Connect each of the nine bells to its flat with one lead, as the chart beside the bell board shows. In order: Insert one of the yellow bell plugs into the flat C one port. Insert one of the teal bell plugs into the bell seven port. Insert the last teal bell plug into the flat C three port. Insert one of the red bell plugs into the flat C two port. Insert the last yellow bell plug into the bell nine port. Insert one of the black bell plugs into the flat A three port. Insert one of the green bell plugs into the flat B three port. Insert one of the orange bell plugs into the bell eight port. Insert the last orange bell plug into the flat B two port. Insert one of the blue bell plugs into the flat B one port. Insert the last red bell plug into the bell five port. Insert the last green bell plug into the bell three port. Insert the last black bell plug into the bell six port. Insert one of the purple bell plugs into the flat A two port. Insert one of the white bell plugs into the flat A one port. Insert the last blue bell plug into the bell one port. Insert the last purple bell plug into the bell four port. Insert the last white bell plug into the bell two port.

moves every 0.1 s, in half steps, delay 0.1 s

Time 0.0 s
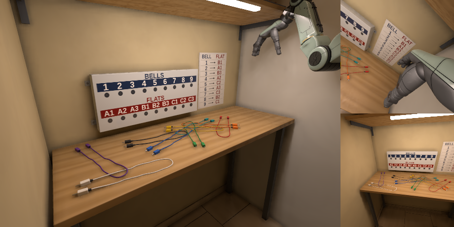C517 R636489509500600500444500583115t519487648i527625649m505626650r484626645e658498433

hold
Rm500498500
Ri497500500m500477498r500488501
Ri495500500m501448482r500451492
Ri493500499m502435455r502430465
Rm502452449r503439438
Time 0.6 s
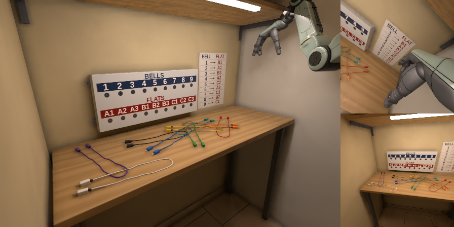C517 R636489509500600500444500583092t519487648i522624649m506573631r483577636e658498433

Rm502479463r504471444
Rm501495485
Rm501498492
Ri500501500m500500495
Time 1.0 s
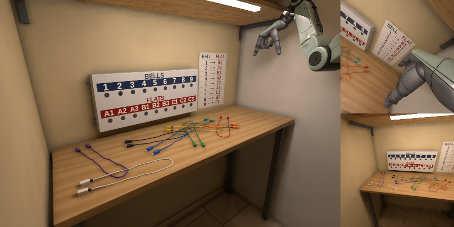C517 R636489509500600500444500583080t520487647i520621650m508552594r487548581e658498433

R511516488500502500500t500503501i500497500m500500496r500500499
R529540472500504500500t500507501i500494500
R545562456500506500500t500510501i500491500
R555574445500508500500t500511500i500490500
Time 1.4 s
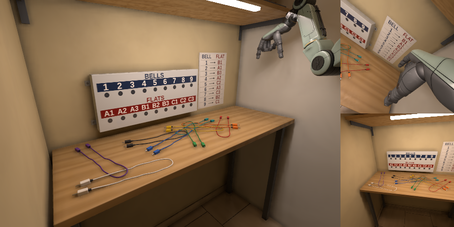C517 R640495505500600500445500584073t520492649i520616650m508552590r487548580e660503430

R556580440500510500500t500510500i500490500
R553582439498510501500t500511500i500489500
R551584436497510499500t500511500i500489500
R548584435499510498500t500511500i500489500
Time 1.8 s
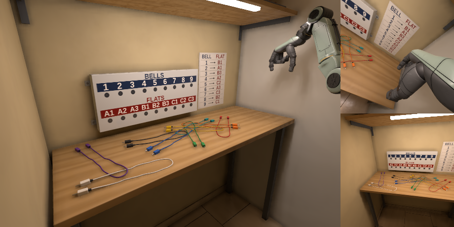C517 R653515490500600500453500588050t520507649i520601650m508552590r487548580e667522409

R547584433499510498500t500511500i500489500
R545582433499508498500t500510500i500489500
R539576439500508500500t500510500i500489500
R532568446498508501500t500510500i500489500
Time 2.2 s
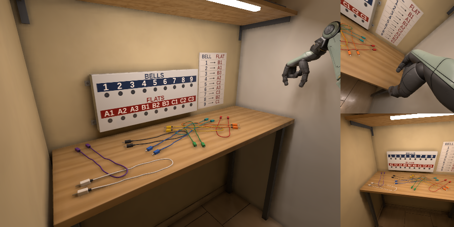C517 R662531477500600501458499591033t520518649i520589650m508552590r487548580e668531392

R521546463t500510500i501489500
R509520485499502498500t500510500i500495500
Rt500510500i500496500
Rt501512497i502486496m500500498r500500498
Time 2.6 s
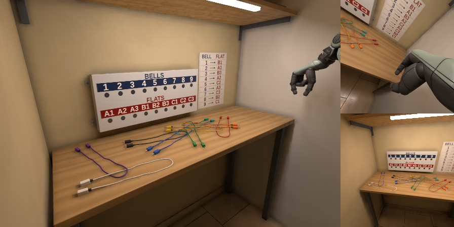C517 R666539470500600500461500592014t520532649i521578650m508552590r487548580e668536380

Rt500499500i500498500m500501500r499500500
Rt499500500
Rt500505499i500498499m499500500r500501500 B500500501
Rt500500501i500503500m500499500r501500500 B500500506
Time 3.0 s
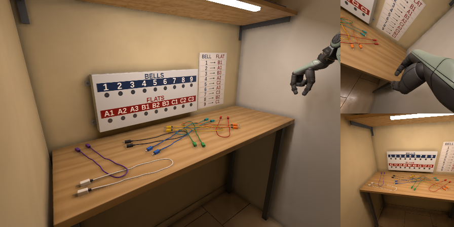C517 R666539470500600500461500592009t519536648i521574650m508553589r486548579e667536380

Rt500504499i500497499 B500500514
Rt500497501i499506502 B500500525
R497500499 B500500534
Rt500498501 B500500542
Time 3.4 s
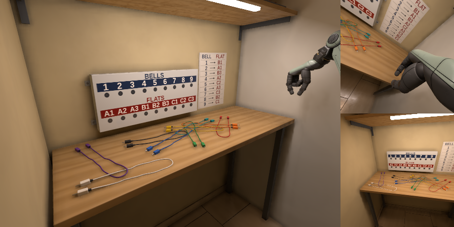C517 R656539470500600500455500589008t520537648i521575650m508552589r487548579e664536379

Ri500501500 B500500549
R499500498 B500500555
B500500559
B500500562
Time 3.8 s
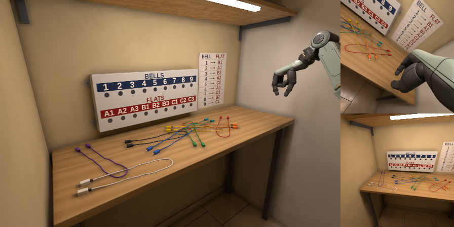C517 R634539465500600500441500581009t520536649i521576650m508552589r487548579e657536377

B500500564
R498500501 B500500564
B500500562
B500500558
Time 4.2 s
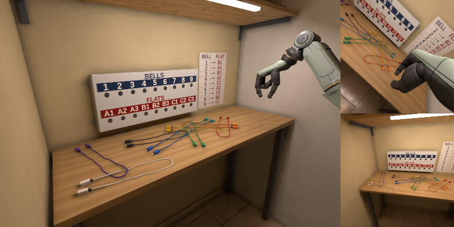C517 R609539455500600500426500568009t520536649i521576650m508552589r487548579e649536374

B500500553
R502498500 B500500547
B500500541
B500500533
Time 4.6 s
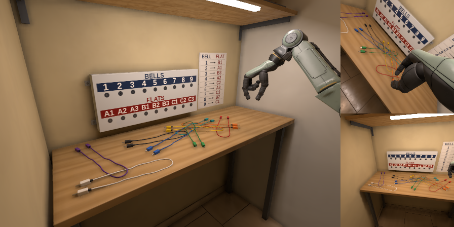C517 R592538445500600500417500556009t520536649i521576650m508552589r487548579e643536370

B500500524
B500500513
R502500502 B501500504
B508500500
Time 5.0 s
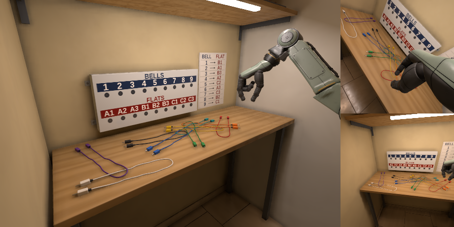C517 R587538441500600500415500552009t520536649i521576650m508552589r487548579e641536369

B519500500
B530500500
B540500500
B548500500
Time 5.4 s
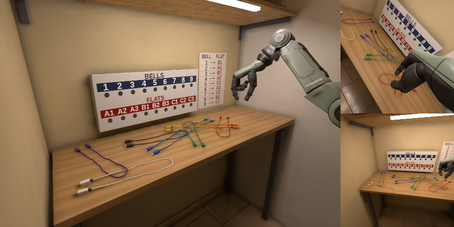C517 R576538445500600500415500552009t520536649i521576650m508552589r487548579e630536373

B553500500
B556500500
B556500500
B554500500
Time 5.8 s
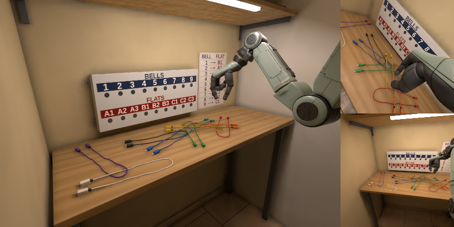C517 R556538452500600500415500552009t520536649i521576650m508552589r487548579e613536379

B548500500
B541500500
B532500500
B521500500
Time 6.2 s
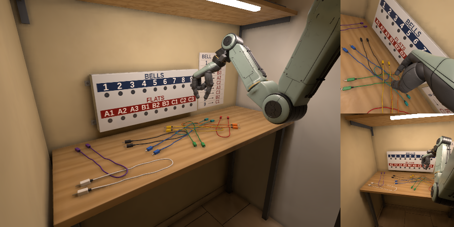C517 R535539460500600500415500552009t520536649i521576650m508552589r487548579e590536387

B510500500
hold
hold
hold
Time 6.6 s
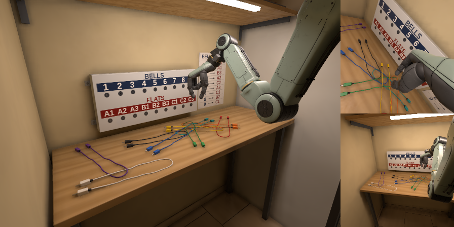C517 R533538460500600500415500552009t520536649i521576650m508552589r487548579e587536388

hold
hold
hold
R502498500e498504506
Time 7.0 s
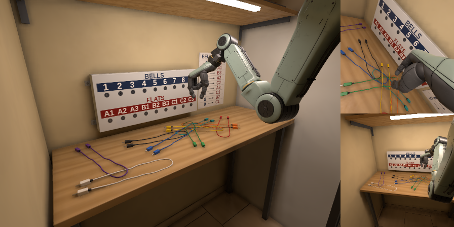C517 R533539460500600500415500552009t520536649i521576650m508552589r487548579e587536388

Re495512512
R500498500e493518518
Re491522522
Re489526523
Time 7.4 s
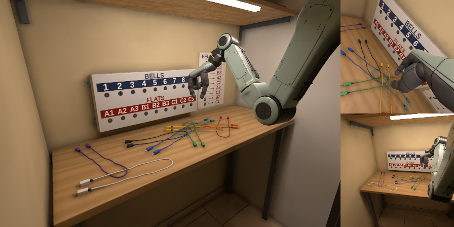C517 R533538460500600500415500552009t520536649i521576650m508552589r487548579e586540391

Re489526527
Re489526525
Re489522523
Re491518520
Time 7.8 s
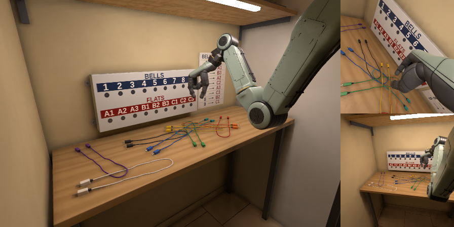C517 R533538460500600500415500552009t520536649i521576650m508552589r487548579e584545396

R500500500e493514516
R500502500e496510508
hold
hold
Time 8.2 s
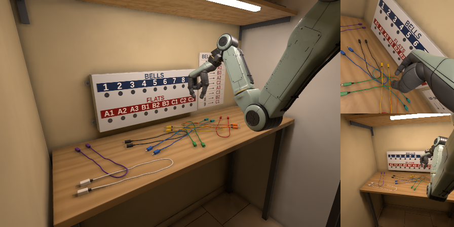C517 R533538460500600500415500552009t520536649i521576650m508552589r487548579e583547399

hold
E488500
E462499
E429498
E397498
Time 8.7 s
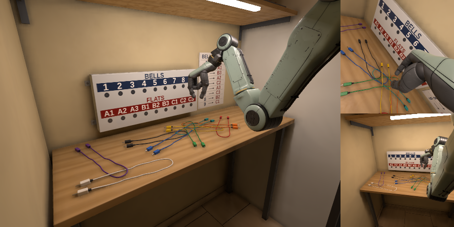C517 R533539460500600500415500552009t520536649i521576650m508552589r487548579e583547399

E374497
E364497
E368497
E385497
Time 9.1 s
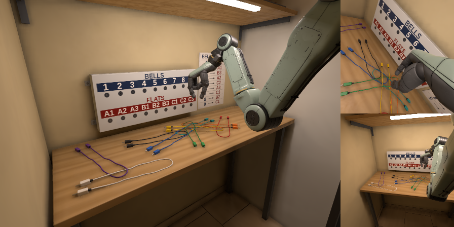C517 R533539460500600500415500552009t520536649i521576650m508552589r487548579e583547399

E414498
E449499
hold
hold
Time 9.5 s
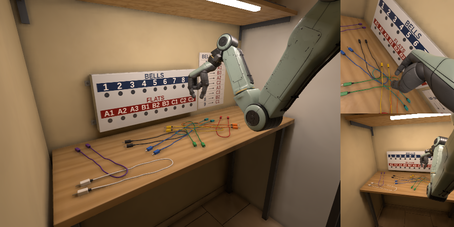C517 R533539460500600500415500552009t520536649i521576650m508552589r487548579e583547399

hold
hold
hold
hold
R485520514492506504500
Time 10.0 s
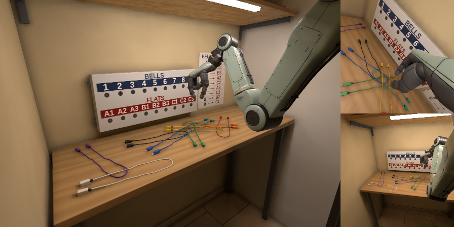C517 R533539460500600500415500552009t520536649i521576650m508552589r487548579e583547399

R471540531486516510500
R469548537484530518500
R473546535486542529500
R475546531489546536500
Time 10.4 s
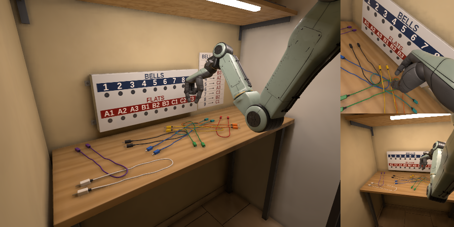C517 R526548467485598490427496569009t520536649i521576650m508552589r487548579e585549395

R476546530488546538500
R476550530486546539500
R475554531485546538500
R475558529484546540500
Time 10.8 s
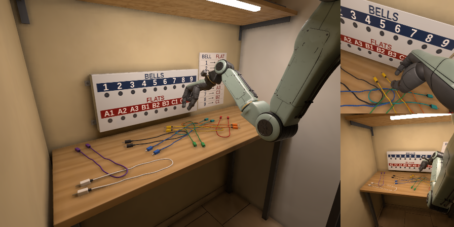C517 R519558474455589489457489590009t520536649i521576650m508552589r487548579e589553385

R475560524482544542500
R475570521479542539500
R473580517480538535500
R476580510485524521500
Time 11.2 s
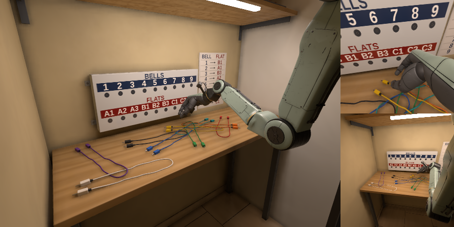C517 R513570479432573494485495599009t520536649i521576650m508552589r487548579e592555378

R480570503491510509500
R489540502496504502500
R497514500
hold
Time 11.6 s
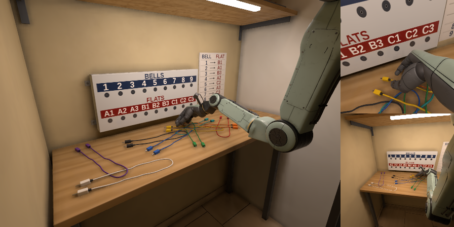C517 R509582480427568494493500600009t520536649i521576650m508552589r487548579e592555375

R501500498
R497500498
R480500498
R464502499500498500500
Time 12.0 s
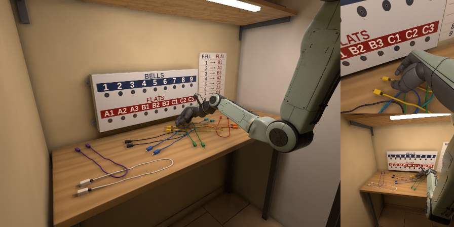C517 R508582479427568495493500600009t520536649i521576650m508552589r487548579e592555376

R457504499
R458510497500498500500
R470520498
R483524500
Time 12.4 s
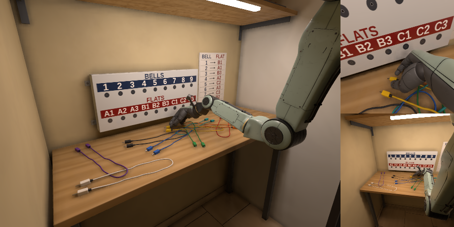C517 R499584479427568493491500600009t520536649i521576650m508552589r487548579e589554378

R493516500
hold
R501504498
Rt498500500
Rt498502500i500499500
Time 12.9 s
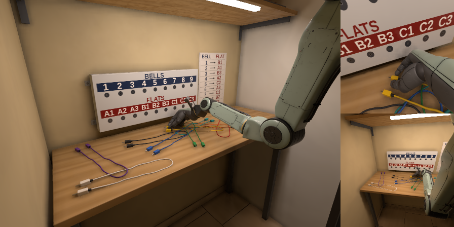C517 R498586479427568494491500600009t521536649i521576650m508552589r487548579e589554379

Rt498505500i500495500
Rt498505500
Rt498506499i500495500
Rt498506499i501495500
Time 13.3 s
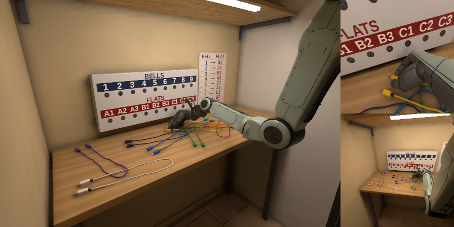C517 R498586479427568493491500600004t521539649i521572650m508552589r487548579e589554378

Rt498506499i501495500
Rt498504499i500496499
Rt499512496i502488496m500500497r499500498
Rt500519494i503481493m500500496r500500496
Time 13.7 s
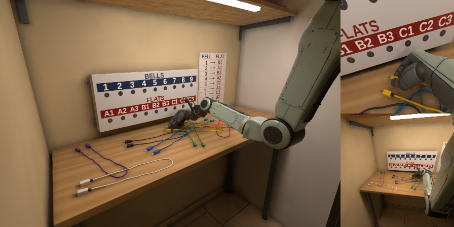C517 R498586479427568494491500600001t522541649i521570651m508552589r487548579e589554378

Rt500521493i504480492
R500502500m500500496r500500496
Rm500500496r500500497
Rm500500496r500500497
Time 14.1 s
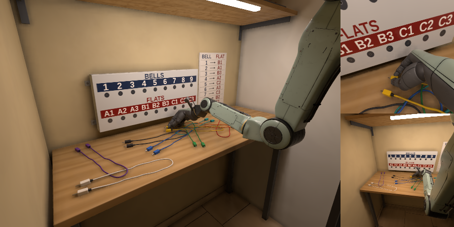C517 R498586479427568494491500600000t522543649i523569650m508552584r487548575e589554378

Rm500500496r500501497
hold
Rm500500496r500501497
hold
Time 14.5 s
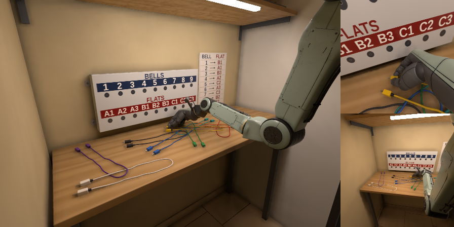C517 R498586479427568494491500600000t522542649i523569650m508552580r487549571e589554378

Rm500501497r500501497
R501496498
R503476495
R509454487501502498500t501517494i501483494m500501499r499502499
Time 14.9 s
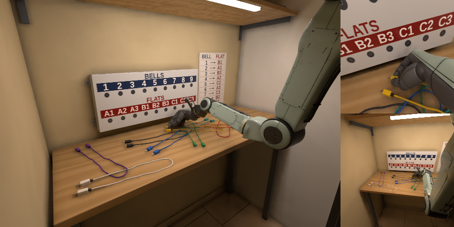C517 R498585479427568493492500600000t520543649i523569650m508553576r487550568e589554378

R521434471500510497500t501511497i500489497
R530430458496522495500i500490497
R532440469493536493500t502512496i502487495
R529456487491544491500t502515495i503483494
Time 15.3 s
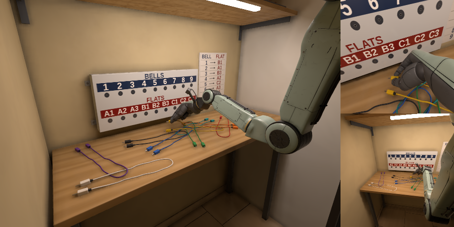C517 R503573474428570499500501600000t520543649i521570651m508554575r486552567e591555373

R527466500492550494500t502517494i503482493
R527472507494554498500t502519494i503480493
R527474510497554500500i503479492
R525476513502554501500
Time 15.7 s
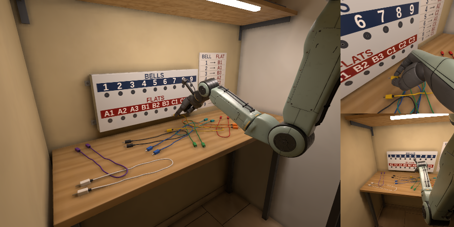C517 R510564474436573524541506591000t520543649i521569651m508554575r486552567e589555371

R520480517506554502500t503519493
R514486522509554501500
R505494531510552500500
R496500539511548498500
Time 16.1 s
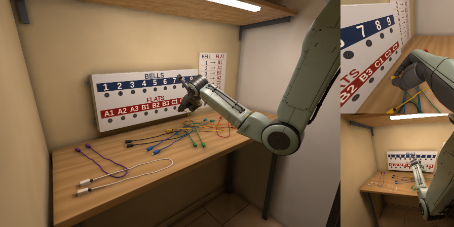C517 R515560479450570551574504568000t520543648i521569651m508554575r486552567e582554375

R483510544507532497500
R477516543
R486512527500502497500t502517494i503481493
Rt503519494i504480492
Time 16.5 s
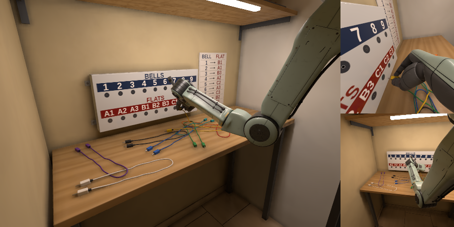C517 R512563489461568562585500553000t520543648i521569651m508554575r486552567e573551382

R500498497500500500500t502516495i503482493
Rt502510497i502488496
Rt501509498i501490497
hold
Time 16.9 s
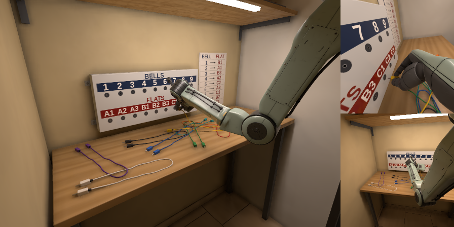C517 R512563489462568562585500553000t520542649i521569650m508554575r486552567e573551382

hold
R500500503
R497500508498500499500
R494500515497500498500
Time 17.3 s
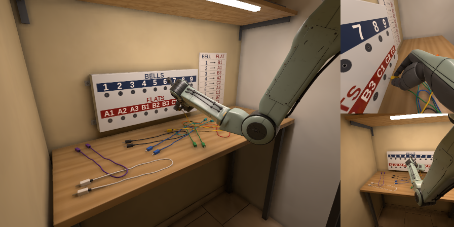C517 R512563489462568562585500553000t520542649i521569651m508554575r486552567e572550382

R493500517
R492498514
R494498508
R497498505
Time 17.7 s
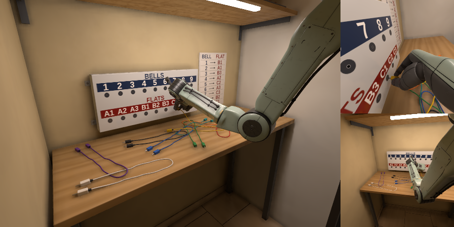C517 R510563492462569561585500553000t520542649i521569651m508554575r486552567e570549385

R498500503
hold
Rt502510497i502488496
Rt503512496i502486495
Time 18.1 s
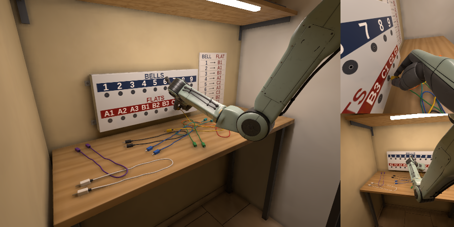C517 R510563493462569561585500553000t519542649i521569651m508554575r486552567e570549385

Rt503517494i503482493m500500501r500499501
R498500503t504526490i505474489
Rt503522492i504478491
R495502504500502500500t504523491i505476490
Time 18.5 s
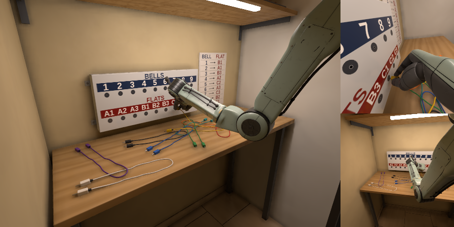C517 R510563493462569561585500553000t520543649i521569650m508554576r486551568e570549385

R491502506t504526490i505473488r500500499
R489502509500502500500t504529488i502469485m500500499
R489504509498504499500t505529487
R489510509t508528487i502470483
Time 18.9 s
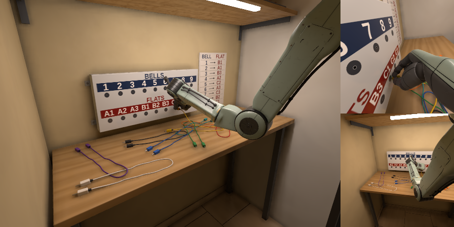C517 R509562494464569563586499551000t515549646i525565649m508554576r486551567e567547387

R487512511t509526488
R487514515499500502500t509525489
R483516520
R482518522t509526489i505469484
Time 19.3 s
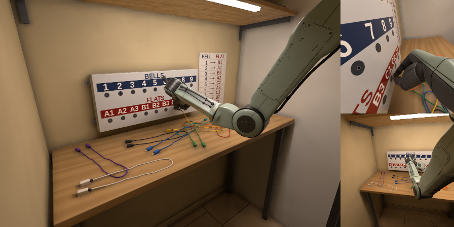C517 R508562495465569563587500549000t513551645i523565650m508554575r486551567e566546388

R482518522
hold
hold
hold
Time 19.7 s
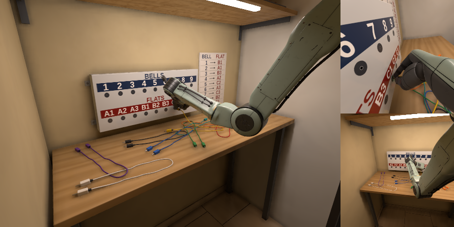C517 R507562495465569563587500549000t512553645i523566650m508554575r486551567e565546389

R486520519
hold
R491516513
R497510505
R500506500
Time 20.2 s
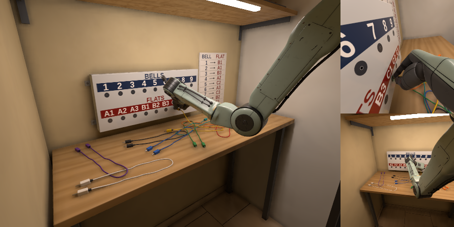C517 R507562495465569563587500549000t512553645i523567650m508554575r486551567e566547388

R501504498
R501504498
hold
hold
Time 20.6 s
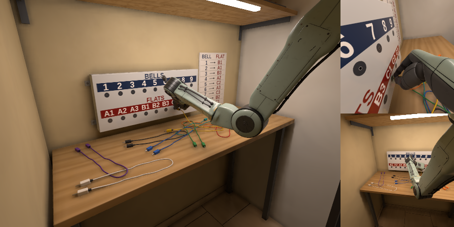C517 R508562495465569563587500549000t513553645i523567650m508554575r486551567e566547388

hold
Rt509523489i505469484
Rt504511496i502484494
Rt500499500i500501500
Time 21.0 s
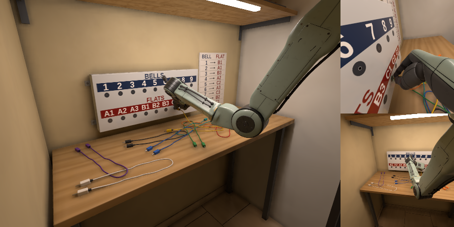C517 R508562495464569563587500549000t513553645i523567650m508554575r486551567e566547387

hold
Ri500501500
Rt501500500i500501500
Rt501499500i500502500
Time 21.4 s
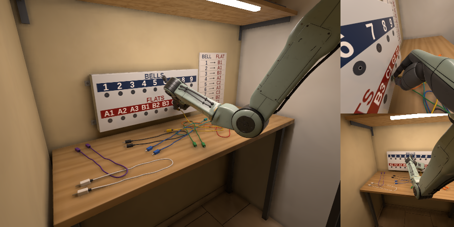C517 R508562494464569563587500550000t513551645i523568650m508554575r486551567e567547387

Rt501494501i499507500m500500501r500499501
Rt504486502i497512500m500499507r500498506
Rt506479502i496516499m500498509r501498509
R500500500t505484502i496514499m500499509r501498509
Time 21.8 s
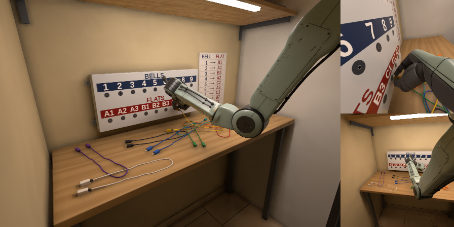C517 R508562495464570562587500550009t517538647i521579650m508553581r486549572e567547387

Rt503492501i499505500m500500506r500499506
Rt501499501i500499501m500499504r500500504
Ri500496501m500500503
Ri500497500m500500503
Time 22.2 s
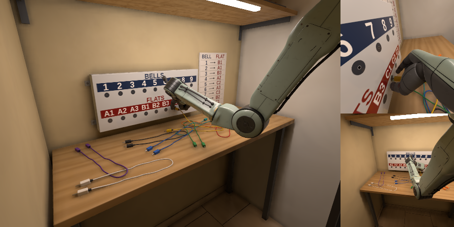C517 R508562494464569562587500550018t519530649i520584650m508552588r487549579e567547387

hold
hold
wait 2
R502504497509502504500
R503510492523506512500
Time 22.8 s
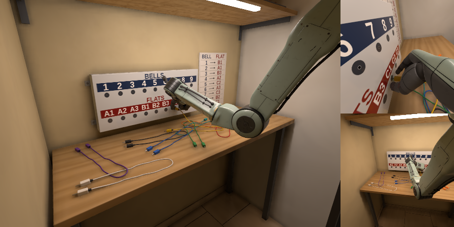C517 R508562494464567564587500549017t519531649i520582650m508552590r487549579e567548386

R504514491533510516500
R504514491536510518500
R503516492536510518500
R503516492536510518500
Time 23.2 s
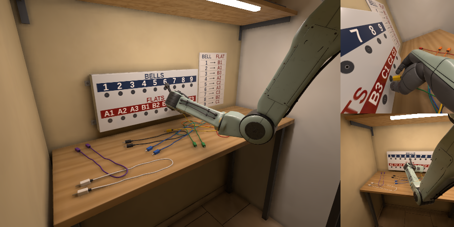C517 R509564493462543582591500542017t519531649i520582650m508552590r487549579e572550381

R503512495527506514500
hold
R500500500
Rm499501500
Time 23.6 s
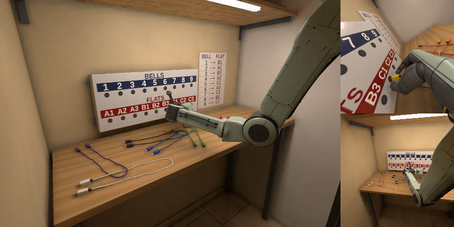C517 R509565493462531587592500540017t519531649i520582650m508552590r487549579e573551379

hold
Rt500504500i500497500
Rt500505500i500495500
Rt500505500
Rt500505500i501495500
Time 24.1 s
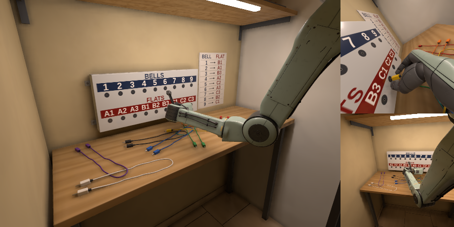C517 R509565493462531587592501540013t520534649i520579650m507553589r487549579e572551379

Rt500504500i501495500
Rt500504500i501495500
Rt500504500i500495500
Rt500504500i499500500
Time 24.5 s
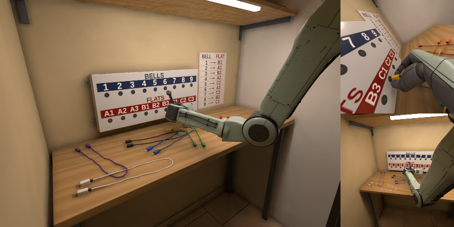C517 R509565493462531587592501540004t520540649i521574650m507553589r487549579e573551379

Rt500505500
Rt500505500
Rt500507498i501491498
Rt502520492i504477492m501499496r500500497
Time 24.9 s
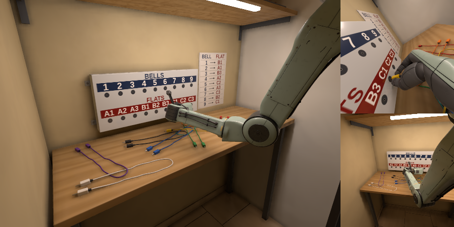C517 R509565493462531587592501540001t520543649i521574650m507553590r487549579e572551379

Rt504531486i507466486
Rt504533484i506466484m500500496r500500496
Rm500500496r500500497
Rt505533485i506468485m500500496r500500497
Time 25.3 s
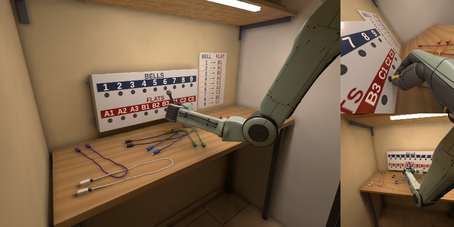C517 R509565493462531587592501540000t518544648i522570649m508552585r487549576e572551379

Rm500500496r500500497
Rm500500496r500500497
hold
Rt506534485i505468485m500500496r500501497
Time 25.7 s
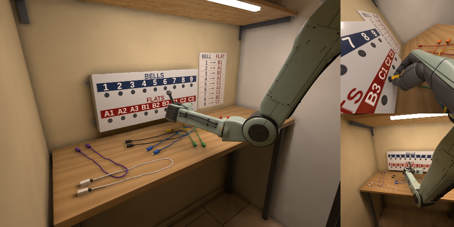C517 R509565493462531587592501540000t518544648i523569649m508553580r487549572e572551379

R500500500
Rm500501497r500501497
R498500503500502500500
R495500507i505467484m500501499r500501498
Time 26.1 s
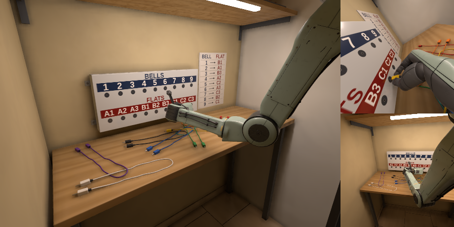C517 R509565493462531587592501539000t517544648i523569650m508553576r487550569e572551380

R491498509500502500500
R488498513500502500500
R487500515500504500500
R488502513500506500500
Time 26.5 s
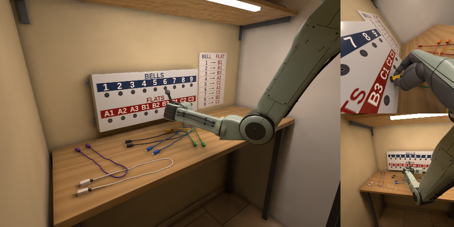C517 R508564495464531588593501537000t513545647i524568650m508554576r487551568e569550381

R487502515500506500500
R486504517498506499500
hold
hold
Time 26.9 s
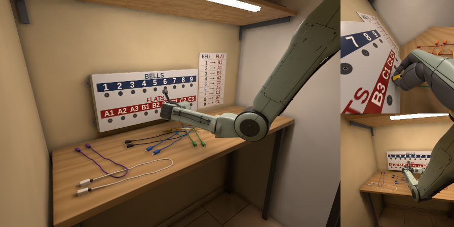C517 R507564495469531590594500533000t511546647i524568650m508554576r487551568e566548384

R492506514500500500500
hold
R493504510
R497504505
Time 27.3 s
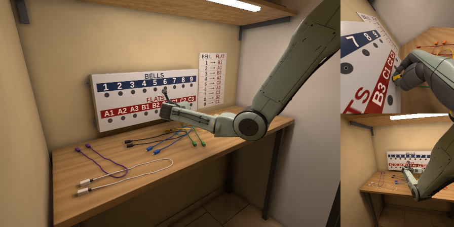C517 R507564495469531590595500533000t511546647i524568650m508554576r487551568e566548384

R500502500
R501502498
R500502497
hold
hold
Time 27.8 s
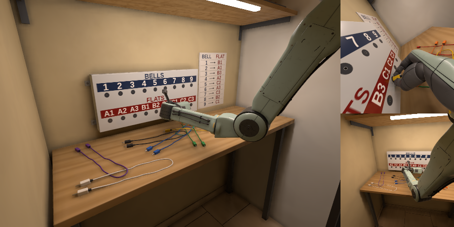C517 R507564495469531590595500533000t511546647i524567650m508554576r487551568e566548383

Ri504469485r500501499
Rt510522492i502479491m500499503r500499502
Rt509503499i500497498m500498509r500499506
Rt508491501i498508500m500500510r500496509
Rt509490501i498509500m500501509r500497509
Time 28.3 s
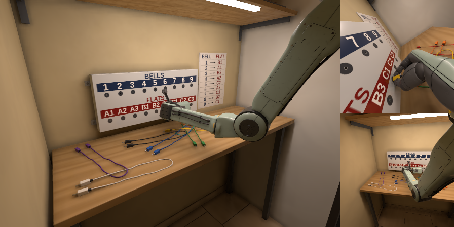C517 R507564495469531590594500533000t513545647i523569650m508552582r487550572e567548383

R500498500t507489502i497508501m500501507r500499509
Rt506490502r500501504
Rt505491502i499500500m500500503r500501501
R500494500t505491502m499500502
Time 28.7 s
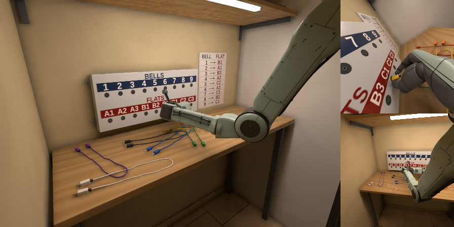C517 R508564494469531590594500533008t518538648i520578651m508553590r487548581e567549382

R510480483
R526468464500498500500t504493502
R547464452496494492500t499501500m500500499
R557464452491490481500t497505499
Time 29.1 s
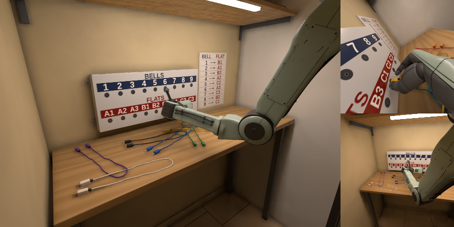C517 R512560489468533589594499534016t523530650i521577650m507553591r487548580e574552377

R552474476483486468500
R538484502479482458500
R527492517478478452500t499502500
R523494519479476450500
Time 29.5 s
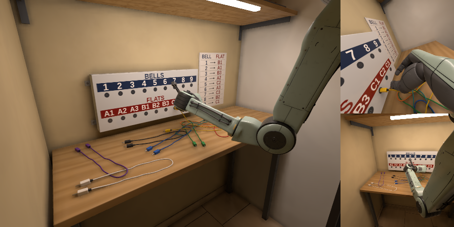C517 R522555485468553579586481547011t520535649i521577650m508553590r487548580e582554373

R523494516481476452500
R521494515482476453500
R520494517483474451500
R519496518483474451500
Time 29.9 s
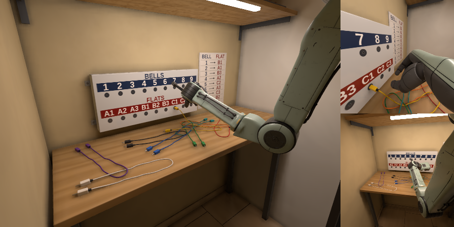C517 R527555488478574564565462566010t520536649i521577650m508553590r487548580e583554375

R516498519485472452500
R514498518488472452500
R517500517488472452500
R516500516488470452500
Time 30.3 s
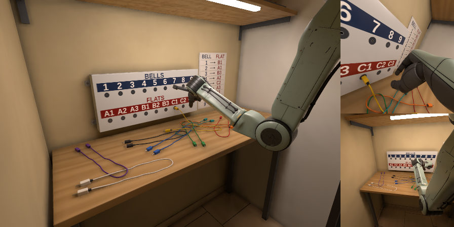C517 R531555491496585552533451581010t520536649i521577650m508553590r487548580e583553378

R514500515489470453500
R514502515489470453500
R514504515491468451500
R515506513492468453500
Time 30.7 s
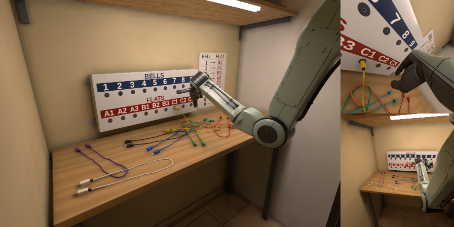C517 R535556494514587547500453588010t520536649i521577650m508553590r487548580e582553380

R513508512492468453500
R513508512492468453500
R513510512494468454500
R513512512494466454500
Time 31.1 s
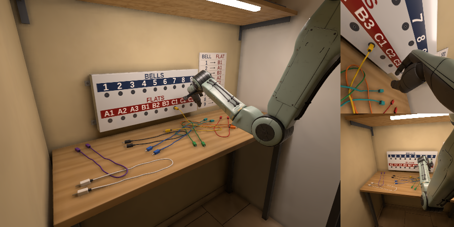C517 R539557498536580548458468585010t520536649i521577650m508553590r487548580e583552382

R515516510494466454500
R518522513493468455500
R528544520492474463500
R532564528493482473500
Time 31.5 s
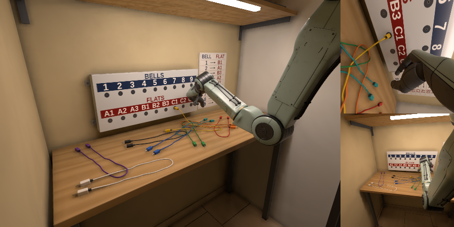C517 R544561501549568555432491572010t520536649i521577650m508553590r487548580e584552383

R526572521496492485500
R517562514
R508538506500500500500
hold
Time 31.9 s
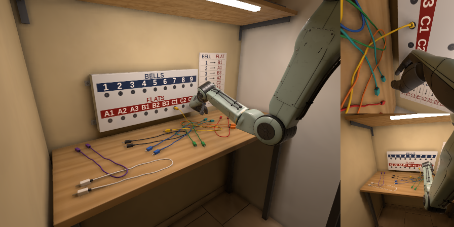C517 R549575505553564555427500569010t520536649i521577650m508553590r487548580e586553383

hold
hold
R509510511
R518520520500498500500
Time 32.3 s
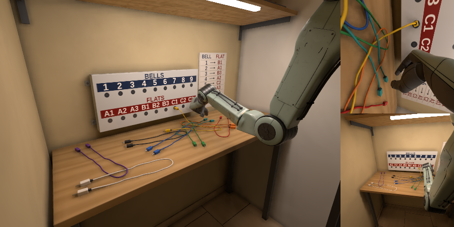C517 R550577506553564556427500569010t520536649i521577650m508553590r487548580e586553383

R517530517
R512534511
R505534503
R500528500
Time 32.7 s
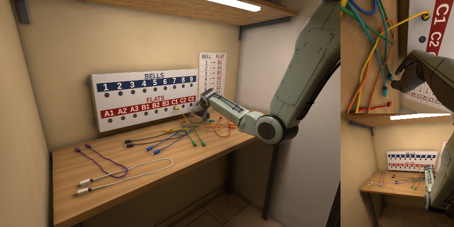C517 R552583509552564556427500568010t520536649i521577650m508553590r487548580e587553384

R500518500
hold
hold
hold
Rt500504500i500497500
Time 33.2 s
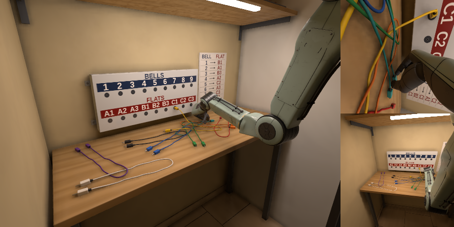C517 R552586509552564556427500568009t520536649i521577650m508553590r487548580e587553383

Rt500505500i501496500
Rt500505500i501496500
Rt500505500i501495500
Rt499505500i500495500
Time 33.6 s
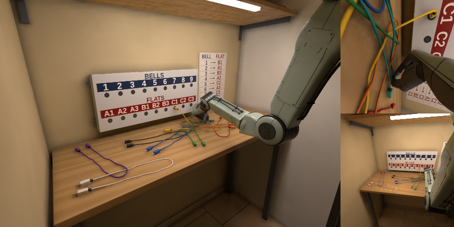C517 R552586509552564556427500568003t520541649i521574650m508553590r487548580e587553383

Rt499505500i500495500
Rt500503499i500496499m500500499r500500499
Rt502510496i502490496m500500496r500500497
Ri502489496r500500496
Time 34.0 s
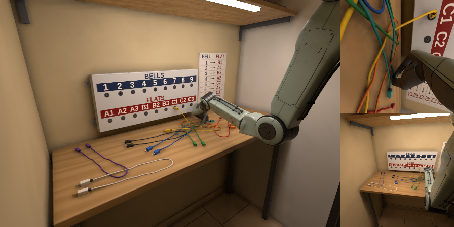C517 R552586509552564556427500568000t519543649i521571650m508553589r487549579e587553383

Rt501508497i501492497m500500496
Rm500500496r500500496
hold
Rm500500496r500500497
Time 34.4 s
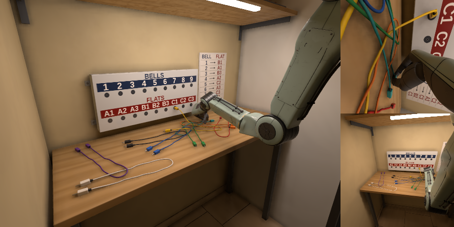C517 R552586509552564556427500568000t519543648i521571650m508553584r487549574e587553383

Rm500500496r500501497
hold
R501486498m500500496r500501497
R505460493
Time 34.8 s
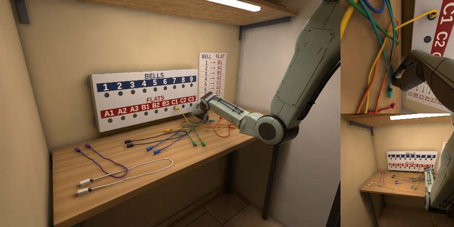C517 R552585509552564556427500568000t519543648i521571650m508553580r487550571e587553383

R503430482502498504500m500500497r500501497
R501406464504492508500m500501497
R491400451501482508500t501509498r500501498
R471406447494468508500t502511497i502490497r500501499
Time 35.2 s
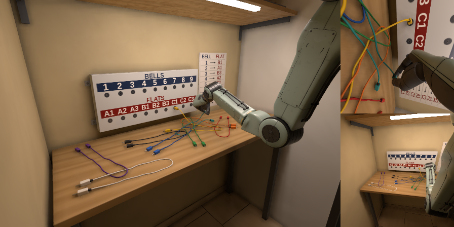C517 R552569504547565560424496564000t519543648i521571650m508554576r487551568e589554380

R458416448491456506500t502514496i502487496
R452424451492446504500t502515495i502485495
R451428452494442501500t503517494i503483494
R454432455498442499500i503482493
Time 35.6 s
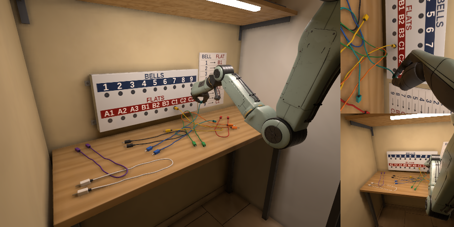C517 R542552493522570568406495534000t519544648i521571650m508554575r487551567e590554379

R457440457503442500500
R459444461507440497500
R460446466510440497500
R458450472511442498500
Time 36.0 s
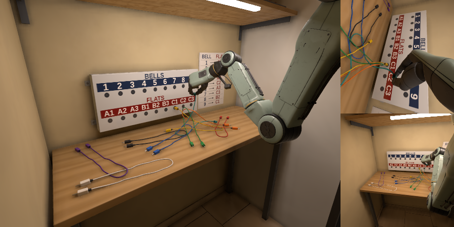C517 R530537483487566574401498485000t520544648i521570650m508554575r487551567e589552387

R452458488510444500500
R439468513506444499500
R434480537498454499500
R444498551494472498500
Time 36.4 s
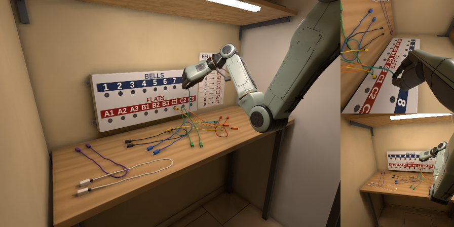C517 R517530484460562567414500448000t520544648i521570650m508554575r487551567e585546403

R463508545
R483504520497498500500
hold
R501498498t503516494i503484494
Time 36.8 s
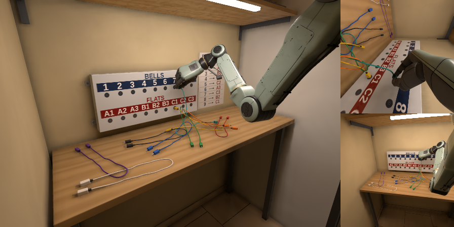C517 R512531489457564563417499444000t520544648i521570650m508554575r487551567e582542409

Rt502510497i502490497
Rt501507498i501493498
hold
R500500500
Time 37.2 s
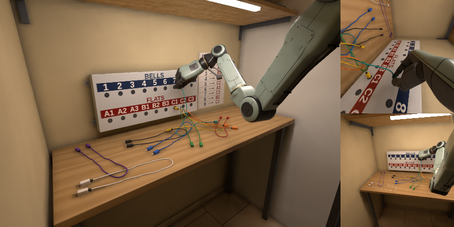C517 R512531490457564563417499444000t520543648i522571650m508554575r487551567e582542409

R499500502498500499500
R495500507493500495500
R492500511489500492500
R493500510492500494500
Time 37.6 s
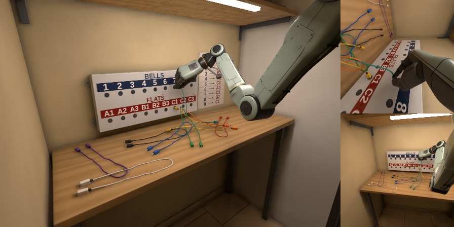C517 R511531491459568560417500444000t520543648i521571650m508554575r487551567e581540412

R495498507
R497498505
R495498507
R494500508
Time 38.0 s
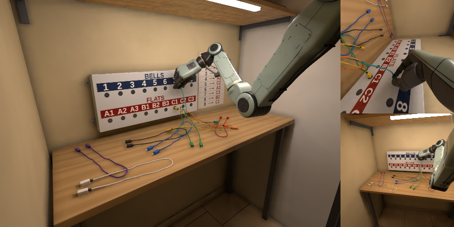C517 R510531492460569560417499444000t520543648i521571650m508554575r487551567e580539414

R494500508
R495500507t501509497i501491497
Rt501510497i501490497
Rt502512496i502488496
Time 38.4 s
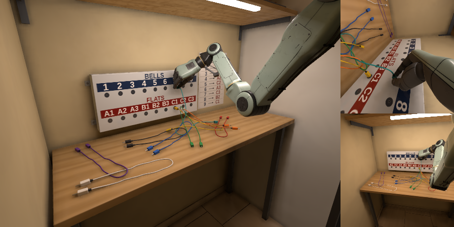C517 R509531493460570560417500444000t520543648i521570650m508554575r487551567e580539414

Rt502514495i503486495
Rt503521492i504480492m500500501
Rt504533485i506468484m500500502r500500501
R498500503t505537482i507463481m500500501
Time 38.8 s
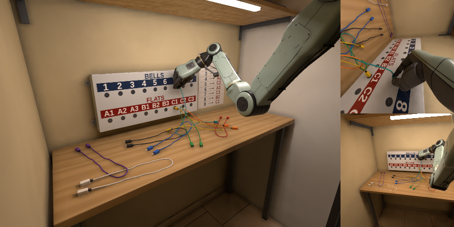C517 R509531493460569560417499444000t520545648i523570650m508554576r487551568e580539414

R494502508t504530487i505470486m500500499r500500499
R492502514
R490504517t505534485i507467484
R488506521t505537482i508463481
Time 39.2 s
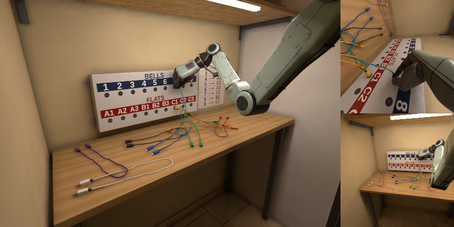C517 R509531495460570559417499444000t520545648i522570649m508554575r487551567e579538415

R488506521
R486508522
R485510524t504537482
R485512524
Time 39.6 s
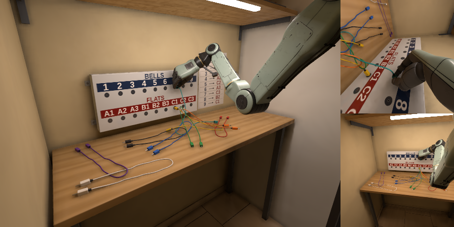C517 R508531495459570559417499444000t521545648i522570649m508554575r487551567e579537416

R485512524
hold
hold
R489510519
R493508513
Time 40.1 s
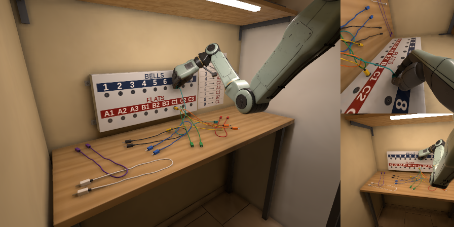C517 R508531496459570559417499444000t522545648i522570649m508554575r487551567e578537416

R498506506
R499504502
R500502500
hold
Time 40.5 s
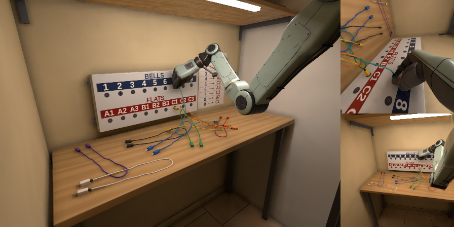C517 R508531495460569560417499444000t521545648i521570650m508554575r487551567e579538416

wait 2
Rt504534484i507466483
Rt502516494i503484494
Rt500499500i500500501
Ri500501500
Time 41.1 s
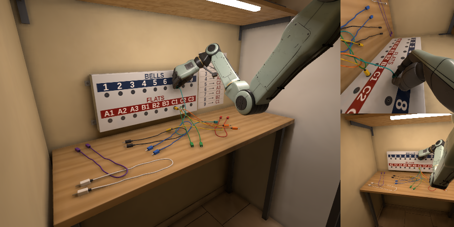C517 R508531495460569560417499444000t521544648i522570650m508554575r487551567e579538415

hold
Rt500500499i500500499
Rt500499500i500501500
Rt500494500i499504500m500500502r500499502
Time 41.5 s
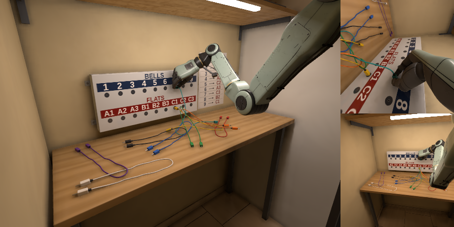C517 R508532495460569560417499444002t520542648i521573650m508554575r487551567e579538415

Rt500492501i499506500m500497505r500498506
Rt499494501m500500506r500497508
R501500498i500501500m500499509r500498508
R512488484t499500500m500500508r500499507
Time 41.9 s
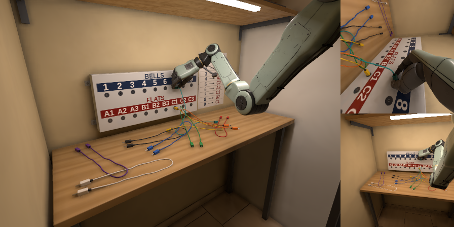C517 R508532495460569560417499444011t520535649i521578650m508553582r487548575e579538415

R527472463
R546466447503508500500
R563474439504520501500m500500503r500500501
R568490453503534500500
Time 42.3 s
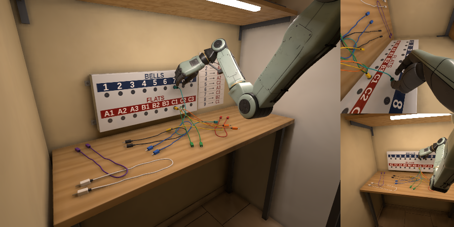C517 R518526485464568564413500450010t519536649i521577650m508552588r487548579e583543409

R562508483496548499500
R553520506490556500500
R546528515490560500500
R543532516490562500500
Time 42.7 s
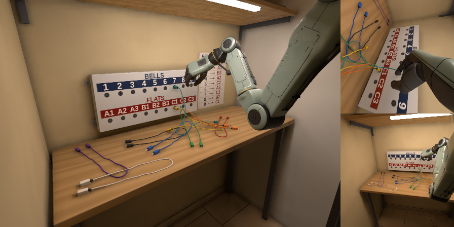C517 R531529485491572569401499488010t519536649i521577650m508552590r487548579e586548398

R541536515489562502500
R538542515490560503500
R536548516493560503500
R536556516494562501500
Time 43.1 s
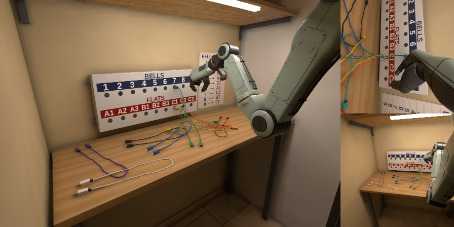C517 R540537487516577562404497528010t519536649i521577650m508552590r487548579e586550392

R536560516498562499500
R536566516505560496500
R534570514510558493500
R536580516514554488500
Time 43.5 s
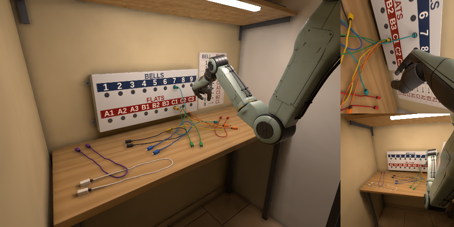C517 R550553491546576547430498572010t519536649i521577650m508552590r487548579e585553383

R539594518516550482500
R536598516514540480500
R526586511506522485500
R516562509500508490500
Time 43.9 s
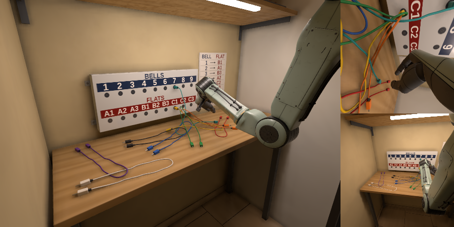C517 R559572494566566536454498589010t519536649i521577650m508552590r487548579e585553380

R508530503499502494500
hold
hold
R513510502497484500500
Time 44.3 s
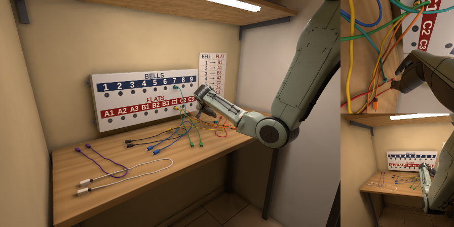C517 R560575494568564535454500589010t519536649i521577650m508552590r487548579e585553380

R529520504497470500500
R533528502500466500500
R523532499502470501500
R511536498502482501500
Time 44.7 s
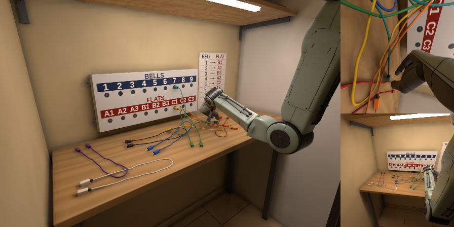C517 R565581495559565549436501576010t519536649i521577650m508552590r487548579e593555371

R503534500
R500522500500498500500
hold
hold
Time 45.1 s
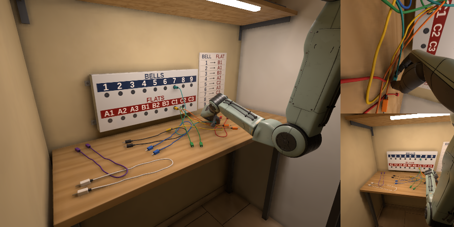C517 R565586495557564551433500574010t519536648i521577650m508552590r487548579e594556370

Rt501501500i500499500
Rt500504500i500496500
hold
Rt500504500i500495500
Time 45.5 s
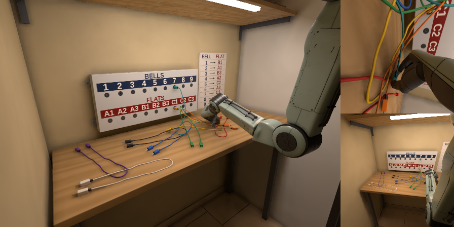C517 R565586495557564551433500574007t519537649i521575650m508552590r487548579e594556370

Rt501504500i501495500
Rt501504500i501495500
Rt501505500i501495500
Rt501502500i500498500
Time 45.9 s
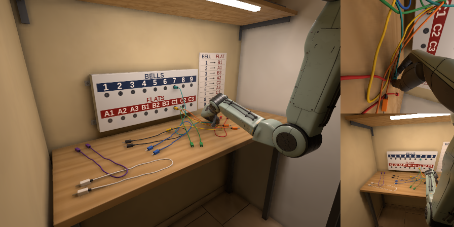C517 R565586495557564551433500574001t519540649i522570651m508552590r487548579e594556370

Rt501509497i501491497m500500498r500500499
Rt502517495i502483494m500499496r500500497
Rt503522493i504479492r500500496
Rm500500496
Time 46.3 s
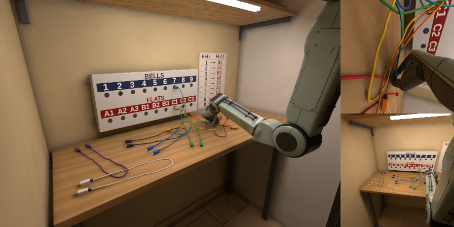C517 R565586495557565551433500574000t518542649i522568650m508552587r487548577e594556370

Rm500500496r500500497
R500502500m500500496r500500497
Rm500500496r500500497
R500498500m500500496r500501497
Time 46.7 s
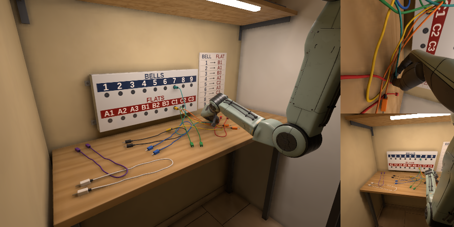C517 R565585495557564551433500574000t518543649i524568650m508551582r487548573e594556370

R500476500m500500496r500501497
R500446500497498500500
R497424498493486503500m500501498r500501497
R495418494488472503500
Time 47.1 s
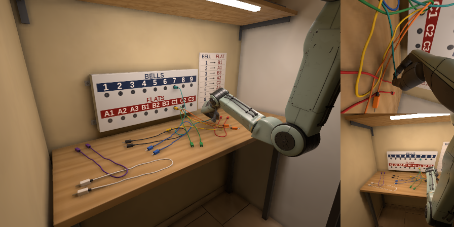C517 R565575495554566552430501571000t518543649i524568651m508552578r487549570e594556371

R491434491482462502500
R490454490483454500500m500502499r500502499
R488466489486448500500
R487470488488444499500
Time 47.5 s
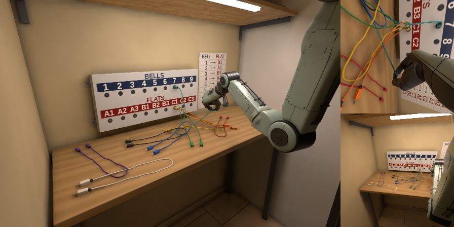C517 R562564493535573559410508543000t518543649i524568651m508554576r487551568e594555376

R488472486496442499500
R488474486500440500500
R488478489503442502500
R489480492505442503500
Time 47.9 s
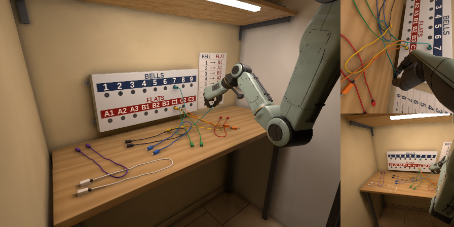C517 R558558490507572569400508501000t518543649i524568651m508554576r487552568e596554382

R487484493508442506500
R486488500509442509500
R480494510508444513500
R472498522506446516500
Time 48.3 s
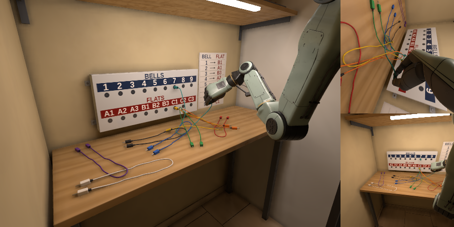C517 R552555490472567569409504459000t518543649i524569651m508554576r487552568e598552391

R458518549502464511500
R445538574499486504500
R445538574
R458526559498500499500
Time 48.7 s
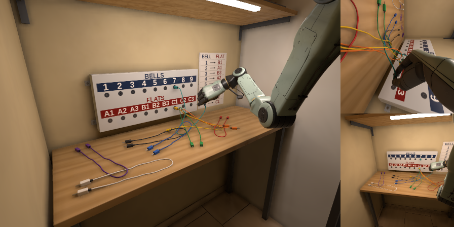C517 R541561503457564563417500444000t518543649i524568651m508554576r487552568e596546405

R477514533
hold
R500502500
hold
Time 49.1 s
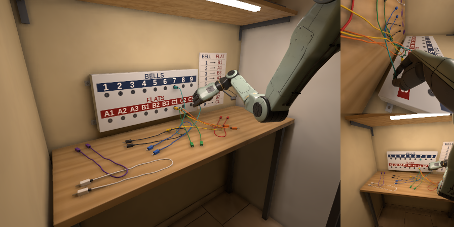C517 R538562508457565563417500444000t518543649i524568651m508554576r487552568e594544409

hold
R497504505502500501500
R492506511503500502500
R492504511
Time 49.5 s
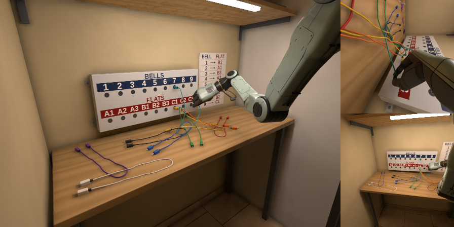C517 R537563509457564564417500444000t518543649i524568651m508554576r487552568e594543409

R494502508
R495500507
R495500507
R493500510
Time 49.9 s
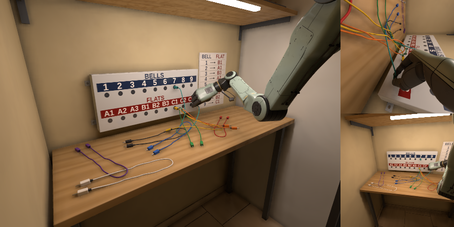C517 R536563510457563564417500444000t518543649i524568651m508554576r487552568e594543410

R491500513
R492500514
R495502511
hold
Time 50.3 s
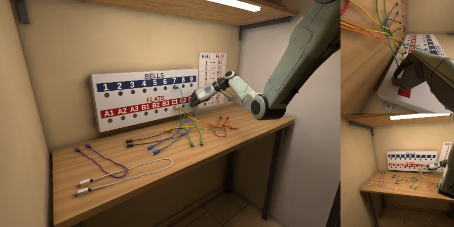C517 R535563512457564564417500444000t517543649i524568650m508554576r487552568e593542412

hold
Rt506519493i501480492m500500499
hold
hold
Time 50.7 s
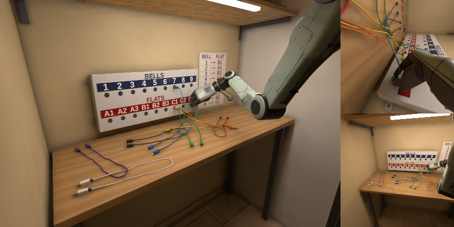C517 R535563512457563564417500444000t517543648i523568650m508554576r487552568e593542412

hold
hold
hold
hold
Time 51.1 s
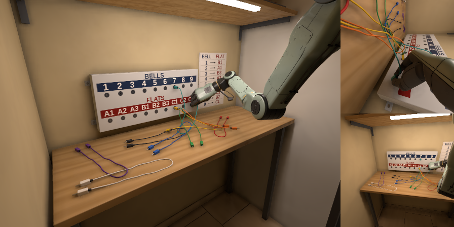C517 R535563512457563564417500444000t519542649i522568650m508554575r487552568e593542412

R499500502
R498500503t504530488i506471487m500500501
R494502508t505540481i508462479
R492504511i508461479
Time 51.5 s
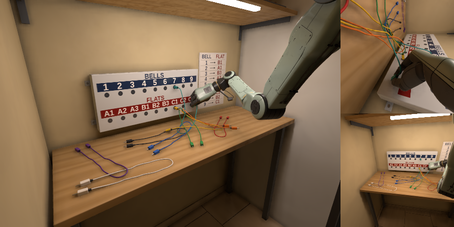C517 R535564512457563564417500444000t519543648i522568650m508554576r487552568e593542413

R490504515t505540481
R490504517
R491504516
R490504517
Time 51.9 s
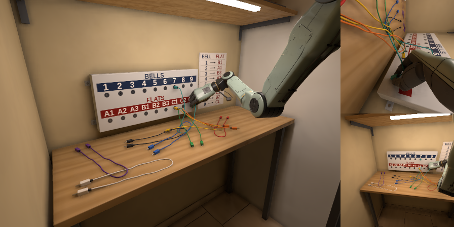C517 R534564514457564564417499444000t519544648i522568650m508554576r487552568e593541414

R488506521
R488508521
R486508520
hold
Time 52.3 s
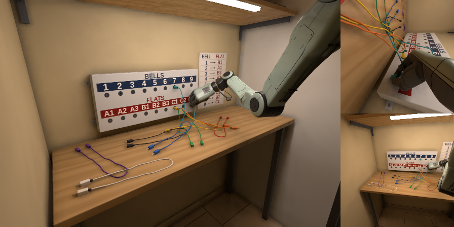C517 R534564514457564564417500445000t521544648i522569650m508554576r487552568e592540415

hold
R493506513
R497504505
R500502500
R501500498
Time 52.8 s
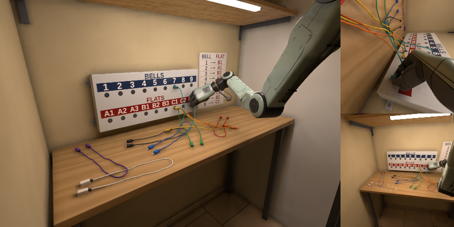C517 R534564514457564564417500444000t520544648i522569650m508554576r487552568e593541414

hold
R500500500
Rt506540481i508460478m500500499
hold
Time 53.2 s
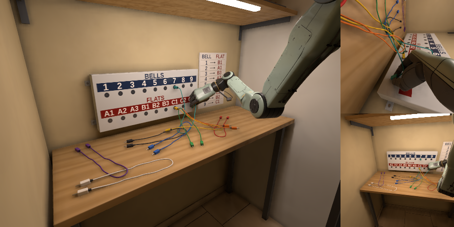C517 R534564513457564564417500444000t519544648i522568650m508554576r487552568e593541413

R501500498t505537483i507462480
R517500480501504498500t504531487i506468485
R534504463502512497500t504527490i505472488
R537510465500530493500t505524492i504475490
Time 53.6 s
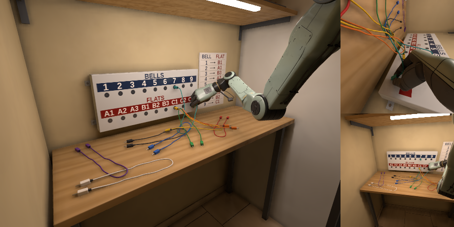C517 R538565510460564566415501448000t517544648i522568650m508554575r487552568e594544408

R532510476497548490500t505522493i504477491
R527512490497556490500t505521493i503479492
R524514497497560493500t505519493i501480492
R528516503498562496500t505519494i502481493
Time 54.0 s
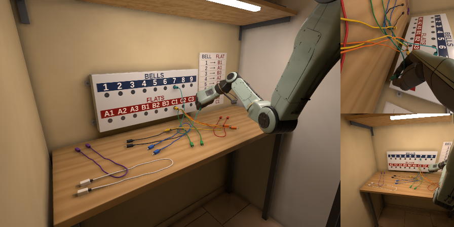C517 R546568507493567574401506485000t517543649i522568651m508554575r487552568e594551393

R529518504500560500500t504518494i502482493
R530520507505558503500
R531524508508558506500t504518494
R531540505510550507500i503483494
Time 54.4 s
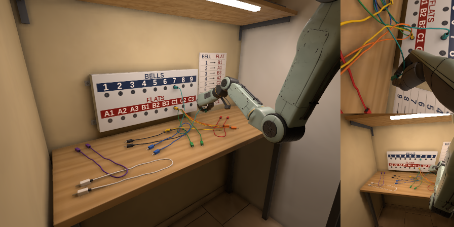C517 R555572508524566571405504530000t517543649i522568651m508554575r487552568e593554383

R530560499508538506500t504517495
R514562490506522502500
R497554483
R493534485
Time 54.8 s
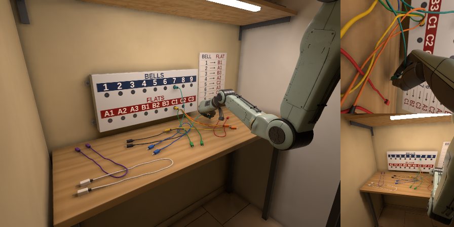C517 R559583507536564568412500547000t517542649i522568651m508554575r487552568e594555377

hold
hold
R500504500
hold
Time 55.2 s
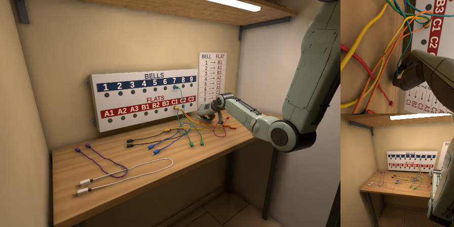C517 R558585506536564568412500547000t516542649i522568651m508554575r487552568e594555375

hold
hold
hold
hold
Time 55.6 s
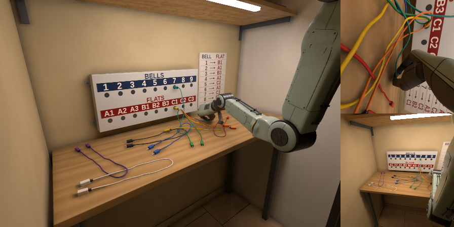C517 R558585506536564568412500547000t516542649i522568651m508554575r487552568e594555375

hold
hold
hold
hold
hold
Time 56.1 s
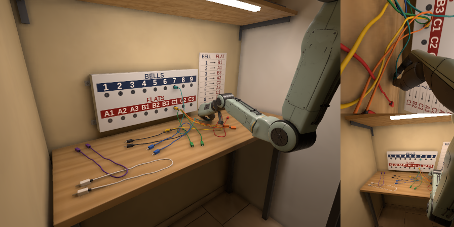C517 R558585506536564568412500547000t516542649i522568651m508554575r487552568e594555375

hold
Rt502508498i501492498
Rt500499500i500501500
hold
Rt500499500
Ri500501500
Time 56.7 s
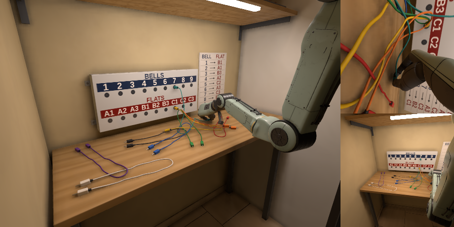C517 R558585506536564568412500547002t516540649i522570651m508554575r487552568e594555375

Rt501499500
Rt501495499i499506499m500500501r500499501
Rt503493499i499507499m500499506r500498506
Rt503495500m500499505
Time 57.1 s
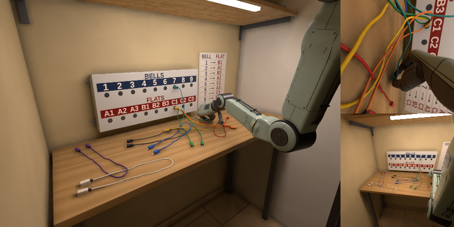C517 R558586506536564568412500547007t516538649i521573650m508554576r487551568e594555375

Rt502499500i499503500m500499509r500499506
R500486500500502500500m500500503r500499506
R497464498500504500500m500500503r500499506
R492452494497510500500i500499500m500500503
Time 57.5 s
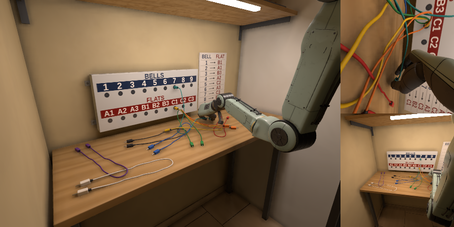C517 R558584506536564568412500547011t519535648i520577650m508553584r487549575e594555375

R488452489497520500500m500500503
R483466483500520500500m500500503
R477490476500512500500m500500503
R484502478
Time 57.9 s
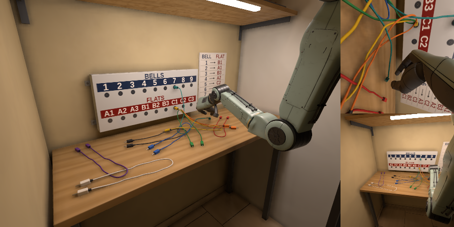C517 R556575503543565563418500557010t519535648i521577650m508553586r487549579e592555377

R493502490
Rm499500501
hold
Rm500500501
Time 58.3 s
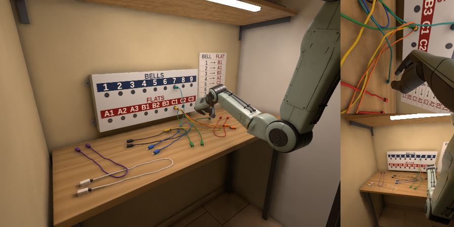C517 R554575500544565562419500558010t519535648i521577650m508553589r487549579e592555375

hold
Re499506502
Re498512503
R500498500e497518505
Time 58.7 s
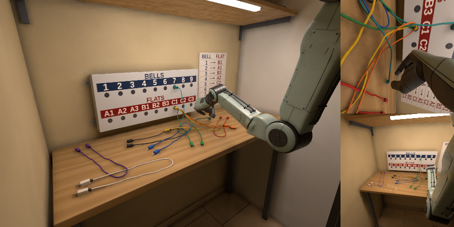C517 R554576500544565562419500558010t519535648i521577650m508552590r487549579e592556375

Re495524507
Re496528509
Re495532511
Re493534513
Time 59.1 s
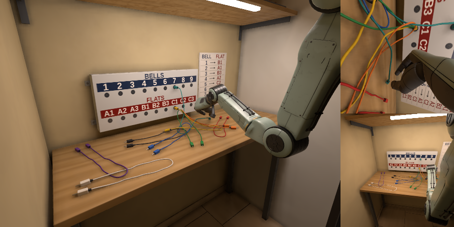C517 R554575501544565562419500558010t519535648i521577650m508552590r487549579e591562377

Re492536514
Re492536514
Re491536516
Re490536517
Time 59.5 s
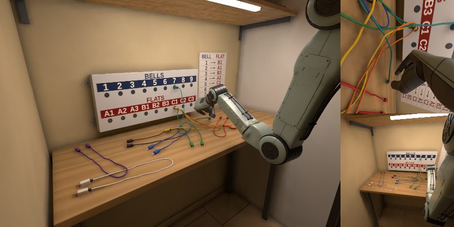C517 R554575501544565562419500558010t519535648i521577650m508552590r487549579e589570380

Re490536517
Re490536517
Re490532517
R500500500e491528516
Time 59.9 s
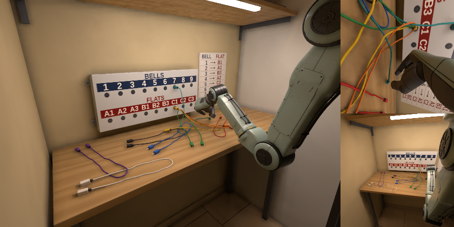C517 R554575501544565562419500558010t519535648i521577650m508552590r487549579e588576383

R500500500e492522514
Re495518511
R500502500e494514508
Re497508505
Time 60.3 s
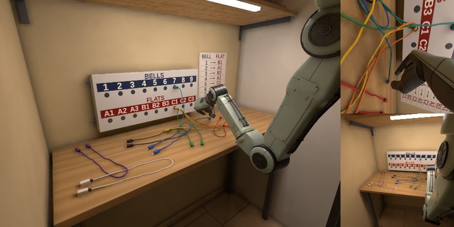C517 R554575501544565562419500558010t519535648i521577650m508552590r487549579e586582386

hold
hold
hold
R493472490
R486440478
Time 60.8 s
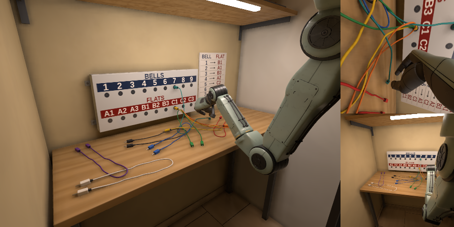C517 R554575501544565562419500558010t519535648i521577650m508552590r487549579e586583386

R495408472504500508500
R515396476507500517500
R542418500500500527500
R563450525491500533500
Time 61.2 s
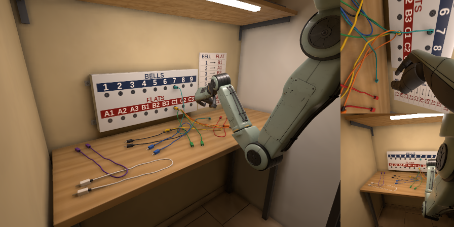C517 R554555495538567564419491558010t519535648i521577650m508552590r487549579e584580394

R572472544485498538500
R559496565473494537500
R544514579464490533500
R531522577462488532500
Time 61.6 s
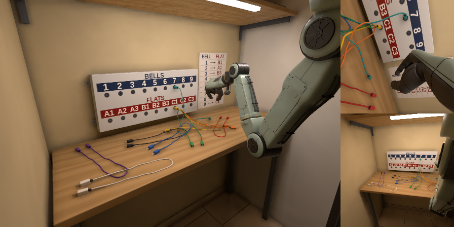C517 R566552506516584553421478558010t519535648i521577650m508552590r487549579e593573411

R521524567462488529500
R514524557464488526500
R511522547466490523500
R510522541465492522500
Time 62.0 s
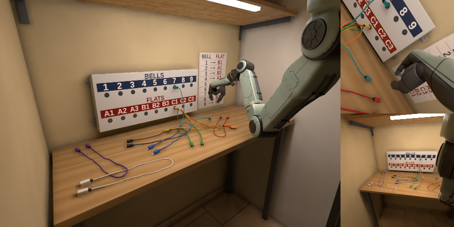C517 R570558519493596527421478557010t519535648i521577650m508552590r487549579e601563426

R508522537466492520500
R506522533468494517500
R505524528468498514500
R503524524468498514500
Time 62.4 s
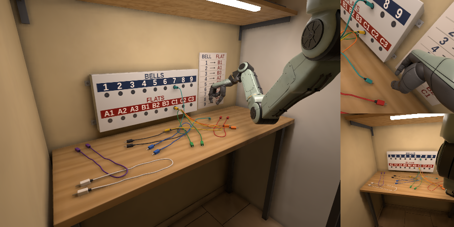C517 R571563526478598500420482558010t519535648i521577650m508552590r487549579e605551438

R502526518470498511500
R503530512473500507500
R503534510471500506500
R500530507472500505500
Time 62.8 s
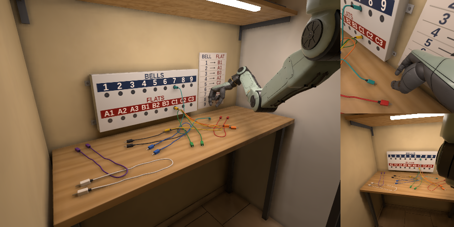C517 R571569529471593477421490560010t519535648i521577650m508552590r487549579e607540446

R499522504473500503500
R499516502477502501500
R500508500487502501500
hold
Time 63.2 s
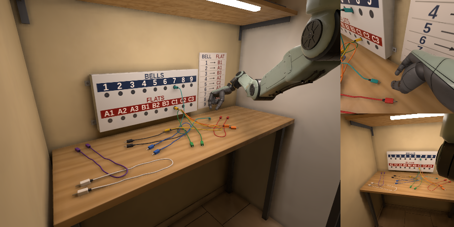C517 R571574529469586459421500561010t519535648i521577650m508552590r487549579e608530452

hold
hold
R498498499511500498500
R496496495524500497500
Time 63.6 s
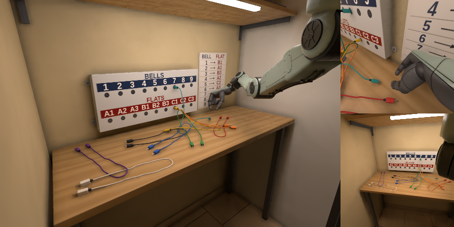C517 R571573529469586460421500562010t519535648i521577650m508552590r487549579e608532450

R497498488527498497500
R493496483528498495500
R491494481529500494500
R491494479529500491500
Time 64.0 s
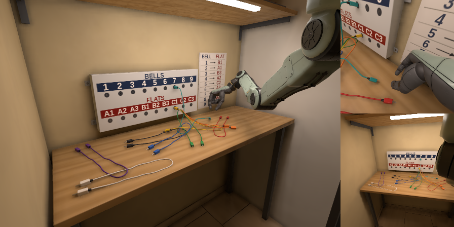C517 R570573527472594479421489560010t519535648i521577650m508552590r487549579e606547441

R489494477531500488500
R486494475533502484500
R485494472534502483500
R483492468538502478500
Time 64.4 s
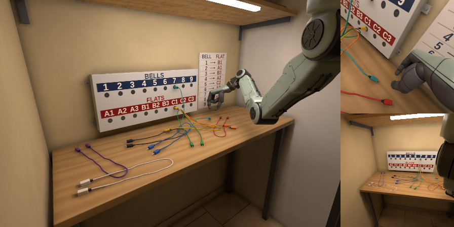C517 R568572523482598504420483558010t519535648i521577650m508552590r487549579e602560429

R480492466540504475500
R476492461543504471500
R473492459543504467500
R471494455543502464500
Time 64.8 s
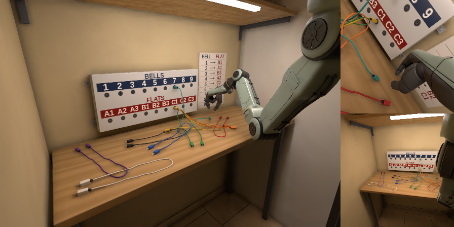C517 R564570517502594535418482554010t519535648i521577650m508552590r487549579e595572413

R469496451541502460500
R467500449538500458500
R468506448536498457500
R476524461524498466500
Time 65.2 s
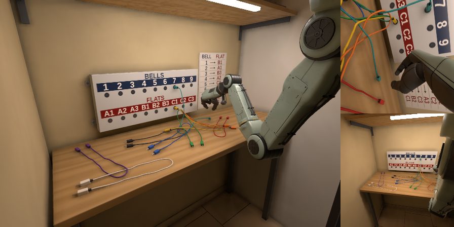C517 R559568507528574561414491550010t519535648i521577650m508552590r487549579e589581394

R487544481509498477500
R496540495501500488500
hold
R500504500
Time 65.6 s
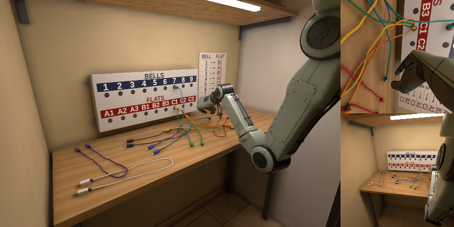C517 R557575503538564567413500549010t519535648i521577650m508552590r487549579e589583387

R500500500
R500500500500498500500
R505506513500488500500
R512516531500472500500
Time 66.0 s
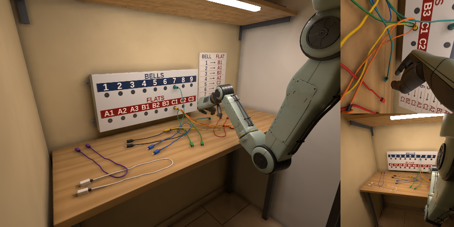C517 R557575503538564567413500549010t519535648i521577650m508552590r487549579e589583387

R518524537499466502500
R517530534499466502500
R511538523500474500500
R506542509
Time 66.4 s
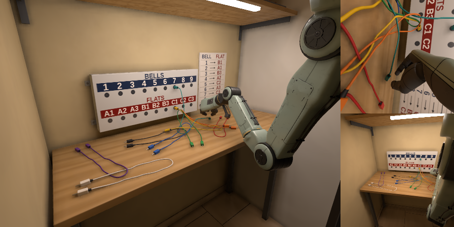C517 R559581511520564574403500526010t519535648i521577650m508552590r487549579e593582391

R502532501
hold
Rt501501500
hold
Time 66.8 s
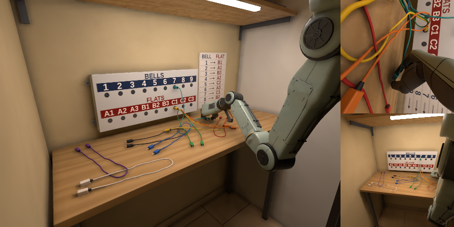C517 R560586512518564575403500523010t519535648i521576650m508552590r487549579e594583389

hold
hold
hold
hold
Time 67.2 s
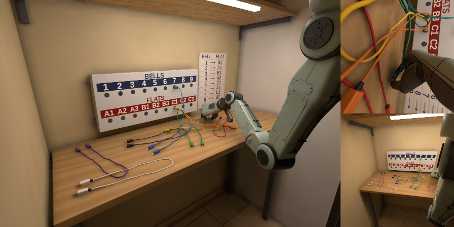C517 R560586512518564575403500523009t519536648i521576650m508552590r487549579e594583389

Rt500502500i500497500
Rt500504500i501495500
hold
Rt500504500i501494500
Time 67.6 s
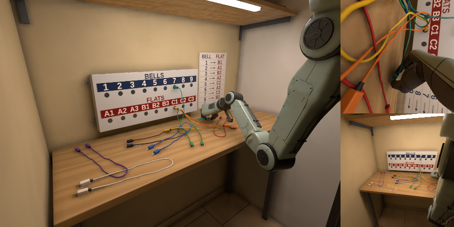C517 R559586512518564575403500523006t520538648i521574650m508552590r487549579e594583389

Rt500504500i501495500
Ri501494500
Rt500502499i500495498
Rt501509497i502488496m500500497r500500498
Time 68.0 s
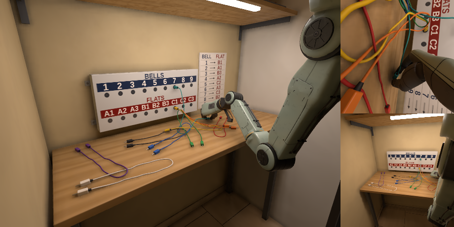C517 R559586512518564575403500523002t519541649i521571651m508553590r487549579e594583389

Rt502516495i503483494m500499496r500500496
Rt502514496i502487495
Rt502514495i502485494m500500496r500500496
Rt503516495i503483494m500500496r500500497
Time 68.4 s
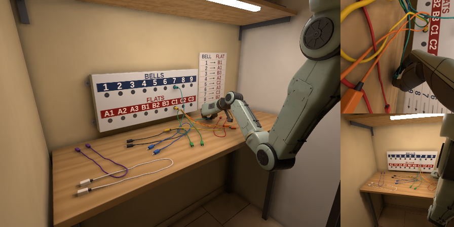C517 R559586512518564575403500523000t519542648i522569650m508552586r487549576e594583389

Rt503510497i502489496m500500496r500500497
Rt503512497i502487496m500500496r500501497
Rt503514496i502485495m500500496r500501497
R501486498t503517494i503482493m500500496r500501497
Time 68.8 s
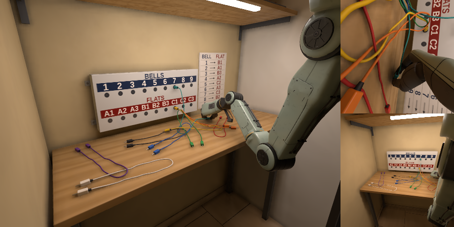C517 R560586512518564575403500523000t519542648i522569650m508552581r487549572e594583389

R503460495m500500497r500501497
R506430485502494501500t503511497i502488496m500501497r500501497
R507412466502482504500t503506498i501494498
R504412454502466504500t503507498i501493498m500501498r500501499
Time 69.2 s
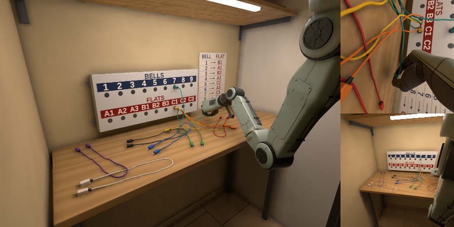C517 R560575509515564576402499519000t519542648i522569650m508553577r487551568e594582392

R496426448500452500500t503510497i502490497m500501499
R487444449500444497500t502512497i502488496
R482454453500442497500t502514496i502486495
R474462461500440497500t503515495i502485494
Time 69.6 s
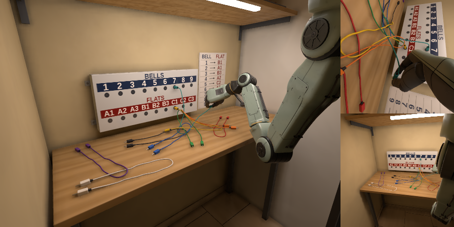C517 R557560498487563577401500483000t519542648i522569650m508554575r487551567e598578401

R461470475498442499500t503517494i503483493
R448492507496456499500
R438524552496476499500
R440538570
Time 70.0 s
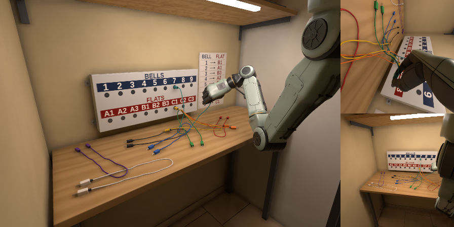C517 R547557496462564567414501450000t519543648i522569650m508554575r487551567e596572413

R453530562
R471516541
R487504518
hold
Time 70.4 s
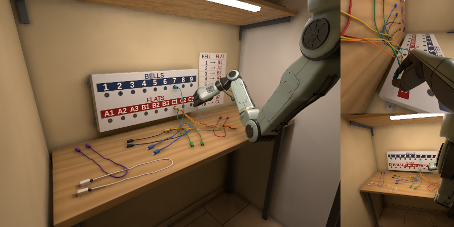C517 R538562507460565565415500448000t519543648i522569650m508554575r487551567e593569418

Rt504514496i502486495
Rt504508498i501492498
Rt503506498i500494498
hold
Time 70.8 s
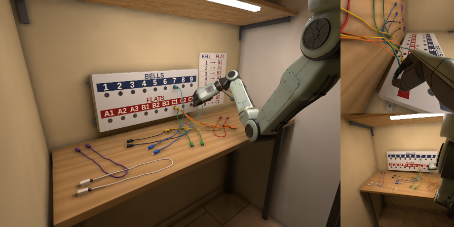C517 R538562508460564565414500448001t520542648i522569650m508554575r487551567e593569418

hold
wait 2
R499502502500502500500
R495504504
R493502507
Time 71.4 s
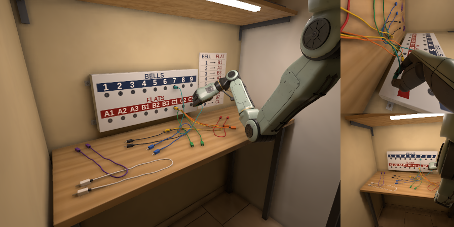C517 R538563508461564566414500449001t520541648i522569650m508554575r487551567e593569418

R492500511
R492500511
R494500508
R497500505
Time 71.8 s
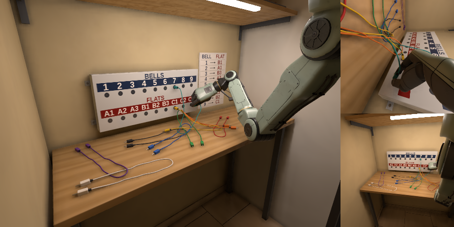C517 R536563510461564566414500449001t520541648i522569650m508554575r487551567e592568419

hold
hold
hold
Rt502512496i502488496m500500501
R499500502t503517495i503484494
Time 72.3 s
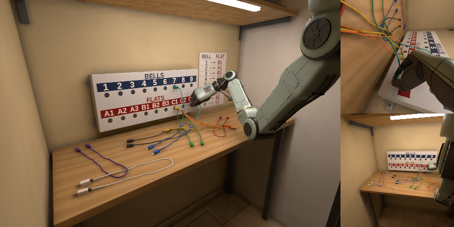C517 R536563511461564566414500449001t520541648i522569650m508554575r487551567e592568419

R495500507i503483494
R492502511t503517495
R491504513
R493504513m500500499
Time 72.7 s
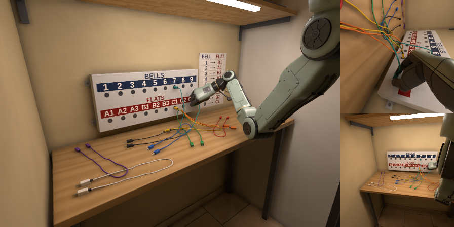C517 R534564513461564566414500449000t520543648i522569650m508554576r487551567e591567421

R495502511
R493502510
R493502510t503518493i503481492
R495504511t503523491i504478490
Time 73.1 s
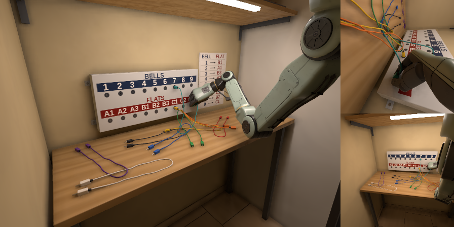C517 R534564514461565566414500449000t521542648i522568650m508554575r487551567e591566422

R495504511t503527489i504474488
Rt504530487i505471486
Rt503533485i503466483
Rt504536483i504463480
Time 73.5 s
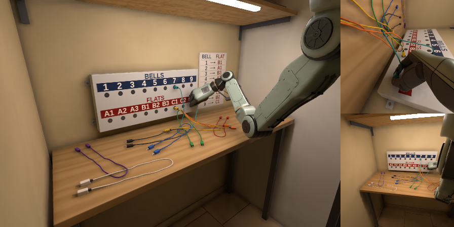C517 R534564514461565565414500449000t520543647i523568650m508554575r487551567e591566422

hold
hold
R497500505
R499500502
R502500501
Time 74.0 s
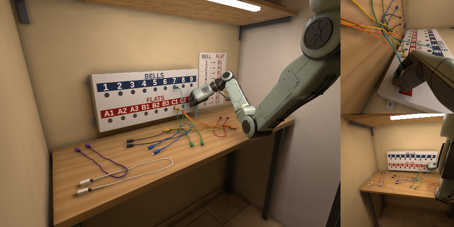C517 R534564514461565566414500449000t520543647i523568650m508554575r487551567e591566421

R501500498
R501500498
Rt507534485i506466483
Rt506527489i504473488m500501499r500501499
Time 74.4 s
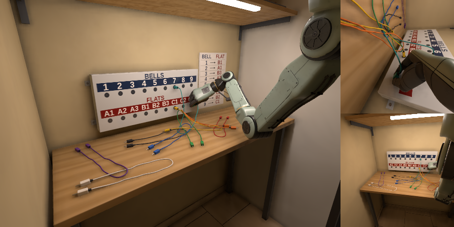C517 R534564514461564566414500449000t519544647i523568650m508554575r487551567e591566421

Rt506520493i503480492m500501498r500501498
Rt505516495i502484494m500500499
Rt504512496i501487495r499500500
Rt501505499i501496499m500500501r500500501
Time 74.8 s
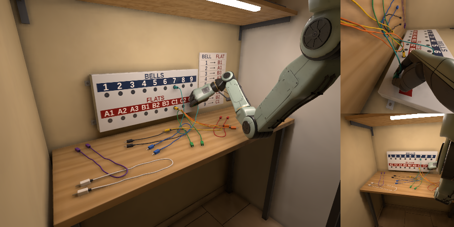C517 R534564514461564566414500449000t520543648i522569650m508555574r487552566e591566421

Rt499501500i501500500
Rt499500500i501500500
Rt499500499i500501499
Rt500500499
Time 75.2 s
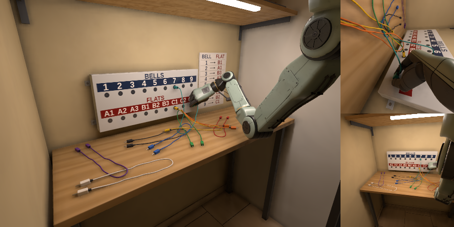C517 R534564514461564566414500449002t519541648i523570650m508555575r487552567e591566421

Rt500498499i500503500
Rt500495500i499506500m500499504r500498504
Rt500494501i498506501m500498508r500497507
Rt500497501i498503500m500498510r500497509
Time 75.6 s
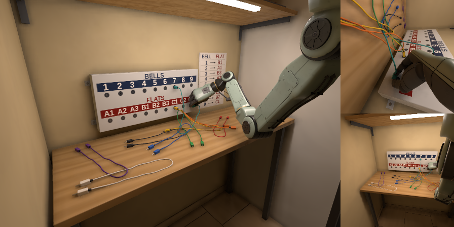C517 R534564514461564566414500449007t519538647i522575650m508554577r487551569e591566421

R501498498m499499508r500498508
R508490489m499500506r500499506
R515482476m500500503
R518476471m500500503
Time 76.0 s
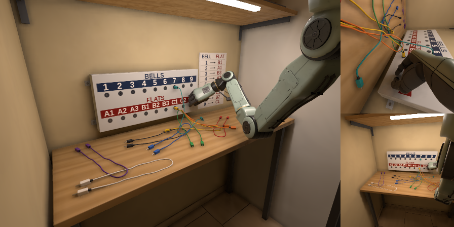C517 R535563512461564566414500449009t519536648i521577650m508552587r487548578e592567420

R517478473
R512488484
hold
hold
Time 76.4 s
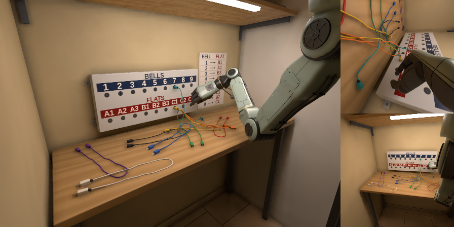C517 R538559508461564566414500449009t519536648i521577650m508552589r487548579e593568419

hold
R494510508503496502500t500501500i500499500
R490520515507494505500t501503499i501497499
R487522518507492505500t502514496i502487496m500500498r500500498
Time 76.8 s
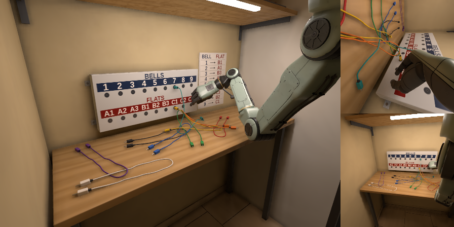C517 R538560508460563566415500448009t519536648i521576650m508552589r487548579e593568419

R487520518507492505500t501500500i500501500m500500501r500500501
R492512511505496503500t501510498i501491498m500500499r500500499
Rt502518493i503482493m500500497r500500497
Rt503528488i505472487
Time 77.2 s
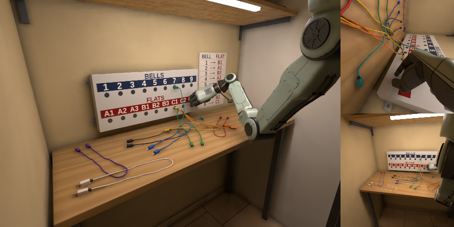C517 R535564512455559567417500444000t520545646i522568648m508552589r487548579e593568419

Rt499493503i499508503m500500502r500500502
Rt499489504i498511504
R501500498t499493504i498508504
R503500495t499500502i499501502
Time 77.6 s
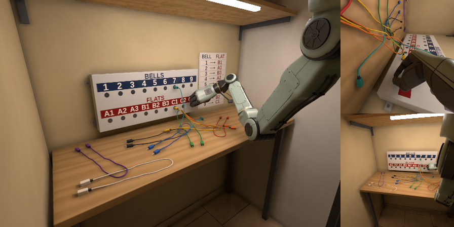C517 R535564512455559567417500444000t520543648i522571649m508552589r487548579e593568419

Rt500504500
Rt500506500i501495500
R499500502t500505500i501494500
Rt500504500i501493500
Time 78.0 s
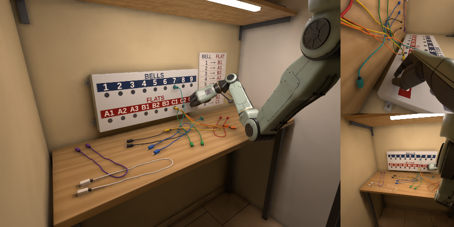C517 R536564511455559567417500444000t520546649i522569651m508552590r487548580e593568419

R499498502497500498500t500503499i500495499
R498496503492500494500t502516494i503482493m500500497r500500498
R495496507492500494500t504531486i506469485m500499496r500500496
R493498510493500495500t502525490i504476489
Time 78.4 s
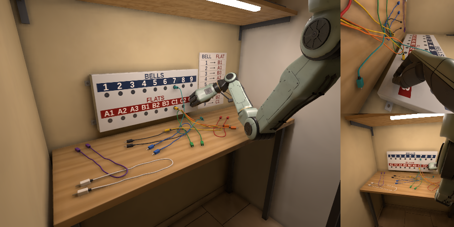C517 R535564512456563565417500444000t520550648i523563650m508552588r487548579e592566421

R492500511495500497500t501515494i502485494m500500496r500500496
R491502513497500498500t501506497i501493497m500500496r500500497
R491504513t500501499i500499500m500500496r500500497
R488504516500498500500t500500499m500500496r500501497
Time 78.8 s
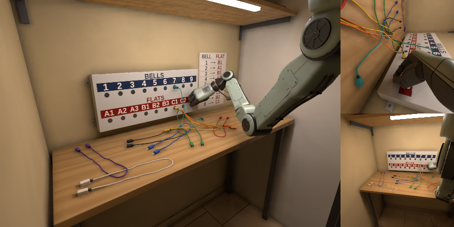C517 R534564514458566562417500444000t520550648i522564650m508552583r487548574e591564424

R489504519498494499500t500506497i502492497m500501498
R489506519498492499500t501521491i505476489r500501499
R486508517500504500500t502535482i507463478m500501499r500501499
R484504516500514500500t503537481i509462478m500501498r500501498
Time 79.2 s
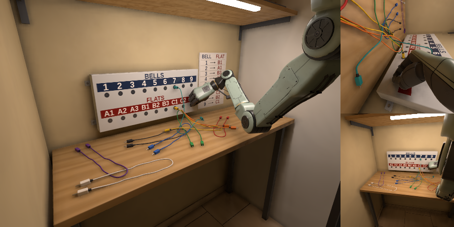C517 R534564514456567560419500441000t522551647i522563650m508553580r487550571e591563426

R487506515503508502500m500501497r500501497
R492508519507498505500i508463479m500501497
R492506519507496505500t503537481r500501498
Rt503537481
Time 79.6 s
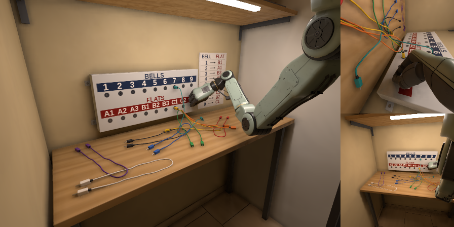C517 R534564514457565562417499444000t522551647i522563650m508554577r487551569e591564424

Ri508462478m500500499
Rt503537481
R488506516i508461478
R493504510
R498502503
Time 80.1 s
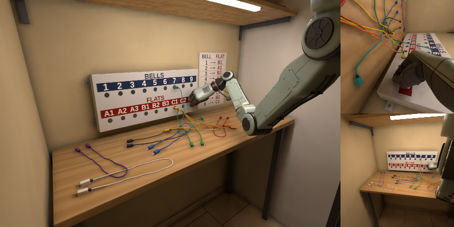C517 R534564514457565563417499444000t522552647i523563650m508554576r487551568e591564424

R498502499
R500500497i508460477
R500498497
R501498498
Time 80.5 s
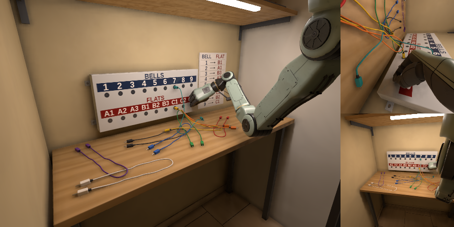C517 R534564514457564563417499444000t521553647i522564651m508554576r487551568e591565423

hold
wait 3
Rt503531484i507465481m500500501
Rt501510493i503486492m500499506r500498505
Rt499485500i499511499m500499510r500499506
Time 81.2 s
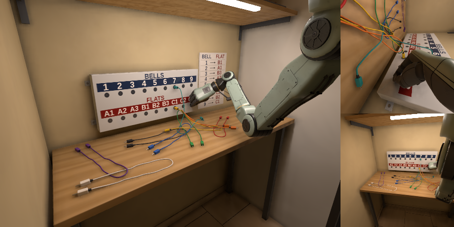C517 R534564514457564563417499444000t520552647i522564651m508554576r487551568e592565423

Rt499476501i498521501m500501509r500496509
Ri497520502m500500507r500498508
Rm500499504r500499506
Rm500499503
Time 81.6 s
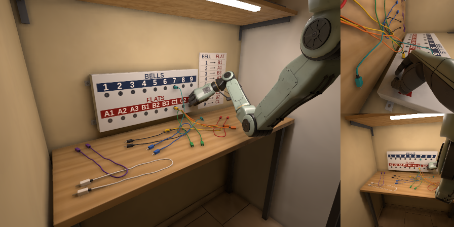C517 R534564514457564563417499444015t520533648i521581651m508554586r487548577e592565423

Rt500499500
Ri499500499
Rt500501500
Ri499499499
Ri500501500
Rt500506499i501493499m500500499r500500499
Rt501517496i503482495m500499496r500500496
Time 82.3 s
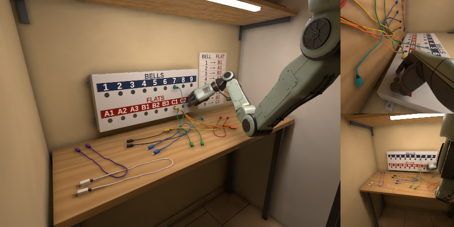C517 R534564514457564563417499444020t520529648i520584650m508553589r487548580e592565423

Rt503528491i505471490
R501500498t500495502i499507502m500500502r500500501
R505500493504500501500i497517505m500500503
R509500487509500504500i497518505
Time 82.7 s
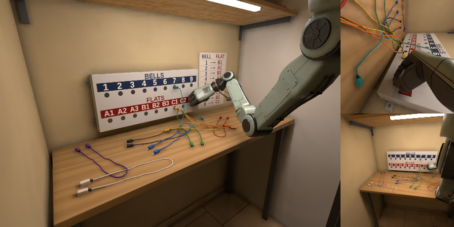C517 R534564514457564564417500444000t521542646i522571648m508552588r487548578e592566422

R508502486510500507500
R505500493
hold
hold
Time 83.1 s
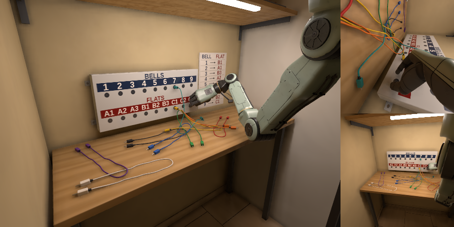C517 R536564512455559567417500444018t520530649i520582650m508552589r487548579e593568419

hold
Rt500505500i500497500
Rt500505499
Rt501517496i502484496m500500498r500500498
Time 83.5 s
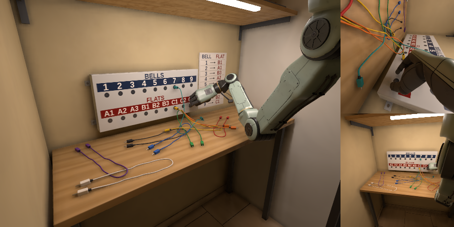C517 R536564512455559567417500444015t520532649i520581650m508552589r487548579e593568419

Rt500502500i500498500m500500501r500500501
Rt500505499i501494499m499500500r500500499
Rt501515495i502485495m500500498r500500498
R507492487t499500500i500499500m500501500r500500501
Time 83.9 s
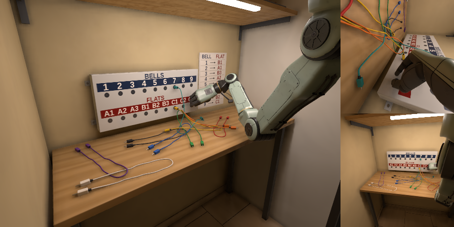C517 R536564512455559567417500444004t520540648i521573649m508552589r487548579e593568419

R521476468t499493502i499508502m500500501
R535462448500506500500r500500502
R543454433498516499500
R547462435497522498500
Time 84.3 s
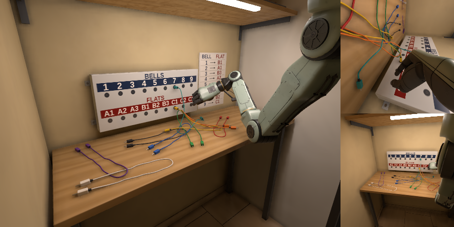C517 R541558504457559568415500447008t519537648i521576650m508552589r487548580e596572413

R545496468494526498500
R536532511492528497500
R518566550494528498500
R502582563496524499500
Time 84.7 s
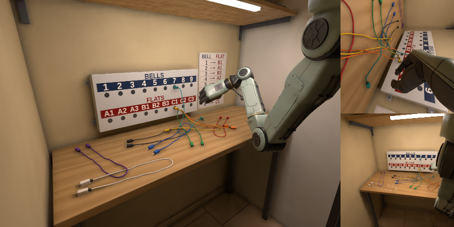C517 R551560501473563573406500465009t519536649i521577650m508552589r487548580e597576407

R493580547497514498500
R494562525500506497500
R499532509
hold
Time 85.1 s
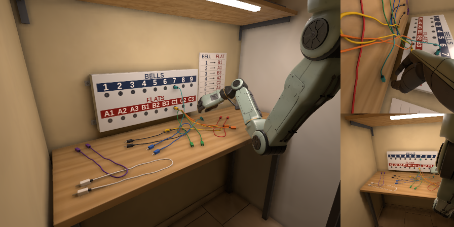C517 R550575510480565574404500474009t519536649i521577650m508552589r487548580e596577404

hold
R495512514502502501500
R491524526500506503500
R491532523499506502500
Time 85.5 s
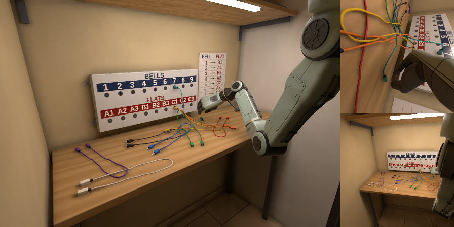C517 R550576511480564574403500474009t519536649i521577650m508552589r487548580e596577404

R495534514500504500500
R498534506
R500530500
R500518497
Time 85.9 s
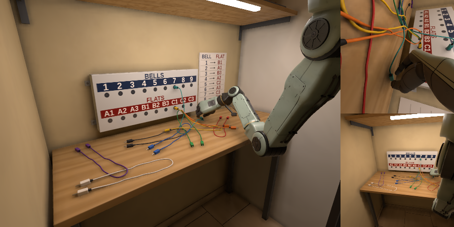C517 R549584514482564575403499478009t519536649i521577650m508552589r487548580e595578403

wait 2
R500500500
hold
Rt500504500i500498500
Rt500505500i500496500
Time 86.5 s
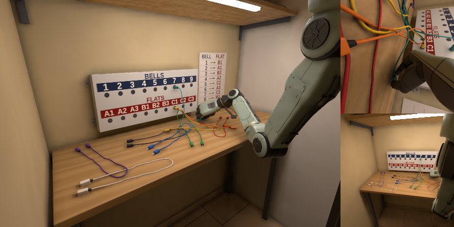C517 R549586514482564575403499477009t519536649i521577650m508552589r487548580e595578402

Rt500505500
Rt500504500i500496500
Rt500504500i500496500
Rt500502500i501495500
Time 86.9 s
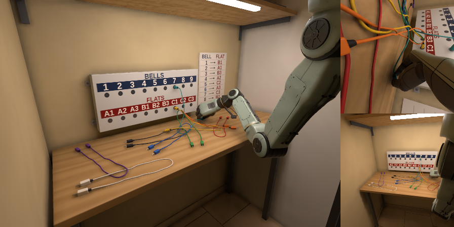C517 R549586514482564575403499477002t519541649i521573650m508552589r487548580e595578402

Rt500502499i500497499
Rt501508497i502491497m500500498r500500498
R500500500t501515495i502486495m500500496r500500496
Rt501511497i502491497
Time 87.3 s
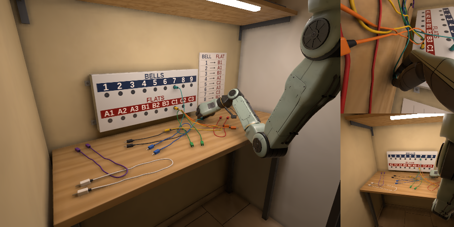C517 R549586514482564575403499477000t520543648i521571650m508552588r487548578e595578402

Rt501507498i501494498m500500496r500500496
Rm500500496r500500497
Rm500500496r500500497
Rt500507498m500500496r500501497
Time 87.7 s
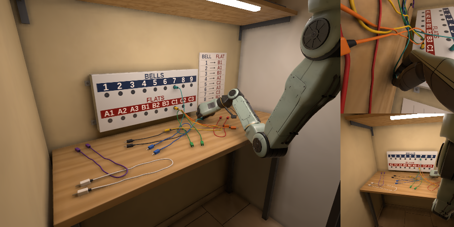C517 R549586514482564575403499477000t520543648i522571650m508552583r487548574e595578402

hold
R502486497m500500496r500501497
R506464492
R515440476502498501500i501493498m500500497r500501497
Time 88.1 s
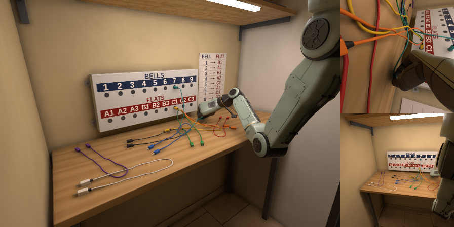C517 R549582513482564575403499478000t520543648i522571650m508553578r487550570e595578403

R527424453504494501500m500501498
R529418435504484501500t501508498i501492498r500501498
R518416427502470501500t501510497i501490497m500501499r500501499
R497424436497460500500t501512496i502488496
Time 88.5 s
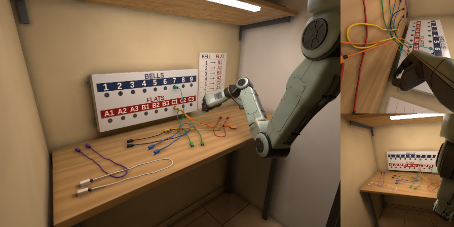C517 R554567502475562575405500469000t520543648i522571650m508554576r487551568e598578402

R473436456495456497500t501514495i502487495
R455468495495466497500t501516495i502485495
R444512544t502517494i503484494
R445532566497494500500
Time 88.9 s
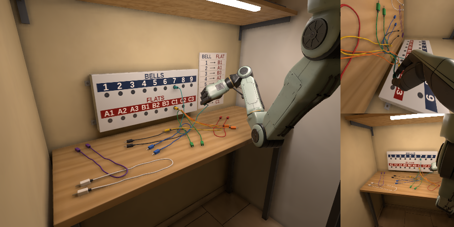C517 R545558499458564565416500445000t520544648i521571650m508554576r487551568e596571414

R457528560i503483494
R474516540
R490506515
hold
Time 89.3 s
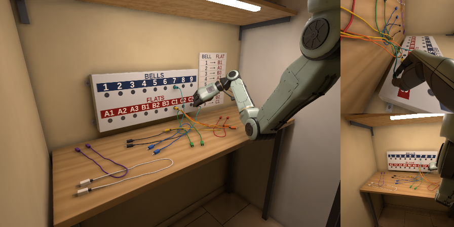C517 R538562508457564563417499444000t520544648i522570650m508554576r487551568e594568419

Rt501514495i502486495
Rt501508497i501492497m500500499r500501499
Rt501506498i501494498
hold
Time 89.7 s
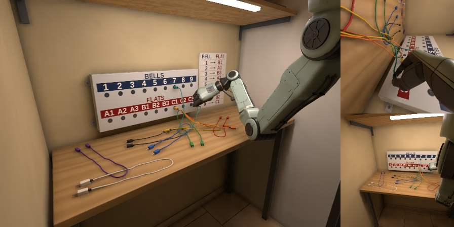C517 R538562508457564564417499444000t520543648i522571650m508554575r487552567e594568419

hold
hold
R494502508502500501500
R491504516503500502500
R490504515
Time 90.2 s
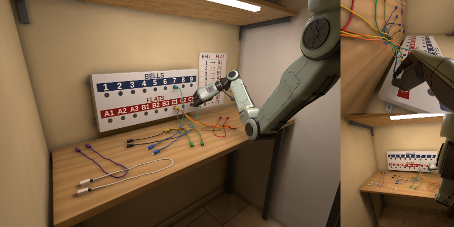C517 R538562508457564564417499444000t520543648i522571650m508554575r487552567e593568419

R491500513
R492498511
R494500508
R497500505
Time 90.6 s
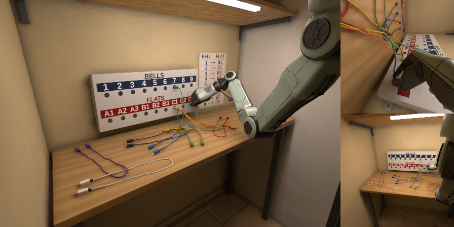C517 R536563512456563564417499444000t521543648i522571650m508554575r487552567e592567421

Rt500508498i501493498r500500501
Rt500510497i501491497m500500501
Rt500512496i501489496
Rt501517494i503484494r500499500
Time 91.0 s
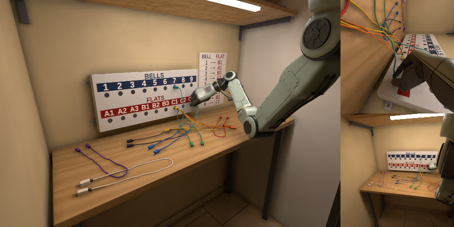C517 R535563512456563564417499444000t521543648i522571649m508554575r487552568e592566421

R498500503t502528488i505473488m500500501r500499501
R497500505t504537482i507464482
R494502508t503533485i505468484r499500500
R492504511t504536483i506464482r500500499
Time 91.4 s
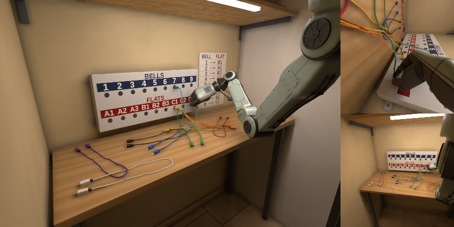C517 R535563512456563564417499444000t520545647i522570649m508554576r487551568e592566421

R491504516m500500499
R490506517
R487508518i506464481
R489508519
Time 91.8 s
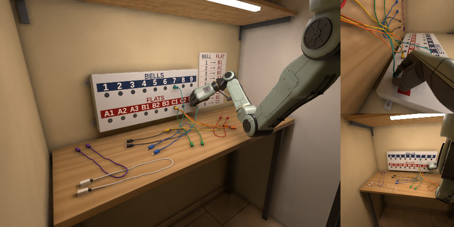C517 R534563514456563564417499444000t521545647i523570649m508554576r486551567e592565423

R488508521
R486510522
R486510522
hold
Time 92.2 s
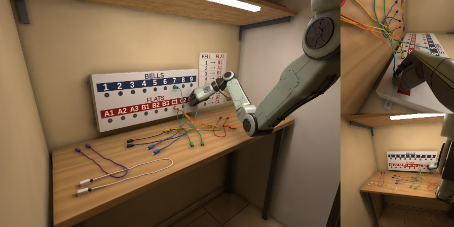C517 R534563514456563564417499444000t521546647i522570649m508554576r487551567e592565423

hold
R492506514
R497504505
R499502502
R500502500
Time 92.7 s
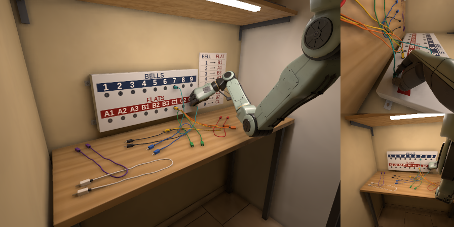C517 R534563514456563564417500444000t520545647i522570649m508554576r487551567e592565423

R500502500
hold
R500500500t504532485i506467484r500501500
Rt504529487i505471486
Rt503524491i504476490
Rt501508497i501491497r500499500
Rt500499500i499500500r500499500
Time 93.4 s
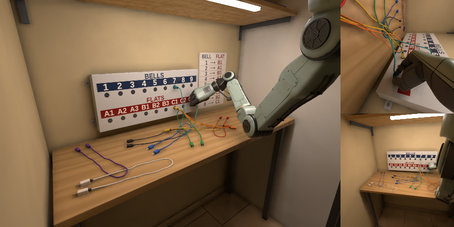C517 R534563514456563565417499444000t520545648i522570649m508554576r486552567e592565422

hold
Ri500501500
Rt500500499
Rt500498500i500502500
Rt500496500i500503499
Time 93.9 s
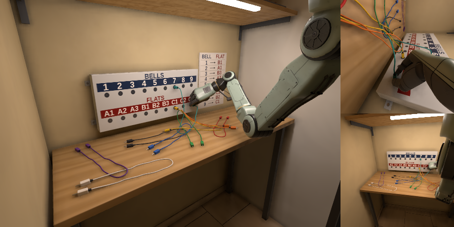C517 R534563514456563565417499444002t520543647i521573650m508554576r487551567e592565422

Ri500503499
Rt500497500i500502500m500500502r500499502
R502498497t500497501m500499507r500498506
R515484479t500497501i499500501m500498509r500499506
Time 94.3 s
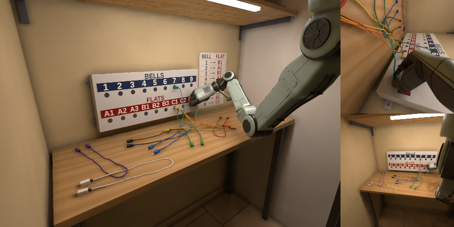C517 R534563514456563565417499444007t519539648i521576649m508554577r487551568e592566422

R530468455m500499509r500499507
R547452431503500500500m500500506r500499506
R559446417506504499500m500501504r500499505
R562462434507524497500m500500503r500499503
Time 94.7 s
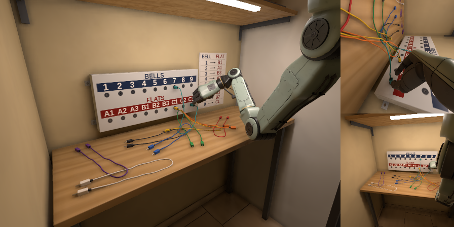C517 R542555503457562566416500445009t519536649i521576650m508552587r487549577e596570416

R558480460510544497500r500500502
R554494490506554499500
R552502510502558501500
R550510523498560503500
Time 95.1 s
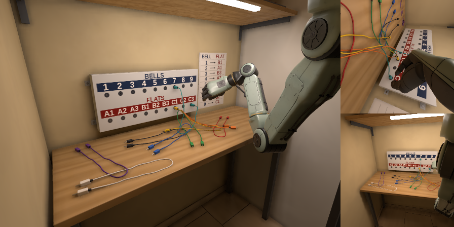C517 R555551496478559578405504470009t519536649i521576650m508552589r487548579e598576406

R548514532497562505500
R548522539497562505500
R547532541497560505500
R546556545496548502500
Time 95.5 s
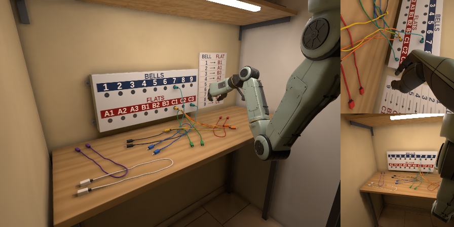C517 R569555504516561577402499521009t519536649i521576650m508552589r487548580e595580398

R545580547494536501500
R533586536496520499500
R518574523
R505546511
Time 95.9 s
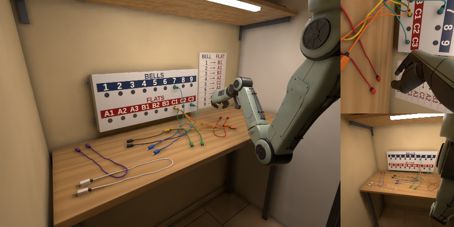C517 R578571512532564569409500542009t519536649i521576650m508552589r487548580e596582393

R500516503
hold
hold
R504514508
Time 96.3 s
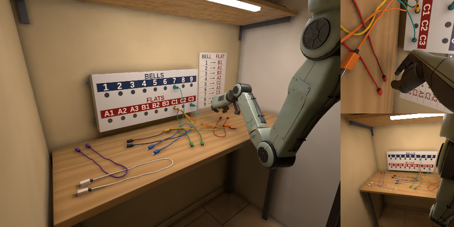C517 R578575513533564570409500542009t519536649i521576650m508552589r487548580e596582392

R507530517
R509536519499502502500
R507534515
R504532508500500500500
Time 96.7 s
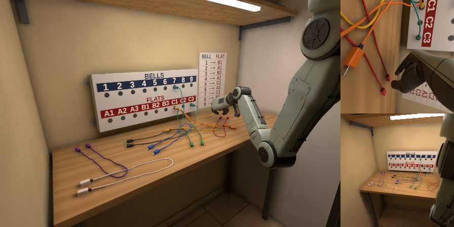C517 R579581516533564569410500543009t519536649i521576650m508552589r487548580e596582392

R502530504
R500518500
hold
R500500500
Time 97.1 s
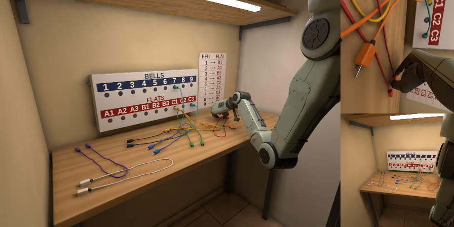C517 R580586517533564569410500543009t519536649i521576650m508552589r487548580e597582390

hold
Rt500501500i500498500
Rt500505500i500495500
Ri501495500
Rt500505500i501494500
Rt500504500i501494500
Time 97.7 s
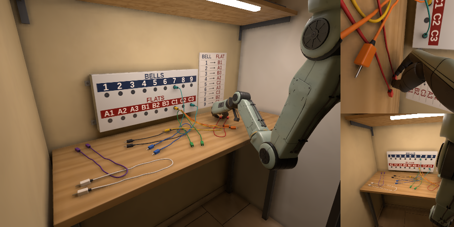C517 R580586517533564569410500543003t519540649i521573651m508552589r487548580e597582390

Rt500504500i501493500
Rt500502499i501495498
Rt501509497i502488496m500500498r500500498
Rt502516494i503482493m500500496r500500496
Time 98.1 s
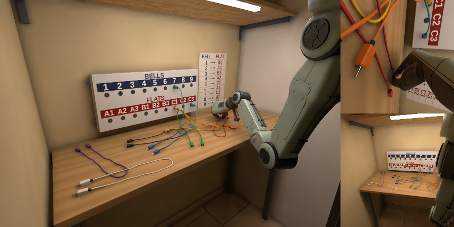C517 R580586517533564569410500543000t519542649i521570651m508552589r487548580e597582390

Rt502519493i503481492
R500496500i503480493m500500496r500500496
R500472500m500500496r500500497
R500440500t502515495i503484494m500500496r500500497
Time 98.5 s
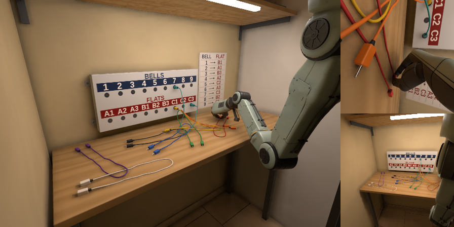C517 R580585517533565569410500543000t519543648i521569650m508552584r487549575e597582391

R498410496504498501500t502513496i502485495m500500496r500501497
R495392487509494501500t502512497i502487496m500500496r500501497
R481402454509482501500t503514496i503486495m500500496r500501497
R468426421509470501500t503516495i503484494r500501497
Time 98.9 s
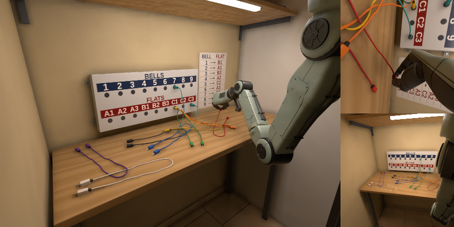C517 R579565515529561573408497539000t519543648i521569651m508552579r487550571e596580396

R456454400506458499500t503518494i503482493m500501498r500501497
R447474393502450497500t503519494i503481493m500501498r500501498
R434484403502444494500m500502498r500501499
R425488419500440493500
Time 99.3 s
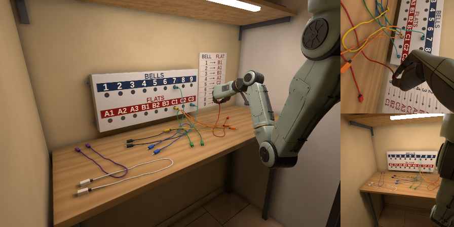C517 R567555493505558581400498507000t519543648i523569651m508553576r487551568e598583390

R418488439499438494500
R414490463498438496500
R405500491492442497500
R401512518485448497500
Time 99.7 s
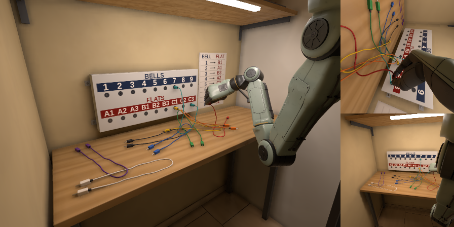C517 R548553482472558576407503463000t519544648i524569651m508554575r487551568e595579399

R409530551487466498500
R425542574490484500500t504518493i501481492
R441538571
R459526557
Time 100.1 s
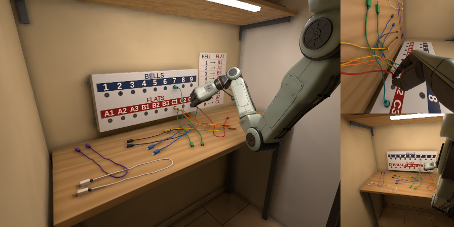C517 R529560493458565563417500444000t519543648i522569650m508554575r487551568e589572412

R478514531
Rt505518494i503482493
Rt505515495i503485494
Rt504510497i501490497r500501499
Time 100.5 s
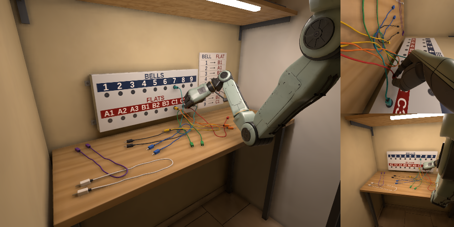C517 R525562499457565563417500444000t520543648i522569650m508554575r487551568e588571414

Rt503508498i501492498
hold
hold
R495502504
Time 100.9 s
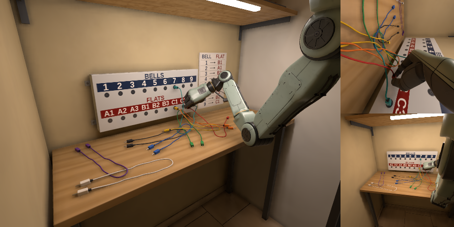C517 R525562499457564564417500445001t521542648i521569651m508554575r487552567e588571414

R490502510
R488500513
R491500513
R492498511
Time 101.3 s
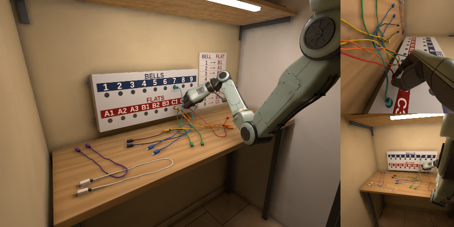C517 R523563501457565563417500444001t521542649i521569651m508554575r487552567e587570415

R495498511
Rt500510497i502490497
Rt499512496i502488496r500500501
Rt499513496i502486495
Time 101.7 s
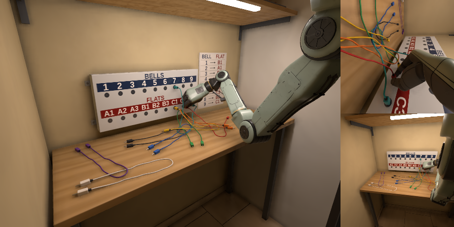C517 R522562502457565563417500444000t523542648i522569651m508554575r487552567e586569416

R498502503t499515495i502484494
Rt500520493i504479492m500500501r500499500
R497502505t502533486i507468484m500499502r500499501
R497502508t503539481i508462479m500499501r500499500
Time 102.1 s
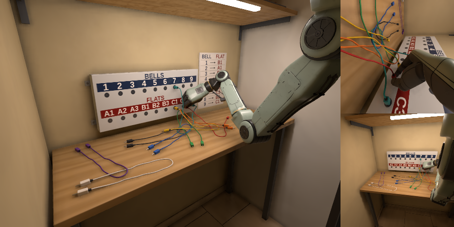C517 R522562502457565563417500444000t522543648i522569650m508554575r487552568e586569416

R495504511i507461479
R492504514
R490504517m500501499r500501500
R488508521
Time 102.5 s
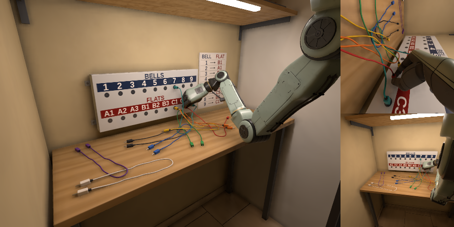C517 R522563503457565563417499444000t522544648i522569650m509553576r487551568e586568417

R486508522
R486510522
R486512522
R485514524
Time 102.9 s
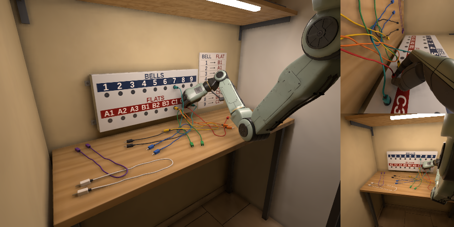C517 R521562504457565563417500444000t522544648i522569650m509554576r487552568e585568418

hold
hold
hold
R493508513
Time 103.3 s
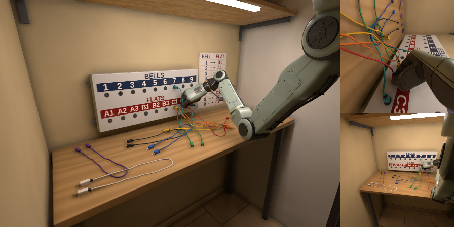C517 R521563505457565563417500444000t522544648i522569650m509554576r487552568e585567419

R497506505
R499504502
R501502498
hold
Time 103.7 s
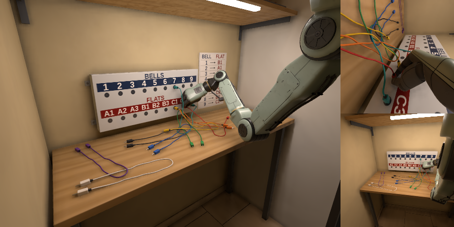C517 R521563505457564563417500444000t521544648i522569650m509554576r487552568e585568418

Rt503535483i507463481r500500499
Rt502529488i505470486m500500499
R500502500t501523492i504476490
Rt501515495i502484494
Rt500505498i500494498
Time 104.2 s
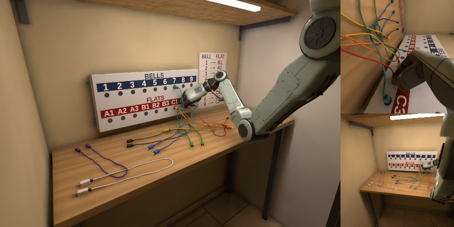C517 R521563505457564563417500444000t521544648i522569650m509554575r487552567e586568418

Rt501500500i501500500m500500501
Ri500501500
Rt501500500
hold
Rt501498499i500502499
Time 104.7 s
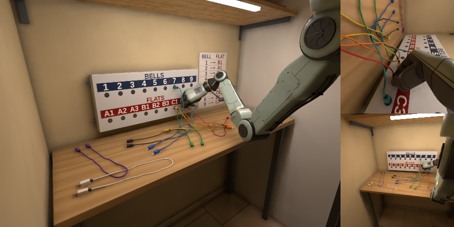C517 R521563505457564564417500445002t521541649i521571651m509555576r487552567e586568418

Rt500494499i499506499m500498503r500498504
Rt499493500i499507499m500499504r500497507
Rt498496500i499504500m499499509r500497509
R503496495t499499501m499501506r500498507
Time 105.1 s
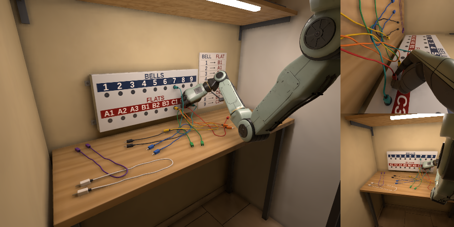C517 R521563505457564563417500445010t521536648i521577650m509553579r487549572e586568418

R516482477m500500503r500500505
R530466455m500500503r500500503
R546454432m500500503r500500502
R555446416502504501500
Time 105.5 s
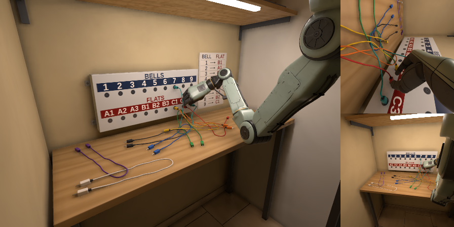C517 R527556496457564564417500445010t520535649i521577650m508553586r487548579e588571414

R550438420500520507500m500500503r500500501
R537436431495536514500
R523438450485544521500
R512444469475544524500m500500502
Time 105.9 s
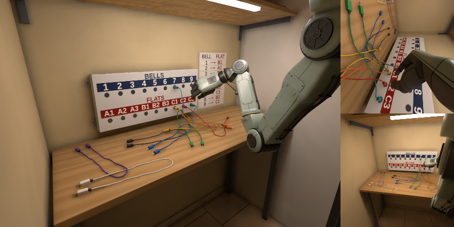C517 R536542481467563570407489466010t520536649i521577650m508553588r487548580e591576406

R502448480472542529500m500500501
R496452482471542533500
R485462477467538536500
R475472470464532536500
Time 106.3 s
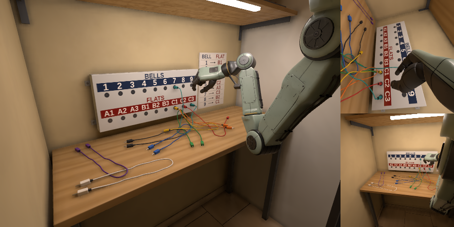C517 R536533476472572563407463501010t520536649i521577650m508553589r487548580e590576405

R469486468462528536500
R467500471460526535500
R466508476458526534500
R467514477457524533500
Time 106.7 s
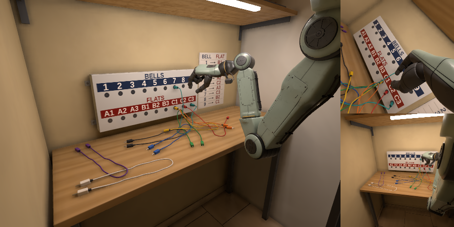C517 R529532470465580549421447530010t520536649i521577650m508553589r487548580e587577401

R471518479457524533500
R471524482455524532500
R473530486455526532500
R477536491455526529500
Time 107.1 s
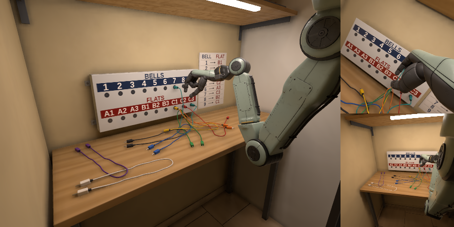C517 R521537464450583526447447566010t520536649i521577650m508553589r487548580e586581392

R481538496456528527500
R487542501456530527500
R492546504456530527500
R493548507457532526500
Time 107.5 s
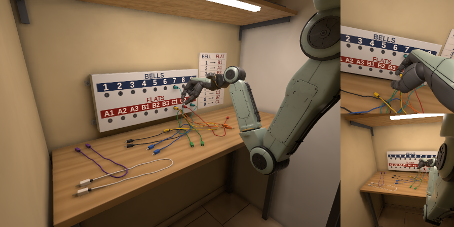C517 R518546464437577511473465590010t520536649i521577650m508553589r487548580e588583385

R490554507455534525500
R490564507458532521500
R483586507465524514500
R477606505474516506500
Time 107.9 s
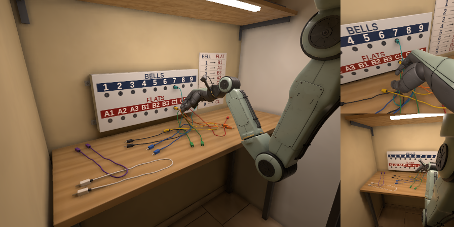C517 R515558465428569504497490599010t520536649i521577650m508553589r487548580e589585379

R476600503486508502500
R480578500
R490544500
hold
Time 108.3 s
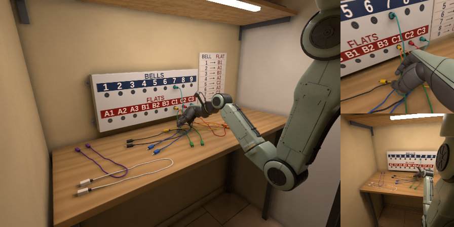C517 R510578465426568501502500600010t520536649i521577650m508553589r487548580e593586371

hold
hold
R477500501498498499500
R454502502498496499500
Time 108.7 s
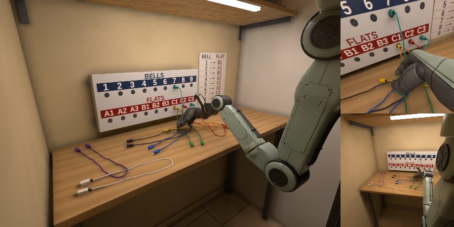C517 R508578465427568501501500600010t520536649i521577650m508553589r487548580e592586371

R447504502500494500500
R449504503500492500500
R454512502
R463522500500498500500
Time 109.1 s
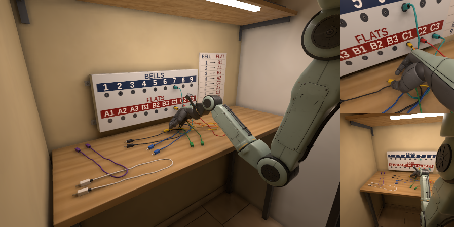C517 R497580466427568497497500600010t520536649i521577650m508553589r487548580e588585376

R478534499500498500500
R493536500
R500524500
hold
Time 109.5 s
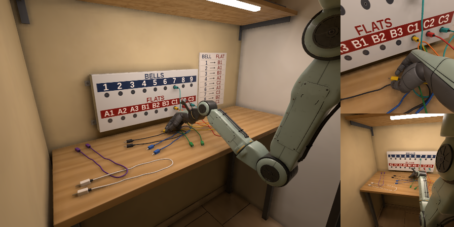C517 R494586466427568497496500600010t520536649i521577650m508553589r487548580e588585375

Rt499500500
hold
hold
hold
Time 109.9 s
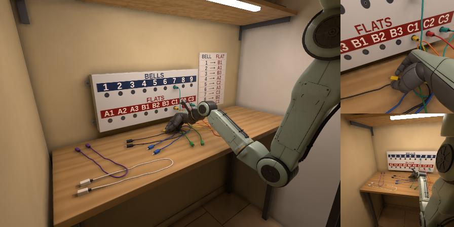C517 R494586466427569497496500600010t520536649i521577650m508553589r487548579e588585375

hold
hold
Rt499503500i500498500
Rt499505500i500496500
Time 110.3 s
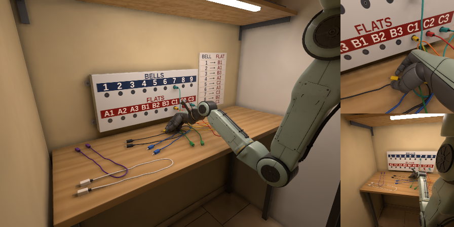C517 R494586466427569497496500600010t520536649i521577650m508553589r487548580e588585375

Rt499505500
Rt499506499i501496500
Rt499506499i501496500
Ri501496500
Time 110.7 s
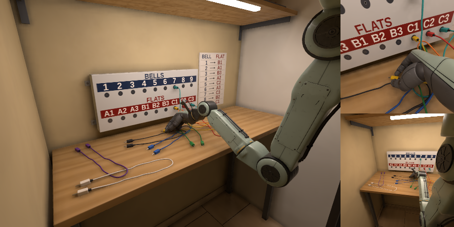C517 R494586466427569497496500600002t521541649i522572650m508553589r487548580e588585375

Rt499501500i500498500
Rt499506498i500494498m500500499r500500499
Rt500513496i502487496m500500496r500500497
Rt501520493i503481493r500500496
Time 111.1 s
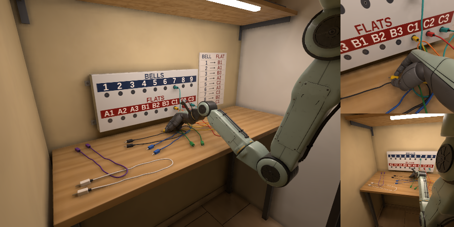C517 R494586466427569497496500600000t520543648i521570650m508553588r486548579e588585375

Rm500500496
Rm500500496r500500496
Rm500500496
Rm500500496r500500497
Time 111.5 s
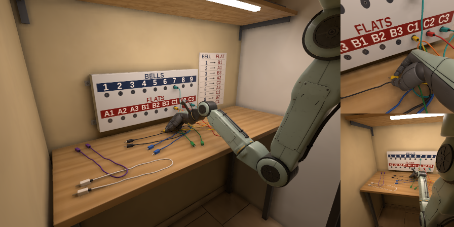C517 R494586466427569497496500600000t521543648i522570650m508553583r486549574e588585375

Rm500500496r500501497
hold
Rm500500497r500501497
Rm500500497r500501497
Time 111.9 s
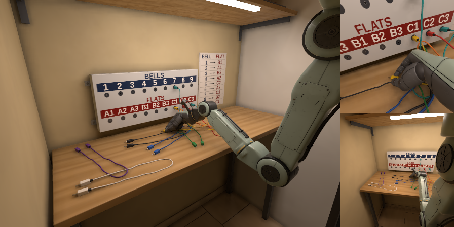C517 R494586466427568497496500600000t521543648i522570650m508553579r486550571e588585375

R501488498
R502462497m500501498r500501497
R505426493502500501500t501515495i502485495r500501498
R508398489505500503500t501509497i502491497m500501499r500501498
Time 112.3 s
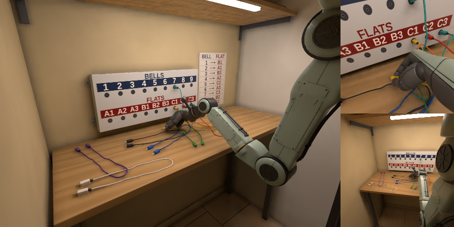C517 R495578465427568497496500600000t519543648i521570650m508554576r486551568e586585377

R512382484510502507500
R518378481516506509500t501511497i502489497
R526380484519512511500t502513496i502488496
R537384490517520510500t502515496i502486495
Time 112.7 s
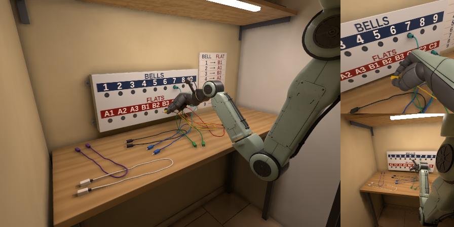C517 R499552462423563508502489599000t519543648i522570650m508554576r486552567e583584380

R553394501515528510500t502516495i502483494
R569408520510534510500t502518494i502482493
R582422537506540509500
R589432547502544511500
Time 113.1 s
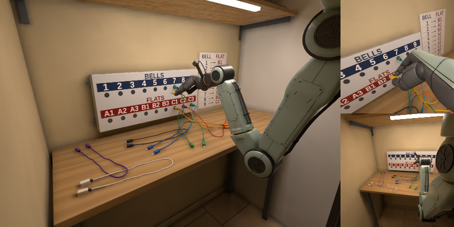C517 R513531467424556532527482595000t519544648i521570650m508554576r486552567e579582385

R594438550501544513500
R594440550501546513500
R594444555500548514500
R594452558497550515500
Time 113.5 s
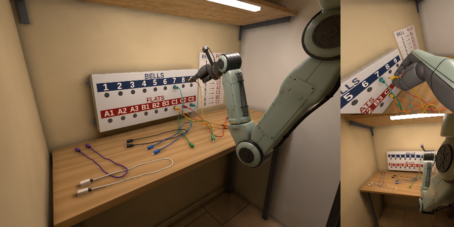C517 R534518479433548557559487580000t519544648i521570650m508554576r486552567e575578395

R579484562489550509500
R553532563477546501500
R515562568470536493500
R477566577469526488500
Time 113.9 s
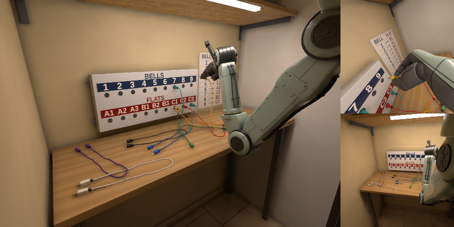C517 R546522493452556567581499559000t519544648i521570650m508554576r486552567e570572405

R457554577475516487500
R458536566484506488500
R470518545492502494500
R488506521
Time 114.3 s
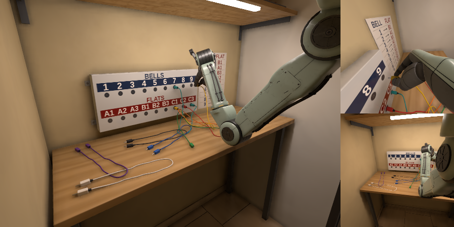C517 R538531507462568562585500553000t519544648i521570650m508554576r486552567e564566412

R497502505
Rt502516495i503485495
Rt502510497i502490497
R498500503498502499500t501507498i501493498
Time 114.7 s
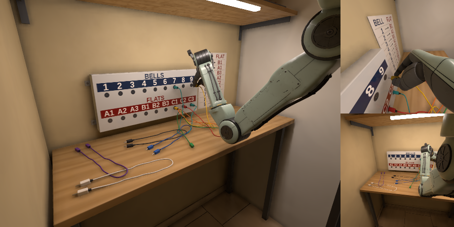C517 R538532507462568562585500553000t519544648i522570650m508554576r486552567e564565412

R494498508497504498500
R492496511495506497500i501492497
R491496513
R492500511
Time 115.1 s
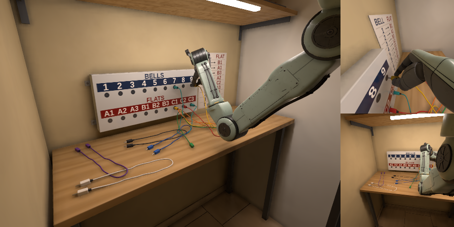C517 R536531510465571561587500550000t519543648i522570650m508554576r486552567e561563414

R494500508
hold
R498500503t502510497i501490497
Rt503512496i502488496
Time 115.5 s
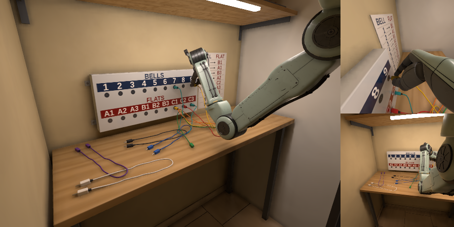C517 R536531510465571561587500550000t518543648i522570650m508554576r486552567e561562415

Rt503513496i502486496
Rt504515495i503484495
R497502505t504522492i504477491r500500501
R493502507500504500500t505525490i505474489
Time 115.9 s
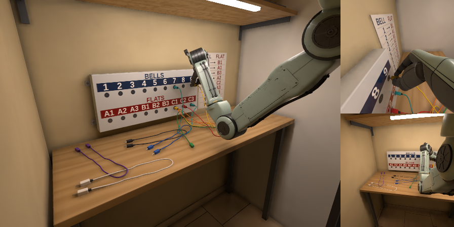C517 R536531511465571561587500550000t518544648i522570650m508554576r486552567e561562415

R490502507500506500500t505526490i505473489
R487504508500506500500
R487504508500504500500i505473488
hold
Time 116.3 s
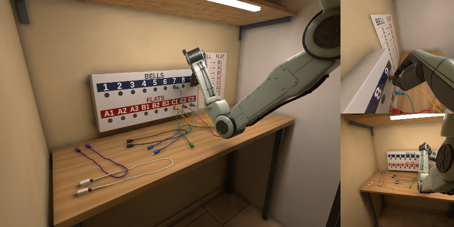C517 R535531511468571563589500546000t517545648i521570650m508554576r486552568e559561415

R494504505500500500500
hold
R492504504
hold
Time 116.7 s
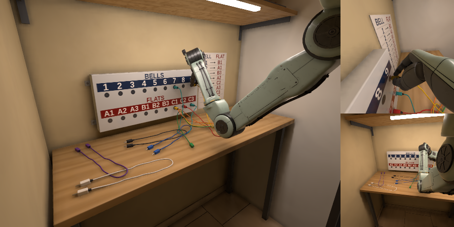C517 R535531511468571563589500545000t518545648i524570650m508554576r486552568e559561415

Rt504514495i501485494
Rt500501500i500498500
Rt500499500i500501500
hold
Rt501499500
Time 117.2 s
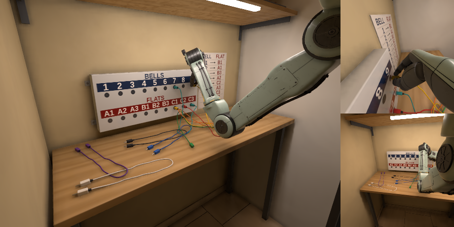C517 R534531512468571563589500545001t517544648i524572651m508554576r486552568e559561415

Rt501499500i500500499
Rt501497500i500502500
Rt500497500i500502500
Ri500502500
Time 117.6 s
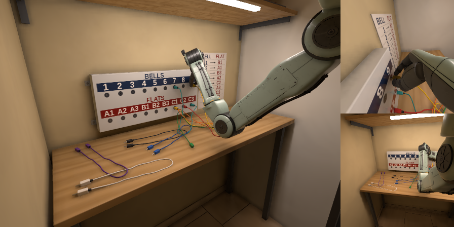C517 R534532512468571563589500546003t518542648i524574650m508554576r486552568e559561415

Rt500498500i499500500m500499503r500499503
R501502498508502503500t501498500i498500500m500499507r500498507
R503506495522504511500i498500500r500497508
R506512492533504516500i498500500m500500507r500498507
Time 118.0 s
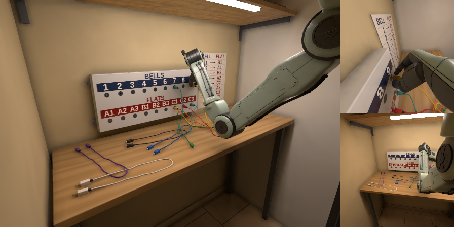C517 R534532512467567566589500545006t518539648i523575650m508553580r486550572e560564412

R506510492537506517500t501499501m500500503r500499505
R505512493539506518500m500500503
R502514494539506518500m499500503r500500502
R502512494531504515500
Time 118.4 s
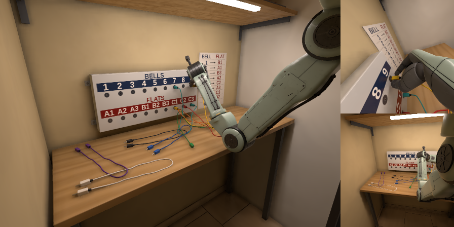C517 R535533511463542583591499541007t519538649i521575650m508553585r486548579e568574399

Rm500500503
Rm500500502
hold
Rm500500502
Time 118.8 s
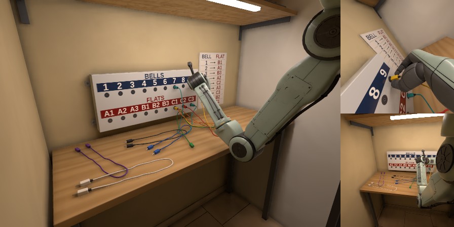C517 R535534511462531587592500540007t519538649i521575650m508553588r486548579e570576396

Rt500505500i500496500
Rt500507500i500494500
hold
Rt500506500i500498500
Rt501513496i502486496m500500499r500500499
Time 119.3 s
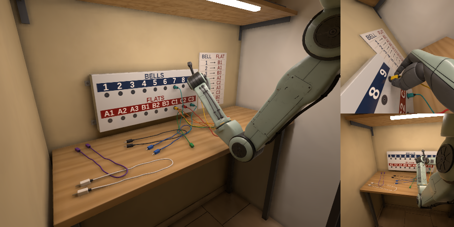C517 R535534511462531587592500540001t519542650i521571651m508553590r486548579e570576396

Rt503527490i505473490m500499496r500500497
Rt505537483i508462482r500500496
Rm500500496
Rm500500496r500500497
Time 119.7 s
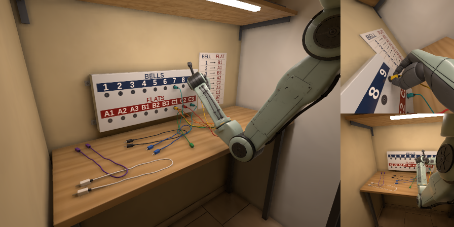C517 R535534511462531587592500540000t518545649i524569651m508552586r486549576e570576397

Rt506536483m500500496r500500497
Rm500500496r500501497
R500502503m500500496r500501497
R498500503
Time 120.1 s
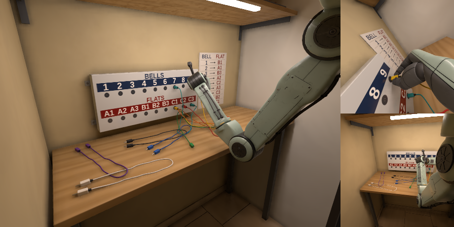C517 R535534511462531587592500540000t517545649i521569651m508552582r486549573e570576397

R497500505500502500500m500500496r500501497
R493500510
R490500515500502500500m500501497r500501497
R487500518500504500500
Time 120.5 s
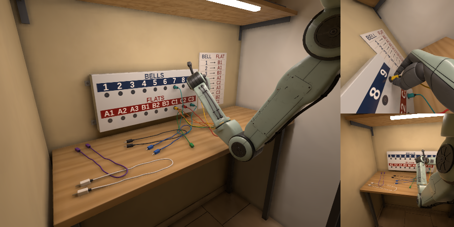C517 R535533511463531588592500539000t516545648i521569651m508553577r486550569e569575397

R486500520500506500500
R485502521500506500500
R484504523500506500500
R484506523500504500500
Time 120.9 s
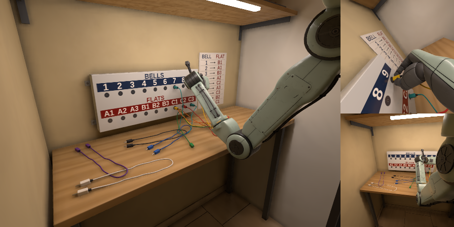C517 R534532512467531589594500534000t510547647i521569651m508554576r486551568e567573399

hold
hold
hold
R493506513
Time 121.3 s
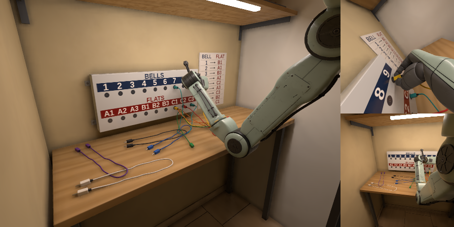C517 R534532513469531590595500533000t508549646i521569651m508554576r486551568e566573399

R497504505
R499502502
R501502498
hold
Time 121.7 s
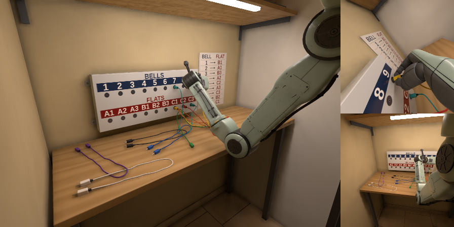C517 R534532512469531590594500533000t509548647i522569651m508554576r486551568e566574399

hold
Rt514532486r500501499
Rt513523491i505473488m500500502r500500502
Rt512504499i502491496m500500505r500499506
Rt511491502i499504499m500499512r501496509
Rt510490502i498507500m500499510r500498510
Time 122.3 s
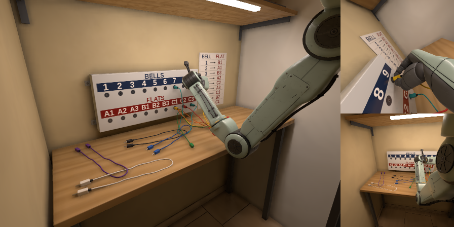C517 R534533512468531590594500533000t511545647i523569650m508553579r486550572e567574399

Rt509492501i498507500r500499509
Rt505494500m500500503r500500507
Ri500501500m500500503r500500504
R500500500t503496501i500499500m500500502
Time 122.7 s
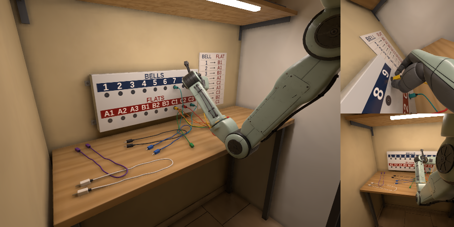C517 R534533512468531590594500533007t520538648i521576650m508552588r486548582e567574399

R504506498500492500500r500501500
R509508494500486500500r500501499
R509506494500490500500t500499501r500500498
Rt497502500m499500500r500500498
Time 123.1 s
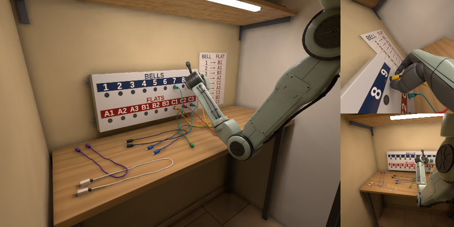C517 R535534511463531587592500539010t523534649i521575650m508552590r487549582e570576397

Rt497503500r500500498
hold
Rt499503499i500499500
Rt500505499i501496500
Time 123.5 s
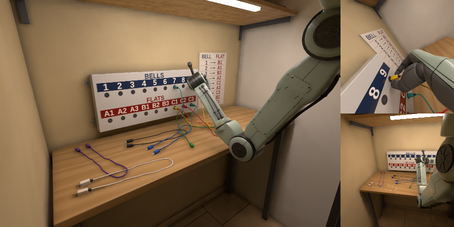C517 R535534511462531587592500540007t520537649i521575650m507552590r487549580e570576396

Rt500506500
Rt500504500i501495500
Rt500501500i499500500
Rt501512496i502486496m501500498r500500498
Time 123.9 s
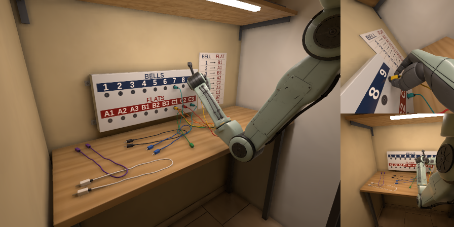C517 R535534511462531587592500540002t520541649i522572651m507552590r487549580e570576396

Rt502525491i504474490m501500496r500500496
Rt504534485i507465483
Rm500500496r500500496
Rm500500496r500500497
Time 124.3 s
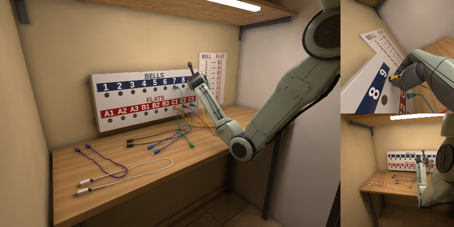C517 R535534511462531587592500540000t519544648i522569650m508552586r487549576e570576396

Rm500500496r500500497
Rm500500496r500500497
R499500502
R497498505t504533486m500500496r500501497
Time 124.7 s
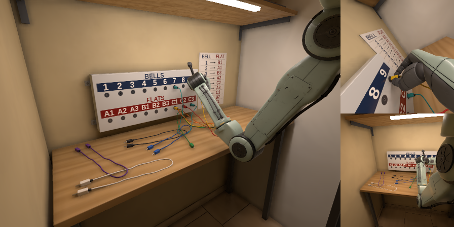C517 R535534511462531587592500540000t519544648i522569650m508552581r487549572e570576396

R494498508500502500500
R491498513i507466484m500500497r500501497
R488500516500504500500m500501498r500501497
R486500519500506500500
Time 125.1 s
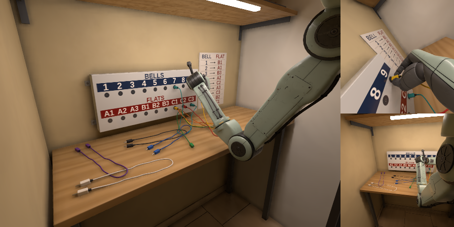C517 R535533512464531588593500538000t516545647i521570650m508553577r487550569e569575398

R485502521500506500500
R484504523500506500500
R484506523500506500500
R484506523497508498500
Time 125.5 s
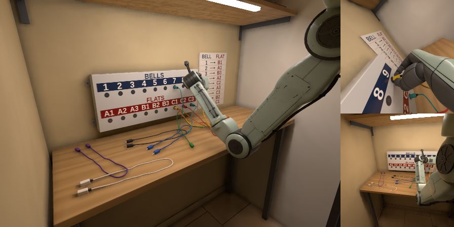C517 R534532513469531590594500533000t511547646i521570650m508553577r487551568e566573399

R483504520492508497500
R486504520491500496500
R490504520493492495500
R493506520497488498500
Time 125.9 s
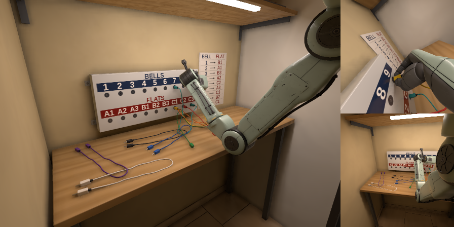C517 R534532513471536589595499532000t510548646i521569650m508553577r487551568e564571401

R495508521498488499500
R493510517503496502500
R491510513506504505500
R490510515505504503500t514531487i507466484m500501499r500501500
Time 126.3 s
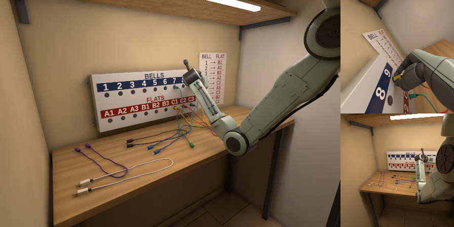C517 R533532513468533589594499534000t509547646i522568650m508553577r487551568e565572401

R491510513502502501500
hold
hold
R496506509
R498504503
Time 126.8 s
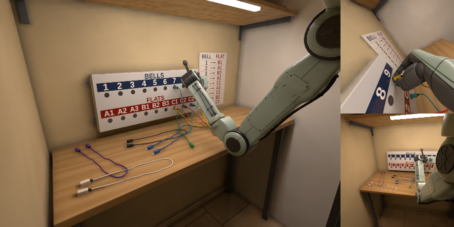C517 R533532513469532590595499533000t509547646i522568650m508554576r486552568e565572400

R499504502
R500502500
Rt514533487i507466483
R500502500
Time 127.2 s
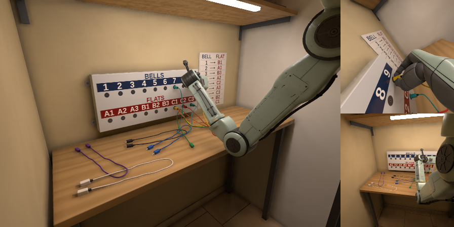C517 R534532513469532589594499533000t510546647i522568650m508554576r486552568e565573400

hold
hold
hold
Rt512524491i504475489m500500502r500499502
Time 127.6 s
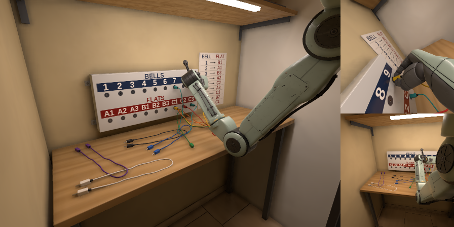C517 R534532513469533589594499533000t510546647i522567650m508554576r486552568e565573400

Rt511505498i501494496m500498508r500499506
Rt509492501i498508499m499500509r500497511
Rt509489502i497510500m500498510
Rt509489502i497509501m500500507r500499506
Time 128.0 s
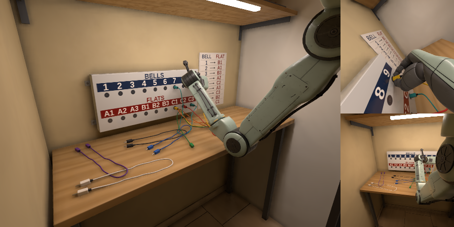C517 R534533513469533589594499533000t513543647i522572649m508553584r487549576e566573400

Rt509490502m500499505r500500502
Rt508491501i499501500r500500501
R497496500t508491502i500499500m499500502
R509484484
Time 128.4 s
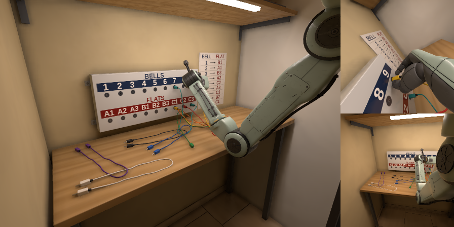C517 R534532512469533589594499533008t518538647i521578650m508552589r487549579e566573400

R521470464i500499500
R529466432503496502500t499500500m500500499
R526470408505488503500t496504500
R496490399502474501500t496505499
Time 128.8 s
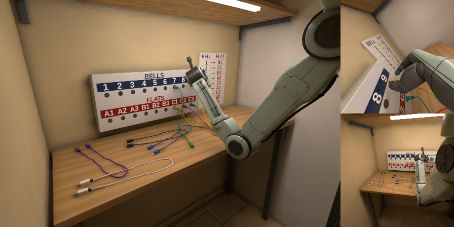C517 R539526502466531589593500536015t523531649i521577650m507552590r487549580e569577393

R461508403500460497500t497504500
R443518412497450490500
R441518418496446485500t499501500
R440520422498444482500
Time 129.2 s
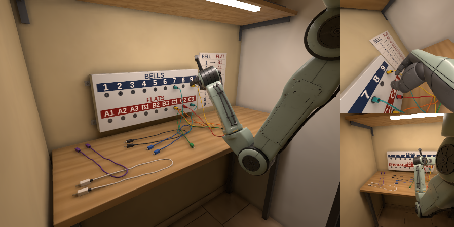C517 R529528480442535574578497562010t520536649i521577650m508552589r487549580e578583381

R436524427500444480500
R429530434500444480500
R423536442498446479500
R417544451499446477500
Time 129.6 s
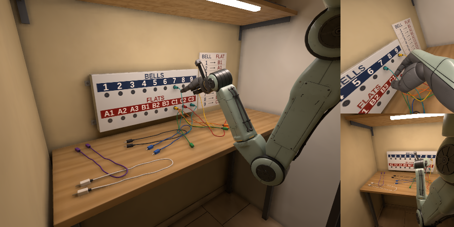C517 R514534464424545546546488588009t520536649i521577650m508552589r487549580e584585375

R412550459501444478500
R407556468500444480500
R405562474498444482500
R403566477497444483500
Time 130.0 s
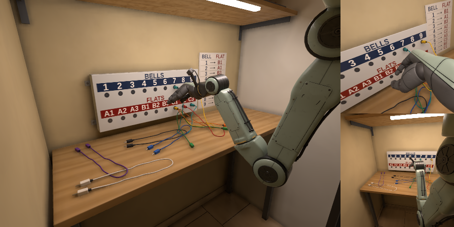C517 R497544455420557518510484598009t520536649i521577650m508552589r487549580e583585375

R402566479497446488500
R405568478494450491500
R408574478493452493500
R418582481489462492500
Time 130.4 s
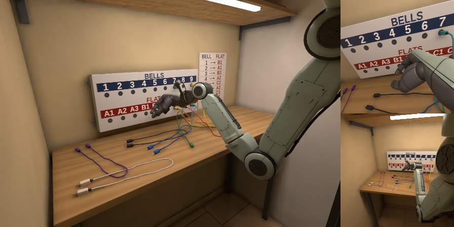C517 R474562448427566482466488593009t520536649i521577650m508552589r487549580e576582383

R431590483485472490500
R452582485487484491500
R474566491492494494500
R491540496
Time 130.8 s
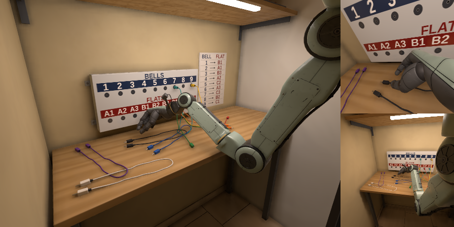C517 R461579444437568463449499586009t520536649i521577650m508552589r487549580e572580386

hold
hold
hold
R484500491500496500500
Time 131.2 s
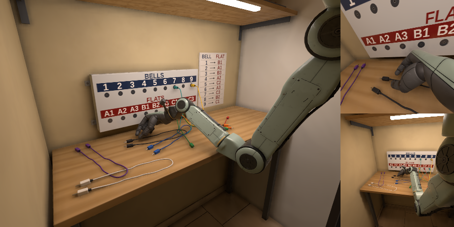C517 R461583443437568462449500586009t520536649i521577650m508552589r487549580e572580386

R468502482500494500500
R461504479501492498500
R464508482501494498500
R475512487500496500500
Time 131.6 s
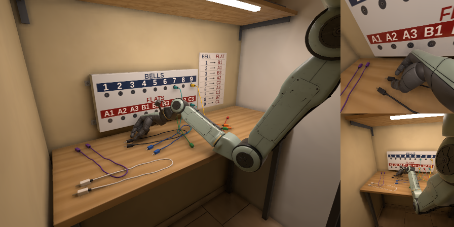C517 R453584439440569459444500583009t520536649i521577650m508552589r487549580e568578387

R486520492
R494514495
hold
R498504499
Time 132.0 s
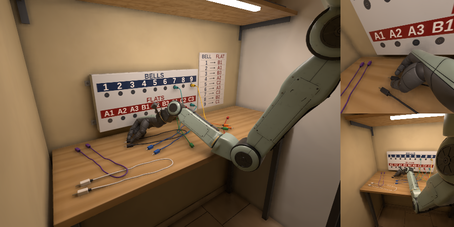C517 R451586438440568459444500583009t521537649i521577650m508552589r487549580e568578386

Rt498499500
Rt498501500i500498500
Rt498505500i500494500
hold
Rt499506500i501494500
Rt498506500i501494500
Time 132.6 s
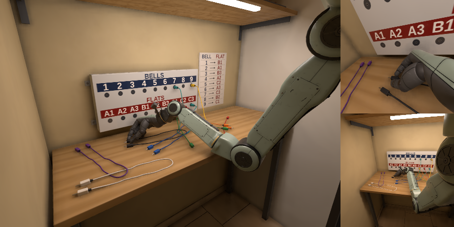C517 R451586438440568459444500583004t521539649i521572650m508552589r487549580e568578386

Rt498506499i501494500
Rt498505498i500495498
Rt499512495i502489495m500500497r500500497
Rt500519493i503483493m501500496r500500496
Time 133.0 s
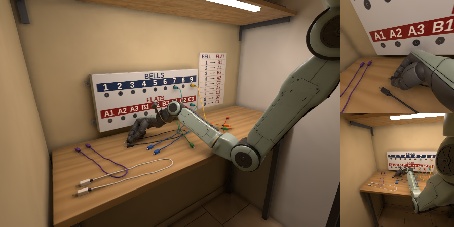C517 R451586438440568459444500583001t521541649i521569651m508552589r487549580e568578386

Rt500521493i503482493
Rm500500496r500500497
Rt500519493m500500496r500500497
Rm500500496r500500497
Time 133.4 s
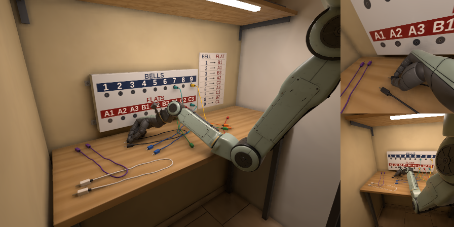C517 R451586438440568459444500583000t522542649i522568650m508552584r487549575e568578386

Rm500500496r500501497
Rm500500496r500501497
R500498500
R501476498m500500497r500501497
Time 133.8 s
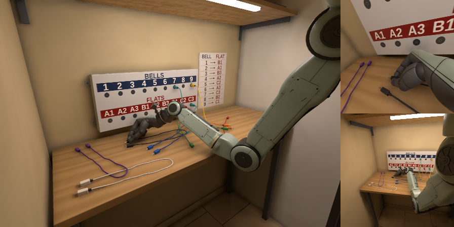C517 R451586438440568459444500583000t522542648i522568650m508553579r487550571e568578386

R503450495500502500500t500516495i503485494m500501497r500501497
R511430488501514496500t500510498i501490497
R518424486500528493500t500509498i501491497m500501498r500501498
R521438491497540490500t501511497i502489497
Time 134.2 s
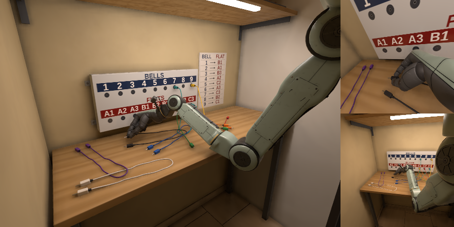C517 R453575437438570464450501587000t520542649i521569650m508554576r487551568e566578385

R518460498493550490500t501513495i502486495
R518474503491554491500t502515495i503485495
R518478506492556494500t502517494i503483493
R517480507492556497500t502518494i503481493
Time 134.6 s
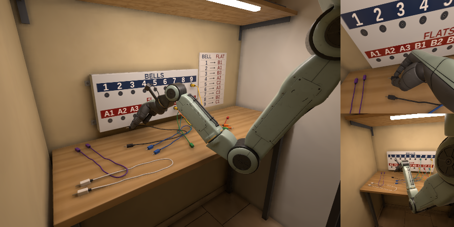C517 R457566437433572484486508599000t520543648i522569650m508554575r487551567e561577381

R517482507494556501500
R517486507496558502500t503519494i503482493
R514486508499558502500
R510488510500558503500
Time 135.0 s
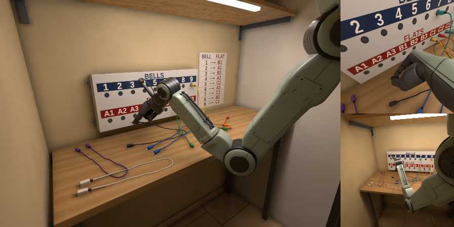C517 R461562440431571511528512595000t520543648i522569650m508554575r487551567e555575378

R507492510503556502500
R503494512506556502500
R500494514508556499500
R494498518512552494500
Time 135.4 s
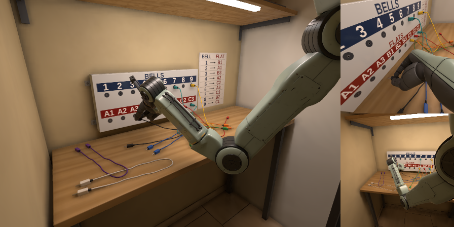C517 R463560444440569541564511576000t520543649i522569650m508554575r487551567e545570375

R488504523513548489500
R481510530510534490500t502514496i502486495
R476516537503516492500t503511497i502489497
R483514527501506496500t502508498i501492498r500501500
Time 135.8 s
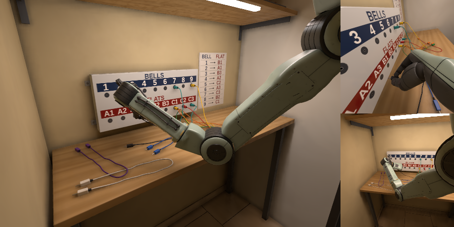C517 R460562450460568562584501553000t520542649i522569650m508554575r487551567e533561377

R495504511t502510497i501490497
hold
Rt501508498i501491497
hold
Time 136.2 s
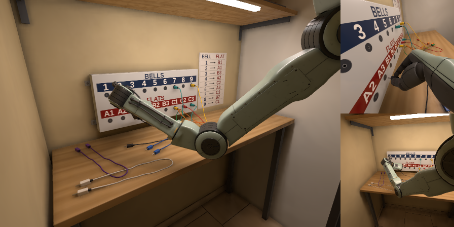C517 R459563453462568563585500552000t521542649i521569651m508554575r487552567e532560378

R499500502
R497498505498500499500
R493498510497502498500
R492498511
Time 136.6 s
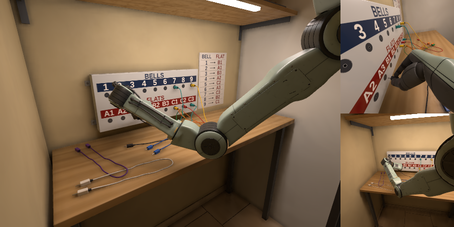C517 R458563454462569562585500552001t521542649i521569650m508554575r487552567e531559379

R491500513
R493500510
R495498507
R497500505t502509497
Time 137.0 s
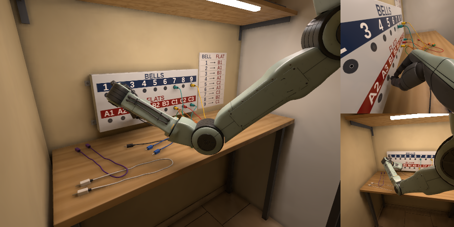C517 R457563456463570562586500551000t521542649i521569650m508554575r487552567e530557380

Rt503511496i502489496
Rt503513496i502487495
Rt503514495i503484494
Rt503518494i503482493m500500501
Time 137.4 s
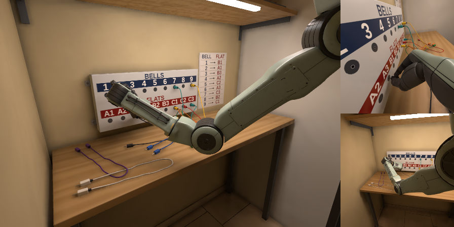C517 R457562456463570562586500551000t521543648i522569650m508554575r487552567e530557380

R496502502500502500500t504526490i505474489r500499501
R494502505500504500500i505473488
R490502507500506500500t504526490
R490502507500506500500
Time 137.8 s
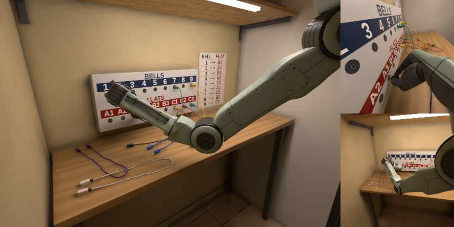C517 R456562457465570563587499550000t521543648i522569650m508554576r487551568e528555381

R490502507500504500500
hold
hold
hold
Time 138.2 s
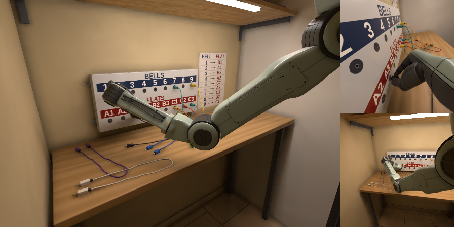C517 R456562457467570564588499547000t521543648i522569650m508554576r487551568e527554381

Rt503516495i503483494
Rt500503499i500497499
Rt500499500i500501500
hold
Rt500499500
Rt501499500i500500499
Rt501496500i500502499
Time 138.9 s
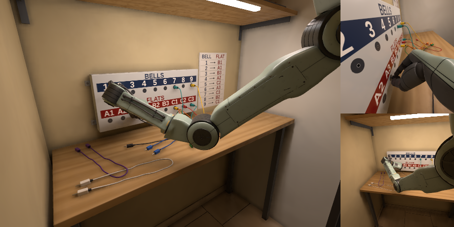C517 R455563458467570563588499547002t521542648i522572651m508554576r487551568e527554381

Ri500503500
Rt500498500i499502500
hold
R501502498505502503500
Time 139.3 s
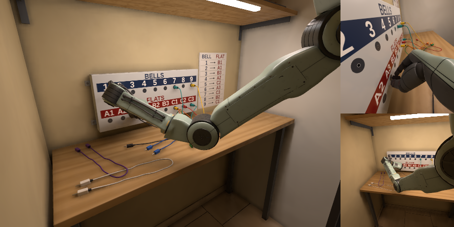C517 R455563458466570563588499547006t521539648i521575650m508554576r487551568e527554381

R503506495520504510500i500499500
R505510493531506515500m500500501r500499501
R505514493534506517500t499500500i501500500m500498504r500498505
R503512495536506518500t499499500i500501500m500497505r500499506
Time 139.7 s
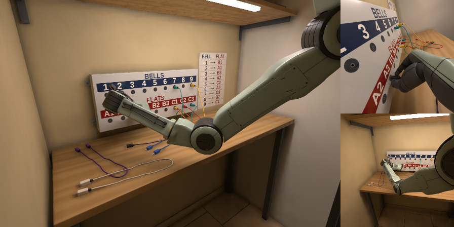C517 R455563457464556575590500544006t521539648i521574650m508554577r487551568e531559377

R503514495536508518500m500499509r500499507
R503512495531506515500t499499500r500499506
R501506496517502507500m500500505r500499506
Rm500500503r500499506
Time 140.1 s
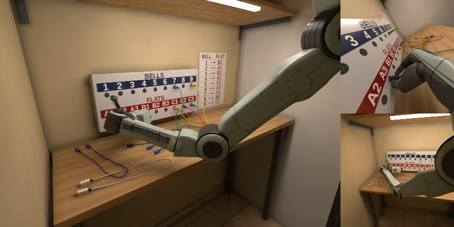C517 R456565457462532587592500540007t520538648i521575650m508552586r487549577e533562375

Rm499500503
Rr500500503
Rm500501502
Ri500499500r500500499
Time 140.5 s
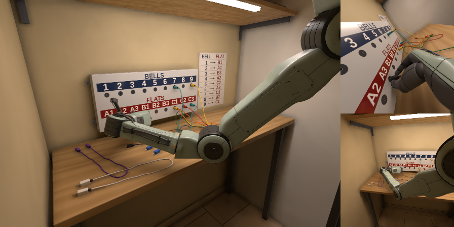C517 R456565457462531587592500540006t520538648i521575650m508552588r487548582e533562375

Rt499503500i500496500m500501501r500500498
R500500503t499504500i500495500
Rt500504500i501495500
Rt500504500i500500499r500500499
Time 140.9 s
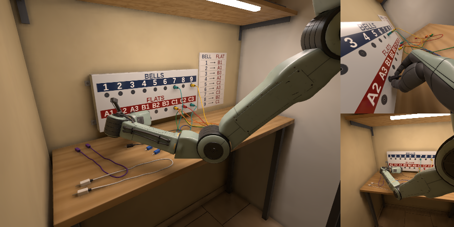C517 R456565457462531587592500540002t519541648i521572650m508552589r487548581e533562375

Ri500501500
Rt501503499i501495499
Rt502515495i503481494m500500497r500500497
Rt503527489i505469487m500500496r500500496
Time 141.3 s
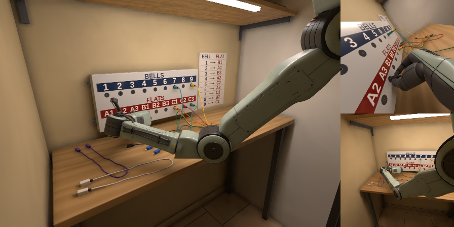C517 R456565457462531587592500540000t519543648i522572650m508553589r487548580e533562375

Rt504532486i506465484
Rm500500496r500500496
Ri505467484m500500496
Rt505533485i505467483m500500496r500500497
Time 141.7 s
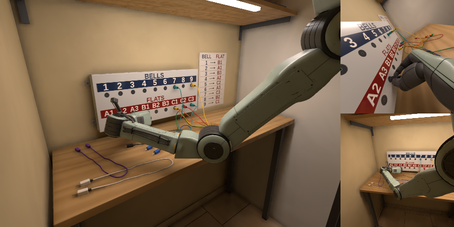C517 R456565457462531587592500540000t518543648i523568650m508553584r487548575e533562375

Rm500500496r500501497
hold
R497500505i506466483m500500496r500501497
R494498508500502500500
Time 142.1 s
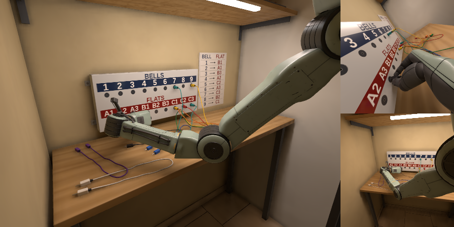C517 R456565457462531587592500540000t518544648i523568650m508553580r487549572e533562375

R490498510m500501497r500501497
R488498513500504500500
R487500518500504500500
R486500519500504500500r500501499
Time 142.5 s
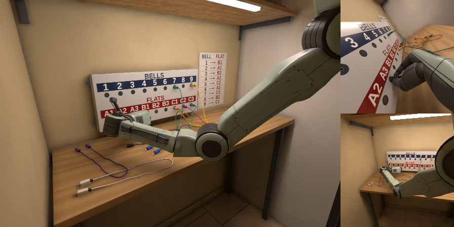C517 R455564458464531588593500538000t514545647i522568650m508554576r487551569e530558376

R487502518500506500500
R487500515499506502500
R485500514496508499500
R485500514494508495500
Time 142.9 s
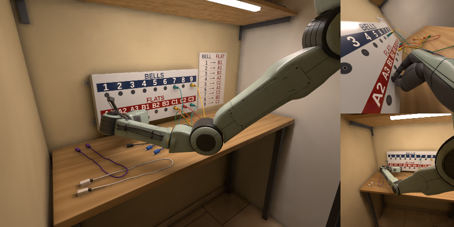C517 R454564459469531590594500533000t510547646i522568650m508554576r487551568e526554377

R487500515494502495500
R493500513492494497500
R496500512494488498500
R496502512498488499500
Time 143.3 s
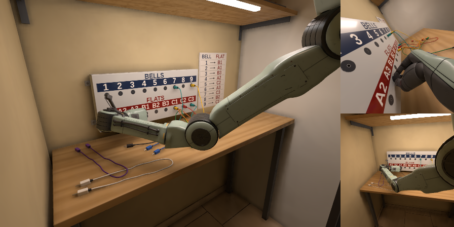C517 R454564460470537588595499533000t509547646i522568650m508554576r487551568e526554378

R495504511503496502500
R490506510507504505500
R489506509507504505500
hold
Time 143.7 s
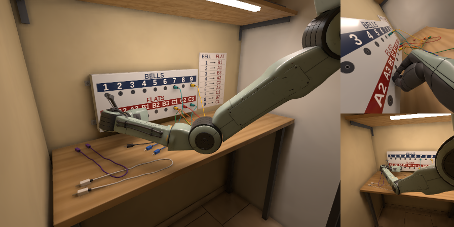C517 R454564460469534589594499534000t509547646i522568650m508554576r487551568e526555378

hold
R494504505
R497502500
R498502499
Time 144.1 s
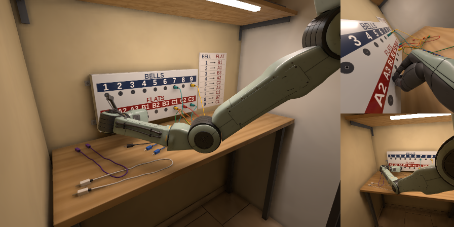C517 R454564460469533589594500533000t509547646i522568650m508554576r487551568e527555377

R500500497
hold
hold
Rt513530488i506467484
Rt512521492i504476489m500500502r500499502
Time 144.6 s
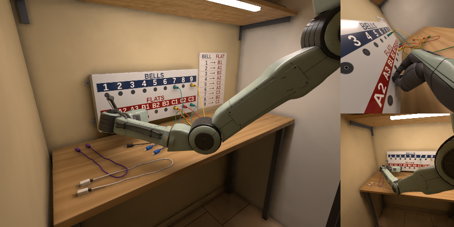C517 R454564460468533589594500533000t510546646i523568650m508554576r487551568e527555377

Rt510504499i500494497m500499509r500497507
Rt510492502i499507500m500499507r500498508
Rt511490502i499509500m500499510r500499507
Rt511489503i499509500m500500508r500500507
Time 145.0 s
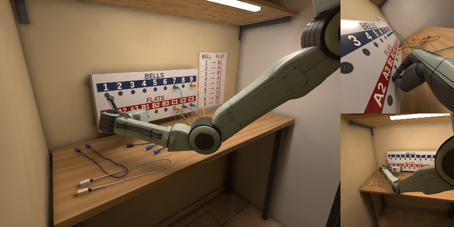C517 R454564459468533589594500534000t511545646i521570650m508553583r487549574e527555377

Rt509489503m500499506r500499504
Rt508489503i499501501m500501505
R499498502t508489502i500499500
R511484485t508488502i500498500
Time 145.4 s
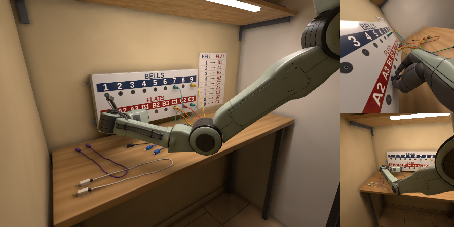C517 R455564458468533589594499534007t518539648i520578650m508552591r487548580e528556376

R526468467t507489502m499501500
R546468457500500503500t499499501m500500498
R559472456500500507500t495505500
R564478465498498506500t495507499m500499498
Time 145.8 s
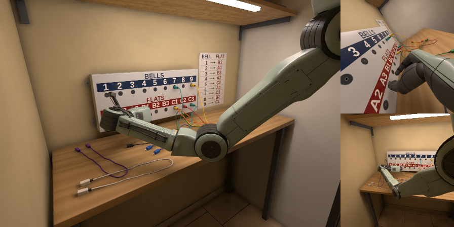C517 R460559452467533589594501534017t525529650i521577650m508553592r487548580e533561373

R578484487493496490500t497505499
R593490508486494475500
R595492519480492463500
R587494523477488454500
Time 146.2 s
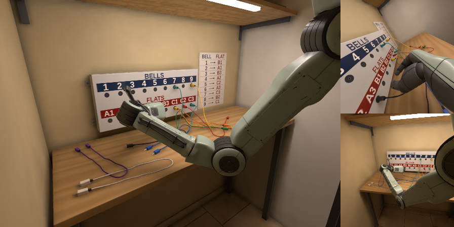C517 R477555448466541585592497538010t520535649i521576650m508552590r487548580e546571371

R577494526476488451500
R573494525476488451500
R573496525475488450500
R574496524475486450500
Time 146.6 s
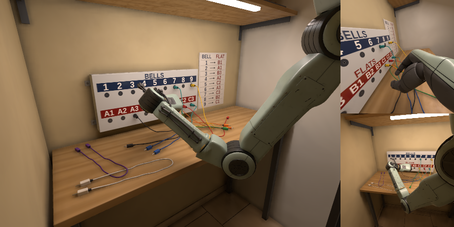C517 R497555453480569570581471552010t520536649i521576650m508552590r487548580e555576375

R571496524473486449500
R569496525470486449500
R567498523470486449500
R567498523472484450500
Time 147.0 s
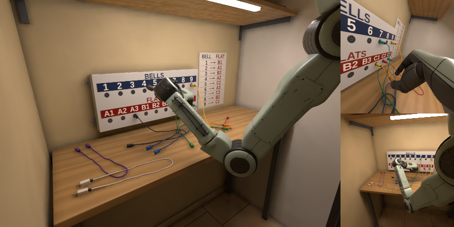C517 R514555458503586552560457568010t520536649i521576650m508552590r487548580e558576379

R564500524469484451500
R562500523468484452500
R560500523468484452500
R560502523467484454500
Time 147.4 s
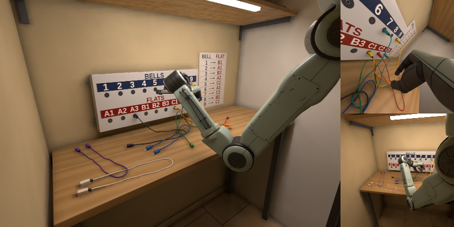C517 R529555462530590532534458584010t520536649i521576650m508552590r487548580e559575385

R558504522464484454500
R558504519464484454500
R564508521463486456500
R571518524461488458500
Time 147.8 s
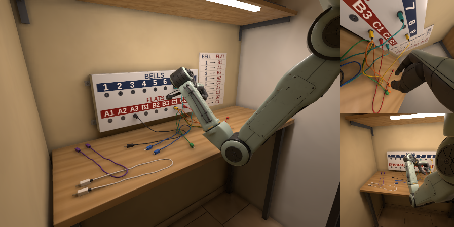C517 R544556466557581514511476596010t520536649i521576650m508552590r487548580e560574391

R577538523464494464500
R580566518471500472500
R567580509481504482500
R540576502493502493500
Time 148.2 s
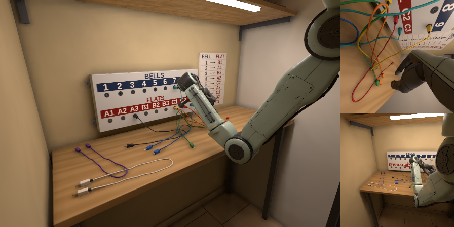C517 R562566470576565497505499600010t520536649i521576650m508552590r487548580e569577392

R518554498
R505526496
hold
hold
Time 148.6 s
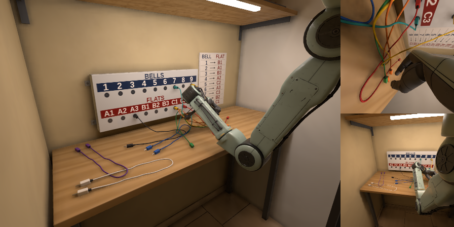C517 R566576470577564496505500600010t520536649i521576650m508552590r487548580e573579388

hold
R514506498501498506500
R528514495501496513500
R529524494501496513500
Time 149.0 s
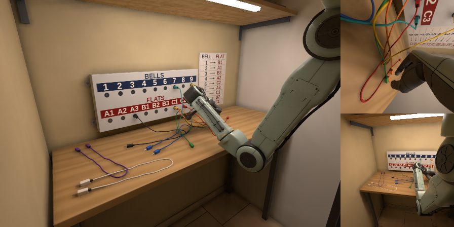C517 R568577469574568497504500600010t520536649i521576650m508552590r487548580e576581386

R520530497500498510500
R508534499501498506500
R501530498
R500518500
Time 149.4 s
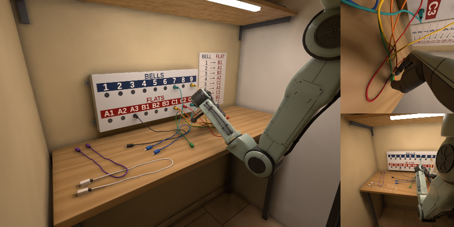C517 R571584469570571498502500600010t520536649i521576650m508552590r487548580e581583382

hold
hold
Rt500502500i500499500
Rt500505500i501496500
hold
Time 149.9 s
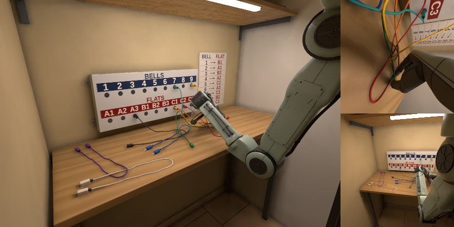C517 R571585469570571499502500600008t520536649i521575650m508552590r487548580e581583382

Rt499505500i500496500
Rt499505500i500495500
Rt500505500i501495500
Rt500505500i501494500
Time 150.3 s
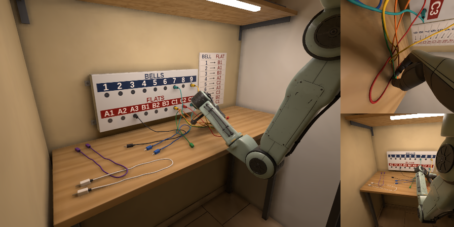C517 R571585469570571499502500600001t519542649i521573651m508552590r487548580e581583382

Rt501505498i501493498
Rt501513496i502485496m500500497r500501497
Rt502520493i504478492m500499496r500500496
Rt502522493i504477492
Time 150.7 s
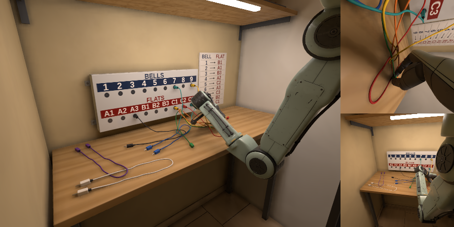C517 R571585469570571499502499600000t519544649i521571651m508552587r487549577e581583382

Rm500500496r500500497
Rm500500496r500500497
Rm500500496r500500497
Rm500500496r500501497
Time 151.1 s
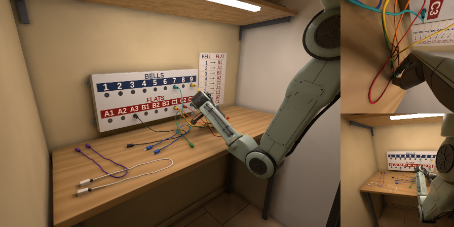C517 R571585469571571499502499600000t518545649i521571651m508552583r487548574e581583382

R500496500m500500496r500501497
R500472500
R500442500499500502500m500500497r500501497
R497410498504496508500
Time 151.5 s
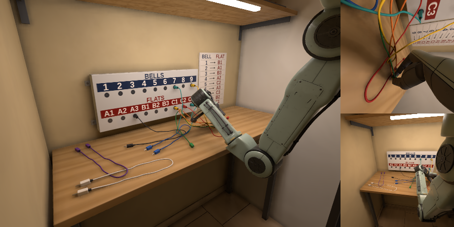C517 R571578469570571499502500600000t518545649i522570651m508552579r487550570e579582385

R492392494508488513500m500501498r500501497
R477408491507470515500
R464436489504454515500m500502498r500502499
R458460487499444512500
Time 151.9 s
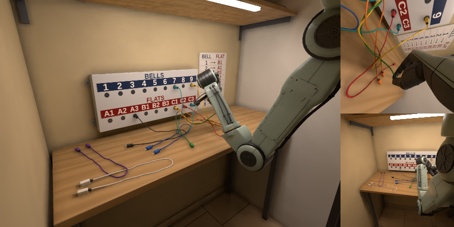C517 R567561468562577513486495599000t518545649i522570651m508553577r487551568e575580389

R458478487497442505500
R459488488496440499500
R457490489497440498500
R455494487499440494500
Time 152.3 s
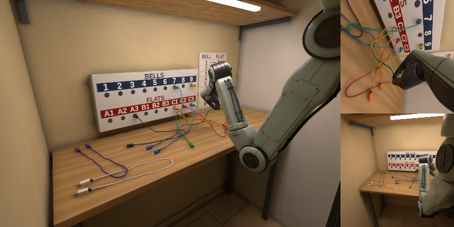C517 R555555466547579539440496580000t518545649i522570651m508554576r487552568e578581387

R455496487500440493500
R454498489500440493500
R454498489503440492500
R454498489506440492500
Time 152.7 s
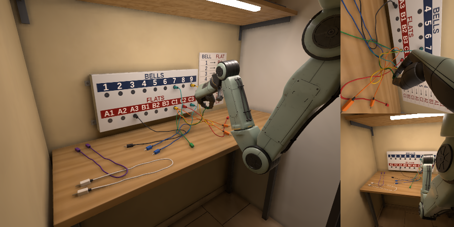C517 R545554465530576558411501546000t517545649i522570651m508554576r487552568e580582387

R454498489507440493500
R454498489506440495500
R453500491508440496500
R451500492511440498500
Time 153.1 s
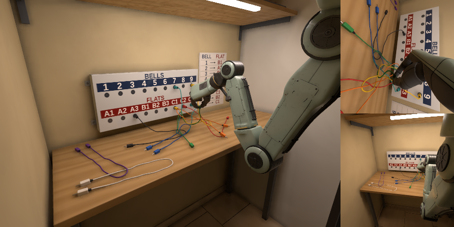C517 R533553463505570571400504502000t517545649i522570651m508554576r487552568e583582388

R453500493510442500500
R452500498509440504500
R448504504508440506500
R437510516503442510500
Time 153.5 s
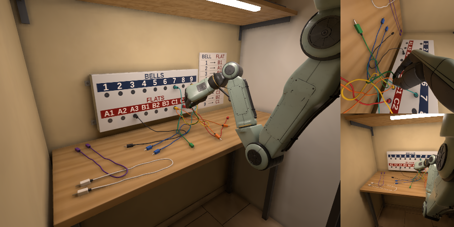C517 R521552462472564572409505459000t517545649i522570651m508554576r487552568e584581392

R423518531496448509500
R424532558494466505500
R430544578496486502500
R443540572497496500500
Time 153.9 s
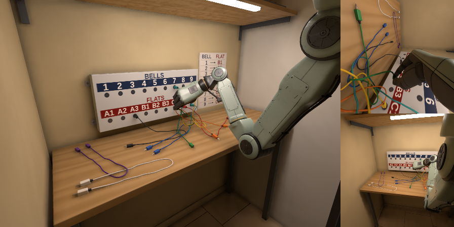C517 R506557471452564560422501437000t516545649i522570651m508554576r487552568e581577401

R460528555t506521493
R479514529
hold
R500502500
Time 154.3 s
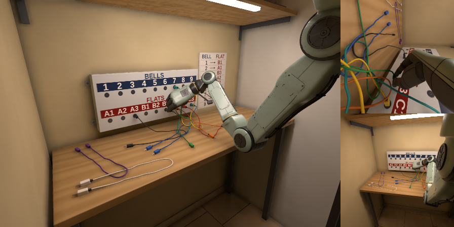C517 R499562481451564559423500436000t517545649i522570651m508554576r487552568e577573407

hold
hold
hold
hold
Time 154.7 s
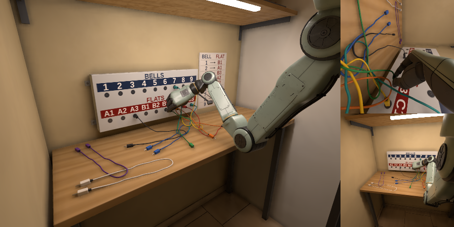C517 R499562481451564559423500437000t517545649i522570651m508554576r487552568e577573407

R495504507507502505500
R492508511511502508500
R492506511508500506500
R494500508
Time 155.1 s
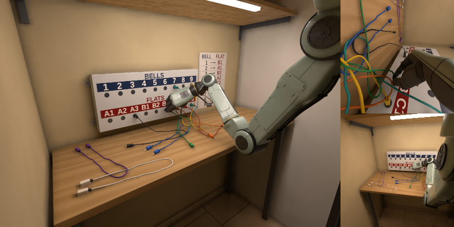C517 R498563482449559563422500437000t518544649i522570651m508554576r487552568e578574405

R493500510
R491502513
R488502516
R488502516
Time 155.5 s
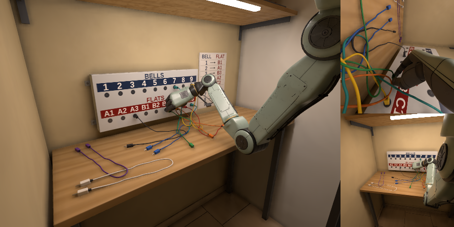C517 R497563484449559563422500437000t519544649i522570651m508554576r487552568e578574406

hold
hold
hold
hold
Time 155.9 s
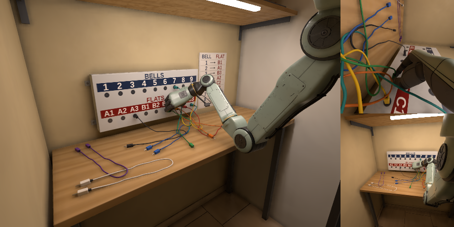C517 R496563485449559563422500437000t519544649i522570651m508554576r487552568e577573406

hold
hold
hold
hold
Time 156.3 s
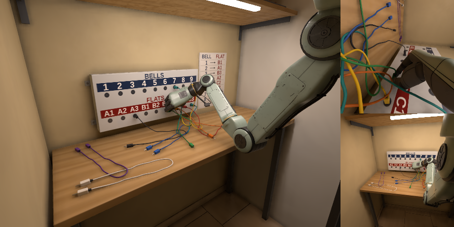C517 R496563485449559563422500437000t519544649i522570651m508554576r487552568e577573406

hold
hold
R499500504t504532486i506469486m500499501r500499500
R498500506t506542479i508460479
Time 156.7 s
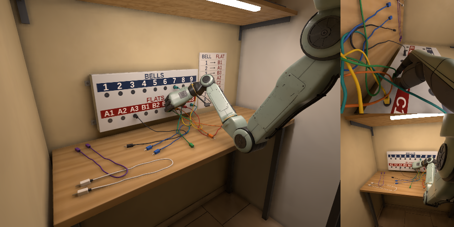C517 R496563485449559563422500437000t519544649i521570651m508554576r487552568e577573407

R496502509i509459478
R491502513t506542479
R490504517m500501499
R490504517
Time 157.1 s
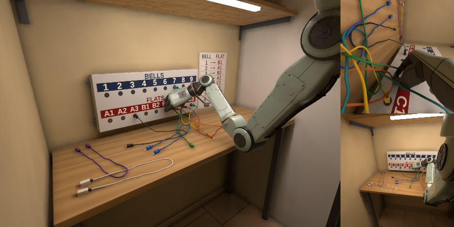C517 R495563486449559563423500437000t518546649i521570651m508554576r487551568e577572408

R489506519
R486508522
R485510524
R484510526
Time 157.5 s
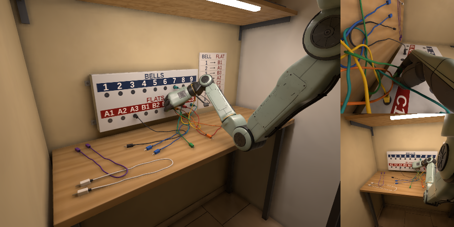C517 R495563486449559563422500437000t519546649i521570651m508554575r487551568e576572408

hold
hold
hold
hold
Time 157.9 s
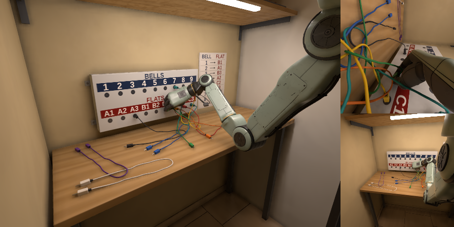C517 R495563487449559563422500437000t520546649i521571651m508554575r487551568e576572408

hold
hold
hold
hold
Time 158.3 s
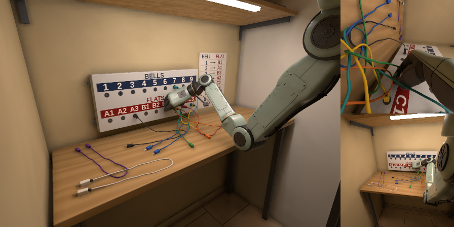C517 R495563487449559563422500437000t520546649i521571651m508554575r487551568e576572408

hold
hold
R491510516
R497506508
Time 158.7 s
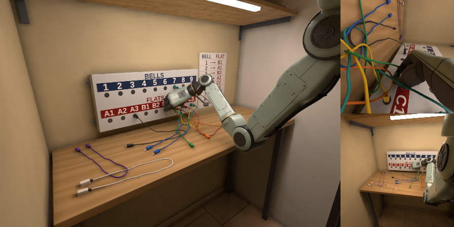C517 R495563487449559563422500437000t520546649i521571651m508554575r487551568e576572408

R499504502
R501502498
hold
hold
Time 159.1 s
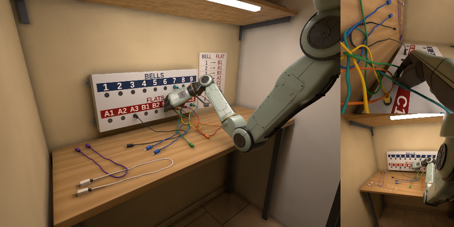C517 R495563486449559563422500437000t517546648i521570651m508554575r487551568e577573407

hold
Rt509540480
Rt505521492i504477491
R500498500t501500500i500499500
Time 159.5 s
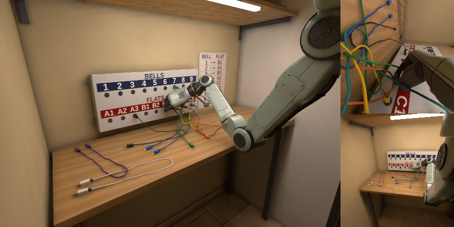C517 R495563486449559563422500437000t517546648i521570651m508554575r487551568e577573407

Rt500499500i500501500
hold
Rt500501499i500501499
Rt500500499
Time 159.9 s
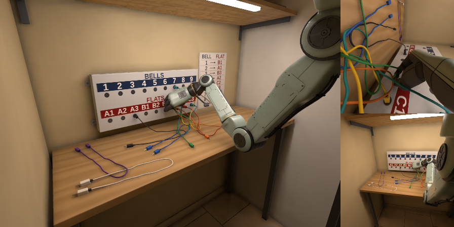C517 R495563486449559563422500437001t517543649i521573651m508554575r487551568e577573407

Rt500496499i499504499m500500501r500500501
Rt501491500i499507500m500500502r500498505
Rt502492500m500498508r500499506
Rt502495501i500501500m500498510r500499506
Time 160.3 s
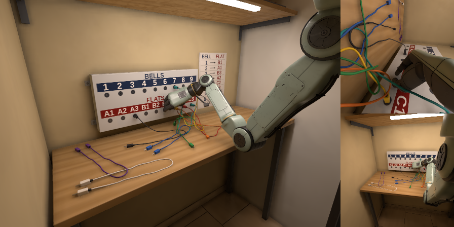C517 R495563486449559563422500437011t518536648i520579651m508554578r487550572e577573407

R505494493m500500506r500499506
R513486482t501501500m500501504r500499506
R519480474m500500503r500499504
R520478472m500500503
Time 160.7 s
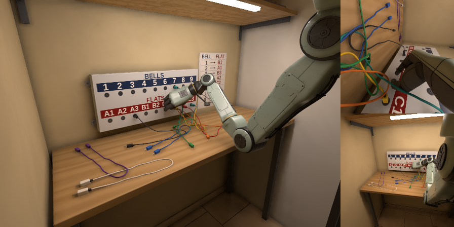C517 R497560483449559563422500437010t519536649i521577650m508553586r487549579e578574406

R515482479m500500503
Rr500500501
hold
hold
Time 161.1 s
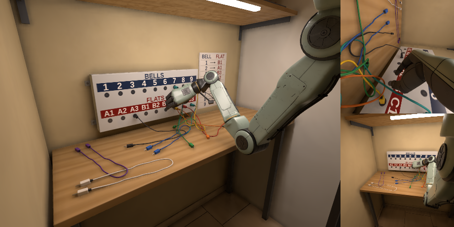C517 R499558480449559563422500437010t519536648i521577650m508553589r487549580e578574405

R498498499
R499508494497502498500
R500526490490506493500
R498540486482510487500
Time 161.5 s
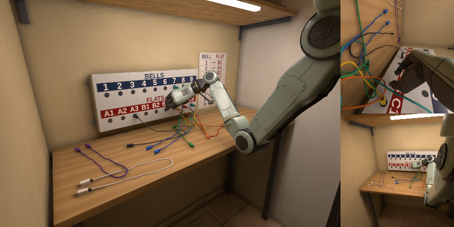C517 R499560479451561562421500438010t519536648i521577650m508553589r487549580e578574405

R498544486474512484500
R502544487471514482500
R508542489470516481500
R511540491476514483500
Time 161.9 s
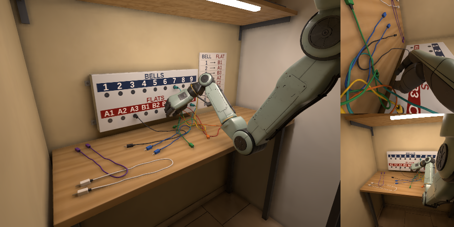C517 R500570476465577553416499446010t519536648i521577650m508553589r487549580e576574404

R515538493482510487500
R512528494489506492500
hold
R501502498t500499501
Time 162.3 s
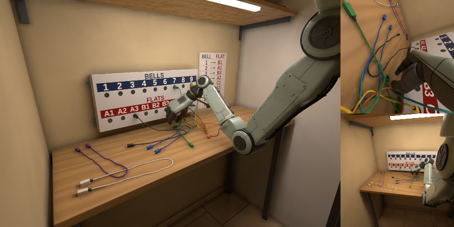C517 R503578474476586545412500452010t519536648i521577650m508553589r487549580e575574404

hold
hold
hold
Rt501500500
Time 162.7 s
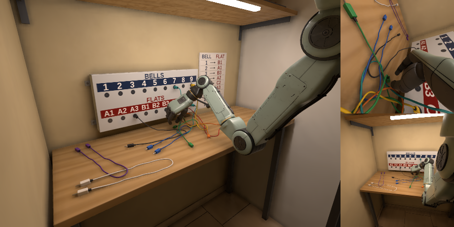C517 R503578474476586545412500452010t519535649i521577650m508553589r487549580e576574404

hold
hold
hold
hold
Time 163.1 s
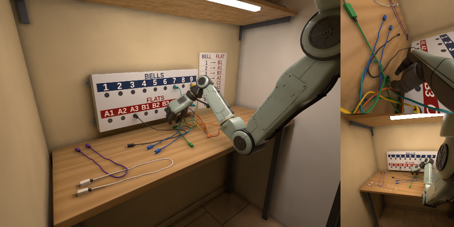C517 R503578474476586545412500452010t520536649i521577650m508553589r487549580e576574404

hold
R506514502500494503500t500500499
R509526504502486504500
R510532503503484502500
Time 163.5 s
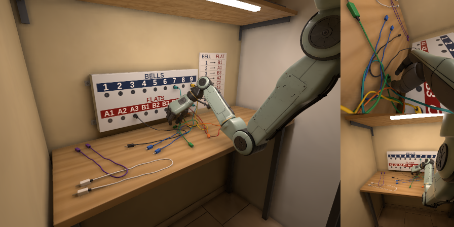C517 R504580475472585545415500447010t519536648i521577650m508553589r487549580e577574404

R507530500503486502500
R503518500502492501500
hold
R502500501t501499501
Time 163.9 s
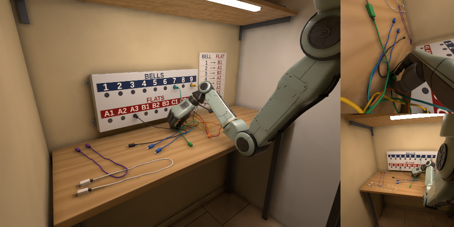C517 R505584475468584544419500442010t519536648i521577650m508553589r487549580e578575403

hold
hold
hold
R501506496511502508500
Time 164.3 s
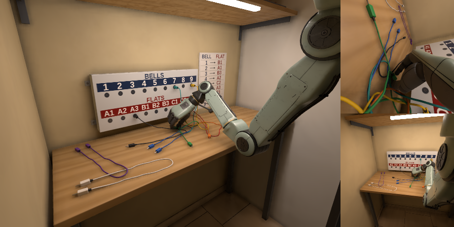C517 R505584475468584544419500442010t519536649i521577650m508553589r487549580e578575403

R501512491523504516500
R502512487526506519500
R503508485524506517500
R503506490516504512500
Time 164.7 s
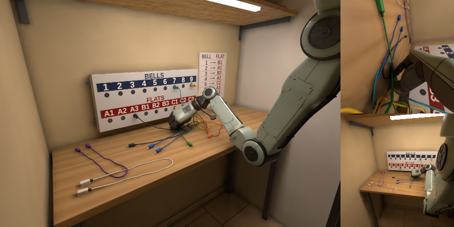C517 R505586473461571559416500445010t519536649i521577650m508553589r487549580e584581391

hold
hold
hold
R500500500
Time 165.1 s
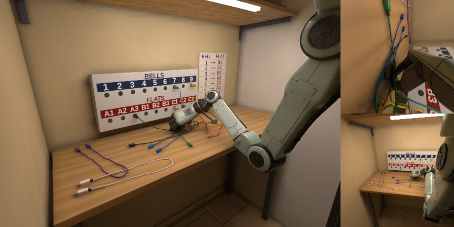C517 R505586473460568561416499446010t519535649i521577650m508553589r487549580e585582389

R496500502498500499500
R490500507497504498500
R485500511497506498500
R483500510497508498500
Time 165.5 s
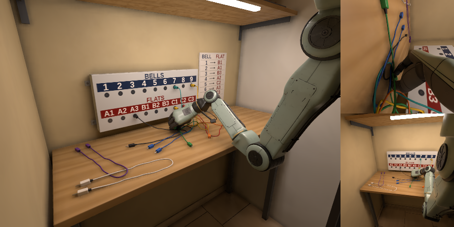C517 R503586474462570561415500448010t520535649i521577650m508553589r487549580e584581390

R487500508t500500499
R495500504498502499500
hold
Ri500499500
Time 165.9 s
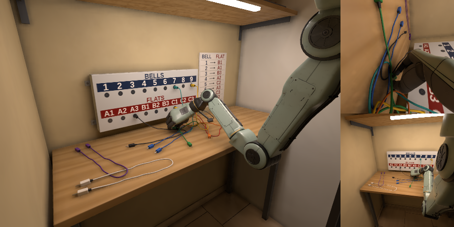C517 R502586475465571561413500450010t520536648i521577650m508553589r487549580e583581391

hold
R501500498500494500500
R508500496500484500500t500500501
R513500492500476500500
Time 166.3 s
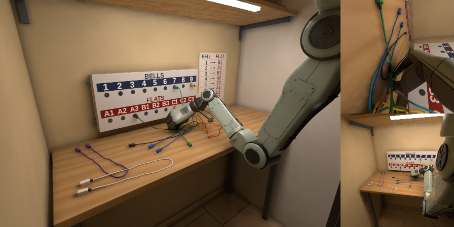C517 R502586474461571559416500445010t520536648i521576650m508553589r487549580e583580392

R514500490500474500500
R511500495500480500500
R504500498
hold
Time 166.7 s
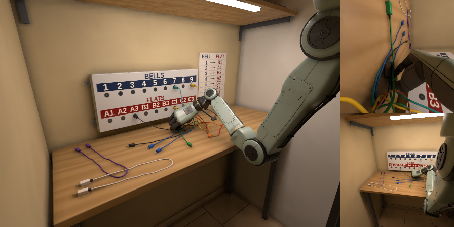C517 R504586473453571553425500434009t520536649i521576650m508553589r487549580e583579395

Rt499500500
hold
hold
Rt500504500i500496500
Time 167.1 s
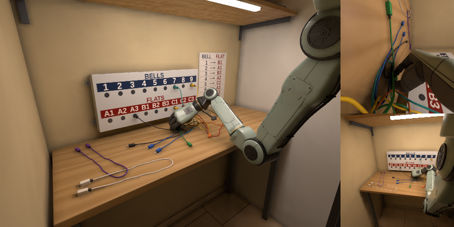C517 R504586473453571553425500434009t519536649i521576650m508553589r487549580e583579395

Rt501506500i501495500
Ri501494500
Rt500502499i500497499
R500500500t501512496i502487496m500499499r500500498
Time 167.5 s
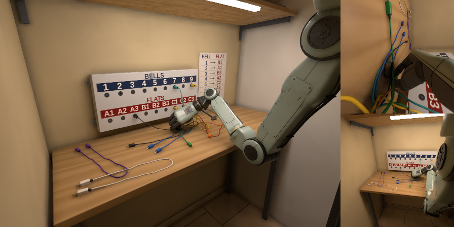C517 R504586473453571553425500434005t519539649i521574651m508553589r487549580e583579395

Rt502521493i503478492m500500496r500500496
Rt503527490i505473489
Rm500500496r500500496
Rt504521493i504479492m500500496r500500497
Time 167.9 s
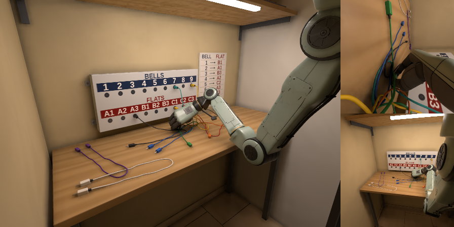C517 R504585473453571553425500434000t517544647i523570650m508553585r487549576e583579395

Rt505517495i502482493m500500496r500500497
Rt506518494i502479492m500500496r500501497
Rt506521493i503477491m500500496r500501497
Rt506522492i503476490r500501497
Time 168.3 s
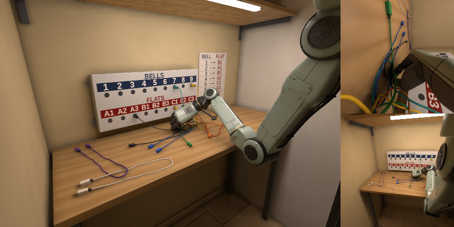C517 R504585473453571553425500434000t516544647i523570650m508553581r487549572e583579395

Rm500500497r500501497
Ri501475489m500501497r500501497
hold
R500500500t508522492r500501498
R499482502500502500500
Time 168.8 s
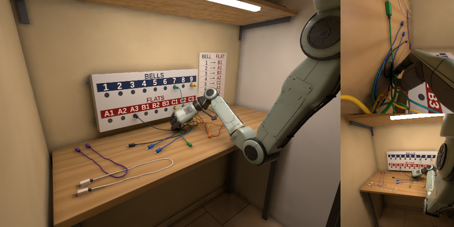C517 R504585473453571553425500434000t514545647i523570650m508554576r487551568e583579395

R497456505500504500500t507517494i502479492
R488428513502510501500t507515495i502482493
R479410526505518503500t506508498i501488496m500500499r500501500
R472416532505518503500t506509498
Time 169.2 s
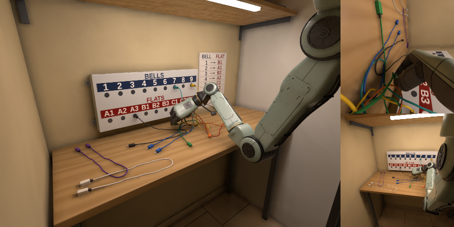C517 R503574475456570556421500439000t515545647i522570650m508554576r487551567e580577401

R476438530502510501500
R485466521
R494488508
hold
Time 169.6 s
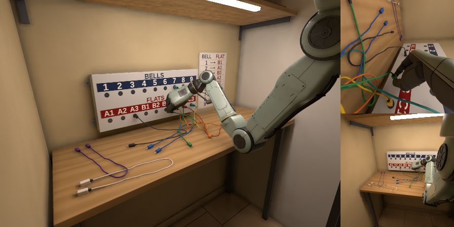C517 R499563481460569560417500444000t516543648i522570650m508554575r487552567e576573406

R500500497502500501500
R500500500
hold
R498500503498506499500
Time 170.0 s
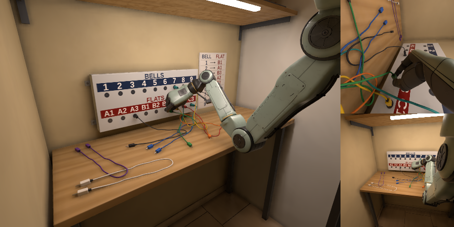C517 R498562481459568560417500444000t517543648i522570650m508554575r487552567e576573406

R493500507497514498500
R489500509497518498500
R489500512497518498500
R491500509497512498500
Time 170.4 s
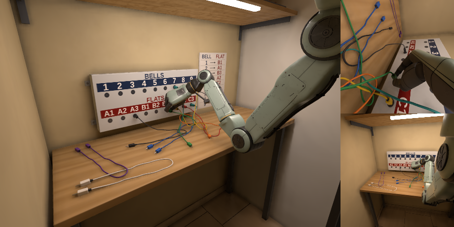C517 R497563483467570563412500453000t517543648i522570650m508554575r487552567e574572406

R495500507
R495500507
R495500507
R495500507
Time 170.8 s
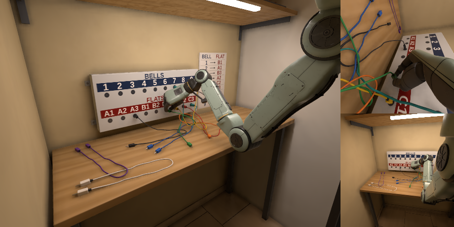C517 R496563484469571563410500456000t517543648i522570650m508554575r487552567e573572407

R495500507
R497500505
Rt502512496m500500501
Rt502515495i502486495
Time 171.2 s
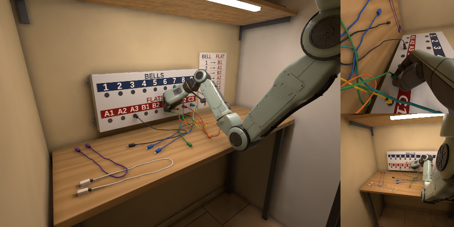C517 R495563485469571563410500456000t517543648i522570650m508554575r487552567e572571407

Rt503517494i503483494
R499500502t503520493i503480492
R498500503t505528489i505472488r500499500
R497498505t505531487i505469486
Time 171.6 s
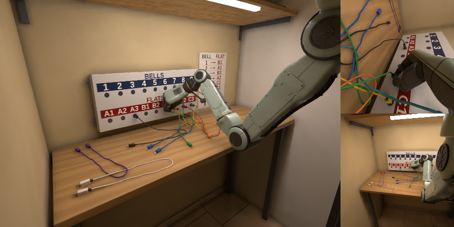C517 R495563485469571563410500456000t516544648i522569650m508554576r487552567e572571408

R495498507i506469486
R495500506i505470486
Rt508531487i504471486
R497500505
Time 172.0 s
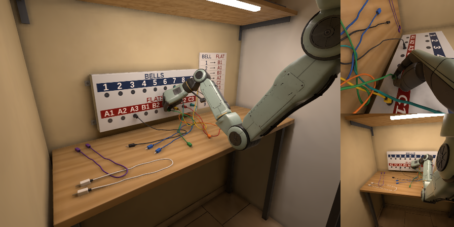C517 R495562486469572563410500456000t514544648i523568650m508554576r487551567e572571408

hold
hold
R501500498t509530488i505472487
R506500492t508528489i504474488
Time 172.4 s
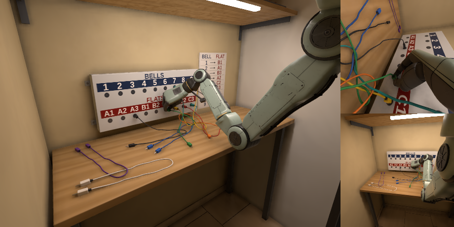C517 R495562486469571563410500456000t514544648i522568650m508554576r487551567e572571408

R509500487
R512498484t509524491i504478490
R508498489t508516495i502485494m500500499r500501499
Rt508511497i501490496
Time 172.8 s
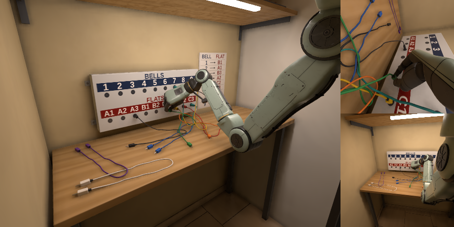C517 R497562483469571563410500456000t515544648i522569650m508554576r487552567e573572406

Rt507511497i502490497
Rt505511497r500500501
hold
R498500499500502500500
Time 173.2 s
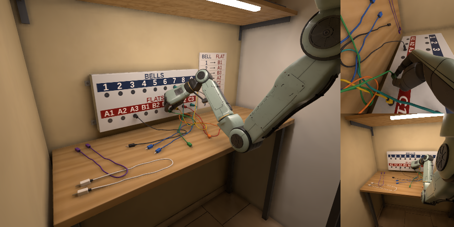C517 R497562483469571563410500456000t518543648i522570650m508554575r487552567e573572406

R493502503502508501500
R491502506503514502500
R492502504503510502500
R495500504
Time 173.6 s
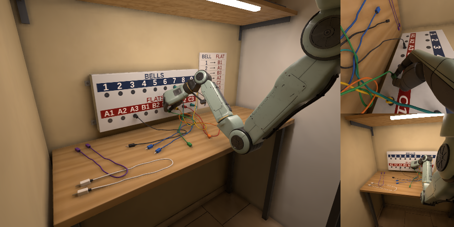C517 R496563484473570566407500462000t518543648i522570650m508554575r487552567e573573404

R495500507
R496500509
R495500507t502511497m500500501
R497500508t502514496i501486495
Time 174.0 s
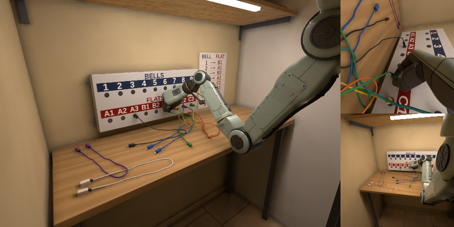C517 R495563485473570566407500462000t518543648i522570650m508554575r487552567e572573405

R497500508t502516495i502484494
Rt503519493i503482493
Rt504522492i504480492
Rt504524491i503478491
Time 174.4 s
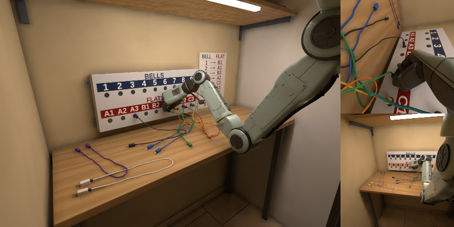C517 R494563486473570566407500462000t517543648i523569650m508554576r487552567e572572405

Rt504525491i503477490
R499502504500494500500
R502502504500486500500
R500502503500482500500
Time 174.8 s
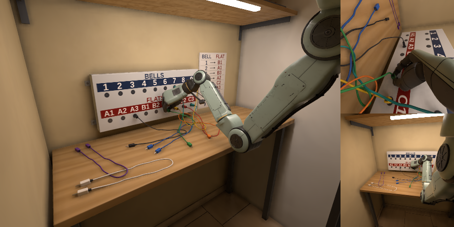C517 R495562486470570565409500458000t516546647i529568650m508554576r487552567e572572406

R498502503500484500500
R495502504t507522492i497477490
hold
R492502504
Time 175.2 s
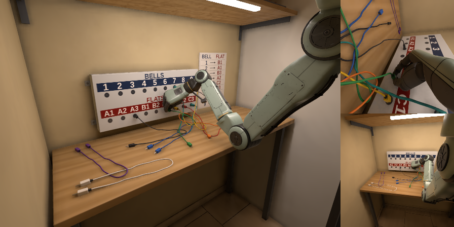C517 R495562486465570563412500452000t515545647i526568650m508554576r487552567e573571408

R493502507t508523491
R494500505
hold
hold
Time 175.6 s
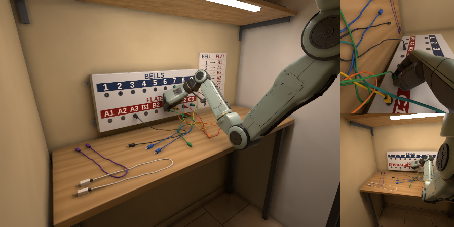C517 R494563486465570563412500452000t516544648i523569650m508554576r487552567e572571409

hold
Rt504512496i501488496
Rt499500500i500499500
Rt500499500i500501500
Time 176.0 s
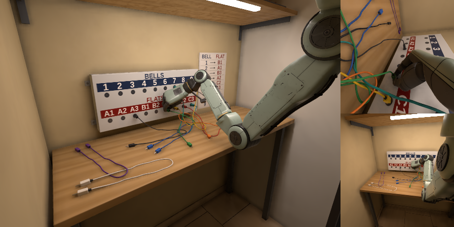C517 R494563486465570563412500452000t516543648i523569650m508554576r487552567e572571409

hold
Ri500501500
R498502503t499499500
Rt499496500i500504500
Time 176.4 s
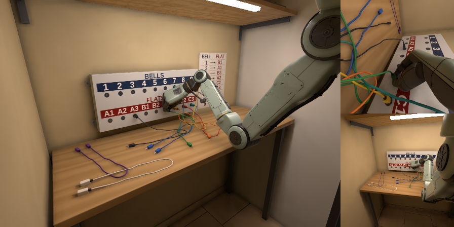C517 R494562487465570563412500452001t517542648i523571651m508554576r487552567e572571409

hold
Rt498496499i500503499
Rt498496500
R505504496506494505500t497496500i500499500
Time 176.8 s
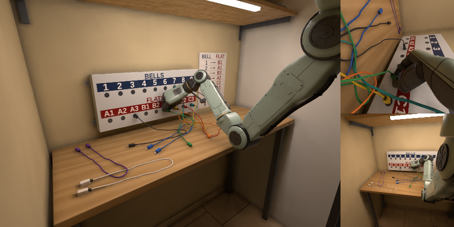C517 R494563487465570563412500452005t517540647i523574650m508554576r487552567e572571409

R515512486521484512500
R516514484522484514500m500500501r500499501
R509506491511492508500t502501501i498500500m500499506r500498506
Rt504501501i498501500m500500507r500497508
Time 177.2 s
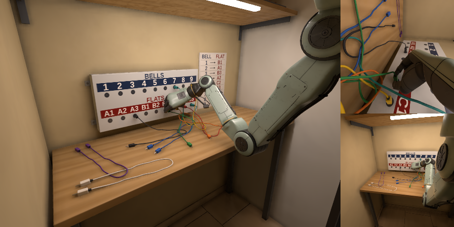C517 R496564485455559567417499444008t515536648i523574650m508554578r487551569e578575403

Rm500500507r500497508
Rm500501505r500499506
R500498497t502503500i500496500m499499507r500500505
Rt501505500i500495500r500500503
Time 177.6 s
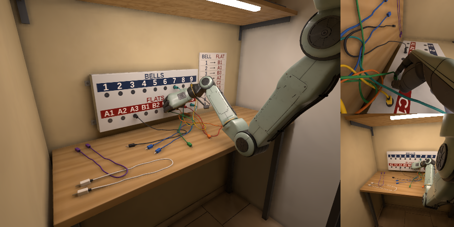C517 R496564485454559567417499444007t519538649i521574650m508553586r487549578e578575403

Ri500494500
Rt500499500i500494500m500500501
Rt500501500i500498500
Rt502516495i503485494m500500498r500500498
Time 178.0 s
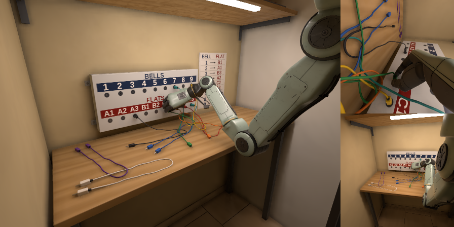C517 R496564484454559567417499444002t519539649i521569651m508552590r487548580e578575403

Rt504532487i506472486m500500496r500500496
Rt506541480i508463479
R501500498t505539481m500500496r500500496
Rm500500496r500500497
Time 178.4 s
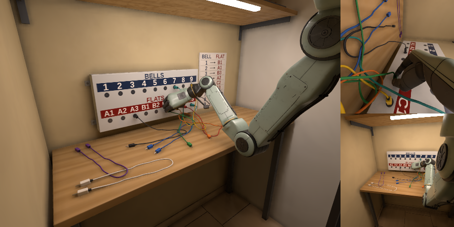C517 R496564485454559567417499444000t519543648i522567650m508553586r487548576e578575403

Ri508463480r500500497
Rm500500496r500501497
R500498500500500497500
R499496502495500494500t506538482m500500496r500501497
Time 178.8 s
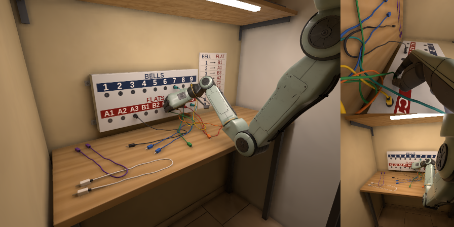C517 R496564485455559567417500444000t519543648i522568650m508553581r487549572e577575403

R497496505492500494500
R494498508492500494500m500500497r500501497
R491498513493500495500m500501497
R487502518
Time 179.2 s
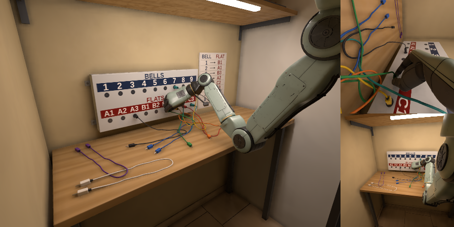C517 R495564485457565563417500444000t520543648i522568650m508553577r487550568e575572407

R486504519498500499500r500501499
R485506524
R485508528500498500500
R490508525500494500500
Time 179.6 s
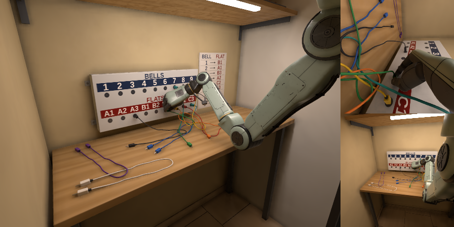C517 R494564486457566562418500443000t522543648i522567650m508554576r487551568e574571409

R488508523500498500500
R483508520498510499500
R484508518502514501500
R487510518506502505500
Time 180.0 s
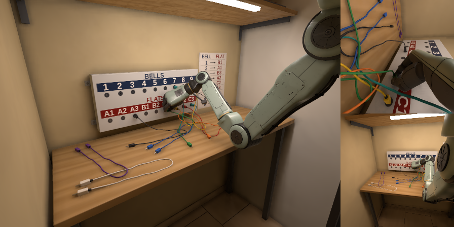C517 R494563487459567562416500446000t522543648i522567650m508554576r487551568e573571409

R489510519507496505500
R490510520503498502500
hold
hold
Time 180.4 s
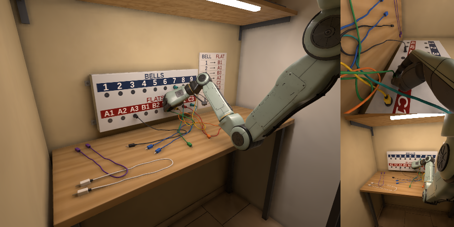C517 R494564487457565563417500444000t522543648i522567650m508554576r487551568e574571408

R492506511
R498504503
R500504500
R501502498
hold
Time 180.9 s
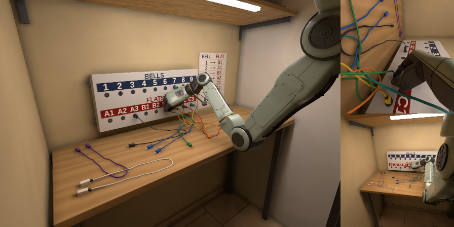C517 R494564486457564563417499444000t521543648i522567650m508554576r487551568e575572407

hold
Rt502520493i504480492
Rt501500500i500499500
Rt500499500i500501500
hold
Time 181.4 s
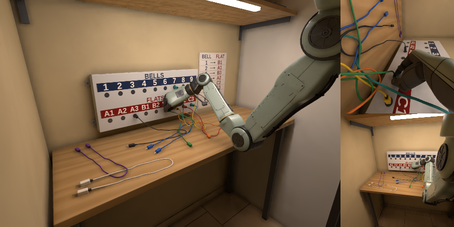C517 R494563486457564563417499444000t521542648i523568650m508554576r487551568e575572407

Rt500500499i500500499
Ri499500500
Rt500496500i499505500m500500501r500500501
Rt500494500i499507499m500501504r500498506
Rt499495501i499506500m500500506r500499506
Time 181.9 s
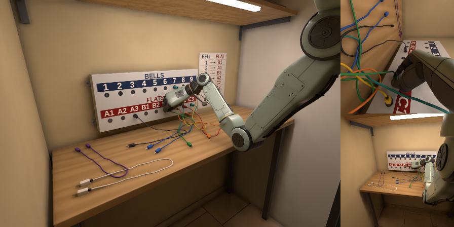C517 R494564486457564563417500444006t521538648i521572650m508554577r487551568e575572407

Rt499498500m500499505r500499506
R504492491t499501500m500498508r500499506
R514482478r500499505
R523474465m500500506r500499504
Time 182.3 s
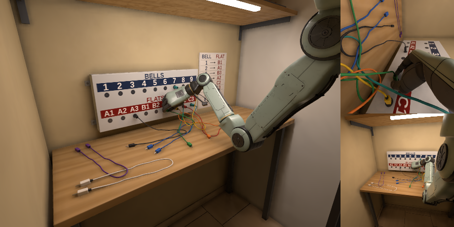C517 R495563485457564563417500444010t520535648i520577650m508552585r487549577e575573406

R533470454
R535470451m500500502
R532476452
R523484465
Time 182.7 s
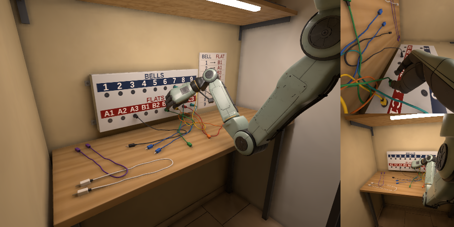C517 R502556475457564564417500444010t520536648i521577650m508552589r487548579e578576402

R509492484
R502500497
hold
R500500500
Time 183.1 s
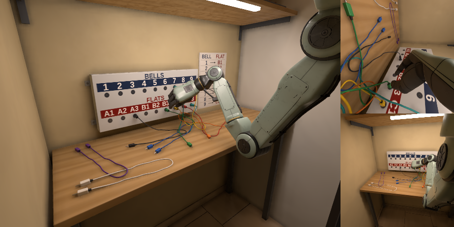C517 R504555472457564564417500444010t520536648i521577650m508552589r487548579e579576402

hold
hold
R500502500e503492492
Re507486487
Re507482483
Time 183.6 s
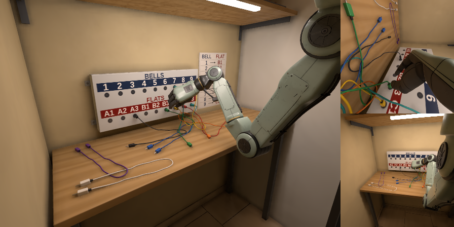C517 R504555472457564563417500444010t520536648i521577650m508552589r487548579e579574400

Re508480481
Re510476480
Re511472478
Re511470478
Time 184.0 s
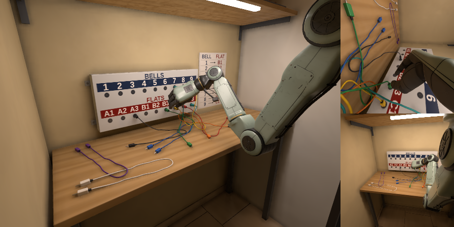C517 R504555472457564563417500444010t520536648i521577650m508552589r487548579e581569396

Re511470478
Re510470480
Re510468480
Re510468480
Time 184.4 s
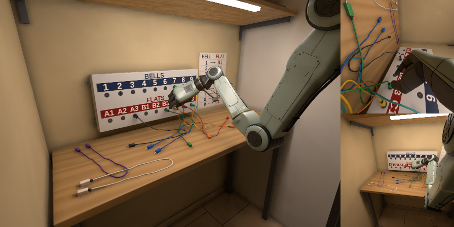C517 R504555472457564563417500444010t520536648i521577650m508552589r487548579e584562392

Re508468481
Re507468483
Re508472486
R500498500e505476489
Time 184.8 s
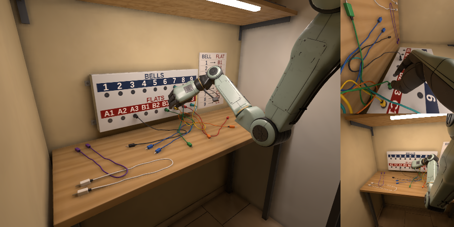C517 R504555472457564563417500444010t520536648i521577650m508552589r487548579e585557389

Re503482492
hold
Re501494498
hold
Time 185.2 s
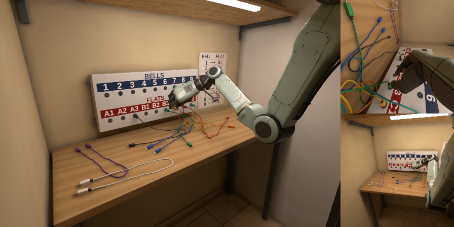C517 R504555472457564563417500444010t520536648i521577650m508552589r487548579e586553387

hold
hold
hold
R517484480504502501500
R535470458507508500500
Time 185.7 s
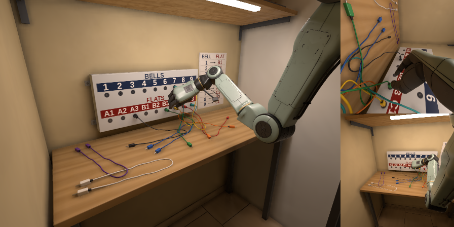C517 R504555471457564564417500444010t520536648i521577650m508552589r487548579e587553385

R552462444505522496500
R564456442501534491500
R568462453495544489500
R568472470490552490500
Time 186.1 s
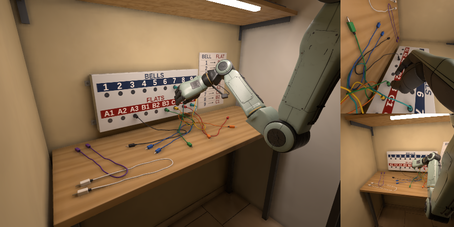C517 R517546460472563572408505461010t520536648i521577650m508552589r487548579e593556372

R568482485487558493500
R568488495488558496500
R566492501488558499500
R563496505487558501500
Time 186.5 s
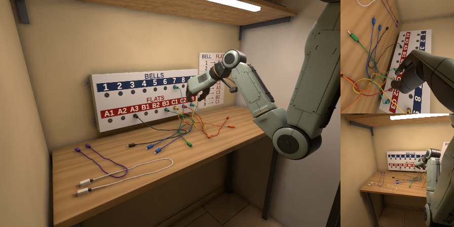C517 R534543457505570571400506501010t520536648i521577650m508552589r487548579e594557368

R562500510490558503500
R561500512492558504500
R559500510494560505500
R558498512497560508500
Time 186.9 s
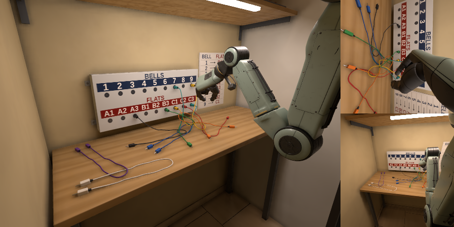C517 R549543458531576557410504543010t520536648i521577650m508552589r487548579e594557368

R558500512500558507500
R556502511500558507500
R555502512503558507500
R556502515505558506500
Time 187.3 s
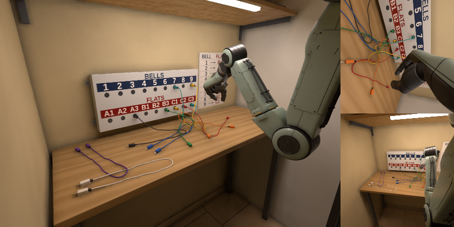C517 R562543460547579539437500577010t520536648i521577650m508552589r487548579e592557369

R553504518507560505500
R550510523506560502500
R540518534506558499500
R530526544506556495500
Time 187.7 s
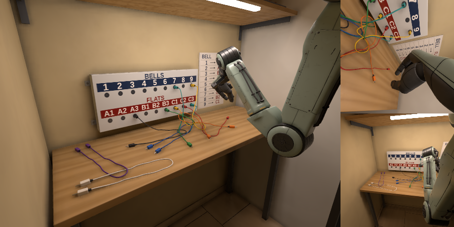C517 R573544462556580522471495596010t520536648i521577650m508552589r487548579e590556372

R511534550502548487500
R491540550498538482500
R482544549497532480500
R487562542492524480500
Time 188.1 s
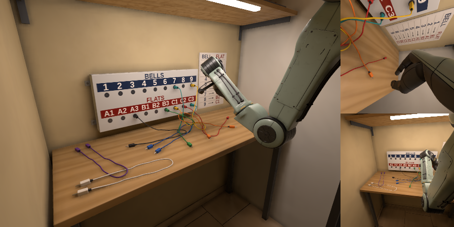C517 R576552473567574498509494599010t520536648i521577650m508552589r487548579e580552385

R497586535488514482500
R508594523488506486500
R513584509
R512558501498500499500
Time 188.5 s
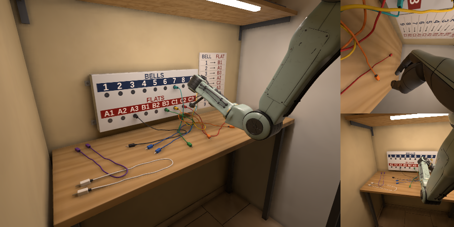C517 R577569479575564485520500598010t520536648i521577650m508552589r487548579e579551389

R507528497
hold
hold
hold
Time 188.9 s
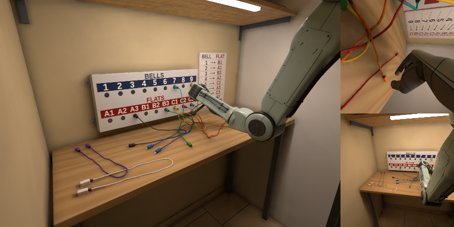C517 R578575478576564485520500598010t520536648i521577650m508552589r487548579e580551388

R512510497502496501500
R525522493502494501500
R525532493
R516536494499496502500
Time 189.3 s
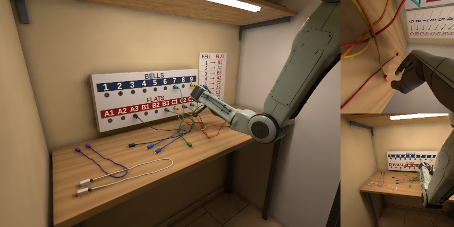C517 R580578478575564487517500599010t520536648i521577650m508552589r487548579e582553385

R506536499
R503532500
R500518500
hold
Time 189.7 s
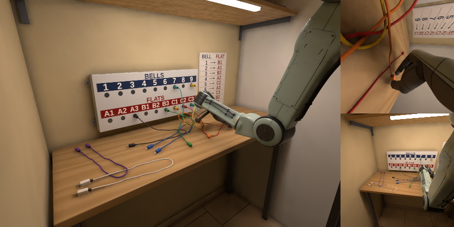C517 R583586477575565488516500599010t520536648i521577650m508552589r487548579e584554382

R500500500
hold
Ri501498500
Rt500504500i501494500
hold
Ri501493500
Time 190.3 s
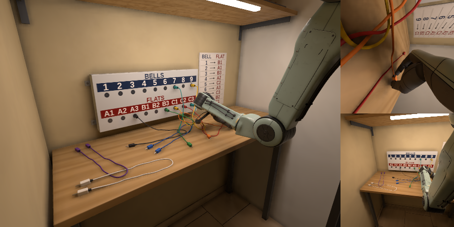C517 R583586477575565488515500599007t520538648i521575651m508552589r487548579e584554382

Rt500503501i501493500
Rt500503500i501493499
R500502500500500500500t500504500i501492499
Rt500503499i501494498
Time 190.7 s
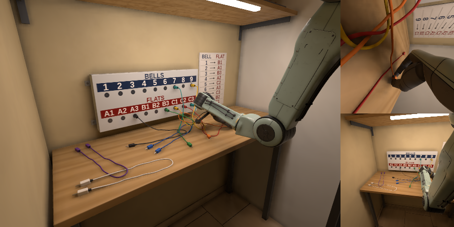C517 R583586478575565488515500599001t520540649i521570651m508552589r487548579e584554382

Rt501510497i502487496m500500498r500500498
Rt501518494i503481493m500500496r500500496
R501496498t502520493i504479492
R500474497m500500496r500500496
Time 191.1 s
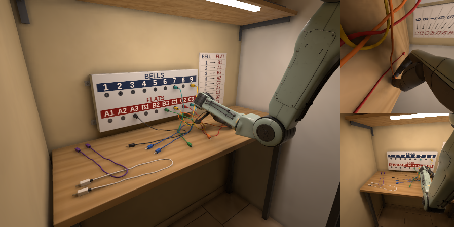C517 R583586478575565488515500599000t519542648i522568651m508552587r487549577e584554382

R500444500502500501500t502516495i503482494m500500496r500500497
R497412500504498505500t502510497i501488496m500500496r500500497
R496392499506494509500t502509498m500500496r500501497
R484396498503480520500m500500496r500501497
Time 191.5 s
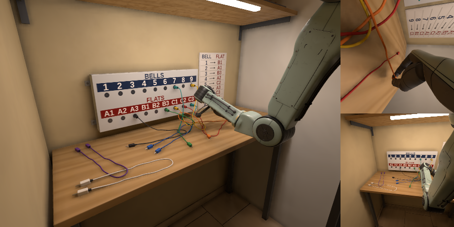C517 R582571478574567491514498599000t519542648i522568651m508552582r487549573e584553383

R471412499496464526500t502512496i502487495r500501497
R467434501490454525500t503515496i502486495m500500497r500501497
R466452503487448518500t503517494i502484494m500501497
R463462503489444512500t503518494i503482493r500501498
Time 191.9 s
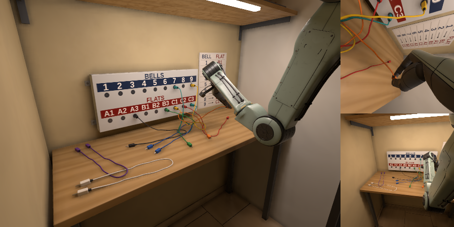C517 R575554478561579507485502599000t519541649i522568651m508553578r487550569e585553384

R462466502490444507500t503520493i503480492r500502499
R462470502492444504500m500501499
R462472502495442504500
R463474500499442502500t503519494
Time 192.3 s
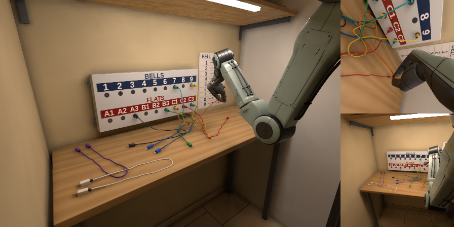C517 R566547479550583526445507583000t519542648i522568651m508554576r487552567e586553386

R463474500500442500500
R462474502503442500500
R462476502506442499500
R462476502508442499500
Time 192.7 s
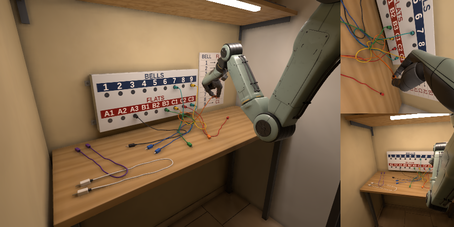C517 R559541480537582544418507556000t519542648i522568651m508554575r487552567e587553388

R464476502511444498500
R466478503513444499500
R465478504514444500500
R464478509516444502500
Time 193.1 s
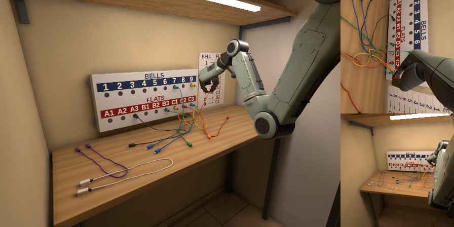C517 R550535481515577562402505517000t519542648i522568651m508554575r487552567e589552391

R463480513516444502500
R463484518516444504500
R461486524514446508500
R452492539509448509500
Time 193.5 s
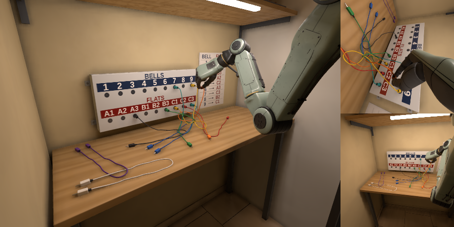C517 R539530485481566572405505470000t519542648i522568651m508554575r487552567e591549400

R446496555503454510500
R451506558500470507500
R462512554497486505500
R478510531496496502500t504519493
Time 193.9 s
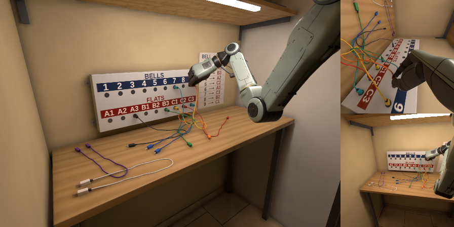C517 R527530496457563565417500444000t519542648i522568651m508554575r487552567e588542413

hold
Rt504517495i503483494
Rt503511497i502488496
Rt503509498i502491497
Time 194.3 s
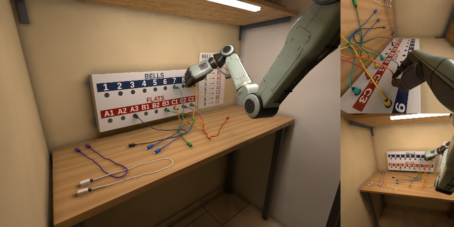C517 R525530498456564564417499444000t520542648i522568651m508554575r487552567e588541414

hold
hold
R500500500
hold
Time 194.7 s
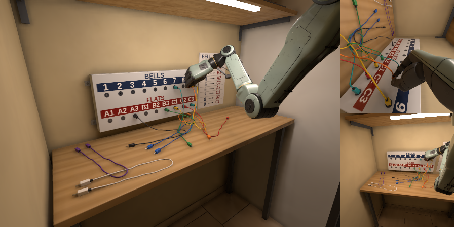C517 R525531498456564564417499444001t521541649i522568651m508554575r487552567e588541414

hold
R494502505497500498500
R487502511493502495500
R487500511
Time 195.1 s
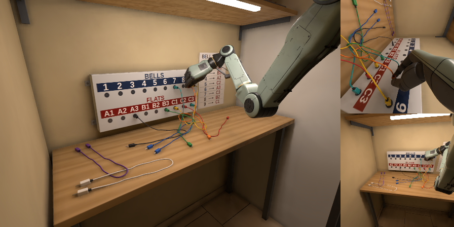C517 R524531499458566562417499445001t521541649i522568651m508554575r487552567e587540416

R493500507498500499500
R497500505
R495498507
R494500508
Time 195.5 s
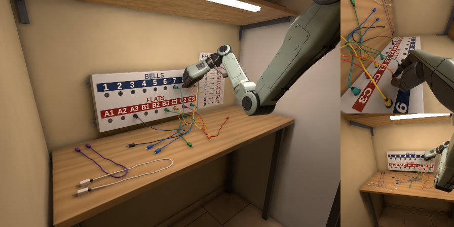C517 R523531501458567562417499444001t521541649i522568651m508554575r487552567e586539417

R494500508
R495500507t501511497i501489497
Rt500513496i501488496
Rt501515495i502486495
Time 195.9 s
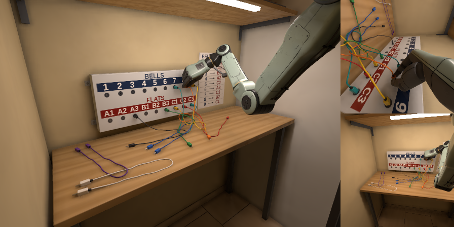C517 R522531502458567562417499444001t522541649i522568651m508554575r487552567e586538418

Rt501516495i502483494
Rt502522492i504478491m500500501r500499500
R499500504t504534485i507466483r500499501
R498500506t505539481i508460479
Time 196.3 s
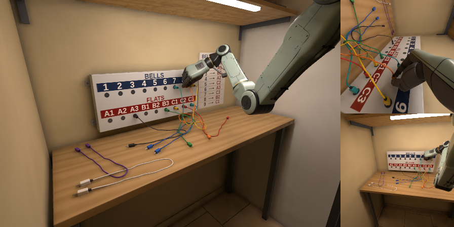C517 R522531502458567562417499444000t521542648i522568651m508554576r487551568e586538418

R496502509t505539481i508460478
R492504514r500500499
R490506517
R488508521
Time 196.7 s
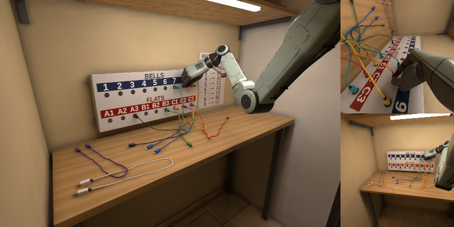C517 R521531503458567562417499444000t522543648i522568651m508554576r487551568e585538419

R486510522
R486510522t503538481i508459477m500500499
R485512524
R484512526
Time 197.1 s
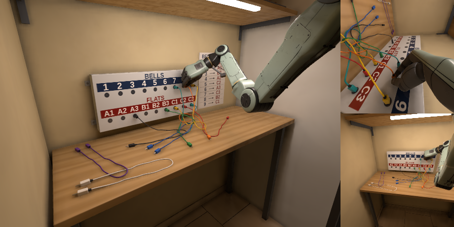C517 R521531504458567561417499444000t522543648i522568651m508554576r487551567e585537420

hold
hold
hold
hold
R492510514
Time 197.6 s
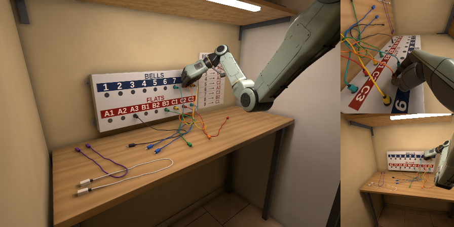C517 R521531504458567561417499444000t522543648i523568651m508554575r487551567e585536420

R498506506
R500504500
R501504498
R501502498
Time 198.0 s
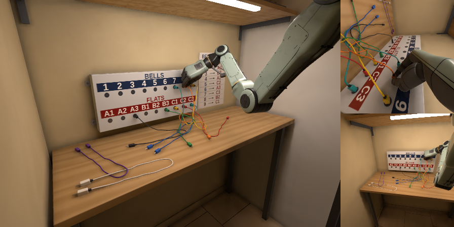C517 R521531504458567562417499444000t521543648i522568651m508554575r487551567e585537419

hold
Rt504532486i506464482r500501500
Rt503525490i505471487m500500498r499501498
Rt502518494i503478491
Ri503479492m500500499r500500499
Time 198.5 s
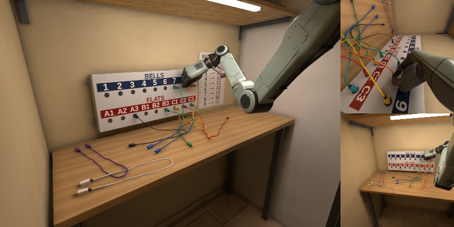C517 R521531504458567562417499445000t520543648i522568651m508554574r486552566e585537419

Rt503518494m500500501r500500501
R501500498
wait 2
Rt502509497i502489496
Rt500501500i500499500
Rt500499500i500501500
hold
Rt500499500i500500499
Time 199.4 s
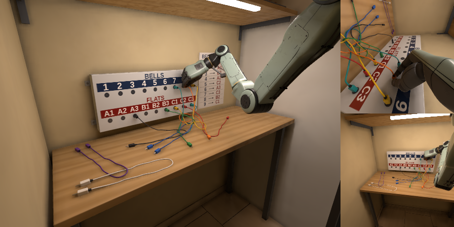C517 R521531504458567562417499445003t519540648i521570651m508554575r486552567e585538419

Ri500501500
Rt500495500i499505500
Rt500493500i499509499m500501504r500498505
Rt500495500i499506499m500499505r501496508
Rt500498500i500503499m500498510r500499508
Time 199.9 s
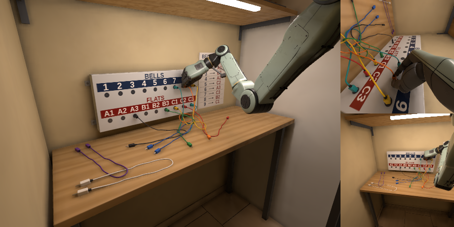C517 R521531504458567562417499445009t519536648i521575651m508555576r486552568e585538419

Rt500501500i500499500m500499505r500499507
Rm500499508r500499505
R506494492m500499505r500499504
R514482480t500501500
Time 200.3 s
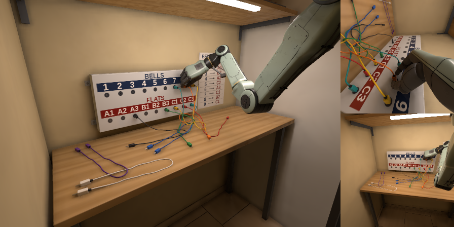C517 R521531503458567562417499445010t519535648i521577650m508552586r486548578e586538418

R523474465m500500502r500500501
R531470453
R533470450
R532474452
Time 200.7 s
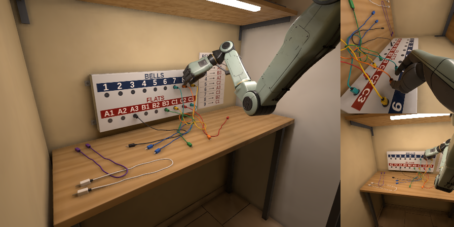C517 R527526495458566562417500445009t519536648i521577650m508552589r486548580e588540415

R523484465
R509494484
hold
R499500502
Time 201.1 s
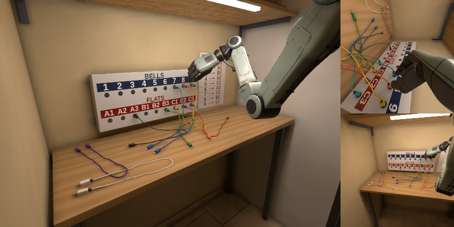C517 R531523489458566562417499445009t519536648i521577650m508552589r486548580e590541414

hold
hold
hold
hold
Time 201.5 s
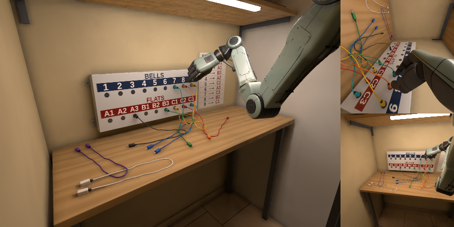C517 R531523489458567562417499445009t519536648i521577650m508552589r486548580e589541414

R500502500e502494494
Re503490490
Re502486487
Re503484485
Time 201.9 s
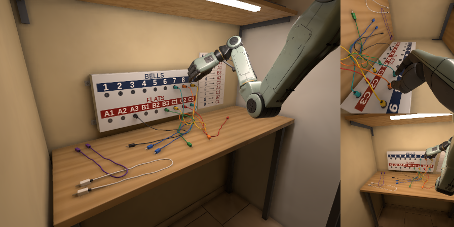C517 R531523489458567562417499445009t519536648i521577650m508552589r486548580e590539412

Re503482482
Re502478480
Re504474478
Re504472478
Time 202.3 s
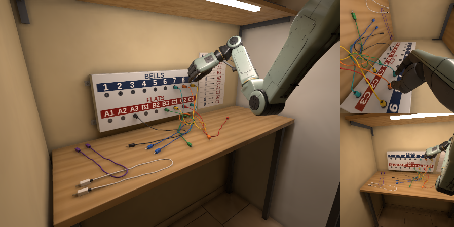C517 R531523489458567562417499445009t519536648i521577650m508552589r486548580e591535408

Re504472478
Re504470478
Re504470478
Re502470480
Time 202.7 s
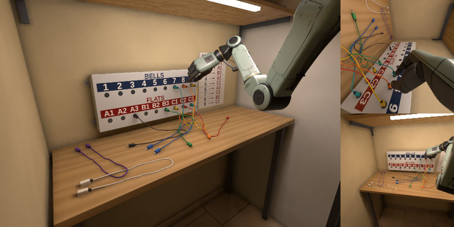C517 R531523489458567562417499444009t519536648i521577650m508552589r486548580e591528403

Re504470481
Re503468482
Re503468482
Re503472485
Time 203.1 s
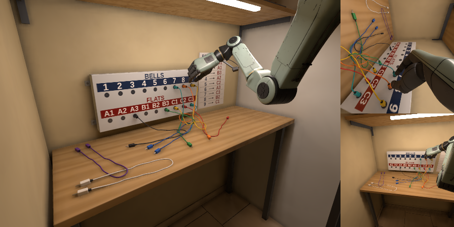C517 R531523489458567562417499444009t519536648i521577650m508552589r486548580e592523400

Re501478488
R500498500e501482491
Re502486494
R501498498
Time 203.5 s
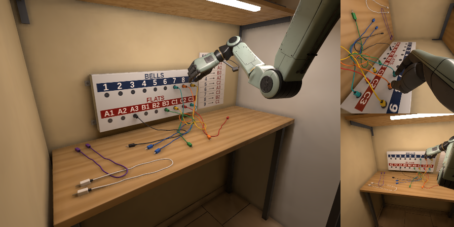C517 R531523489458567562417499445009t519536648i521577650m508552589r486548580e593517397

hold
hold
hold
R508516486491504499500
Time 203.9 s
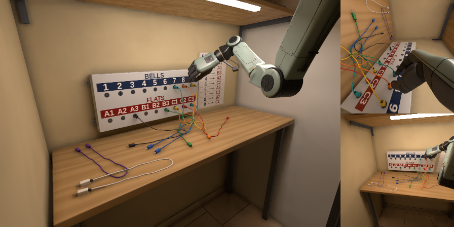C517 R531523489458567562417499445009t519536648i521577650m508552589r486548580e593517397

R518534471478510499500
R523542467464516499500
R524540470454520496500
R521540474449522495500
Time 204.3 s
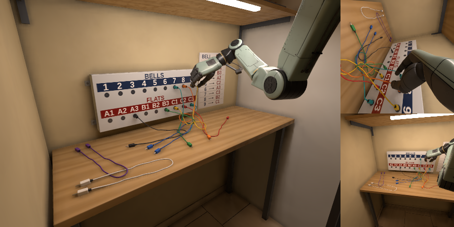C517 R536532482466581547411488456009t519536648i521577650m508552589r486548580e594518394

R520538475448522497500
R520538475446524496500
R519536477447524494500
R520536480449524493500
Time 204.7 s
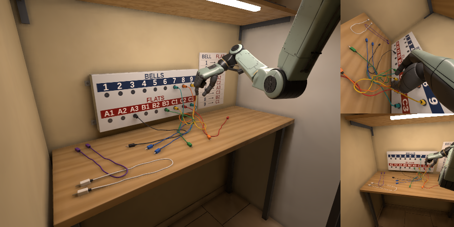C517 R540540476473594521405478477009t519536648i521577650m508552589r486548580e594518395

R518536481450522491500
R516538484450520491500
R513538485448520490500
R512538487447520489500
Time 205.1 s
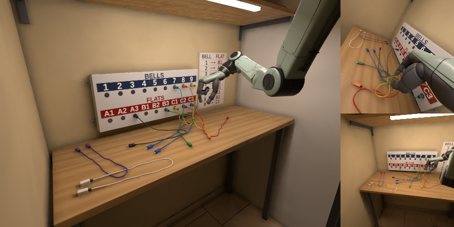C517 R545550470481596482402481504009t519536648i521577650m508552589r486548580e595516400

R513538489448520490500
R513542489448516490500
R511550488448512490500
R510566483459508492500
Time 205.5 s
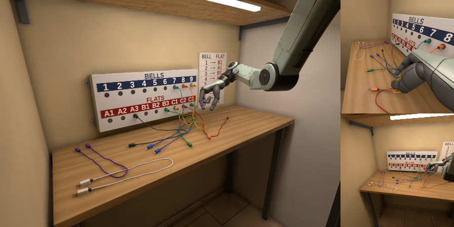C517 R548559466484583447402494521009t519536648i521577650m508552589r486548580e595512409

R509578477472504495500
R507576476486502495500
R506564482
R503538490
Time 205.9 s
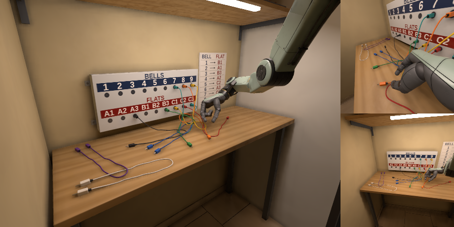C517 R549573461485575436403501524009t519536648i521577650m508552589r486548580e595510412

hold
R500500500
hold
R498502496
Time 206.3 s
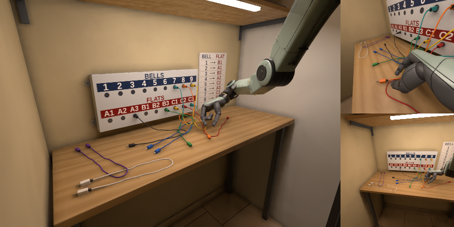C517 R549576460485576436403501524009t519536648i521577650m508552589r486548580e595510412

R496506482
R492512467499498502500
R490516459
R489518457500498500500
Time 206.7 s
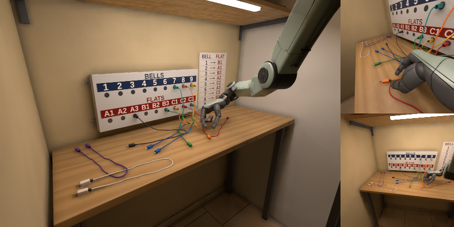C517 R548579454485575436403500523009t519536648i521577650m508552589r486548580e595513406

R489520457500498500500
R491524461
R494528474
R498530486
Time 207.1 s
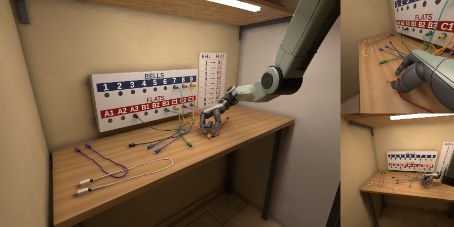C517 R546584446486575436402500522009t519536648i521577650m508552589r486548580e594516400

R499518494
R500506500
hold
hold
R500504497
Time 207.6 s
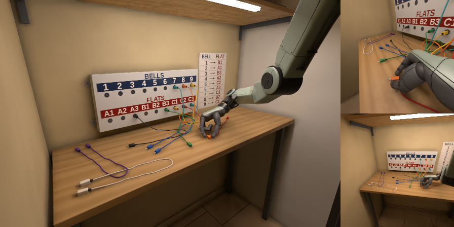C517 R546586446486575436402500522009t521536648i521577650m508552589r486548580e594516400

Rt498502500i500497500
Rt498504500i500495500
hold
Rt498505500i500495500
R498504499t498505500i501495500
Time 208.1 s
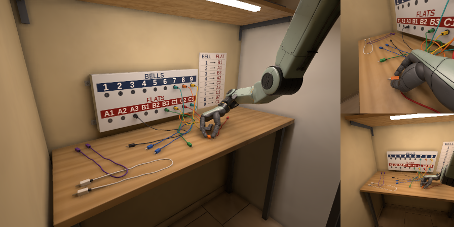C517 R546586446486575436402500522005t521538649i521572650m508552589r486548580e594516400

Rt498505500i501495500
Ri500499500
Rt498510497i501492497m500500499r500500499
Rt499518495i502484495m500500496r500500496
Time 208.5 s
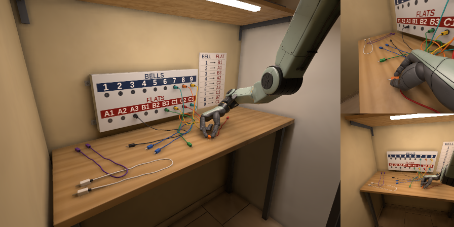C517 R546586446486575436402500522003t522539650i521570651m508552589r486548580e594516400

Rt500523492i504479492
Rm500500496r500500496
Rm500500496r500500497
Rm500500496r500500497
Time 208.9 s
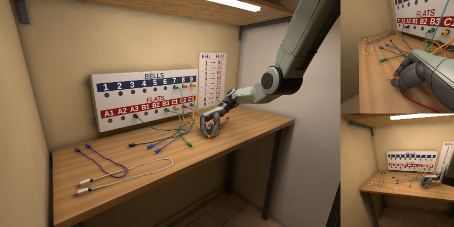C517 R546586446486575436402500522000t523541649i523568650m508552584r486549575e594516400

Rm500500496r500501497
hold
R500488497m500500496r500501497
R500460497
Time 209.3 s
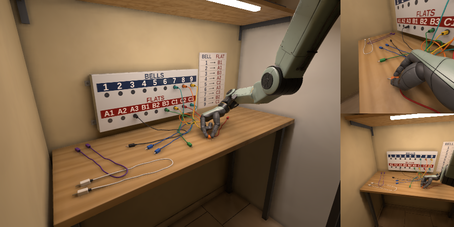C517 R546586446486575436402500522000t522541649i523568650m508552580r486549572e594516400

R498436499504500501500t499515495i501486495m500501497r500501497
R498428499508502499500t499513496i501488496m500501498r500501497
R498428496511502495500t499515495i501486495m500501498r500501498
R491432499509508487500t500518494i503483494m500501499r500501499
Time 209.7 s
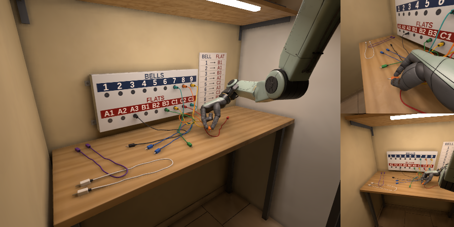C517 R546570445486579441403500523001t521541649i522568650m508553576r486551568e595519392

R479442502505522472500t500520493i503481493
R469456505499532460500t500521493i503480492
R468470504496538458500i503480492
R469478505494544461500
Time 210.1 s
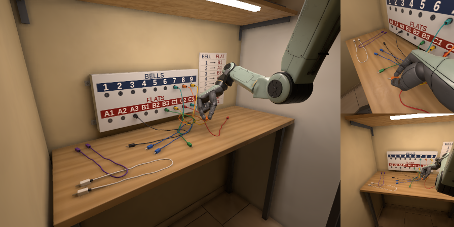C517 R540560446496583444414525544000t521541649i522568650m508554576r486551568e592520387

R472484505494548467500
R474486506495550469500
R473488503498552472500
R472490502500552476500
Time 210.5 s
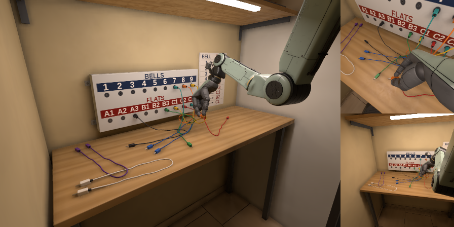C517 R535557447495581442440544567000t521541649i522568650m508554576r486551568e590520385

R472490502504554478500
R472492502504556481500
R473492500507556483500
R473492500509556487500
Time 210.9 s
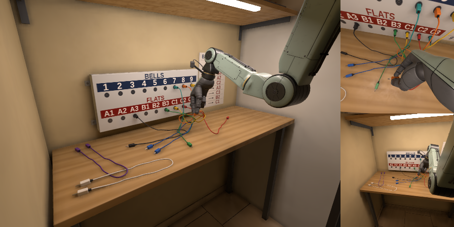C517 R528556448484585450485548587000t521541649i522568650m508554576r486551568e587521381

R471492499513556489500
R471494499513556492500
R470494498515556493500
R470494498518558496500
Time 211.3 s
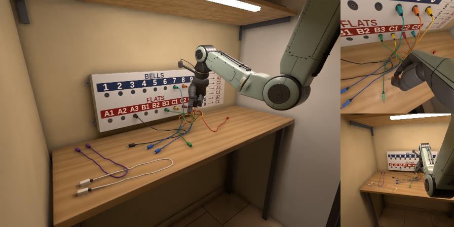C517 R521554449472591469527539588000t521541649i522568650m508554576r486551568e585522377

R468494497522556501500
R468496497523554502500
R468496497525552503500
R465496497528552505500
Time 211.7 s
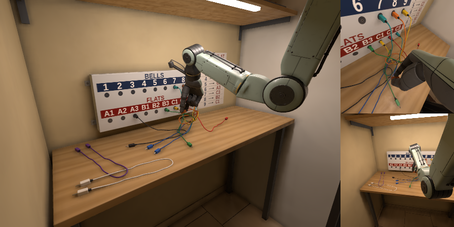C517 R514553450464593499561524575000t521542649i522568650m508554576r486551568e582522374

R465500497531550508500
R464502499534548507500t501516495i503485495
R463502500537546507500t500510497i502490497
R459504505535540506500
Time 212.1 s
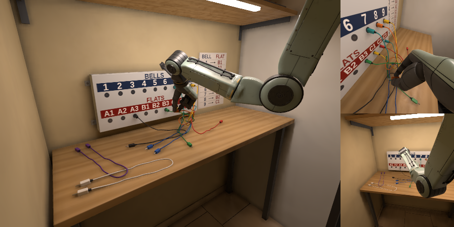C517 R506553451466587537584511553001t521541649i522569651m508554576r486551568e576520372

R456510513532532503500
R454512519529528501500
R454516526521520498500
R454524543510510497500t501511497i501488496
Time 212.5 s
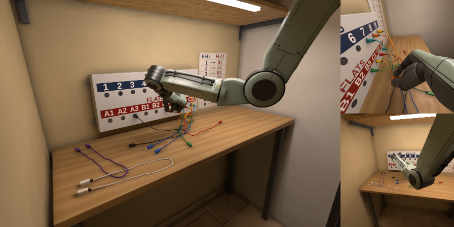C517 R496555456476576561594502535001t520541649i522569651m508554576r486551568e562516375

R452532557t502513496i502486495
R457530560498500499500t502515495i502484494
R462524556498500499500t502517495i503483494
R474516540t502519494i503481493
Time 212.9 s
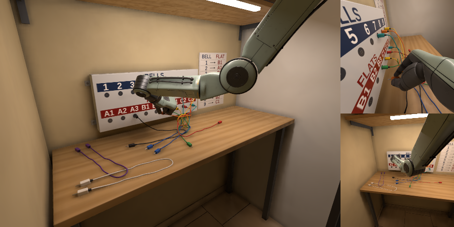C517 R487562469478575562594500534001t520541649i522568650m508554576r486551568e548507384

R490506517t502521493i503480492
hold
R501498498t502518494i503482493
Rt502512496i502488496
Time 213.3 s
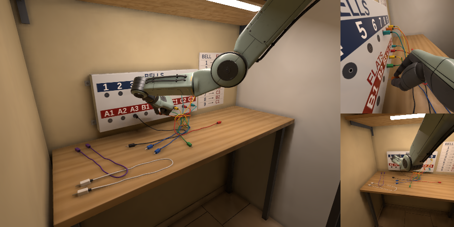C517 R485562471478575562594500534000t521542649i522568650m508554576r486551568e546505386

Rt502510497i502490497
Rt501510497
hold
hold
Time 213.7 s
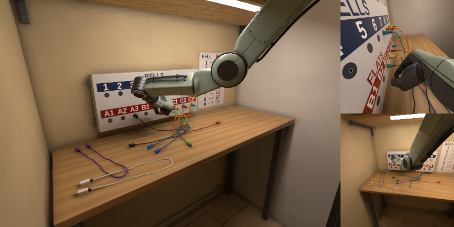C517 R485562471478576562594500534001t521541649i522569651m508554576r486551568e546505386

R500498500e501510498
Re504522498
Re504530498
Re504532498
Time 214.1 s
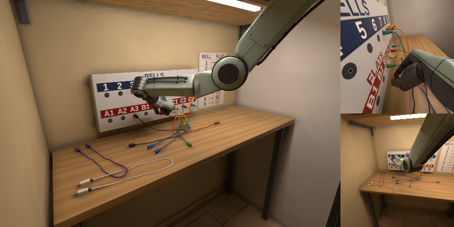C517 R485562471478576561594500534001t521541649i522569651m508554576r486551568e546509385

Re504536498
Re504538498
Re501540498
Re501542498
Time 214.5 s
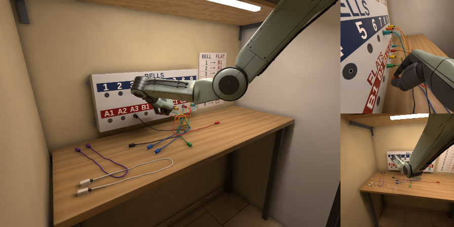C517 R485562471478576561594500534001t521541649i522569651m508554576r486551568e547515385

Re501542498
Re500540500
Re497538500
Re497538500
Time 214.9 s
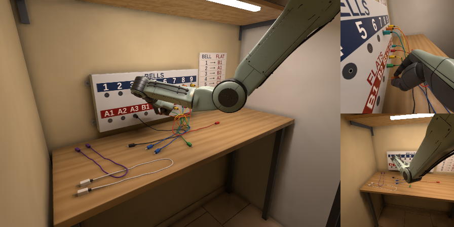C517 R485562471478576561594500534001t521541649i522569651m508554576r486551568e547524385

Re497538500
Re496536502
Re496532502
R500500500e496526502
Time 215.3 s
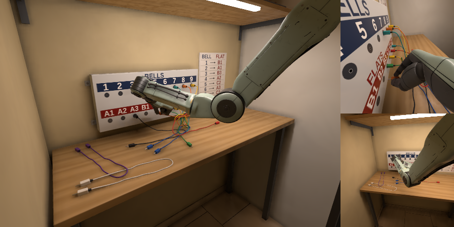C517 R485562471478576561594500534001t521541649i522569651m508554576r486551568e547534385

Re497520500
Re497516500
R500502500t502510497
hold
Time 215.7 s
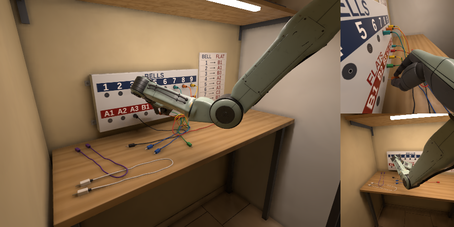C517 R485562471478576561594500534001t521541649i522569651m508554576r486551568e546538386

hold
hold
R494500508
R491498516498498499500
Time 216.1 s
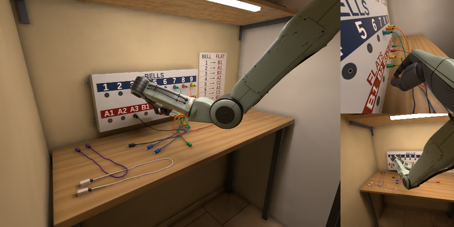C517 R485562472478576562594500534001t522541649i522569651m508554576r486551568e546537386

R490500517
R492502514
R493500510
R495498507
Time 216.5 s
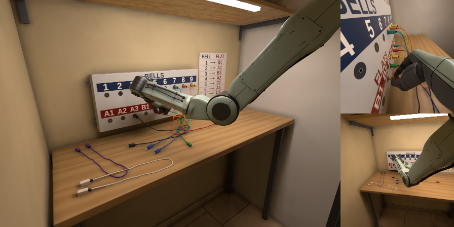C517 R483562475478576561594500535001t522541649i522569651m508554576r486551568e544535388

hold
Rt501511497i501488496
Rt502513496i502486495
Rt502515496i502485495
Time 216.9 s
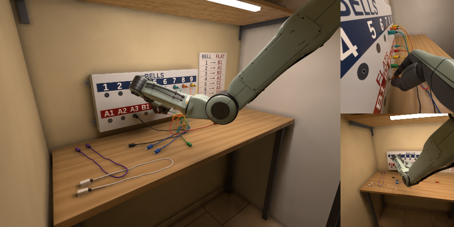C517 R483562475478576561594500535001t521541649i521569651m508554576r486551568e543535388

Rt503519494i504480493
R496502502500502500500t503527490i505473488
R494502505500506500500t503528489i505471487
R491502506500508500500
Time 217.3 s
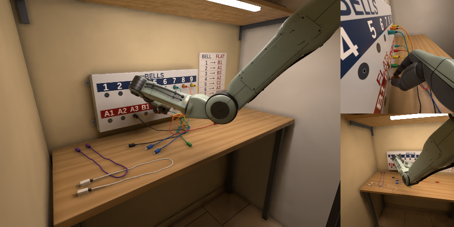C517 R482562475478576561594500534000t521542649i523568651m508554576r486551568e543535388

R492502504500506500500t504528489
R495502504500504500500
hold
hold
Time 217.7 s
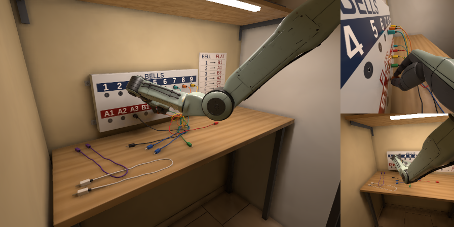C517 R482562476481576562596500529000t521542649i523568651m508554576r486551568e540532390

Rt503521493i503478491
Rt501507498i501492498
Rt500499500i501500500
Ri501500500
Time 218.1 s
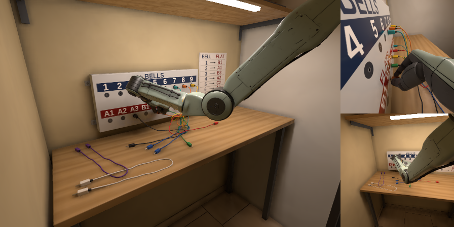C517 R482562476481576562596500530001t521542649i522570651m508554576r486551568e540532390

Rt500499500i500500499
Rt501499500i500500499
Rt501497500i500502500
Rt500495500i499506500m500499503r500499503
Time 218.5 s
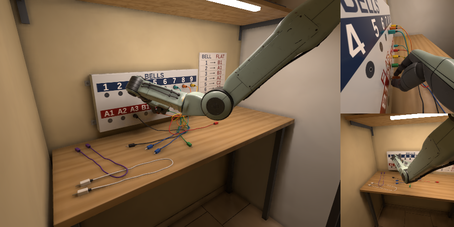C517 R481563476481576562596500530004t521540649i522571651m508554576r486551568e540532390

Ri498506499m500500505r500498507
Rt499498500i499503499m500499509r500497508
R501502498502500501500t499500500m500500506r500498508
R503506495520496507500i500499500m499501505
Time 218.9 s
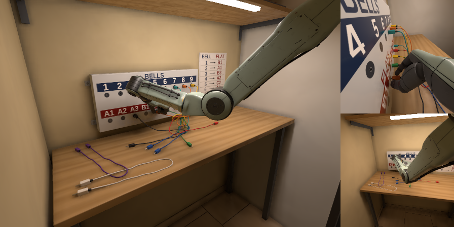C517 R481563476481576562596500530009t520536649i521576650m508553584r486548576e540532390

R506510492537492514500t499501500m499500503r500500503
R507514490544492517500m500500503r500500502
R507514490547492517500t500501500i500499500m500500502
R507516493547492517500m500500502
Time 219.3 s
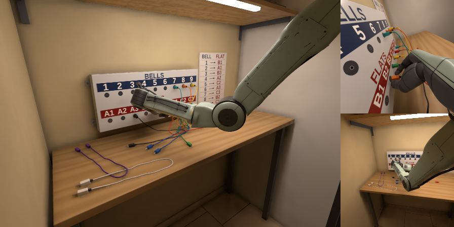C517 R482564475471555578594501534008t519537649i521576650m508553587r486548579e547539384

R506516495543490516500
R503510495527494510500m500499502
Rm500499502
Rm500499502
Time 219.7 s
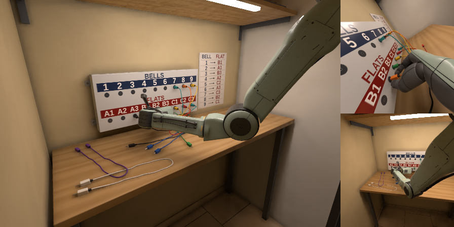C517 R483565475463530588592500539007t520537649i521575650m508552589r486548580e555545378

Rm500500502
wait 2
Rt500504500i500497500m500501500
Rt500505500i500496500
Rt500505500i500496500m500500499
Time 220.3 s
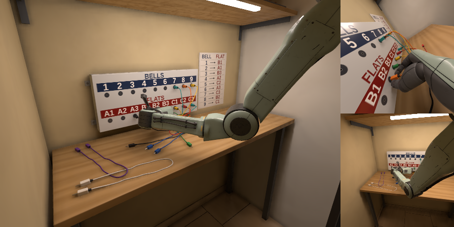C517 R483565475463531588592500539004t520540649i521573650m508553590r486548580e555545378

Rt500505500i500501500
Rt500505500i500501500
Rt500507498i501492498
Rt502519493i504478493m500500497r500501497
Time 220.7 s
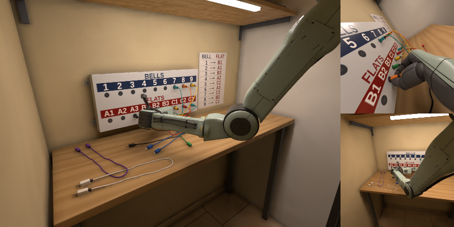C517 R483565475463531588592500539000t520544649i521573650m508552589r486548580e555545378

Rt504531486i506467486m500500496r500500496
Rt504534484i506465484
Rm500500496r500500497
R499500502m500500496r500500497
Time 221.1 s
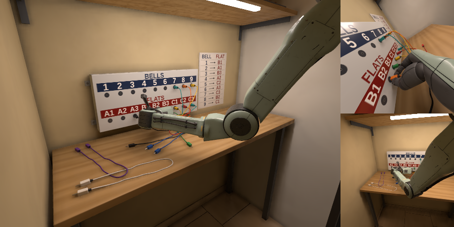C517 R483565475463531588592500539000t519545648i522570650m508553585r486548576e555545378

Rr500500497
R498500503t505534484m500500496r500501497
R495498507r500501497
R493498510m500500496r500501497
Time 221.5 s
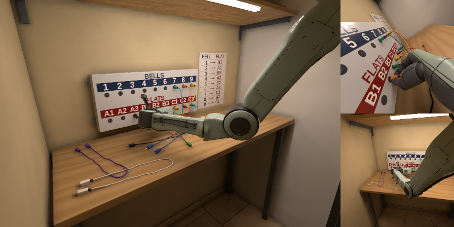C517 R483565475463531588592500539000t518545648i522570650m508553581r486549572e555544379

R490498515500502500500
R487498518500506500500m500500497r500501497
R490502517500506500500
R490502517500506500500t509533485i505466483m500501498r500501498
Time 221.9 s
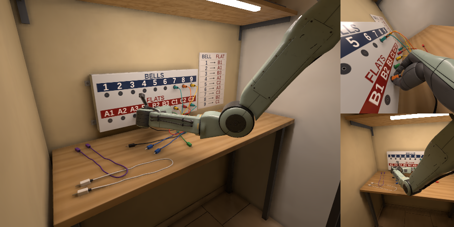C517 R481564476466530589593500536000t514546647i523570650m508553577r486550568e551542380

R489502519500506500500
R486502519497508500500
R487502518494510498500
R488500516494506495500
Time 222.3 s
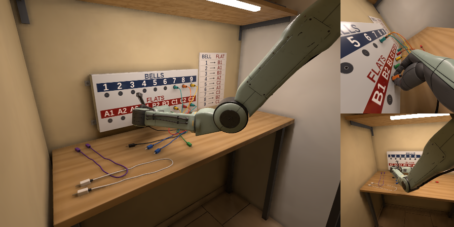C517 R480564477471532590595500530000t512548647i523570650m508554576r486551567e546539382

R492502519494496495500
R496502519495490497500
R499502519498488499500
R497504518502492501500
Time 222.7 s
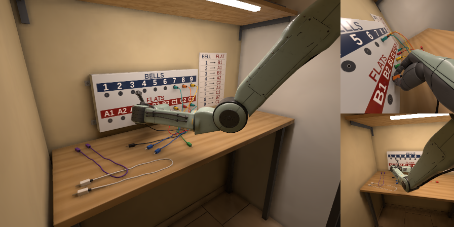C517 R480564477468536588594498535000t511548646i523569650m508554576r486551567e549541382

R494506515505502503500
R492508514506506505500
hold
hold
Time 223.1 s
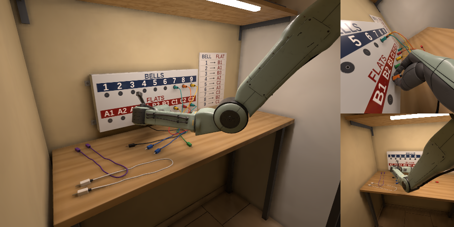C517 R480564477469532589595500533000t511548646i523569650m508554576r486551567e548540382

R496504509
R499502504
R500502500
R501502498
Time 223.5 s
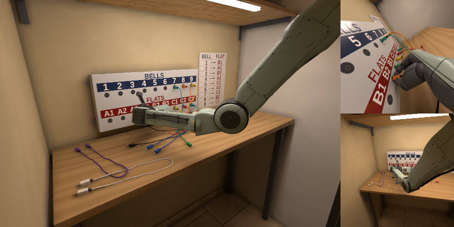C517 R480564477469533589594500533000t511548646i523569650m508554576r486551567e548540381

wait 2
Rt511527489i504470486r500501501
Rt510512496i502484494m500499505r500499505
Rt509495501i499501499m500499510r500496508
Rt508489502i498507500m500499511r500497509
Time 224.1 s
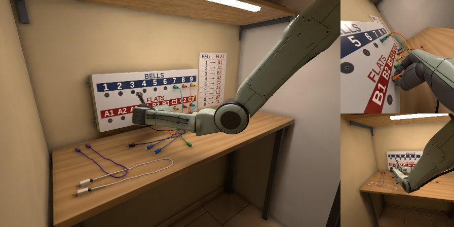C517 R481564477469532589594500533000t512547647i524570650m508553579r486550570e548541381

Rt508488502i496508500m500500510r500499507
Rt506489502i497506500r500501505
R499498502t506490502i499502500m500501506
Rt505491502
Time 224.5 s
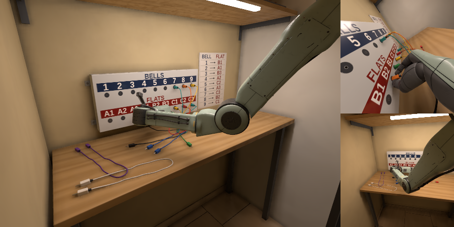C517 R481564476469533589594499533007t518539648i520578650m508552590r486548579e549541381

R503490492t504491501i500499500
R516476474t504491501m499500501
R532464452t501497500m499500500
R546454432t498504500m500499498
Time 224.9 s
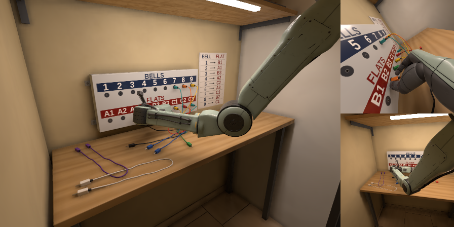C517 R483561472469533589594500533016t523530649i521577650m508553593r486549580e554545377

R549454432499498502500t497506500m500499497
R537466448488490503500
R524478466477480505500m500500498
R519484474470472503500
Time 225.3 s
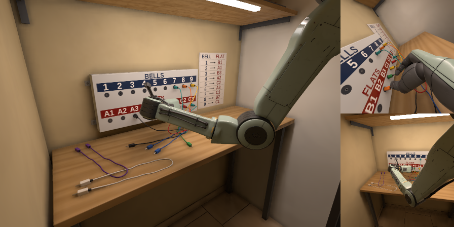C517 R492552459463538584592504539010t520535649i521576650m508552591r486549580e567551371

R515488479467464498500
R510488483467458494500
R508490486471454492500
R505496486475450490500
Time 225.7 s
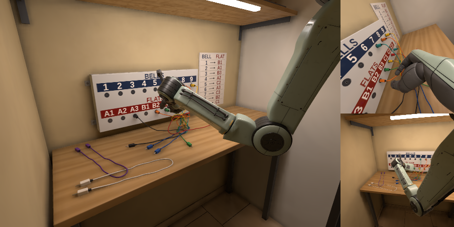C517 R494551453443557559578515561010t520535649i521576650m508553590r486549580e577554369

R502500487479448488500
R499500487485446487500
R497500488488444486500
R494504488492444487500
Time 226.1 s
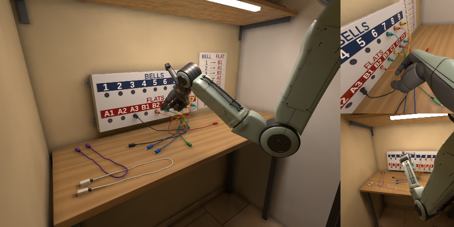C517 R494551449432570524550519585010t520535649i521576650m508553590r486549580e582555371

R494506488495444489500
R491506489497442493500
R491508489499442494500
R491512489502444497500
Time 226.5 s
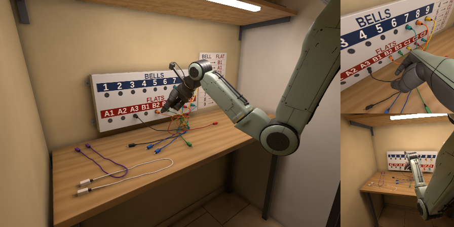C517 R492552445434575496516520597010t520535649i521576650m508553590r486549580e584555372

R490512490506442499500
R490514490506442502500
R489516492507444505500
R489518492507444510500
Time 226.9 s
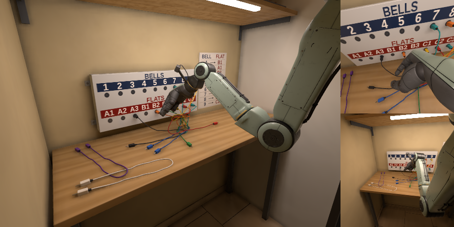C517 R490555441444576468468516594010t520535649i521576650m508553590r486549580e584554377

R490520490507444515500
R490524490506446519500
R489532487505448523500
R486554482502458521500
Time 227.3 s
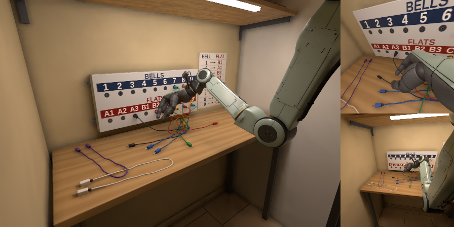C517 R488559439451573452435507576010t520535649i521576650m508553590r486549580e584553381

R481586474499478512500
R478598472498492503500
R483588476
R492562484
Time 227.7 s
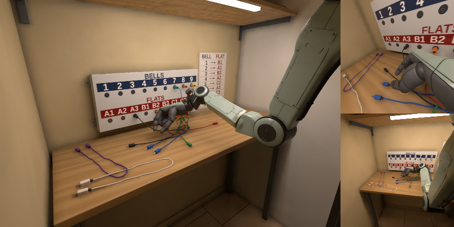C517 R484577433455568442420499561010t520535649i521576650m508553590r486549580e585553380

R497530493
hold
hold
hold
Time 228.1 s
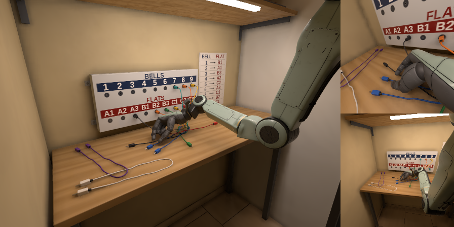C517 R484583432455568442421499561010t520535649i521576650m508553590r486549580e585554379

hold
R490500486500502500500
R479502470498502499500
R476504465498502499500
R476506468
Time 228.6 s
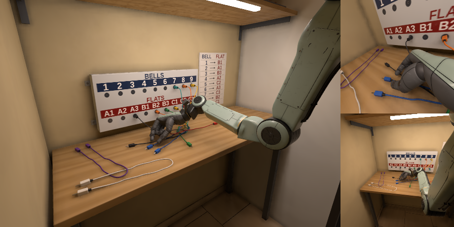C517 R481583428455568442421500562010t520535649i521576650m508553590r486549580e585554377

R483514476500502500500
R489520485
R495514494
hold
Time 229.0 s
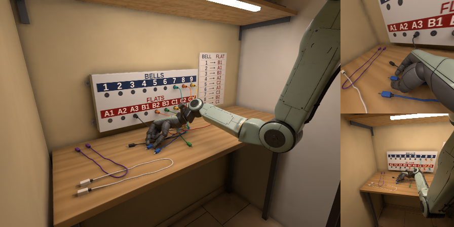C517 R477586423454568443422500563010t521536649i521576650m508553590r486549580e586554375

hold
Rt498504500i500497500
Rt498505500i500496500
Rt498506499i500495500
Rt498507499i500495500
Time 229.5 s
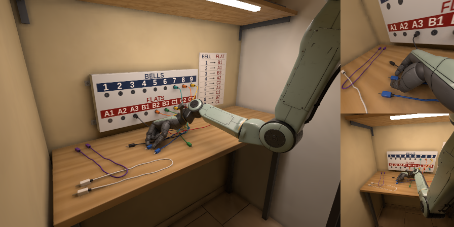C517 R477586423454568443422501563006t521538649i521574650m508553590r486549580e586554375

Rt498506499i501495500
Ri501495500
Rt498504499i501495499
Rt499512496i502487496m500500497r500500497
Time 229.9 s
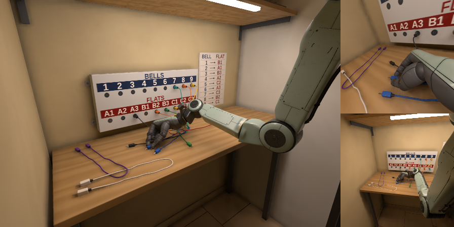C517 R477586423454568443422500563001t522541649i522570651m508553590r486549580e586554375

Rt500520494i503481493m500499496r500500496
Rt500521493i503480492
Rm500500496r500500497
Rm500500496r500500497
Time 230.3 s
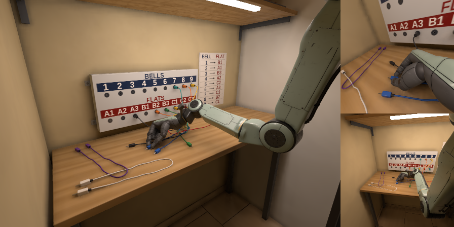C517 R477586423454568443422500563000t522543649i522569650m508552586r486549576e586554375

Rm500500496r500500497
Rm500500496r500501497
Rm500500496r500501497
R500488500
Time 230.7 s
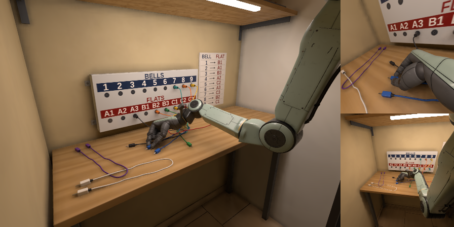C517 R477586423454568443422500563000t522542649i522568650m508552581r486549572e586554375

R500462500m500500497r500501497
R499428502502502501500t500514495i502486495m500501497r500501497
R500400503503504500500t500512496i502488496r500501497
R503402510503516492500t501514495i503486495m500501498r500501498
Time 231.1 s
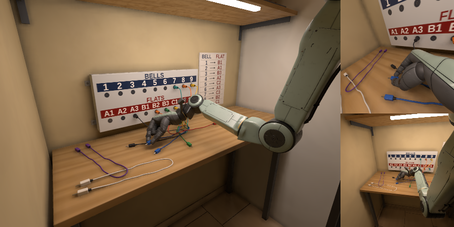C517 R477575423453568444423500564000t520542649i522569650m508553577r486551569e585554376

R503426520500534483500t501517495i503484494m500501499r500501499
R503454524494546478500t502519494i503482493
R503472527491552479500t502520493i503480492
R503482530491554481500
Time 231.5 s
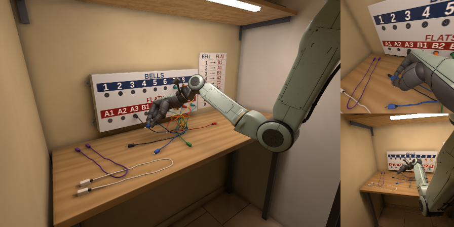C517 R478561428449574456444510582000t520543649i522569650m508554576r486552567e583554376

R503488530492554487500
R503492530493556490500
R503496530494556491500
R503498527496556495500
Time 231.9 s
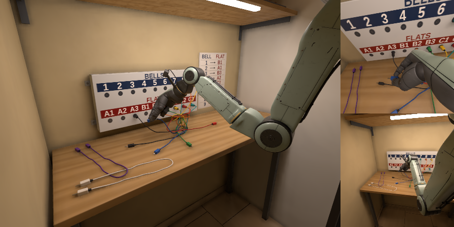C517 R478558436441577475483519597000t520543649i523569650m508554576r486552567e579553375

R501500526498558496500
R501502526501558498500
R500502524503558500500
R497504525506558502500
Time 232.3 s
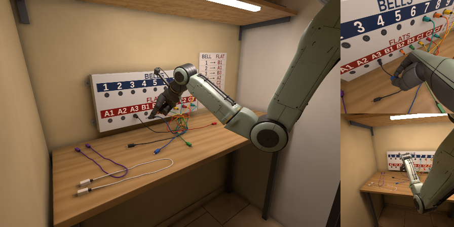C517 R479558443436577501526520594000t520543649i523569650m508554576r486552567e574552374

R495504524510556503500
R494506523513554502500
R492508521517554500500
R489508526520552500500
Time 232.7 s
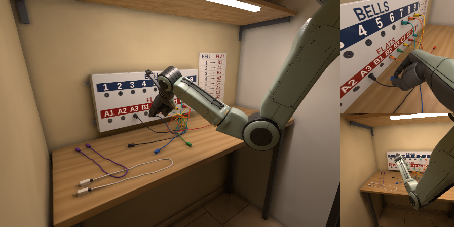C517 R478558449442574533562514577000t520543649i523569650m508554576r486552567e565550374

R485510531522546496500
R480514535520538492500t503517495i502483494
R474518540512522494500t503519494i502481493
R475518541505510496500t503517495i501483494
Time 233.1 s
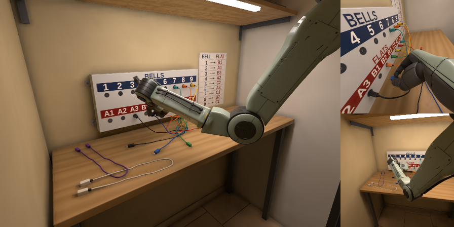C517 R475561457459568561584502555000t520543649i523569651m508554576r486552567e552543377

R486512527t503519494i502481493
R497502508498500499500t503519493i503480492
Rt503516494i503482493
Rt502511497i502488496
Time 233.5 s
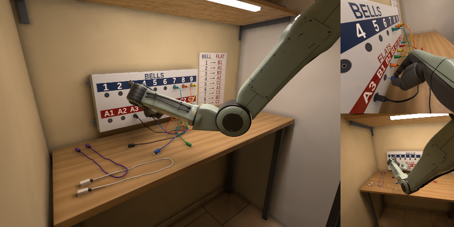C517 R472563462462568562585500552000t520543649i521569651m508554576r486552567e549541379

Rt502509497i501490497
R499502502
R495500506498502499500
R493496510497504498500
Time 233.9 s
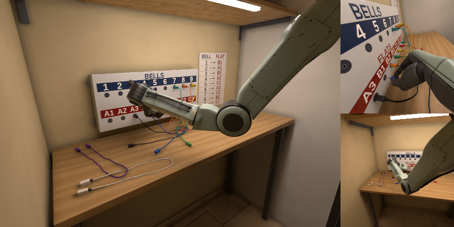C517 R472563462462569562585500552000t521542649i521569651m508554576r486552567e549541379

R492496511
R492500511
R493500510
R497500505
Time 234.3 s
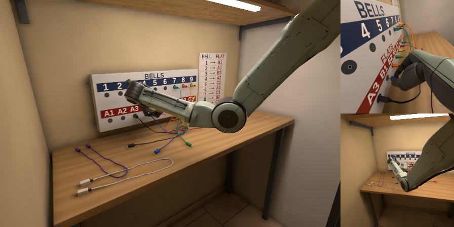C517 R470562465464570562586500551000t521542649i521569651m508554576r486552567e545539381

R498500503
Rt501511497i502488496
Rt502513496i503486495
Rt502515495i503484494
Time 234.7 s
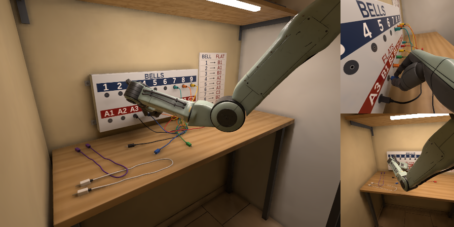C517 R470562465464570562586500551000t520543648i521569651m508554576r486552567e545538381

Rt503520493i504479492
R495502504500502500500t504527490i505472488
R491502506500506500500t504527489
R490502507500506500500i505472487
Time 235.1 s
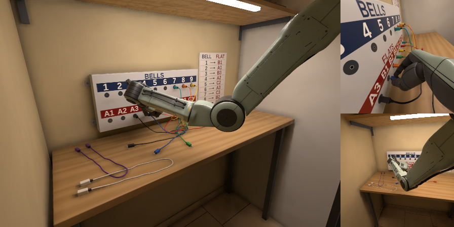C517 R470563465465570562587500550000t520543648i521569650m508554576r486552567e544537381

R490502507500506500500
hold
hold
Rt504525490i505473488
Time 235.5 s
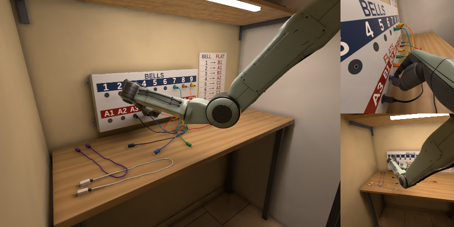C517 R469563466467570563589500546000t520544648i521569650m508554576r486552567e542536382

Rt502512496i502487495
Rt500499500i499500500
Ri499500500
Ri500501500
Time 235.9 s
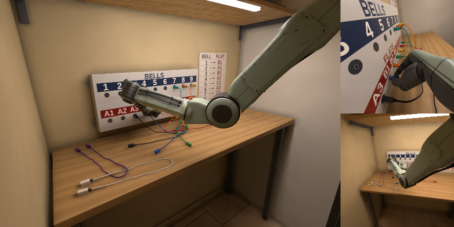C517 R469563466467570563589500547001t519543648i521571651m508554576r486552567e541536382

Rt501500500
Rt501499500i500501500
Rt501496500i500503499
Rt500495500
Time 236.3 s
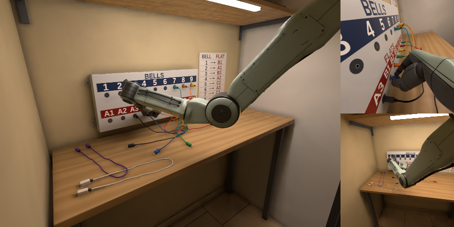C517 R469563467467570563588500547004t520541648i521573651m508554576r486552567e541536382

Rt500497500
Rm500500502r500498504
R501504498511502505500m500498508r500497507
R505510493528506515500m500499505r500497508
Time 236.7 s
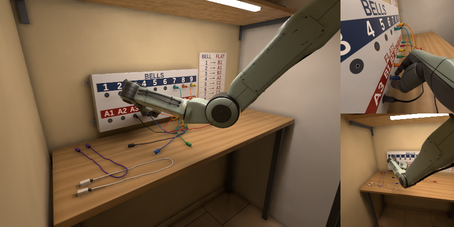C517 R468563467466569564589500546008t520538648i521575650m508554577r486550569e541536382

R505516489542508520500m500499508r500499507
R504518491545506523500t499500500m500500506r500500505
R502512494533504516500m500500506r500500504
hold
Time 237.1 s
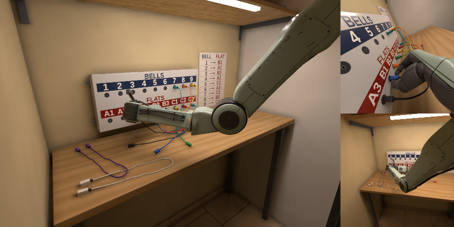C517 R469565466462540583591500542007t519538648i521575650m508552587r486548579e545539377

R500500500m500500502
hold
Rm500500501
R500500500502500501500
Rt500501500
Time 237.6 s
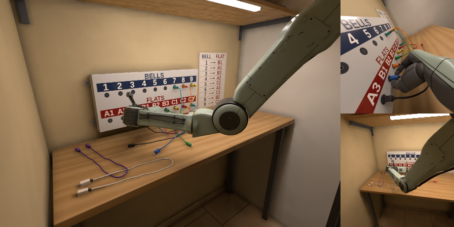C517 R469565466462539584591500542007t519538648i521575650m508552589r486548580e545539377

Rt500504500i500497500
R502500501
Rt500504500i500497500
Rt500503500i500496500
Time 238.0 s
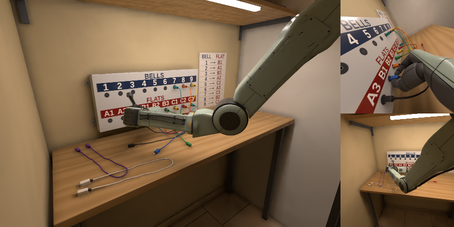C517 R469565466462539584591500542003t519541648i521573650m508552589r486548580e545540377

Rt500499500
Ri500498500
Rt501514496i502488496m500500499r500500498
Rt503527490i504476490m500500496r500500496
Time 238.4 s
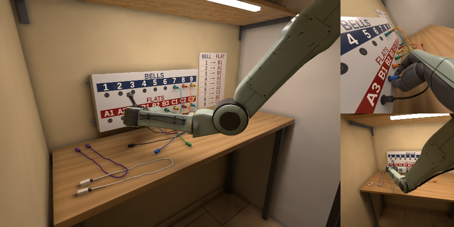C517 R470565466462539584591500542002t519540649i521571650m508552589r486548580e546540377

Rt504535485i506468484
Rm500500496r500500496
Rm500500496r500500497
Rm500500496r500500497
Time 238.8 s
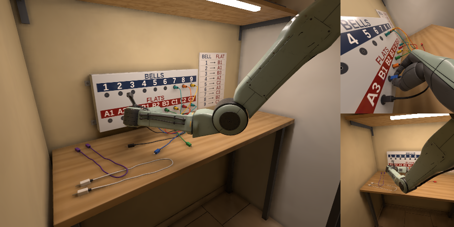C517 R469565466462539584591500542000t519544648i523569649m508553584r486548574e545540377

Rm500500496r500501497
R499498502
R497498505500502500500m500500496r500501497
R494498508
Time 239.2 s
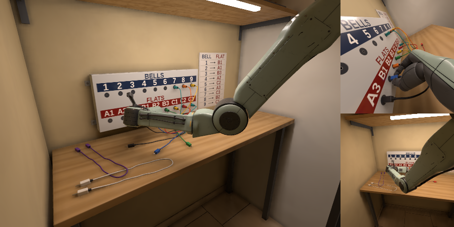C517 R469565466462539584591500541000t518544648i523569649m508553580r486549571e545539377

R490498510500502500500t506533486m500500497r500501497
R487498515500504500500m500501498
R486498517500504500500
R484500518500504500500m500501499r500502499
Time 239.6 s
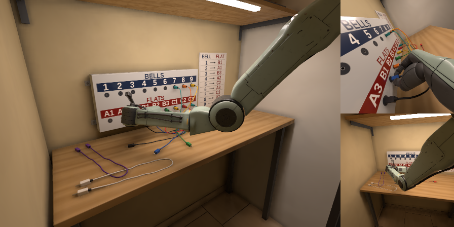C517 R469564467465539585592500538000t513546647i523569650m508554576r486550568e542537379

R483502520500506500500
R483502520497506500500
R483502520494508498500
R483500517494508495500
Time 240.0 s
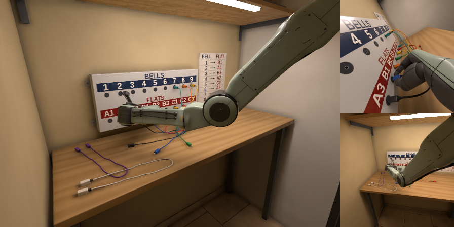C517 R468564468469540586594500534000t510548646i523569649m508554576r486552568e538534380

R487502518494500495500
R495502514492490497500
R497502515496486499500
R497504515500490500500
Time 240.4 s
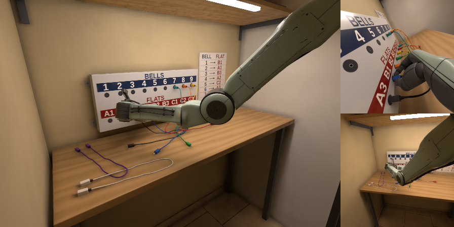C517 R467563468468545584593499536000t509547646i523568649m508554576r486552568e538533381

R493506513505498503500
R492506511506504505500
R492506511505504503500
hold
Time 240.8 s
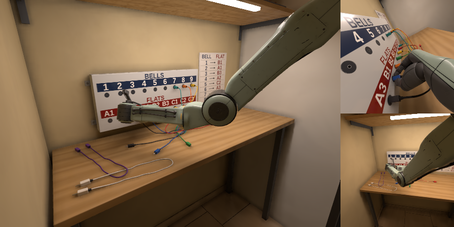C517 R467564468468541586594500535000t509547646i523568649m508554576r486552568e538533381

hold
R495504506
R499502502
R500502500
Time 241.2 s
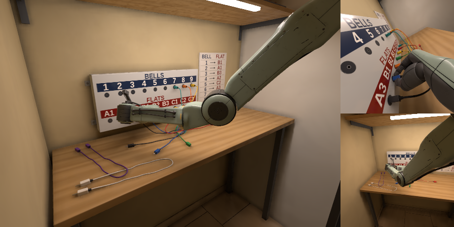C517 R467564468469541586594500534000t509547646i523568649m508554576r486552568e537533380

R501502498
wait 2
Rt513530487i504469485
Rt512521492i503478490m500499503r500498502
Rt510503499i500495498m500500507r500497508
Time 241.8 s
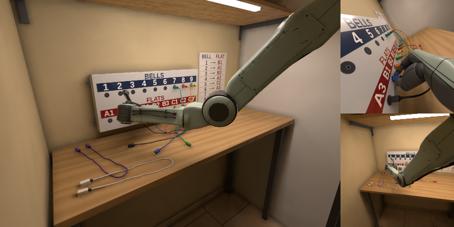C517 R468564468468541586594500535000t510547646i524568649m508554576r486552568e538534380

Rt509490502i496507501m500497510r500499508
Rt508488502i491511501m500499509r500497509
R500498500t507489502i494509501m500500507r500499508
Rt506490502i497505500r500499507
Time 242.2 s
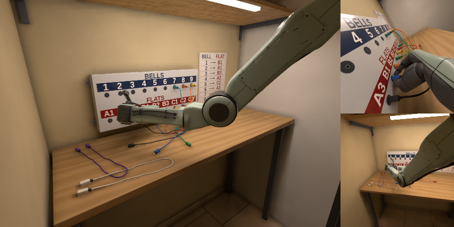C517 R468564468468541586594500535004t517540647i522575650m508552587r486549578e538534380

Rt506491502i499501500r500500503
R498496499i500499500r500500499
R510482483t505492502
R526468464t505493502i500499500r500500498
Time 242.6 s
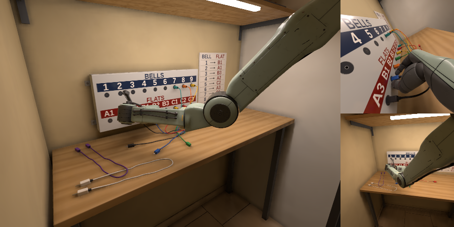C517 R468563467468541585594500535012t521534649i520578650m508553589r486548581e540536379

R538468451502498504500t499501500
R543468447503494507500t497504499
R545470448503492510500t496505499
R544470453501490506500
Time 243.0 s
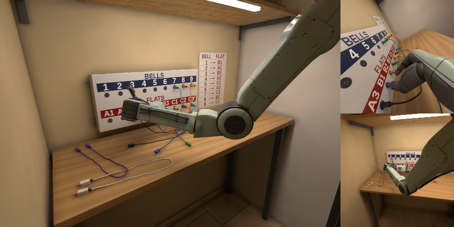C517 R476556456464539585592503538013t521533649i520577650m508553589r486548580e553545372

R546468459497484498500t499502500
R548466463496478492500
R553466464495476489500
R565466475495474479500
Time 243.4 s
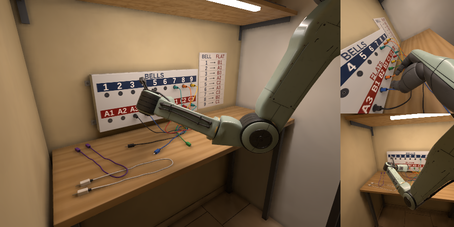C517 R485550448455542579587503549010t520535649i520577650m508553589r486548580e565550368

R577468486496470465500
R580474501495470455500
R581482514496474450500
R579490524497476449500
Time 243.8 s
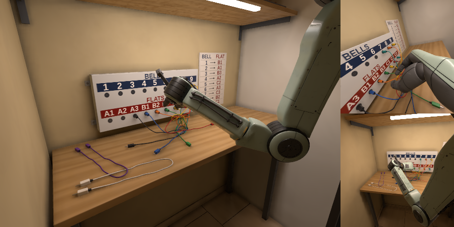C517 R503543444452560564571483569010t520536649i520577650m508553589r486548580e586556364

R575494529497478446500
R571496531498480444500
R570498533499482443500
R570498533498482442500
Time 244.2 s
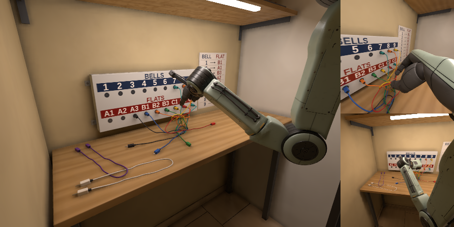C517 R520542450470578555546461580010t520536649i520577650m508553589r486548580e594556362

R569500530496482443500
R567500531496482443500
R565500529496482443500
R565502529496482443500
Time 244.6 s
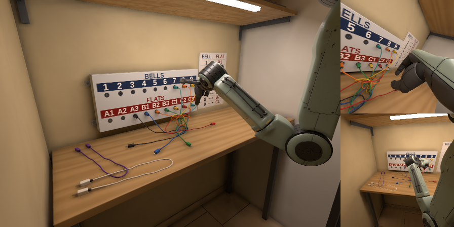C517 R536543457499586551514450585010t520536649i520577650m508553589r486548580e597556362

R562504530495482442500
R558508536494484444500
R551512542491484444500
R538522547488482445500
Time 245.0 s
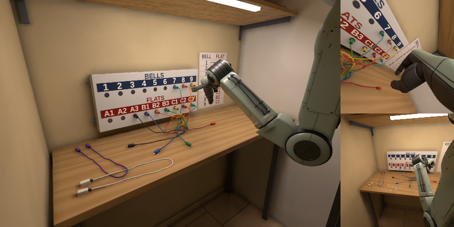C517 R551544464529583548482455588010t520536649i520577650m508553589r486548580e596556363

R520530554488480445500
R500542559484480447500
R480556562480480449500
R478578561479482458500
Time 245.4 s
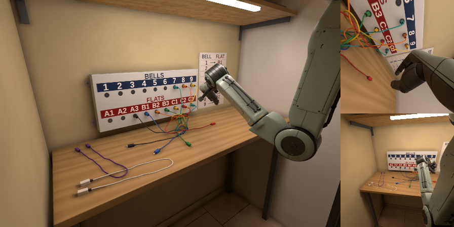C517 R555551476554571545455480587010t520536649i520577650m508553589r486548580e590555371

R490600552479490470500
R503600534487496483500
R510582517
R508552503
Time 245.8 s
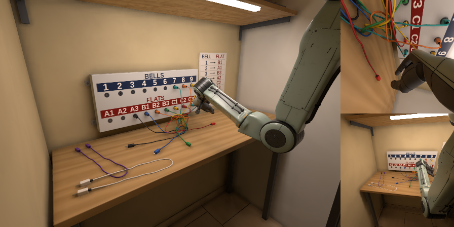C517 R554571486566564540447501585010t520536649i520577650m508553589r486548580e588555375

R503522500
hold
hold
hold
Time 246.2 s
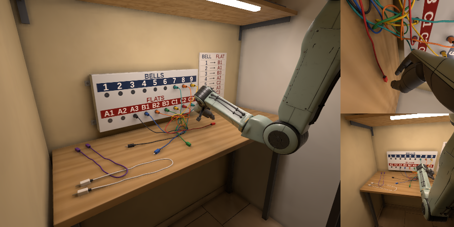C517 R555576487565564541447500585010t520536649i520577650m508553589r486548580e588555374

hold
R509512504
R517526510498500499500
R519532511
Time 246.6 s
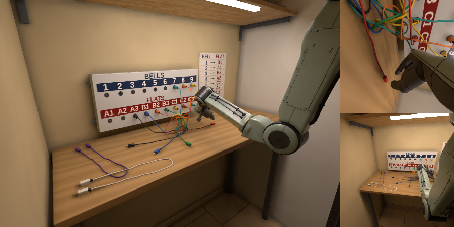C517 R557578487565564541447500585010t520536649i520577650m508553589r486548580e589555373

R516534509
R509534504
R504528501
R503516500
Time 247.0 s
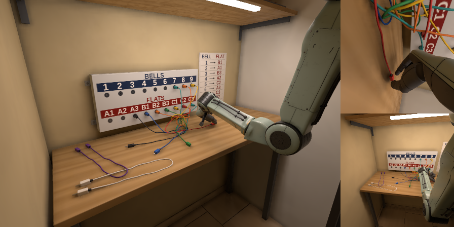C517 R559584489565564540447501585010t520536649i520577650m508553589r486548580e590555373

R500504500
hold
hold
Rt500504500i501496500
Rt500506500i501494500
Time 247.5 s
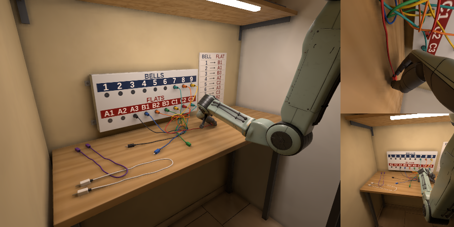C517 R560586489565564540447500585010t520536649i521577650m508553589r486548580e590555372

Ri501494500
Rt500505500i501493500
Rt500505500i501493500
Rt500505499i501492499
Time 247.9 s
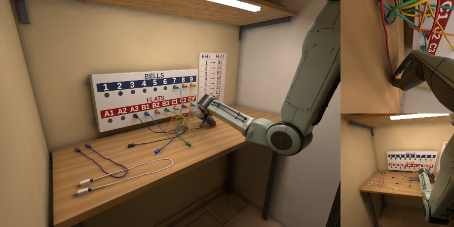C517 R559586489565564541447500585001t520542649i521572652m508553589r486548580e590555372

Ri501492497r500500499
Rt501512496i502486495m500500497r500500497
Rt502519493i504480492m500499496r500500496
Rt502520492
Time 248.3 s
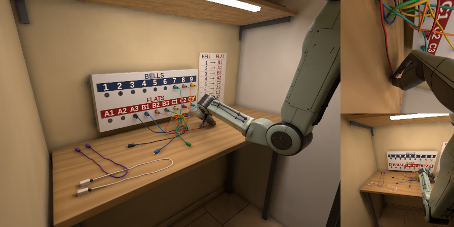C517 R559586489565564541447500585000t519544649i521570651m508553587r486548577e590555372

R500488500i504479492m500500496r500500496
R500464500t502518494i503478492m500500496
R500430500502500501500t503516495i502481493m500500496r500500497
R501402498505500503500t503510498i501487496m500500496r500501497
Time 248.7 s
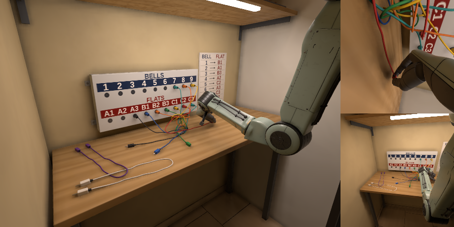C517 R559580489565564541447500585000t519544648i522570651m508552583r486548574e590555373

R501396478505494506500t503510497i502489496m500500496r500501497
R500410446505486511500t503513496i502487496m500500496r500501497
R497434414502476511500t503516495i503484495r500501497
R491458395494464508500t503518494i503482494m500501498
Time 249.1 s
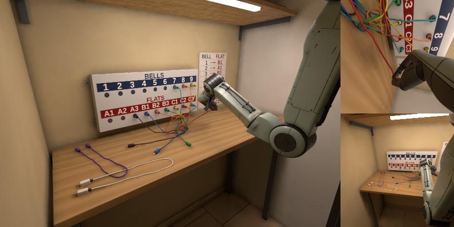C517 R558558479555567550438493578000t519543649i522570651m508552578r486550570e595556366

R479474392489456502500t503519493i503480492r500501498
R460478402487450498500t503520493i503479492m500502498r500502499
R441480418488446499500i503480492m500501499
R426478435491444499500
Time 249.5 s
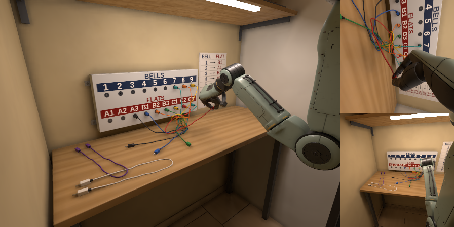C517 R549553458534572561414497551000t519543649i522569651m508554576r486552568e603556355

R418476446494442498500
R413472460497442500500
R411466473502444501500
R409458486506444502500
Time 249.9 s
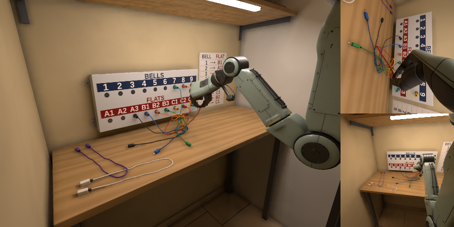C517 R530546449507572569401499510000t519543649i522569651m508554576r486552568e600556359

R406454501508444503500
R408448518512444504500
R411446532514444505500
R410450546512448504500
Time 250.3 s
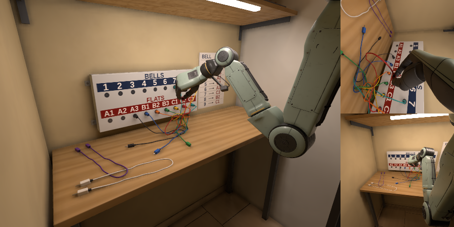C517 R509535452476565572405499469000t519543649i522569651m508554576r486552568e588555375

R412460560508454503500
R416478573502466501500
R426494575497478498500
R446506565t504520493
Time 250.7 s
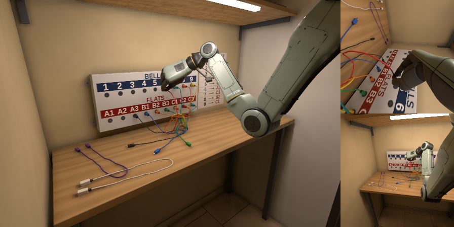C517 R490529466458563565416500445000t519543649i522569651m508554576r486552568e574547396

R467510546497498498500
R486508520
hold
Rt505518494i503483493
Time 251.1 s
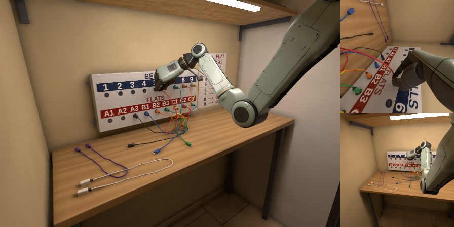C517 R485531471458565563417500444000t519543649i522569651m508554576r486552568e571544400

Rt504512496i502488496r500500499
R498500503t503510497i501491497
R494500508
R491500513497500500500
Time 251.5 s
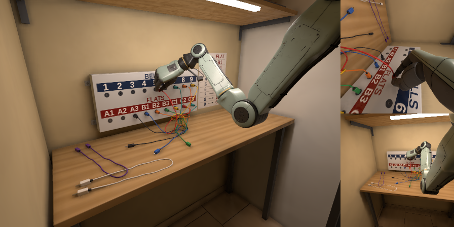C517 R485531472458565563417500444000t521543649i521570651m508554576r486552567e571544401

R491500513
R492500514
R492500511
R494500508
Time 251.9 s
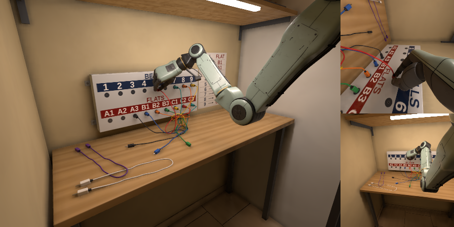C517 R483531475457565563417499444000t521543649i521570651m508554576r486552567e570542403

Rt501512497i502488497
Rt501513496i502486496
Rt501515495i503484494
Rt501517494i503482493
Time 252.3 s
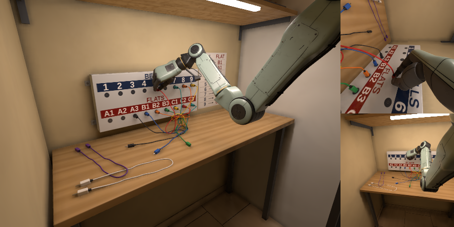C517 R483531475457565563417499444000t521543649i521570651m508554576r486552567e569542403

Rt502519494i504480493
Rt502520493i503479492
Rt502518494i503481493
Rt502515495i502483494
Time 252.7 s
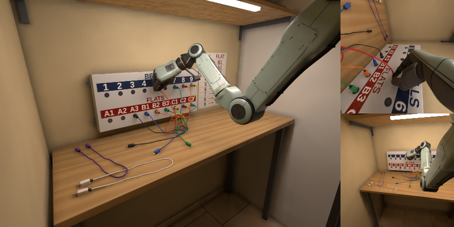C517 R483531475458565563417499444000t521544649i521570651m508554576r486552567e569542403

R498502503t502519493i503480492
R498502506t502522492i503477491
R497500508t503525490i505474489
Rt503527489i505472488
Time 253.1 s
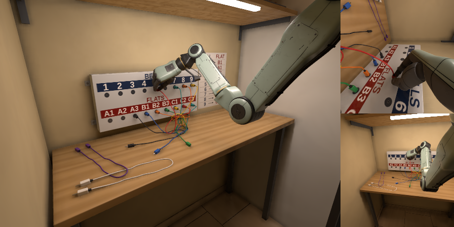C517 R482531475457565563417499444000t521544649i521569651m508554576r486552567e569542404

Rt503528489i506471488
hold
R497502505
Rt503528488i506470486
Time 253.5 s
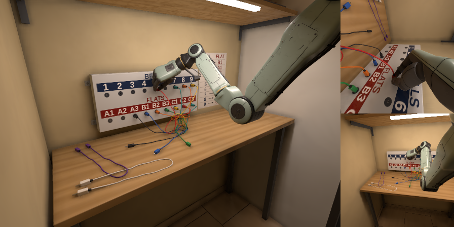C517 R482531475457565562417499444000t521544649i521569651m508554576r486552567e569542404

Rt504538482i508461480r500500501
R497502508t504539480i508460478
R495502511
R492504514i508460478
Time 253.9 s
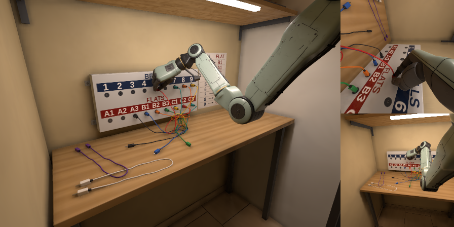C517 R482531476458566562417499444000t521545648i522569651m508554576r486552568e569542404

R490506517
R488508521
R486508522
R488508521
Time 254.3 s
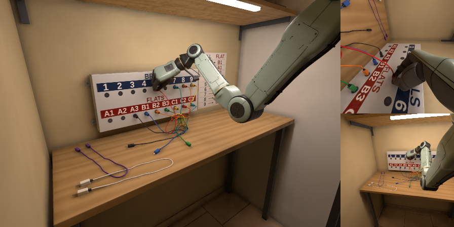C517 R482531477457566562417499444000t521544648i522569651m508554576r486552568e568541405

R486510522
R485510524
hold
R485510524
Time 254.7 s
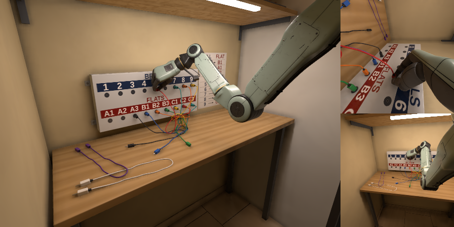C517 R481531477457566562417499444000t522544648i522569650m508554576r486552568e568540405

hold
hold
R492508514
R498504506
R499502502
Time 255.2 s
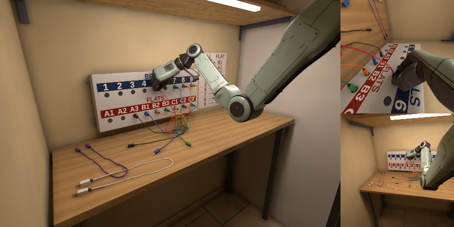C517 R481531477457566562417499444000t522544648i522569650m508554576r486552568e568541405

R501502498
hold
R500500500t504537483i507462480r500500499
Rt504530487i506469485m500500499
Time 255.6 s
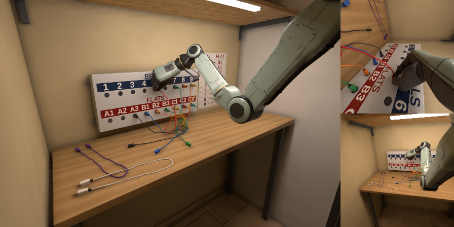C517 R482531477458565563417499444000t520544648i522569650m508554576r486552568e569541404

Rt502523492i504475490m500501498r500501498
Rt501515495i502484494
Rt500505498i500494498m500500501r500500501
Rt500500499i499500500
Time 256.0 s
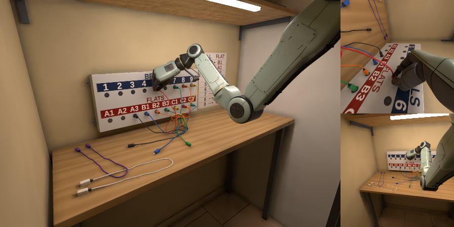C517 R482531477458565563417499444000t520543648i522570651m508555574r486553566e569541404

Ri500500499
Rt501500500
Rt501500500i500500499
Rt501498500i500502500
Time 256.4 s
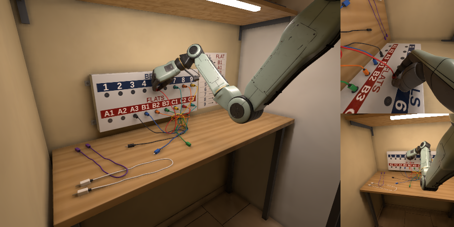C517 R482531477458565563417499444003t520541648i522571650m508554576r486552568e569541404

Rt500494500i499506500m500498503r500498503
Rt500493500i499507500m500499504r500497507
Rt499496500i499504500m500499508r500497508
R502498497m500500505r500498508
R510490485i500499500m500497506
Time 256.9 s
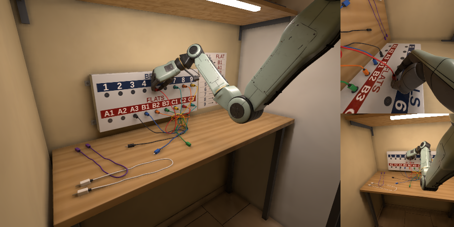C517 R482531477458565563417499444011t520535648i521578650m508553580r486549574e569541404

R520478472m500498505r500500503
R529470459r500500502
R532470452
R533474450m499501502
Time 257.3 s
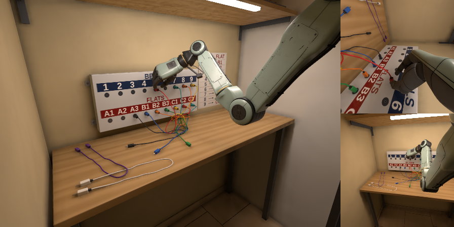C517 R487526470458565563417499444009t520535648i521577650m509551587r486548579e571543401

R530480455
R519490474m500501501
Rm500501501
hold
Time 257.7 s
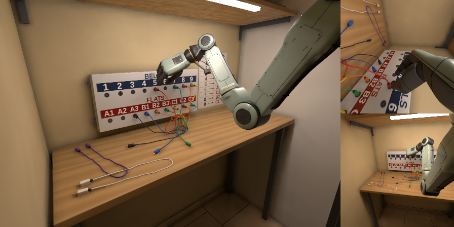C517 R492522462458565563417499444010t520535648i521577650m508552589r486548580e572545399

hold
hold
hold
hold
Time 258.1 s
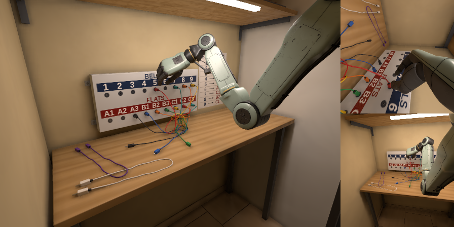C517 R492523463458565563417499444010t520535648i521577650m508552590r486548580e572545399

hold
R498502499e503494495
Re507486487
Re512480484
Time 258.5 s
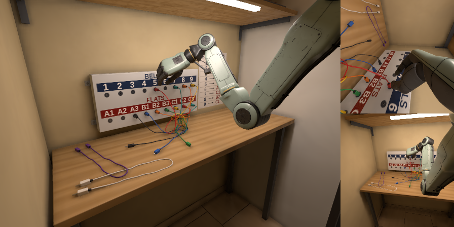C517 R491523463458565563417499444010t520535648i521577650m508552590r486548580e573544398

Re514478480
Re515474479
Re515472479
Re515472479
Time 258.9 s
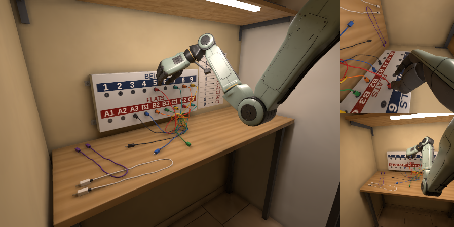C517 R491523462458565563417499444010t520535648i521577650m508552590r486548580e576538393

Re514470480
Re514470480
Re513472482
R500500500e510474485
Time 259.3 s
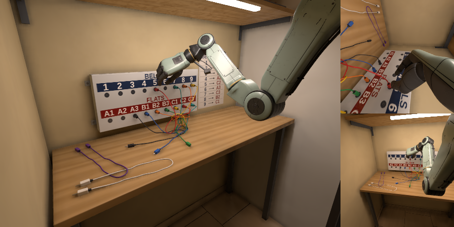C517 R491523462458565563417499444010t519535648i521577650m508552590r486548580e578533390

Re508478489
Re506484492
hold
R500498500
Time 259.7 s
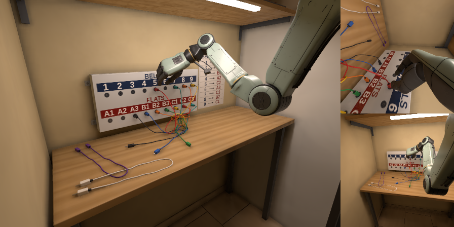C517 R491523462458565563417499444010t520535648i521577650m508552590r486548580e580528387

hold
hold
hold
R514518488492502497500
R528538478480504493500
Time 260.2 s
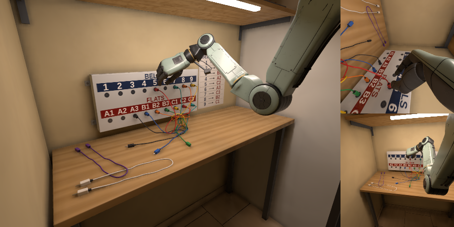C517 R492523462458566562417499445010t519535648i521577650m508552590r486548580e581529387

R534546473466508493500
R534546473453512491500
R534546477447512489500
R531544481448512487500
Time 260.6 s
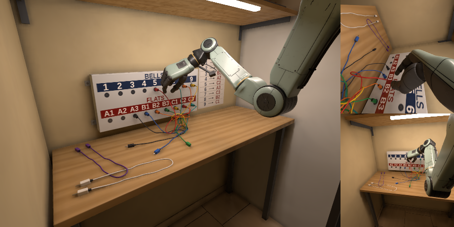C517 R500534455466584543413490452010t519535648i521577650m508552590r486548580e583529387

R528544481447512484500
R526544481447512482500
R523542485447512482500
R521542488448510480500
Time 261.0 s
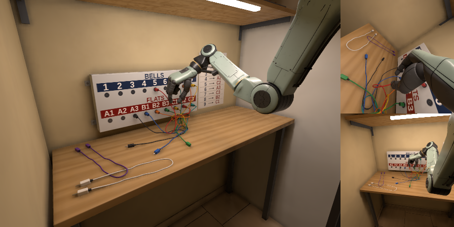C517 R506545450480598509407484466010t519535648i521577650m508552590r486548580e582527392

R519542491449510478500
R515542493449510478500
R512542494450508477500
R511540495452504478500
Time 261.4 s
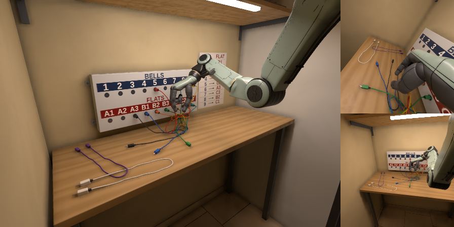C517 R511554446495595471403488479010t519535648i521577650m508552590r486548580e579523401

R508540496456504479500
R508540496461504479500
R511550491467502484500
R514574483480502490500
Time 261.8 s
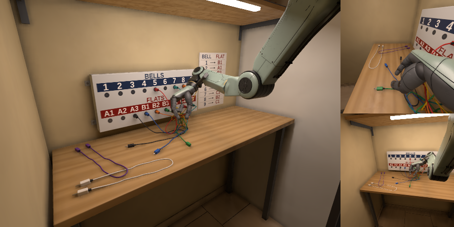C517 R513563444508580441401498484010t519535648i521577650m508552590r486548580e575518410

R515588479492502494500
R512578479
R507554487500500500500
R503524495
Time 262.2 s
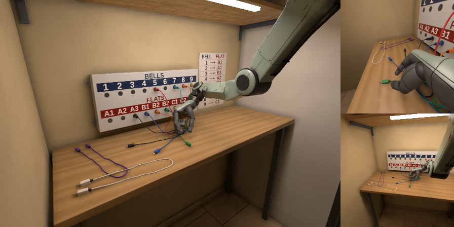C517 R517579439511575435401500485010t519535648i521577650m508552590r486548580e575517410

hold
R500500500503500500500
hold
hold
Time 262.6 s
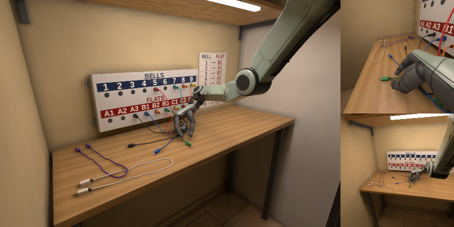C517 R517581439510575435401500485010t519535648i521577650m508552590r486548580e576518410

hold
R504500481
R505502462
R507506453
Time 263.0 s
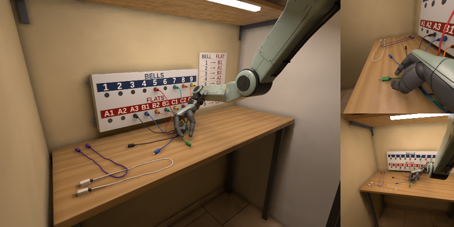C517 R517581436511576435401501485010t519535648i521577650m508552590r486548580e577521405

R507508456
R505520469499500502500
R502528487
R500520497
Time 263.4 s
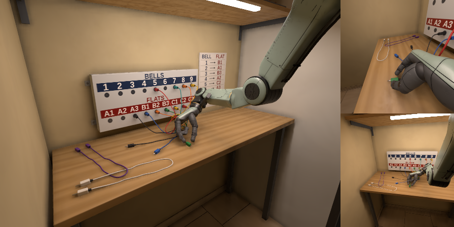C517 R518585428510576435401500485010t519535648i521577650m508552590r486548580e579524400

hold
Ri500498499
Rt499506499i501492498m500500498r500500498
Rt499512497i501487496m500500496r500500496
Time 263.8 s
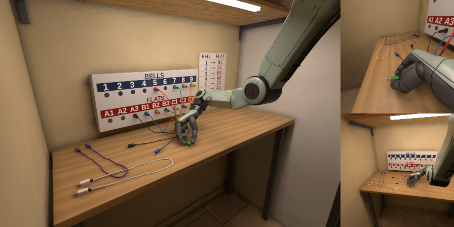C517 R518586428510575435401500484010t521535648i521576650m508552590r486548580e579524400

Rt500517495i502484495
Rt499515496i502487496m500500496r500500496
Rm500500496r500500497
Rm500500496r500500497
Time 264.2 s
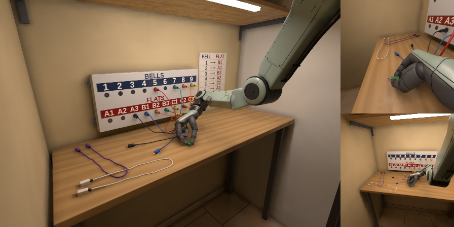C517 R518586428510575435401500484000t522541647i522568648m508552585r486548575e579524400

Rt499515496i502487496m500500496r500501497
Rt499515495i502486495m500500496r500501497
Rm500500496r500501497
hold
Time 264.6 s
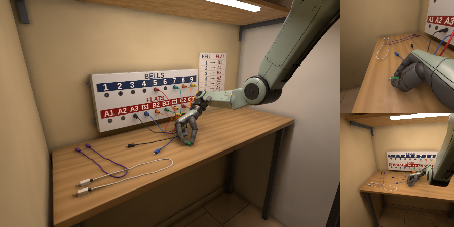C517 R518586428510575435401500484000t522541648i522568649m508552580r486549571e579524400

R498498499t499516495i502485495m500501497r500501497
R500474500
R500446500t499513496i502488496m500501498r500501498
R501428498506500502500t500511497i502490497m500501499r500502499
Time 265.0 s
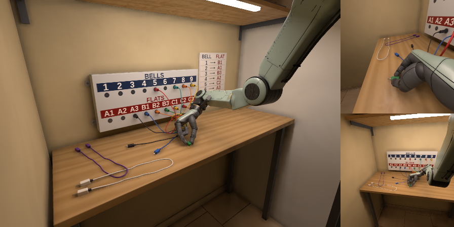C517 R518582428510576435401500485000t521541648i522568649m508553576r486550568e580524398

R501420496512500504500t500513496i502488496
R496420495517506500500t501515495i503486495
R490430493521514491500t501516495i503485494
R486438492522518484500t501517495i502484494
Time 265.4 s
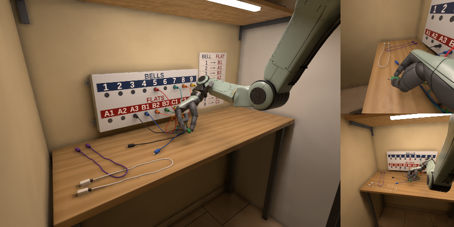C517 R518566428508583444401501488001t521541648i523568649m508554576r486552567e583528391

R482444494518526478500
R476452495514538473500
R474460496511546471500
R474464496507550473500
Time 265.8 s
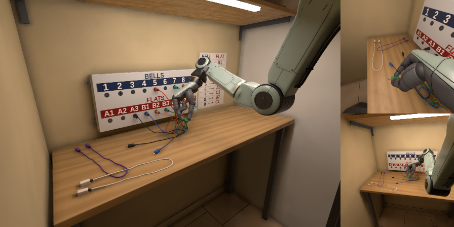C517 R514555427511588453402517509001t521542648i522568649m508554575r486552567e582529387

R472468497505552476500
R471470499504552481500
R470472501506554485500
R470474501507556487500
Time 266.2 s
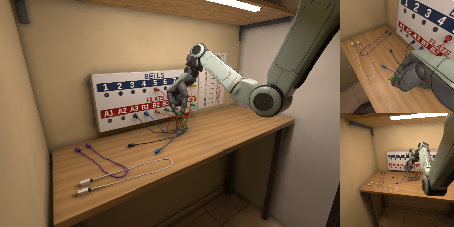C517 R507547427508588453420534550001t521542648i522568649m508554575r486552567e578529384

R472476502504556491500
R472476505505556493500
R471478506505556496500
R471480506504556498500
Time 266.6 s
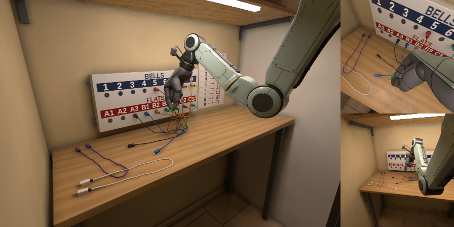C517 R500542428494590456452536580001t521542648i522568649m508554575r486552567e575528382

R471480506504556501500
R473480507505558503500
R473480507507558505500
R471482506507556507500
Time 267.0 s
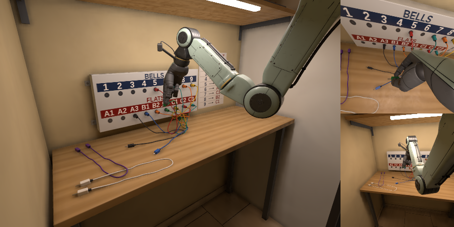C517 R493538430475591466490532594001t521542648i522568649m508554575r486552567e570528380

R470484508509556509500
R470484508509556509500
R468484507510554510500t503517494
R467486508512554511500
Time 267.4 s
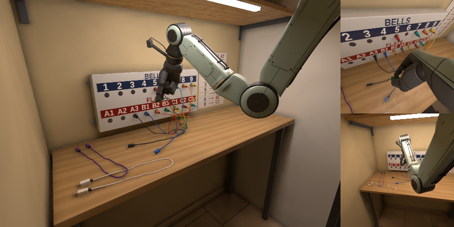C517 R486534433458590486529527592001t521542648i522568649m508554575r486552567e565526378

R467486508513554512500
R467486508515554513500
R466490510516554512500t501513496i502486495
R465492512519554511500t501512497i502488496
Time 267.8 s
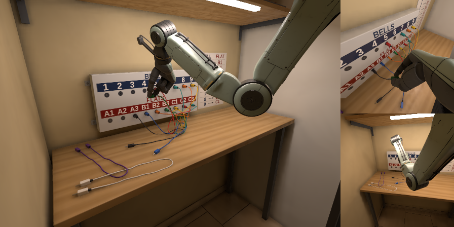C517 R479531435451586511558523578000t521542648i522569649m508554575r486552567e559524376

R461492514522552511500t501510497i502490497
R458494517524548507500t501508497i501492497
R459496520522540501500t502511496i502488496
R464500523517530493500t502513496i502486495
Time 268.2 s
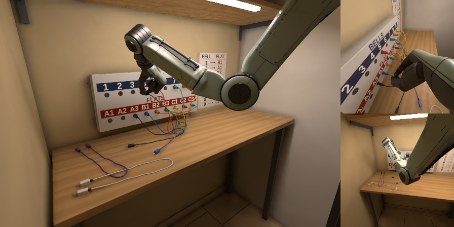C517 R470529441457577547584516551001t521541648i522569650m508554575r486552567e544516375

R466502527513522489500t503515495i503485494
R467504528511520488500t503517495i503483494
R469506529508516489500
R467510536503508490500
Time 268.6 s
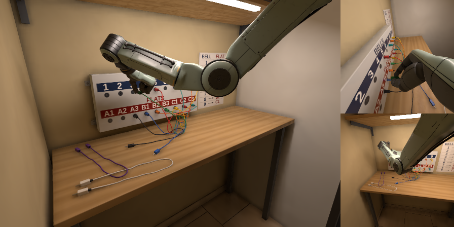C517 R464529447471575560592506538001t521542648i522569649m508554575r486552567e534508377

R473510535499502492500
R487504518
R499500504
Rt503514495i502485494
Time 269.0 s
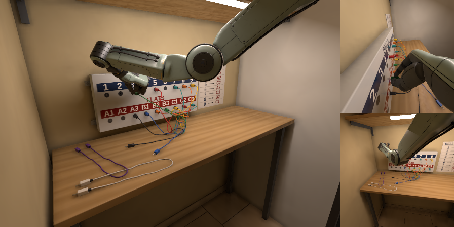C517 R458531453478575562594500534000t521542648i522569650m508554575r486552567e526500381

Rt502508498i501491497
Rt501505499i500493498
Rt501506498
R497498505498498499500t502507498
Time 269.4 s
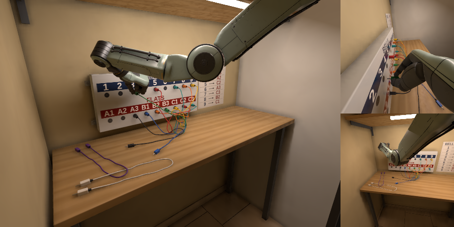C517 R459531453478575562594500534001t521541649i522569650m508554575r486552567e526500381

R495496511493494495500
R494496515493494495500
R492498514
R493500510
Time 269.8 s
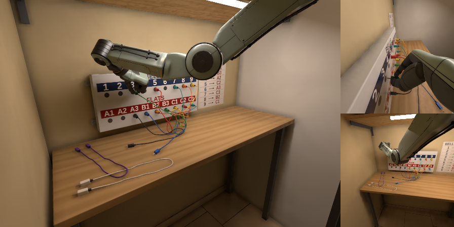C517 R458531455478578558593499537001t522541648i522569650m508554575r486552567e525498383

R493500507
Rt498505499i501495499
Rt498505498i501496498
Rt497496502i499505502m500498514r500496513
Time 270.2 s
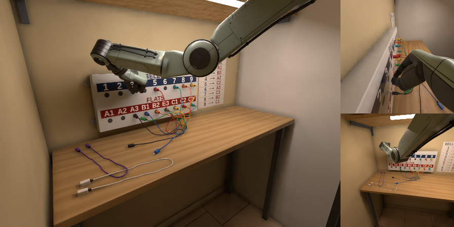C517 R456531457478578558593499537000t522547647i523563648m508554575r486552567e524497383

Rt498499502i499501502
Ri499501502
Rt499504500i500496500
Rt500502500
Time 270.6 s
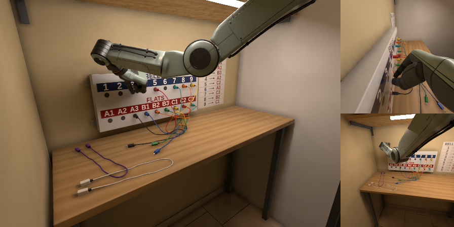C517 R456531457477578558593499537000t520545649i522565651m508552589r486548580e524497383

Rt500505498i501495498r500500499
Rt500500499i500500499
Rt500491500i499510500
Rt500484500i498518500r500500501
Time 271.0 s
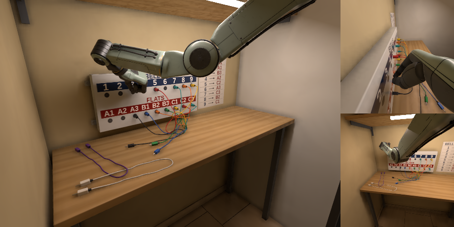C517 R456531457477578558593499537000t520547648i522563650m508552589r486548579e524497383

Rt500485500i498517500
hold
Rt500496500
hold
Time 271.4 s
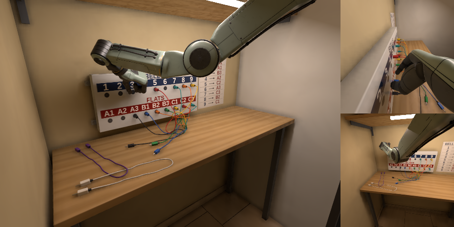C517 R456531457477578558593499537016t519531648i520581650m508552589r486548580e524497383

hold
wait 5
R501500498502500501500
R501504498514498508500
R501510496529496514500
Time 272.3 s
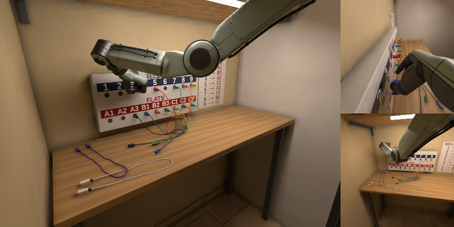C517 R456531457476577560593499537018t519530648i520582650m508552589r486548580e525499382

R502512494539496518500
R502512494540498519500
R501514496540498519500
R500514497539496518500
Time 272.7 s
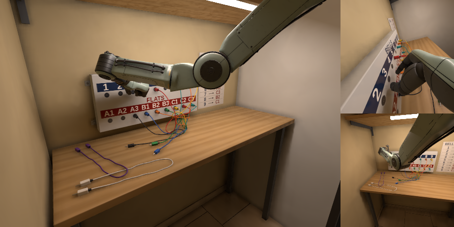C517 R456532456466553578592501539018t519530648i520582650m508552589r486548580e532507376

R501510498525496510500
hold
R500500500
R500500500500500500500
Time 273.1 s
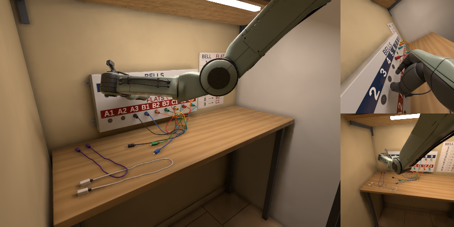C517 R456533456462539584591500542018t519530648i520582650m508552589r486548580e534509375

Rt500501500
Rt500504500i500497500
hold
Rt500504500i500497500
Rt500503500i500496500
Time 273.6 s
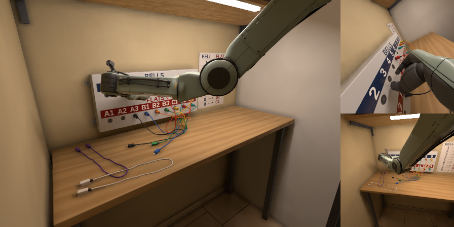C517 R456533456462539584591500542013t520534648i520579650m508552589r486548580e534509375

Rt500503500
Rt500503500i501496500
Rt500503500i501496500
Rt500503500
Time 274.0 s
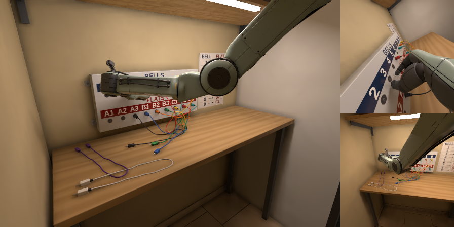C517 R456533456462539584591500542007t520537648i521575650m508552589r486548580e534509375

Rt500503500i500496500
Rt500503500i500496500
Rt500503500
Rt499503500i500496500
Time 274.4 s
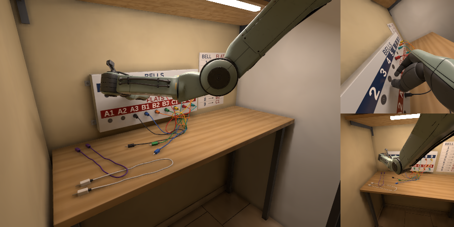C517 R456533456462539584591500541002t520541648i521571650m508552589r486548580e534509375

Rt499503500i500496500
Rt500504500i501496500
Rt500504500i500496500
Rt500504500i500496500
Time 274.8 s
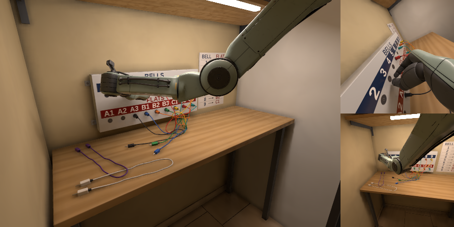C517 R456533456462539584591500541000t520545648i522566650m508552589r486548580e534509375

Rt500504500i500496500
Rt500504500
Rt500502499i500497499r500500499
Rt501513495i502486495m500500498r500501497
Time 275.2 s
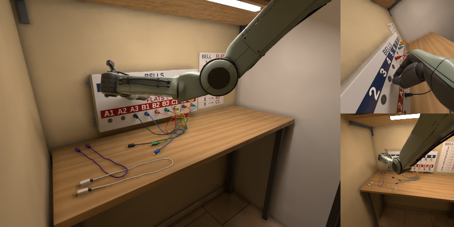C517 R456533456462539584591500541000t519548649i522564651m508552589r486548580e534509375

Rt501509497i502490497m500499496r500500496
Rt500503499i500496499r500500496
Ri501497499m500500496r500500497
R500500503m500500496r500500497
Rr500501497
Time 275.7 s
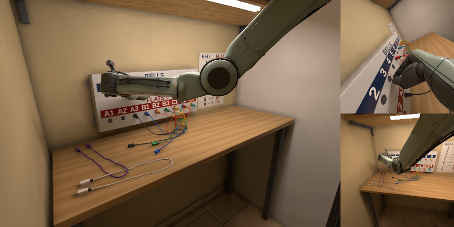C517 R456534456462539584591500542000t519547648i522563650m508552584r486549575e534509375

Rt500503499m500501498
R498500503500502500500r500501499
R495498507
R491496509500502500500i500497499
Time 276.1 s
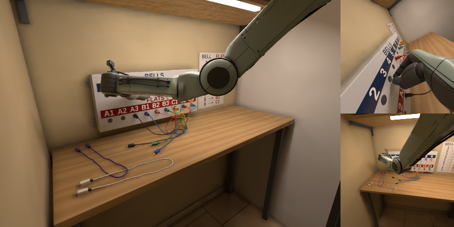C517 R456533457462539584591500541000t519547648i523563650m508553582r486549572e533508376

R493498510500504500500
R492498511500506500500
R493500510500506500500
R492500511500506500500t502506498i502493498m500500501r500500501
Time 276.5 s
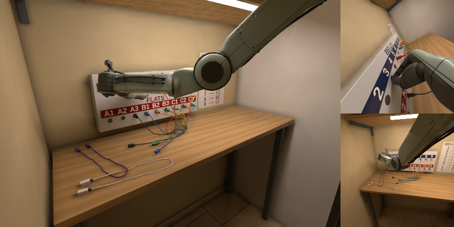C517 R454533459465539585593500538000t518549648i522563650m508553582r486550573e528504377

R491500513500506500500t504518493i504480492
R491500513496508499500t506529486i507468484m500500499r500501499
R491496513492508497500t506530485i504467482m500500496r500501497
R487490515494502495500t506526487i499470483
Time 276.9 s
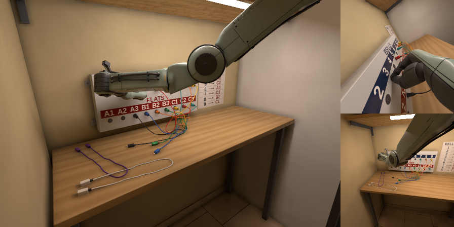C517 R454533459470540587595500532000t515555645i527560650m508553582r486550572e523498379

R493502513494494495500t510525488i505470483m500500497r500501497
R498506513495488497500m500501497r500501497
R498504513498488499500
R496506512503496502500i506470484m500501498
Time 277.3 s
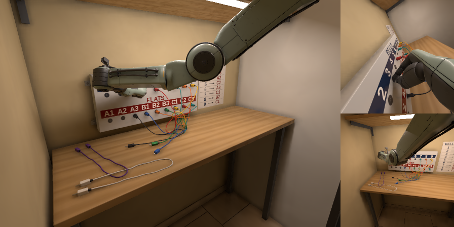C517 R454532459468544584593498536000t511556645i523558649m508554577r486551568e527502378

R493508510507504505500t511525488i506471484
R487504508507504505500t511516493i505481490m500501497r500501498
R487502508t509508497i503489495r500501497
Rt508500500i503497499m500501497
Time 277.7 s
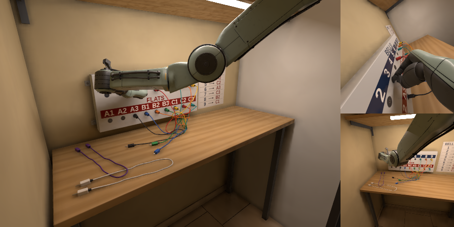C517 R455533460469541586594500534000t511559643i524553647m508555576r486552567e525500378

Rt507493502i502504502m500501497r500501497
R491502509t507491503i502506503m500499501r500500501
R494498508t505492502m500498505r500499504
R499496504i501506502m500498507r500498506
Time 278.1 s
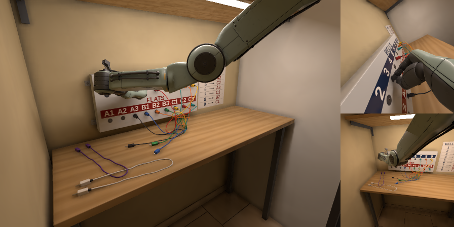C517 R454533459469541586594500534000t512555644i526555648m508555573r486552565e526500378

R502496501m500499506r500498505
R501496498m500499504r500499504
R501498498t504495502m500499503
Ri501507502
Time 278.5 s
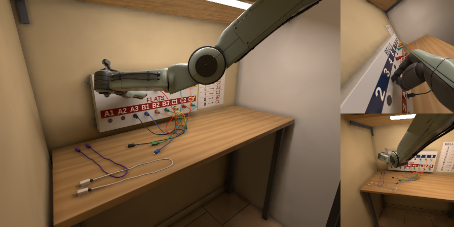C517 R454533459469540586594500534000t512554643i526555648m508553580r486550572e527502378

Rt503495502m500500501
hold
Ri502508503
Rt503491502i502512504m500500502r500499502
Rt503482502i501520505m500500505r500499505
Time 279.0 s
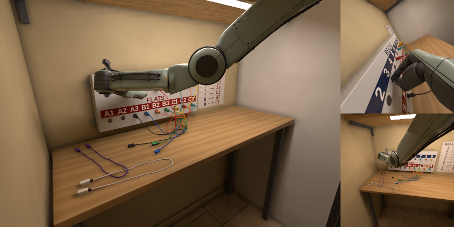C517 R455533459469540586594500534000t514549645i528560650m508553582r486550573e527502377

Rt502479502i498523503m500500507r500499506
Ri497520501r500499505
Rt502491502i497516500
Rt504494502i497508498
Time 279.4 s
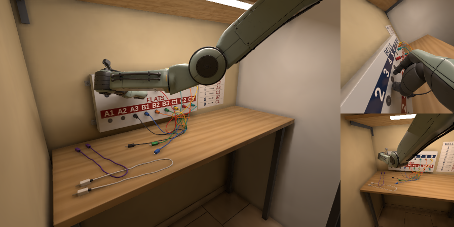C517 R455533459469540586594500534016t515532646i525582653m508553589r486548579e527502377

Rt506495502i498501498
Rt507495502i498498498
Rt507495503i497498499
Rt508495503
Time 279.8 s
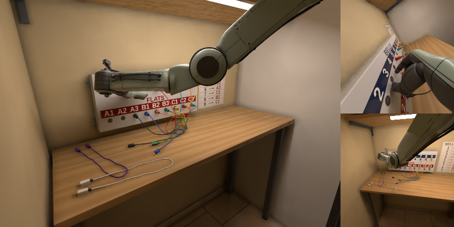C517 R455533458469541586594499535017t516532648i522583651m508553589r486548579e527502377

Rt508495503
R497498505t509495502i499499499
Rt510494502
hold
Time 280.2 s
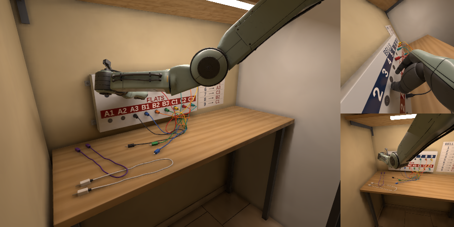C517 R455533458468541586594499535016t518532649i520582650m508553589r486548579e528503377

Rt510494501
R495496506
R500500500500494503500t510493500
R505504494502486504500
R506504495503490502500t506494500
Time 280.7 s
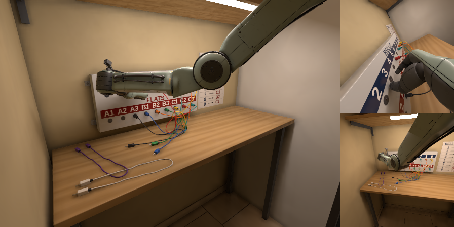C517 R456534457463540584592500540021t526527649i520582650m508553589r486548579e532507376

Rt500498500
R500500497502500501500t493503499
Rt492505499
Rt494503499i500499500
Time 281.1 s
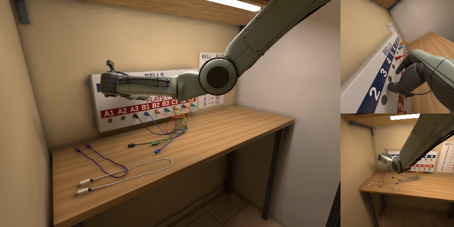C517 R456534457462539584591500541020t522528649i520582650m508553589r486548579e534509375

Rt497505500i500496500
Rt499504500
Ri500495500
Rt500504500i500495500
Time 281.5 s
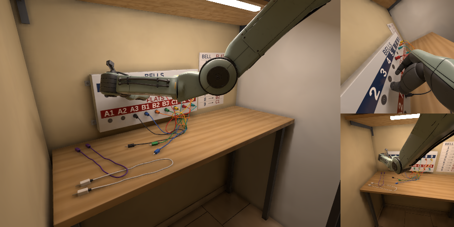C517 R456534457462539584591500541014t519532649i521578650m508553589r486548579e534509375

Rt500504500i501495500
Rt500504500i501495500
Rt500504500i501495500
Rt500504500i500495500
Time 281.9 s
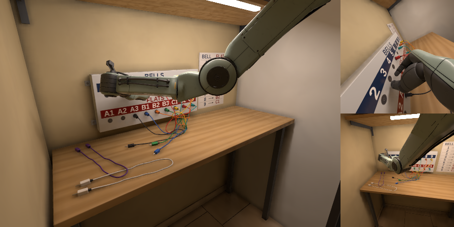C517 R456534457462539584591500541006t520537649i522572650m508553589r486548579e534509375

Rt500504500i500495500
Rt500504500i501495500
Rt500505500i501495500
Rt500505500i501495500
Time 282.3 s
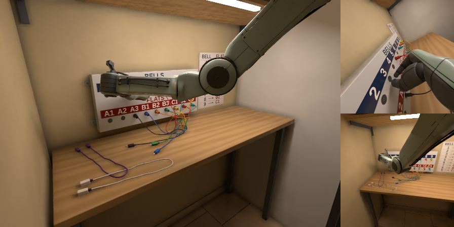C517 R456534457462539584591500541000t520542649i522566650m508553589r486548579e534509375

Rt500505500
Rt500505500
Rt500505500
Rt500502499i500497499
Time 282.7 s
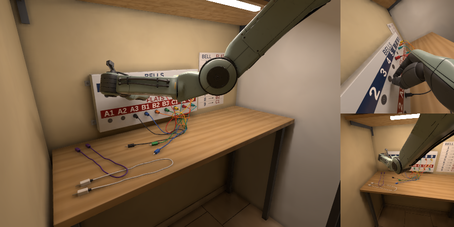C517 R456534457462539584591500541000t520547649i523563651m508553589r486548579e534509375

Rt501512495i502486495m500500498r500500498
Rt500508497i501490497m500500496r500500496
Rt500504499i501496499
Rm500500496r500500496
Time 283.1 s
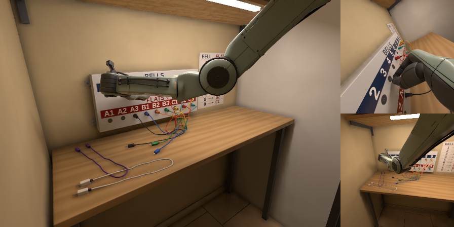C517 R456534457462539584591500541000t519547648i522561650m508553586r486548576e534509375

Ri501497499m500500496r500501497
Rt500504499
Rr500501499
R499500502t500503499i499500500m500500501r500500501
R497498505i500501500m500500503r500500502
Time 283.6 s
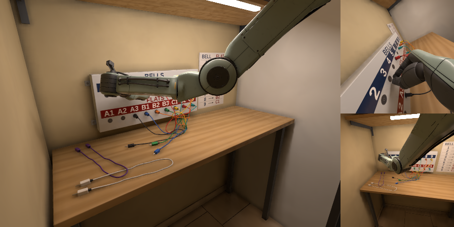C517 R456534457462539584591500541000t519546649i523561650m508553582r486549573e533509375

R495498507t500504499m500500504r500499503
R494498508500502500500t501505498i501498499m500500501r500500501
R493498510500504500500t500503499i500501500m500500501
R492498511500506500500r500500501
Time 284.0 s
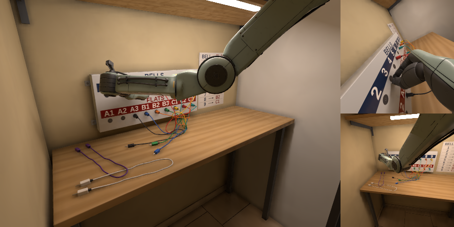C517 R455533458463539585592500540000t519546649i523560650m508553585r486549575e531506376

R493500510500506500500t500504499i500501500m500500501
R491500513498506499500t501511496i501493497r500500501
R489502515498508499500t503519493i503485493m500500499r500500499
R491502516496508499500t505525489i505478489m500500496r500501497
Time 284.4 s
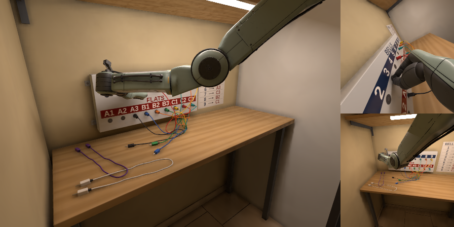C517 R454533459467539586593500536000t517548648i523560650m508553586r486549576e526501378

R492500514492508497500t505526488i504476487r500500497
R497500515494504495500t506525488i504477487m500500496r500500497
R499500514494496495500t508529485i507470483m500500496r500501497
R499500514497490498500t508530486i507470484r500501497
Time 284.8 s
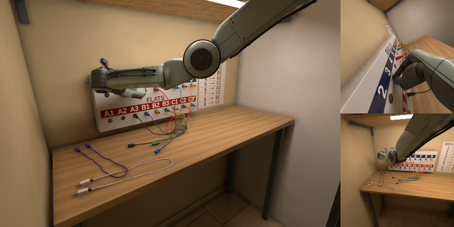C517 R453533459471542586595499532000t515551646i523560649m508553582r486549573e523497378

R500500514500490500500m500500497r500501497
R498502513503496502500i507470484m500501497r500501497
R496504512506504505500i507470484
R495504511506506505500t510530486r500501498
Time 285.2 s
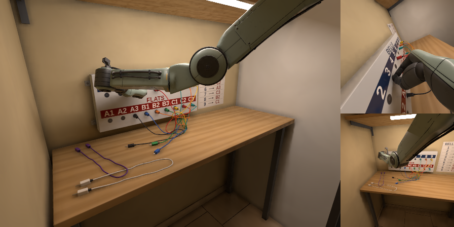C517 R454533459467543584593499537000t514551646i523559649m508553577r486551569e526501378

Ri507469483
Rt508525490i505475488m500501497r500501497
Rt507517493i504482492
Rt506509496i503491496m500501497r500501497
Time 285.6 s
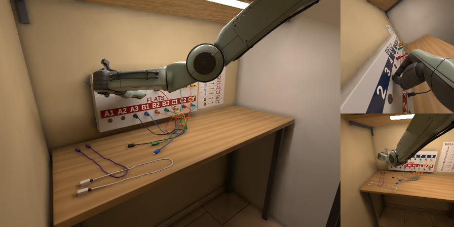C517 R453533459469540586594500534000t514551646i523559649m508554575r486552566e525500378

R500502507t505502499i502499500m500501497r500501497
R500500503t505504499i502497499m500500501r500500501
R500498500t506517494i502483493m500499505r500499504
R501498498t507530487i505470484
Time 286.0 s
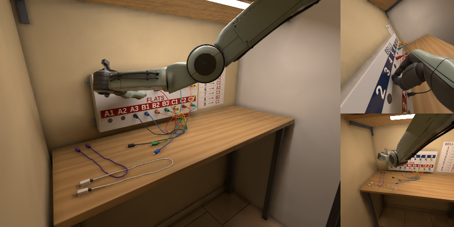C517 R454533459469540586594500534000t516549647i525561650m508555572r486552564e526500378

Rt507531486i504468483m500499503
Ri502470483m500500499
Rt510528487m500500499r500500499
hold
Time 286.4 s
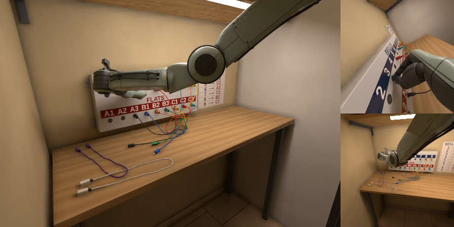C517 R454533459468540586594500534000t512554645i523558649m508554576r486551568e526501378

R501500498i506471484
Rt511514494i502488493m500500502r500500502
Rt508489503i498515503m500498508r500499506
Rt506472506i496531505m500499508r500496509
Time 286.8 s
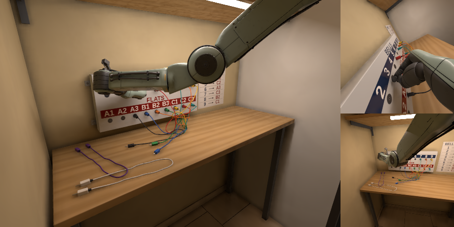C517 R454533458468540586594500535000t512560643i525547644m508554577r486551568e526501377

Rt506470507i497535506m500499510r500497509
Rt506472506i497533507m500500507r500499507
Rt504487502i499515502m500499504
Rt504490501i499504500m500500502
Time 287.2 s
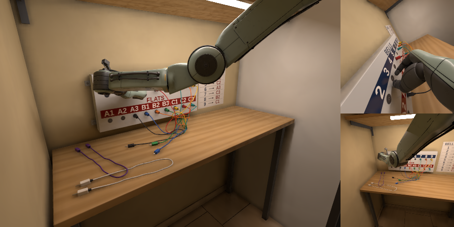C517 R454533458468540586594500535012t515536648i522581650m508552588r486548579e526501377

Rt506492501i499500500
Rt506492501
Rt507492501
R498498503t507491502i499499500
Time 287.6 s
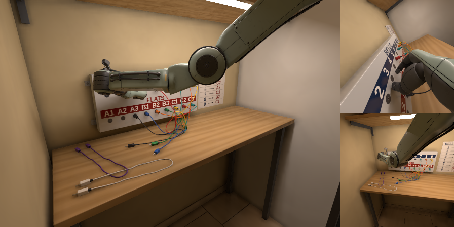C517 R454533458468541586594500535015t517533647i521583650m508552589r486548580e527502377

Rt508492502
hold
Rt507493502
R503502500502494501500t507493502
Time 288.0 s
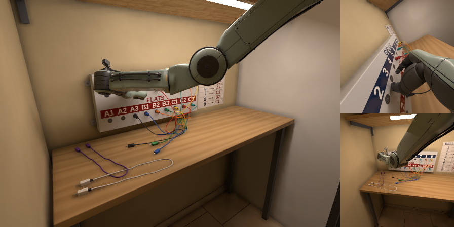C517 R455533457468541586594500535017t519531648i520582650m508552589r486548580e527502377

R511506495503486502500
R512504497503490502500t505495501
R507500497t499501500
Rt495505499
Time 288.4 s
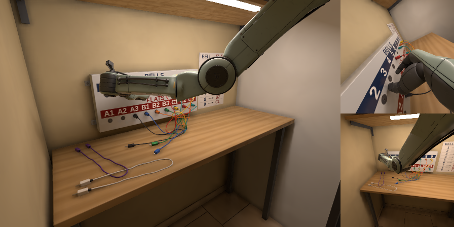C517 R456533457462539584591500541024t525524650i520582650m508552589r486548580e533509375

hold
Rt496504499
hold
Rt499504500i500499501
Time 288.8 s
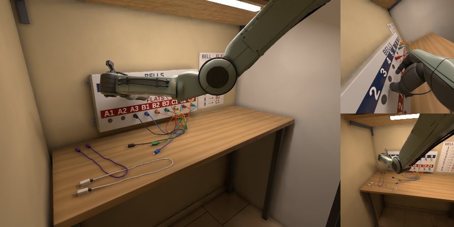C517 R456534457462539584591500541019t520529649i520582650m508552589r486548580e533508375

Rt500505500i500497501
Rt500505500i500496500
Rt500505500i501493500
Rt500504500i501493500
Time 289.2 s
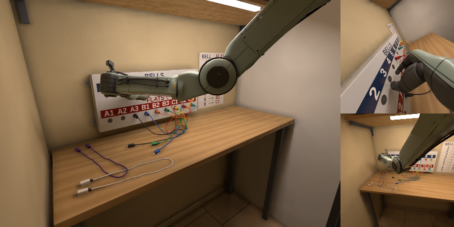C517 R456533457462539584591500541012t520535649i520579650m508552589r486548580e533508375

Rt500504500
Rt500505500i501494500
Rt500505500i501494500
Rt499505500i500494500
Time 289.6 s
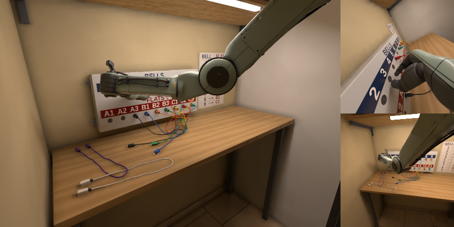C517 R456533457462539584591500541003t520540649i522572651m508552589r486548580e533508375

Rt499505500i500494500
Rt500505500i501494500
R500500500t500505500i501495500
Rt500505500
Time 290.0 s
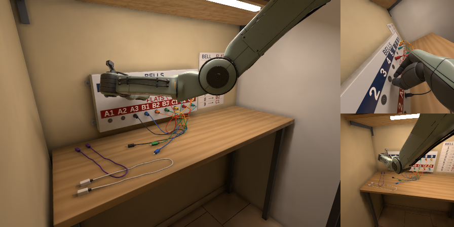C517 R456534457462539584591500541000t519546649i522565651m508552589r486548580e533508375

Rt501507497i501491497m500500499r500500499
Rt502519492i503480492m500500497r500500497
Rt502515494i503484494m500499496r500500496
Rt501507498i501493498m500500496
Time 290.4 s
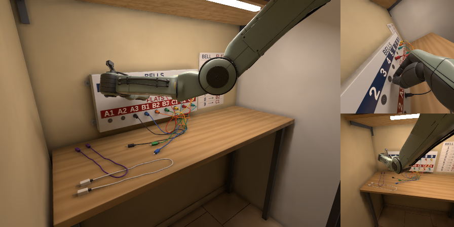C517 R456534457462539584591500541000t519549648i522562650m508552587r486549578e533508375

Rt501502499i501497499m500500496r500500497
Ri500497499m500500496r500500497
R499500502t500502499m500500497r500500497
Rt500503499i500501500m500500499r500501499
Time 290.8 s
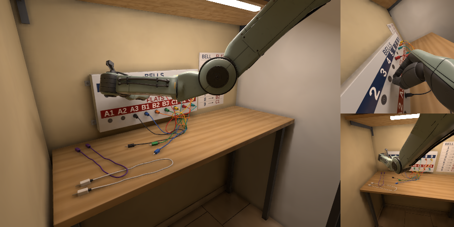C517 R456534457462539584591500541000t519546649i523560650m508552582r487549574e533508375

R497498505t500504499m500500502r500501501
R494498508i500501500
R493498510500502500500m500500502r500500502
R493498510500504500500t500504499m500500502
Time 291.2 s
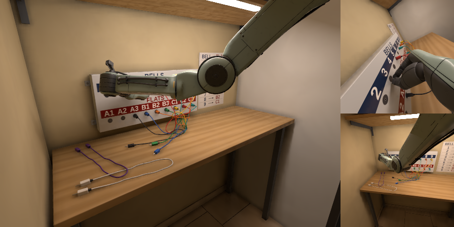C517 R455533458463539584591500541000t519545649i523560650m508552584r486550574e531507376

R493498510500506500500
R492500511499506502500t501506498i500499499r500500501
R491500513499506502500t502515495i502490496m500501500r500499500
R489502515498508499500t505524490i505479490m500501498r500500498
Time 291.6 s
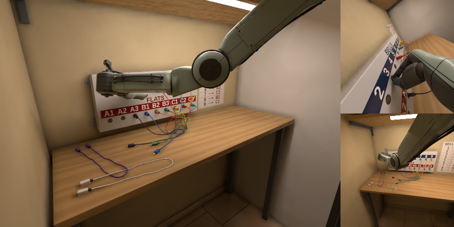C517 R454533459466539586593501537000t517547648i523560650m508552585r487549576e527502377

R491500513495510496500t505526488i505476488m500500496r500500497
R495500514492508494500t506525488m500500496r500500497
R499500514492500494500i506477488m500500496r500501497
R502500514494492498500t507522490m500500496r500501497
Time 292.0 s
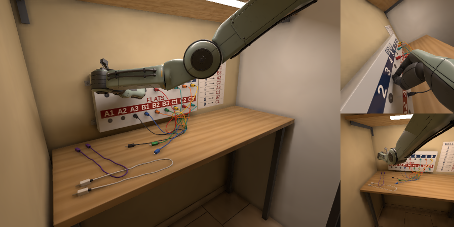C517 R453533459471542586595499532000t515550646i523560650m508553582r487549573e523497378

R502500514498488499500t508530486i508470484r500501497
R500502514502492501500i507470484m500500497r500501497
R496504512506502505500t508531486m500501497r500501497
R495504511508506506500i507470484r500501498
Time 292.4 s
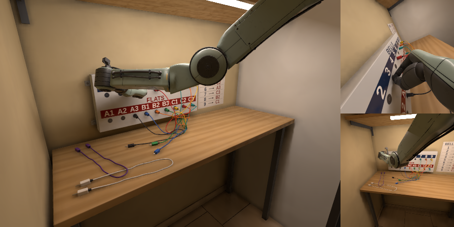C517 R454533459467543584593499537000t515550646i523559649m508553577r486551569e527502378

Rm500501499r500501499
R496502512500502500500t509531486
Ri507469483
Rt509532486
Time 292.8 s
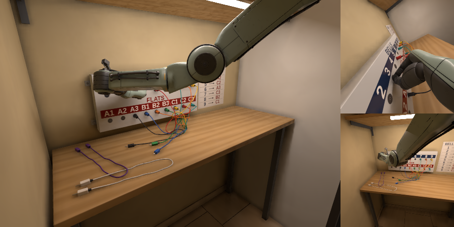C517 R453533459469541586594500534000t515551647i523559649m508554575r486552567e525500378

R497502510i507468483
R499502504
R503500500
R504500498
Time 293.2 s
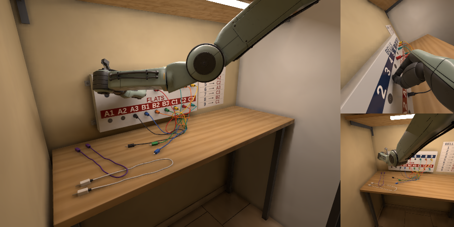C517 R454533459469541586594500534000t514551647i523560650m508554576r486552567e526500378

R502500497
hold
R500500497
hold
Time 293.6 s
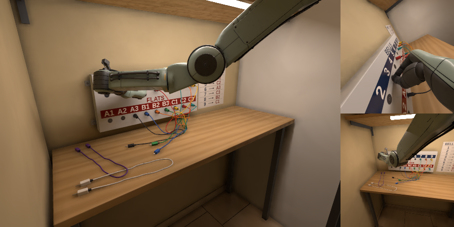C517 R454533459469541586594500534000t514551647i523560650m508554576r486552567e526501378

hold
hold
Rt508526489i506473487m500501498r500501498
R500498500t506518493i504481492m500501497r500501497
R500498500t505510496i503489496m500501497
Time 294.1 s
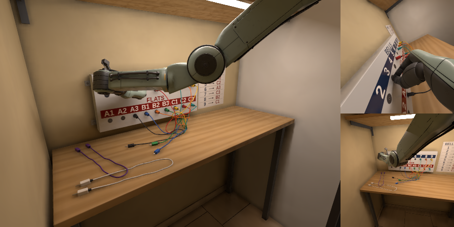C517 R454533458469541586594500534000t515551647i523560650m508555574r486552566e526501377

Rt504502499i502497499m500501497r500501497
Rt504499499i502500500m500500501r500500501
Rm500498505r500499504
Rt502500499i501500500m500499506r500498505
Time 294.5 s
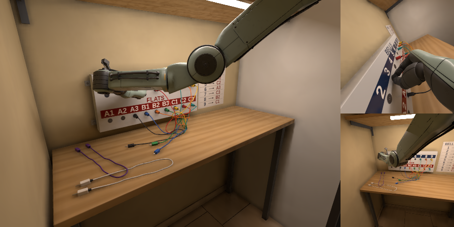C517 R454533458469541586594500534000t516548647i524562650m508555573r487552565e526501377

Rt502497500i501503501m500499506r500498506
Rt502491501i500510502m500498508r500499506
Rt501486501i499516501m500498509r500500508
Rt501487502i498514500m499499509r500499507
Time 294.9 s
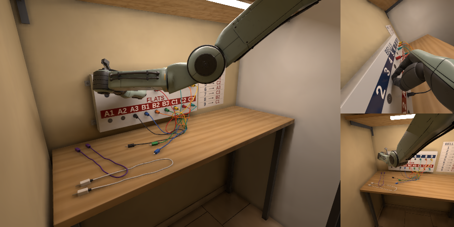C517 R454533458469541586594500534000t518545647i525568652m508552582r487550572e526501377

Rt501489502i497508499r500499506
Rt502491502m500501503r500499503
Rt503492502i498500499
R497498500t504493502
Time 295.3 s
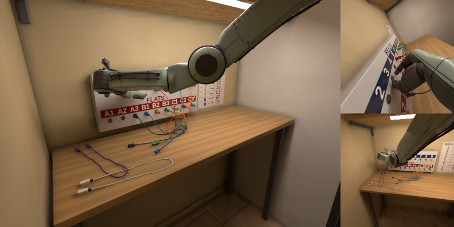C517 R454533458469541586594500534009t517538647i522578651m508552589r487549579e526501377

R504490491i499500500
R515480476t504494502i499500500
R525474461t501499501
R535468451t499503500
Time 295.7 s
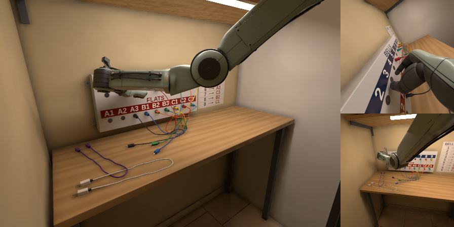C517 R455530456468541586594500535015t521531649i521578651m508553589r487549579e529504376

R536470450t499504499
R533478454t499504499
R519490474
R506498492t499501500
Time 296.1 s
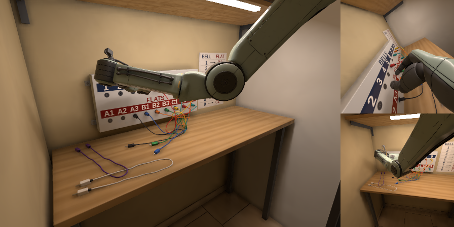C517 R463524444468541585594500535011t520535649i521578650m508553589r487549579e538513369

R500500500
hold
hold
R500498500
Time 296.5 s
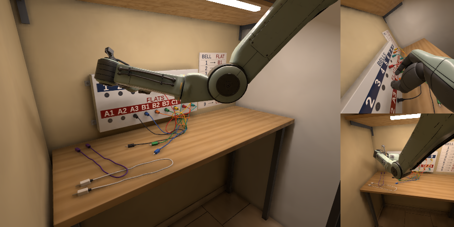C517 R464524444468541586594500535011t519536649i521578650m508553589r487549579e538513369

hold
Re500514500
Re497526500
Re497530500
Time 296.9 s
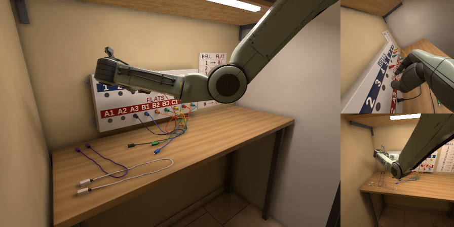C517 R464524444469541586594500535011t519536649i521578650m508553589r487549579e537516369

Re494530501
R500498500e494532501
Re494534501
Re493534500
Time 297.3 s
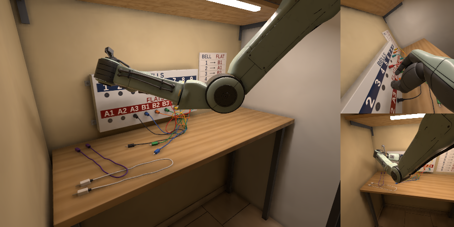C517 R464524444468541586594500535011t519536649i521578650m508553589r487549579e536523370

Re492534501
Re492530501
Re493528500
Re494524501
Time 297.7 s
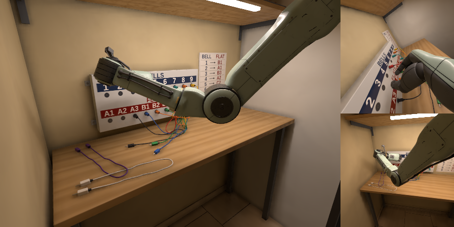C517 R464524444468541586594500535011t519536649i521578650m508553589r487549579e534529370

R500502500e494518501
Re497514500
hold
hold
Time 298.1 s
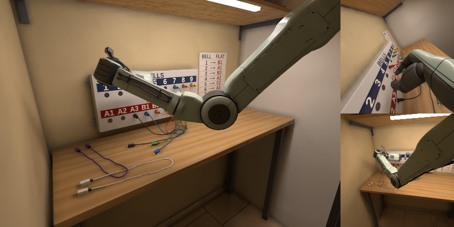C517 R464524444468541586594500535011t519536649i521578650m508553589r487549579e533533370

hold
hold
R520516497493490503500
R537532492485480504500
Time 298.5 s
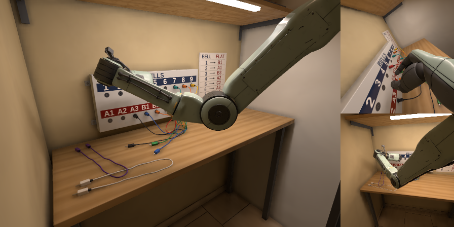C517 R465525444466542584593501537011t519536649i521578650m508553589r487549579e536535370

R543532494482468502500
R538524498480462500500
R536524498480456498500
R534526500480448493500
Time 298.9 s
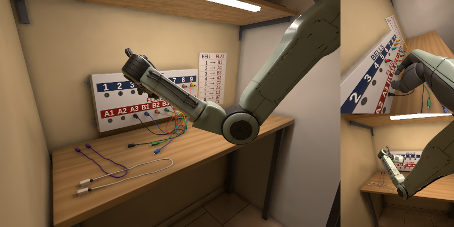C517 R473532442445554564579509561011t519536649i521578650m508553589r487549579e553546369

R536526501483444490500
R537526500488444489500
R537528500494442488500
R536530498498442486500
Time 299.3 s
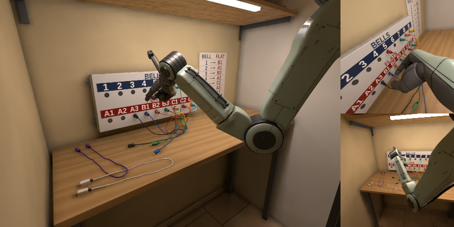C517 R480538440429564530547511588011t519536649i521578650m508553589r487549579e573553370

R537534497502442487500
R537536497504440488500
R537540497506442492500
R533542494508446496500
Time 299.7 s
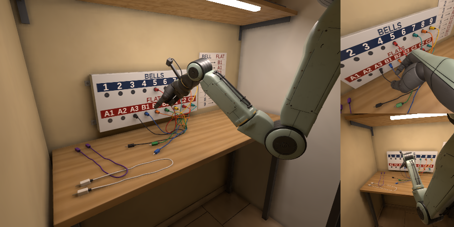C517 R488546438429570499505506600011t519536649i521578650m508553589r487549579e588556368

R531550495509448501500
R527560493508454506500
R526568491506460509500
R517584490503472507500
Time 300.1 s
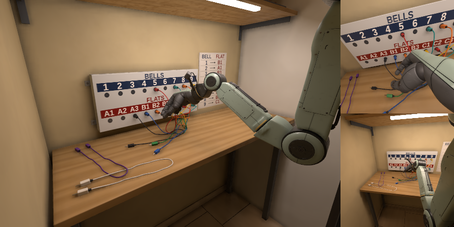C517 R494559436431569478469500595011t519536649i521578650m508553589r487549579e598557361

R504608488499486502500
R492608487
R485590490
R487558493
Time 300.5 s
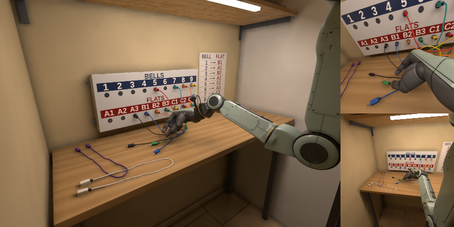C517 R493580433432568473463500593011t519536649i521578650m508553589r487549579e602557357

R495524497
hold
hold
R496498499
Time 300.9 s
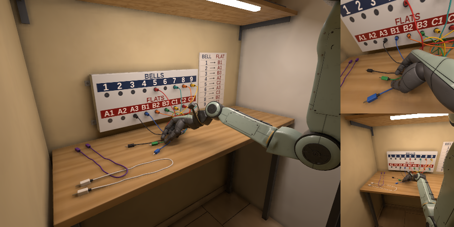C517 R493583433432568473463500593011t519536649i521578650m508553589r487549579e602557357

R482500494500498500500
R468502489500496500500
R463504486
R463506486500498500500
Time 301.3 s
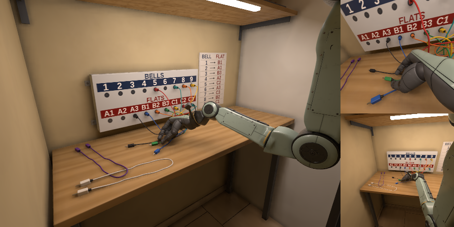C517 R487584431432568472462500592011t519536649i521578650m508553589r487549579e600557359

R471510489500498500500
R481516492
hold
R498506499
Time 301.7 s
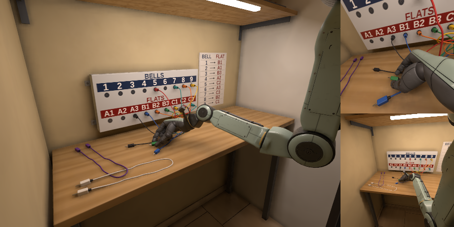C517 R482586429433568471461500592010t520536649i521578650m508553589r487549579e599557360

hold
R500504500i500499500
Rt498501500i500498500
Rt499505500i501494500
Ri501494500
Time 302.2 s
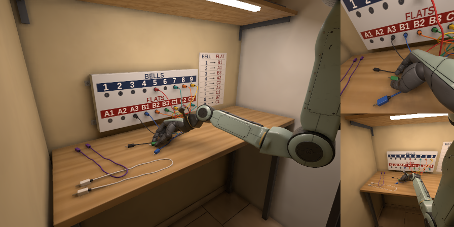C517 R482586429433568471461500592010t521536649i521577650m508553589r487549579e599557361

Rt499506500i501494500
Rt498506500i500494500
Rt498506500i500494500
Rt498506498i500494498
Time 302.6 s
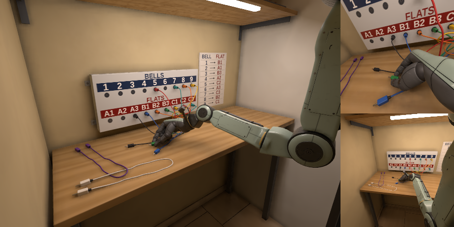C517 R482586429433568471461500592002t521541650i521571651m508553589r487549579e599557360

Rt499515495i502485495m500500497r500500498
Rt500522492i504478492m500499496r500500496
Rt500524492i504477492
Rm500500496r500500497
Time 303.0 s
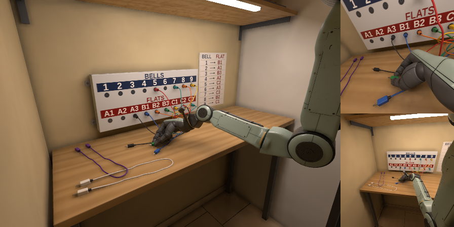C517 R482586429433568471461500592000t522542649i522569651m508552586r487549577e599557360

Rm500500496r500500497
Rm500500496r500500497
Rm500500496r500500497
Rm500500496r500501497
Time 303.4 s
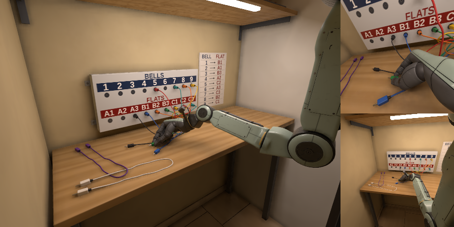C517 R482586429433568471461500592000t522543649i521569651m508552582r487549573e599557360

R500498500
R500478500m500501497r500501497
R500448500t500519494i503480493r500501497
R499416502502500501500t500513496i502486495m500501498r500501497
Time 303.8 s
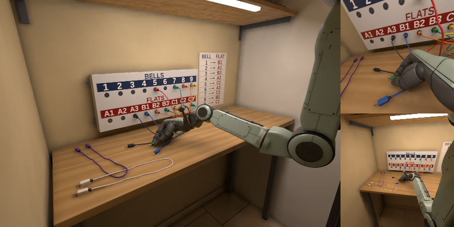C517 R482583429433568471461500592000t520543649i521569651m508553578r487550570e598557361

R499396502502504501500t500512496m500501498r500501498
R492396504501516496500t501514496i503484495r500501499
R485404507499528492500t501517495i503482494
R481416509496540492500t501519494i503480493
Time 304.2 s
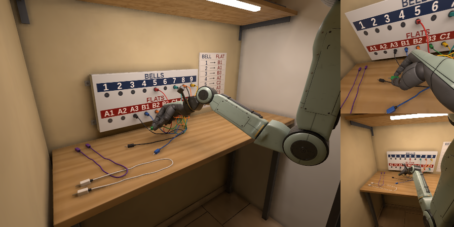C517 R482564429432569476466499594000t520543649i521569651m508554576r486551567e595557363

R480426510495548494500t502521493i504478492
R479432512494552498500t501522492i504477491
R479440512493554503500t502522492
R476448513494554505500
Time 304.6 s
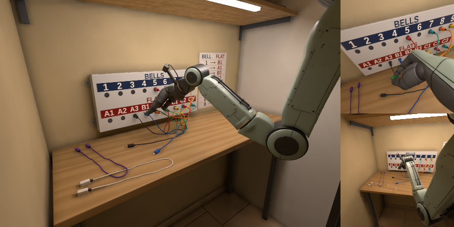C517 R477545433429571500505504600000t520544649i522569651m508554575r486552567e580555370

R475452511494556508500
R475458514497556508500
R472464515498556506500
R470470518501556506500
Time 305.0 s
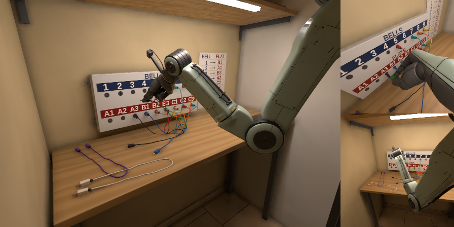C517 R473536437430567524540509591000t520544649i521570651m508554575r486552567e567551371

R466474523503556502500
R464482526505550496500
R463490530504542491500
R464496533505536486500t503519493i504478492
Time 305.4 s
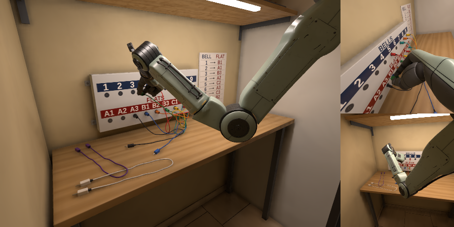C517 R467530443444565552573508568000t519544649i521570651m508554575r486552567e547542373

R466502537504524488500t503521493i504477491
R468510541499510492500
R479508532498502496500
hold
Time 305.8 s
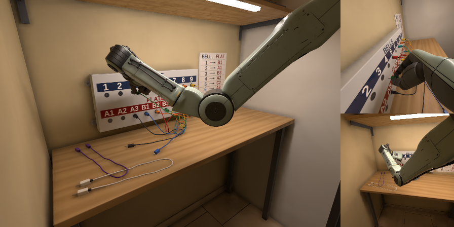C517 R460531452461568562585500553000t519544649i521569651m508554575r486552567e533531377

R498498499500500500500t503520493i504478492
Rt503514496i503484495
Rt502511497i502487496
R500502500
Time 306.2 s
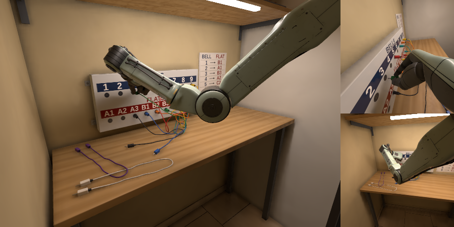C517 R459531453462568562585500552000t520544649i522570652m508554575r486552567e532530378

hold
hold
R500500500
hold
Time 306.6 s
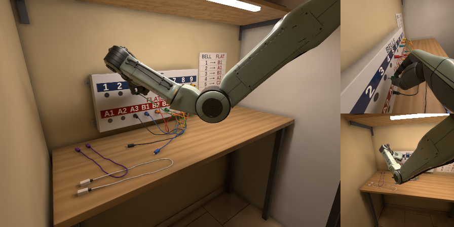C517 R459531453461568562585500553000t519543649i521570651m508554575r486552567e532530378

hold
R497500505498510499500
R491498509495520497500
R491498509497516498500i502486495
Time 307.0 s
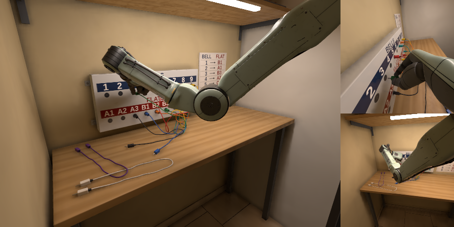C517 R459532454465569563588500548000t519543649i521570651m508554575r486552567e531529379

R493500507t503512496
R495500507t503511497i502487496
R498498506
R497498505
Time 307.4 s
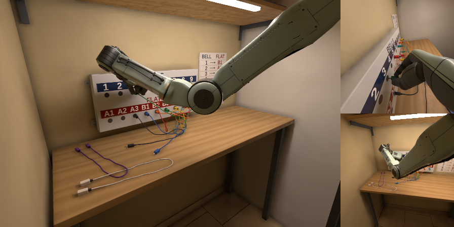C517 R457532456469570564590500544000t520543649i521570651m508554575r486552567e527524380

R495500506t503513496i503484495
Rt503514495i503482494
Rt504516495i503480493
Rt504518494i503478492
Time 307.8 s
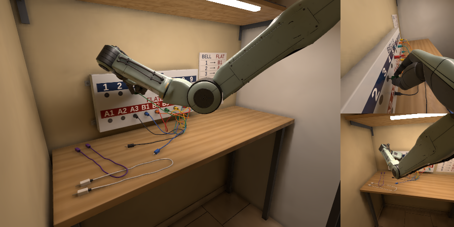C517 R457531456469570564590500544000t519544649i521570651m508554575r486552567e526523381

Rt505519493i504476491
R498500503t505520493
R503500495
R509502487
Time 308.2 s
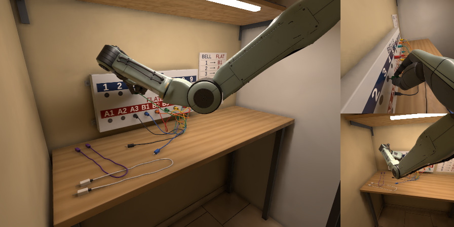C517 R457531456469570564590500544000t520545649i521570651m508554575r486552567e527524380

R508502489t504517495i504479493
Rt503511497i503485495
R500498497t503510498i502487496
Ri501486495
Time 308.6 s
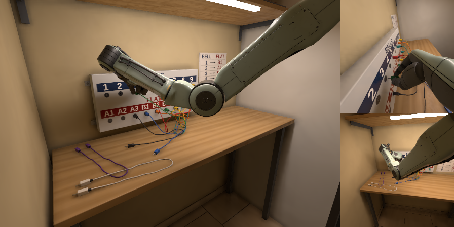C517 R458531454468570564590500544000t520543649i522570651m508554575r486552567e528525380

Ri501487496
hold
hold
hold
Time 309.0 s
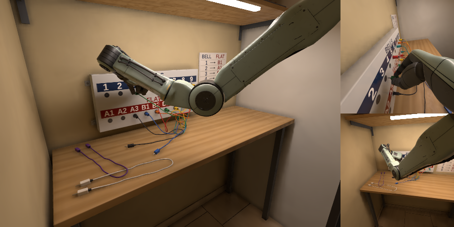C517 R458531454469570564590500544000t520543650i521570651m508554575r486552567e528525380

hold
R498500499503492502500
R497500500507486505500
R499500502507490505500
R498498503
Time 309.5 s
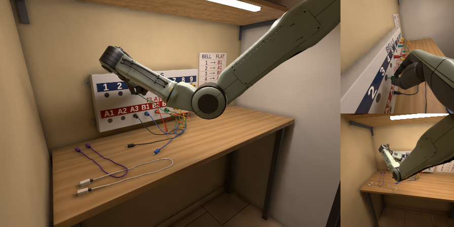C517 R458531454464568564587500549000t520543650i521570651m508554575r486552567e530528379

R495500506
R494500508
R495500507
R498498503
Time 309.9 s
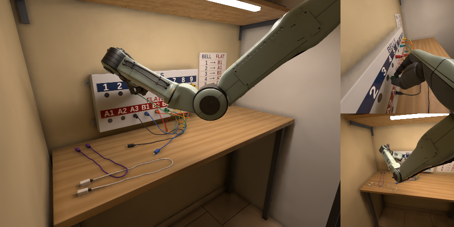C517 R457531456462566565587500550000t520544650i521570652m508554575r486552567e530528379

R499498502
R499500502t502513496i502484495
Rt502515495i503482494
Rt503517494i504480493
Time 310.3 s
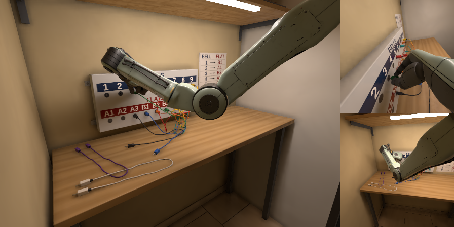C517 R457531456462566565587501550000t520544649i521570652m508554575r486552567e530528379

R499500502t503521493i504476491m500500501
R496500502500502500500t505528488i506468486
R492500504500506500500
R490502507500508500500t505528488i506467486
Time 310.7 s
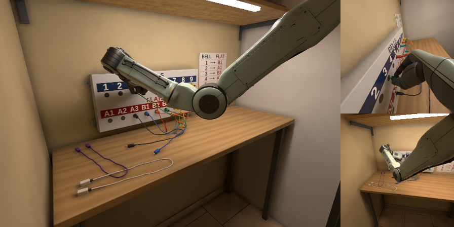C517 R457531456463566565587501549000t520545649i521570651m508554576r486552567e530527379

R490502507500506500500i506468486
R491502506
hold
R496500502500500500500
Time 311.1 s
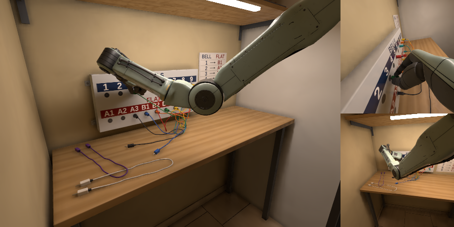C517 R456531457466567566589500545000t520545649i521571652m508554576r486552567e527524380

hold
Rt503521492i504475490
Rt501507498i501491498
R496502502t500499500i501500500
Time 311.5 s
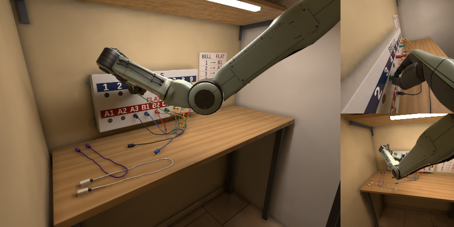C517 R456531457466566567589500545000t520545649i521571652m508554576r486552567e527524380

Ri500501500
Rt501499500
Rt501499500i500499499
Rt501497500i500501499
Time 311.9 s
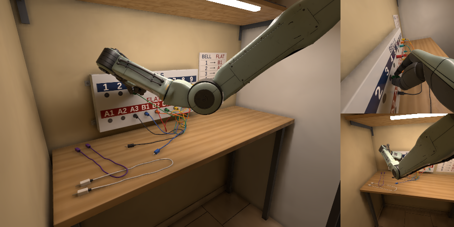C517 R455532457466566567589500545001t520544649i521574652m508554576r486552567e527524380

Rt500493500i500504499m500499503r500499503
Ri500503498m500499504r500499506
Rt500496500m500499509r500499506
R500500500503500502500t500499500i500499499m500500506r500499507
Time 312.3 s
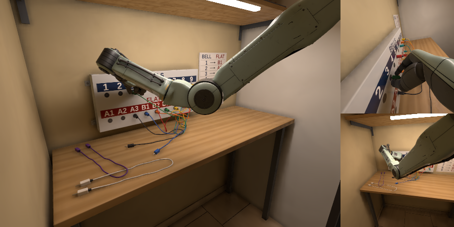C517 R455532457466566566589500545007t520538649i521577651m508553579r487551570e527524380

R502506497520504510500i500498500m499501505r500499506
R506514495539508518500m500500503r500498505
R509518491548508522500m500500503r500499503
R506516492546508521500
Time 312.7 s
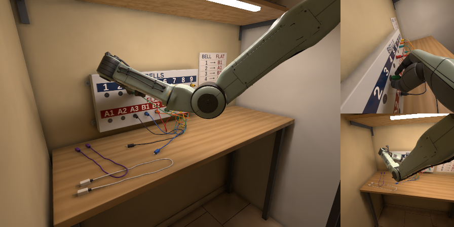C517 R456533457463549579591500542008t520537649i521576650m508553586r487549578e531530376

R502510497529506514500m500500502r500500501
hold
Rm500499502
hold
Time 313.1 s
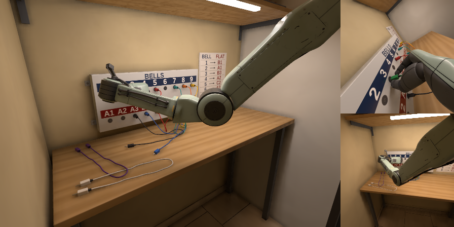C517 R456534457463531587592500539008t520537649i521575650m508553588r487549580e533531375

R501500498t500502500
Rt500505500i500496500
hold
Rt499505500i500496500
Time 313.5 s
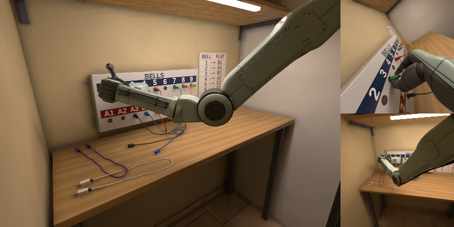C517 R456534457463531587592500539004t520540649i521574650m508552590r487549580e533531375

Rt500504500i500501500
Rt500502500
R499500502t501512496i502487496m500500498r500500499
Rt502524490i504474490m500499496r500500496
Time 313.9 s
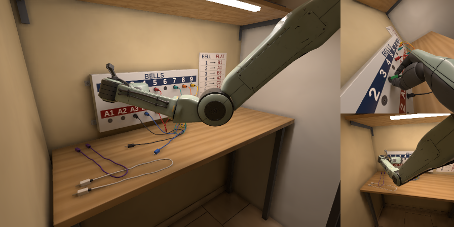C517 R456534457463531587592500539001t520543649i521574650m508552590r487549580e533531375

Rt504533484i507465484
Rt504532485m500500496r500500496
Rm500500496r500500497
Rm500500496r500500497
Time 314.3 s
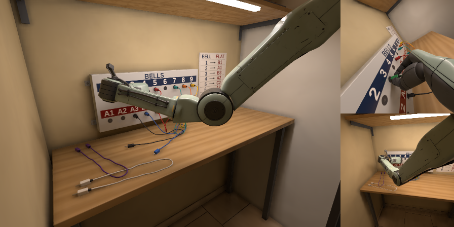C517 R456534457463531587592500539000t519545648i521571650m508552586r487549576e533531375

Rm500500496r500500497
R498498503m500500496r500501497
R495498507
R492498511500502500500m500500497r500501497
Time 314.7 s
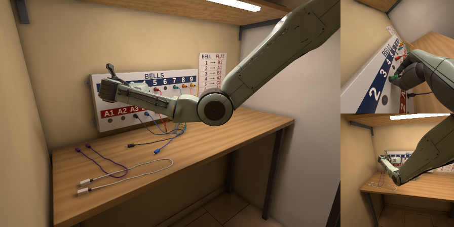C517 R456534457463531587592500539000t519546648i521571650m508552580r487549572e532531375

R488498516500504500500
R487498518500506500500m500501498r500501497
R489502519500506500500
R489502519500506500500t511529487m500501498r500502499
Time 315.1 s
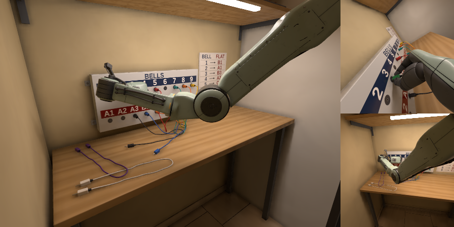C517 R455533458465531588593500537000t514547647i521571650m509552578r487550569e529528376

R489504519498506499500t510529487m500501498
R490504517495508496500
R490502517494508495500
R493502517494502495500
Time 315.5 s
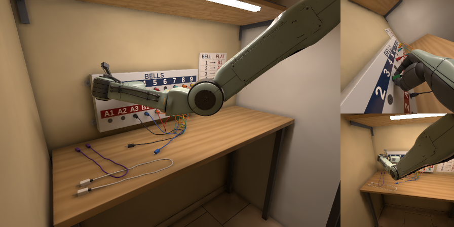C517 R454532459471533590595499531000t512548646i521571650m509554575r487552568e524521378

R496502516492494497500
R497502518494488498500
R500504517498488499500
R496508516505498503500
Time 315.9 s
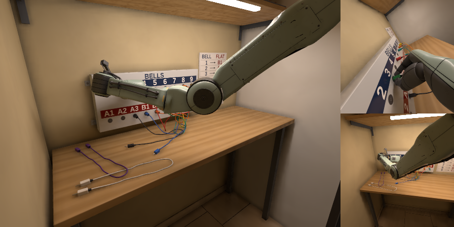C517 R454532459469537588594499534000t512548646i521571650m509554575r487552568e526524378

R494510515508506506500
hold
hold
R494506515500500500500
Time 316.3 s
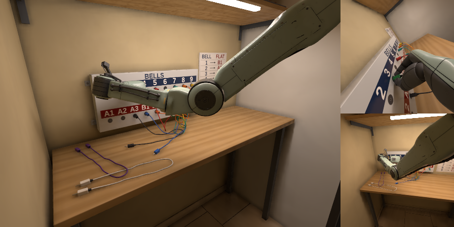C517 R454532459469533589594500533000t512548646i521571649m509554575r487552568e526524377

hold
hold
R497504510
R499502504
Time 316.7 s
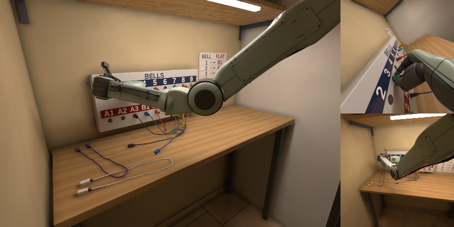C517 R454532459469533589594500533000t512548646i521571649m509554575r487552568e526524377

R500502500
R501500498
hold
hold
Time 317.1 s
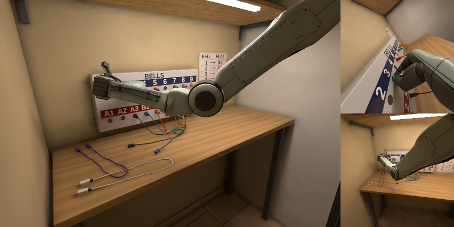C517 R454532459469533589594500533000t512547646i521570649m509554575r487552568e526525377

Ri506468485m500500501
Rt510520492i504476490m500500502r500499502
Rt508503499i501493497m500499505r500499506
Rt507490502i499505500m499499511r500497510
Rt507489502i499507501m499499507r500497508
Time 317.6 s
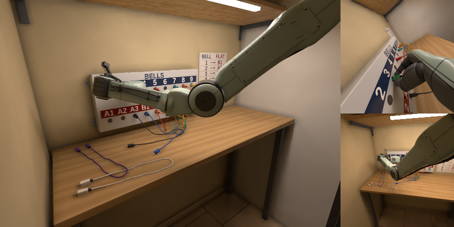C517 R454532459469533589594500533000t513545647i521571649m509553579r487551572e526525377

Rt507489502i499507501m500500504r500499506
Rt506490502m500500503r500500503
Rt506491502i500501500r500500502
R500498500t505491502i500499500
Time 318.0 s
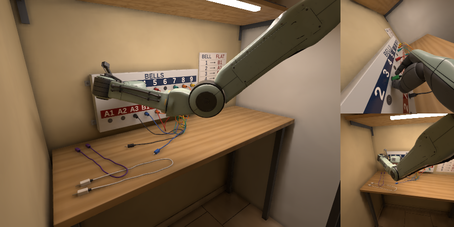C517 R454532458469533589594500533008t519538648i521578650m508552587r487549580e527525376

R510484483t505491502m500500503
R523470465
R533474455498494503500t499501500
R538484451494486508500t497505499
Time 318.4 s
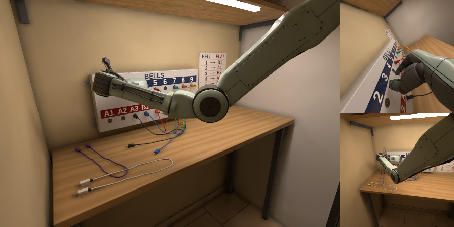C517 R459528451466534588594501535015t523530650i521577650m508552590r487548580e532531373

R537490452493484510500
R530502462490478507500
R523516472484466501500t499502500
R519524477482456497500t499501500
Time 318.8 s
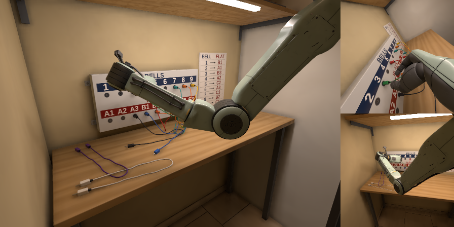C517 R464529442449539576585509552010t520535649i521577650m508552590r487548580e546542368

R520528480483450493500
R520530480487446488500
R517532480489446485500
R514534480492446484500
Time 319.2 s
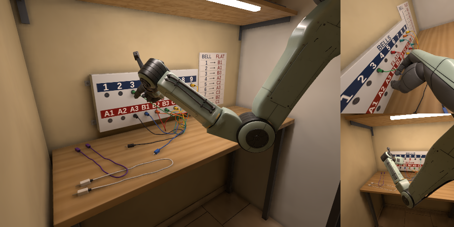C517 R467536436428552546559511580010t520536649i521577650m508552590r487548580e564550368

R511536481497444483500
R510538480500444483500
R511542478503444485500
R511546478505444486500
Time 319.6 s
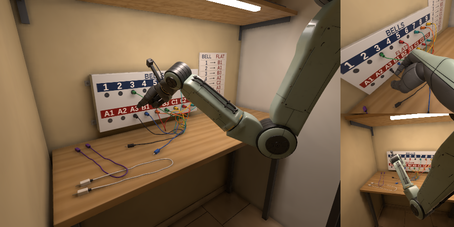C517 R469543431423561517527507596010t520536649i521577650m508552590r487548580e576554367

R510550480505444489500
R506558482507444493500
R503572485508448496500
R500582490507454497500
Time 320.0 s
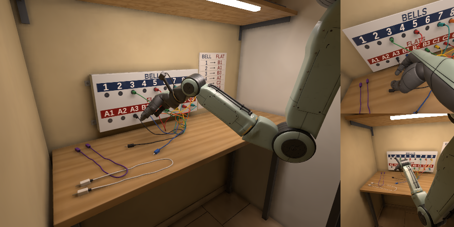C517 R471557424427567485480500598010t520536649i521577650m508552590r487548580e590556365

R489596505504470498500
R480606520500486497500
R477594528497496498500
R481572530
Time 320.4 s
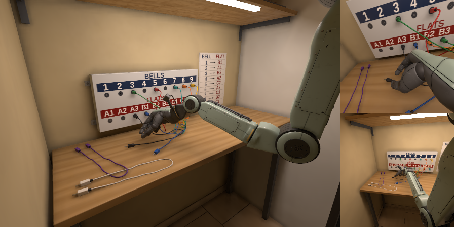C517 R468575426431568475466500594010t520536649i521577650m508552590r487548580e591557365

R489540519
R497514505
hold
R500502500
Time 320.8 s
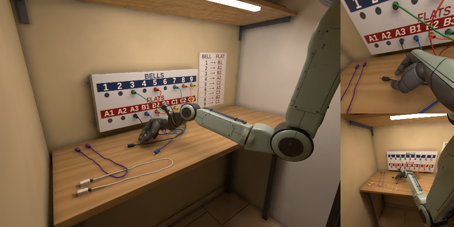C517 R466582429431568475466500594010t520536649i521577650m508552590r487548580e589556367

hold
hold
hold
R499500502
hold
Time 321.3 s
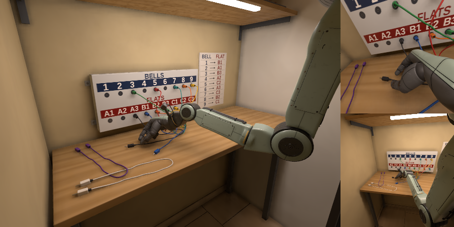C517 R466583429431568475466500594010t520536649i521577650m508552590r487548580e589556367

hold
hold
R485502494
R468502487501498498500
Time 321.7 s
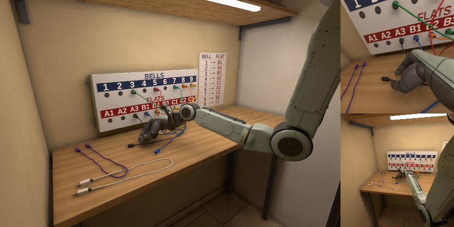C517 R465583429431568475466500594010t520536649i521577650m508552590r487548580e588556368

R459504485501496498500
R461508486
R471516489
R485518494
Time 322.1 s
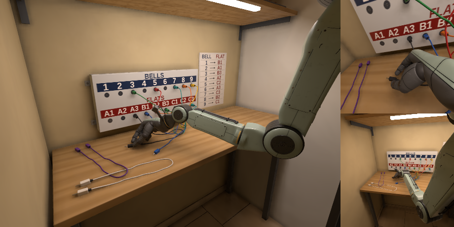C517 R457585426432569474465500594010t520536649i521577650m508552590r487548580e583555370

R495514497
hold
hold
Rt498501500i500498500
Rt498504500i500495500
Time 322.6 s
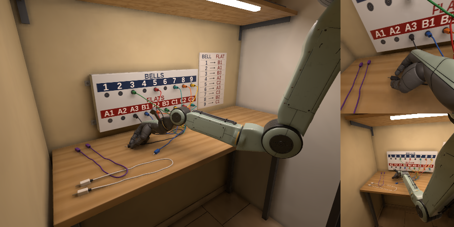C517 R456586426432568474465500594009t521536649i521577650m508552590r487548580e583555370

Ri501494500
Rt499505500i501494500
Rt498505500i501494500
Rt498505500i500494500
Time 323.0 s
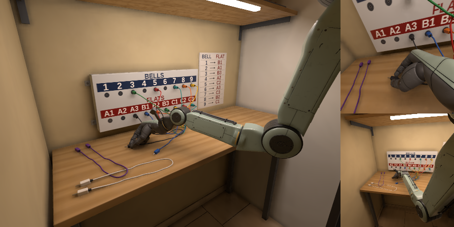C517 R456586425432568474465500594002t522539649i522570651m508552590r487548580e583555370

Rt498502499i500498499
Rt498509497i501492497m500500498r500500499
Rt499516494i502486494m500499496r500500496
Rt499521493i503482493
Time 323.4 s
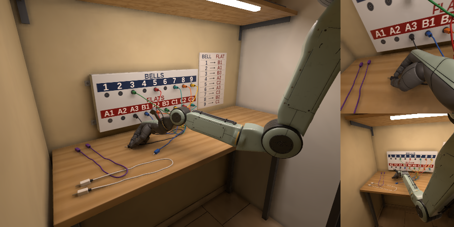C517 R456586425432568474465500594000t522541649i522568650m508552588r487548579e583555370

Rm500500496r500500496
Ri503482493m500500496r500500497
Rm500500496r500500497
Rm500500496r500500497
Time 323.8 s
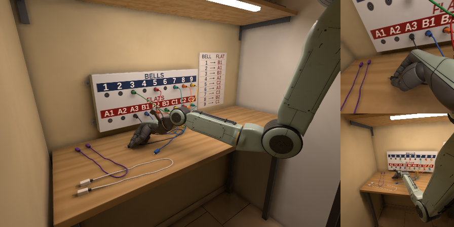C517 R456586425432568474465500594000t522541649i522568650m508552583r487549574e583555370

Rm500500496r500501497
R500500500
R500478500m500500497r500501497
R500448500
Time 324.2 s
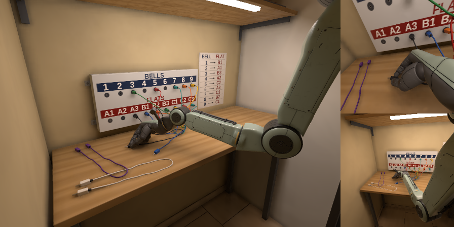C517 R456584425432569474465500594000t520542649i522568650m508552579r487550571e583555370

R502414501502500504500t501513496i502487496m500501497r500501497
R503392500504500508500t501508498i501492498
R508384496507504510500t502509497i502491497m500502498r500502498
R515384493509508511500t502511497i502488496
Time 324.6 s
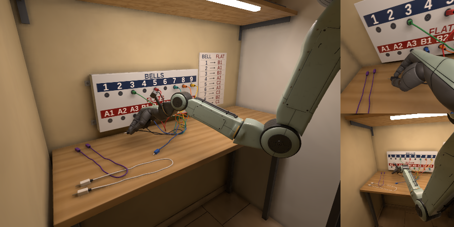C517 R457562425428566478466495594000t520541649i522569651m508553576r487551568e582555370

R528386495509514511500t502513496i502486495
R540390502507522507500t502515495i502485494
R556404518503530507500t503517495i503483494
R570418536500536507500t503519494i503482493
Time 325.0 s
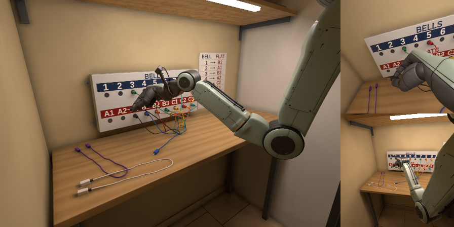C517 R465538427422562493483489598000t520541648i522568650m508554575r487552567e583555368

R578434549498542506500
R582442557497546505500
R583448559494550508500
R583450559493552510500
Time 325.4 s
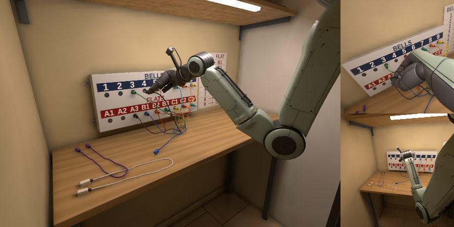C517 R483525440420557518517492598000t520542648i522568650m508554575r487552567e583555369

R583452559493554513500
R582454561492554514500
R578464563493556513500
R569484565491556509500
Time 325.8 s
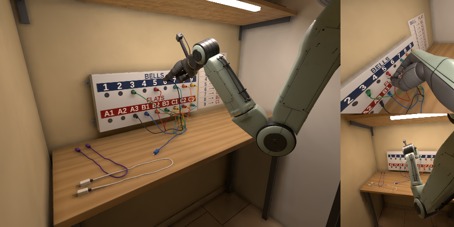C517 R502515454428551546554501584000t520542648i522568650m508554575r487552567e577554373

R542526562487554498500
R511564560482548487500
R480568562484538481500
R461556565486528478500
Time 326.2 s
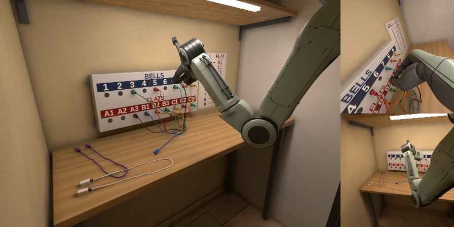C517 R507525468450561562580504560000t520542648i522568650m508554575r487552567e567550379

R456540562488518482500
R460526555493510490500
R474514540496502495500t504518494
R490506517
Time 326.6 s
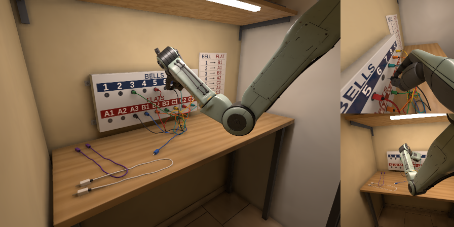C517 R499531480462568562585500552000t521542648i522568650m508554575r487552567e556543387

hold
R501500498500500500500t503516495i503485494
Rt502510497i502490497
Rt501508498i501492498
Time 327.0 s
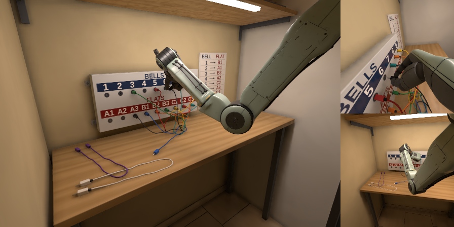C517 R499532480462568562585500553000t522542649i522568650m508554575r487552567e556543387

hold
R498498503498500499500i501491497
R495496507495498497500
R493498513495498497500
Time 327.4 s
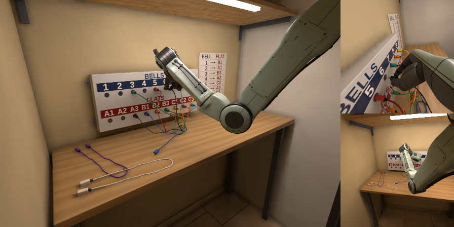C517 R498531481462570561585500553001t522541649i522568650m508554575r487552567e555543389

R492500514
R493500510
R495498507
hold
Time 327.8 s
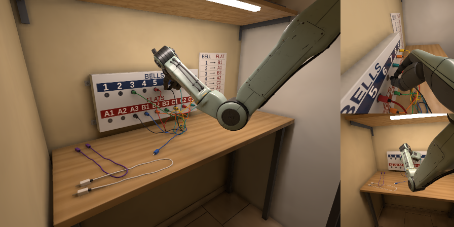C517 R497531483463571560585500553001t522541649i522568650m508554575r487552567e554541390

Rt501510497i502490497
Rt501511497
R499502502t501510497
Rt501512496i502487495
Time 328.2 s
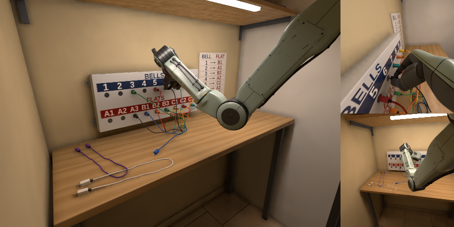C517 R497531483463571560585500553001t522542649i522569651m508554575r487552567e554541390

Rt501514495i502485494
R495502504500502500500t502521493i503478491m500500501r500500501
R494502505500504500500t503526490i505474489
R491502506500506500500t503527489i505474488
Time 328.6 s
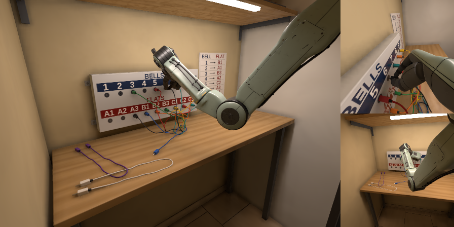C517 R497531483463571560585500552000t521542648i522568650m508554576r487552568e553541391

R490502507500508500500
R490502507t504526490i505473488m500500499
R493504507
hold
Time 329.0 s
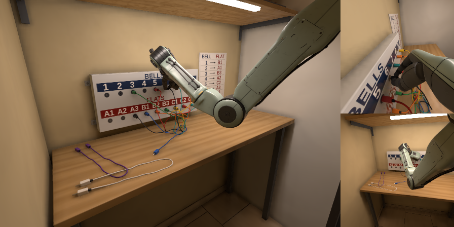C517 R496531484466571562587500549000t521543648i522568650m508554576r487552568e551539391

hold
Rt503523491i504475489
Rt501510497i501488496
Rt500499500i501500500
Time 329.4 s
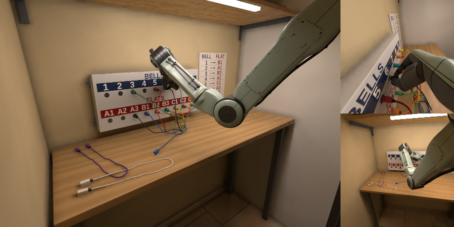C517 R496531484466571562587500549000t521543648i522568650m508554575r487552568e551539391

Ri501501500
hold
Rt501500500i500500499
Rt501498500i500501500
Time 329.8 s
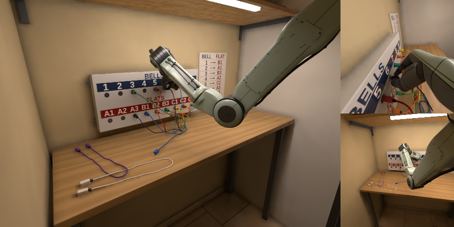C517 R495532485466571562587500549002t521541648i522571650m508554575r487552568e551539391

Rt500496500i499503500
Rt500496500i499503500
Rt500499500m500500501
Rt499500500m500500502r500498505
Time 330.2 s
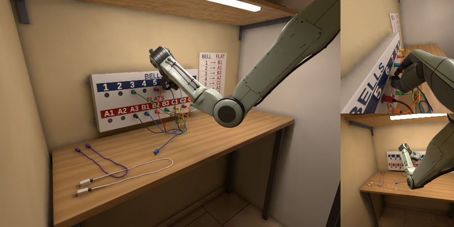C517 R495532485466571562587500549008t521537648i522574650m508554575r487552568e551539391

R501504498511504505500m500498509r500497508
R502508494528506513500m500499506r500497508
R503510492537508517500t499500500m500499509r500499506
R503510492538510520500m500500506r500500504
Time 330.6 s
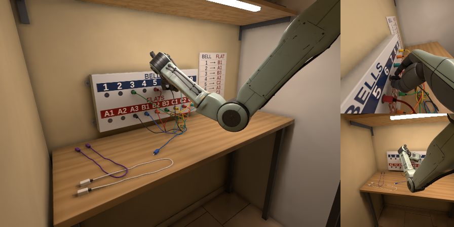C517 R496532484463557574589499545007t520538648i521574650m508552583r487549577e556543386

R502514494538508520500m499500506r500500503
R501514496536508518500
R500510497525506513500
Rm500500501
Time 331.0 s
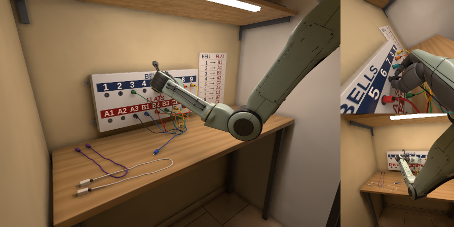C517 R496534484462533586592500540007t520538648i521574650m508552589r487549579e560547382

hold
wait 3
R502500501
hold
hold
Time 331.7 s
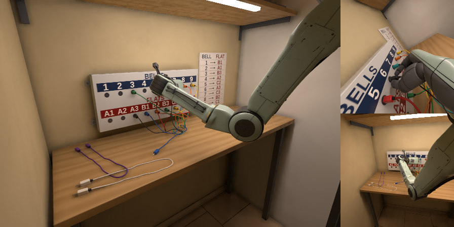C517 R496534484462531587592500540007t520538648i521574650m508552589r487549579e561547381

Ri500499500
Rt500503500i500496500
Rt499504500i500495500
Ri500495500
Rt500504500i501495500
Rt500502500i500496499
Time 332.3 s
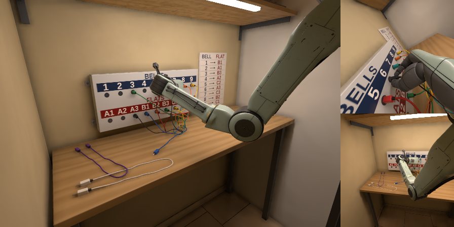C517 R496534484462531587592500540002t519540649i521570651m508552589r487549579e561547381

Rt502516495i503483494m500500498r500500498
Rt503529489i505470487m500500496r500500496
Rt504536485i507465483
Rm500500496r500500496
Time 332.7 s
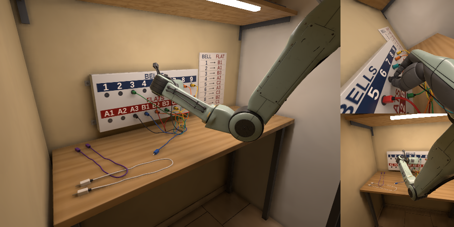C517 R496534484462531587592500540000t519542648i523567650m508552587r487549577e561547381

Rm500500496r500500497
R500500500r500500497
Ri507466483m500500496r500501497
R498500503
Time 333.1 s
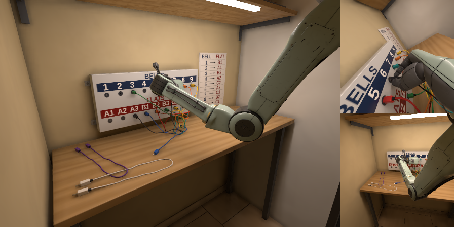C517 R496534484462531587592500540000t518542649i522567650m508553582r487549573e561547381

R495498507500502500500t506536484m500500496r500501497
R493498510
R490498515500504500500i507466483m500500497r500501497
R487500518500504500500
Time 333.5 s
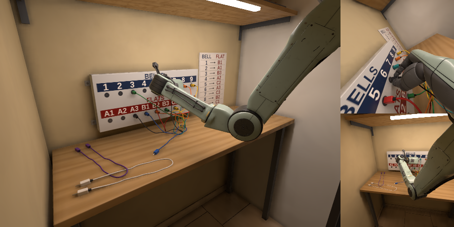C517 R496533484464531588592500538000t515543648i522567650m508553578r487550570e559546382

R483500520500504500500m500501498r500501498
R483502520500506500500
R482502522500506500500
R482504522498508499500
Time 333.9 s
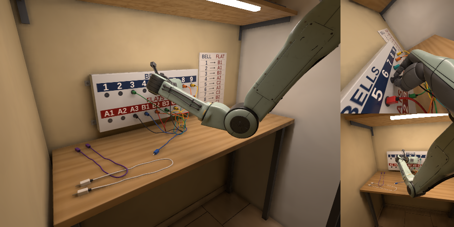C517 R495532485468531590594500534000t510546647i522567650m508554576r487551567e556544384

R482504519495508497500
R487502518492504494500t514531487r500501500
R492502514492494494500
R496502516494488498500
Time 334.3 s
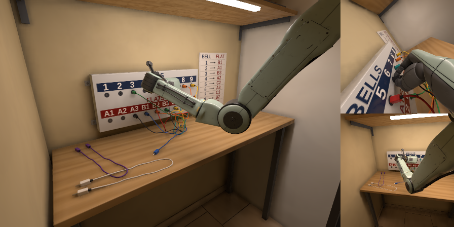C517 R494532486473535590595498530000t509546646i522567650m508554576r487552567e553542385

R496504516497488500500
R494506515503494502500
R491508513508502503500
R491508513506506505500
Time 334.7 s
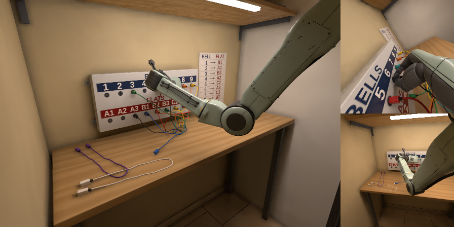C517 R494532486468534588594499535000t509546646i522567650m508554576r487552567e555544385

R491508513
hold
hold
R494504508
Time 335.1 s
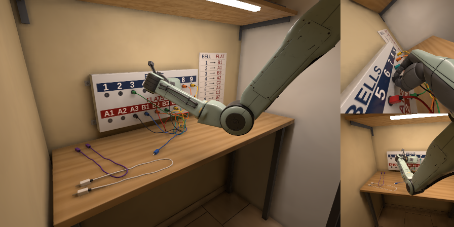C517 R494532486469532590595500532000t509546646i522567650m508554576r487552567e554543385

R499502502
R500502500
R501500498
R501500498
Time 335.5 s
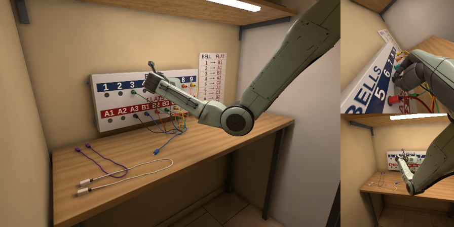C517 R494532486469532590595500533000t509545647i522566650m508554576r487552567e555544384

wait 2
Rt513529489i506469485m500500501r500499501
Rt511514496i502485493m500498504r500498505
Rt510497501i499503499m500500507r500499506
Rt510491502i499510500m500499508r500497509
Rt511491502i499511500r500498509
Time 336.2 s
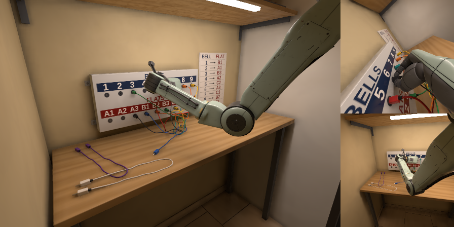C517 R494532486469532589594500533001t514542647i521571650m508553583r487550574e555544384

Rt509491501i499509500m500500503r500499506
Rt507492501i499503500m500500503
Rt506493501
R506490492i500498501m500500503
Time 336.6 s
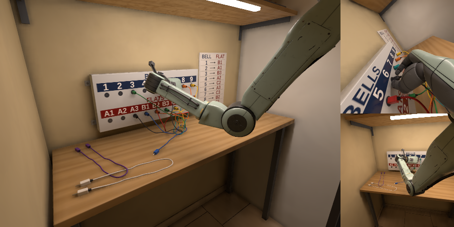C517 R495532485469533589594500533009t519537647i520578650m508552587r487549580e556544384

R518474471t505494502i500498500m500500503
R526466443500494500500t500499501m500500502
R525466414498484499500t497503500
R508478407496472492500t496504499
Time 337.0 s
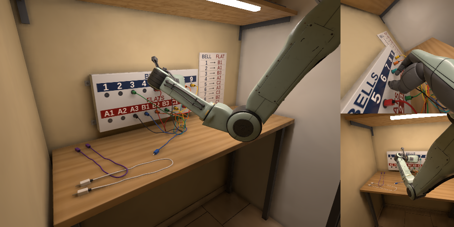C517 R499526473464533587592500538012t522533649i521576650m508552590r487549580e562548377

R476494421491460481500
R457504440487454471500
R455506456488454465500
R460504464492452463500
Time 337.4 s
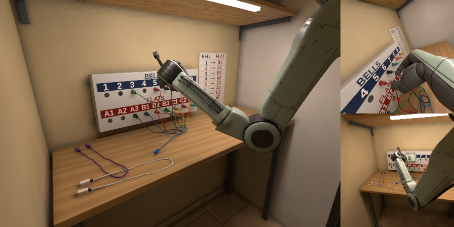C517 R491527458447549569574487566009t520536648i521576650m508552590r487549580e569552371

R463504466495452462500
R466504466500452463500
R464504467502454462500
R461506469505454462500
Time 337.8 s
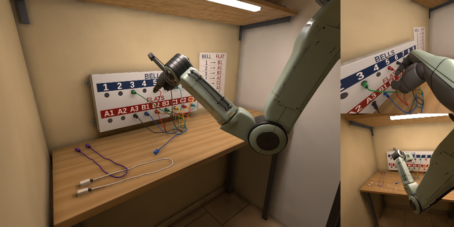C517 R483528450443566549541471587009t520536648i521576650m508552590r487549580e571553370

R458508470510452463500
R459508471511452464500
R459510471513454465500
R458512472516454464500
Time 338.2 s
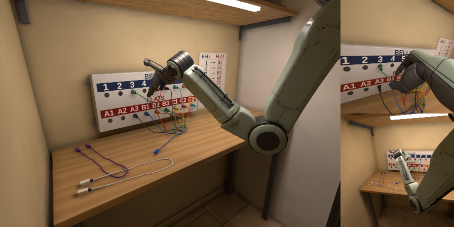C517 R474531443450579535498458591009t520536648i521576650m508552590r487549580e571552371

R457514474517454466500
R454514475519454467500
R453518476522454469500
R453520476524454470500
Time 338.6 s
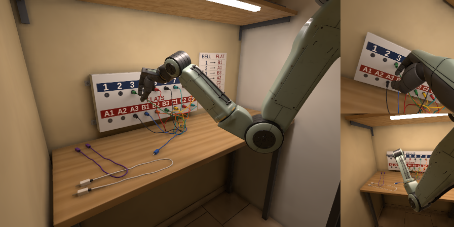C517 R465534437460586532457451576009t520536648i521576650m508552590r487549580e569552372

R452522478524454470500
R451524479525454471500
R451526482527454473500
R451528482529452474500
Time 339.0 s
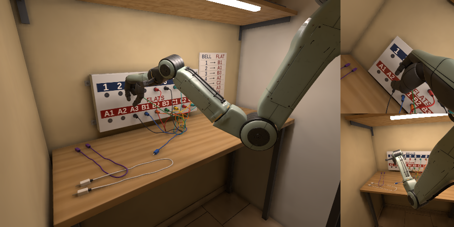C517 R455539432468587537424453545009t520536648i521576650m508552590r487549580e565550374

R450530484529452477500
R452532485530454479500
R452532485531454481500
R450534484533452484500
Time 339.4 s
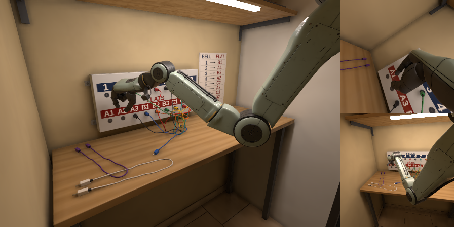C517 R444546429468583546408462504009t520536648i521576650m508552590r487549580e561548376

R448536483534452487500
R448536483534452487500
R447538484534452490500
R447540484536454494500
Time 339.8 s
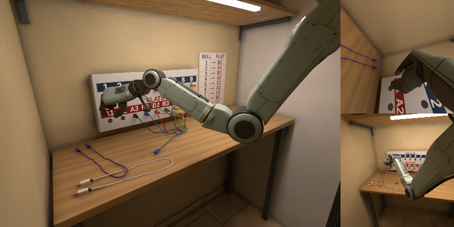C517 R432553425457573554411476462009t520536648i521576650m508552590r487549580e557546378

R444542485535456496500
R441546482531458495500
R436554486525464493500
R435562488519470491500
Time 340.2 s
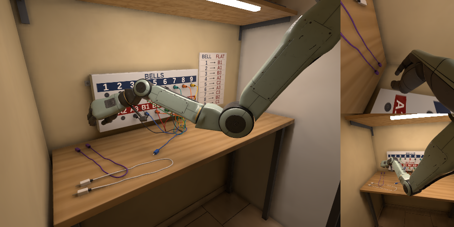C517 R418562422443561555426492433009t520536648i521576650m508552590r487549580e549541381

R446564493510478490500
R463564500501488488500
R480546503497496490500
R494520501
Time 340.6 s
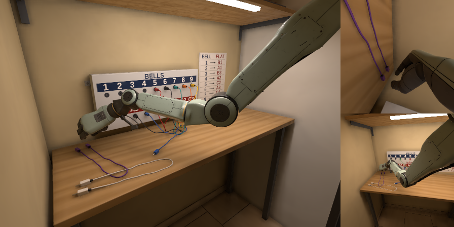C517 R410574421442563552433500425009t520536648i521576650m508552590r487549580e541535384

hold
hold
R493516507
R485530514
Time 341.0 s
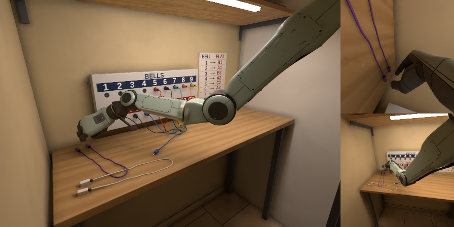C517 R409577422443564551434500425009t520536648i521576650m508552590r487549580e539533385

R485534514
R489534512498502499500
R495532507
R498526503500500500500
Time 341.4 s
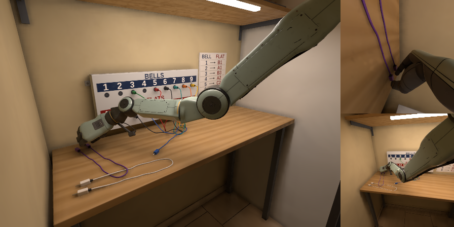C517 R406584424444565551433500426009t520536648i521576650m508552590r487549580e535529387

R500518500
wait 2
Ri500499500
R500502500t500503500i501496500
hold
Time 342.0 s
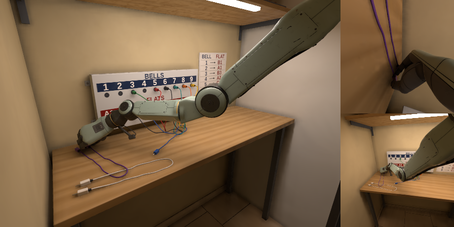C517 R406586424443564551433500426009t520536648i521576650m508552590r487549580e534529387

Rt500504500i501495500
Rt500503500i501494500
Rt500503500
Rt500503500i501493499
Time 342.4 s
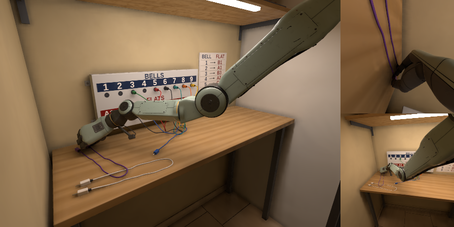C517 R406586424443564551433500426003t520540648i521573651m508552590r487549580e534529387

Rt500503500i501492499
Rt499499500i500496499
Rt500506498i501492497m500500499r500500499
Rt501514495i502485494m500500496r500500496
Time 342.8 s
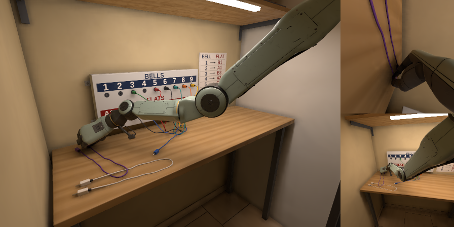C517 R406586424443564551433500426002t520540649i521570651m508552590r487549580e534529387

Rt502519494i503481493
R503500500m500500496r500500496
R507478490m500500496r500500497
R514452480t502514495i503484494m500500496r500500497
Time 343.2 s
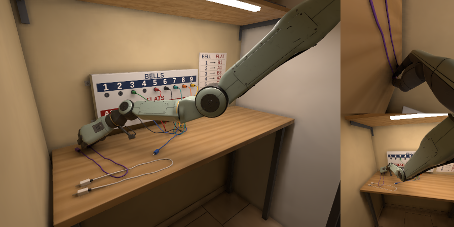C517 R406585424443565551433500426000t519543648i522569650m508552585r487549575e535530387

R526442467500502500500t502512496i502486495m500500496r500500497
R536448457500504500500t502514495i503485494m500500496r500501497
R540452455500506500500t502517494i503482493m500500496r500501497
R548454463500506500500t503518494m500500496r500501497
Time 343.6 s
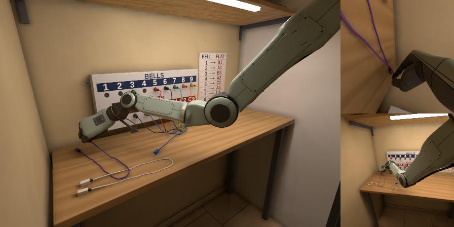C517 R413574416444565552432500427000t519542648i522568650m508553580r487549571e544539380

R564456472500508500500m500501497r500501497
R575458478500510500500
R588456487500510500500
R601456496501510498500m500501499r500501499
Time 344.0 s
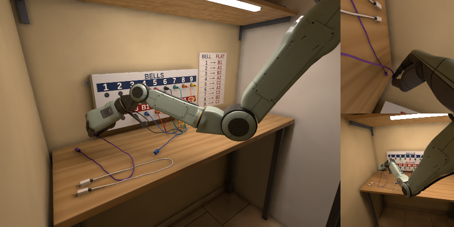C517 R428564411447565555427500431000t520542648i522568650m508554577r487551568e558547375

R608456514501512498500
R607458533500512500500
R587470565500512500500
R556490594500512497500
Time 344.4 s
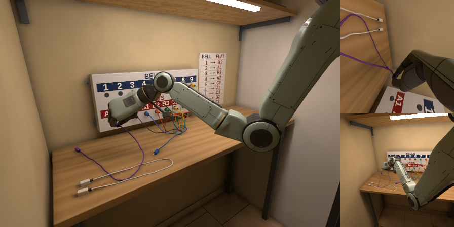C517 R451555415452564559422499437000t520542648i522568650m508554576r487552567e571552373

R507516606500512497500
R464540605501510498500t503517495i503483494
R450544587501508498500t503516495i503484494
R456530565t503517494i503482493
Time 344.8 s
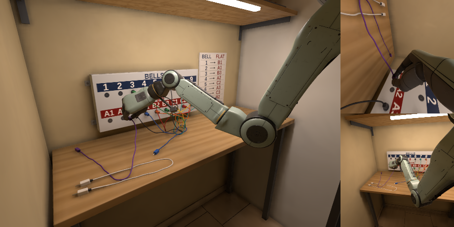C517 R451560438457565563418500443000t520542648i522569650m508554576r487552567e565549381

R473514537
R490504515
Ri503483494
Rt502511497i502489496
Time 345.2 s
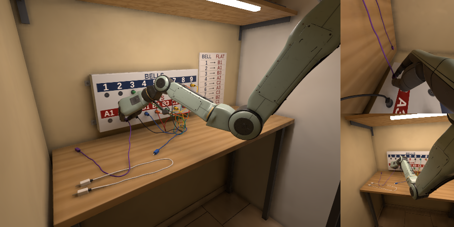C517 R446562445458565563417501444000t520543648i522569650m508554576r487552567e562547384

Rt502506499i501492498
hold
Rt502507498
R498500499i501492497
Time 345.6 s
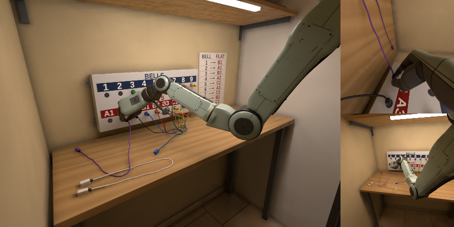C517 R446562445458565563417500444001t521542648i521569651m508554576r487552567e562547384

hold
hold
hold
R495500507
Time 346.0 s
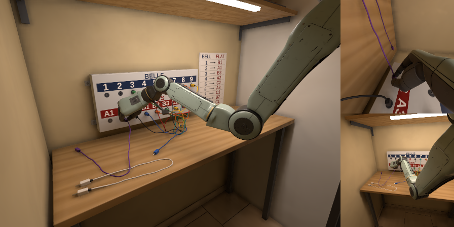C517 R445562444458565563417501444001t521542648i522569650m508554576r487552567e562547384

R491498513
R490498515
R491500513
R492500511
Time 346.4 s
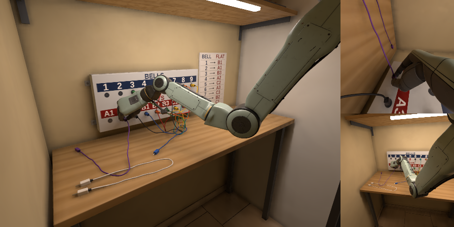C517 R444562447458565563417501444001t521542648i522569650m508554576r487552567e560546386

R493500510
Rt499510497i501491497
R497500508t499512496i502489496
Rt499514496i502487496
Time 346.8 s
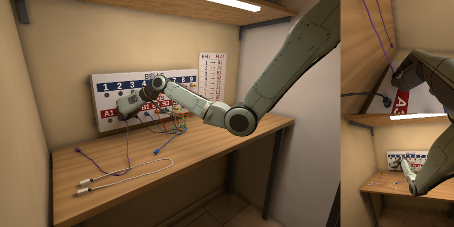C517 R443562448458565563417501444001t522542648i522569650m508554576r487552567e559545386

Rt500515495i503485495
R499500504t500517494i503482493
R505500496
R511500488
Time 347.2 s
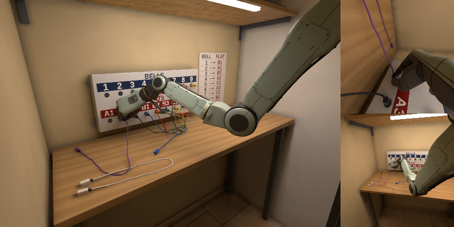C517 R443562448458565563417501444000t521543648i522569650m508554576r487552567e560545386

R508500489t501514496i503485495
R505500493t500508497i501491497
Rt500507498i501492498
hold
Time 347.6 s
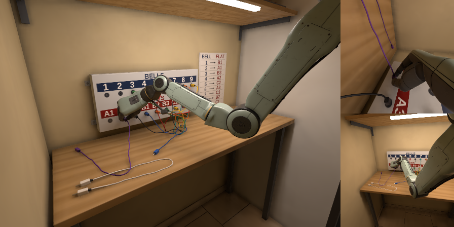C517 R444562446458565564417500444001t520542648i522569650m508554576r487552567e561546385

hold
hold
R500500500
R497500505
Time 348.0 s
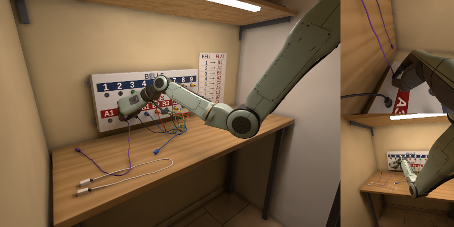C517 R444562446458565563417500444001t520542648i521569650m508554576r487552567e561546385

R493500510
R492500511
R494500508
Rt501509498
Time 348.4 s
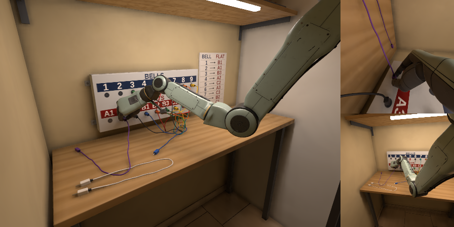C517 R443563447458565563417501444001t520542648i521569650m508554576r487552567e559545386

R498500506t501510497i502489496
R498500506t501512496i502487495
Rt501514496i502485495
R500500503t502517494i503483494
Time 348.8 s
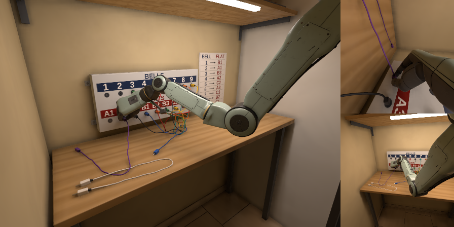C517 R443562448458565563417501444000t520542648i522569650m508554576r487552567e559545386

R505500496t501518494i503482493
R509500487
R508500489t501511497i502488496
Rt501507498i501493498
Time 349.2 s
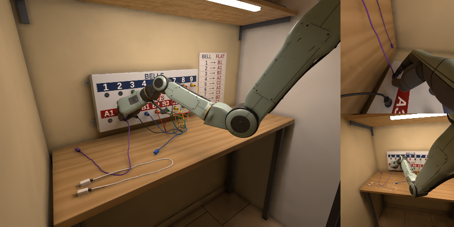C517 R444563446458565563417500444000t520543648i522569650m508554576r487552567e561546385

hold
R500500500
hold
R500500500500502500500
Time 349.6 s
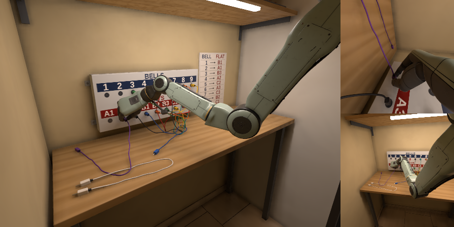C517 R444562446458565563417500444001t520542648i521569650m508554576r487552567e561546385

R497500500502510501500
R494500501502518501500
R492498504502514501500
R492498511
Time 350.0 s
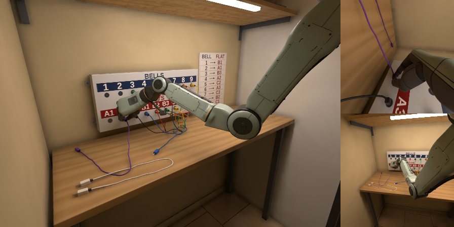C517 R444563446462564567413500450001t520542648i521569650m508554576r487552567e561547383

R495500511
R496500509t501509497i502490496
Rt501511497i502488496
Rt501513496i502487496
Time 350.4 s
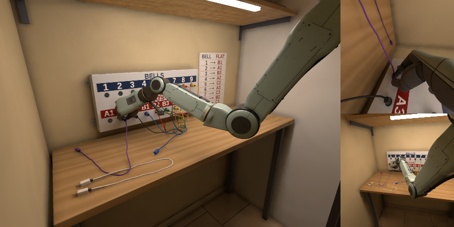C517 R443562448464564568412500453001t521542648i522569650m508554576r487552567e559546384

R499502504t501515495i502485495
R499502504t501517494i503483494
Rt501518494i503482493
hold
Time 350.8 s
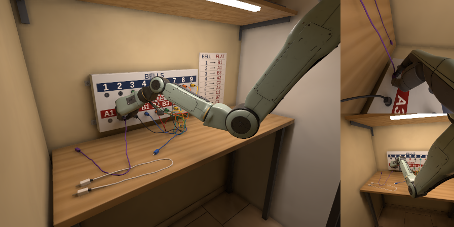C517 R443562448464564568412500453000t521543648i522569650m508554576r487552567e559546384

hold
hold
hold
hold
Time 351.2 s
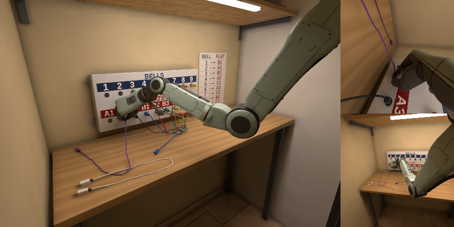C517 R443562448464564568412500453000t521542648i522568650m508554576r487552567e559546384

hold
hold
hold
hold
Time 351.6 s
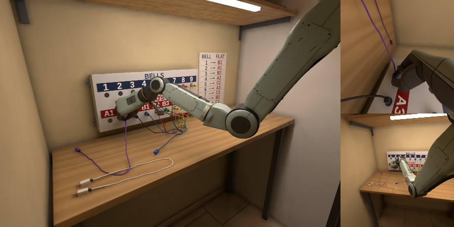C517 R443562448464564568412500453000t521542648i522568650m508554576r487552567e559546384

hold
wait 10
Rt500518494
hold
hold
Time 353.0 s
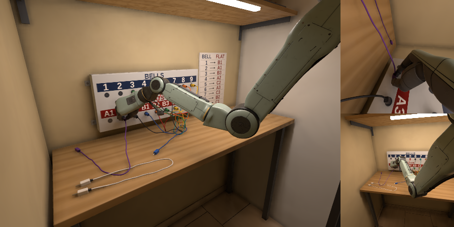C517 R443562448464564568412500453000t521542648i522568650m508554576r487552567e559546384

hold
hold
hold
hold
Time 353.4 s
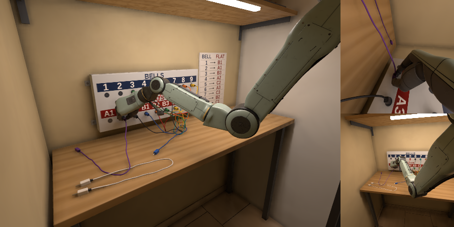C517 R443562448464564568412500453000t520542648i522568650m508554576r487552567e559546384

hold
hold
hold
hold
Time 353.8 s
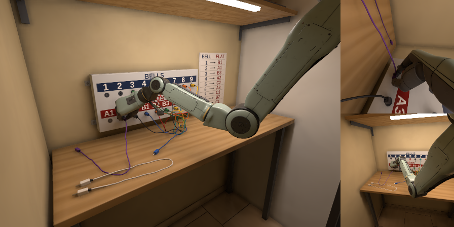C517 R443562448464564568412500453000t520542648i522568650m508554576r487552567e559546384

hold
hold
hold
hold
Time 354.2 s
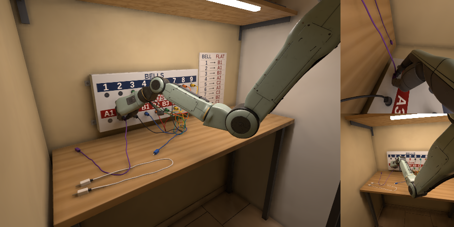C517 R443562448464564568412500453000t520542648i522568650m508554576r487552567e559546384

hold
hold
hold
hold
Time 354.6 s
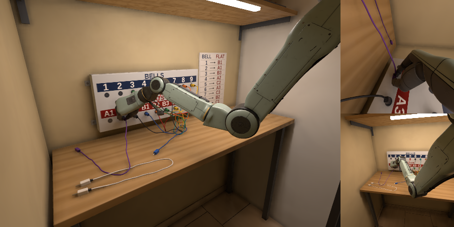C517 R443562448464564568412500453000t520542648i522568650m508554576r487552567e559546384

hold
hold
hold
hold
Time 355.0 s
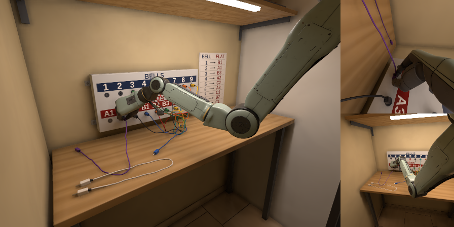C517 R443562448464564568412500453000t519542648i522568650m508554576r487552567e559546384

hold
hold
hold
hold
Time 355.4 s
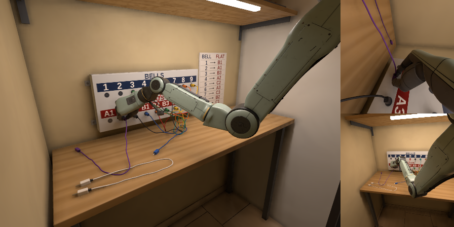C517 R443562448464564568412500453000t519542648i522568650m508554576r487552567e559546384

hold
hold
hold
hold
Rt504518494i503483494
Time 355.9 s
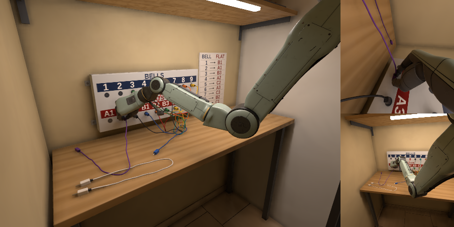C517 R443562448464564568412500453000t519542648i522568650m508554576r487552567e559546384

hold
hold
hold
hold
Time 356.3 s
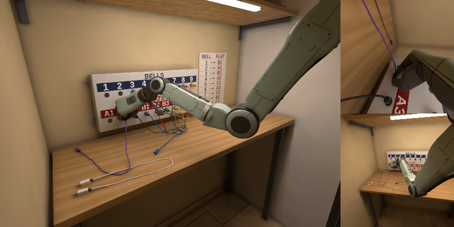C517 R443562448464564568412500453000t520542648i522569650m508554576r487552567e559546384

hold
hold
R513498482
R527490463t502516494i502484494
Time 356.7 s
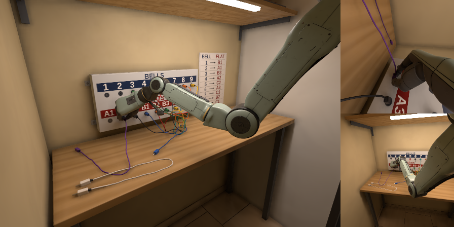C517 R444562447464564568412500453000t520543648i522569650m508554576r487552567e560546383

R534462453500496500500t503514495i502486495
R532434452500494500500t503515495
R512436445500494500500
R490464441500494500500
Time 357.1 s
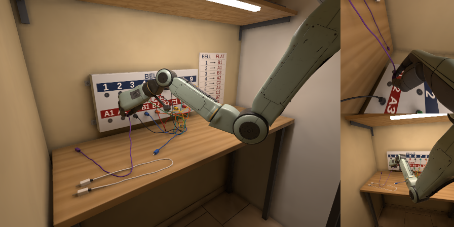C517 R449551436461563567414500449000t520542648i522569650m508554576r487552567e564549379

R471520447498492499500
R461570462498492499500t503512496i502488496
R466598483500492500500t503514496i502487496
R476606500500490500500i502486495
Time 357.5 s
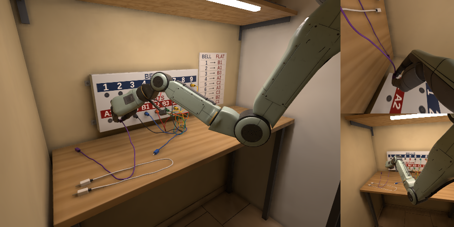C517 R442563427458564564417500445000t520542648i522569650m508554576r487552567e564549376

R489606502499492502500
R500598497499494502500
R508574489
R510548485
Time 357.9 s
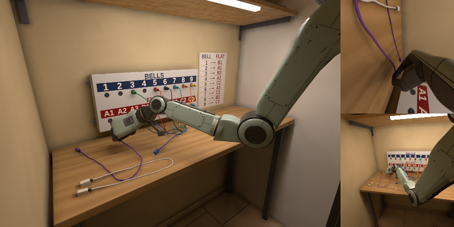C517 R441582427455564562419500441000t520542648i522569650m508554576r487552567e566550376

R507524490t503513496i502489496
Rt503508498i501494498
Rt502506498i501495498
Rt502508498i501493498
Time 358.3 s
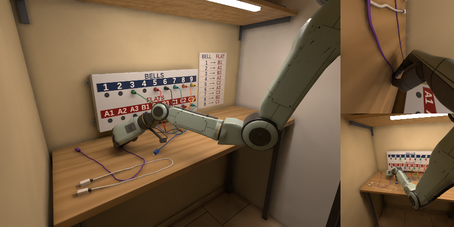C517 R442586425454564562419500441001t520542648i522569650m508554576r487552567e568551374

Rt501507498i501494498
Rt500502500i500498500
Rt500499500i500501500
hold
Rt500499500i500501500
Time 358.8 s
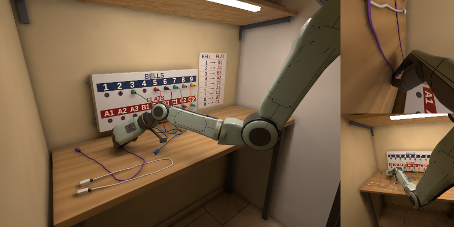C517 R442586425454564562419500441003t520540649i521570650m508554576r487552567e568551374

Ri500501500
Rt501497500i500504500
Rt500495500i499508500m500498503r500499503
Rt500495500i499509500m500499504r500499506
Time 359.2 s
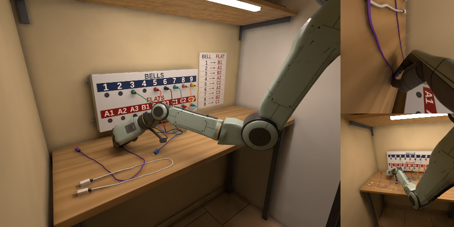C517 R442586425454564562419500441005t520538649i521571650m508554576r487552567e568551374

Rt500498500i499508500m500499509r500499506
Rm500501506r500499507
R500500500t500502500i500501500m500500509r500498507
R501496498t500507499i501493499m500500504r500498504
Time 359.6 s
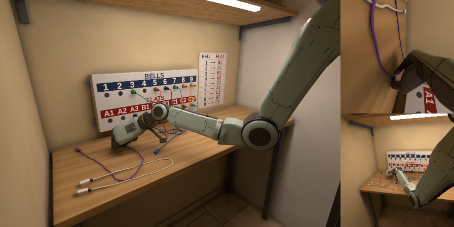C517 R442586425455564562419500441013t520535649i520580650m508553584r487550576e568551374

R506480492t500508499i501491499m500499499r500500497
R510462485t500507498r500500496
R514452483t500496501i500502501m499500502r500500502
R514456483i499504501m500499504
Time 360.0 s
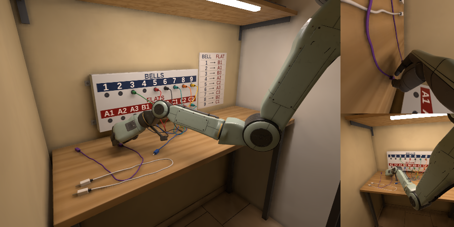C517 R444580423454564562419500441000t520543647i521572649m508552584r487549575e570552373

R508474489
Rm500500502
hold
hold
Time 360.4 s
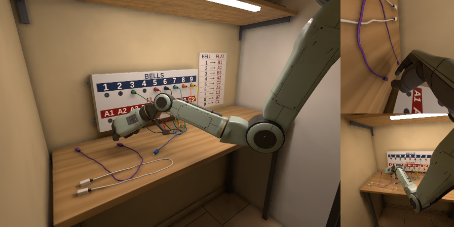C517 R445576421455564562419500441008t520536649i521576650m508552589r487548579e571552373

R497508508500486500500
R496518516500472500500
R496520519500464500500
R497516518500462500500
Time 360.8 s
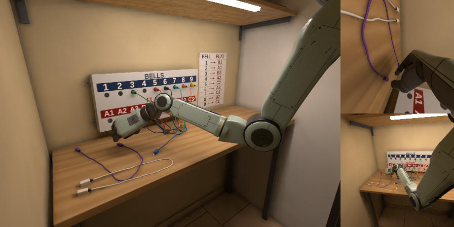C517 R444578423447564555428500430009t520536649i521576650m508552589r487548579e569551377

R496518516500466500500
R494524515498470499500
R496528512498482499500
R497528508500494500500
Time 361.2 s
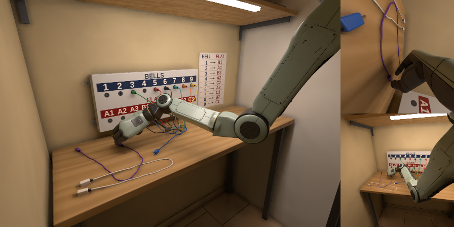C517 R443583426435564540447500415009t520536649i521576650m508552589r487548579e564548383

R499518502
R500504500
hold
hold
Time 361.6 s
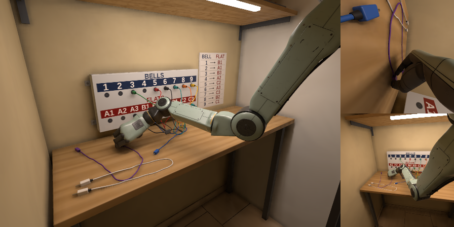C517 R442586426434564540448500414009t520536649i521576650m508552589r487548579e564548384

Rt500505500i501497500
Rt500506500i501495500
Rt500506500
Rt500506500i501494500
Rt500505500i501494500
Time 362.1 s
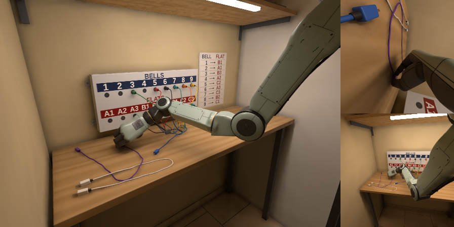C517 R443586426434564540448500414002t520542649i521573650m508552589r487548579e564548384

Rt500501500i500496500
Rt501507497i501492497m500500499r500500499
Rt501514494i502486494m500500496r500500496
Rt502520492i503481492
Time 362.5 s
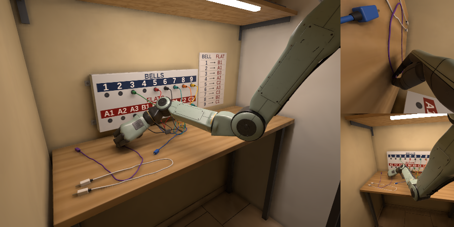C517 R443586426434564540448500414000t520543649i521572651m508552589r487548579e564548384

Rm500500496r500500496
Rt502518494m500500496r500500497
Rt502517494m500500496r500500497
Rm500500496r500501497
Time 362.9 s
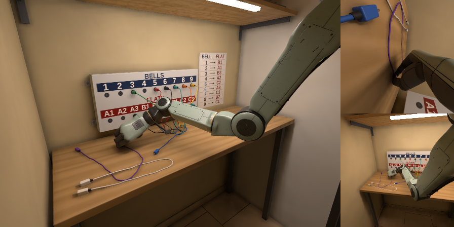C517 R443586426434564540448500414000t519545648i521571650m508552584r487549574e564548384

Rm500500496r500501497
hold
R500486500m500500496r500501497
R500462500
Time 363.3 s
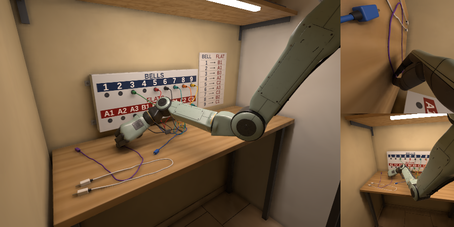C517 R443586426435564540448500414000t519545648i521571650m508552579r487550571e564548384

R501430498502502501500t502512497i502487496m500501497r500501497
R503402495503504502500t501507498i501492497r500501498
R512400487503514500500i501492498m500501499
R526418477502530497500t502510497i502490497
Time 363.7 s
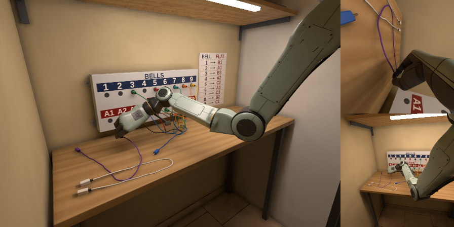C517 R443569426435563543446501416000t519544648i521571650m508553576r487551567e565548382

R541436470502540497500t502512496i502488496
R562450468498548499500t502514496i502486495
R571464477496548502500t502515495i502484495
R535482523498530503500t503517494i503482494
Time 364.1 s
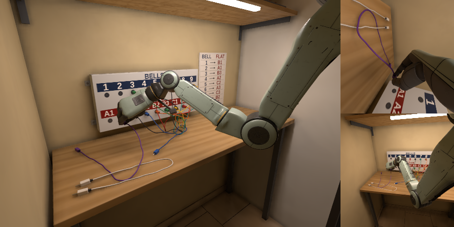C517 R455556420453564560422502437000t519544648i521571650m508554576r487551567e574553372

R486502574499512502500t502518493
R453528597t502515495i502484495
R445544591t502513496i502486495
R454538571t503515495i503484494
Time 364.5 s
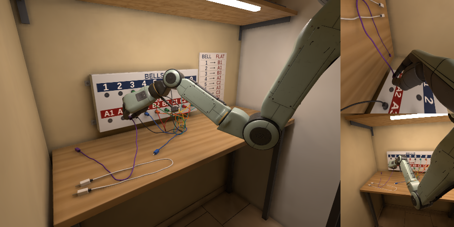C517 R452558435458565563417500445000t519545648i521571650m508554576r487551567e567550380

R467522550t503517494i503482493
R483510527t503518494i503482493
hold
Rt502515495i502485495
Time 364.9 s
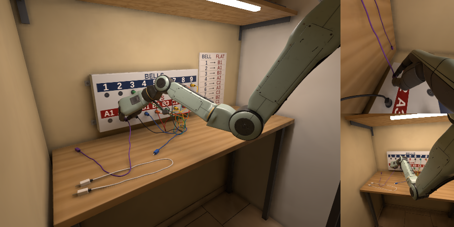C517 R446562445458565564417500445000t520544648i521571650m508554576r487551567e562547384

Rt502509497i502490497r500501500
Rt501508498i501492498
hold
R498502503
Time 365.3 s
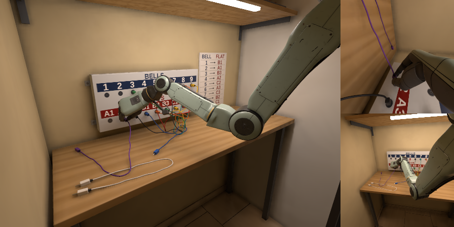C517 R446562445458564564417500445000t520544648i521571650m508554576r487552567e562547384

R494502508
R492500511
R491500513
R491500513
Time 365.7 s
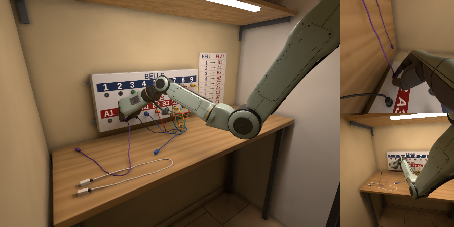C517 R445563446458565564417500444000t520544649i521571650m508554576r487552567e561547385

R493498510
R497500508
R498500506t501510497i502489496
Rt501511496i502487495
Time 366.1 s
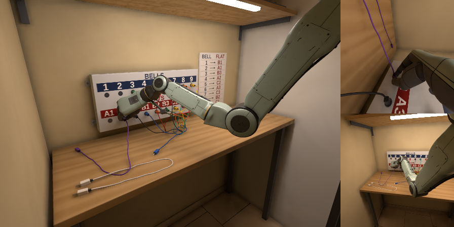C517 R443562448458565563417500444000t520544649i521571650m508554576r487552567e560546386

Rt501513495i502486495
Rt501515495i503484495
Rt501518494i503482494
R500500500
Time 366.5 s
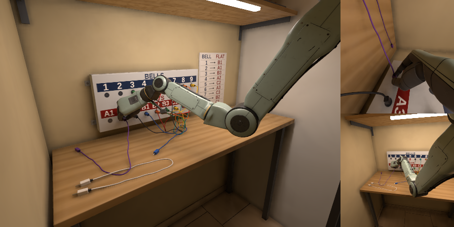C517 R443562448458565563417500444000t521544648i522571650m508554576r487552567e560545386

Ri503482493
hold
Rt501516495i503483494
Rt501518494i502482493
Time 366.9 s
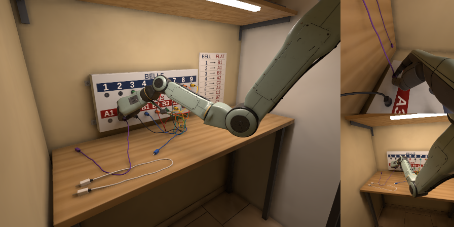C517 R443562448458564564417500444000t520544648i522570650m508554576r487552567e560546386

Rt501512496i501488496
Rt500509497i500491497m500501499
R500500503t501511497i502489497
Rt501513496i502487496
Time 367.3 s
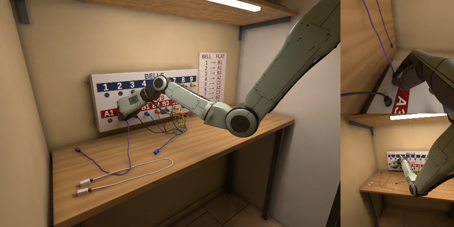C517 R443562448458564564417500444000t520544648i521571650m508554575r487552567e560546386

R499500504t501515495i502485495m500500501
R498500506t501516495i502483494
R497500508t501518494i503481493
hold
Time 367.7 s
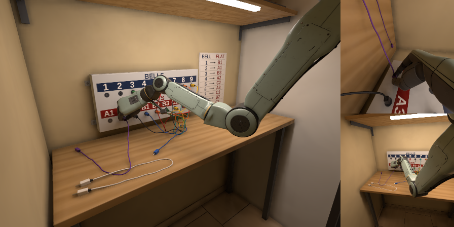C517 R443562448458565563417500444000t520545648i521571650m508554576r487552567e560545386

R498502506500500500500
hold
hold
hold
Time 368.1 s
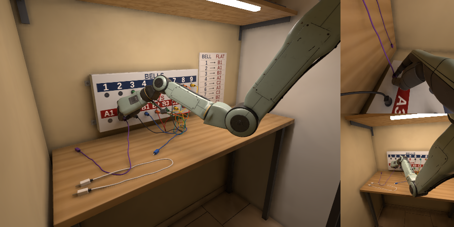C517 R443562448457565563417500444000t520545648i521571650m508554576r487552567e560545386

R498500503
R498500499
R498498499
R498498499
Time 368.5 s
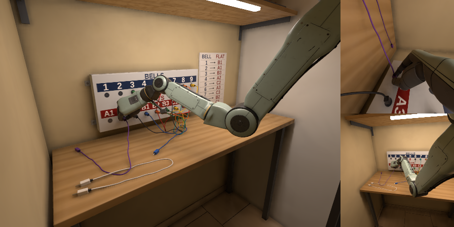C517 R443562448458565563417500444000t520545648i521571650m508554576r487552567e560546386

Rt501516495i503483494
Rt501514495i503485494
R500498500t500508498i501491497m500500499
Rt500507498
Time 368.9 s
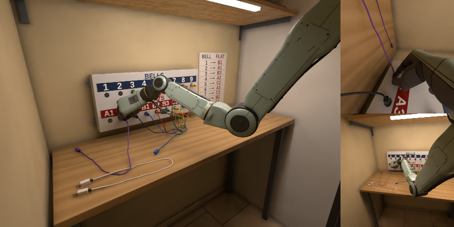C517 R443562448458565563417500444000t520544649i522571650m508555576r487552567e560545386

Ri501492498
hold
R500502500t501511496i502489496m500499501r500499501
R499504502t501517494i503482494
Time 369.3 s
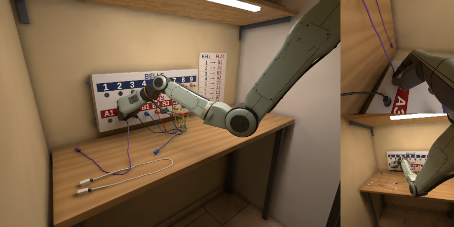C517 R443562448458565563417500444000t520544649i521571650m508554575r487552567e560546386

R499504502t501518494i503482493
R499502504t501519494i503481493
R498502506t502523492i504477491
R497502508t503527489i505473488
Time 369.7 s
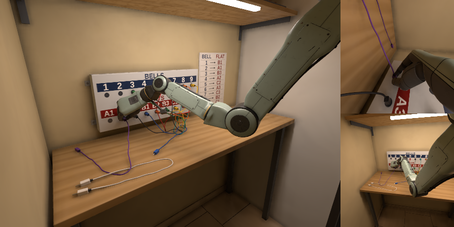C517 R443563448458565563417500444000t520544649i522570650m508553576r487551568e560545386

R494502508t503531487i506470486r500501499
R495502511t503534484i506466483
Rt504538481i507463480m500501500
R495502511i508462480
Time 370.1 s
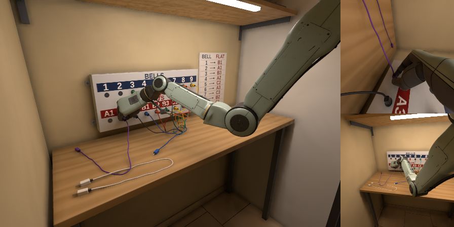C517 R443563449458565563417500444000t520545648i522570650m508554576r487552567e559545387

hold
hold
hold
hold
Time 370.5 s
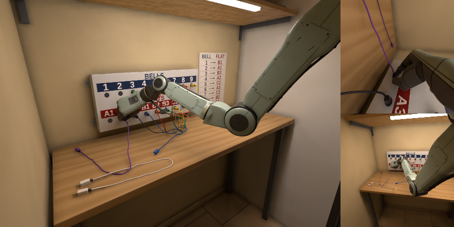C517 R443563449458565563417500444000t520546648i521570650m508554576r487552567e559545387

R496502509
R493502513
R490504517
R488506521
R488506523
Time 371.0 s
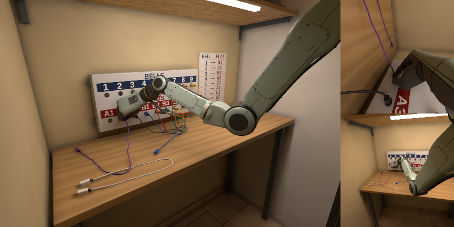C517 R442563449457565563417500444000t520546648i522570650m508554576r487552567e559544387

R487508525
R484508526
R485510524
R486510522
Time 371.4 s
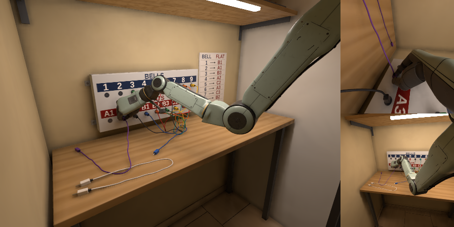C517 R442563450457565563417500444000t520545648i522570650m508554576r487552567e558544388

hold
R486510522
hold
hold
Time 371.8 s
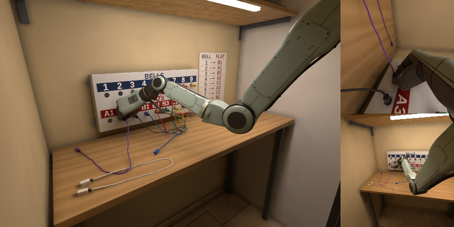C517 R442563451457565563417500444000t520545648i522570650m508554576r487552567e558544388

R493508513
R497504505
R500504500
R501502498
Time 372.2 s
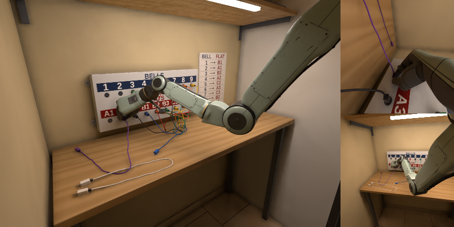C517 R442563450457565563417500444000t520545648i521570650m508554576r487552567e558544388

R501502498
hold
Rt505532485i506468485m500500499
Rt504525489i505475489m500500498r499501498
Rt503517494i503483494r500501499
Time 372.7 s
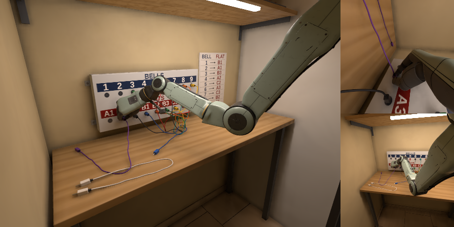C517 R442563450458565563417500444000t519545648i521570650m508554576r487552567e559545387

Rt501506498i501494498m500500501r500499500
Rt500501500i499500500r501499501
Rt500500499
Rt500500499i500500499
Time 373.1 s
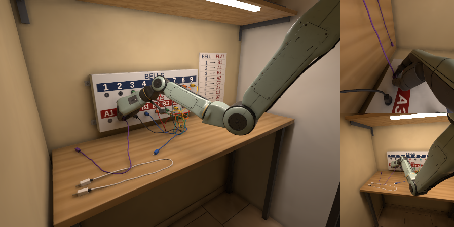C517 R442563450458565563417500444001t519543648i521572650m508554575r487552567e559545387

Rt501500500i500500499
Rt501498500i500502500
Rt501493500i499506500m500498503r500499504
Rt501492500i499506500m500499504r499498506
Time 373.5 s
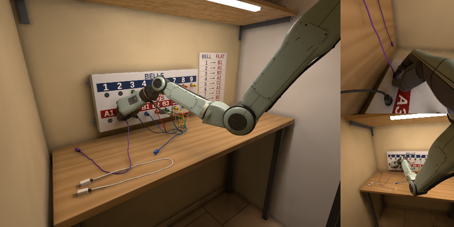C517 R442563450458565563417500444003t519541648i521573650m508554576r487552567e559545387

Rt500495500i499503500m500499509r499499506
R502496497m500501506r500499507
R514484481i500498500m500500504r500499506
R529468457m499500503r500499505
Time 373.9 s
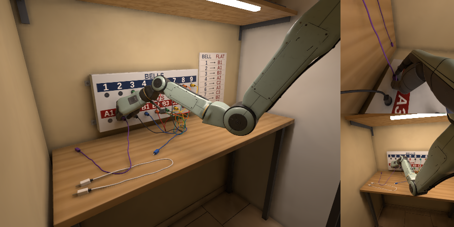C517 R443562449458565563417500444011t519535648i520578650m509553584r487550575e559545387

R545454434i500499500m499500503r500499503
R553450415500498500500
R544462401504484501500m500500503
R529480395510468500500
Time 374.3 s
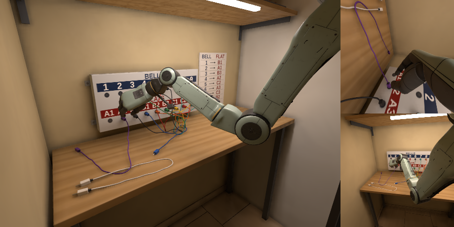C517 R452553433456564563418500442011t519535648i521577650m508553587r487548579e566549380

R511498399513454495500
R494512409513446492500m500500501
R484520420513444492500
R479524423510442493500
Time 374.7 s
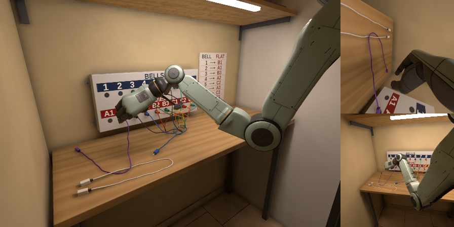C517 R453553410436560548447511416010t519535648i521577650m508553589r487548579e570552375

R478524425509440494500
R478522428507440497500
R478522428504440498500
R475522428500440500500
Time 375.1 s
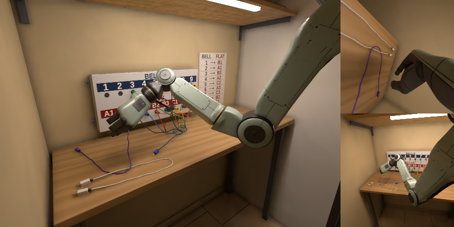C517 R447558392422559520489518402010t519535648i521577650m508553589r487548579e563549377

R474526430496440502500
R475528435494442501500
R476530441490450497500
R477532446486460492500
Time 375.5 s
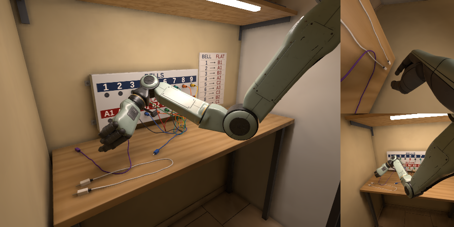C517 R442565376421559484530514406010t519535648i521577650m508553589r487548579e552543380

R477534454485468490500
R478542465487478488500
R483548476490490486500
R491532489495496489500
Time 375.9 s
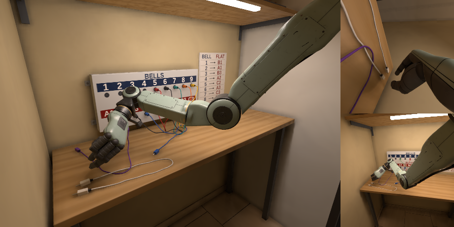C517 R438573368430562465546502411010t519535648i521577650m508553589r487548579e542537382

R497510498
hold
hold
hold
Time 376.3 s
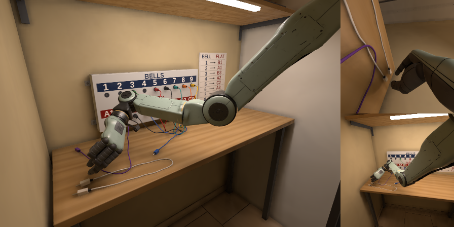C517 R438575367432564464547500412010t519535648i521577650m508553589r487548579e539534383

R486512495500492500500
R474524491500484500500
R474530491500484500500
R484534496501486498500
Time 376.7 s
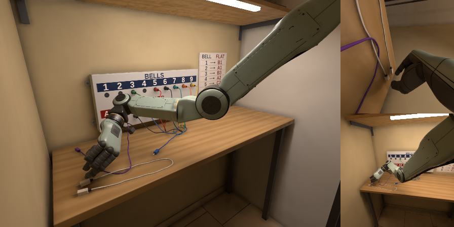C517 R434579365435564459553500415010t519535648i521577650m508553589r487548579e534529384

R494532498501490498500
R500530500
R503522500
hold
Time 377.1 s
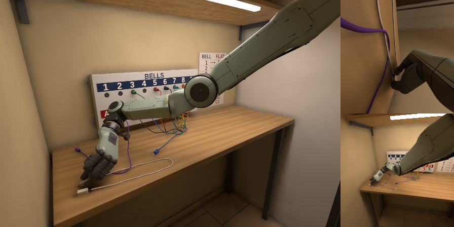C517 R433586365438564455558500419010t519535648i521577650m508553589r487548579e525520386

hold
Rt500501500i500498500
Rt500503500i500496500
hold
Rt500503501i501494500
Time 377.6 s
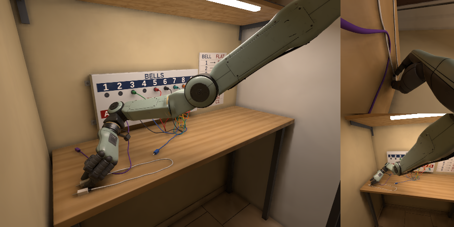C517 R433586364438564455558500419008t519537648i521576651m508553589r487548579e525520386

R497502500t500503501i501494500
Rt500503500i501493499
Rt500505500i501492500
Rt500505500i501492500
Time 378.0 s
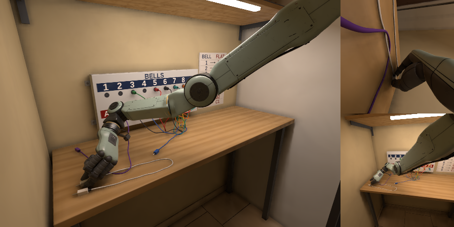C517 R433586364438564455558500419002t520541649i521571651m508553589r487548579e525520386

Rt500501500i501496499
Rt501506497i502492496m500500499r500500499
Rt502514495i503485494m500500496r500500497
Rt502520493i504479492r500500496
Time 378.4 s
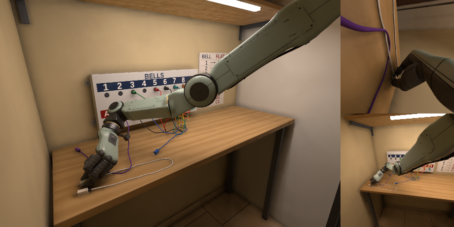C517 R433586364438564455558500419000t520542648i522570651m508553588r487548578e525520386

Rt502518494m500500496
Rm500500496r500500497
Ri503479492m500500496r500500497
Rm500500496r500500497
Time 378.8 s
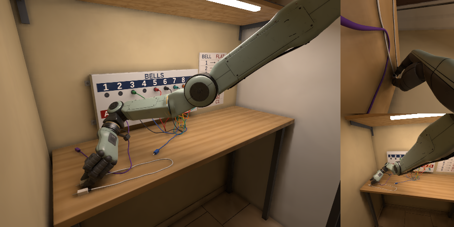C517 R433586364438564455558500419000t519543648i522569651m508553582r487548574e525520386

Rm500500496r500501497
R500492503r500501497
R500466500m500500497r500501497
R500446500502502504500t502513496i502484494m500501497r500501497
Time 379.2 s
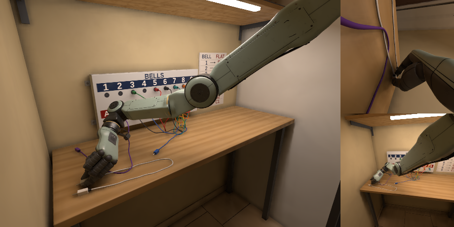C517 R433583365438565456558500419000t519543648i522569651m508553578r487549570e527522386

R504450505506504512500t502510497i502487495
R507462507508506516500t502512497i502485495m500501498r500501498
R507466507510506517500t503514495i503484494r500502499
R506468509510508517500t503517494i503482493
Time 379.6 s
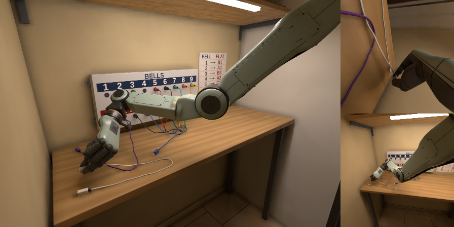C517 R433573366430560462554511417000t519542648i522569650m508554576r487551568e535531383

R509472519512518514500t503519494i503480493
R512474528514528508500
R514474532514534505500
R515474538510544503500t503514495i503485494
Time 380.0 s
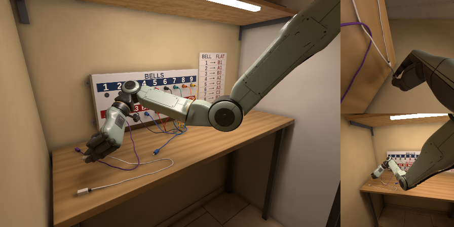C517 R435567373421558483536523410000t519542648i521568651m508554575r487552568e546540380

R516476543507554500500t503515495i503484494
R515476548504560498500t503517494i503482493
R514478549498560499500t503519494i503481493
R514480552494560501500
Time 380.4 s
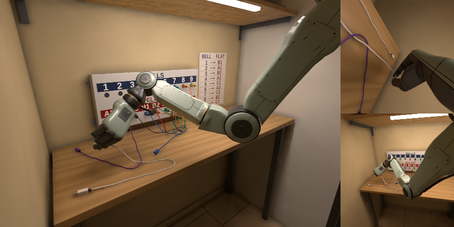C517 R439561385422559519496525403000t520542648i522568650m508554575r487552568e557547375

R513480554492560501500
R513478554489560505500i503480492
R512478555487558508500
R511482557486558510500
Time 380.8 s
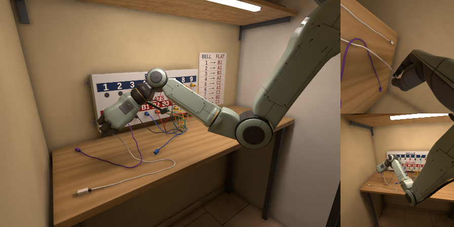C517 R442557398435560547453517413000t520542648i522568651m508554575r487552568e564550373

R509484563483558510500
R501490574482554512500
R491498592485552511500
R471518599491536506500
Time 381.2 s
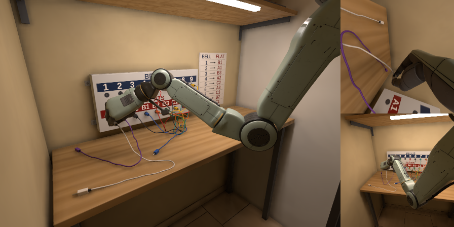C517 R443555415454563562421501439000t520542648i522568650m508554575r487552568e565550373

R452536598496516502500
R449540584
R458532566
R476516537
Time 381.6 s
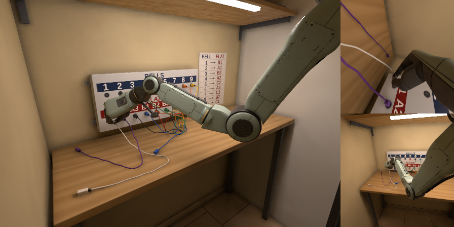C517 R434562434458564564416500445000t520542648i522568650m508554575r487552568e556545381

R492506511
Rt503517494i503482493
Rt502511497i502488496
Rt502508498i501491497
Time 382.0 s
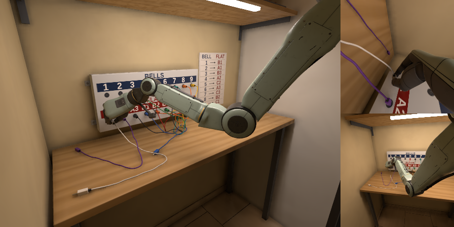C517 R433562435458564564417500445000t520542648i522568650m508554575r487552568e555544382

hold
R499500502
R494502508502498501500
R488502513
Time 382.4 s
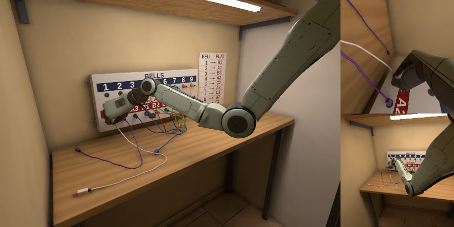C517 R432562436457564564417500444001t520541649i522569651m508554575r487552568e555544382

R488502513
R491500513
R493500510
R494500508
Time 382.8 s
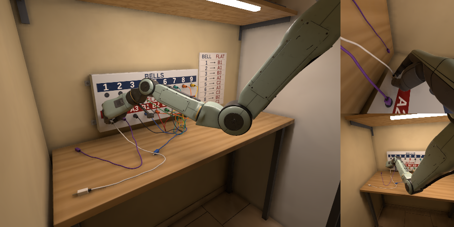C517 R430563439457564564417500444001t520541649i522569651m508554575r487552568e553543384

Rt501510497
Rt501512496i502489496
Rt501514495i502487495
R499500502t502516495i503484495
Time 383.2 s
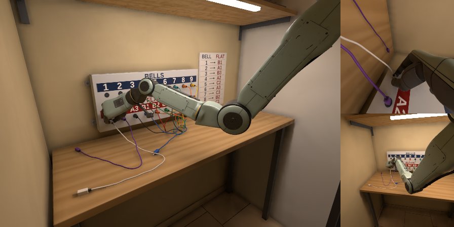C517 R430563439457563564417500444000t521542648i522569650m508554575r487552568e552542384

Rt502523492i504477491m500500501r500499501
R498500503t504535484i507465482
R497502505t505539481i508461478
R495502511t505539481i508461479r500500499
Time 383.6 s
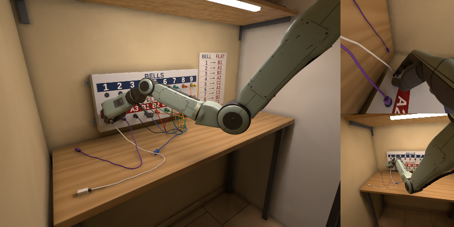C517 R429563439457563564417500444000t520543648i522568650m508554576r487551568e552542384

R492504514
R490504517
R489506519
R488510521
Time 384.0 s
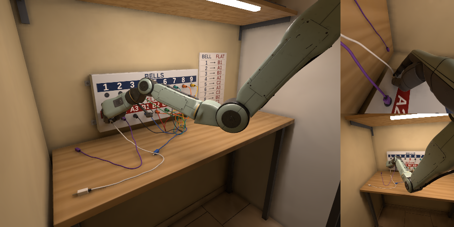C517 R428563441456563564417500444000t520543648i522568650m508554576r487551567e551541386

R488510521i508460478m500500499
R486512522
R485512524
hold
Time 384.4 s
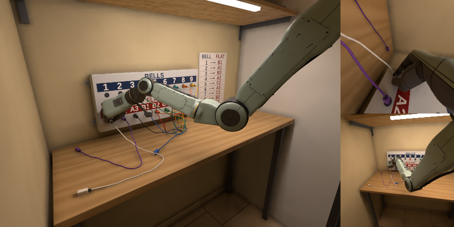C517 R428563441456564564417499444000t521543648i522567650m508554576r487551567e550540386

hold
R493508513
R499506504
R500504500
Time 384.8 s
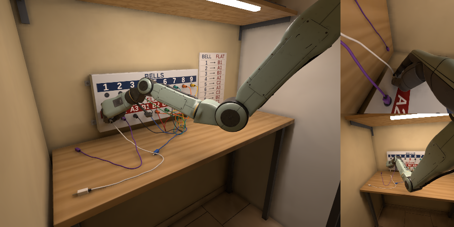C517 R428563441456563564417499444000t520543648i522568650m508554575r487551567e551541386

R501502498
R503502500
hold
Rt504533486i506466483r500501499
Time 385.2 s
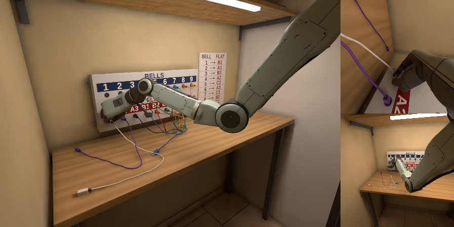C517 R428563441457563564417499444000t520543648i522568650m508554575r487551567e551541385

Rt504532487i506467484
Rt503522492i504477490
Rt501508498i501492497r500499501
Rt500499500i499500500r500499501
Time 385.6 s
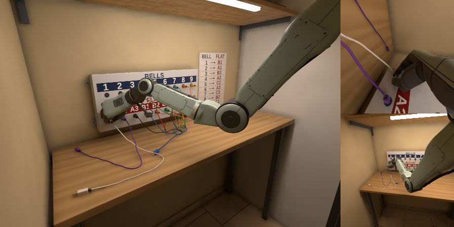C517 R428563441457563564417499444000t519543648i523569651m508554575r487552567e551541385

Ri499500500
Rt500499500
Ri500500499
Rt501497499i500502499
Rt501493500i499507499m500498503r500499503
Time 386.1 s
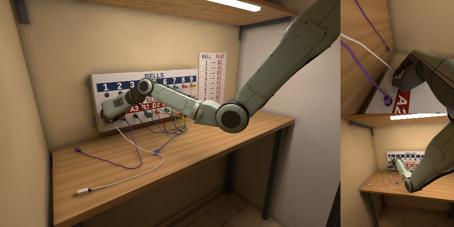C517 R429563441457563564417500444003t519541648i522571651m508554575r487551567e551541385

Ri499508499m500499505r500498507
Rt500497501i499505500m500499510r500498509
R502496497i499501500r500498508
R512484479t500501500m500500504r500499505
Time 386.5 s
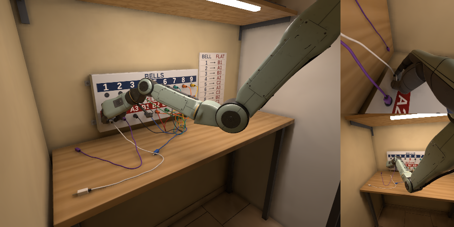C517 R429563441457563564417500444012t520535649i521578650m508552583r487549575e551542385

R528468458m500500503r500500503
R543454437m500500503
R556448422497500500500
R568454426484504506500m500500503
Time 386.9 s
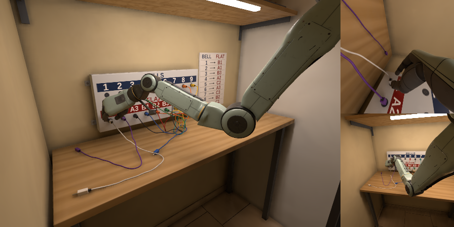C517 R436556430456563564417499444010t520535649i521577650m508552587r487549579e558547379

R575466443470508511500
R571480467456512510500
R562488483447516506500
R556496494444516502500
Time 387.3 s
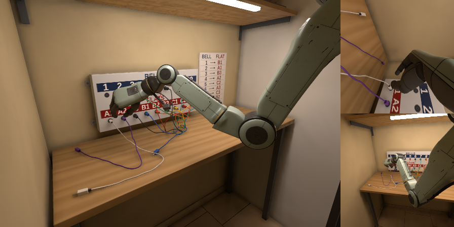C517 R450549419455573552415483450010t520536649i521577650m508552590r487549579e568551375

R556500498444516502500
R555502502444518499500
R558506505444518496500
R556506508445520495500
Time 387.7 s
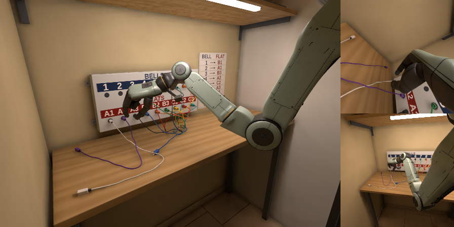C517 R464550417459589520410464476010t520536649i521577650m508552590r487549579e575553377

R553508511445520495500
R553508516446518493500
R553510518447518492500
R550512523447520492500
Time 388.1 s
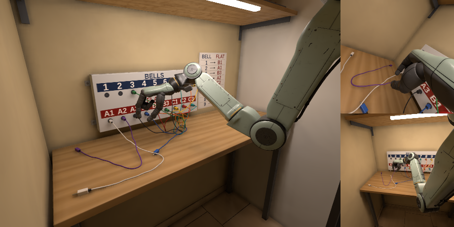C517 R476552418463592487407464505010t520535649i521577650m508552590r487549579e580553379

R546514528445520490500
R540516534447518489500
R536524536448516487500
R531542529447514484500
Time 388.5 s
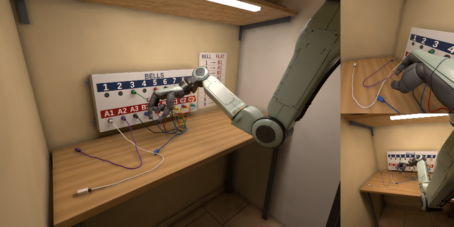C517 R486555423466583455407478531010t520535649i521577650m508552590r487549579e582553383

R523562519451512482500
R512588504466508486500
R501604491484504491500
R497594483
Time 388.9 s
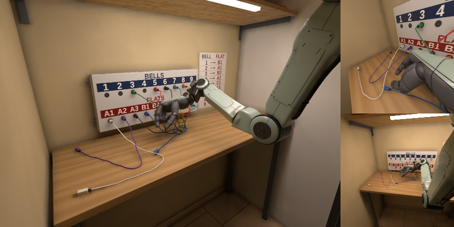C517 R490570425470568434409500541010t520535649i521577650m508552590r487549579e584553383

R494570484
R496538492
R500512497
hold
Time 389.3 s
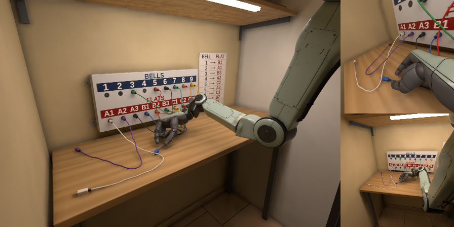C517 R489583422470568433409501541010t520535649i521577650m508552590r487549579e585554381

R500500500500500500500
hold
hold
R492500484500498500500
R484500467
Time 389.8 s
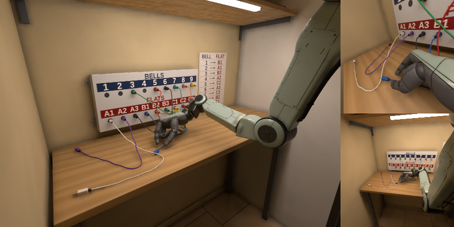C517 R489583422470568433409501541010t520535649i521577650m508552590r487549579e585554381

R482504460502498501500
R482508463502496501500
R488514472
R492520484
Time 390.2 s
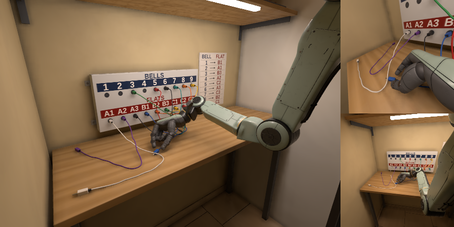C517 R485584414472569433408500539010t520535649i521577650m508552590r487549579e585555377

R496514492
Rt499500500
R501504498t498501500i500499500
Rt499508498i501492498m500500498r500500498
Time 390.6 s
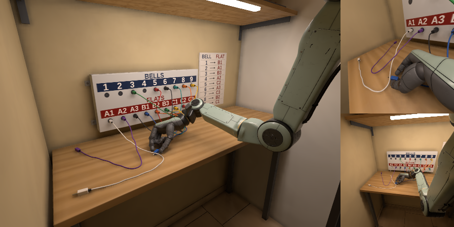C517 R485586413472568433408500539009t521536648i521577650m508552590r487549579e585555377

Rt500516496i503484496m500499496r500500496
Rt500518494i503483494
Rt500514496i502488496m500500496r500500497
Ri502488496m500500496r500500497
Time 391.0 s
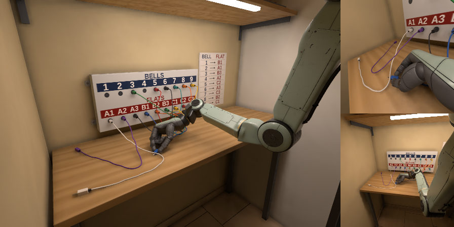C517 R485586412472568433408500539000t522543647i522570648m508551586r487549576e585555377

Rm500500496r500500497
Rt500513496i502487496m500500496r500500497
Rt500514495i502486495m500500496r500501497
hold
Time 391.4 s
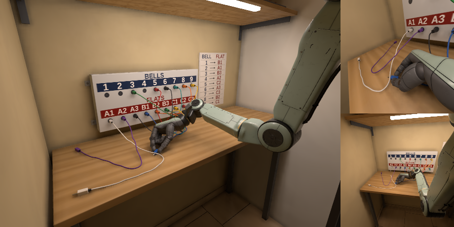C517 R485586412472568433408500539000t522543647i522570649m508552581r487549572e585555377

Rm500500497r500501497
R500498503
R509488521m500501498r500501498
R515470538t500511497i502488496m500501498
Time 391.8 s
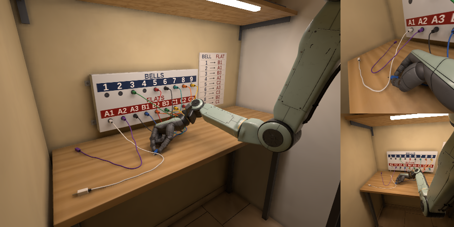C517 R485586413472568433408500539000t521544647i522570649m508552578r487550569e585555377

R515434528505502503500t500505499i500494498m500501498r500502499
R512404504509504504500t500503499i500496499m500501499
R516408477510510497500t501505499i500495499
R522430459509516491500t501508498i501493498
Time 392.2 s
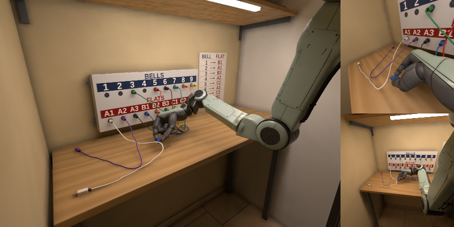C517 R488573418469570436409497541000t520542648i522570649m508553576r487552568e585554378

R521444451507520487500t502510497i502489497
R505444452500530483500t502512496i502487496
R484446454495540479500t502514495i502485494
R461454469491546479500
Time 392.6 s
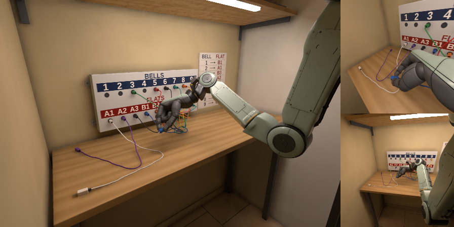C517 R491558407465577446420505559000t521543648i522570649m508554576r487552568e590556369

R441464490487550481500t502516495i503484494
R435470505486552485500
R440474511487554491500
R446472513488556496500
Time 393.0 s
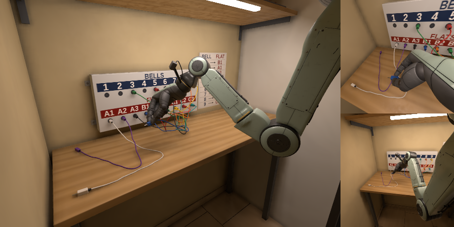C517 R480551406458577453445519581000t521543648i522570649m508554576r487552568e581555372

R449468513490556500500
R452470515492556501500
R454472516492556504500
R457470516493556507500
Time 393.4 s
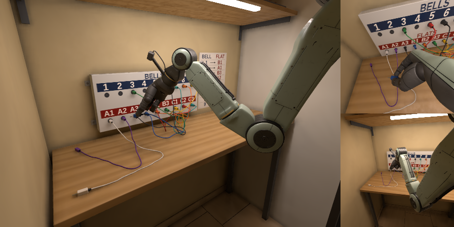C517 R466543410440574471489528595000t521544648i522570649m508554576r487552568e567551373

R460468515494556508500
R460470515497556510500
R460472515499556512500
R458474517499556512500
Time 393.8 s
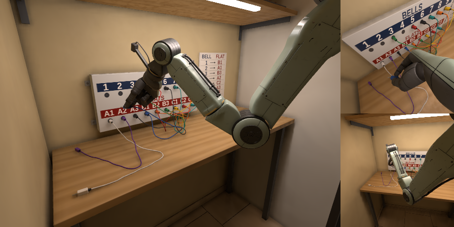C517 R458537414428569493522532592000t521544648i522570649m508554576r487552568e557547371

R456474517502558511500
R456478520506556509500t503515495
R454482523509552504500
R456488527508544499500t503509497i501489496
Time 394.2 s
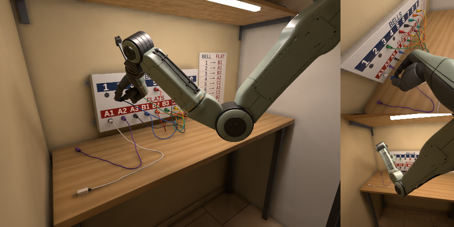C517 R447531420428563530560533573000t521544648i522570649m508554576r487552568e538537368

R460492528507534493500t503511497i501488496
R463498530507526490500t502510497i501489497
R465498532507522487500t503512496i502488496
R466502537505518486500t502510497i501489496
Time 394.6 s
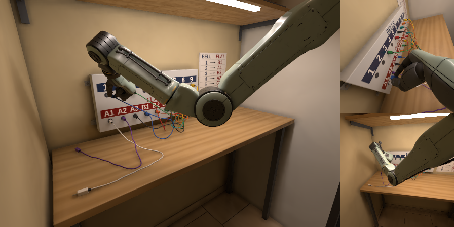C517 R440530427440563549576527559000t521543648i521570649m508554576r487552568e528527369

R465508542502510487500t502512496i502487495
R475510531500504490500t502513496i502485495
R491504513t503515495i503484494
R500500503
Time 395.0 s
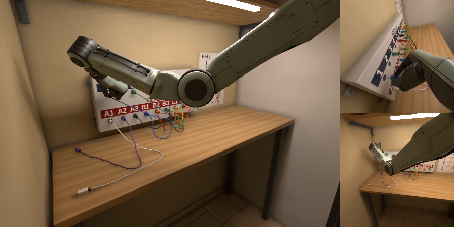C517 R433531435452567556584517552000t521544648i521570649m508554576r487552568e517515372

Rt502509497i502489496
Rt501505499i500494498
hold
R496502502497500498500
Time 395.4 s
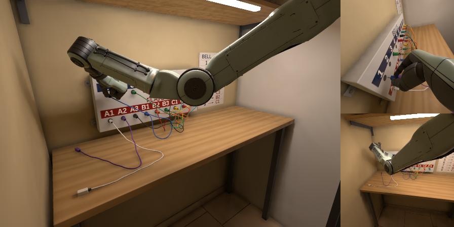C517 R433531435451567556584517552000t521543648i521570649m508554576r487552568e518515372

R494500505493500495500t502506498
R491498509
R491498513498498499500
R492500511
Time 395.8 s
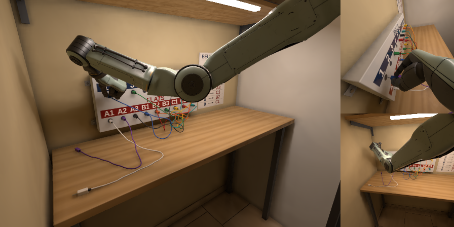C517 R432531437453570554584517552000t522543648i521570649m508554576r487552568e516512374

R493500510
R495500507
Ri501493498
Rt501508498i501491497
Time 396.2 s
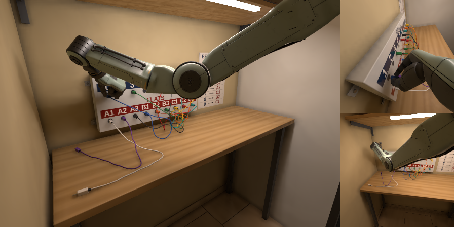C517 R431531438453570553584517552000t522543648i521571649m508554576r487552568e515511375

Rt501510497i501489496
Rt501513496i502487495
R496500502500502500500t503520493i504479492
R492500504500506500500t503524491i504476490
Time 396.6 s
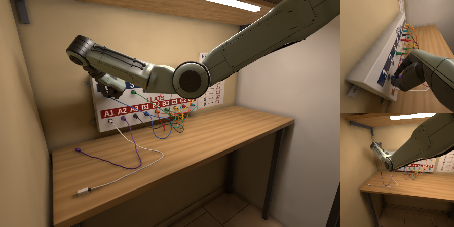C517 R431532439453570553584517552000t522543648i522570649m508554576r487552568e515510375

R491500506500508500500
R491502506500506500500
R494502505499504502500
hold
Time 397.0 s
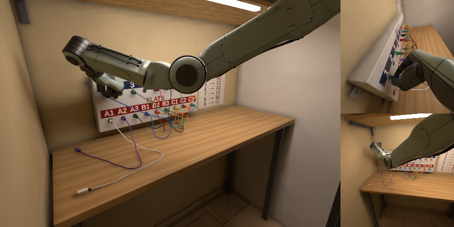C517 R429531439455570556586517548000t521544648i521570649m508554576r487552568e512506375

hold
Rt503516494i503483494
Rt501505499i501495499
Rt500499500i500501500
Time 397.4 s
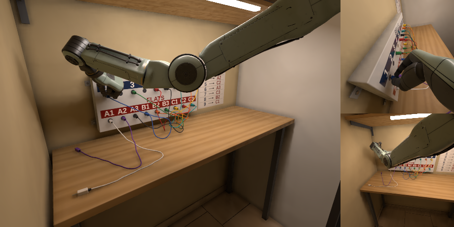C517 R429531439455570555586518547000t521544648i521570649m508554576r487552568e512506375

hold
Rt501499500
Rt501499500i500500499
R498502499504502501500t500499500
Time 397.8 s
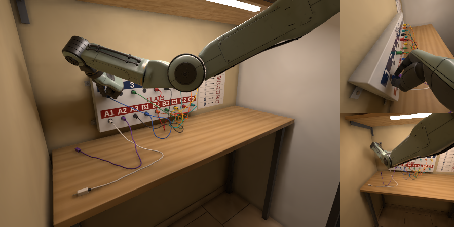C517 R429532440455570555586518547002t521542648i521572649m508554576r487552568e512506375

R501506496517506507500
R503510492527510514500
R505514489532512518500
R504512491533510516500
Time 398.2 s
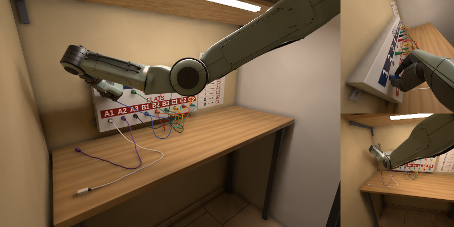C517 R429533439454555569588517545003t521541648i521573649m508554576r487552568e514510372

R503508495520506510500
hold
Ri499499501
hold
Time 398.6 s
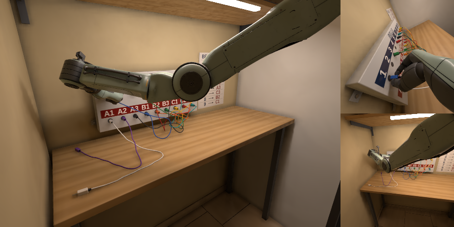C517 R430534439453547575588517544003t521541648i521573649m508554576r487552568e515511370

Ri500499500
Rt499499500i500501500m500499503r500499503
R500500500t499502500m499499514r500496512
Rt499503501i500502501
hold
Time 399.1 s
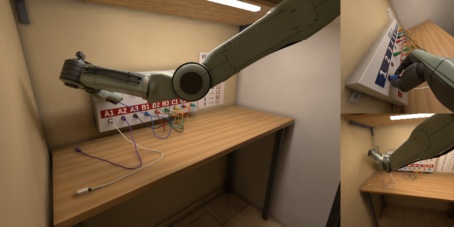C517 R430534439454547575588517544002t520541648i521574650m508552584r487549575e515511370

Rt499504500
Rt500507498i501492498m501500500
Rt502519493i503479493m500500497r500501497
Rt503528488i505471488m500500496r500500496
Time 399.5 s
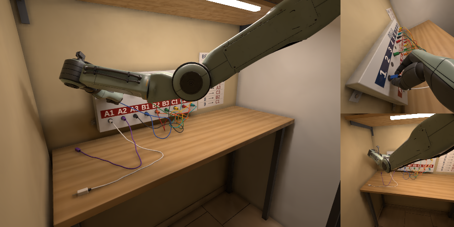C517 R430534439453547575588517544000t520545649i521573650m508553589r487548579e514511370

Rt503528487m500500496
Rt503529487i505471487m500500496r500500497
Rt504529487m500500496r500500497
Rt504529487i505470486m500500496r500500497
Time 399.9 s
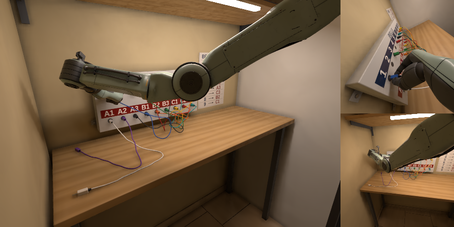C517 R430534439454547575588517544000t520546648i524572650m508553584r487548575e514511370

R499498502t504531486i503468485m500500496r500501497
R498498503t504532485m500500496r500501497
R497498508m500500497r500501497
R495498511500502500500m500500497r500501497
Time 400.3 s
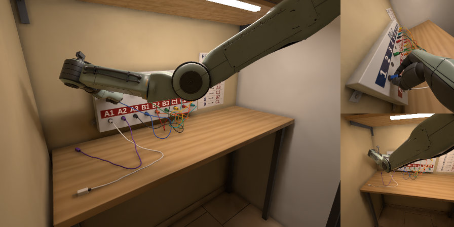C517 R430533439454547575588517544000t519546648i521571650m508553579r487549571e514511370

R490498515500504500500
R487500518498504499500m500501498r500501498
R487500518498506499500
R488504516498506499500
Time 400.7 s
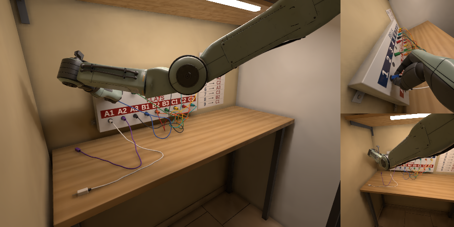C517 R428533440456548576590517541000t516547647i521571650m508553576r487550568e510504371

R489504519498506499500
R490502517497504500500
R493502517497504500500
R494502518497500498500
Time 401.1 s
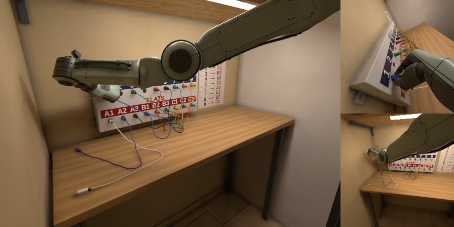C517 R428532441460549578591517537000t515548647i521572650m508554576r487551568e507497372

R496502519495492496500
R499502519495488496500
R500502520498488499500
R499504519503494502500
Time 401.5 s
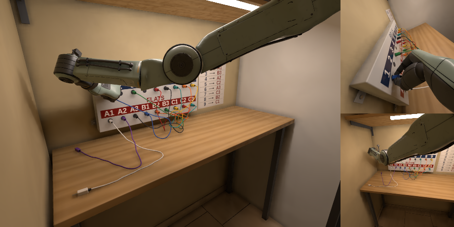C517 R428532441457552574590516541000t514548647i521572650m508554576r487551568e510504372

R496506516506504505500
R494508515506506505500
hold
hold
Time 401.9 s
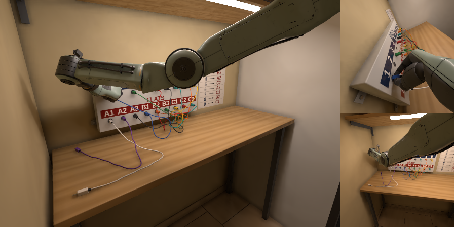C517 R428532441457548576590517540000t514548647i521572650m508554576r487551568e510503372

R500504510
R503504502
R504504501
R506502499
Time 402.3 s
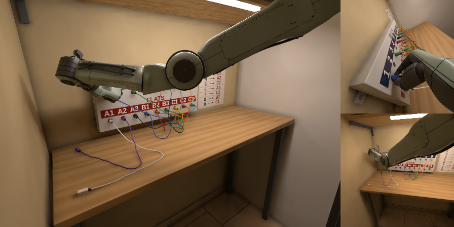C517 R428532441457548576590517540000t514547647i521571650m508554576r487551568e511505371

R506502499
hold
R504502498
hold
Rt506524490i504475490r500501500
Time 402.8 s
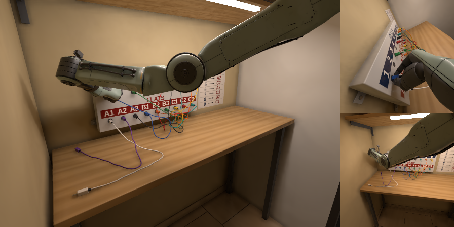C517 R428532441456548576590517540000t515547647i521571650m508554576r487551568e511505371

Rt502508497i501491497
R504502498t500499500i501500500r500499500
Ri500501500r500499500
hold
Rt500501500i499501500
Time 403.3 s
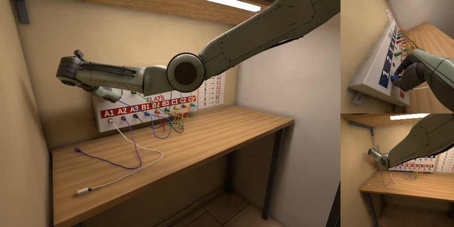C517 R429533440457548576590517540000t515544648i521573650m508554576r487550568e511506371

R500500500t500499500i499503500
Rt502493500i499506500m500499503r500499503
Rt503491500i499506500m500497505r500499506
Rt504493501i500503500m500499509r500497508
R502496497t503497501i500499500m500500505r500499507
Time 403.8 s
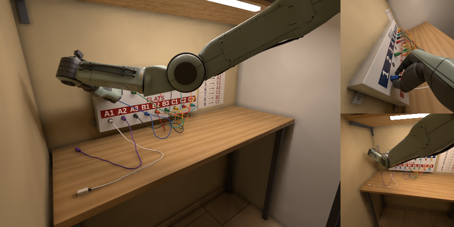C517 R429533440457548576590517540009t517537648i520579650m508552580r487549572e511505371

R515484479m500500503r500500506
R529472459i500498500m500500503
R531474456499494504500
R527480463497490510500m500500503r500500501
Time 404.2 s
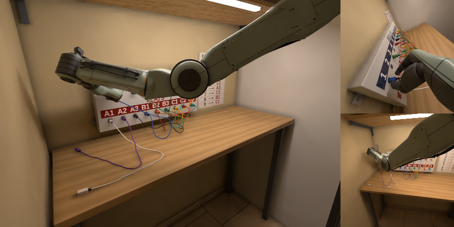C517 R433529434456548576589518541010t519535649i521577650m508552585r487549579e516514367

R524484466497488510500m500500503
R518486468495482506500
R503492472491466496500m500501502
R489498477490452483500
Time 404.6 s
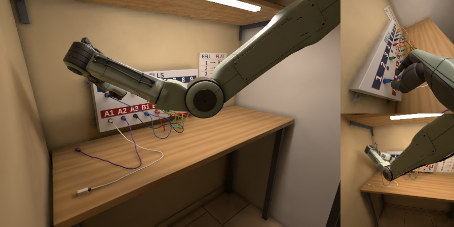C517 R436525427443549566582525552010t519535649i521577650m508552589r487549579e525525365

R483500486492446477500
R480500493494446474500
R481502496498448472500
R481502496503448472500
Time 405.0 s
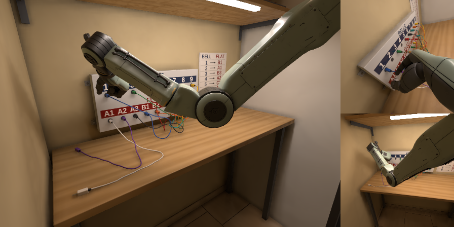C517 R432526422433563538559515579010t519535649i521577650m508552589r487549579e530529367

R481504496505448472500
R481504496508448471500
R481506496510448473500
R481508496511448474500
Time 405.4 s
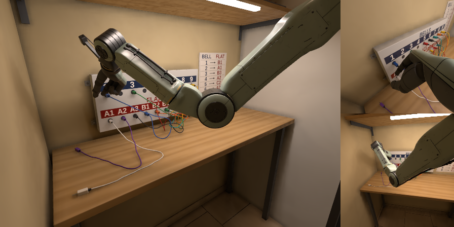C517 R428527420438577515526502597010t519535649i521577650m508552589r487549579e531531371

R481510496514448473500
R479510495516448474500
R479512495517448476500
R482512494517448476500
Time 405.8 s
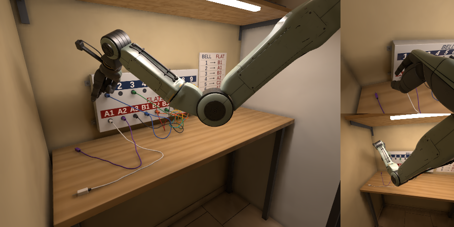C517 R424530419452588502485490598010t519535649i521577650m508552589r487549579e532530374

R483514493519450477500
R483514493520450480500
R483516493521448481500
R483516493523448482500
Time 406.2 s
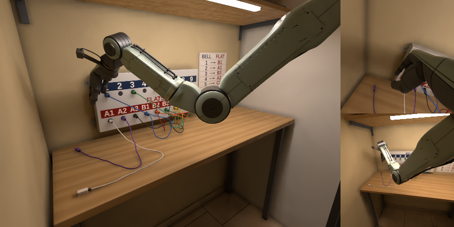C517 R421534417468595500447482583010t519535649i521577650m508552589r487549579e531529377

R484516491524448483500
R484518491525448486500
R487518491527448487500
R487518491527448490500
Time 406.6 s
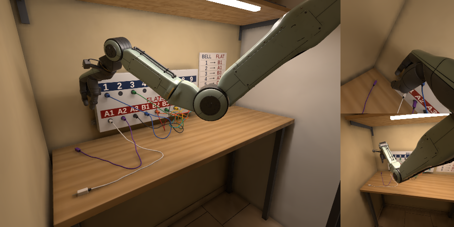C517 R418537416478597506420478556010t519535649i521577650m508552589r487549579e531528379

R487520491527448493500
R490520490529450494500
R491522489531450495500
R491522489533450499500
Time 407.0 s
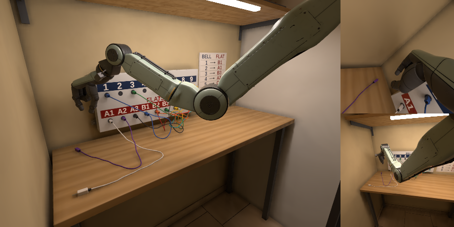C517 R415542414479595522403477510010t519535649i521577650m508552589r487549579e532529381

R493524490533450502500
R493526493533452502500
R493526493534452504500
R493528493537452507500
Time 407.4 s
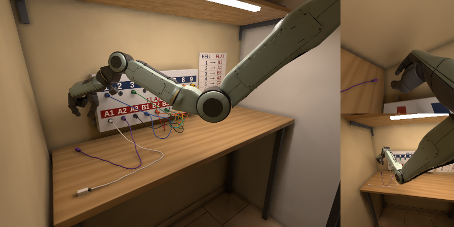C517 R412547412468588536407479468010t519535649i521577650m508552589r487549579e535531381

R496530492537454510500
R496532492537456510500
R492536494539458511500
R488546496537462510500
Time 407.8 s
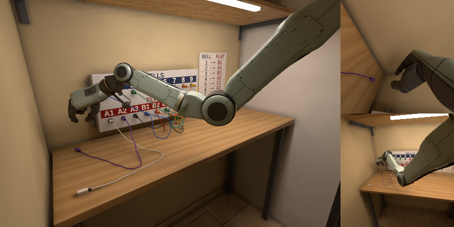C517 R410553411448573545426488434010t519535649i521577650m508552589r487549579e539534381

R480572500528470505500
R473592503517478500500
R475590507508488499500
R484570508
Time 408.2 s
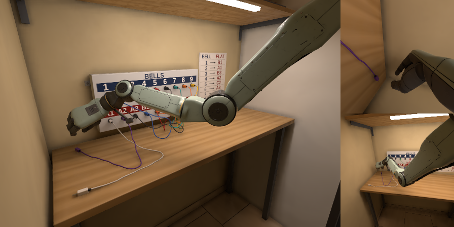C517 R405569411437563546441500419010t519535649i521577650m508552589r487549579e537532383

R494536505
hold
hold
hold
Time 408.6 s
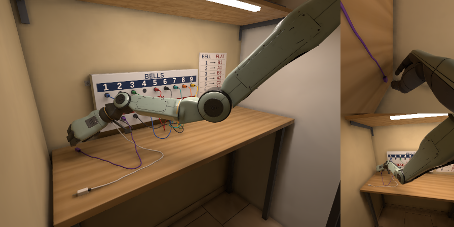C517 R404576412437563546442500419010t519535649i521577650m508552589r487549579e535531383

R488514506500502497500
R479528512
R478532514497502498500
R483534513
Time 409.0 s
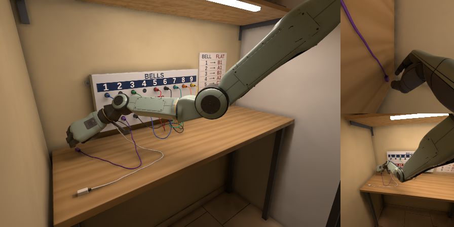C517 R401580414438564546441500419010t519535649i521577650m508552589r487549579e531526385

R489530509
R497528505
R499516502
hold
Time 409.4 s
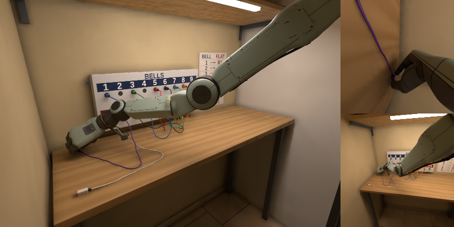C517 R399586416438564546440500420010t519535649i521577650m508552589r487549579e527521387

hold
Rt500502500i500498500
Rt500505500i500495500
Rt500505500
Rt500505500i501494500
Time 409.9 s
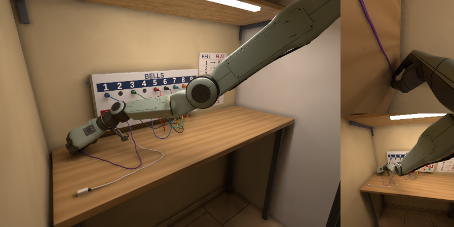C517 R399586415438564545440500420007t519538649i521576651m508552589r487549579e526521387

Rt500505500i501493500
Rt500505500i501493500
Rt500505500i501491499
Rt500504499i501492498
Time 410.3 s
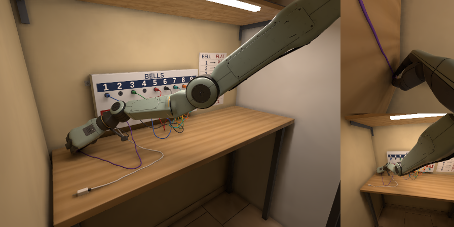C517 R398586415438564545440499420001t519542649i521572652m508552589r487549579e526521387

Rt501511496i502485495m500500497r500500497
Rt502518493i504479492m500499496r500500496
Rt502519492i504478491
Rt502520493i504477491m500500496r500500497
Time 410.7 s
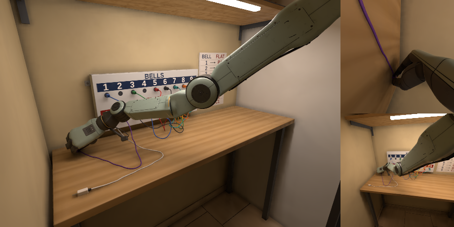C517 R398586415438564545440499420000t519544649i521570651m508552587r487549577e526521387

Rm500500496r500500497
Rt503519494m500500496r500500497
Rm500500496r500501497
R503500500m500500496r500501497
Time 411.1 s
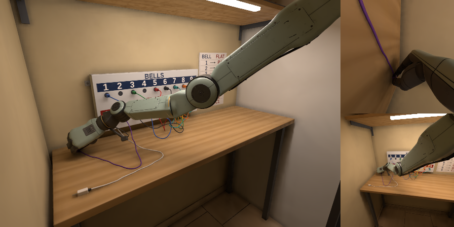C517 R398586415438564545440499420000t519544648i521570651m508552582r487549573e526521387

R503478495
R508454489i504478492m500501497r500501497
R514438480501502498500t502514496i503484495r500501497
R520434472t502512496i502486495m500501498
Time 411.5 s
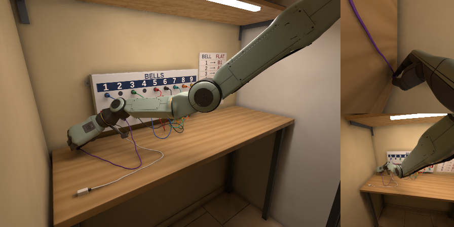C517 R400579414439565546440500420000t519544649i522570651m508553578r487550569e531527384

R521434468500502500500t502515495i502482494m500501498r500502499
R528438471500504500500t503517494i503480493
R539438474500506500500t503519493i504479492
R547438472500506500500t503520493i504478492
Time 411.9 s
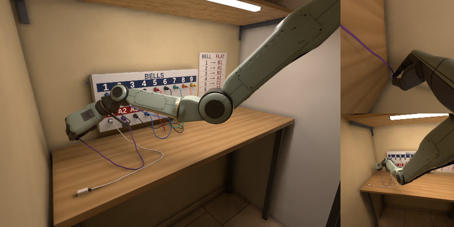C517 R406565407440565547438500421000t519544649i521570651m508554576r487552568e539535380

R557438475500506500500
R568442480500506500500
R579446483500508500500
R589446485500510500500
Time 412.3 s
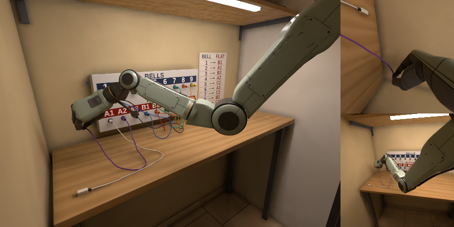C517 R420552402442564550435500424000t519544648i522570651m508554575r487552568e549542375

R597446491500510500500
R602446502500510497500
R606446514500510497500
R605448526500510500500
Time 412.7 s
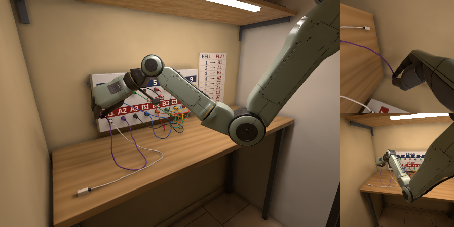C517 R441540402446564554430500429000t519544648i522570651m508554575r487552568e560548373

R601452538501510498500
R598456548500510497500
R597460557500510497500
R591462568501510498500
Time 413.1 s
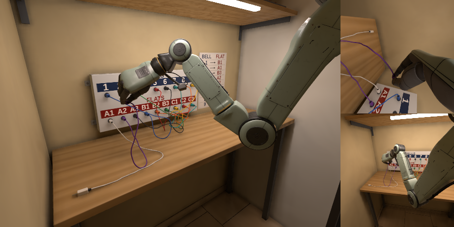C517 R461531409449564557425500433000t519544648i522570651m508554575r487552568e567551374

R582468578501510498500
R563480594500510497500t504519493
R539494607500510497500
R512510617501510498500t504518494i503480492
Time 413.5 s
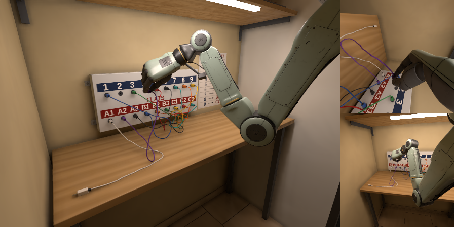C517 R480524429454565561420500440000t520544648i522570651m508554575r487552568e571550384

R488520617500508500500t503516495i502481493
R470524611500506500500
R460526597t504519493i503479492
R460522572503502500500t504520493
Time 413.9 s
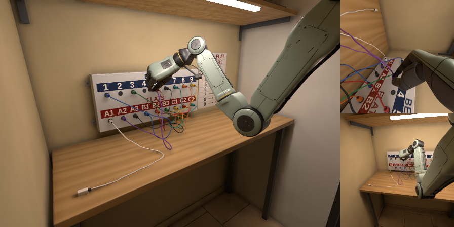C517 R477528453457565563417500444000t520543649i521570651m508554575r487552568e567546394

R469516549502502501500
R485506521t503520493
hold
Rt503518494i503480493
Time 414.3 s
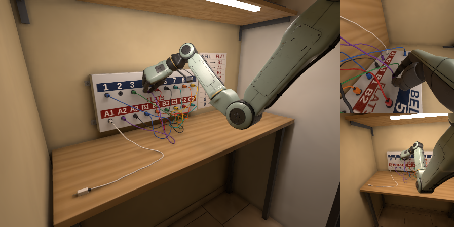C517 R472531463458565563417500444000t521544649i522570651m508554575r487552568e565544397

R498500499t502512496i501486495r500500499
Rt502509497i501489496
R498500503
R496500509498500499500i501489497
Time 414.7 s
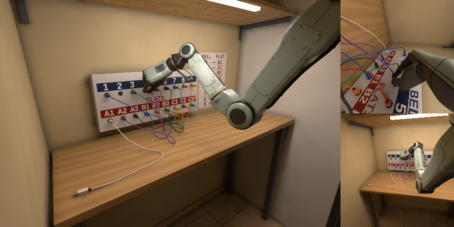C517 R472531462458565563417500444000t521543649i522570651m508554575r487552567e565544397

R492500514497500498500
R490500515
R491500513
R492500511
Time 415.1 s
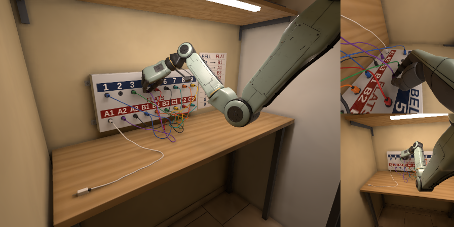C517 R470531465458566562417500444000t521543649i521570651m508554575r487552567e563542400

R494498508
Rt500512497i502487496
Rt500514496i503485495
R499502504t500516495i503483494
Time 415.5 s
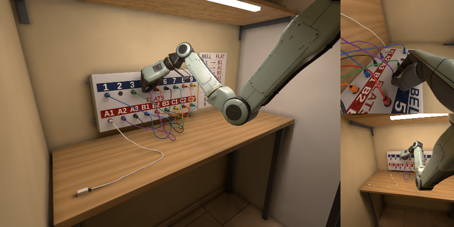C517 R469531466458566562417500444000t522543649i521570651m508554575r487552567e563541400

Rt500517494i503481493
Rt501519493i503479492
Rt501520493i503478492
hold
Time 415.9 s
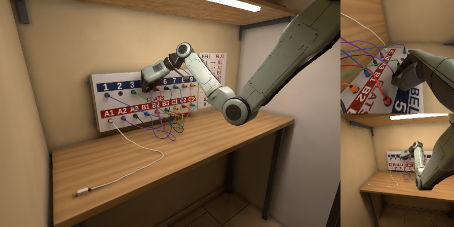C517 R469531466458566562417500444000t521544649i521570651m508554575r487552567e563541400

Rt502523492i505475490m500500501r500499501
Rt503535485i507464482
R498502503t504537482i506461479
R494502505t507537482i500461478
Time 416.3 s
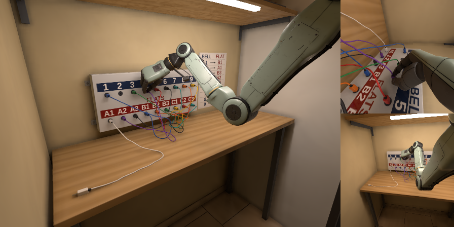C517 R470531467458566563417500445000t518545648i527568651m508554576r487551568e563541400

R489502512t510539481i505459477
R487504518t512540481i507460478
R486506522
R486506522
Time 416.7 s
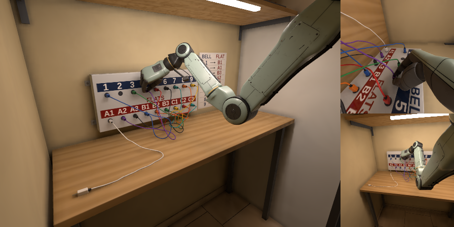C517 R468531468458566562417500444000t518544649i522568651m508554576r487551568e562540401

R486508522t506540480m500500499
R484508526
R483510527
hold
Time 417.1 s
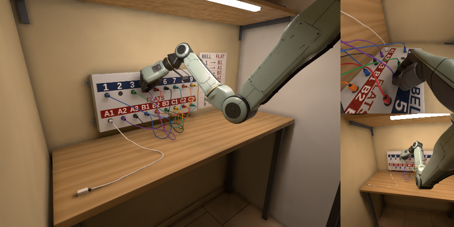C517 R468531468458566562417500444000t519544648i522568651m508554575r487551568e561540402

hold
R492506514
R497504505
R499502502
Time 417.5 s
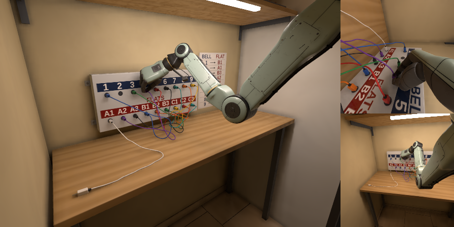C517 R468531468458566562417500444000t518544648i522568651m508554575r487551568e562540401

R500502500
R500500500
R500500500
hold
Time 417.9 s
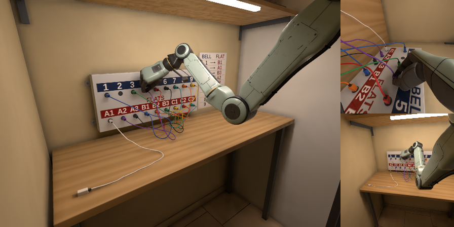C517 R468532468458566562417500444000t518544648i522568651m508554575r487551568e562541401

hold
Rt504521492i504478491
Rt501500500i500499500
Rt500499500i499500500
Ri499501500
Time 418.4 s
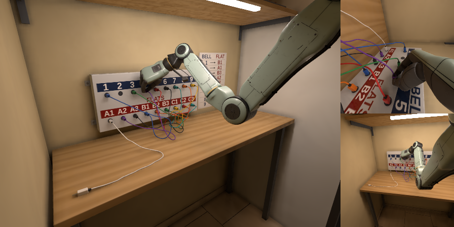C517 R468531468458566562417500444001t518542649i522570651m508554575r487551568e562541401

Rt500500499
Ri500501499
Rt500496500i499504499m500500501r500500501
Rt502492500i499508498m500500502r500498506
Ri499507499m500499508r500499506
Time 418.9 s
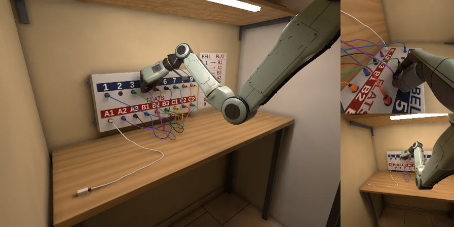C517 R468532468458566562417500444005t517539648i521573650m508554576r487551568e562541401

Rt502497500i500503500m500497508r500499506
R507492487i500500501m499499509r500499506
R522476466t500502501m499501505r500499505
R532468439502498501500m500502504r500499504
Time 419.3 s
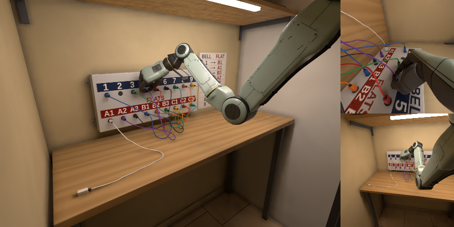C517 R469530466458566562417500444011t519535648i521578650m508552585r487549577e563542400

R537472411506492502500t500501500m500500503
R523490393510482503500m500500502
R496514386510468500500m500500502
R476532386511456495500m500500501
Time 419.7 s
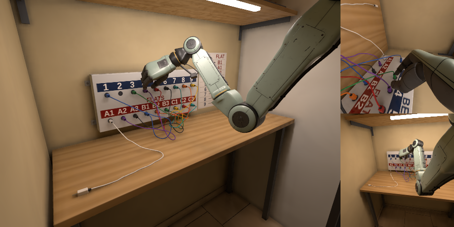C517 R475526446451562562423502436010t519536649i521577650m508553589r487548579e568547390

R466542389513448492500
R462542392512444494500
R462542392511444495500
R465542391510442497500
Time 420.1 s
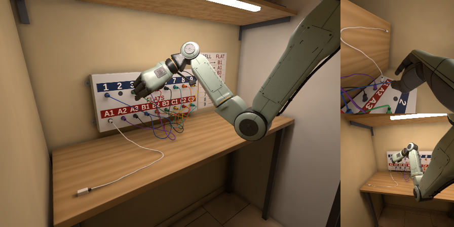C517 R467534421433559545452512413010t519536648i521577650m508553590r487548579e568549383

R462540392508440499500
R461540393504440501500
R460542395502440501500
R460542395499440502500
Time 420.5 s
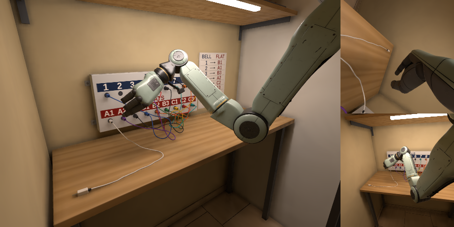C517 R458543397420558516493518402010t519536648i521577650m508553590r487548579e563548381

R458540394496440502500
R458542401493446500500
R459548409489454495500
R462552419487462488500
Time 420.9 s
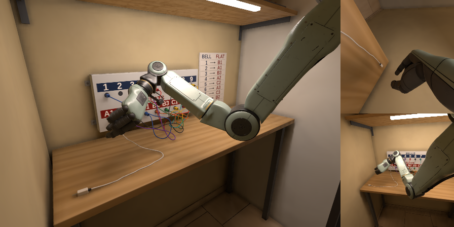C517 R449553373420557481534515407010t519536648i521577650m508553590r487548579e553544380

R467560437487474483500
R469568451488484482500
R474572464493492485500
R480572480497496493500
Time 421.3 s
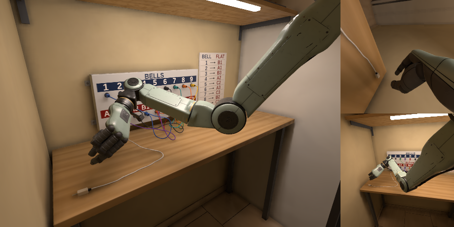C517 R442567359433563462551502414010t519536648i521577650m508553590r487548579e542537379

R487554491
R497524498
hold
hold
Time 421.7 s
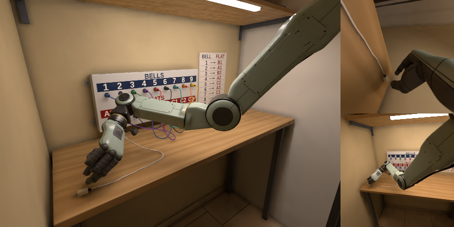C517 R440576357434564461552500414010t519536648i521577650m508553590r487548579e541537379

hold
R489510492500502497500
R477522484500504497500
R479530485
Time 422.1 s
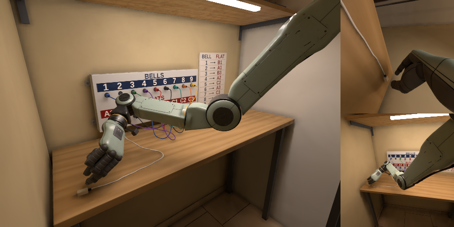C517 R438578356434565461551500414010t519536648i521577650m508553590r487548579e539535378

R490536490500502500500
R495534497
R498528499
R500516500
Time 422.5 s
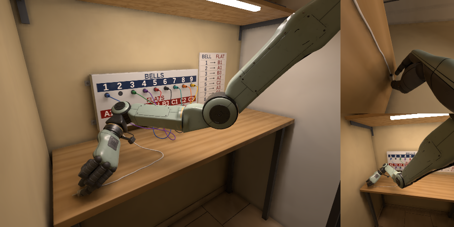C517 R436585354434565462550500413010t519536648i521577650m508553590r487548579e537534378

hold
Ri500499500
hold
Rt500501500i500497500
Rt500504500i501494500
hold
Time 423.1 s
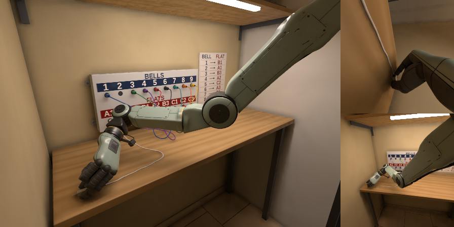C517 R436586354434565462550500413008t520537649i521576651m508553590r487548579e537534378

Rt500504500i501492499
Rt500504500i501492499
Rt500504500i501492499
Rt500504500i501493499
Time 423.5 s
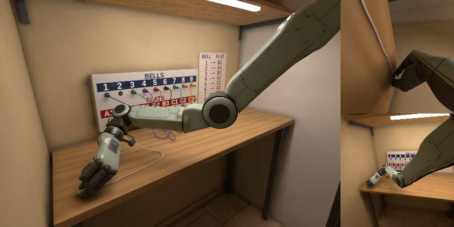C517 R436586354434564462550499413001t520541649i521571651m508553590r487548579e537534378

Rt500503499i501494498
Rt501510496i502487495m500500497r500500497
Rt502517494i504481493m500499496r500500496
Rt502518494i504480493
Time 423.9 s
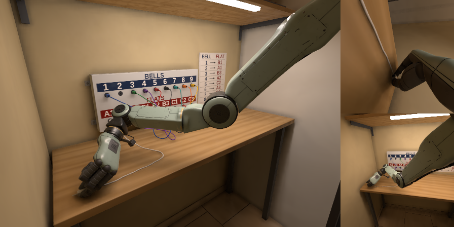C517 R436586354434564462550499413000t520542648i521570650m508553588r487548578e537534378

Rm500500496r500500497
Ri503480492m500500496r500500497
Rm500500496r500500497
Rm500500496r500501497
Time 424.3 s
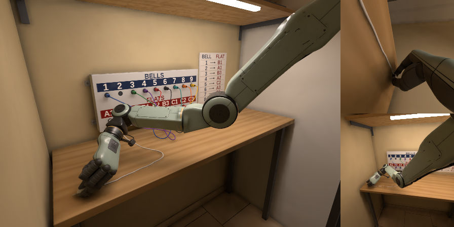C517 R436586354434564462550499413000t519544648i523570651m508552582r487549573e537534378

R500502503m500500496r500501497
R500478503
R500450503502502501500t503516494m500500497r500501497
R505434511506504509500t503511496i501486495m500501497
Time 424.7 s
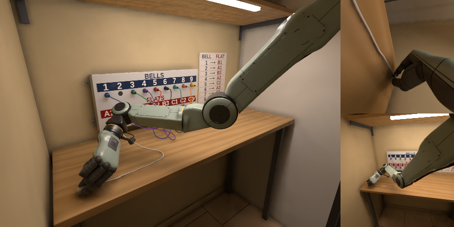C517 R436580355433564463549500413000t519543648i523569650m508552578r487550570e538535378

R510436520508508516500t503509497i500488496r500501498
R513438524509510521500t503512496i501486495m500502498r499501498
R515442538512518518500t503515495i502484494
R518446557512530511500t503517495i503482494r500501499
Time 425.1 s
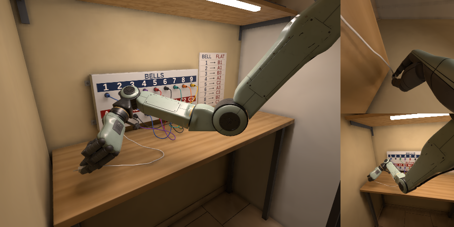C517 R438566361423558474540513409000t520543648i522569650m508554575r486551567e548542376

R523448571511540505500t503518494i503481493
R526446580509548501500i502481493
R525444589507556500500
R525444592503558500500
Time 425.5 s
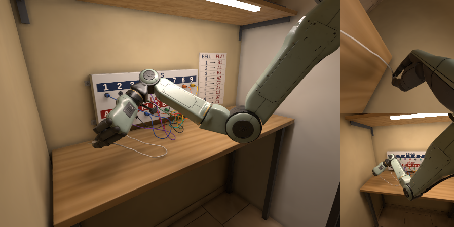C517 R442556377418557502511520403000t520543648i522569651m508554575r487552567e556546376

R524444594497558500500
R522444592493560503500
R521444594492560504500
R521446594491558506500
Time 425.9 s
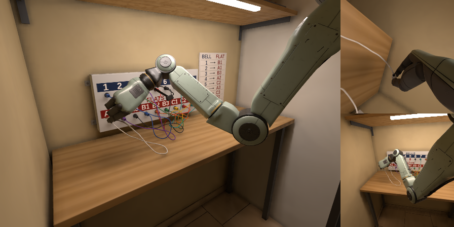C517 R449542402428557539463516409000t520543648i522569650m508554575r487552567e562548378

R518446594489558509500
R513448598486558510500
R505456602484554508500
R488472609485544504500
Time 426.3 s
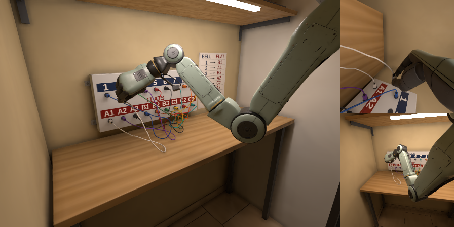C517 R453531424446559560427503431000t520543648i522569650m508554575r487552567e561547381

R470488607488534499500
R463504586493520495500
R465512559496508495500
R479510529
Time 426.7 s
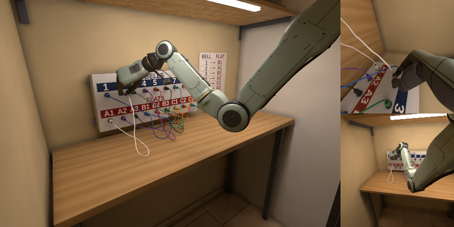C517 R447531444458565564417500445000t520543648i522569650m508554575r487552567e553541390

hold
R500500497t503515495i503484494
Rt503509498i502490497
Rt502507498i501492497
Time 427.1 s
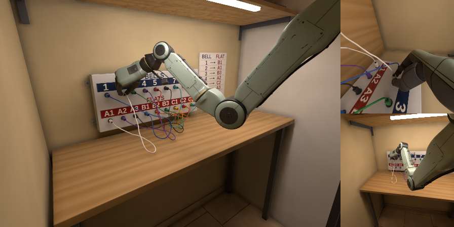C517 R446531444458565564417501445000t520542648i522569650m508554575r487552567e552540390

hold
hold
hold
hold
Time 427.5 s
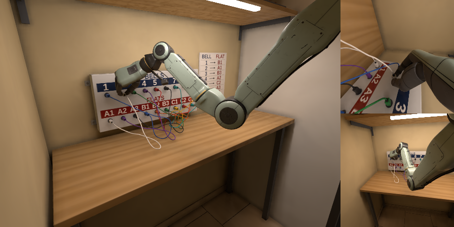C517 R446531444458564564417501444001t521542648i521569650m508554575r487552567e552540390

hold
hold
hold
hold
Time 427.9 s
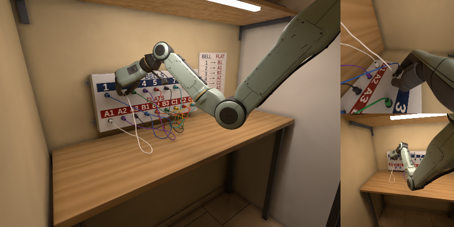C517 R446531444458564564417501444001t521542648i521569650m508554575r487552567e552540390

hold
hold
hold
hold
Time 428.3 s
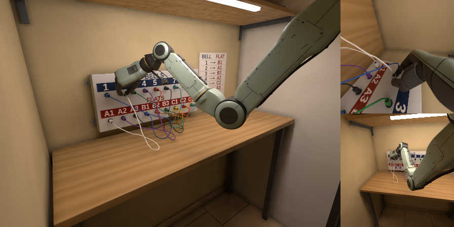C517 R446531444458564564417501444001t521542648i521569650m508554575r487552567e552540390

hold
hold
hold
hold
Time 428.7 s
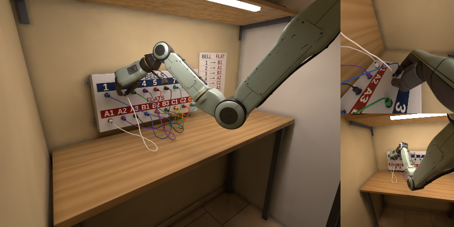C517 R446531444458564564417501444001t521542648i521569650m508554575r487552567e552540390

hold
hold
R494502505
R488504513
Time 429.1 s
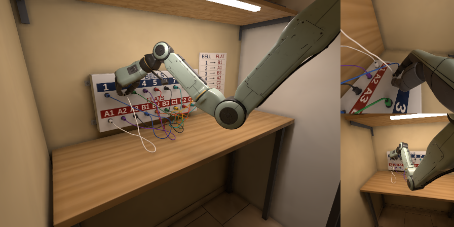C517 R445531445458564564417501444001t521542648i521569650m508554575r487552567e552540390

R487502515
R491500513
R493500510
R494500508
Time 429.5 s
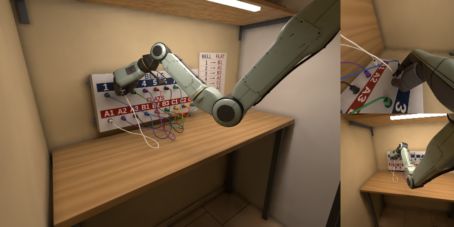C517 R443532448458565564417501444001t521542648i522569650m508554575r487552567e550538392

Rt499508498
R498500506t499510497i502490497
Rt499512496i502488496
Rt500514496i502486496
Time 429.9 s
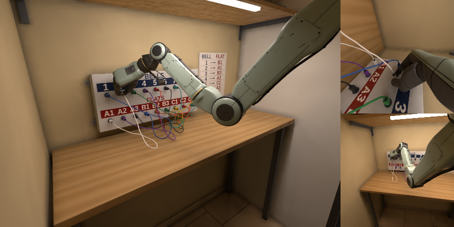C517 R443531448458565564417501444000t521542648i522569650m508554575r487552567e550538392

Rt500515495i502484494
Rt501517494i503482493
Rt502524490i505475489m500500501r500500501
R499502504t503537483i507464481
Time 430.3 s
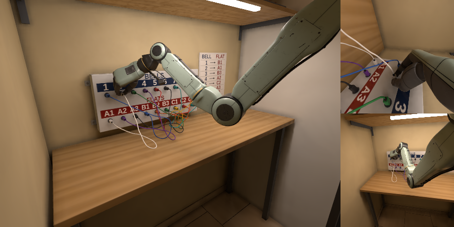C517 R443531448458565564417501444000t521543648i522568650m508554575r487552567e550538392

Rt504538482i508462480
R499502504
R498502506
R497502508
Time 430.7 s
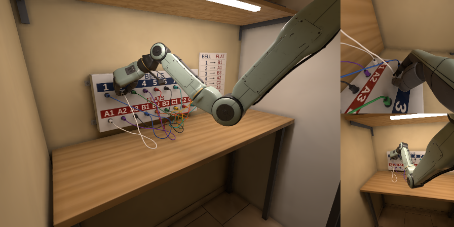C517 R443532448458565564417501444000t521543648i522568650m508554576r487552568e550538392

R496502509
hold
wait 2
R499504509
R500504510
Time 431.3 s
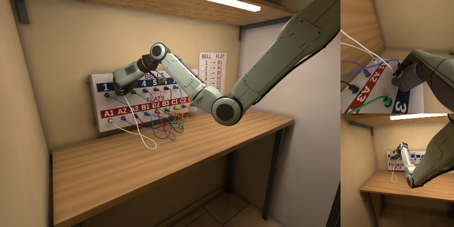C517 R443532448458565564417501444000t521544648i522568650m508554576r487552568e550538393

hold
hold
R497504510
R496504512
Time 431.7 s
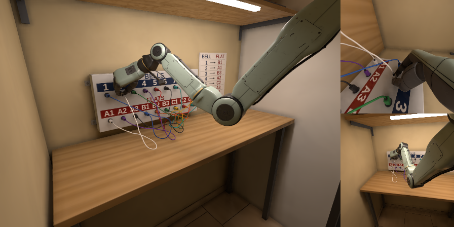C517 R443532448458565563417501444000t521544648i522568650m508554576r487552568e550538393

hold
hold
hold
hold
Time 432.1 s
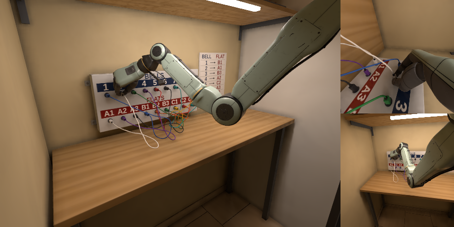C517 R442532449458565564417501444000t520544648i522568650m508554576r487552568e550538393

hold
hold
hold
R496504509
R495504514
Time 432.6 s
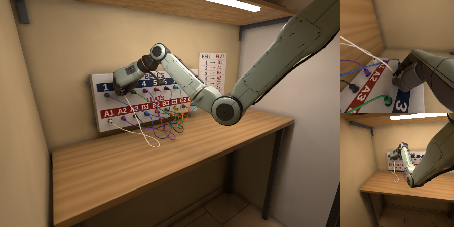C517 R442532449458565564417501444000t520544648i522568650m508554576r487552568e550538393

R493504517
R490506520
R488508523
R489508526
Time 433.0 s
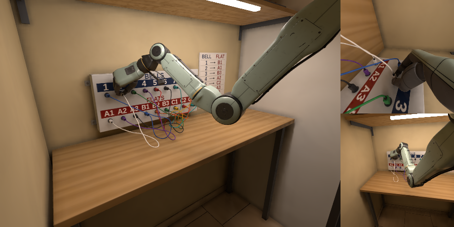C517 R442532449458565563417501444000t521544648i522568650m508554576r487552568e549537393

R487510528
R485510528
R489510522
hold
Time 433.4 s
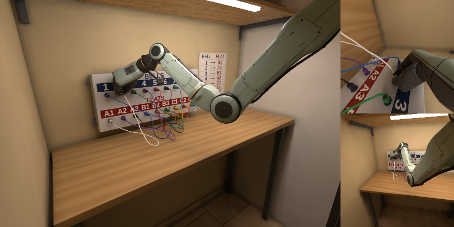C517 R441531451457565563417500444000t521544648i522568650m508554576r487552568e548537394

hold
hold
hold
hold
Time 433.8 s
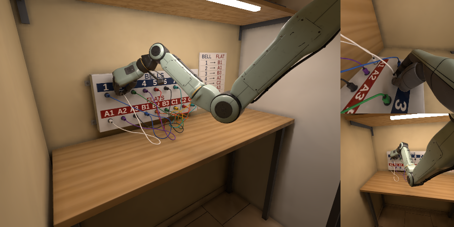C517 R441531451457565563417500444000t521544648i522568650m508554576r487552568e548537394

hold
R493508513
R497506505
R500504500
R501502498
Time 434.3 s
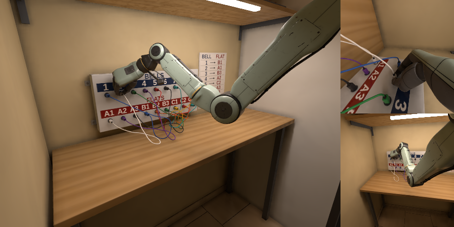C517 R441531450458565564417501444000t520544648i522568650m508554576r487552568e549537394

hold
hold
R500502497t504531487i506467484m500500499r500500499
Rt502521492i504477490
R500502500t501507498i501492498
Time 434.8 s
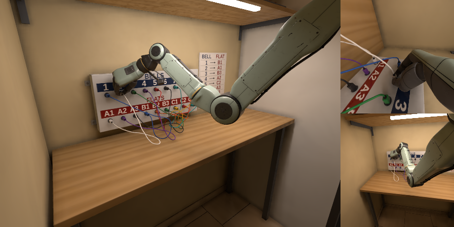C517 R441532450458564564417501444000t520544648i522568650m508554576r487552568e549537394

Rt501500500i500501500m500500501r500500501
Rm500500501r500500501
Rt500500499i500501500
R500500500
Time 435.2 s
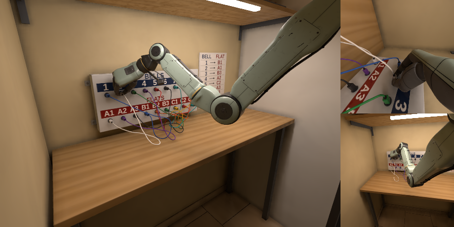C517 R441532450458565564417501444003t519541648i521571651m508554576r487552568e549537393

Rt501498499i500502499
Rt501494500i499507499m500499503r500499503
Rt501489501i499512499m500500505r500499506
Rt500488501i498512500m500498508r500499506
Rt500490501i499510500m500500505r500499506
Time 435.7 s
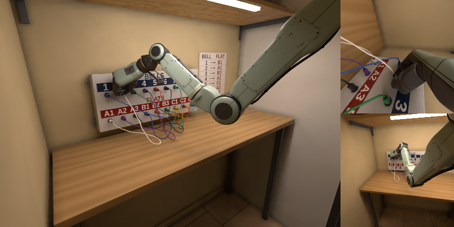C517 R441532450458565564417501444014t520533648i521579649m508554580r487551572e549537393

Rm500497506r500499505
Rt500497500m500499504r500498505
Rm500499504
R502498497
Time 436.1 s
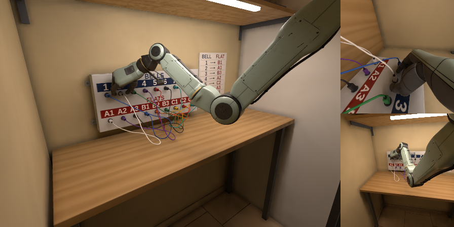C517 R441532450458565564417501444024t520526648i520587650m508551587r487549579e549537393

R514484481m500501502
R526470460
R542458439
R550452423
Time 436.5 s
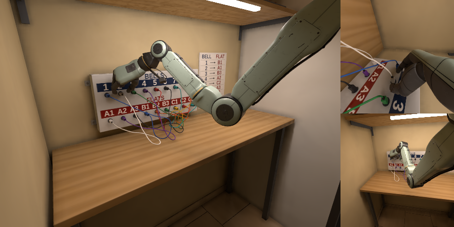C517 R446527444458564564417501444025t520525648i520587650m508552589r487548579e551540390

R556458415
R559466412
R561478411
R561488411
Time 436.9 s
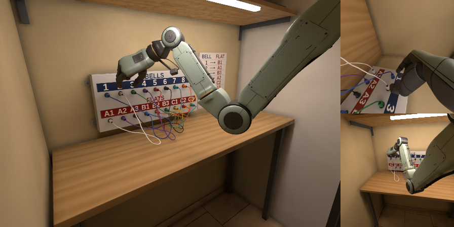C517 R458519425457564564417500444025t520525648i520587650m508552589r487548579e556545382

R555492416
R546494429
R526496460
hold
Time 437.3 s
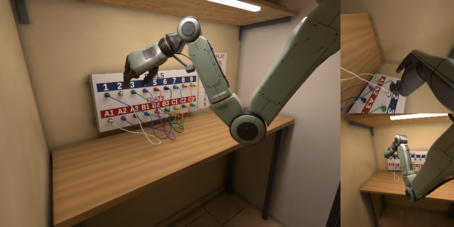C517 R469517409457564564417500444025t520525648i520587650m508552589r487548579e561548375

hold
R499502502498500499500
R500500500
hold
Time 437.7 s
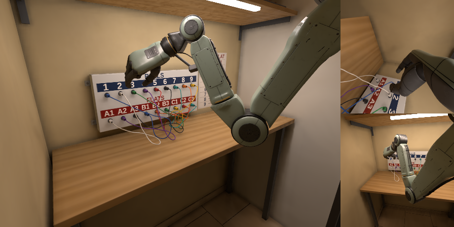C517 R470517409458565563417501444025t520525648i520587650m508552589r487548579e560548375

hold
hold
hold
hold
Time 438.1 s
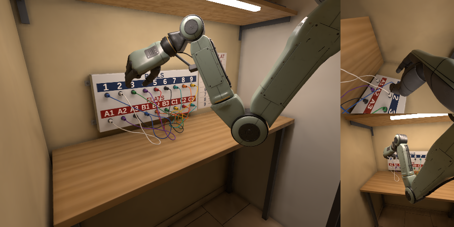C517 R470517409458565563417501444025t520525648i520587650m508552589r487548579e560548375

hold
hold
hold
hold
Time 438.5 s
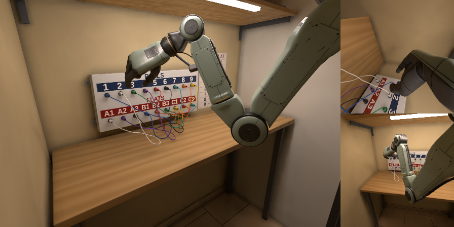C517 R470517409458565563417501444025t520525648i520587650m508552589r487548579e560548375

hold
hold
hold
hold
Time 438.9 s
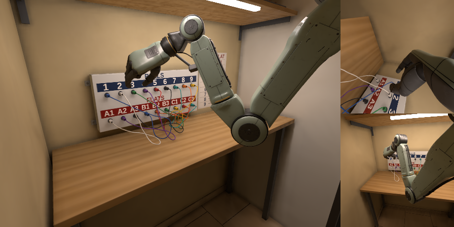C517 R470517409458565563417501444025t520525648i520587650m508552589r487548579e560548375

done
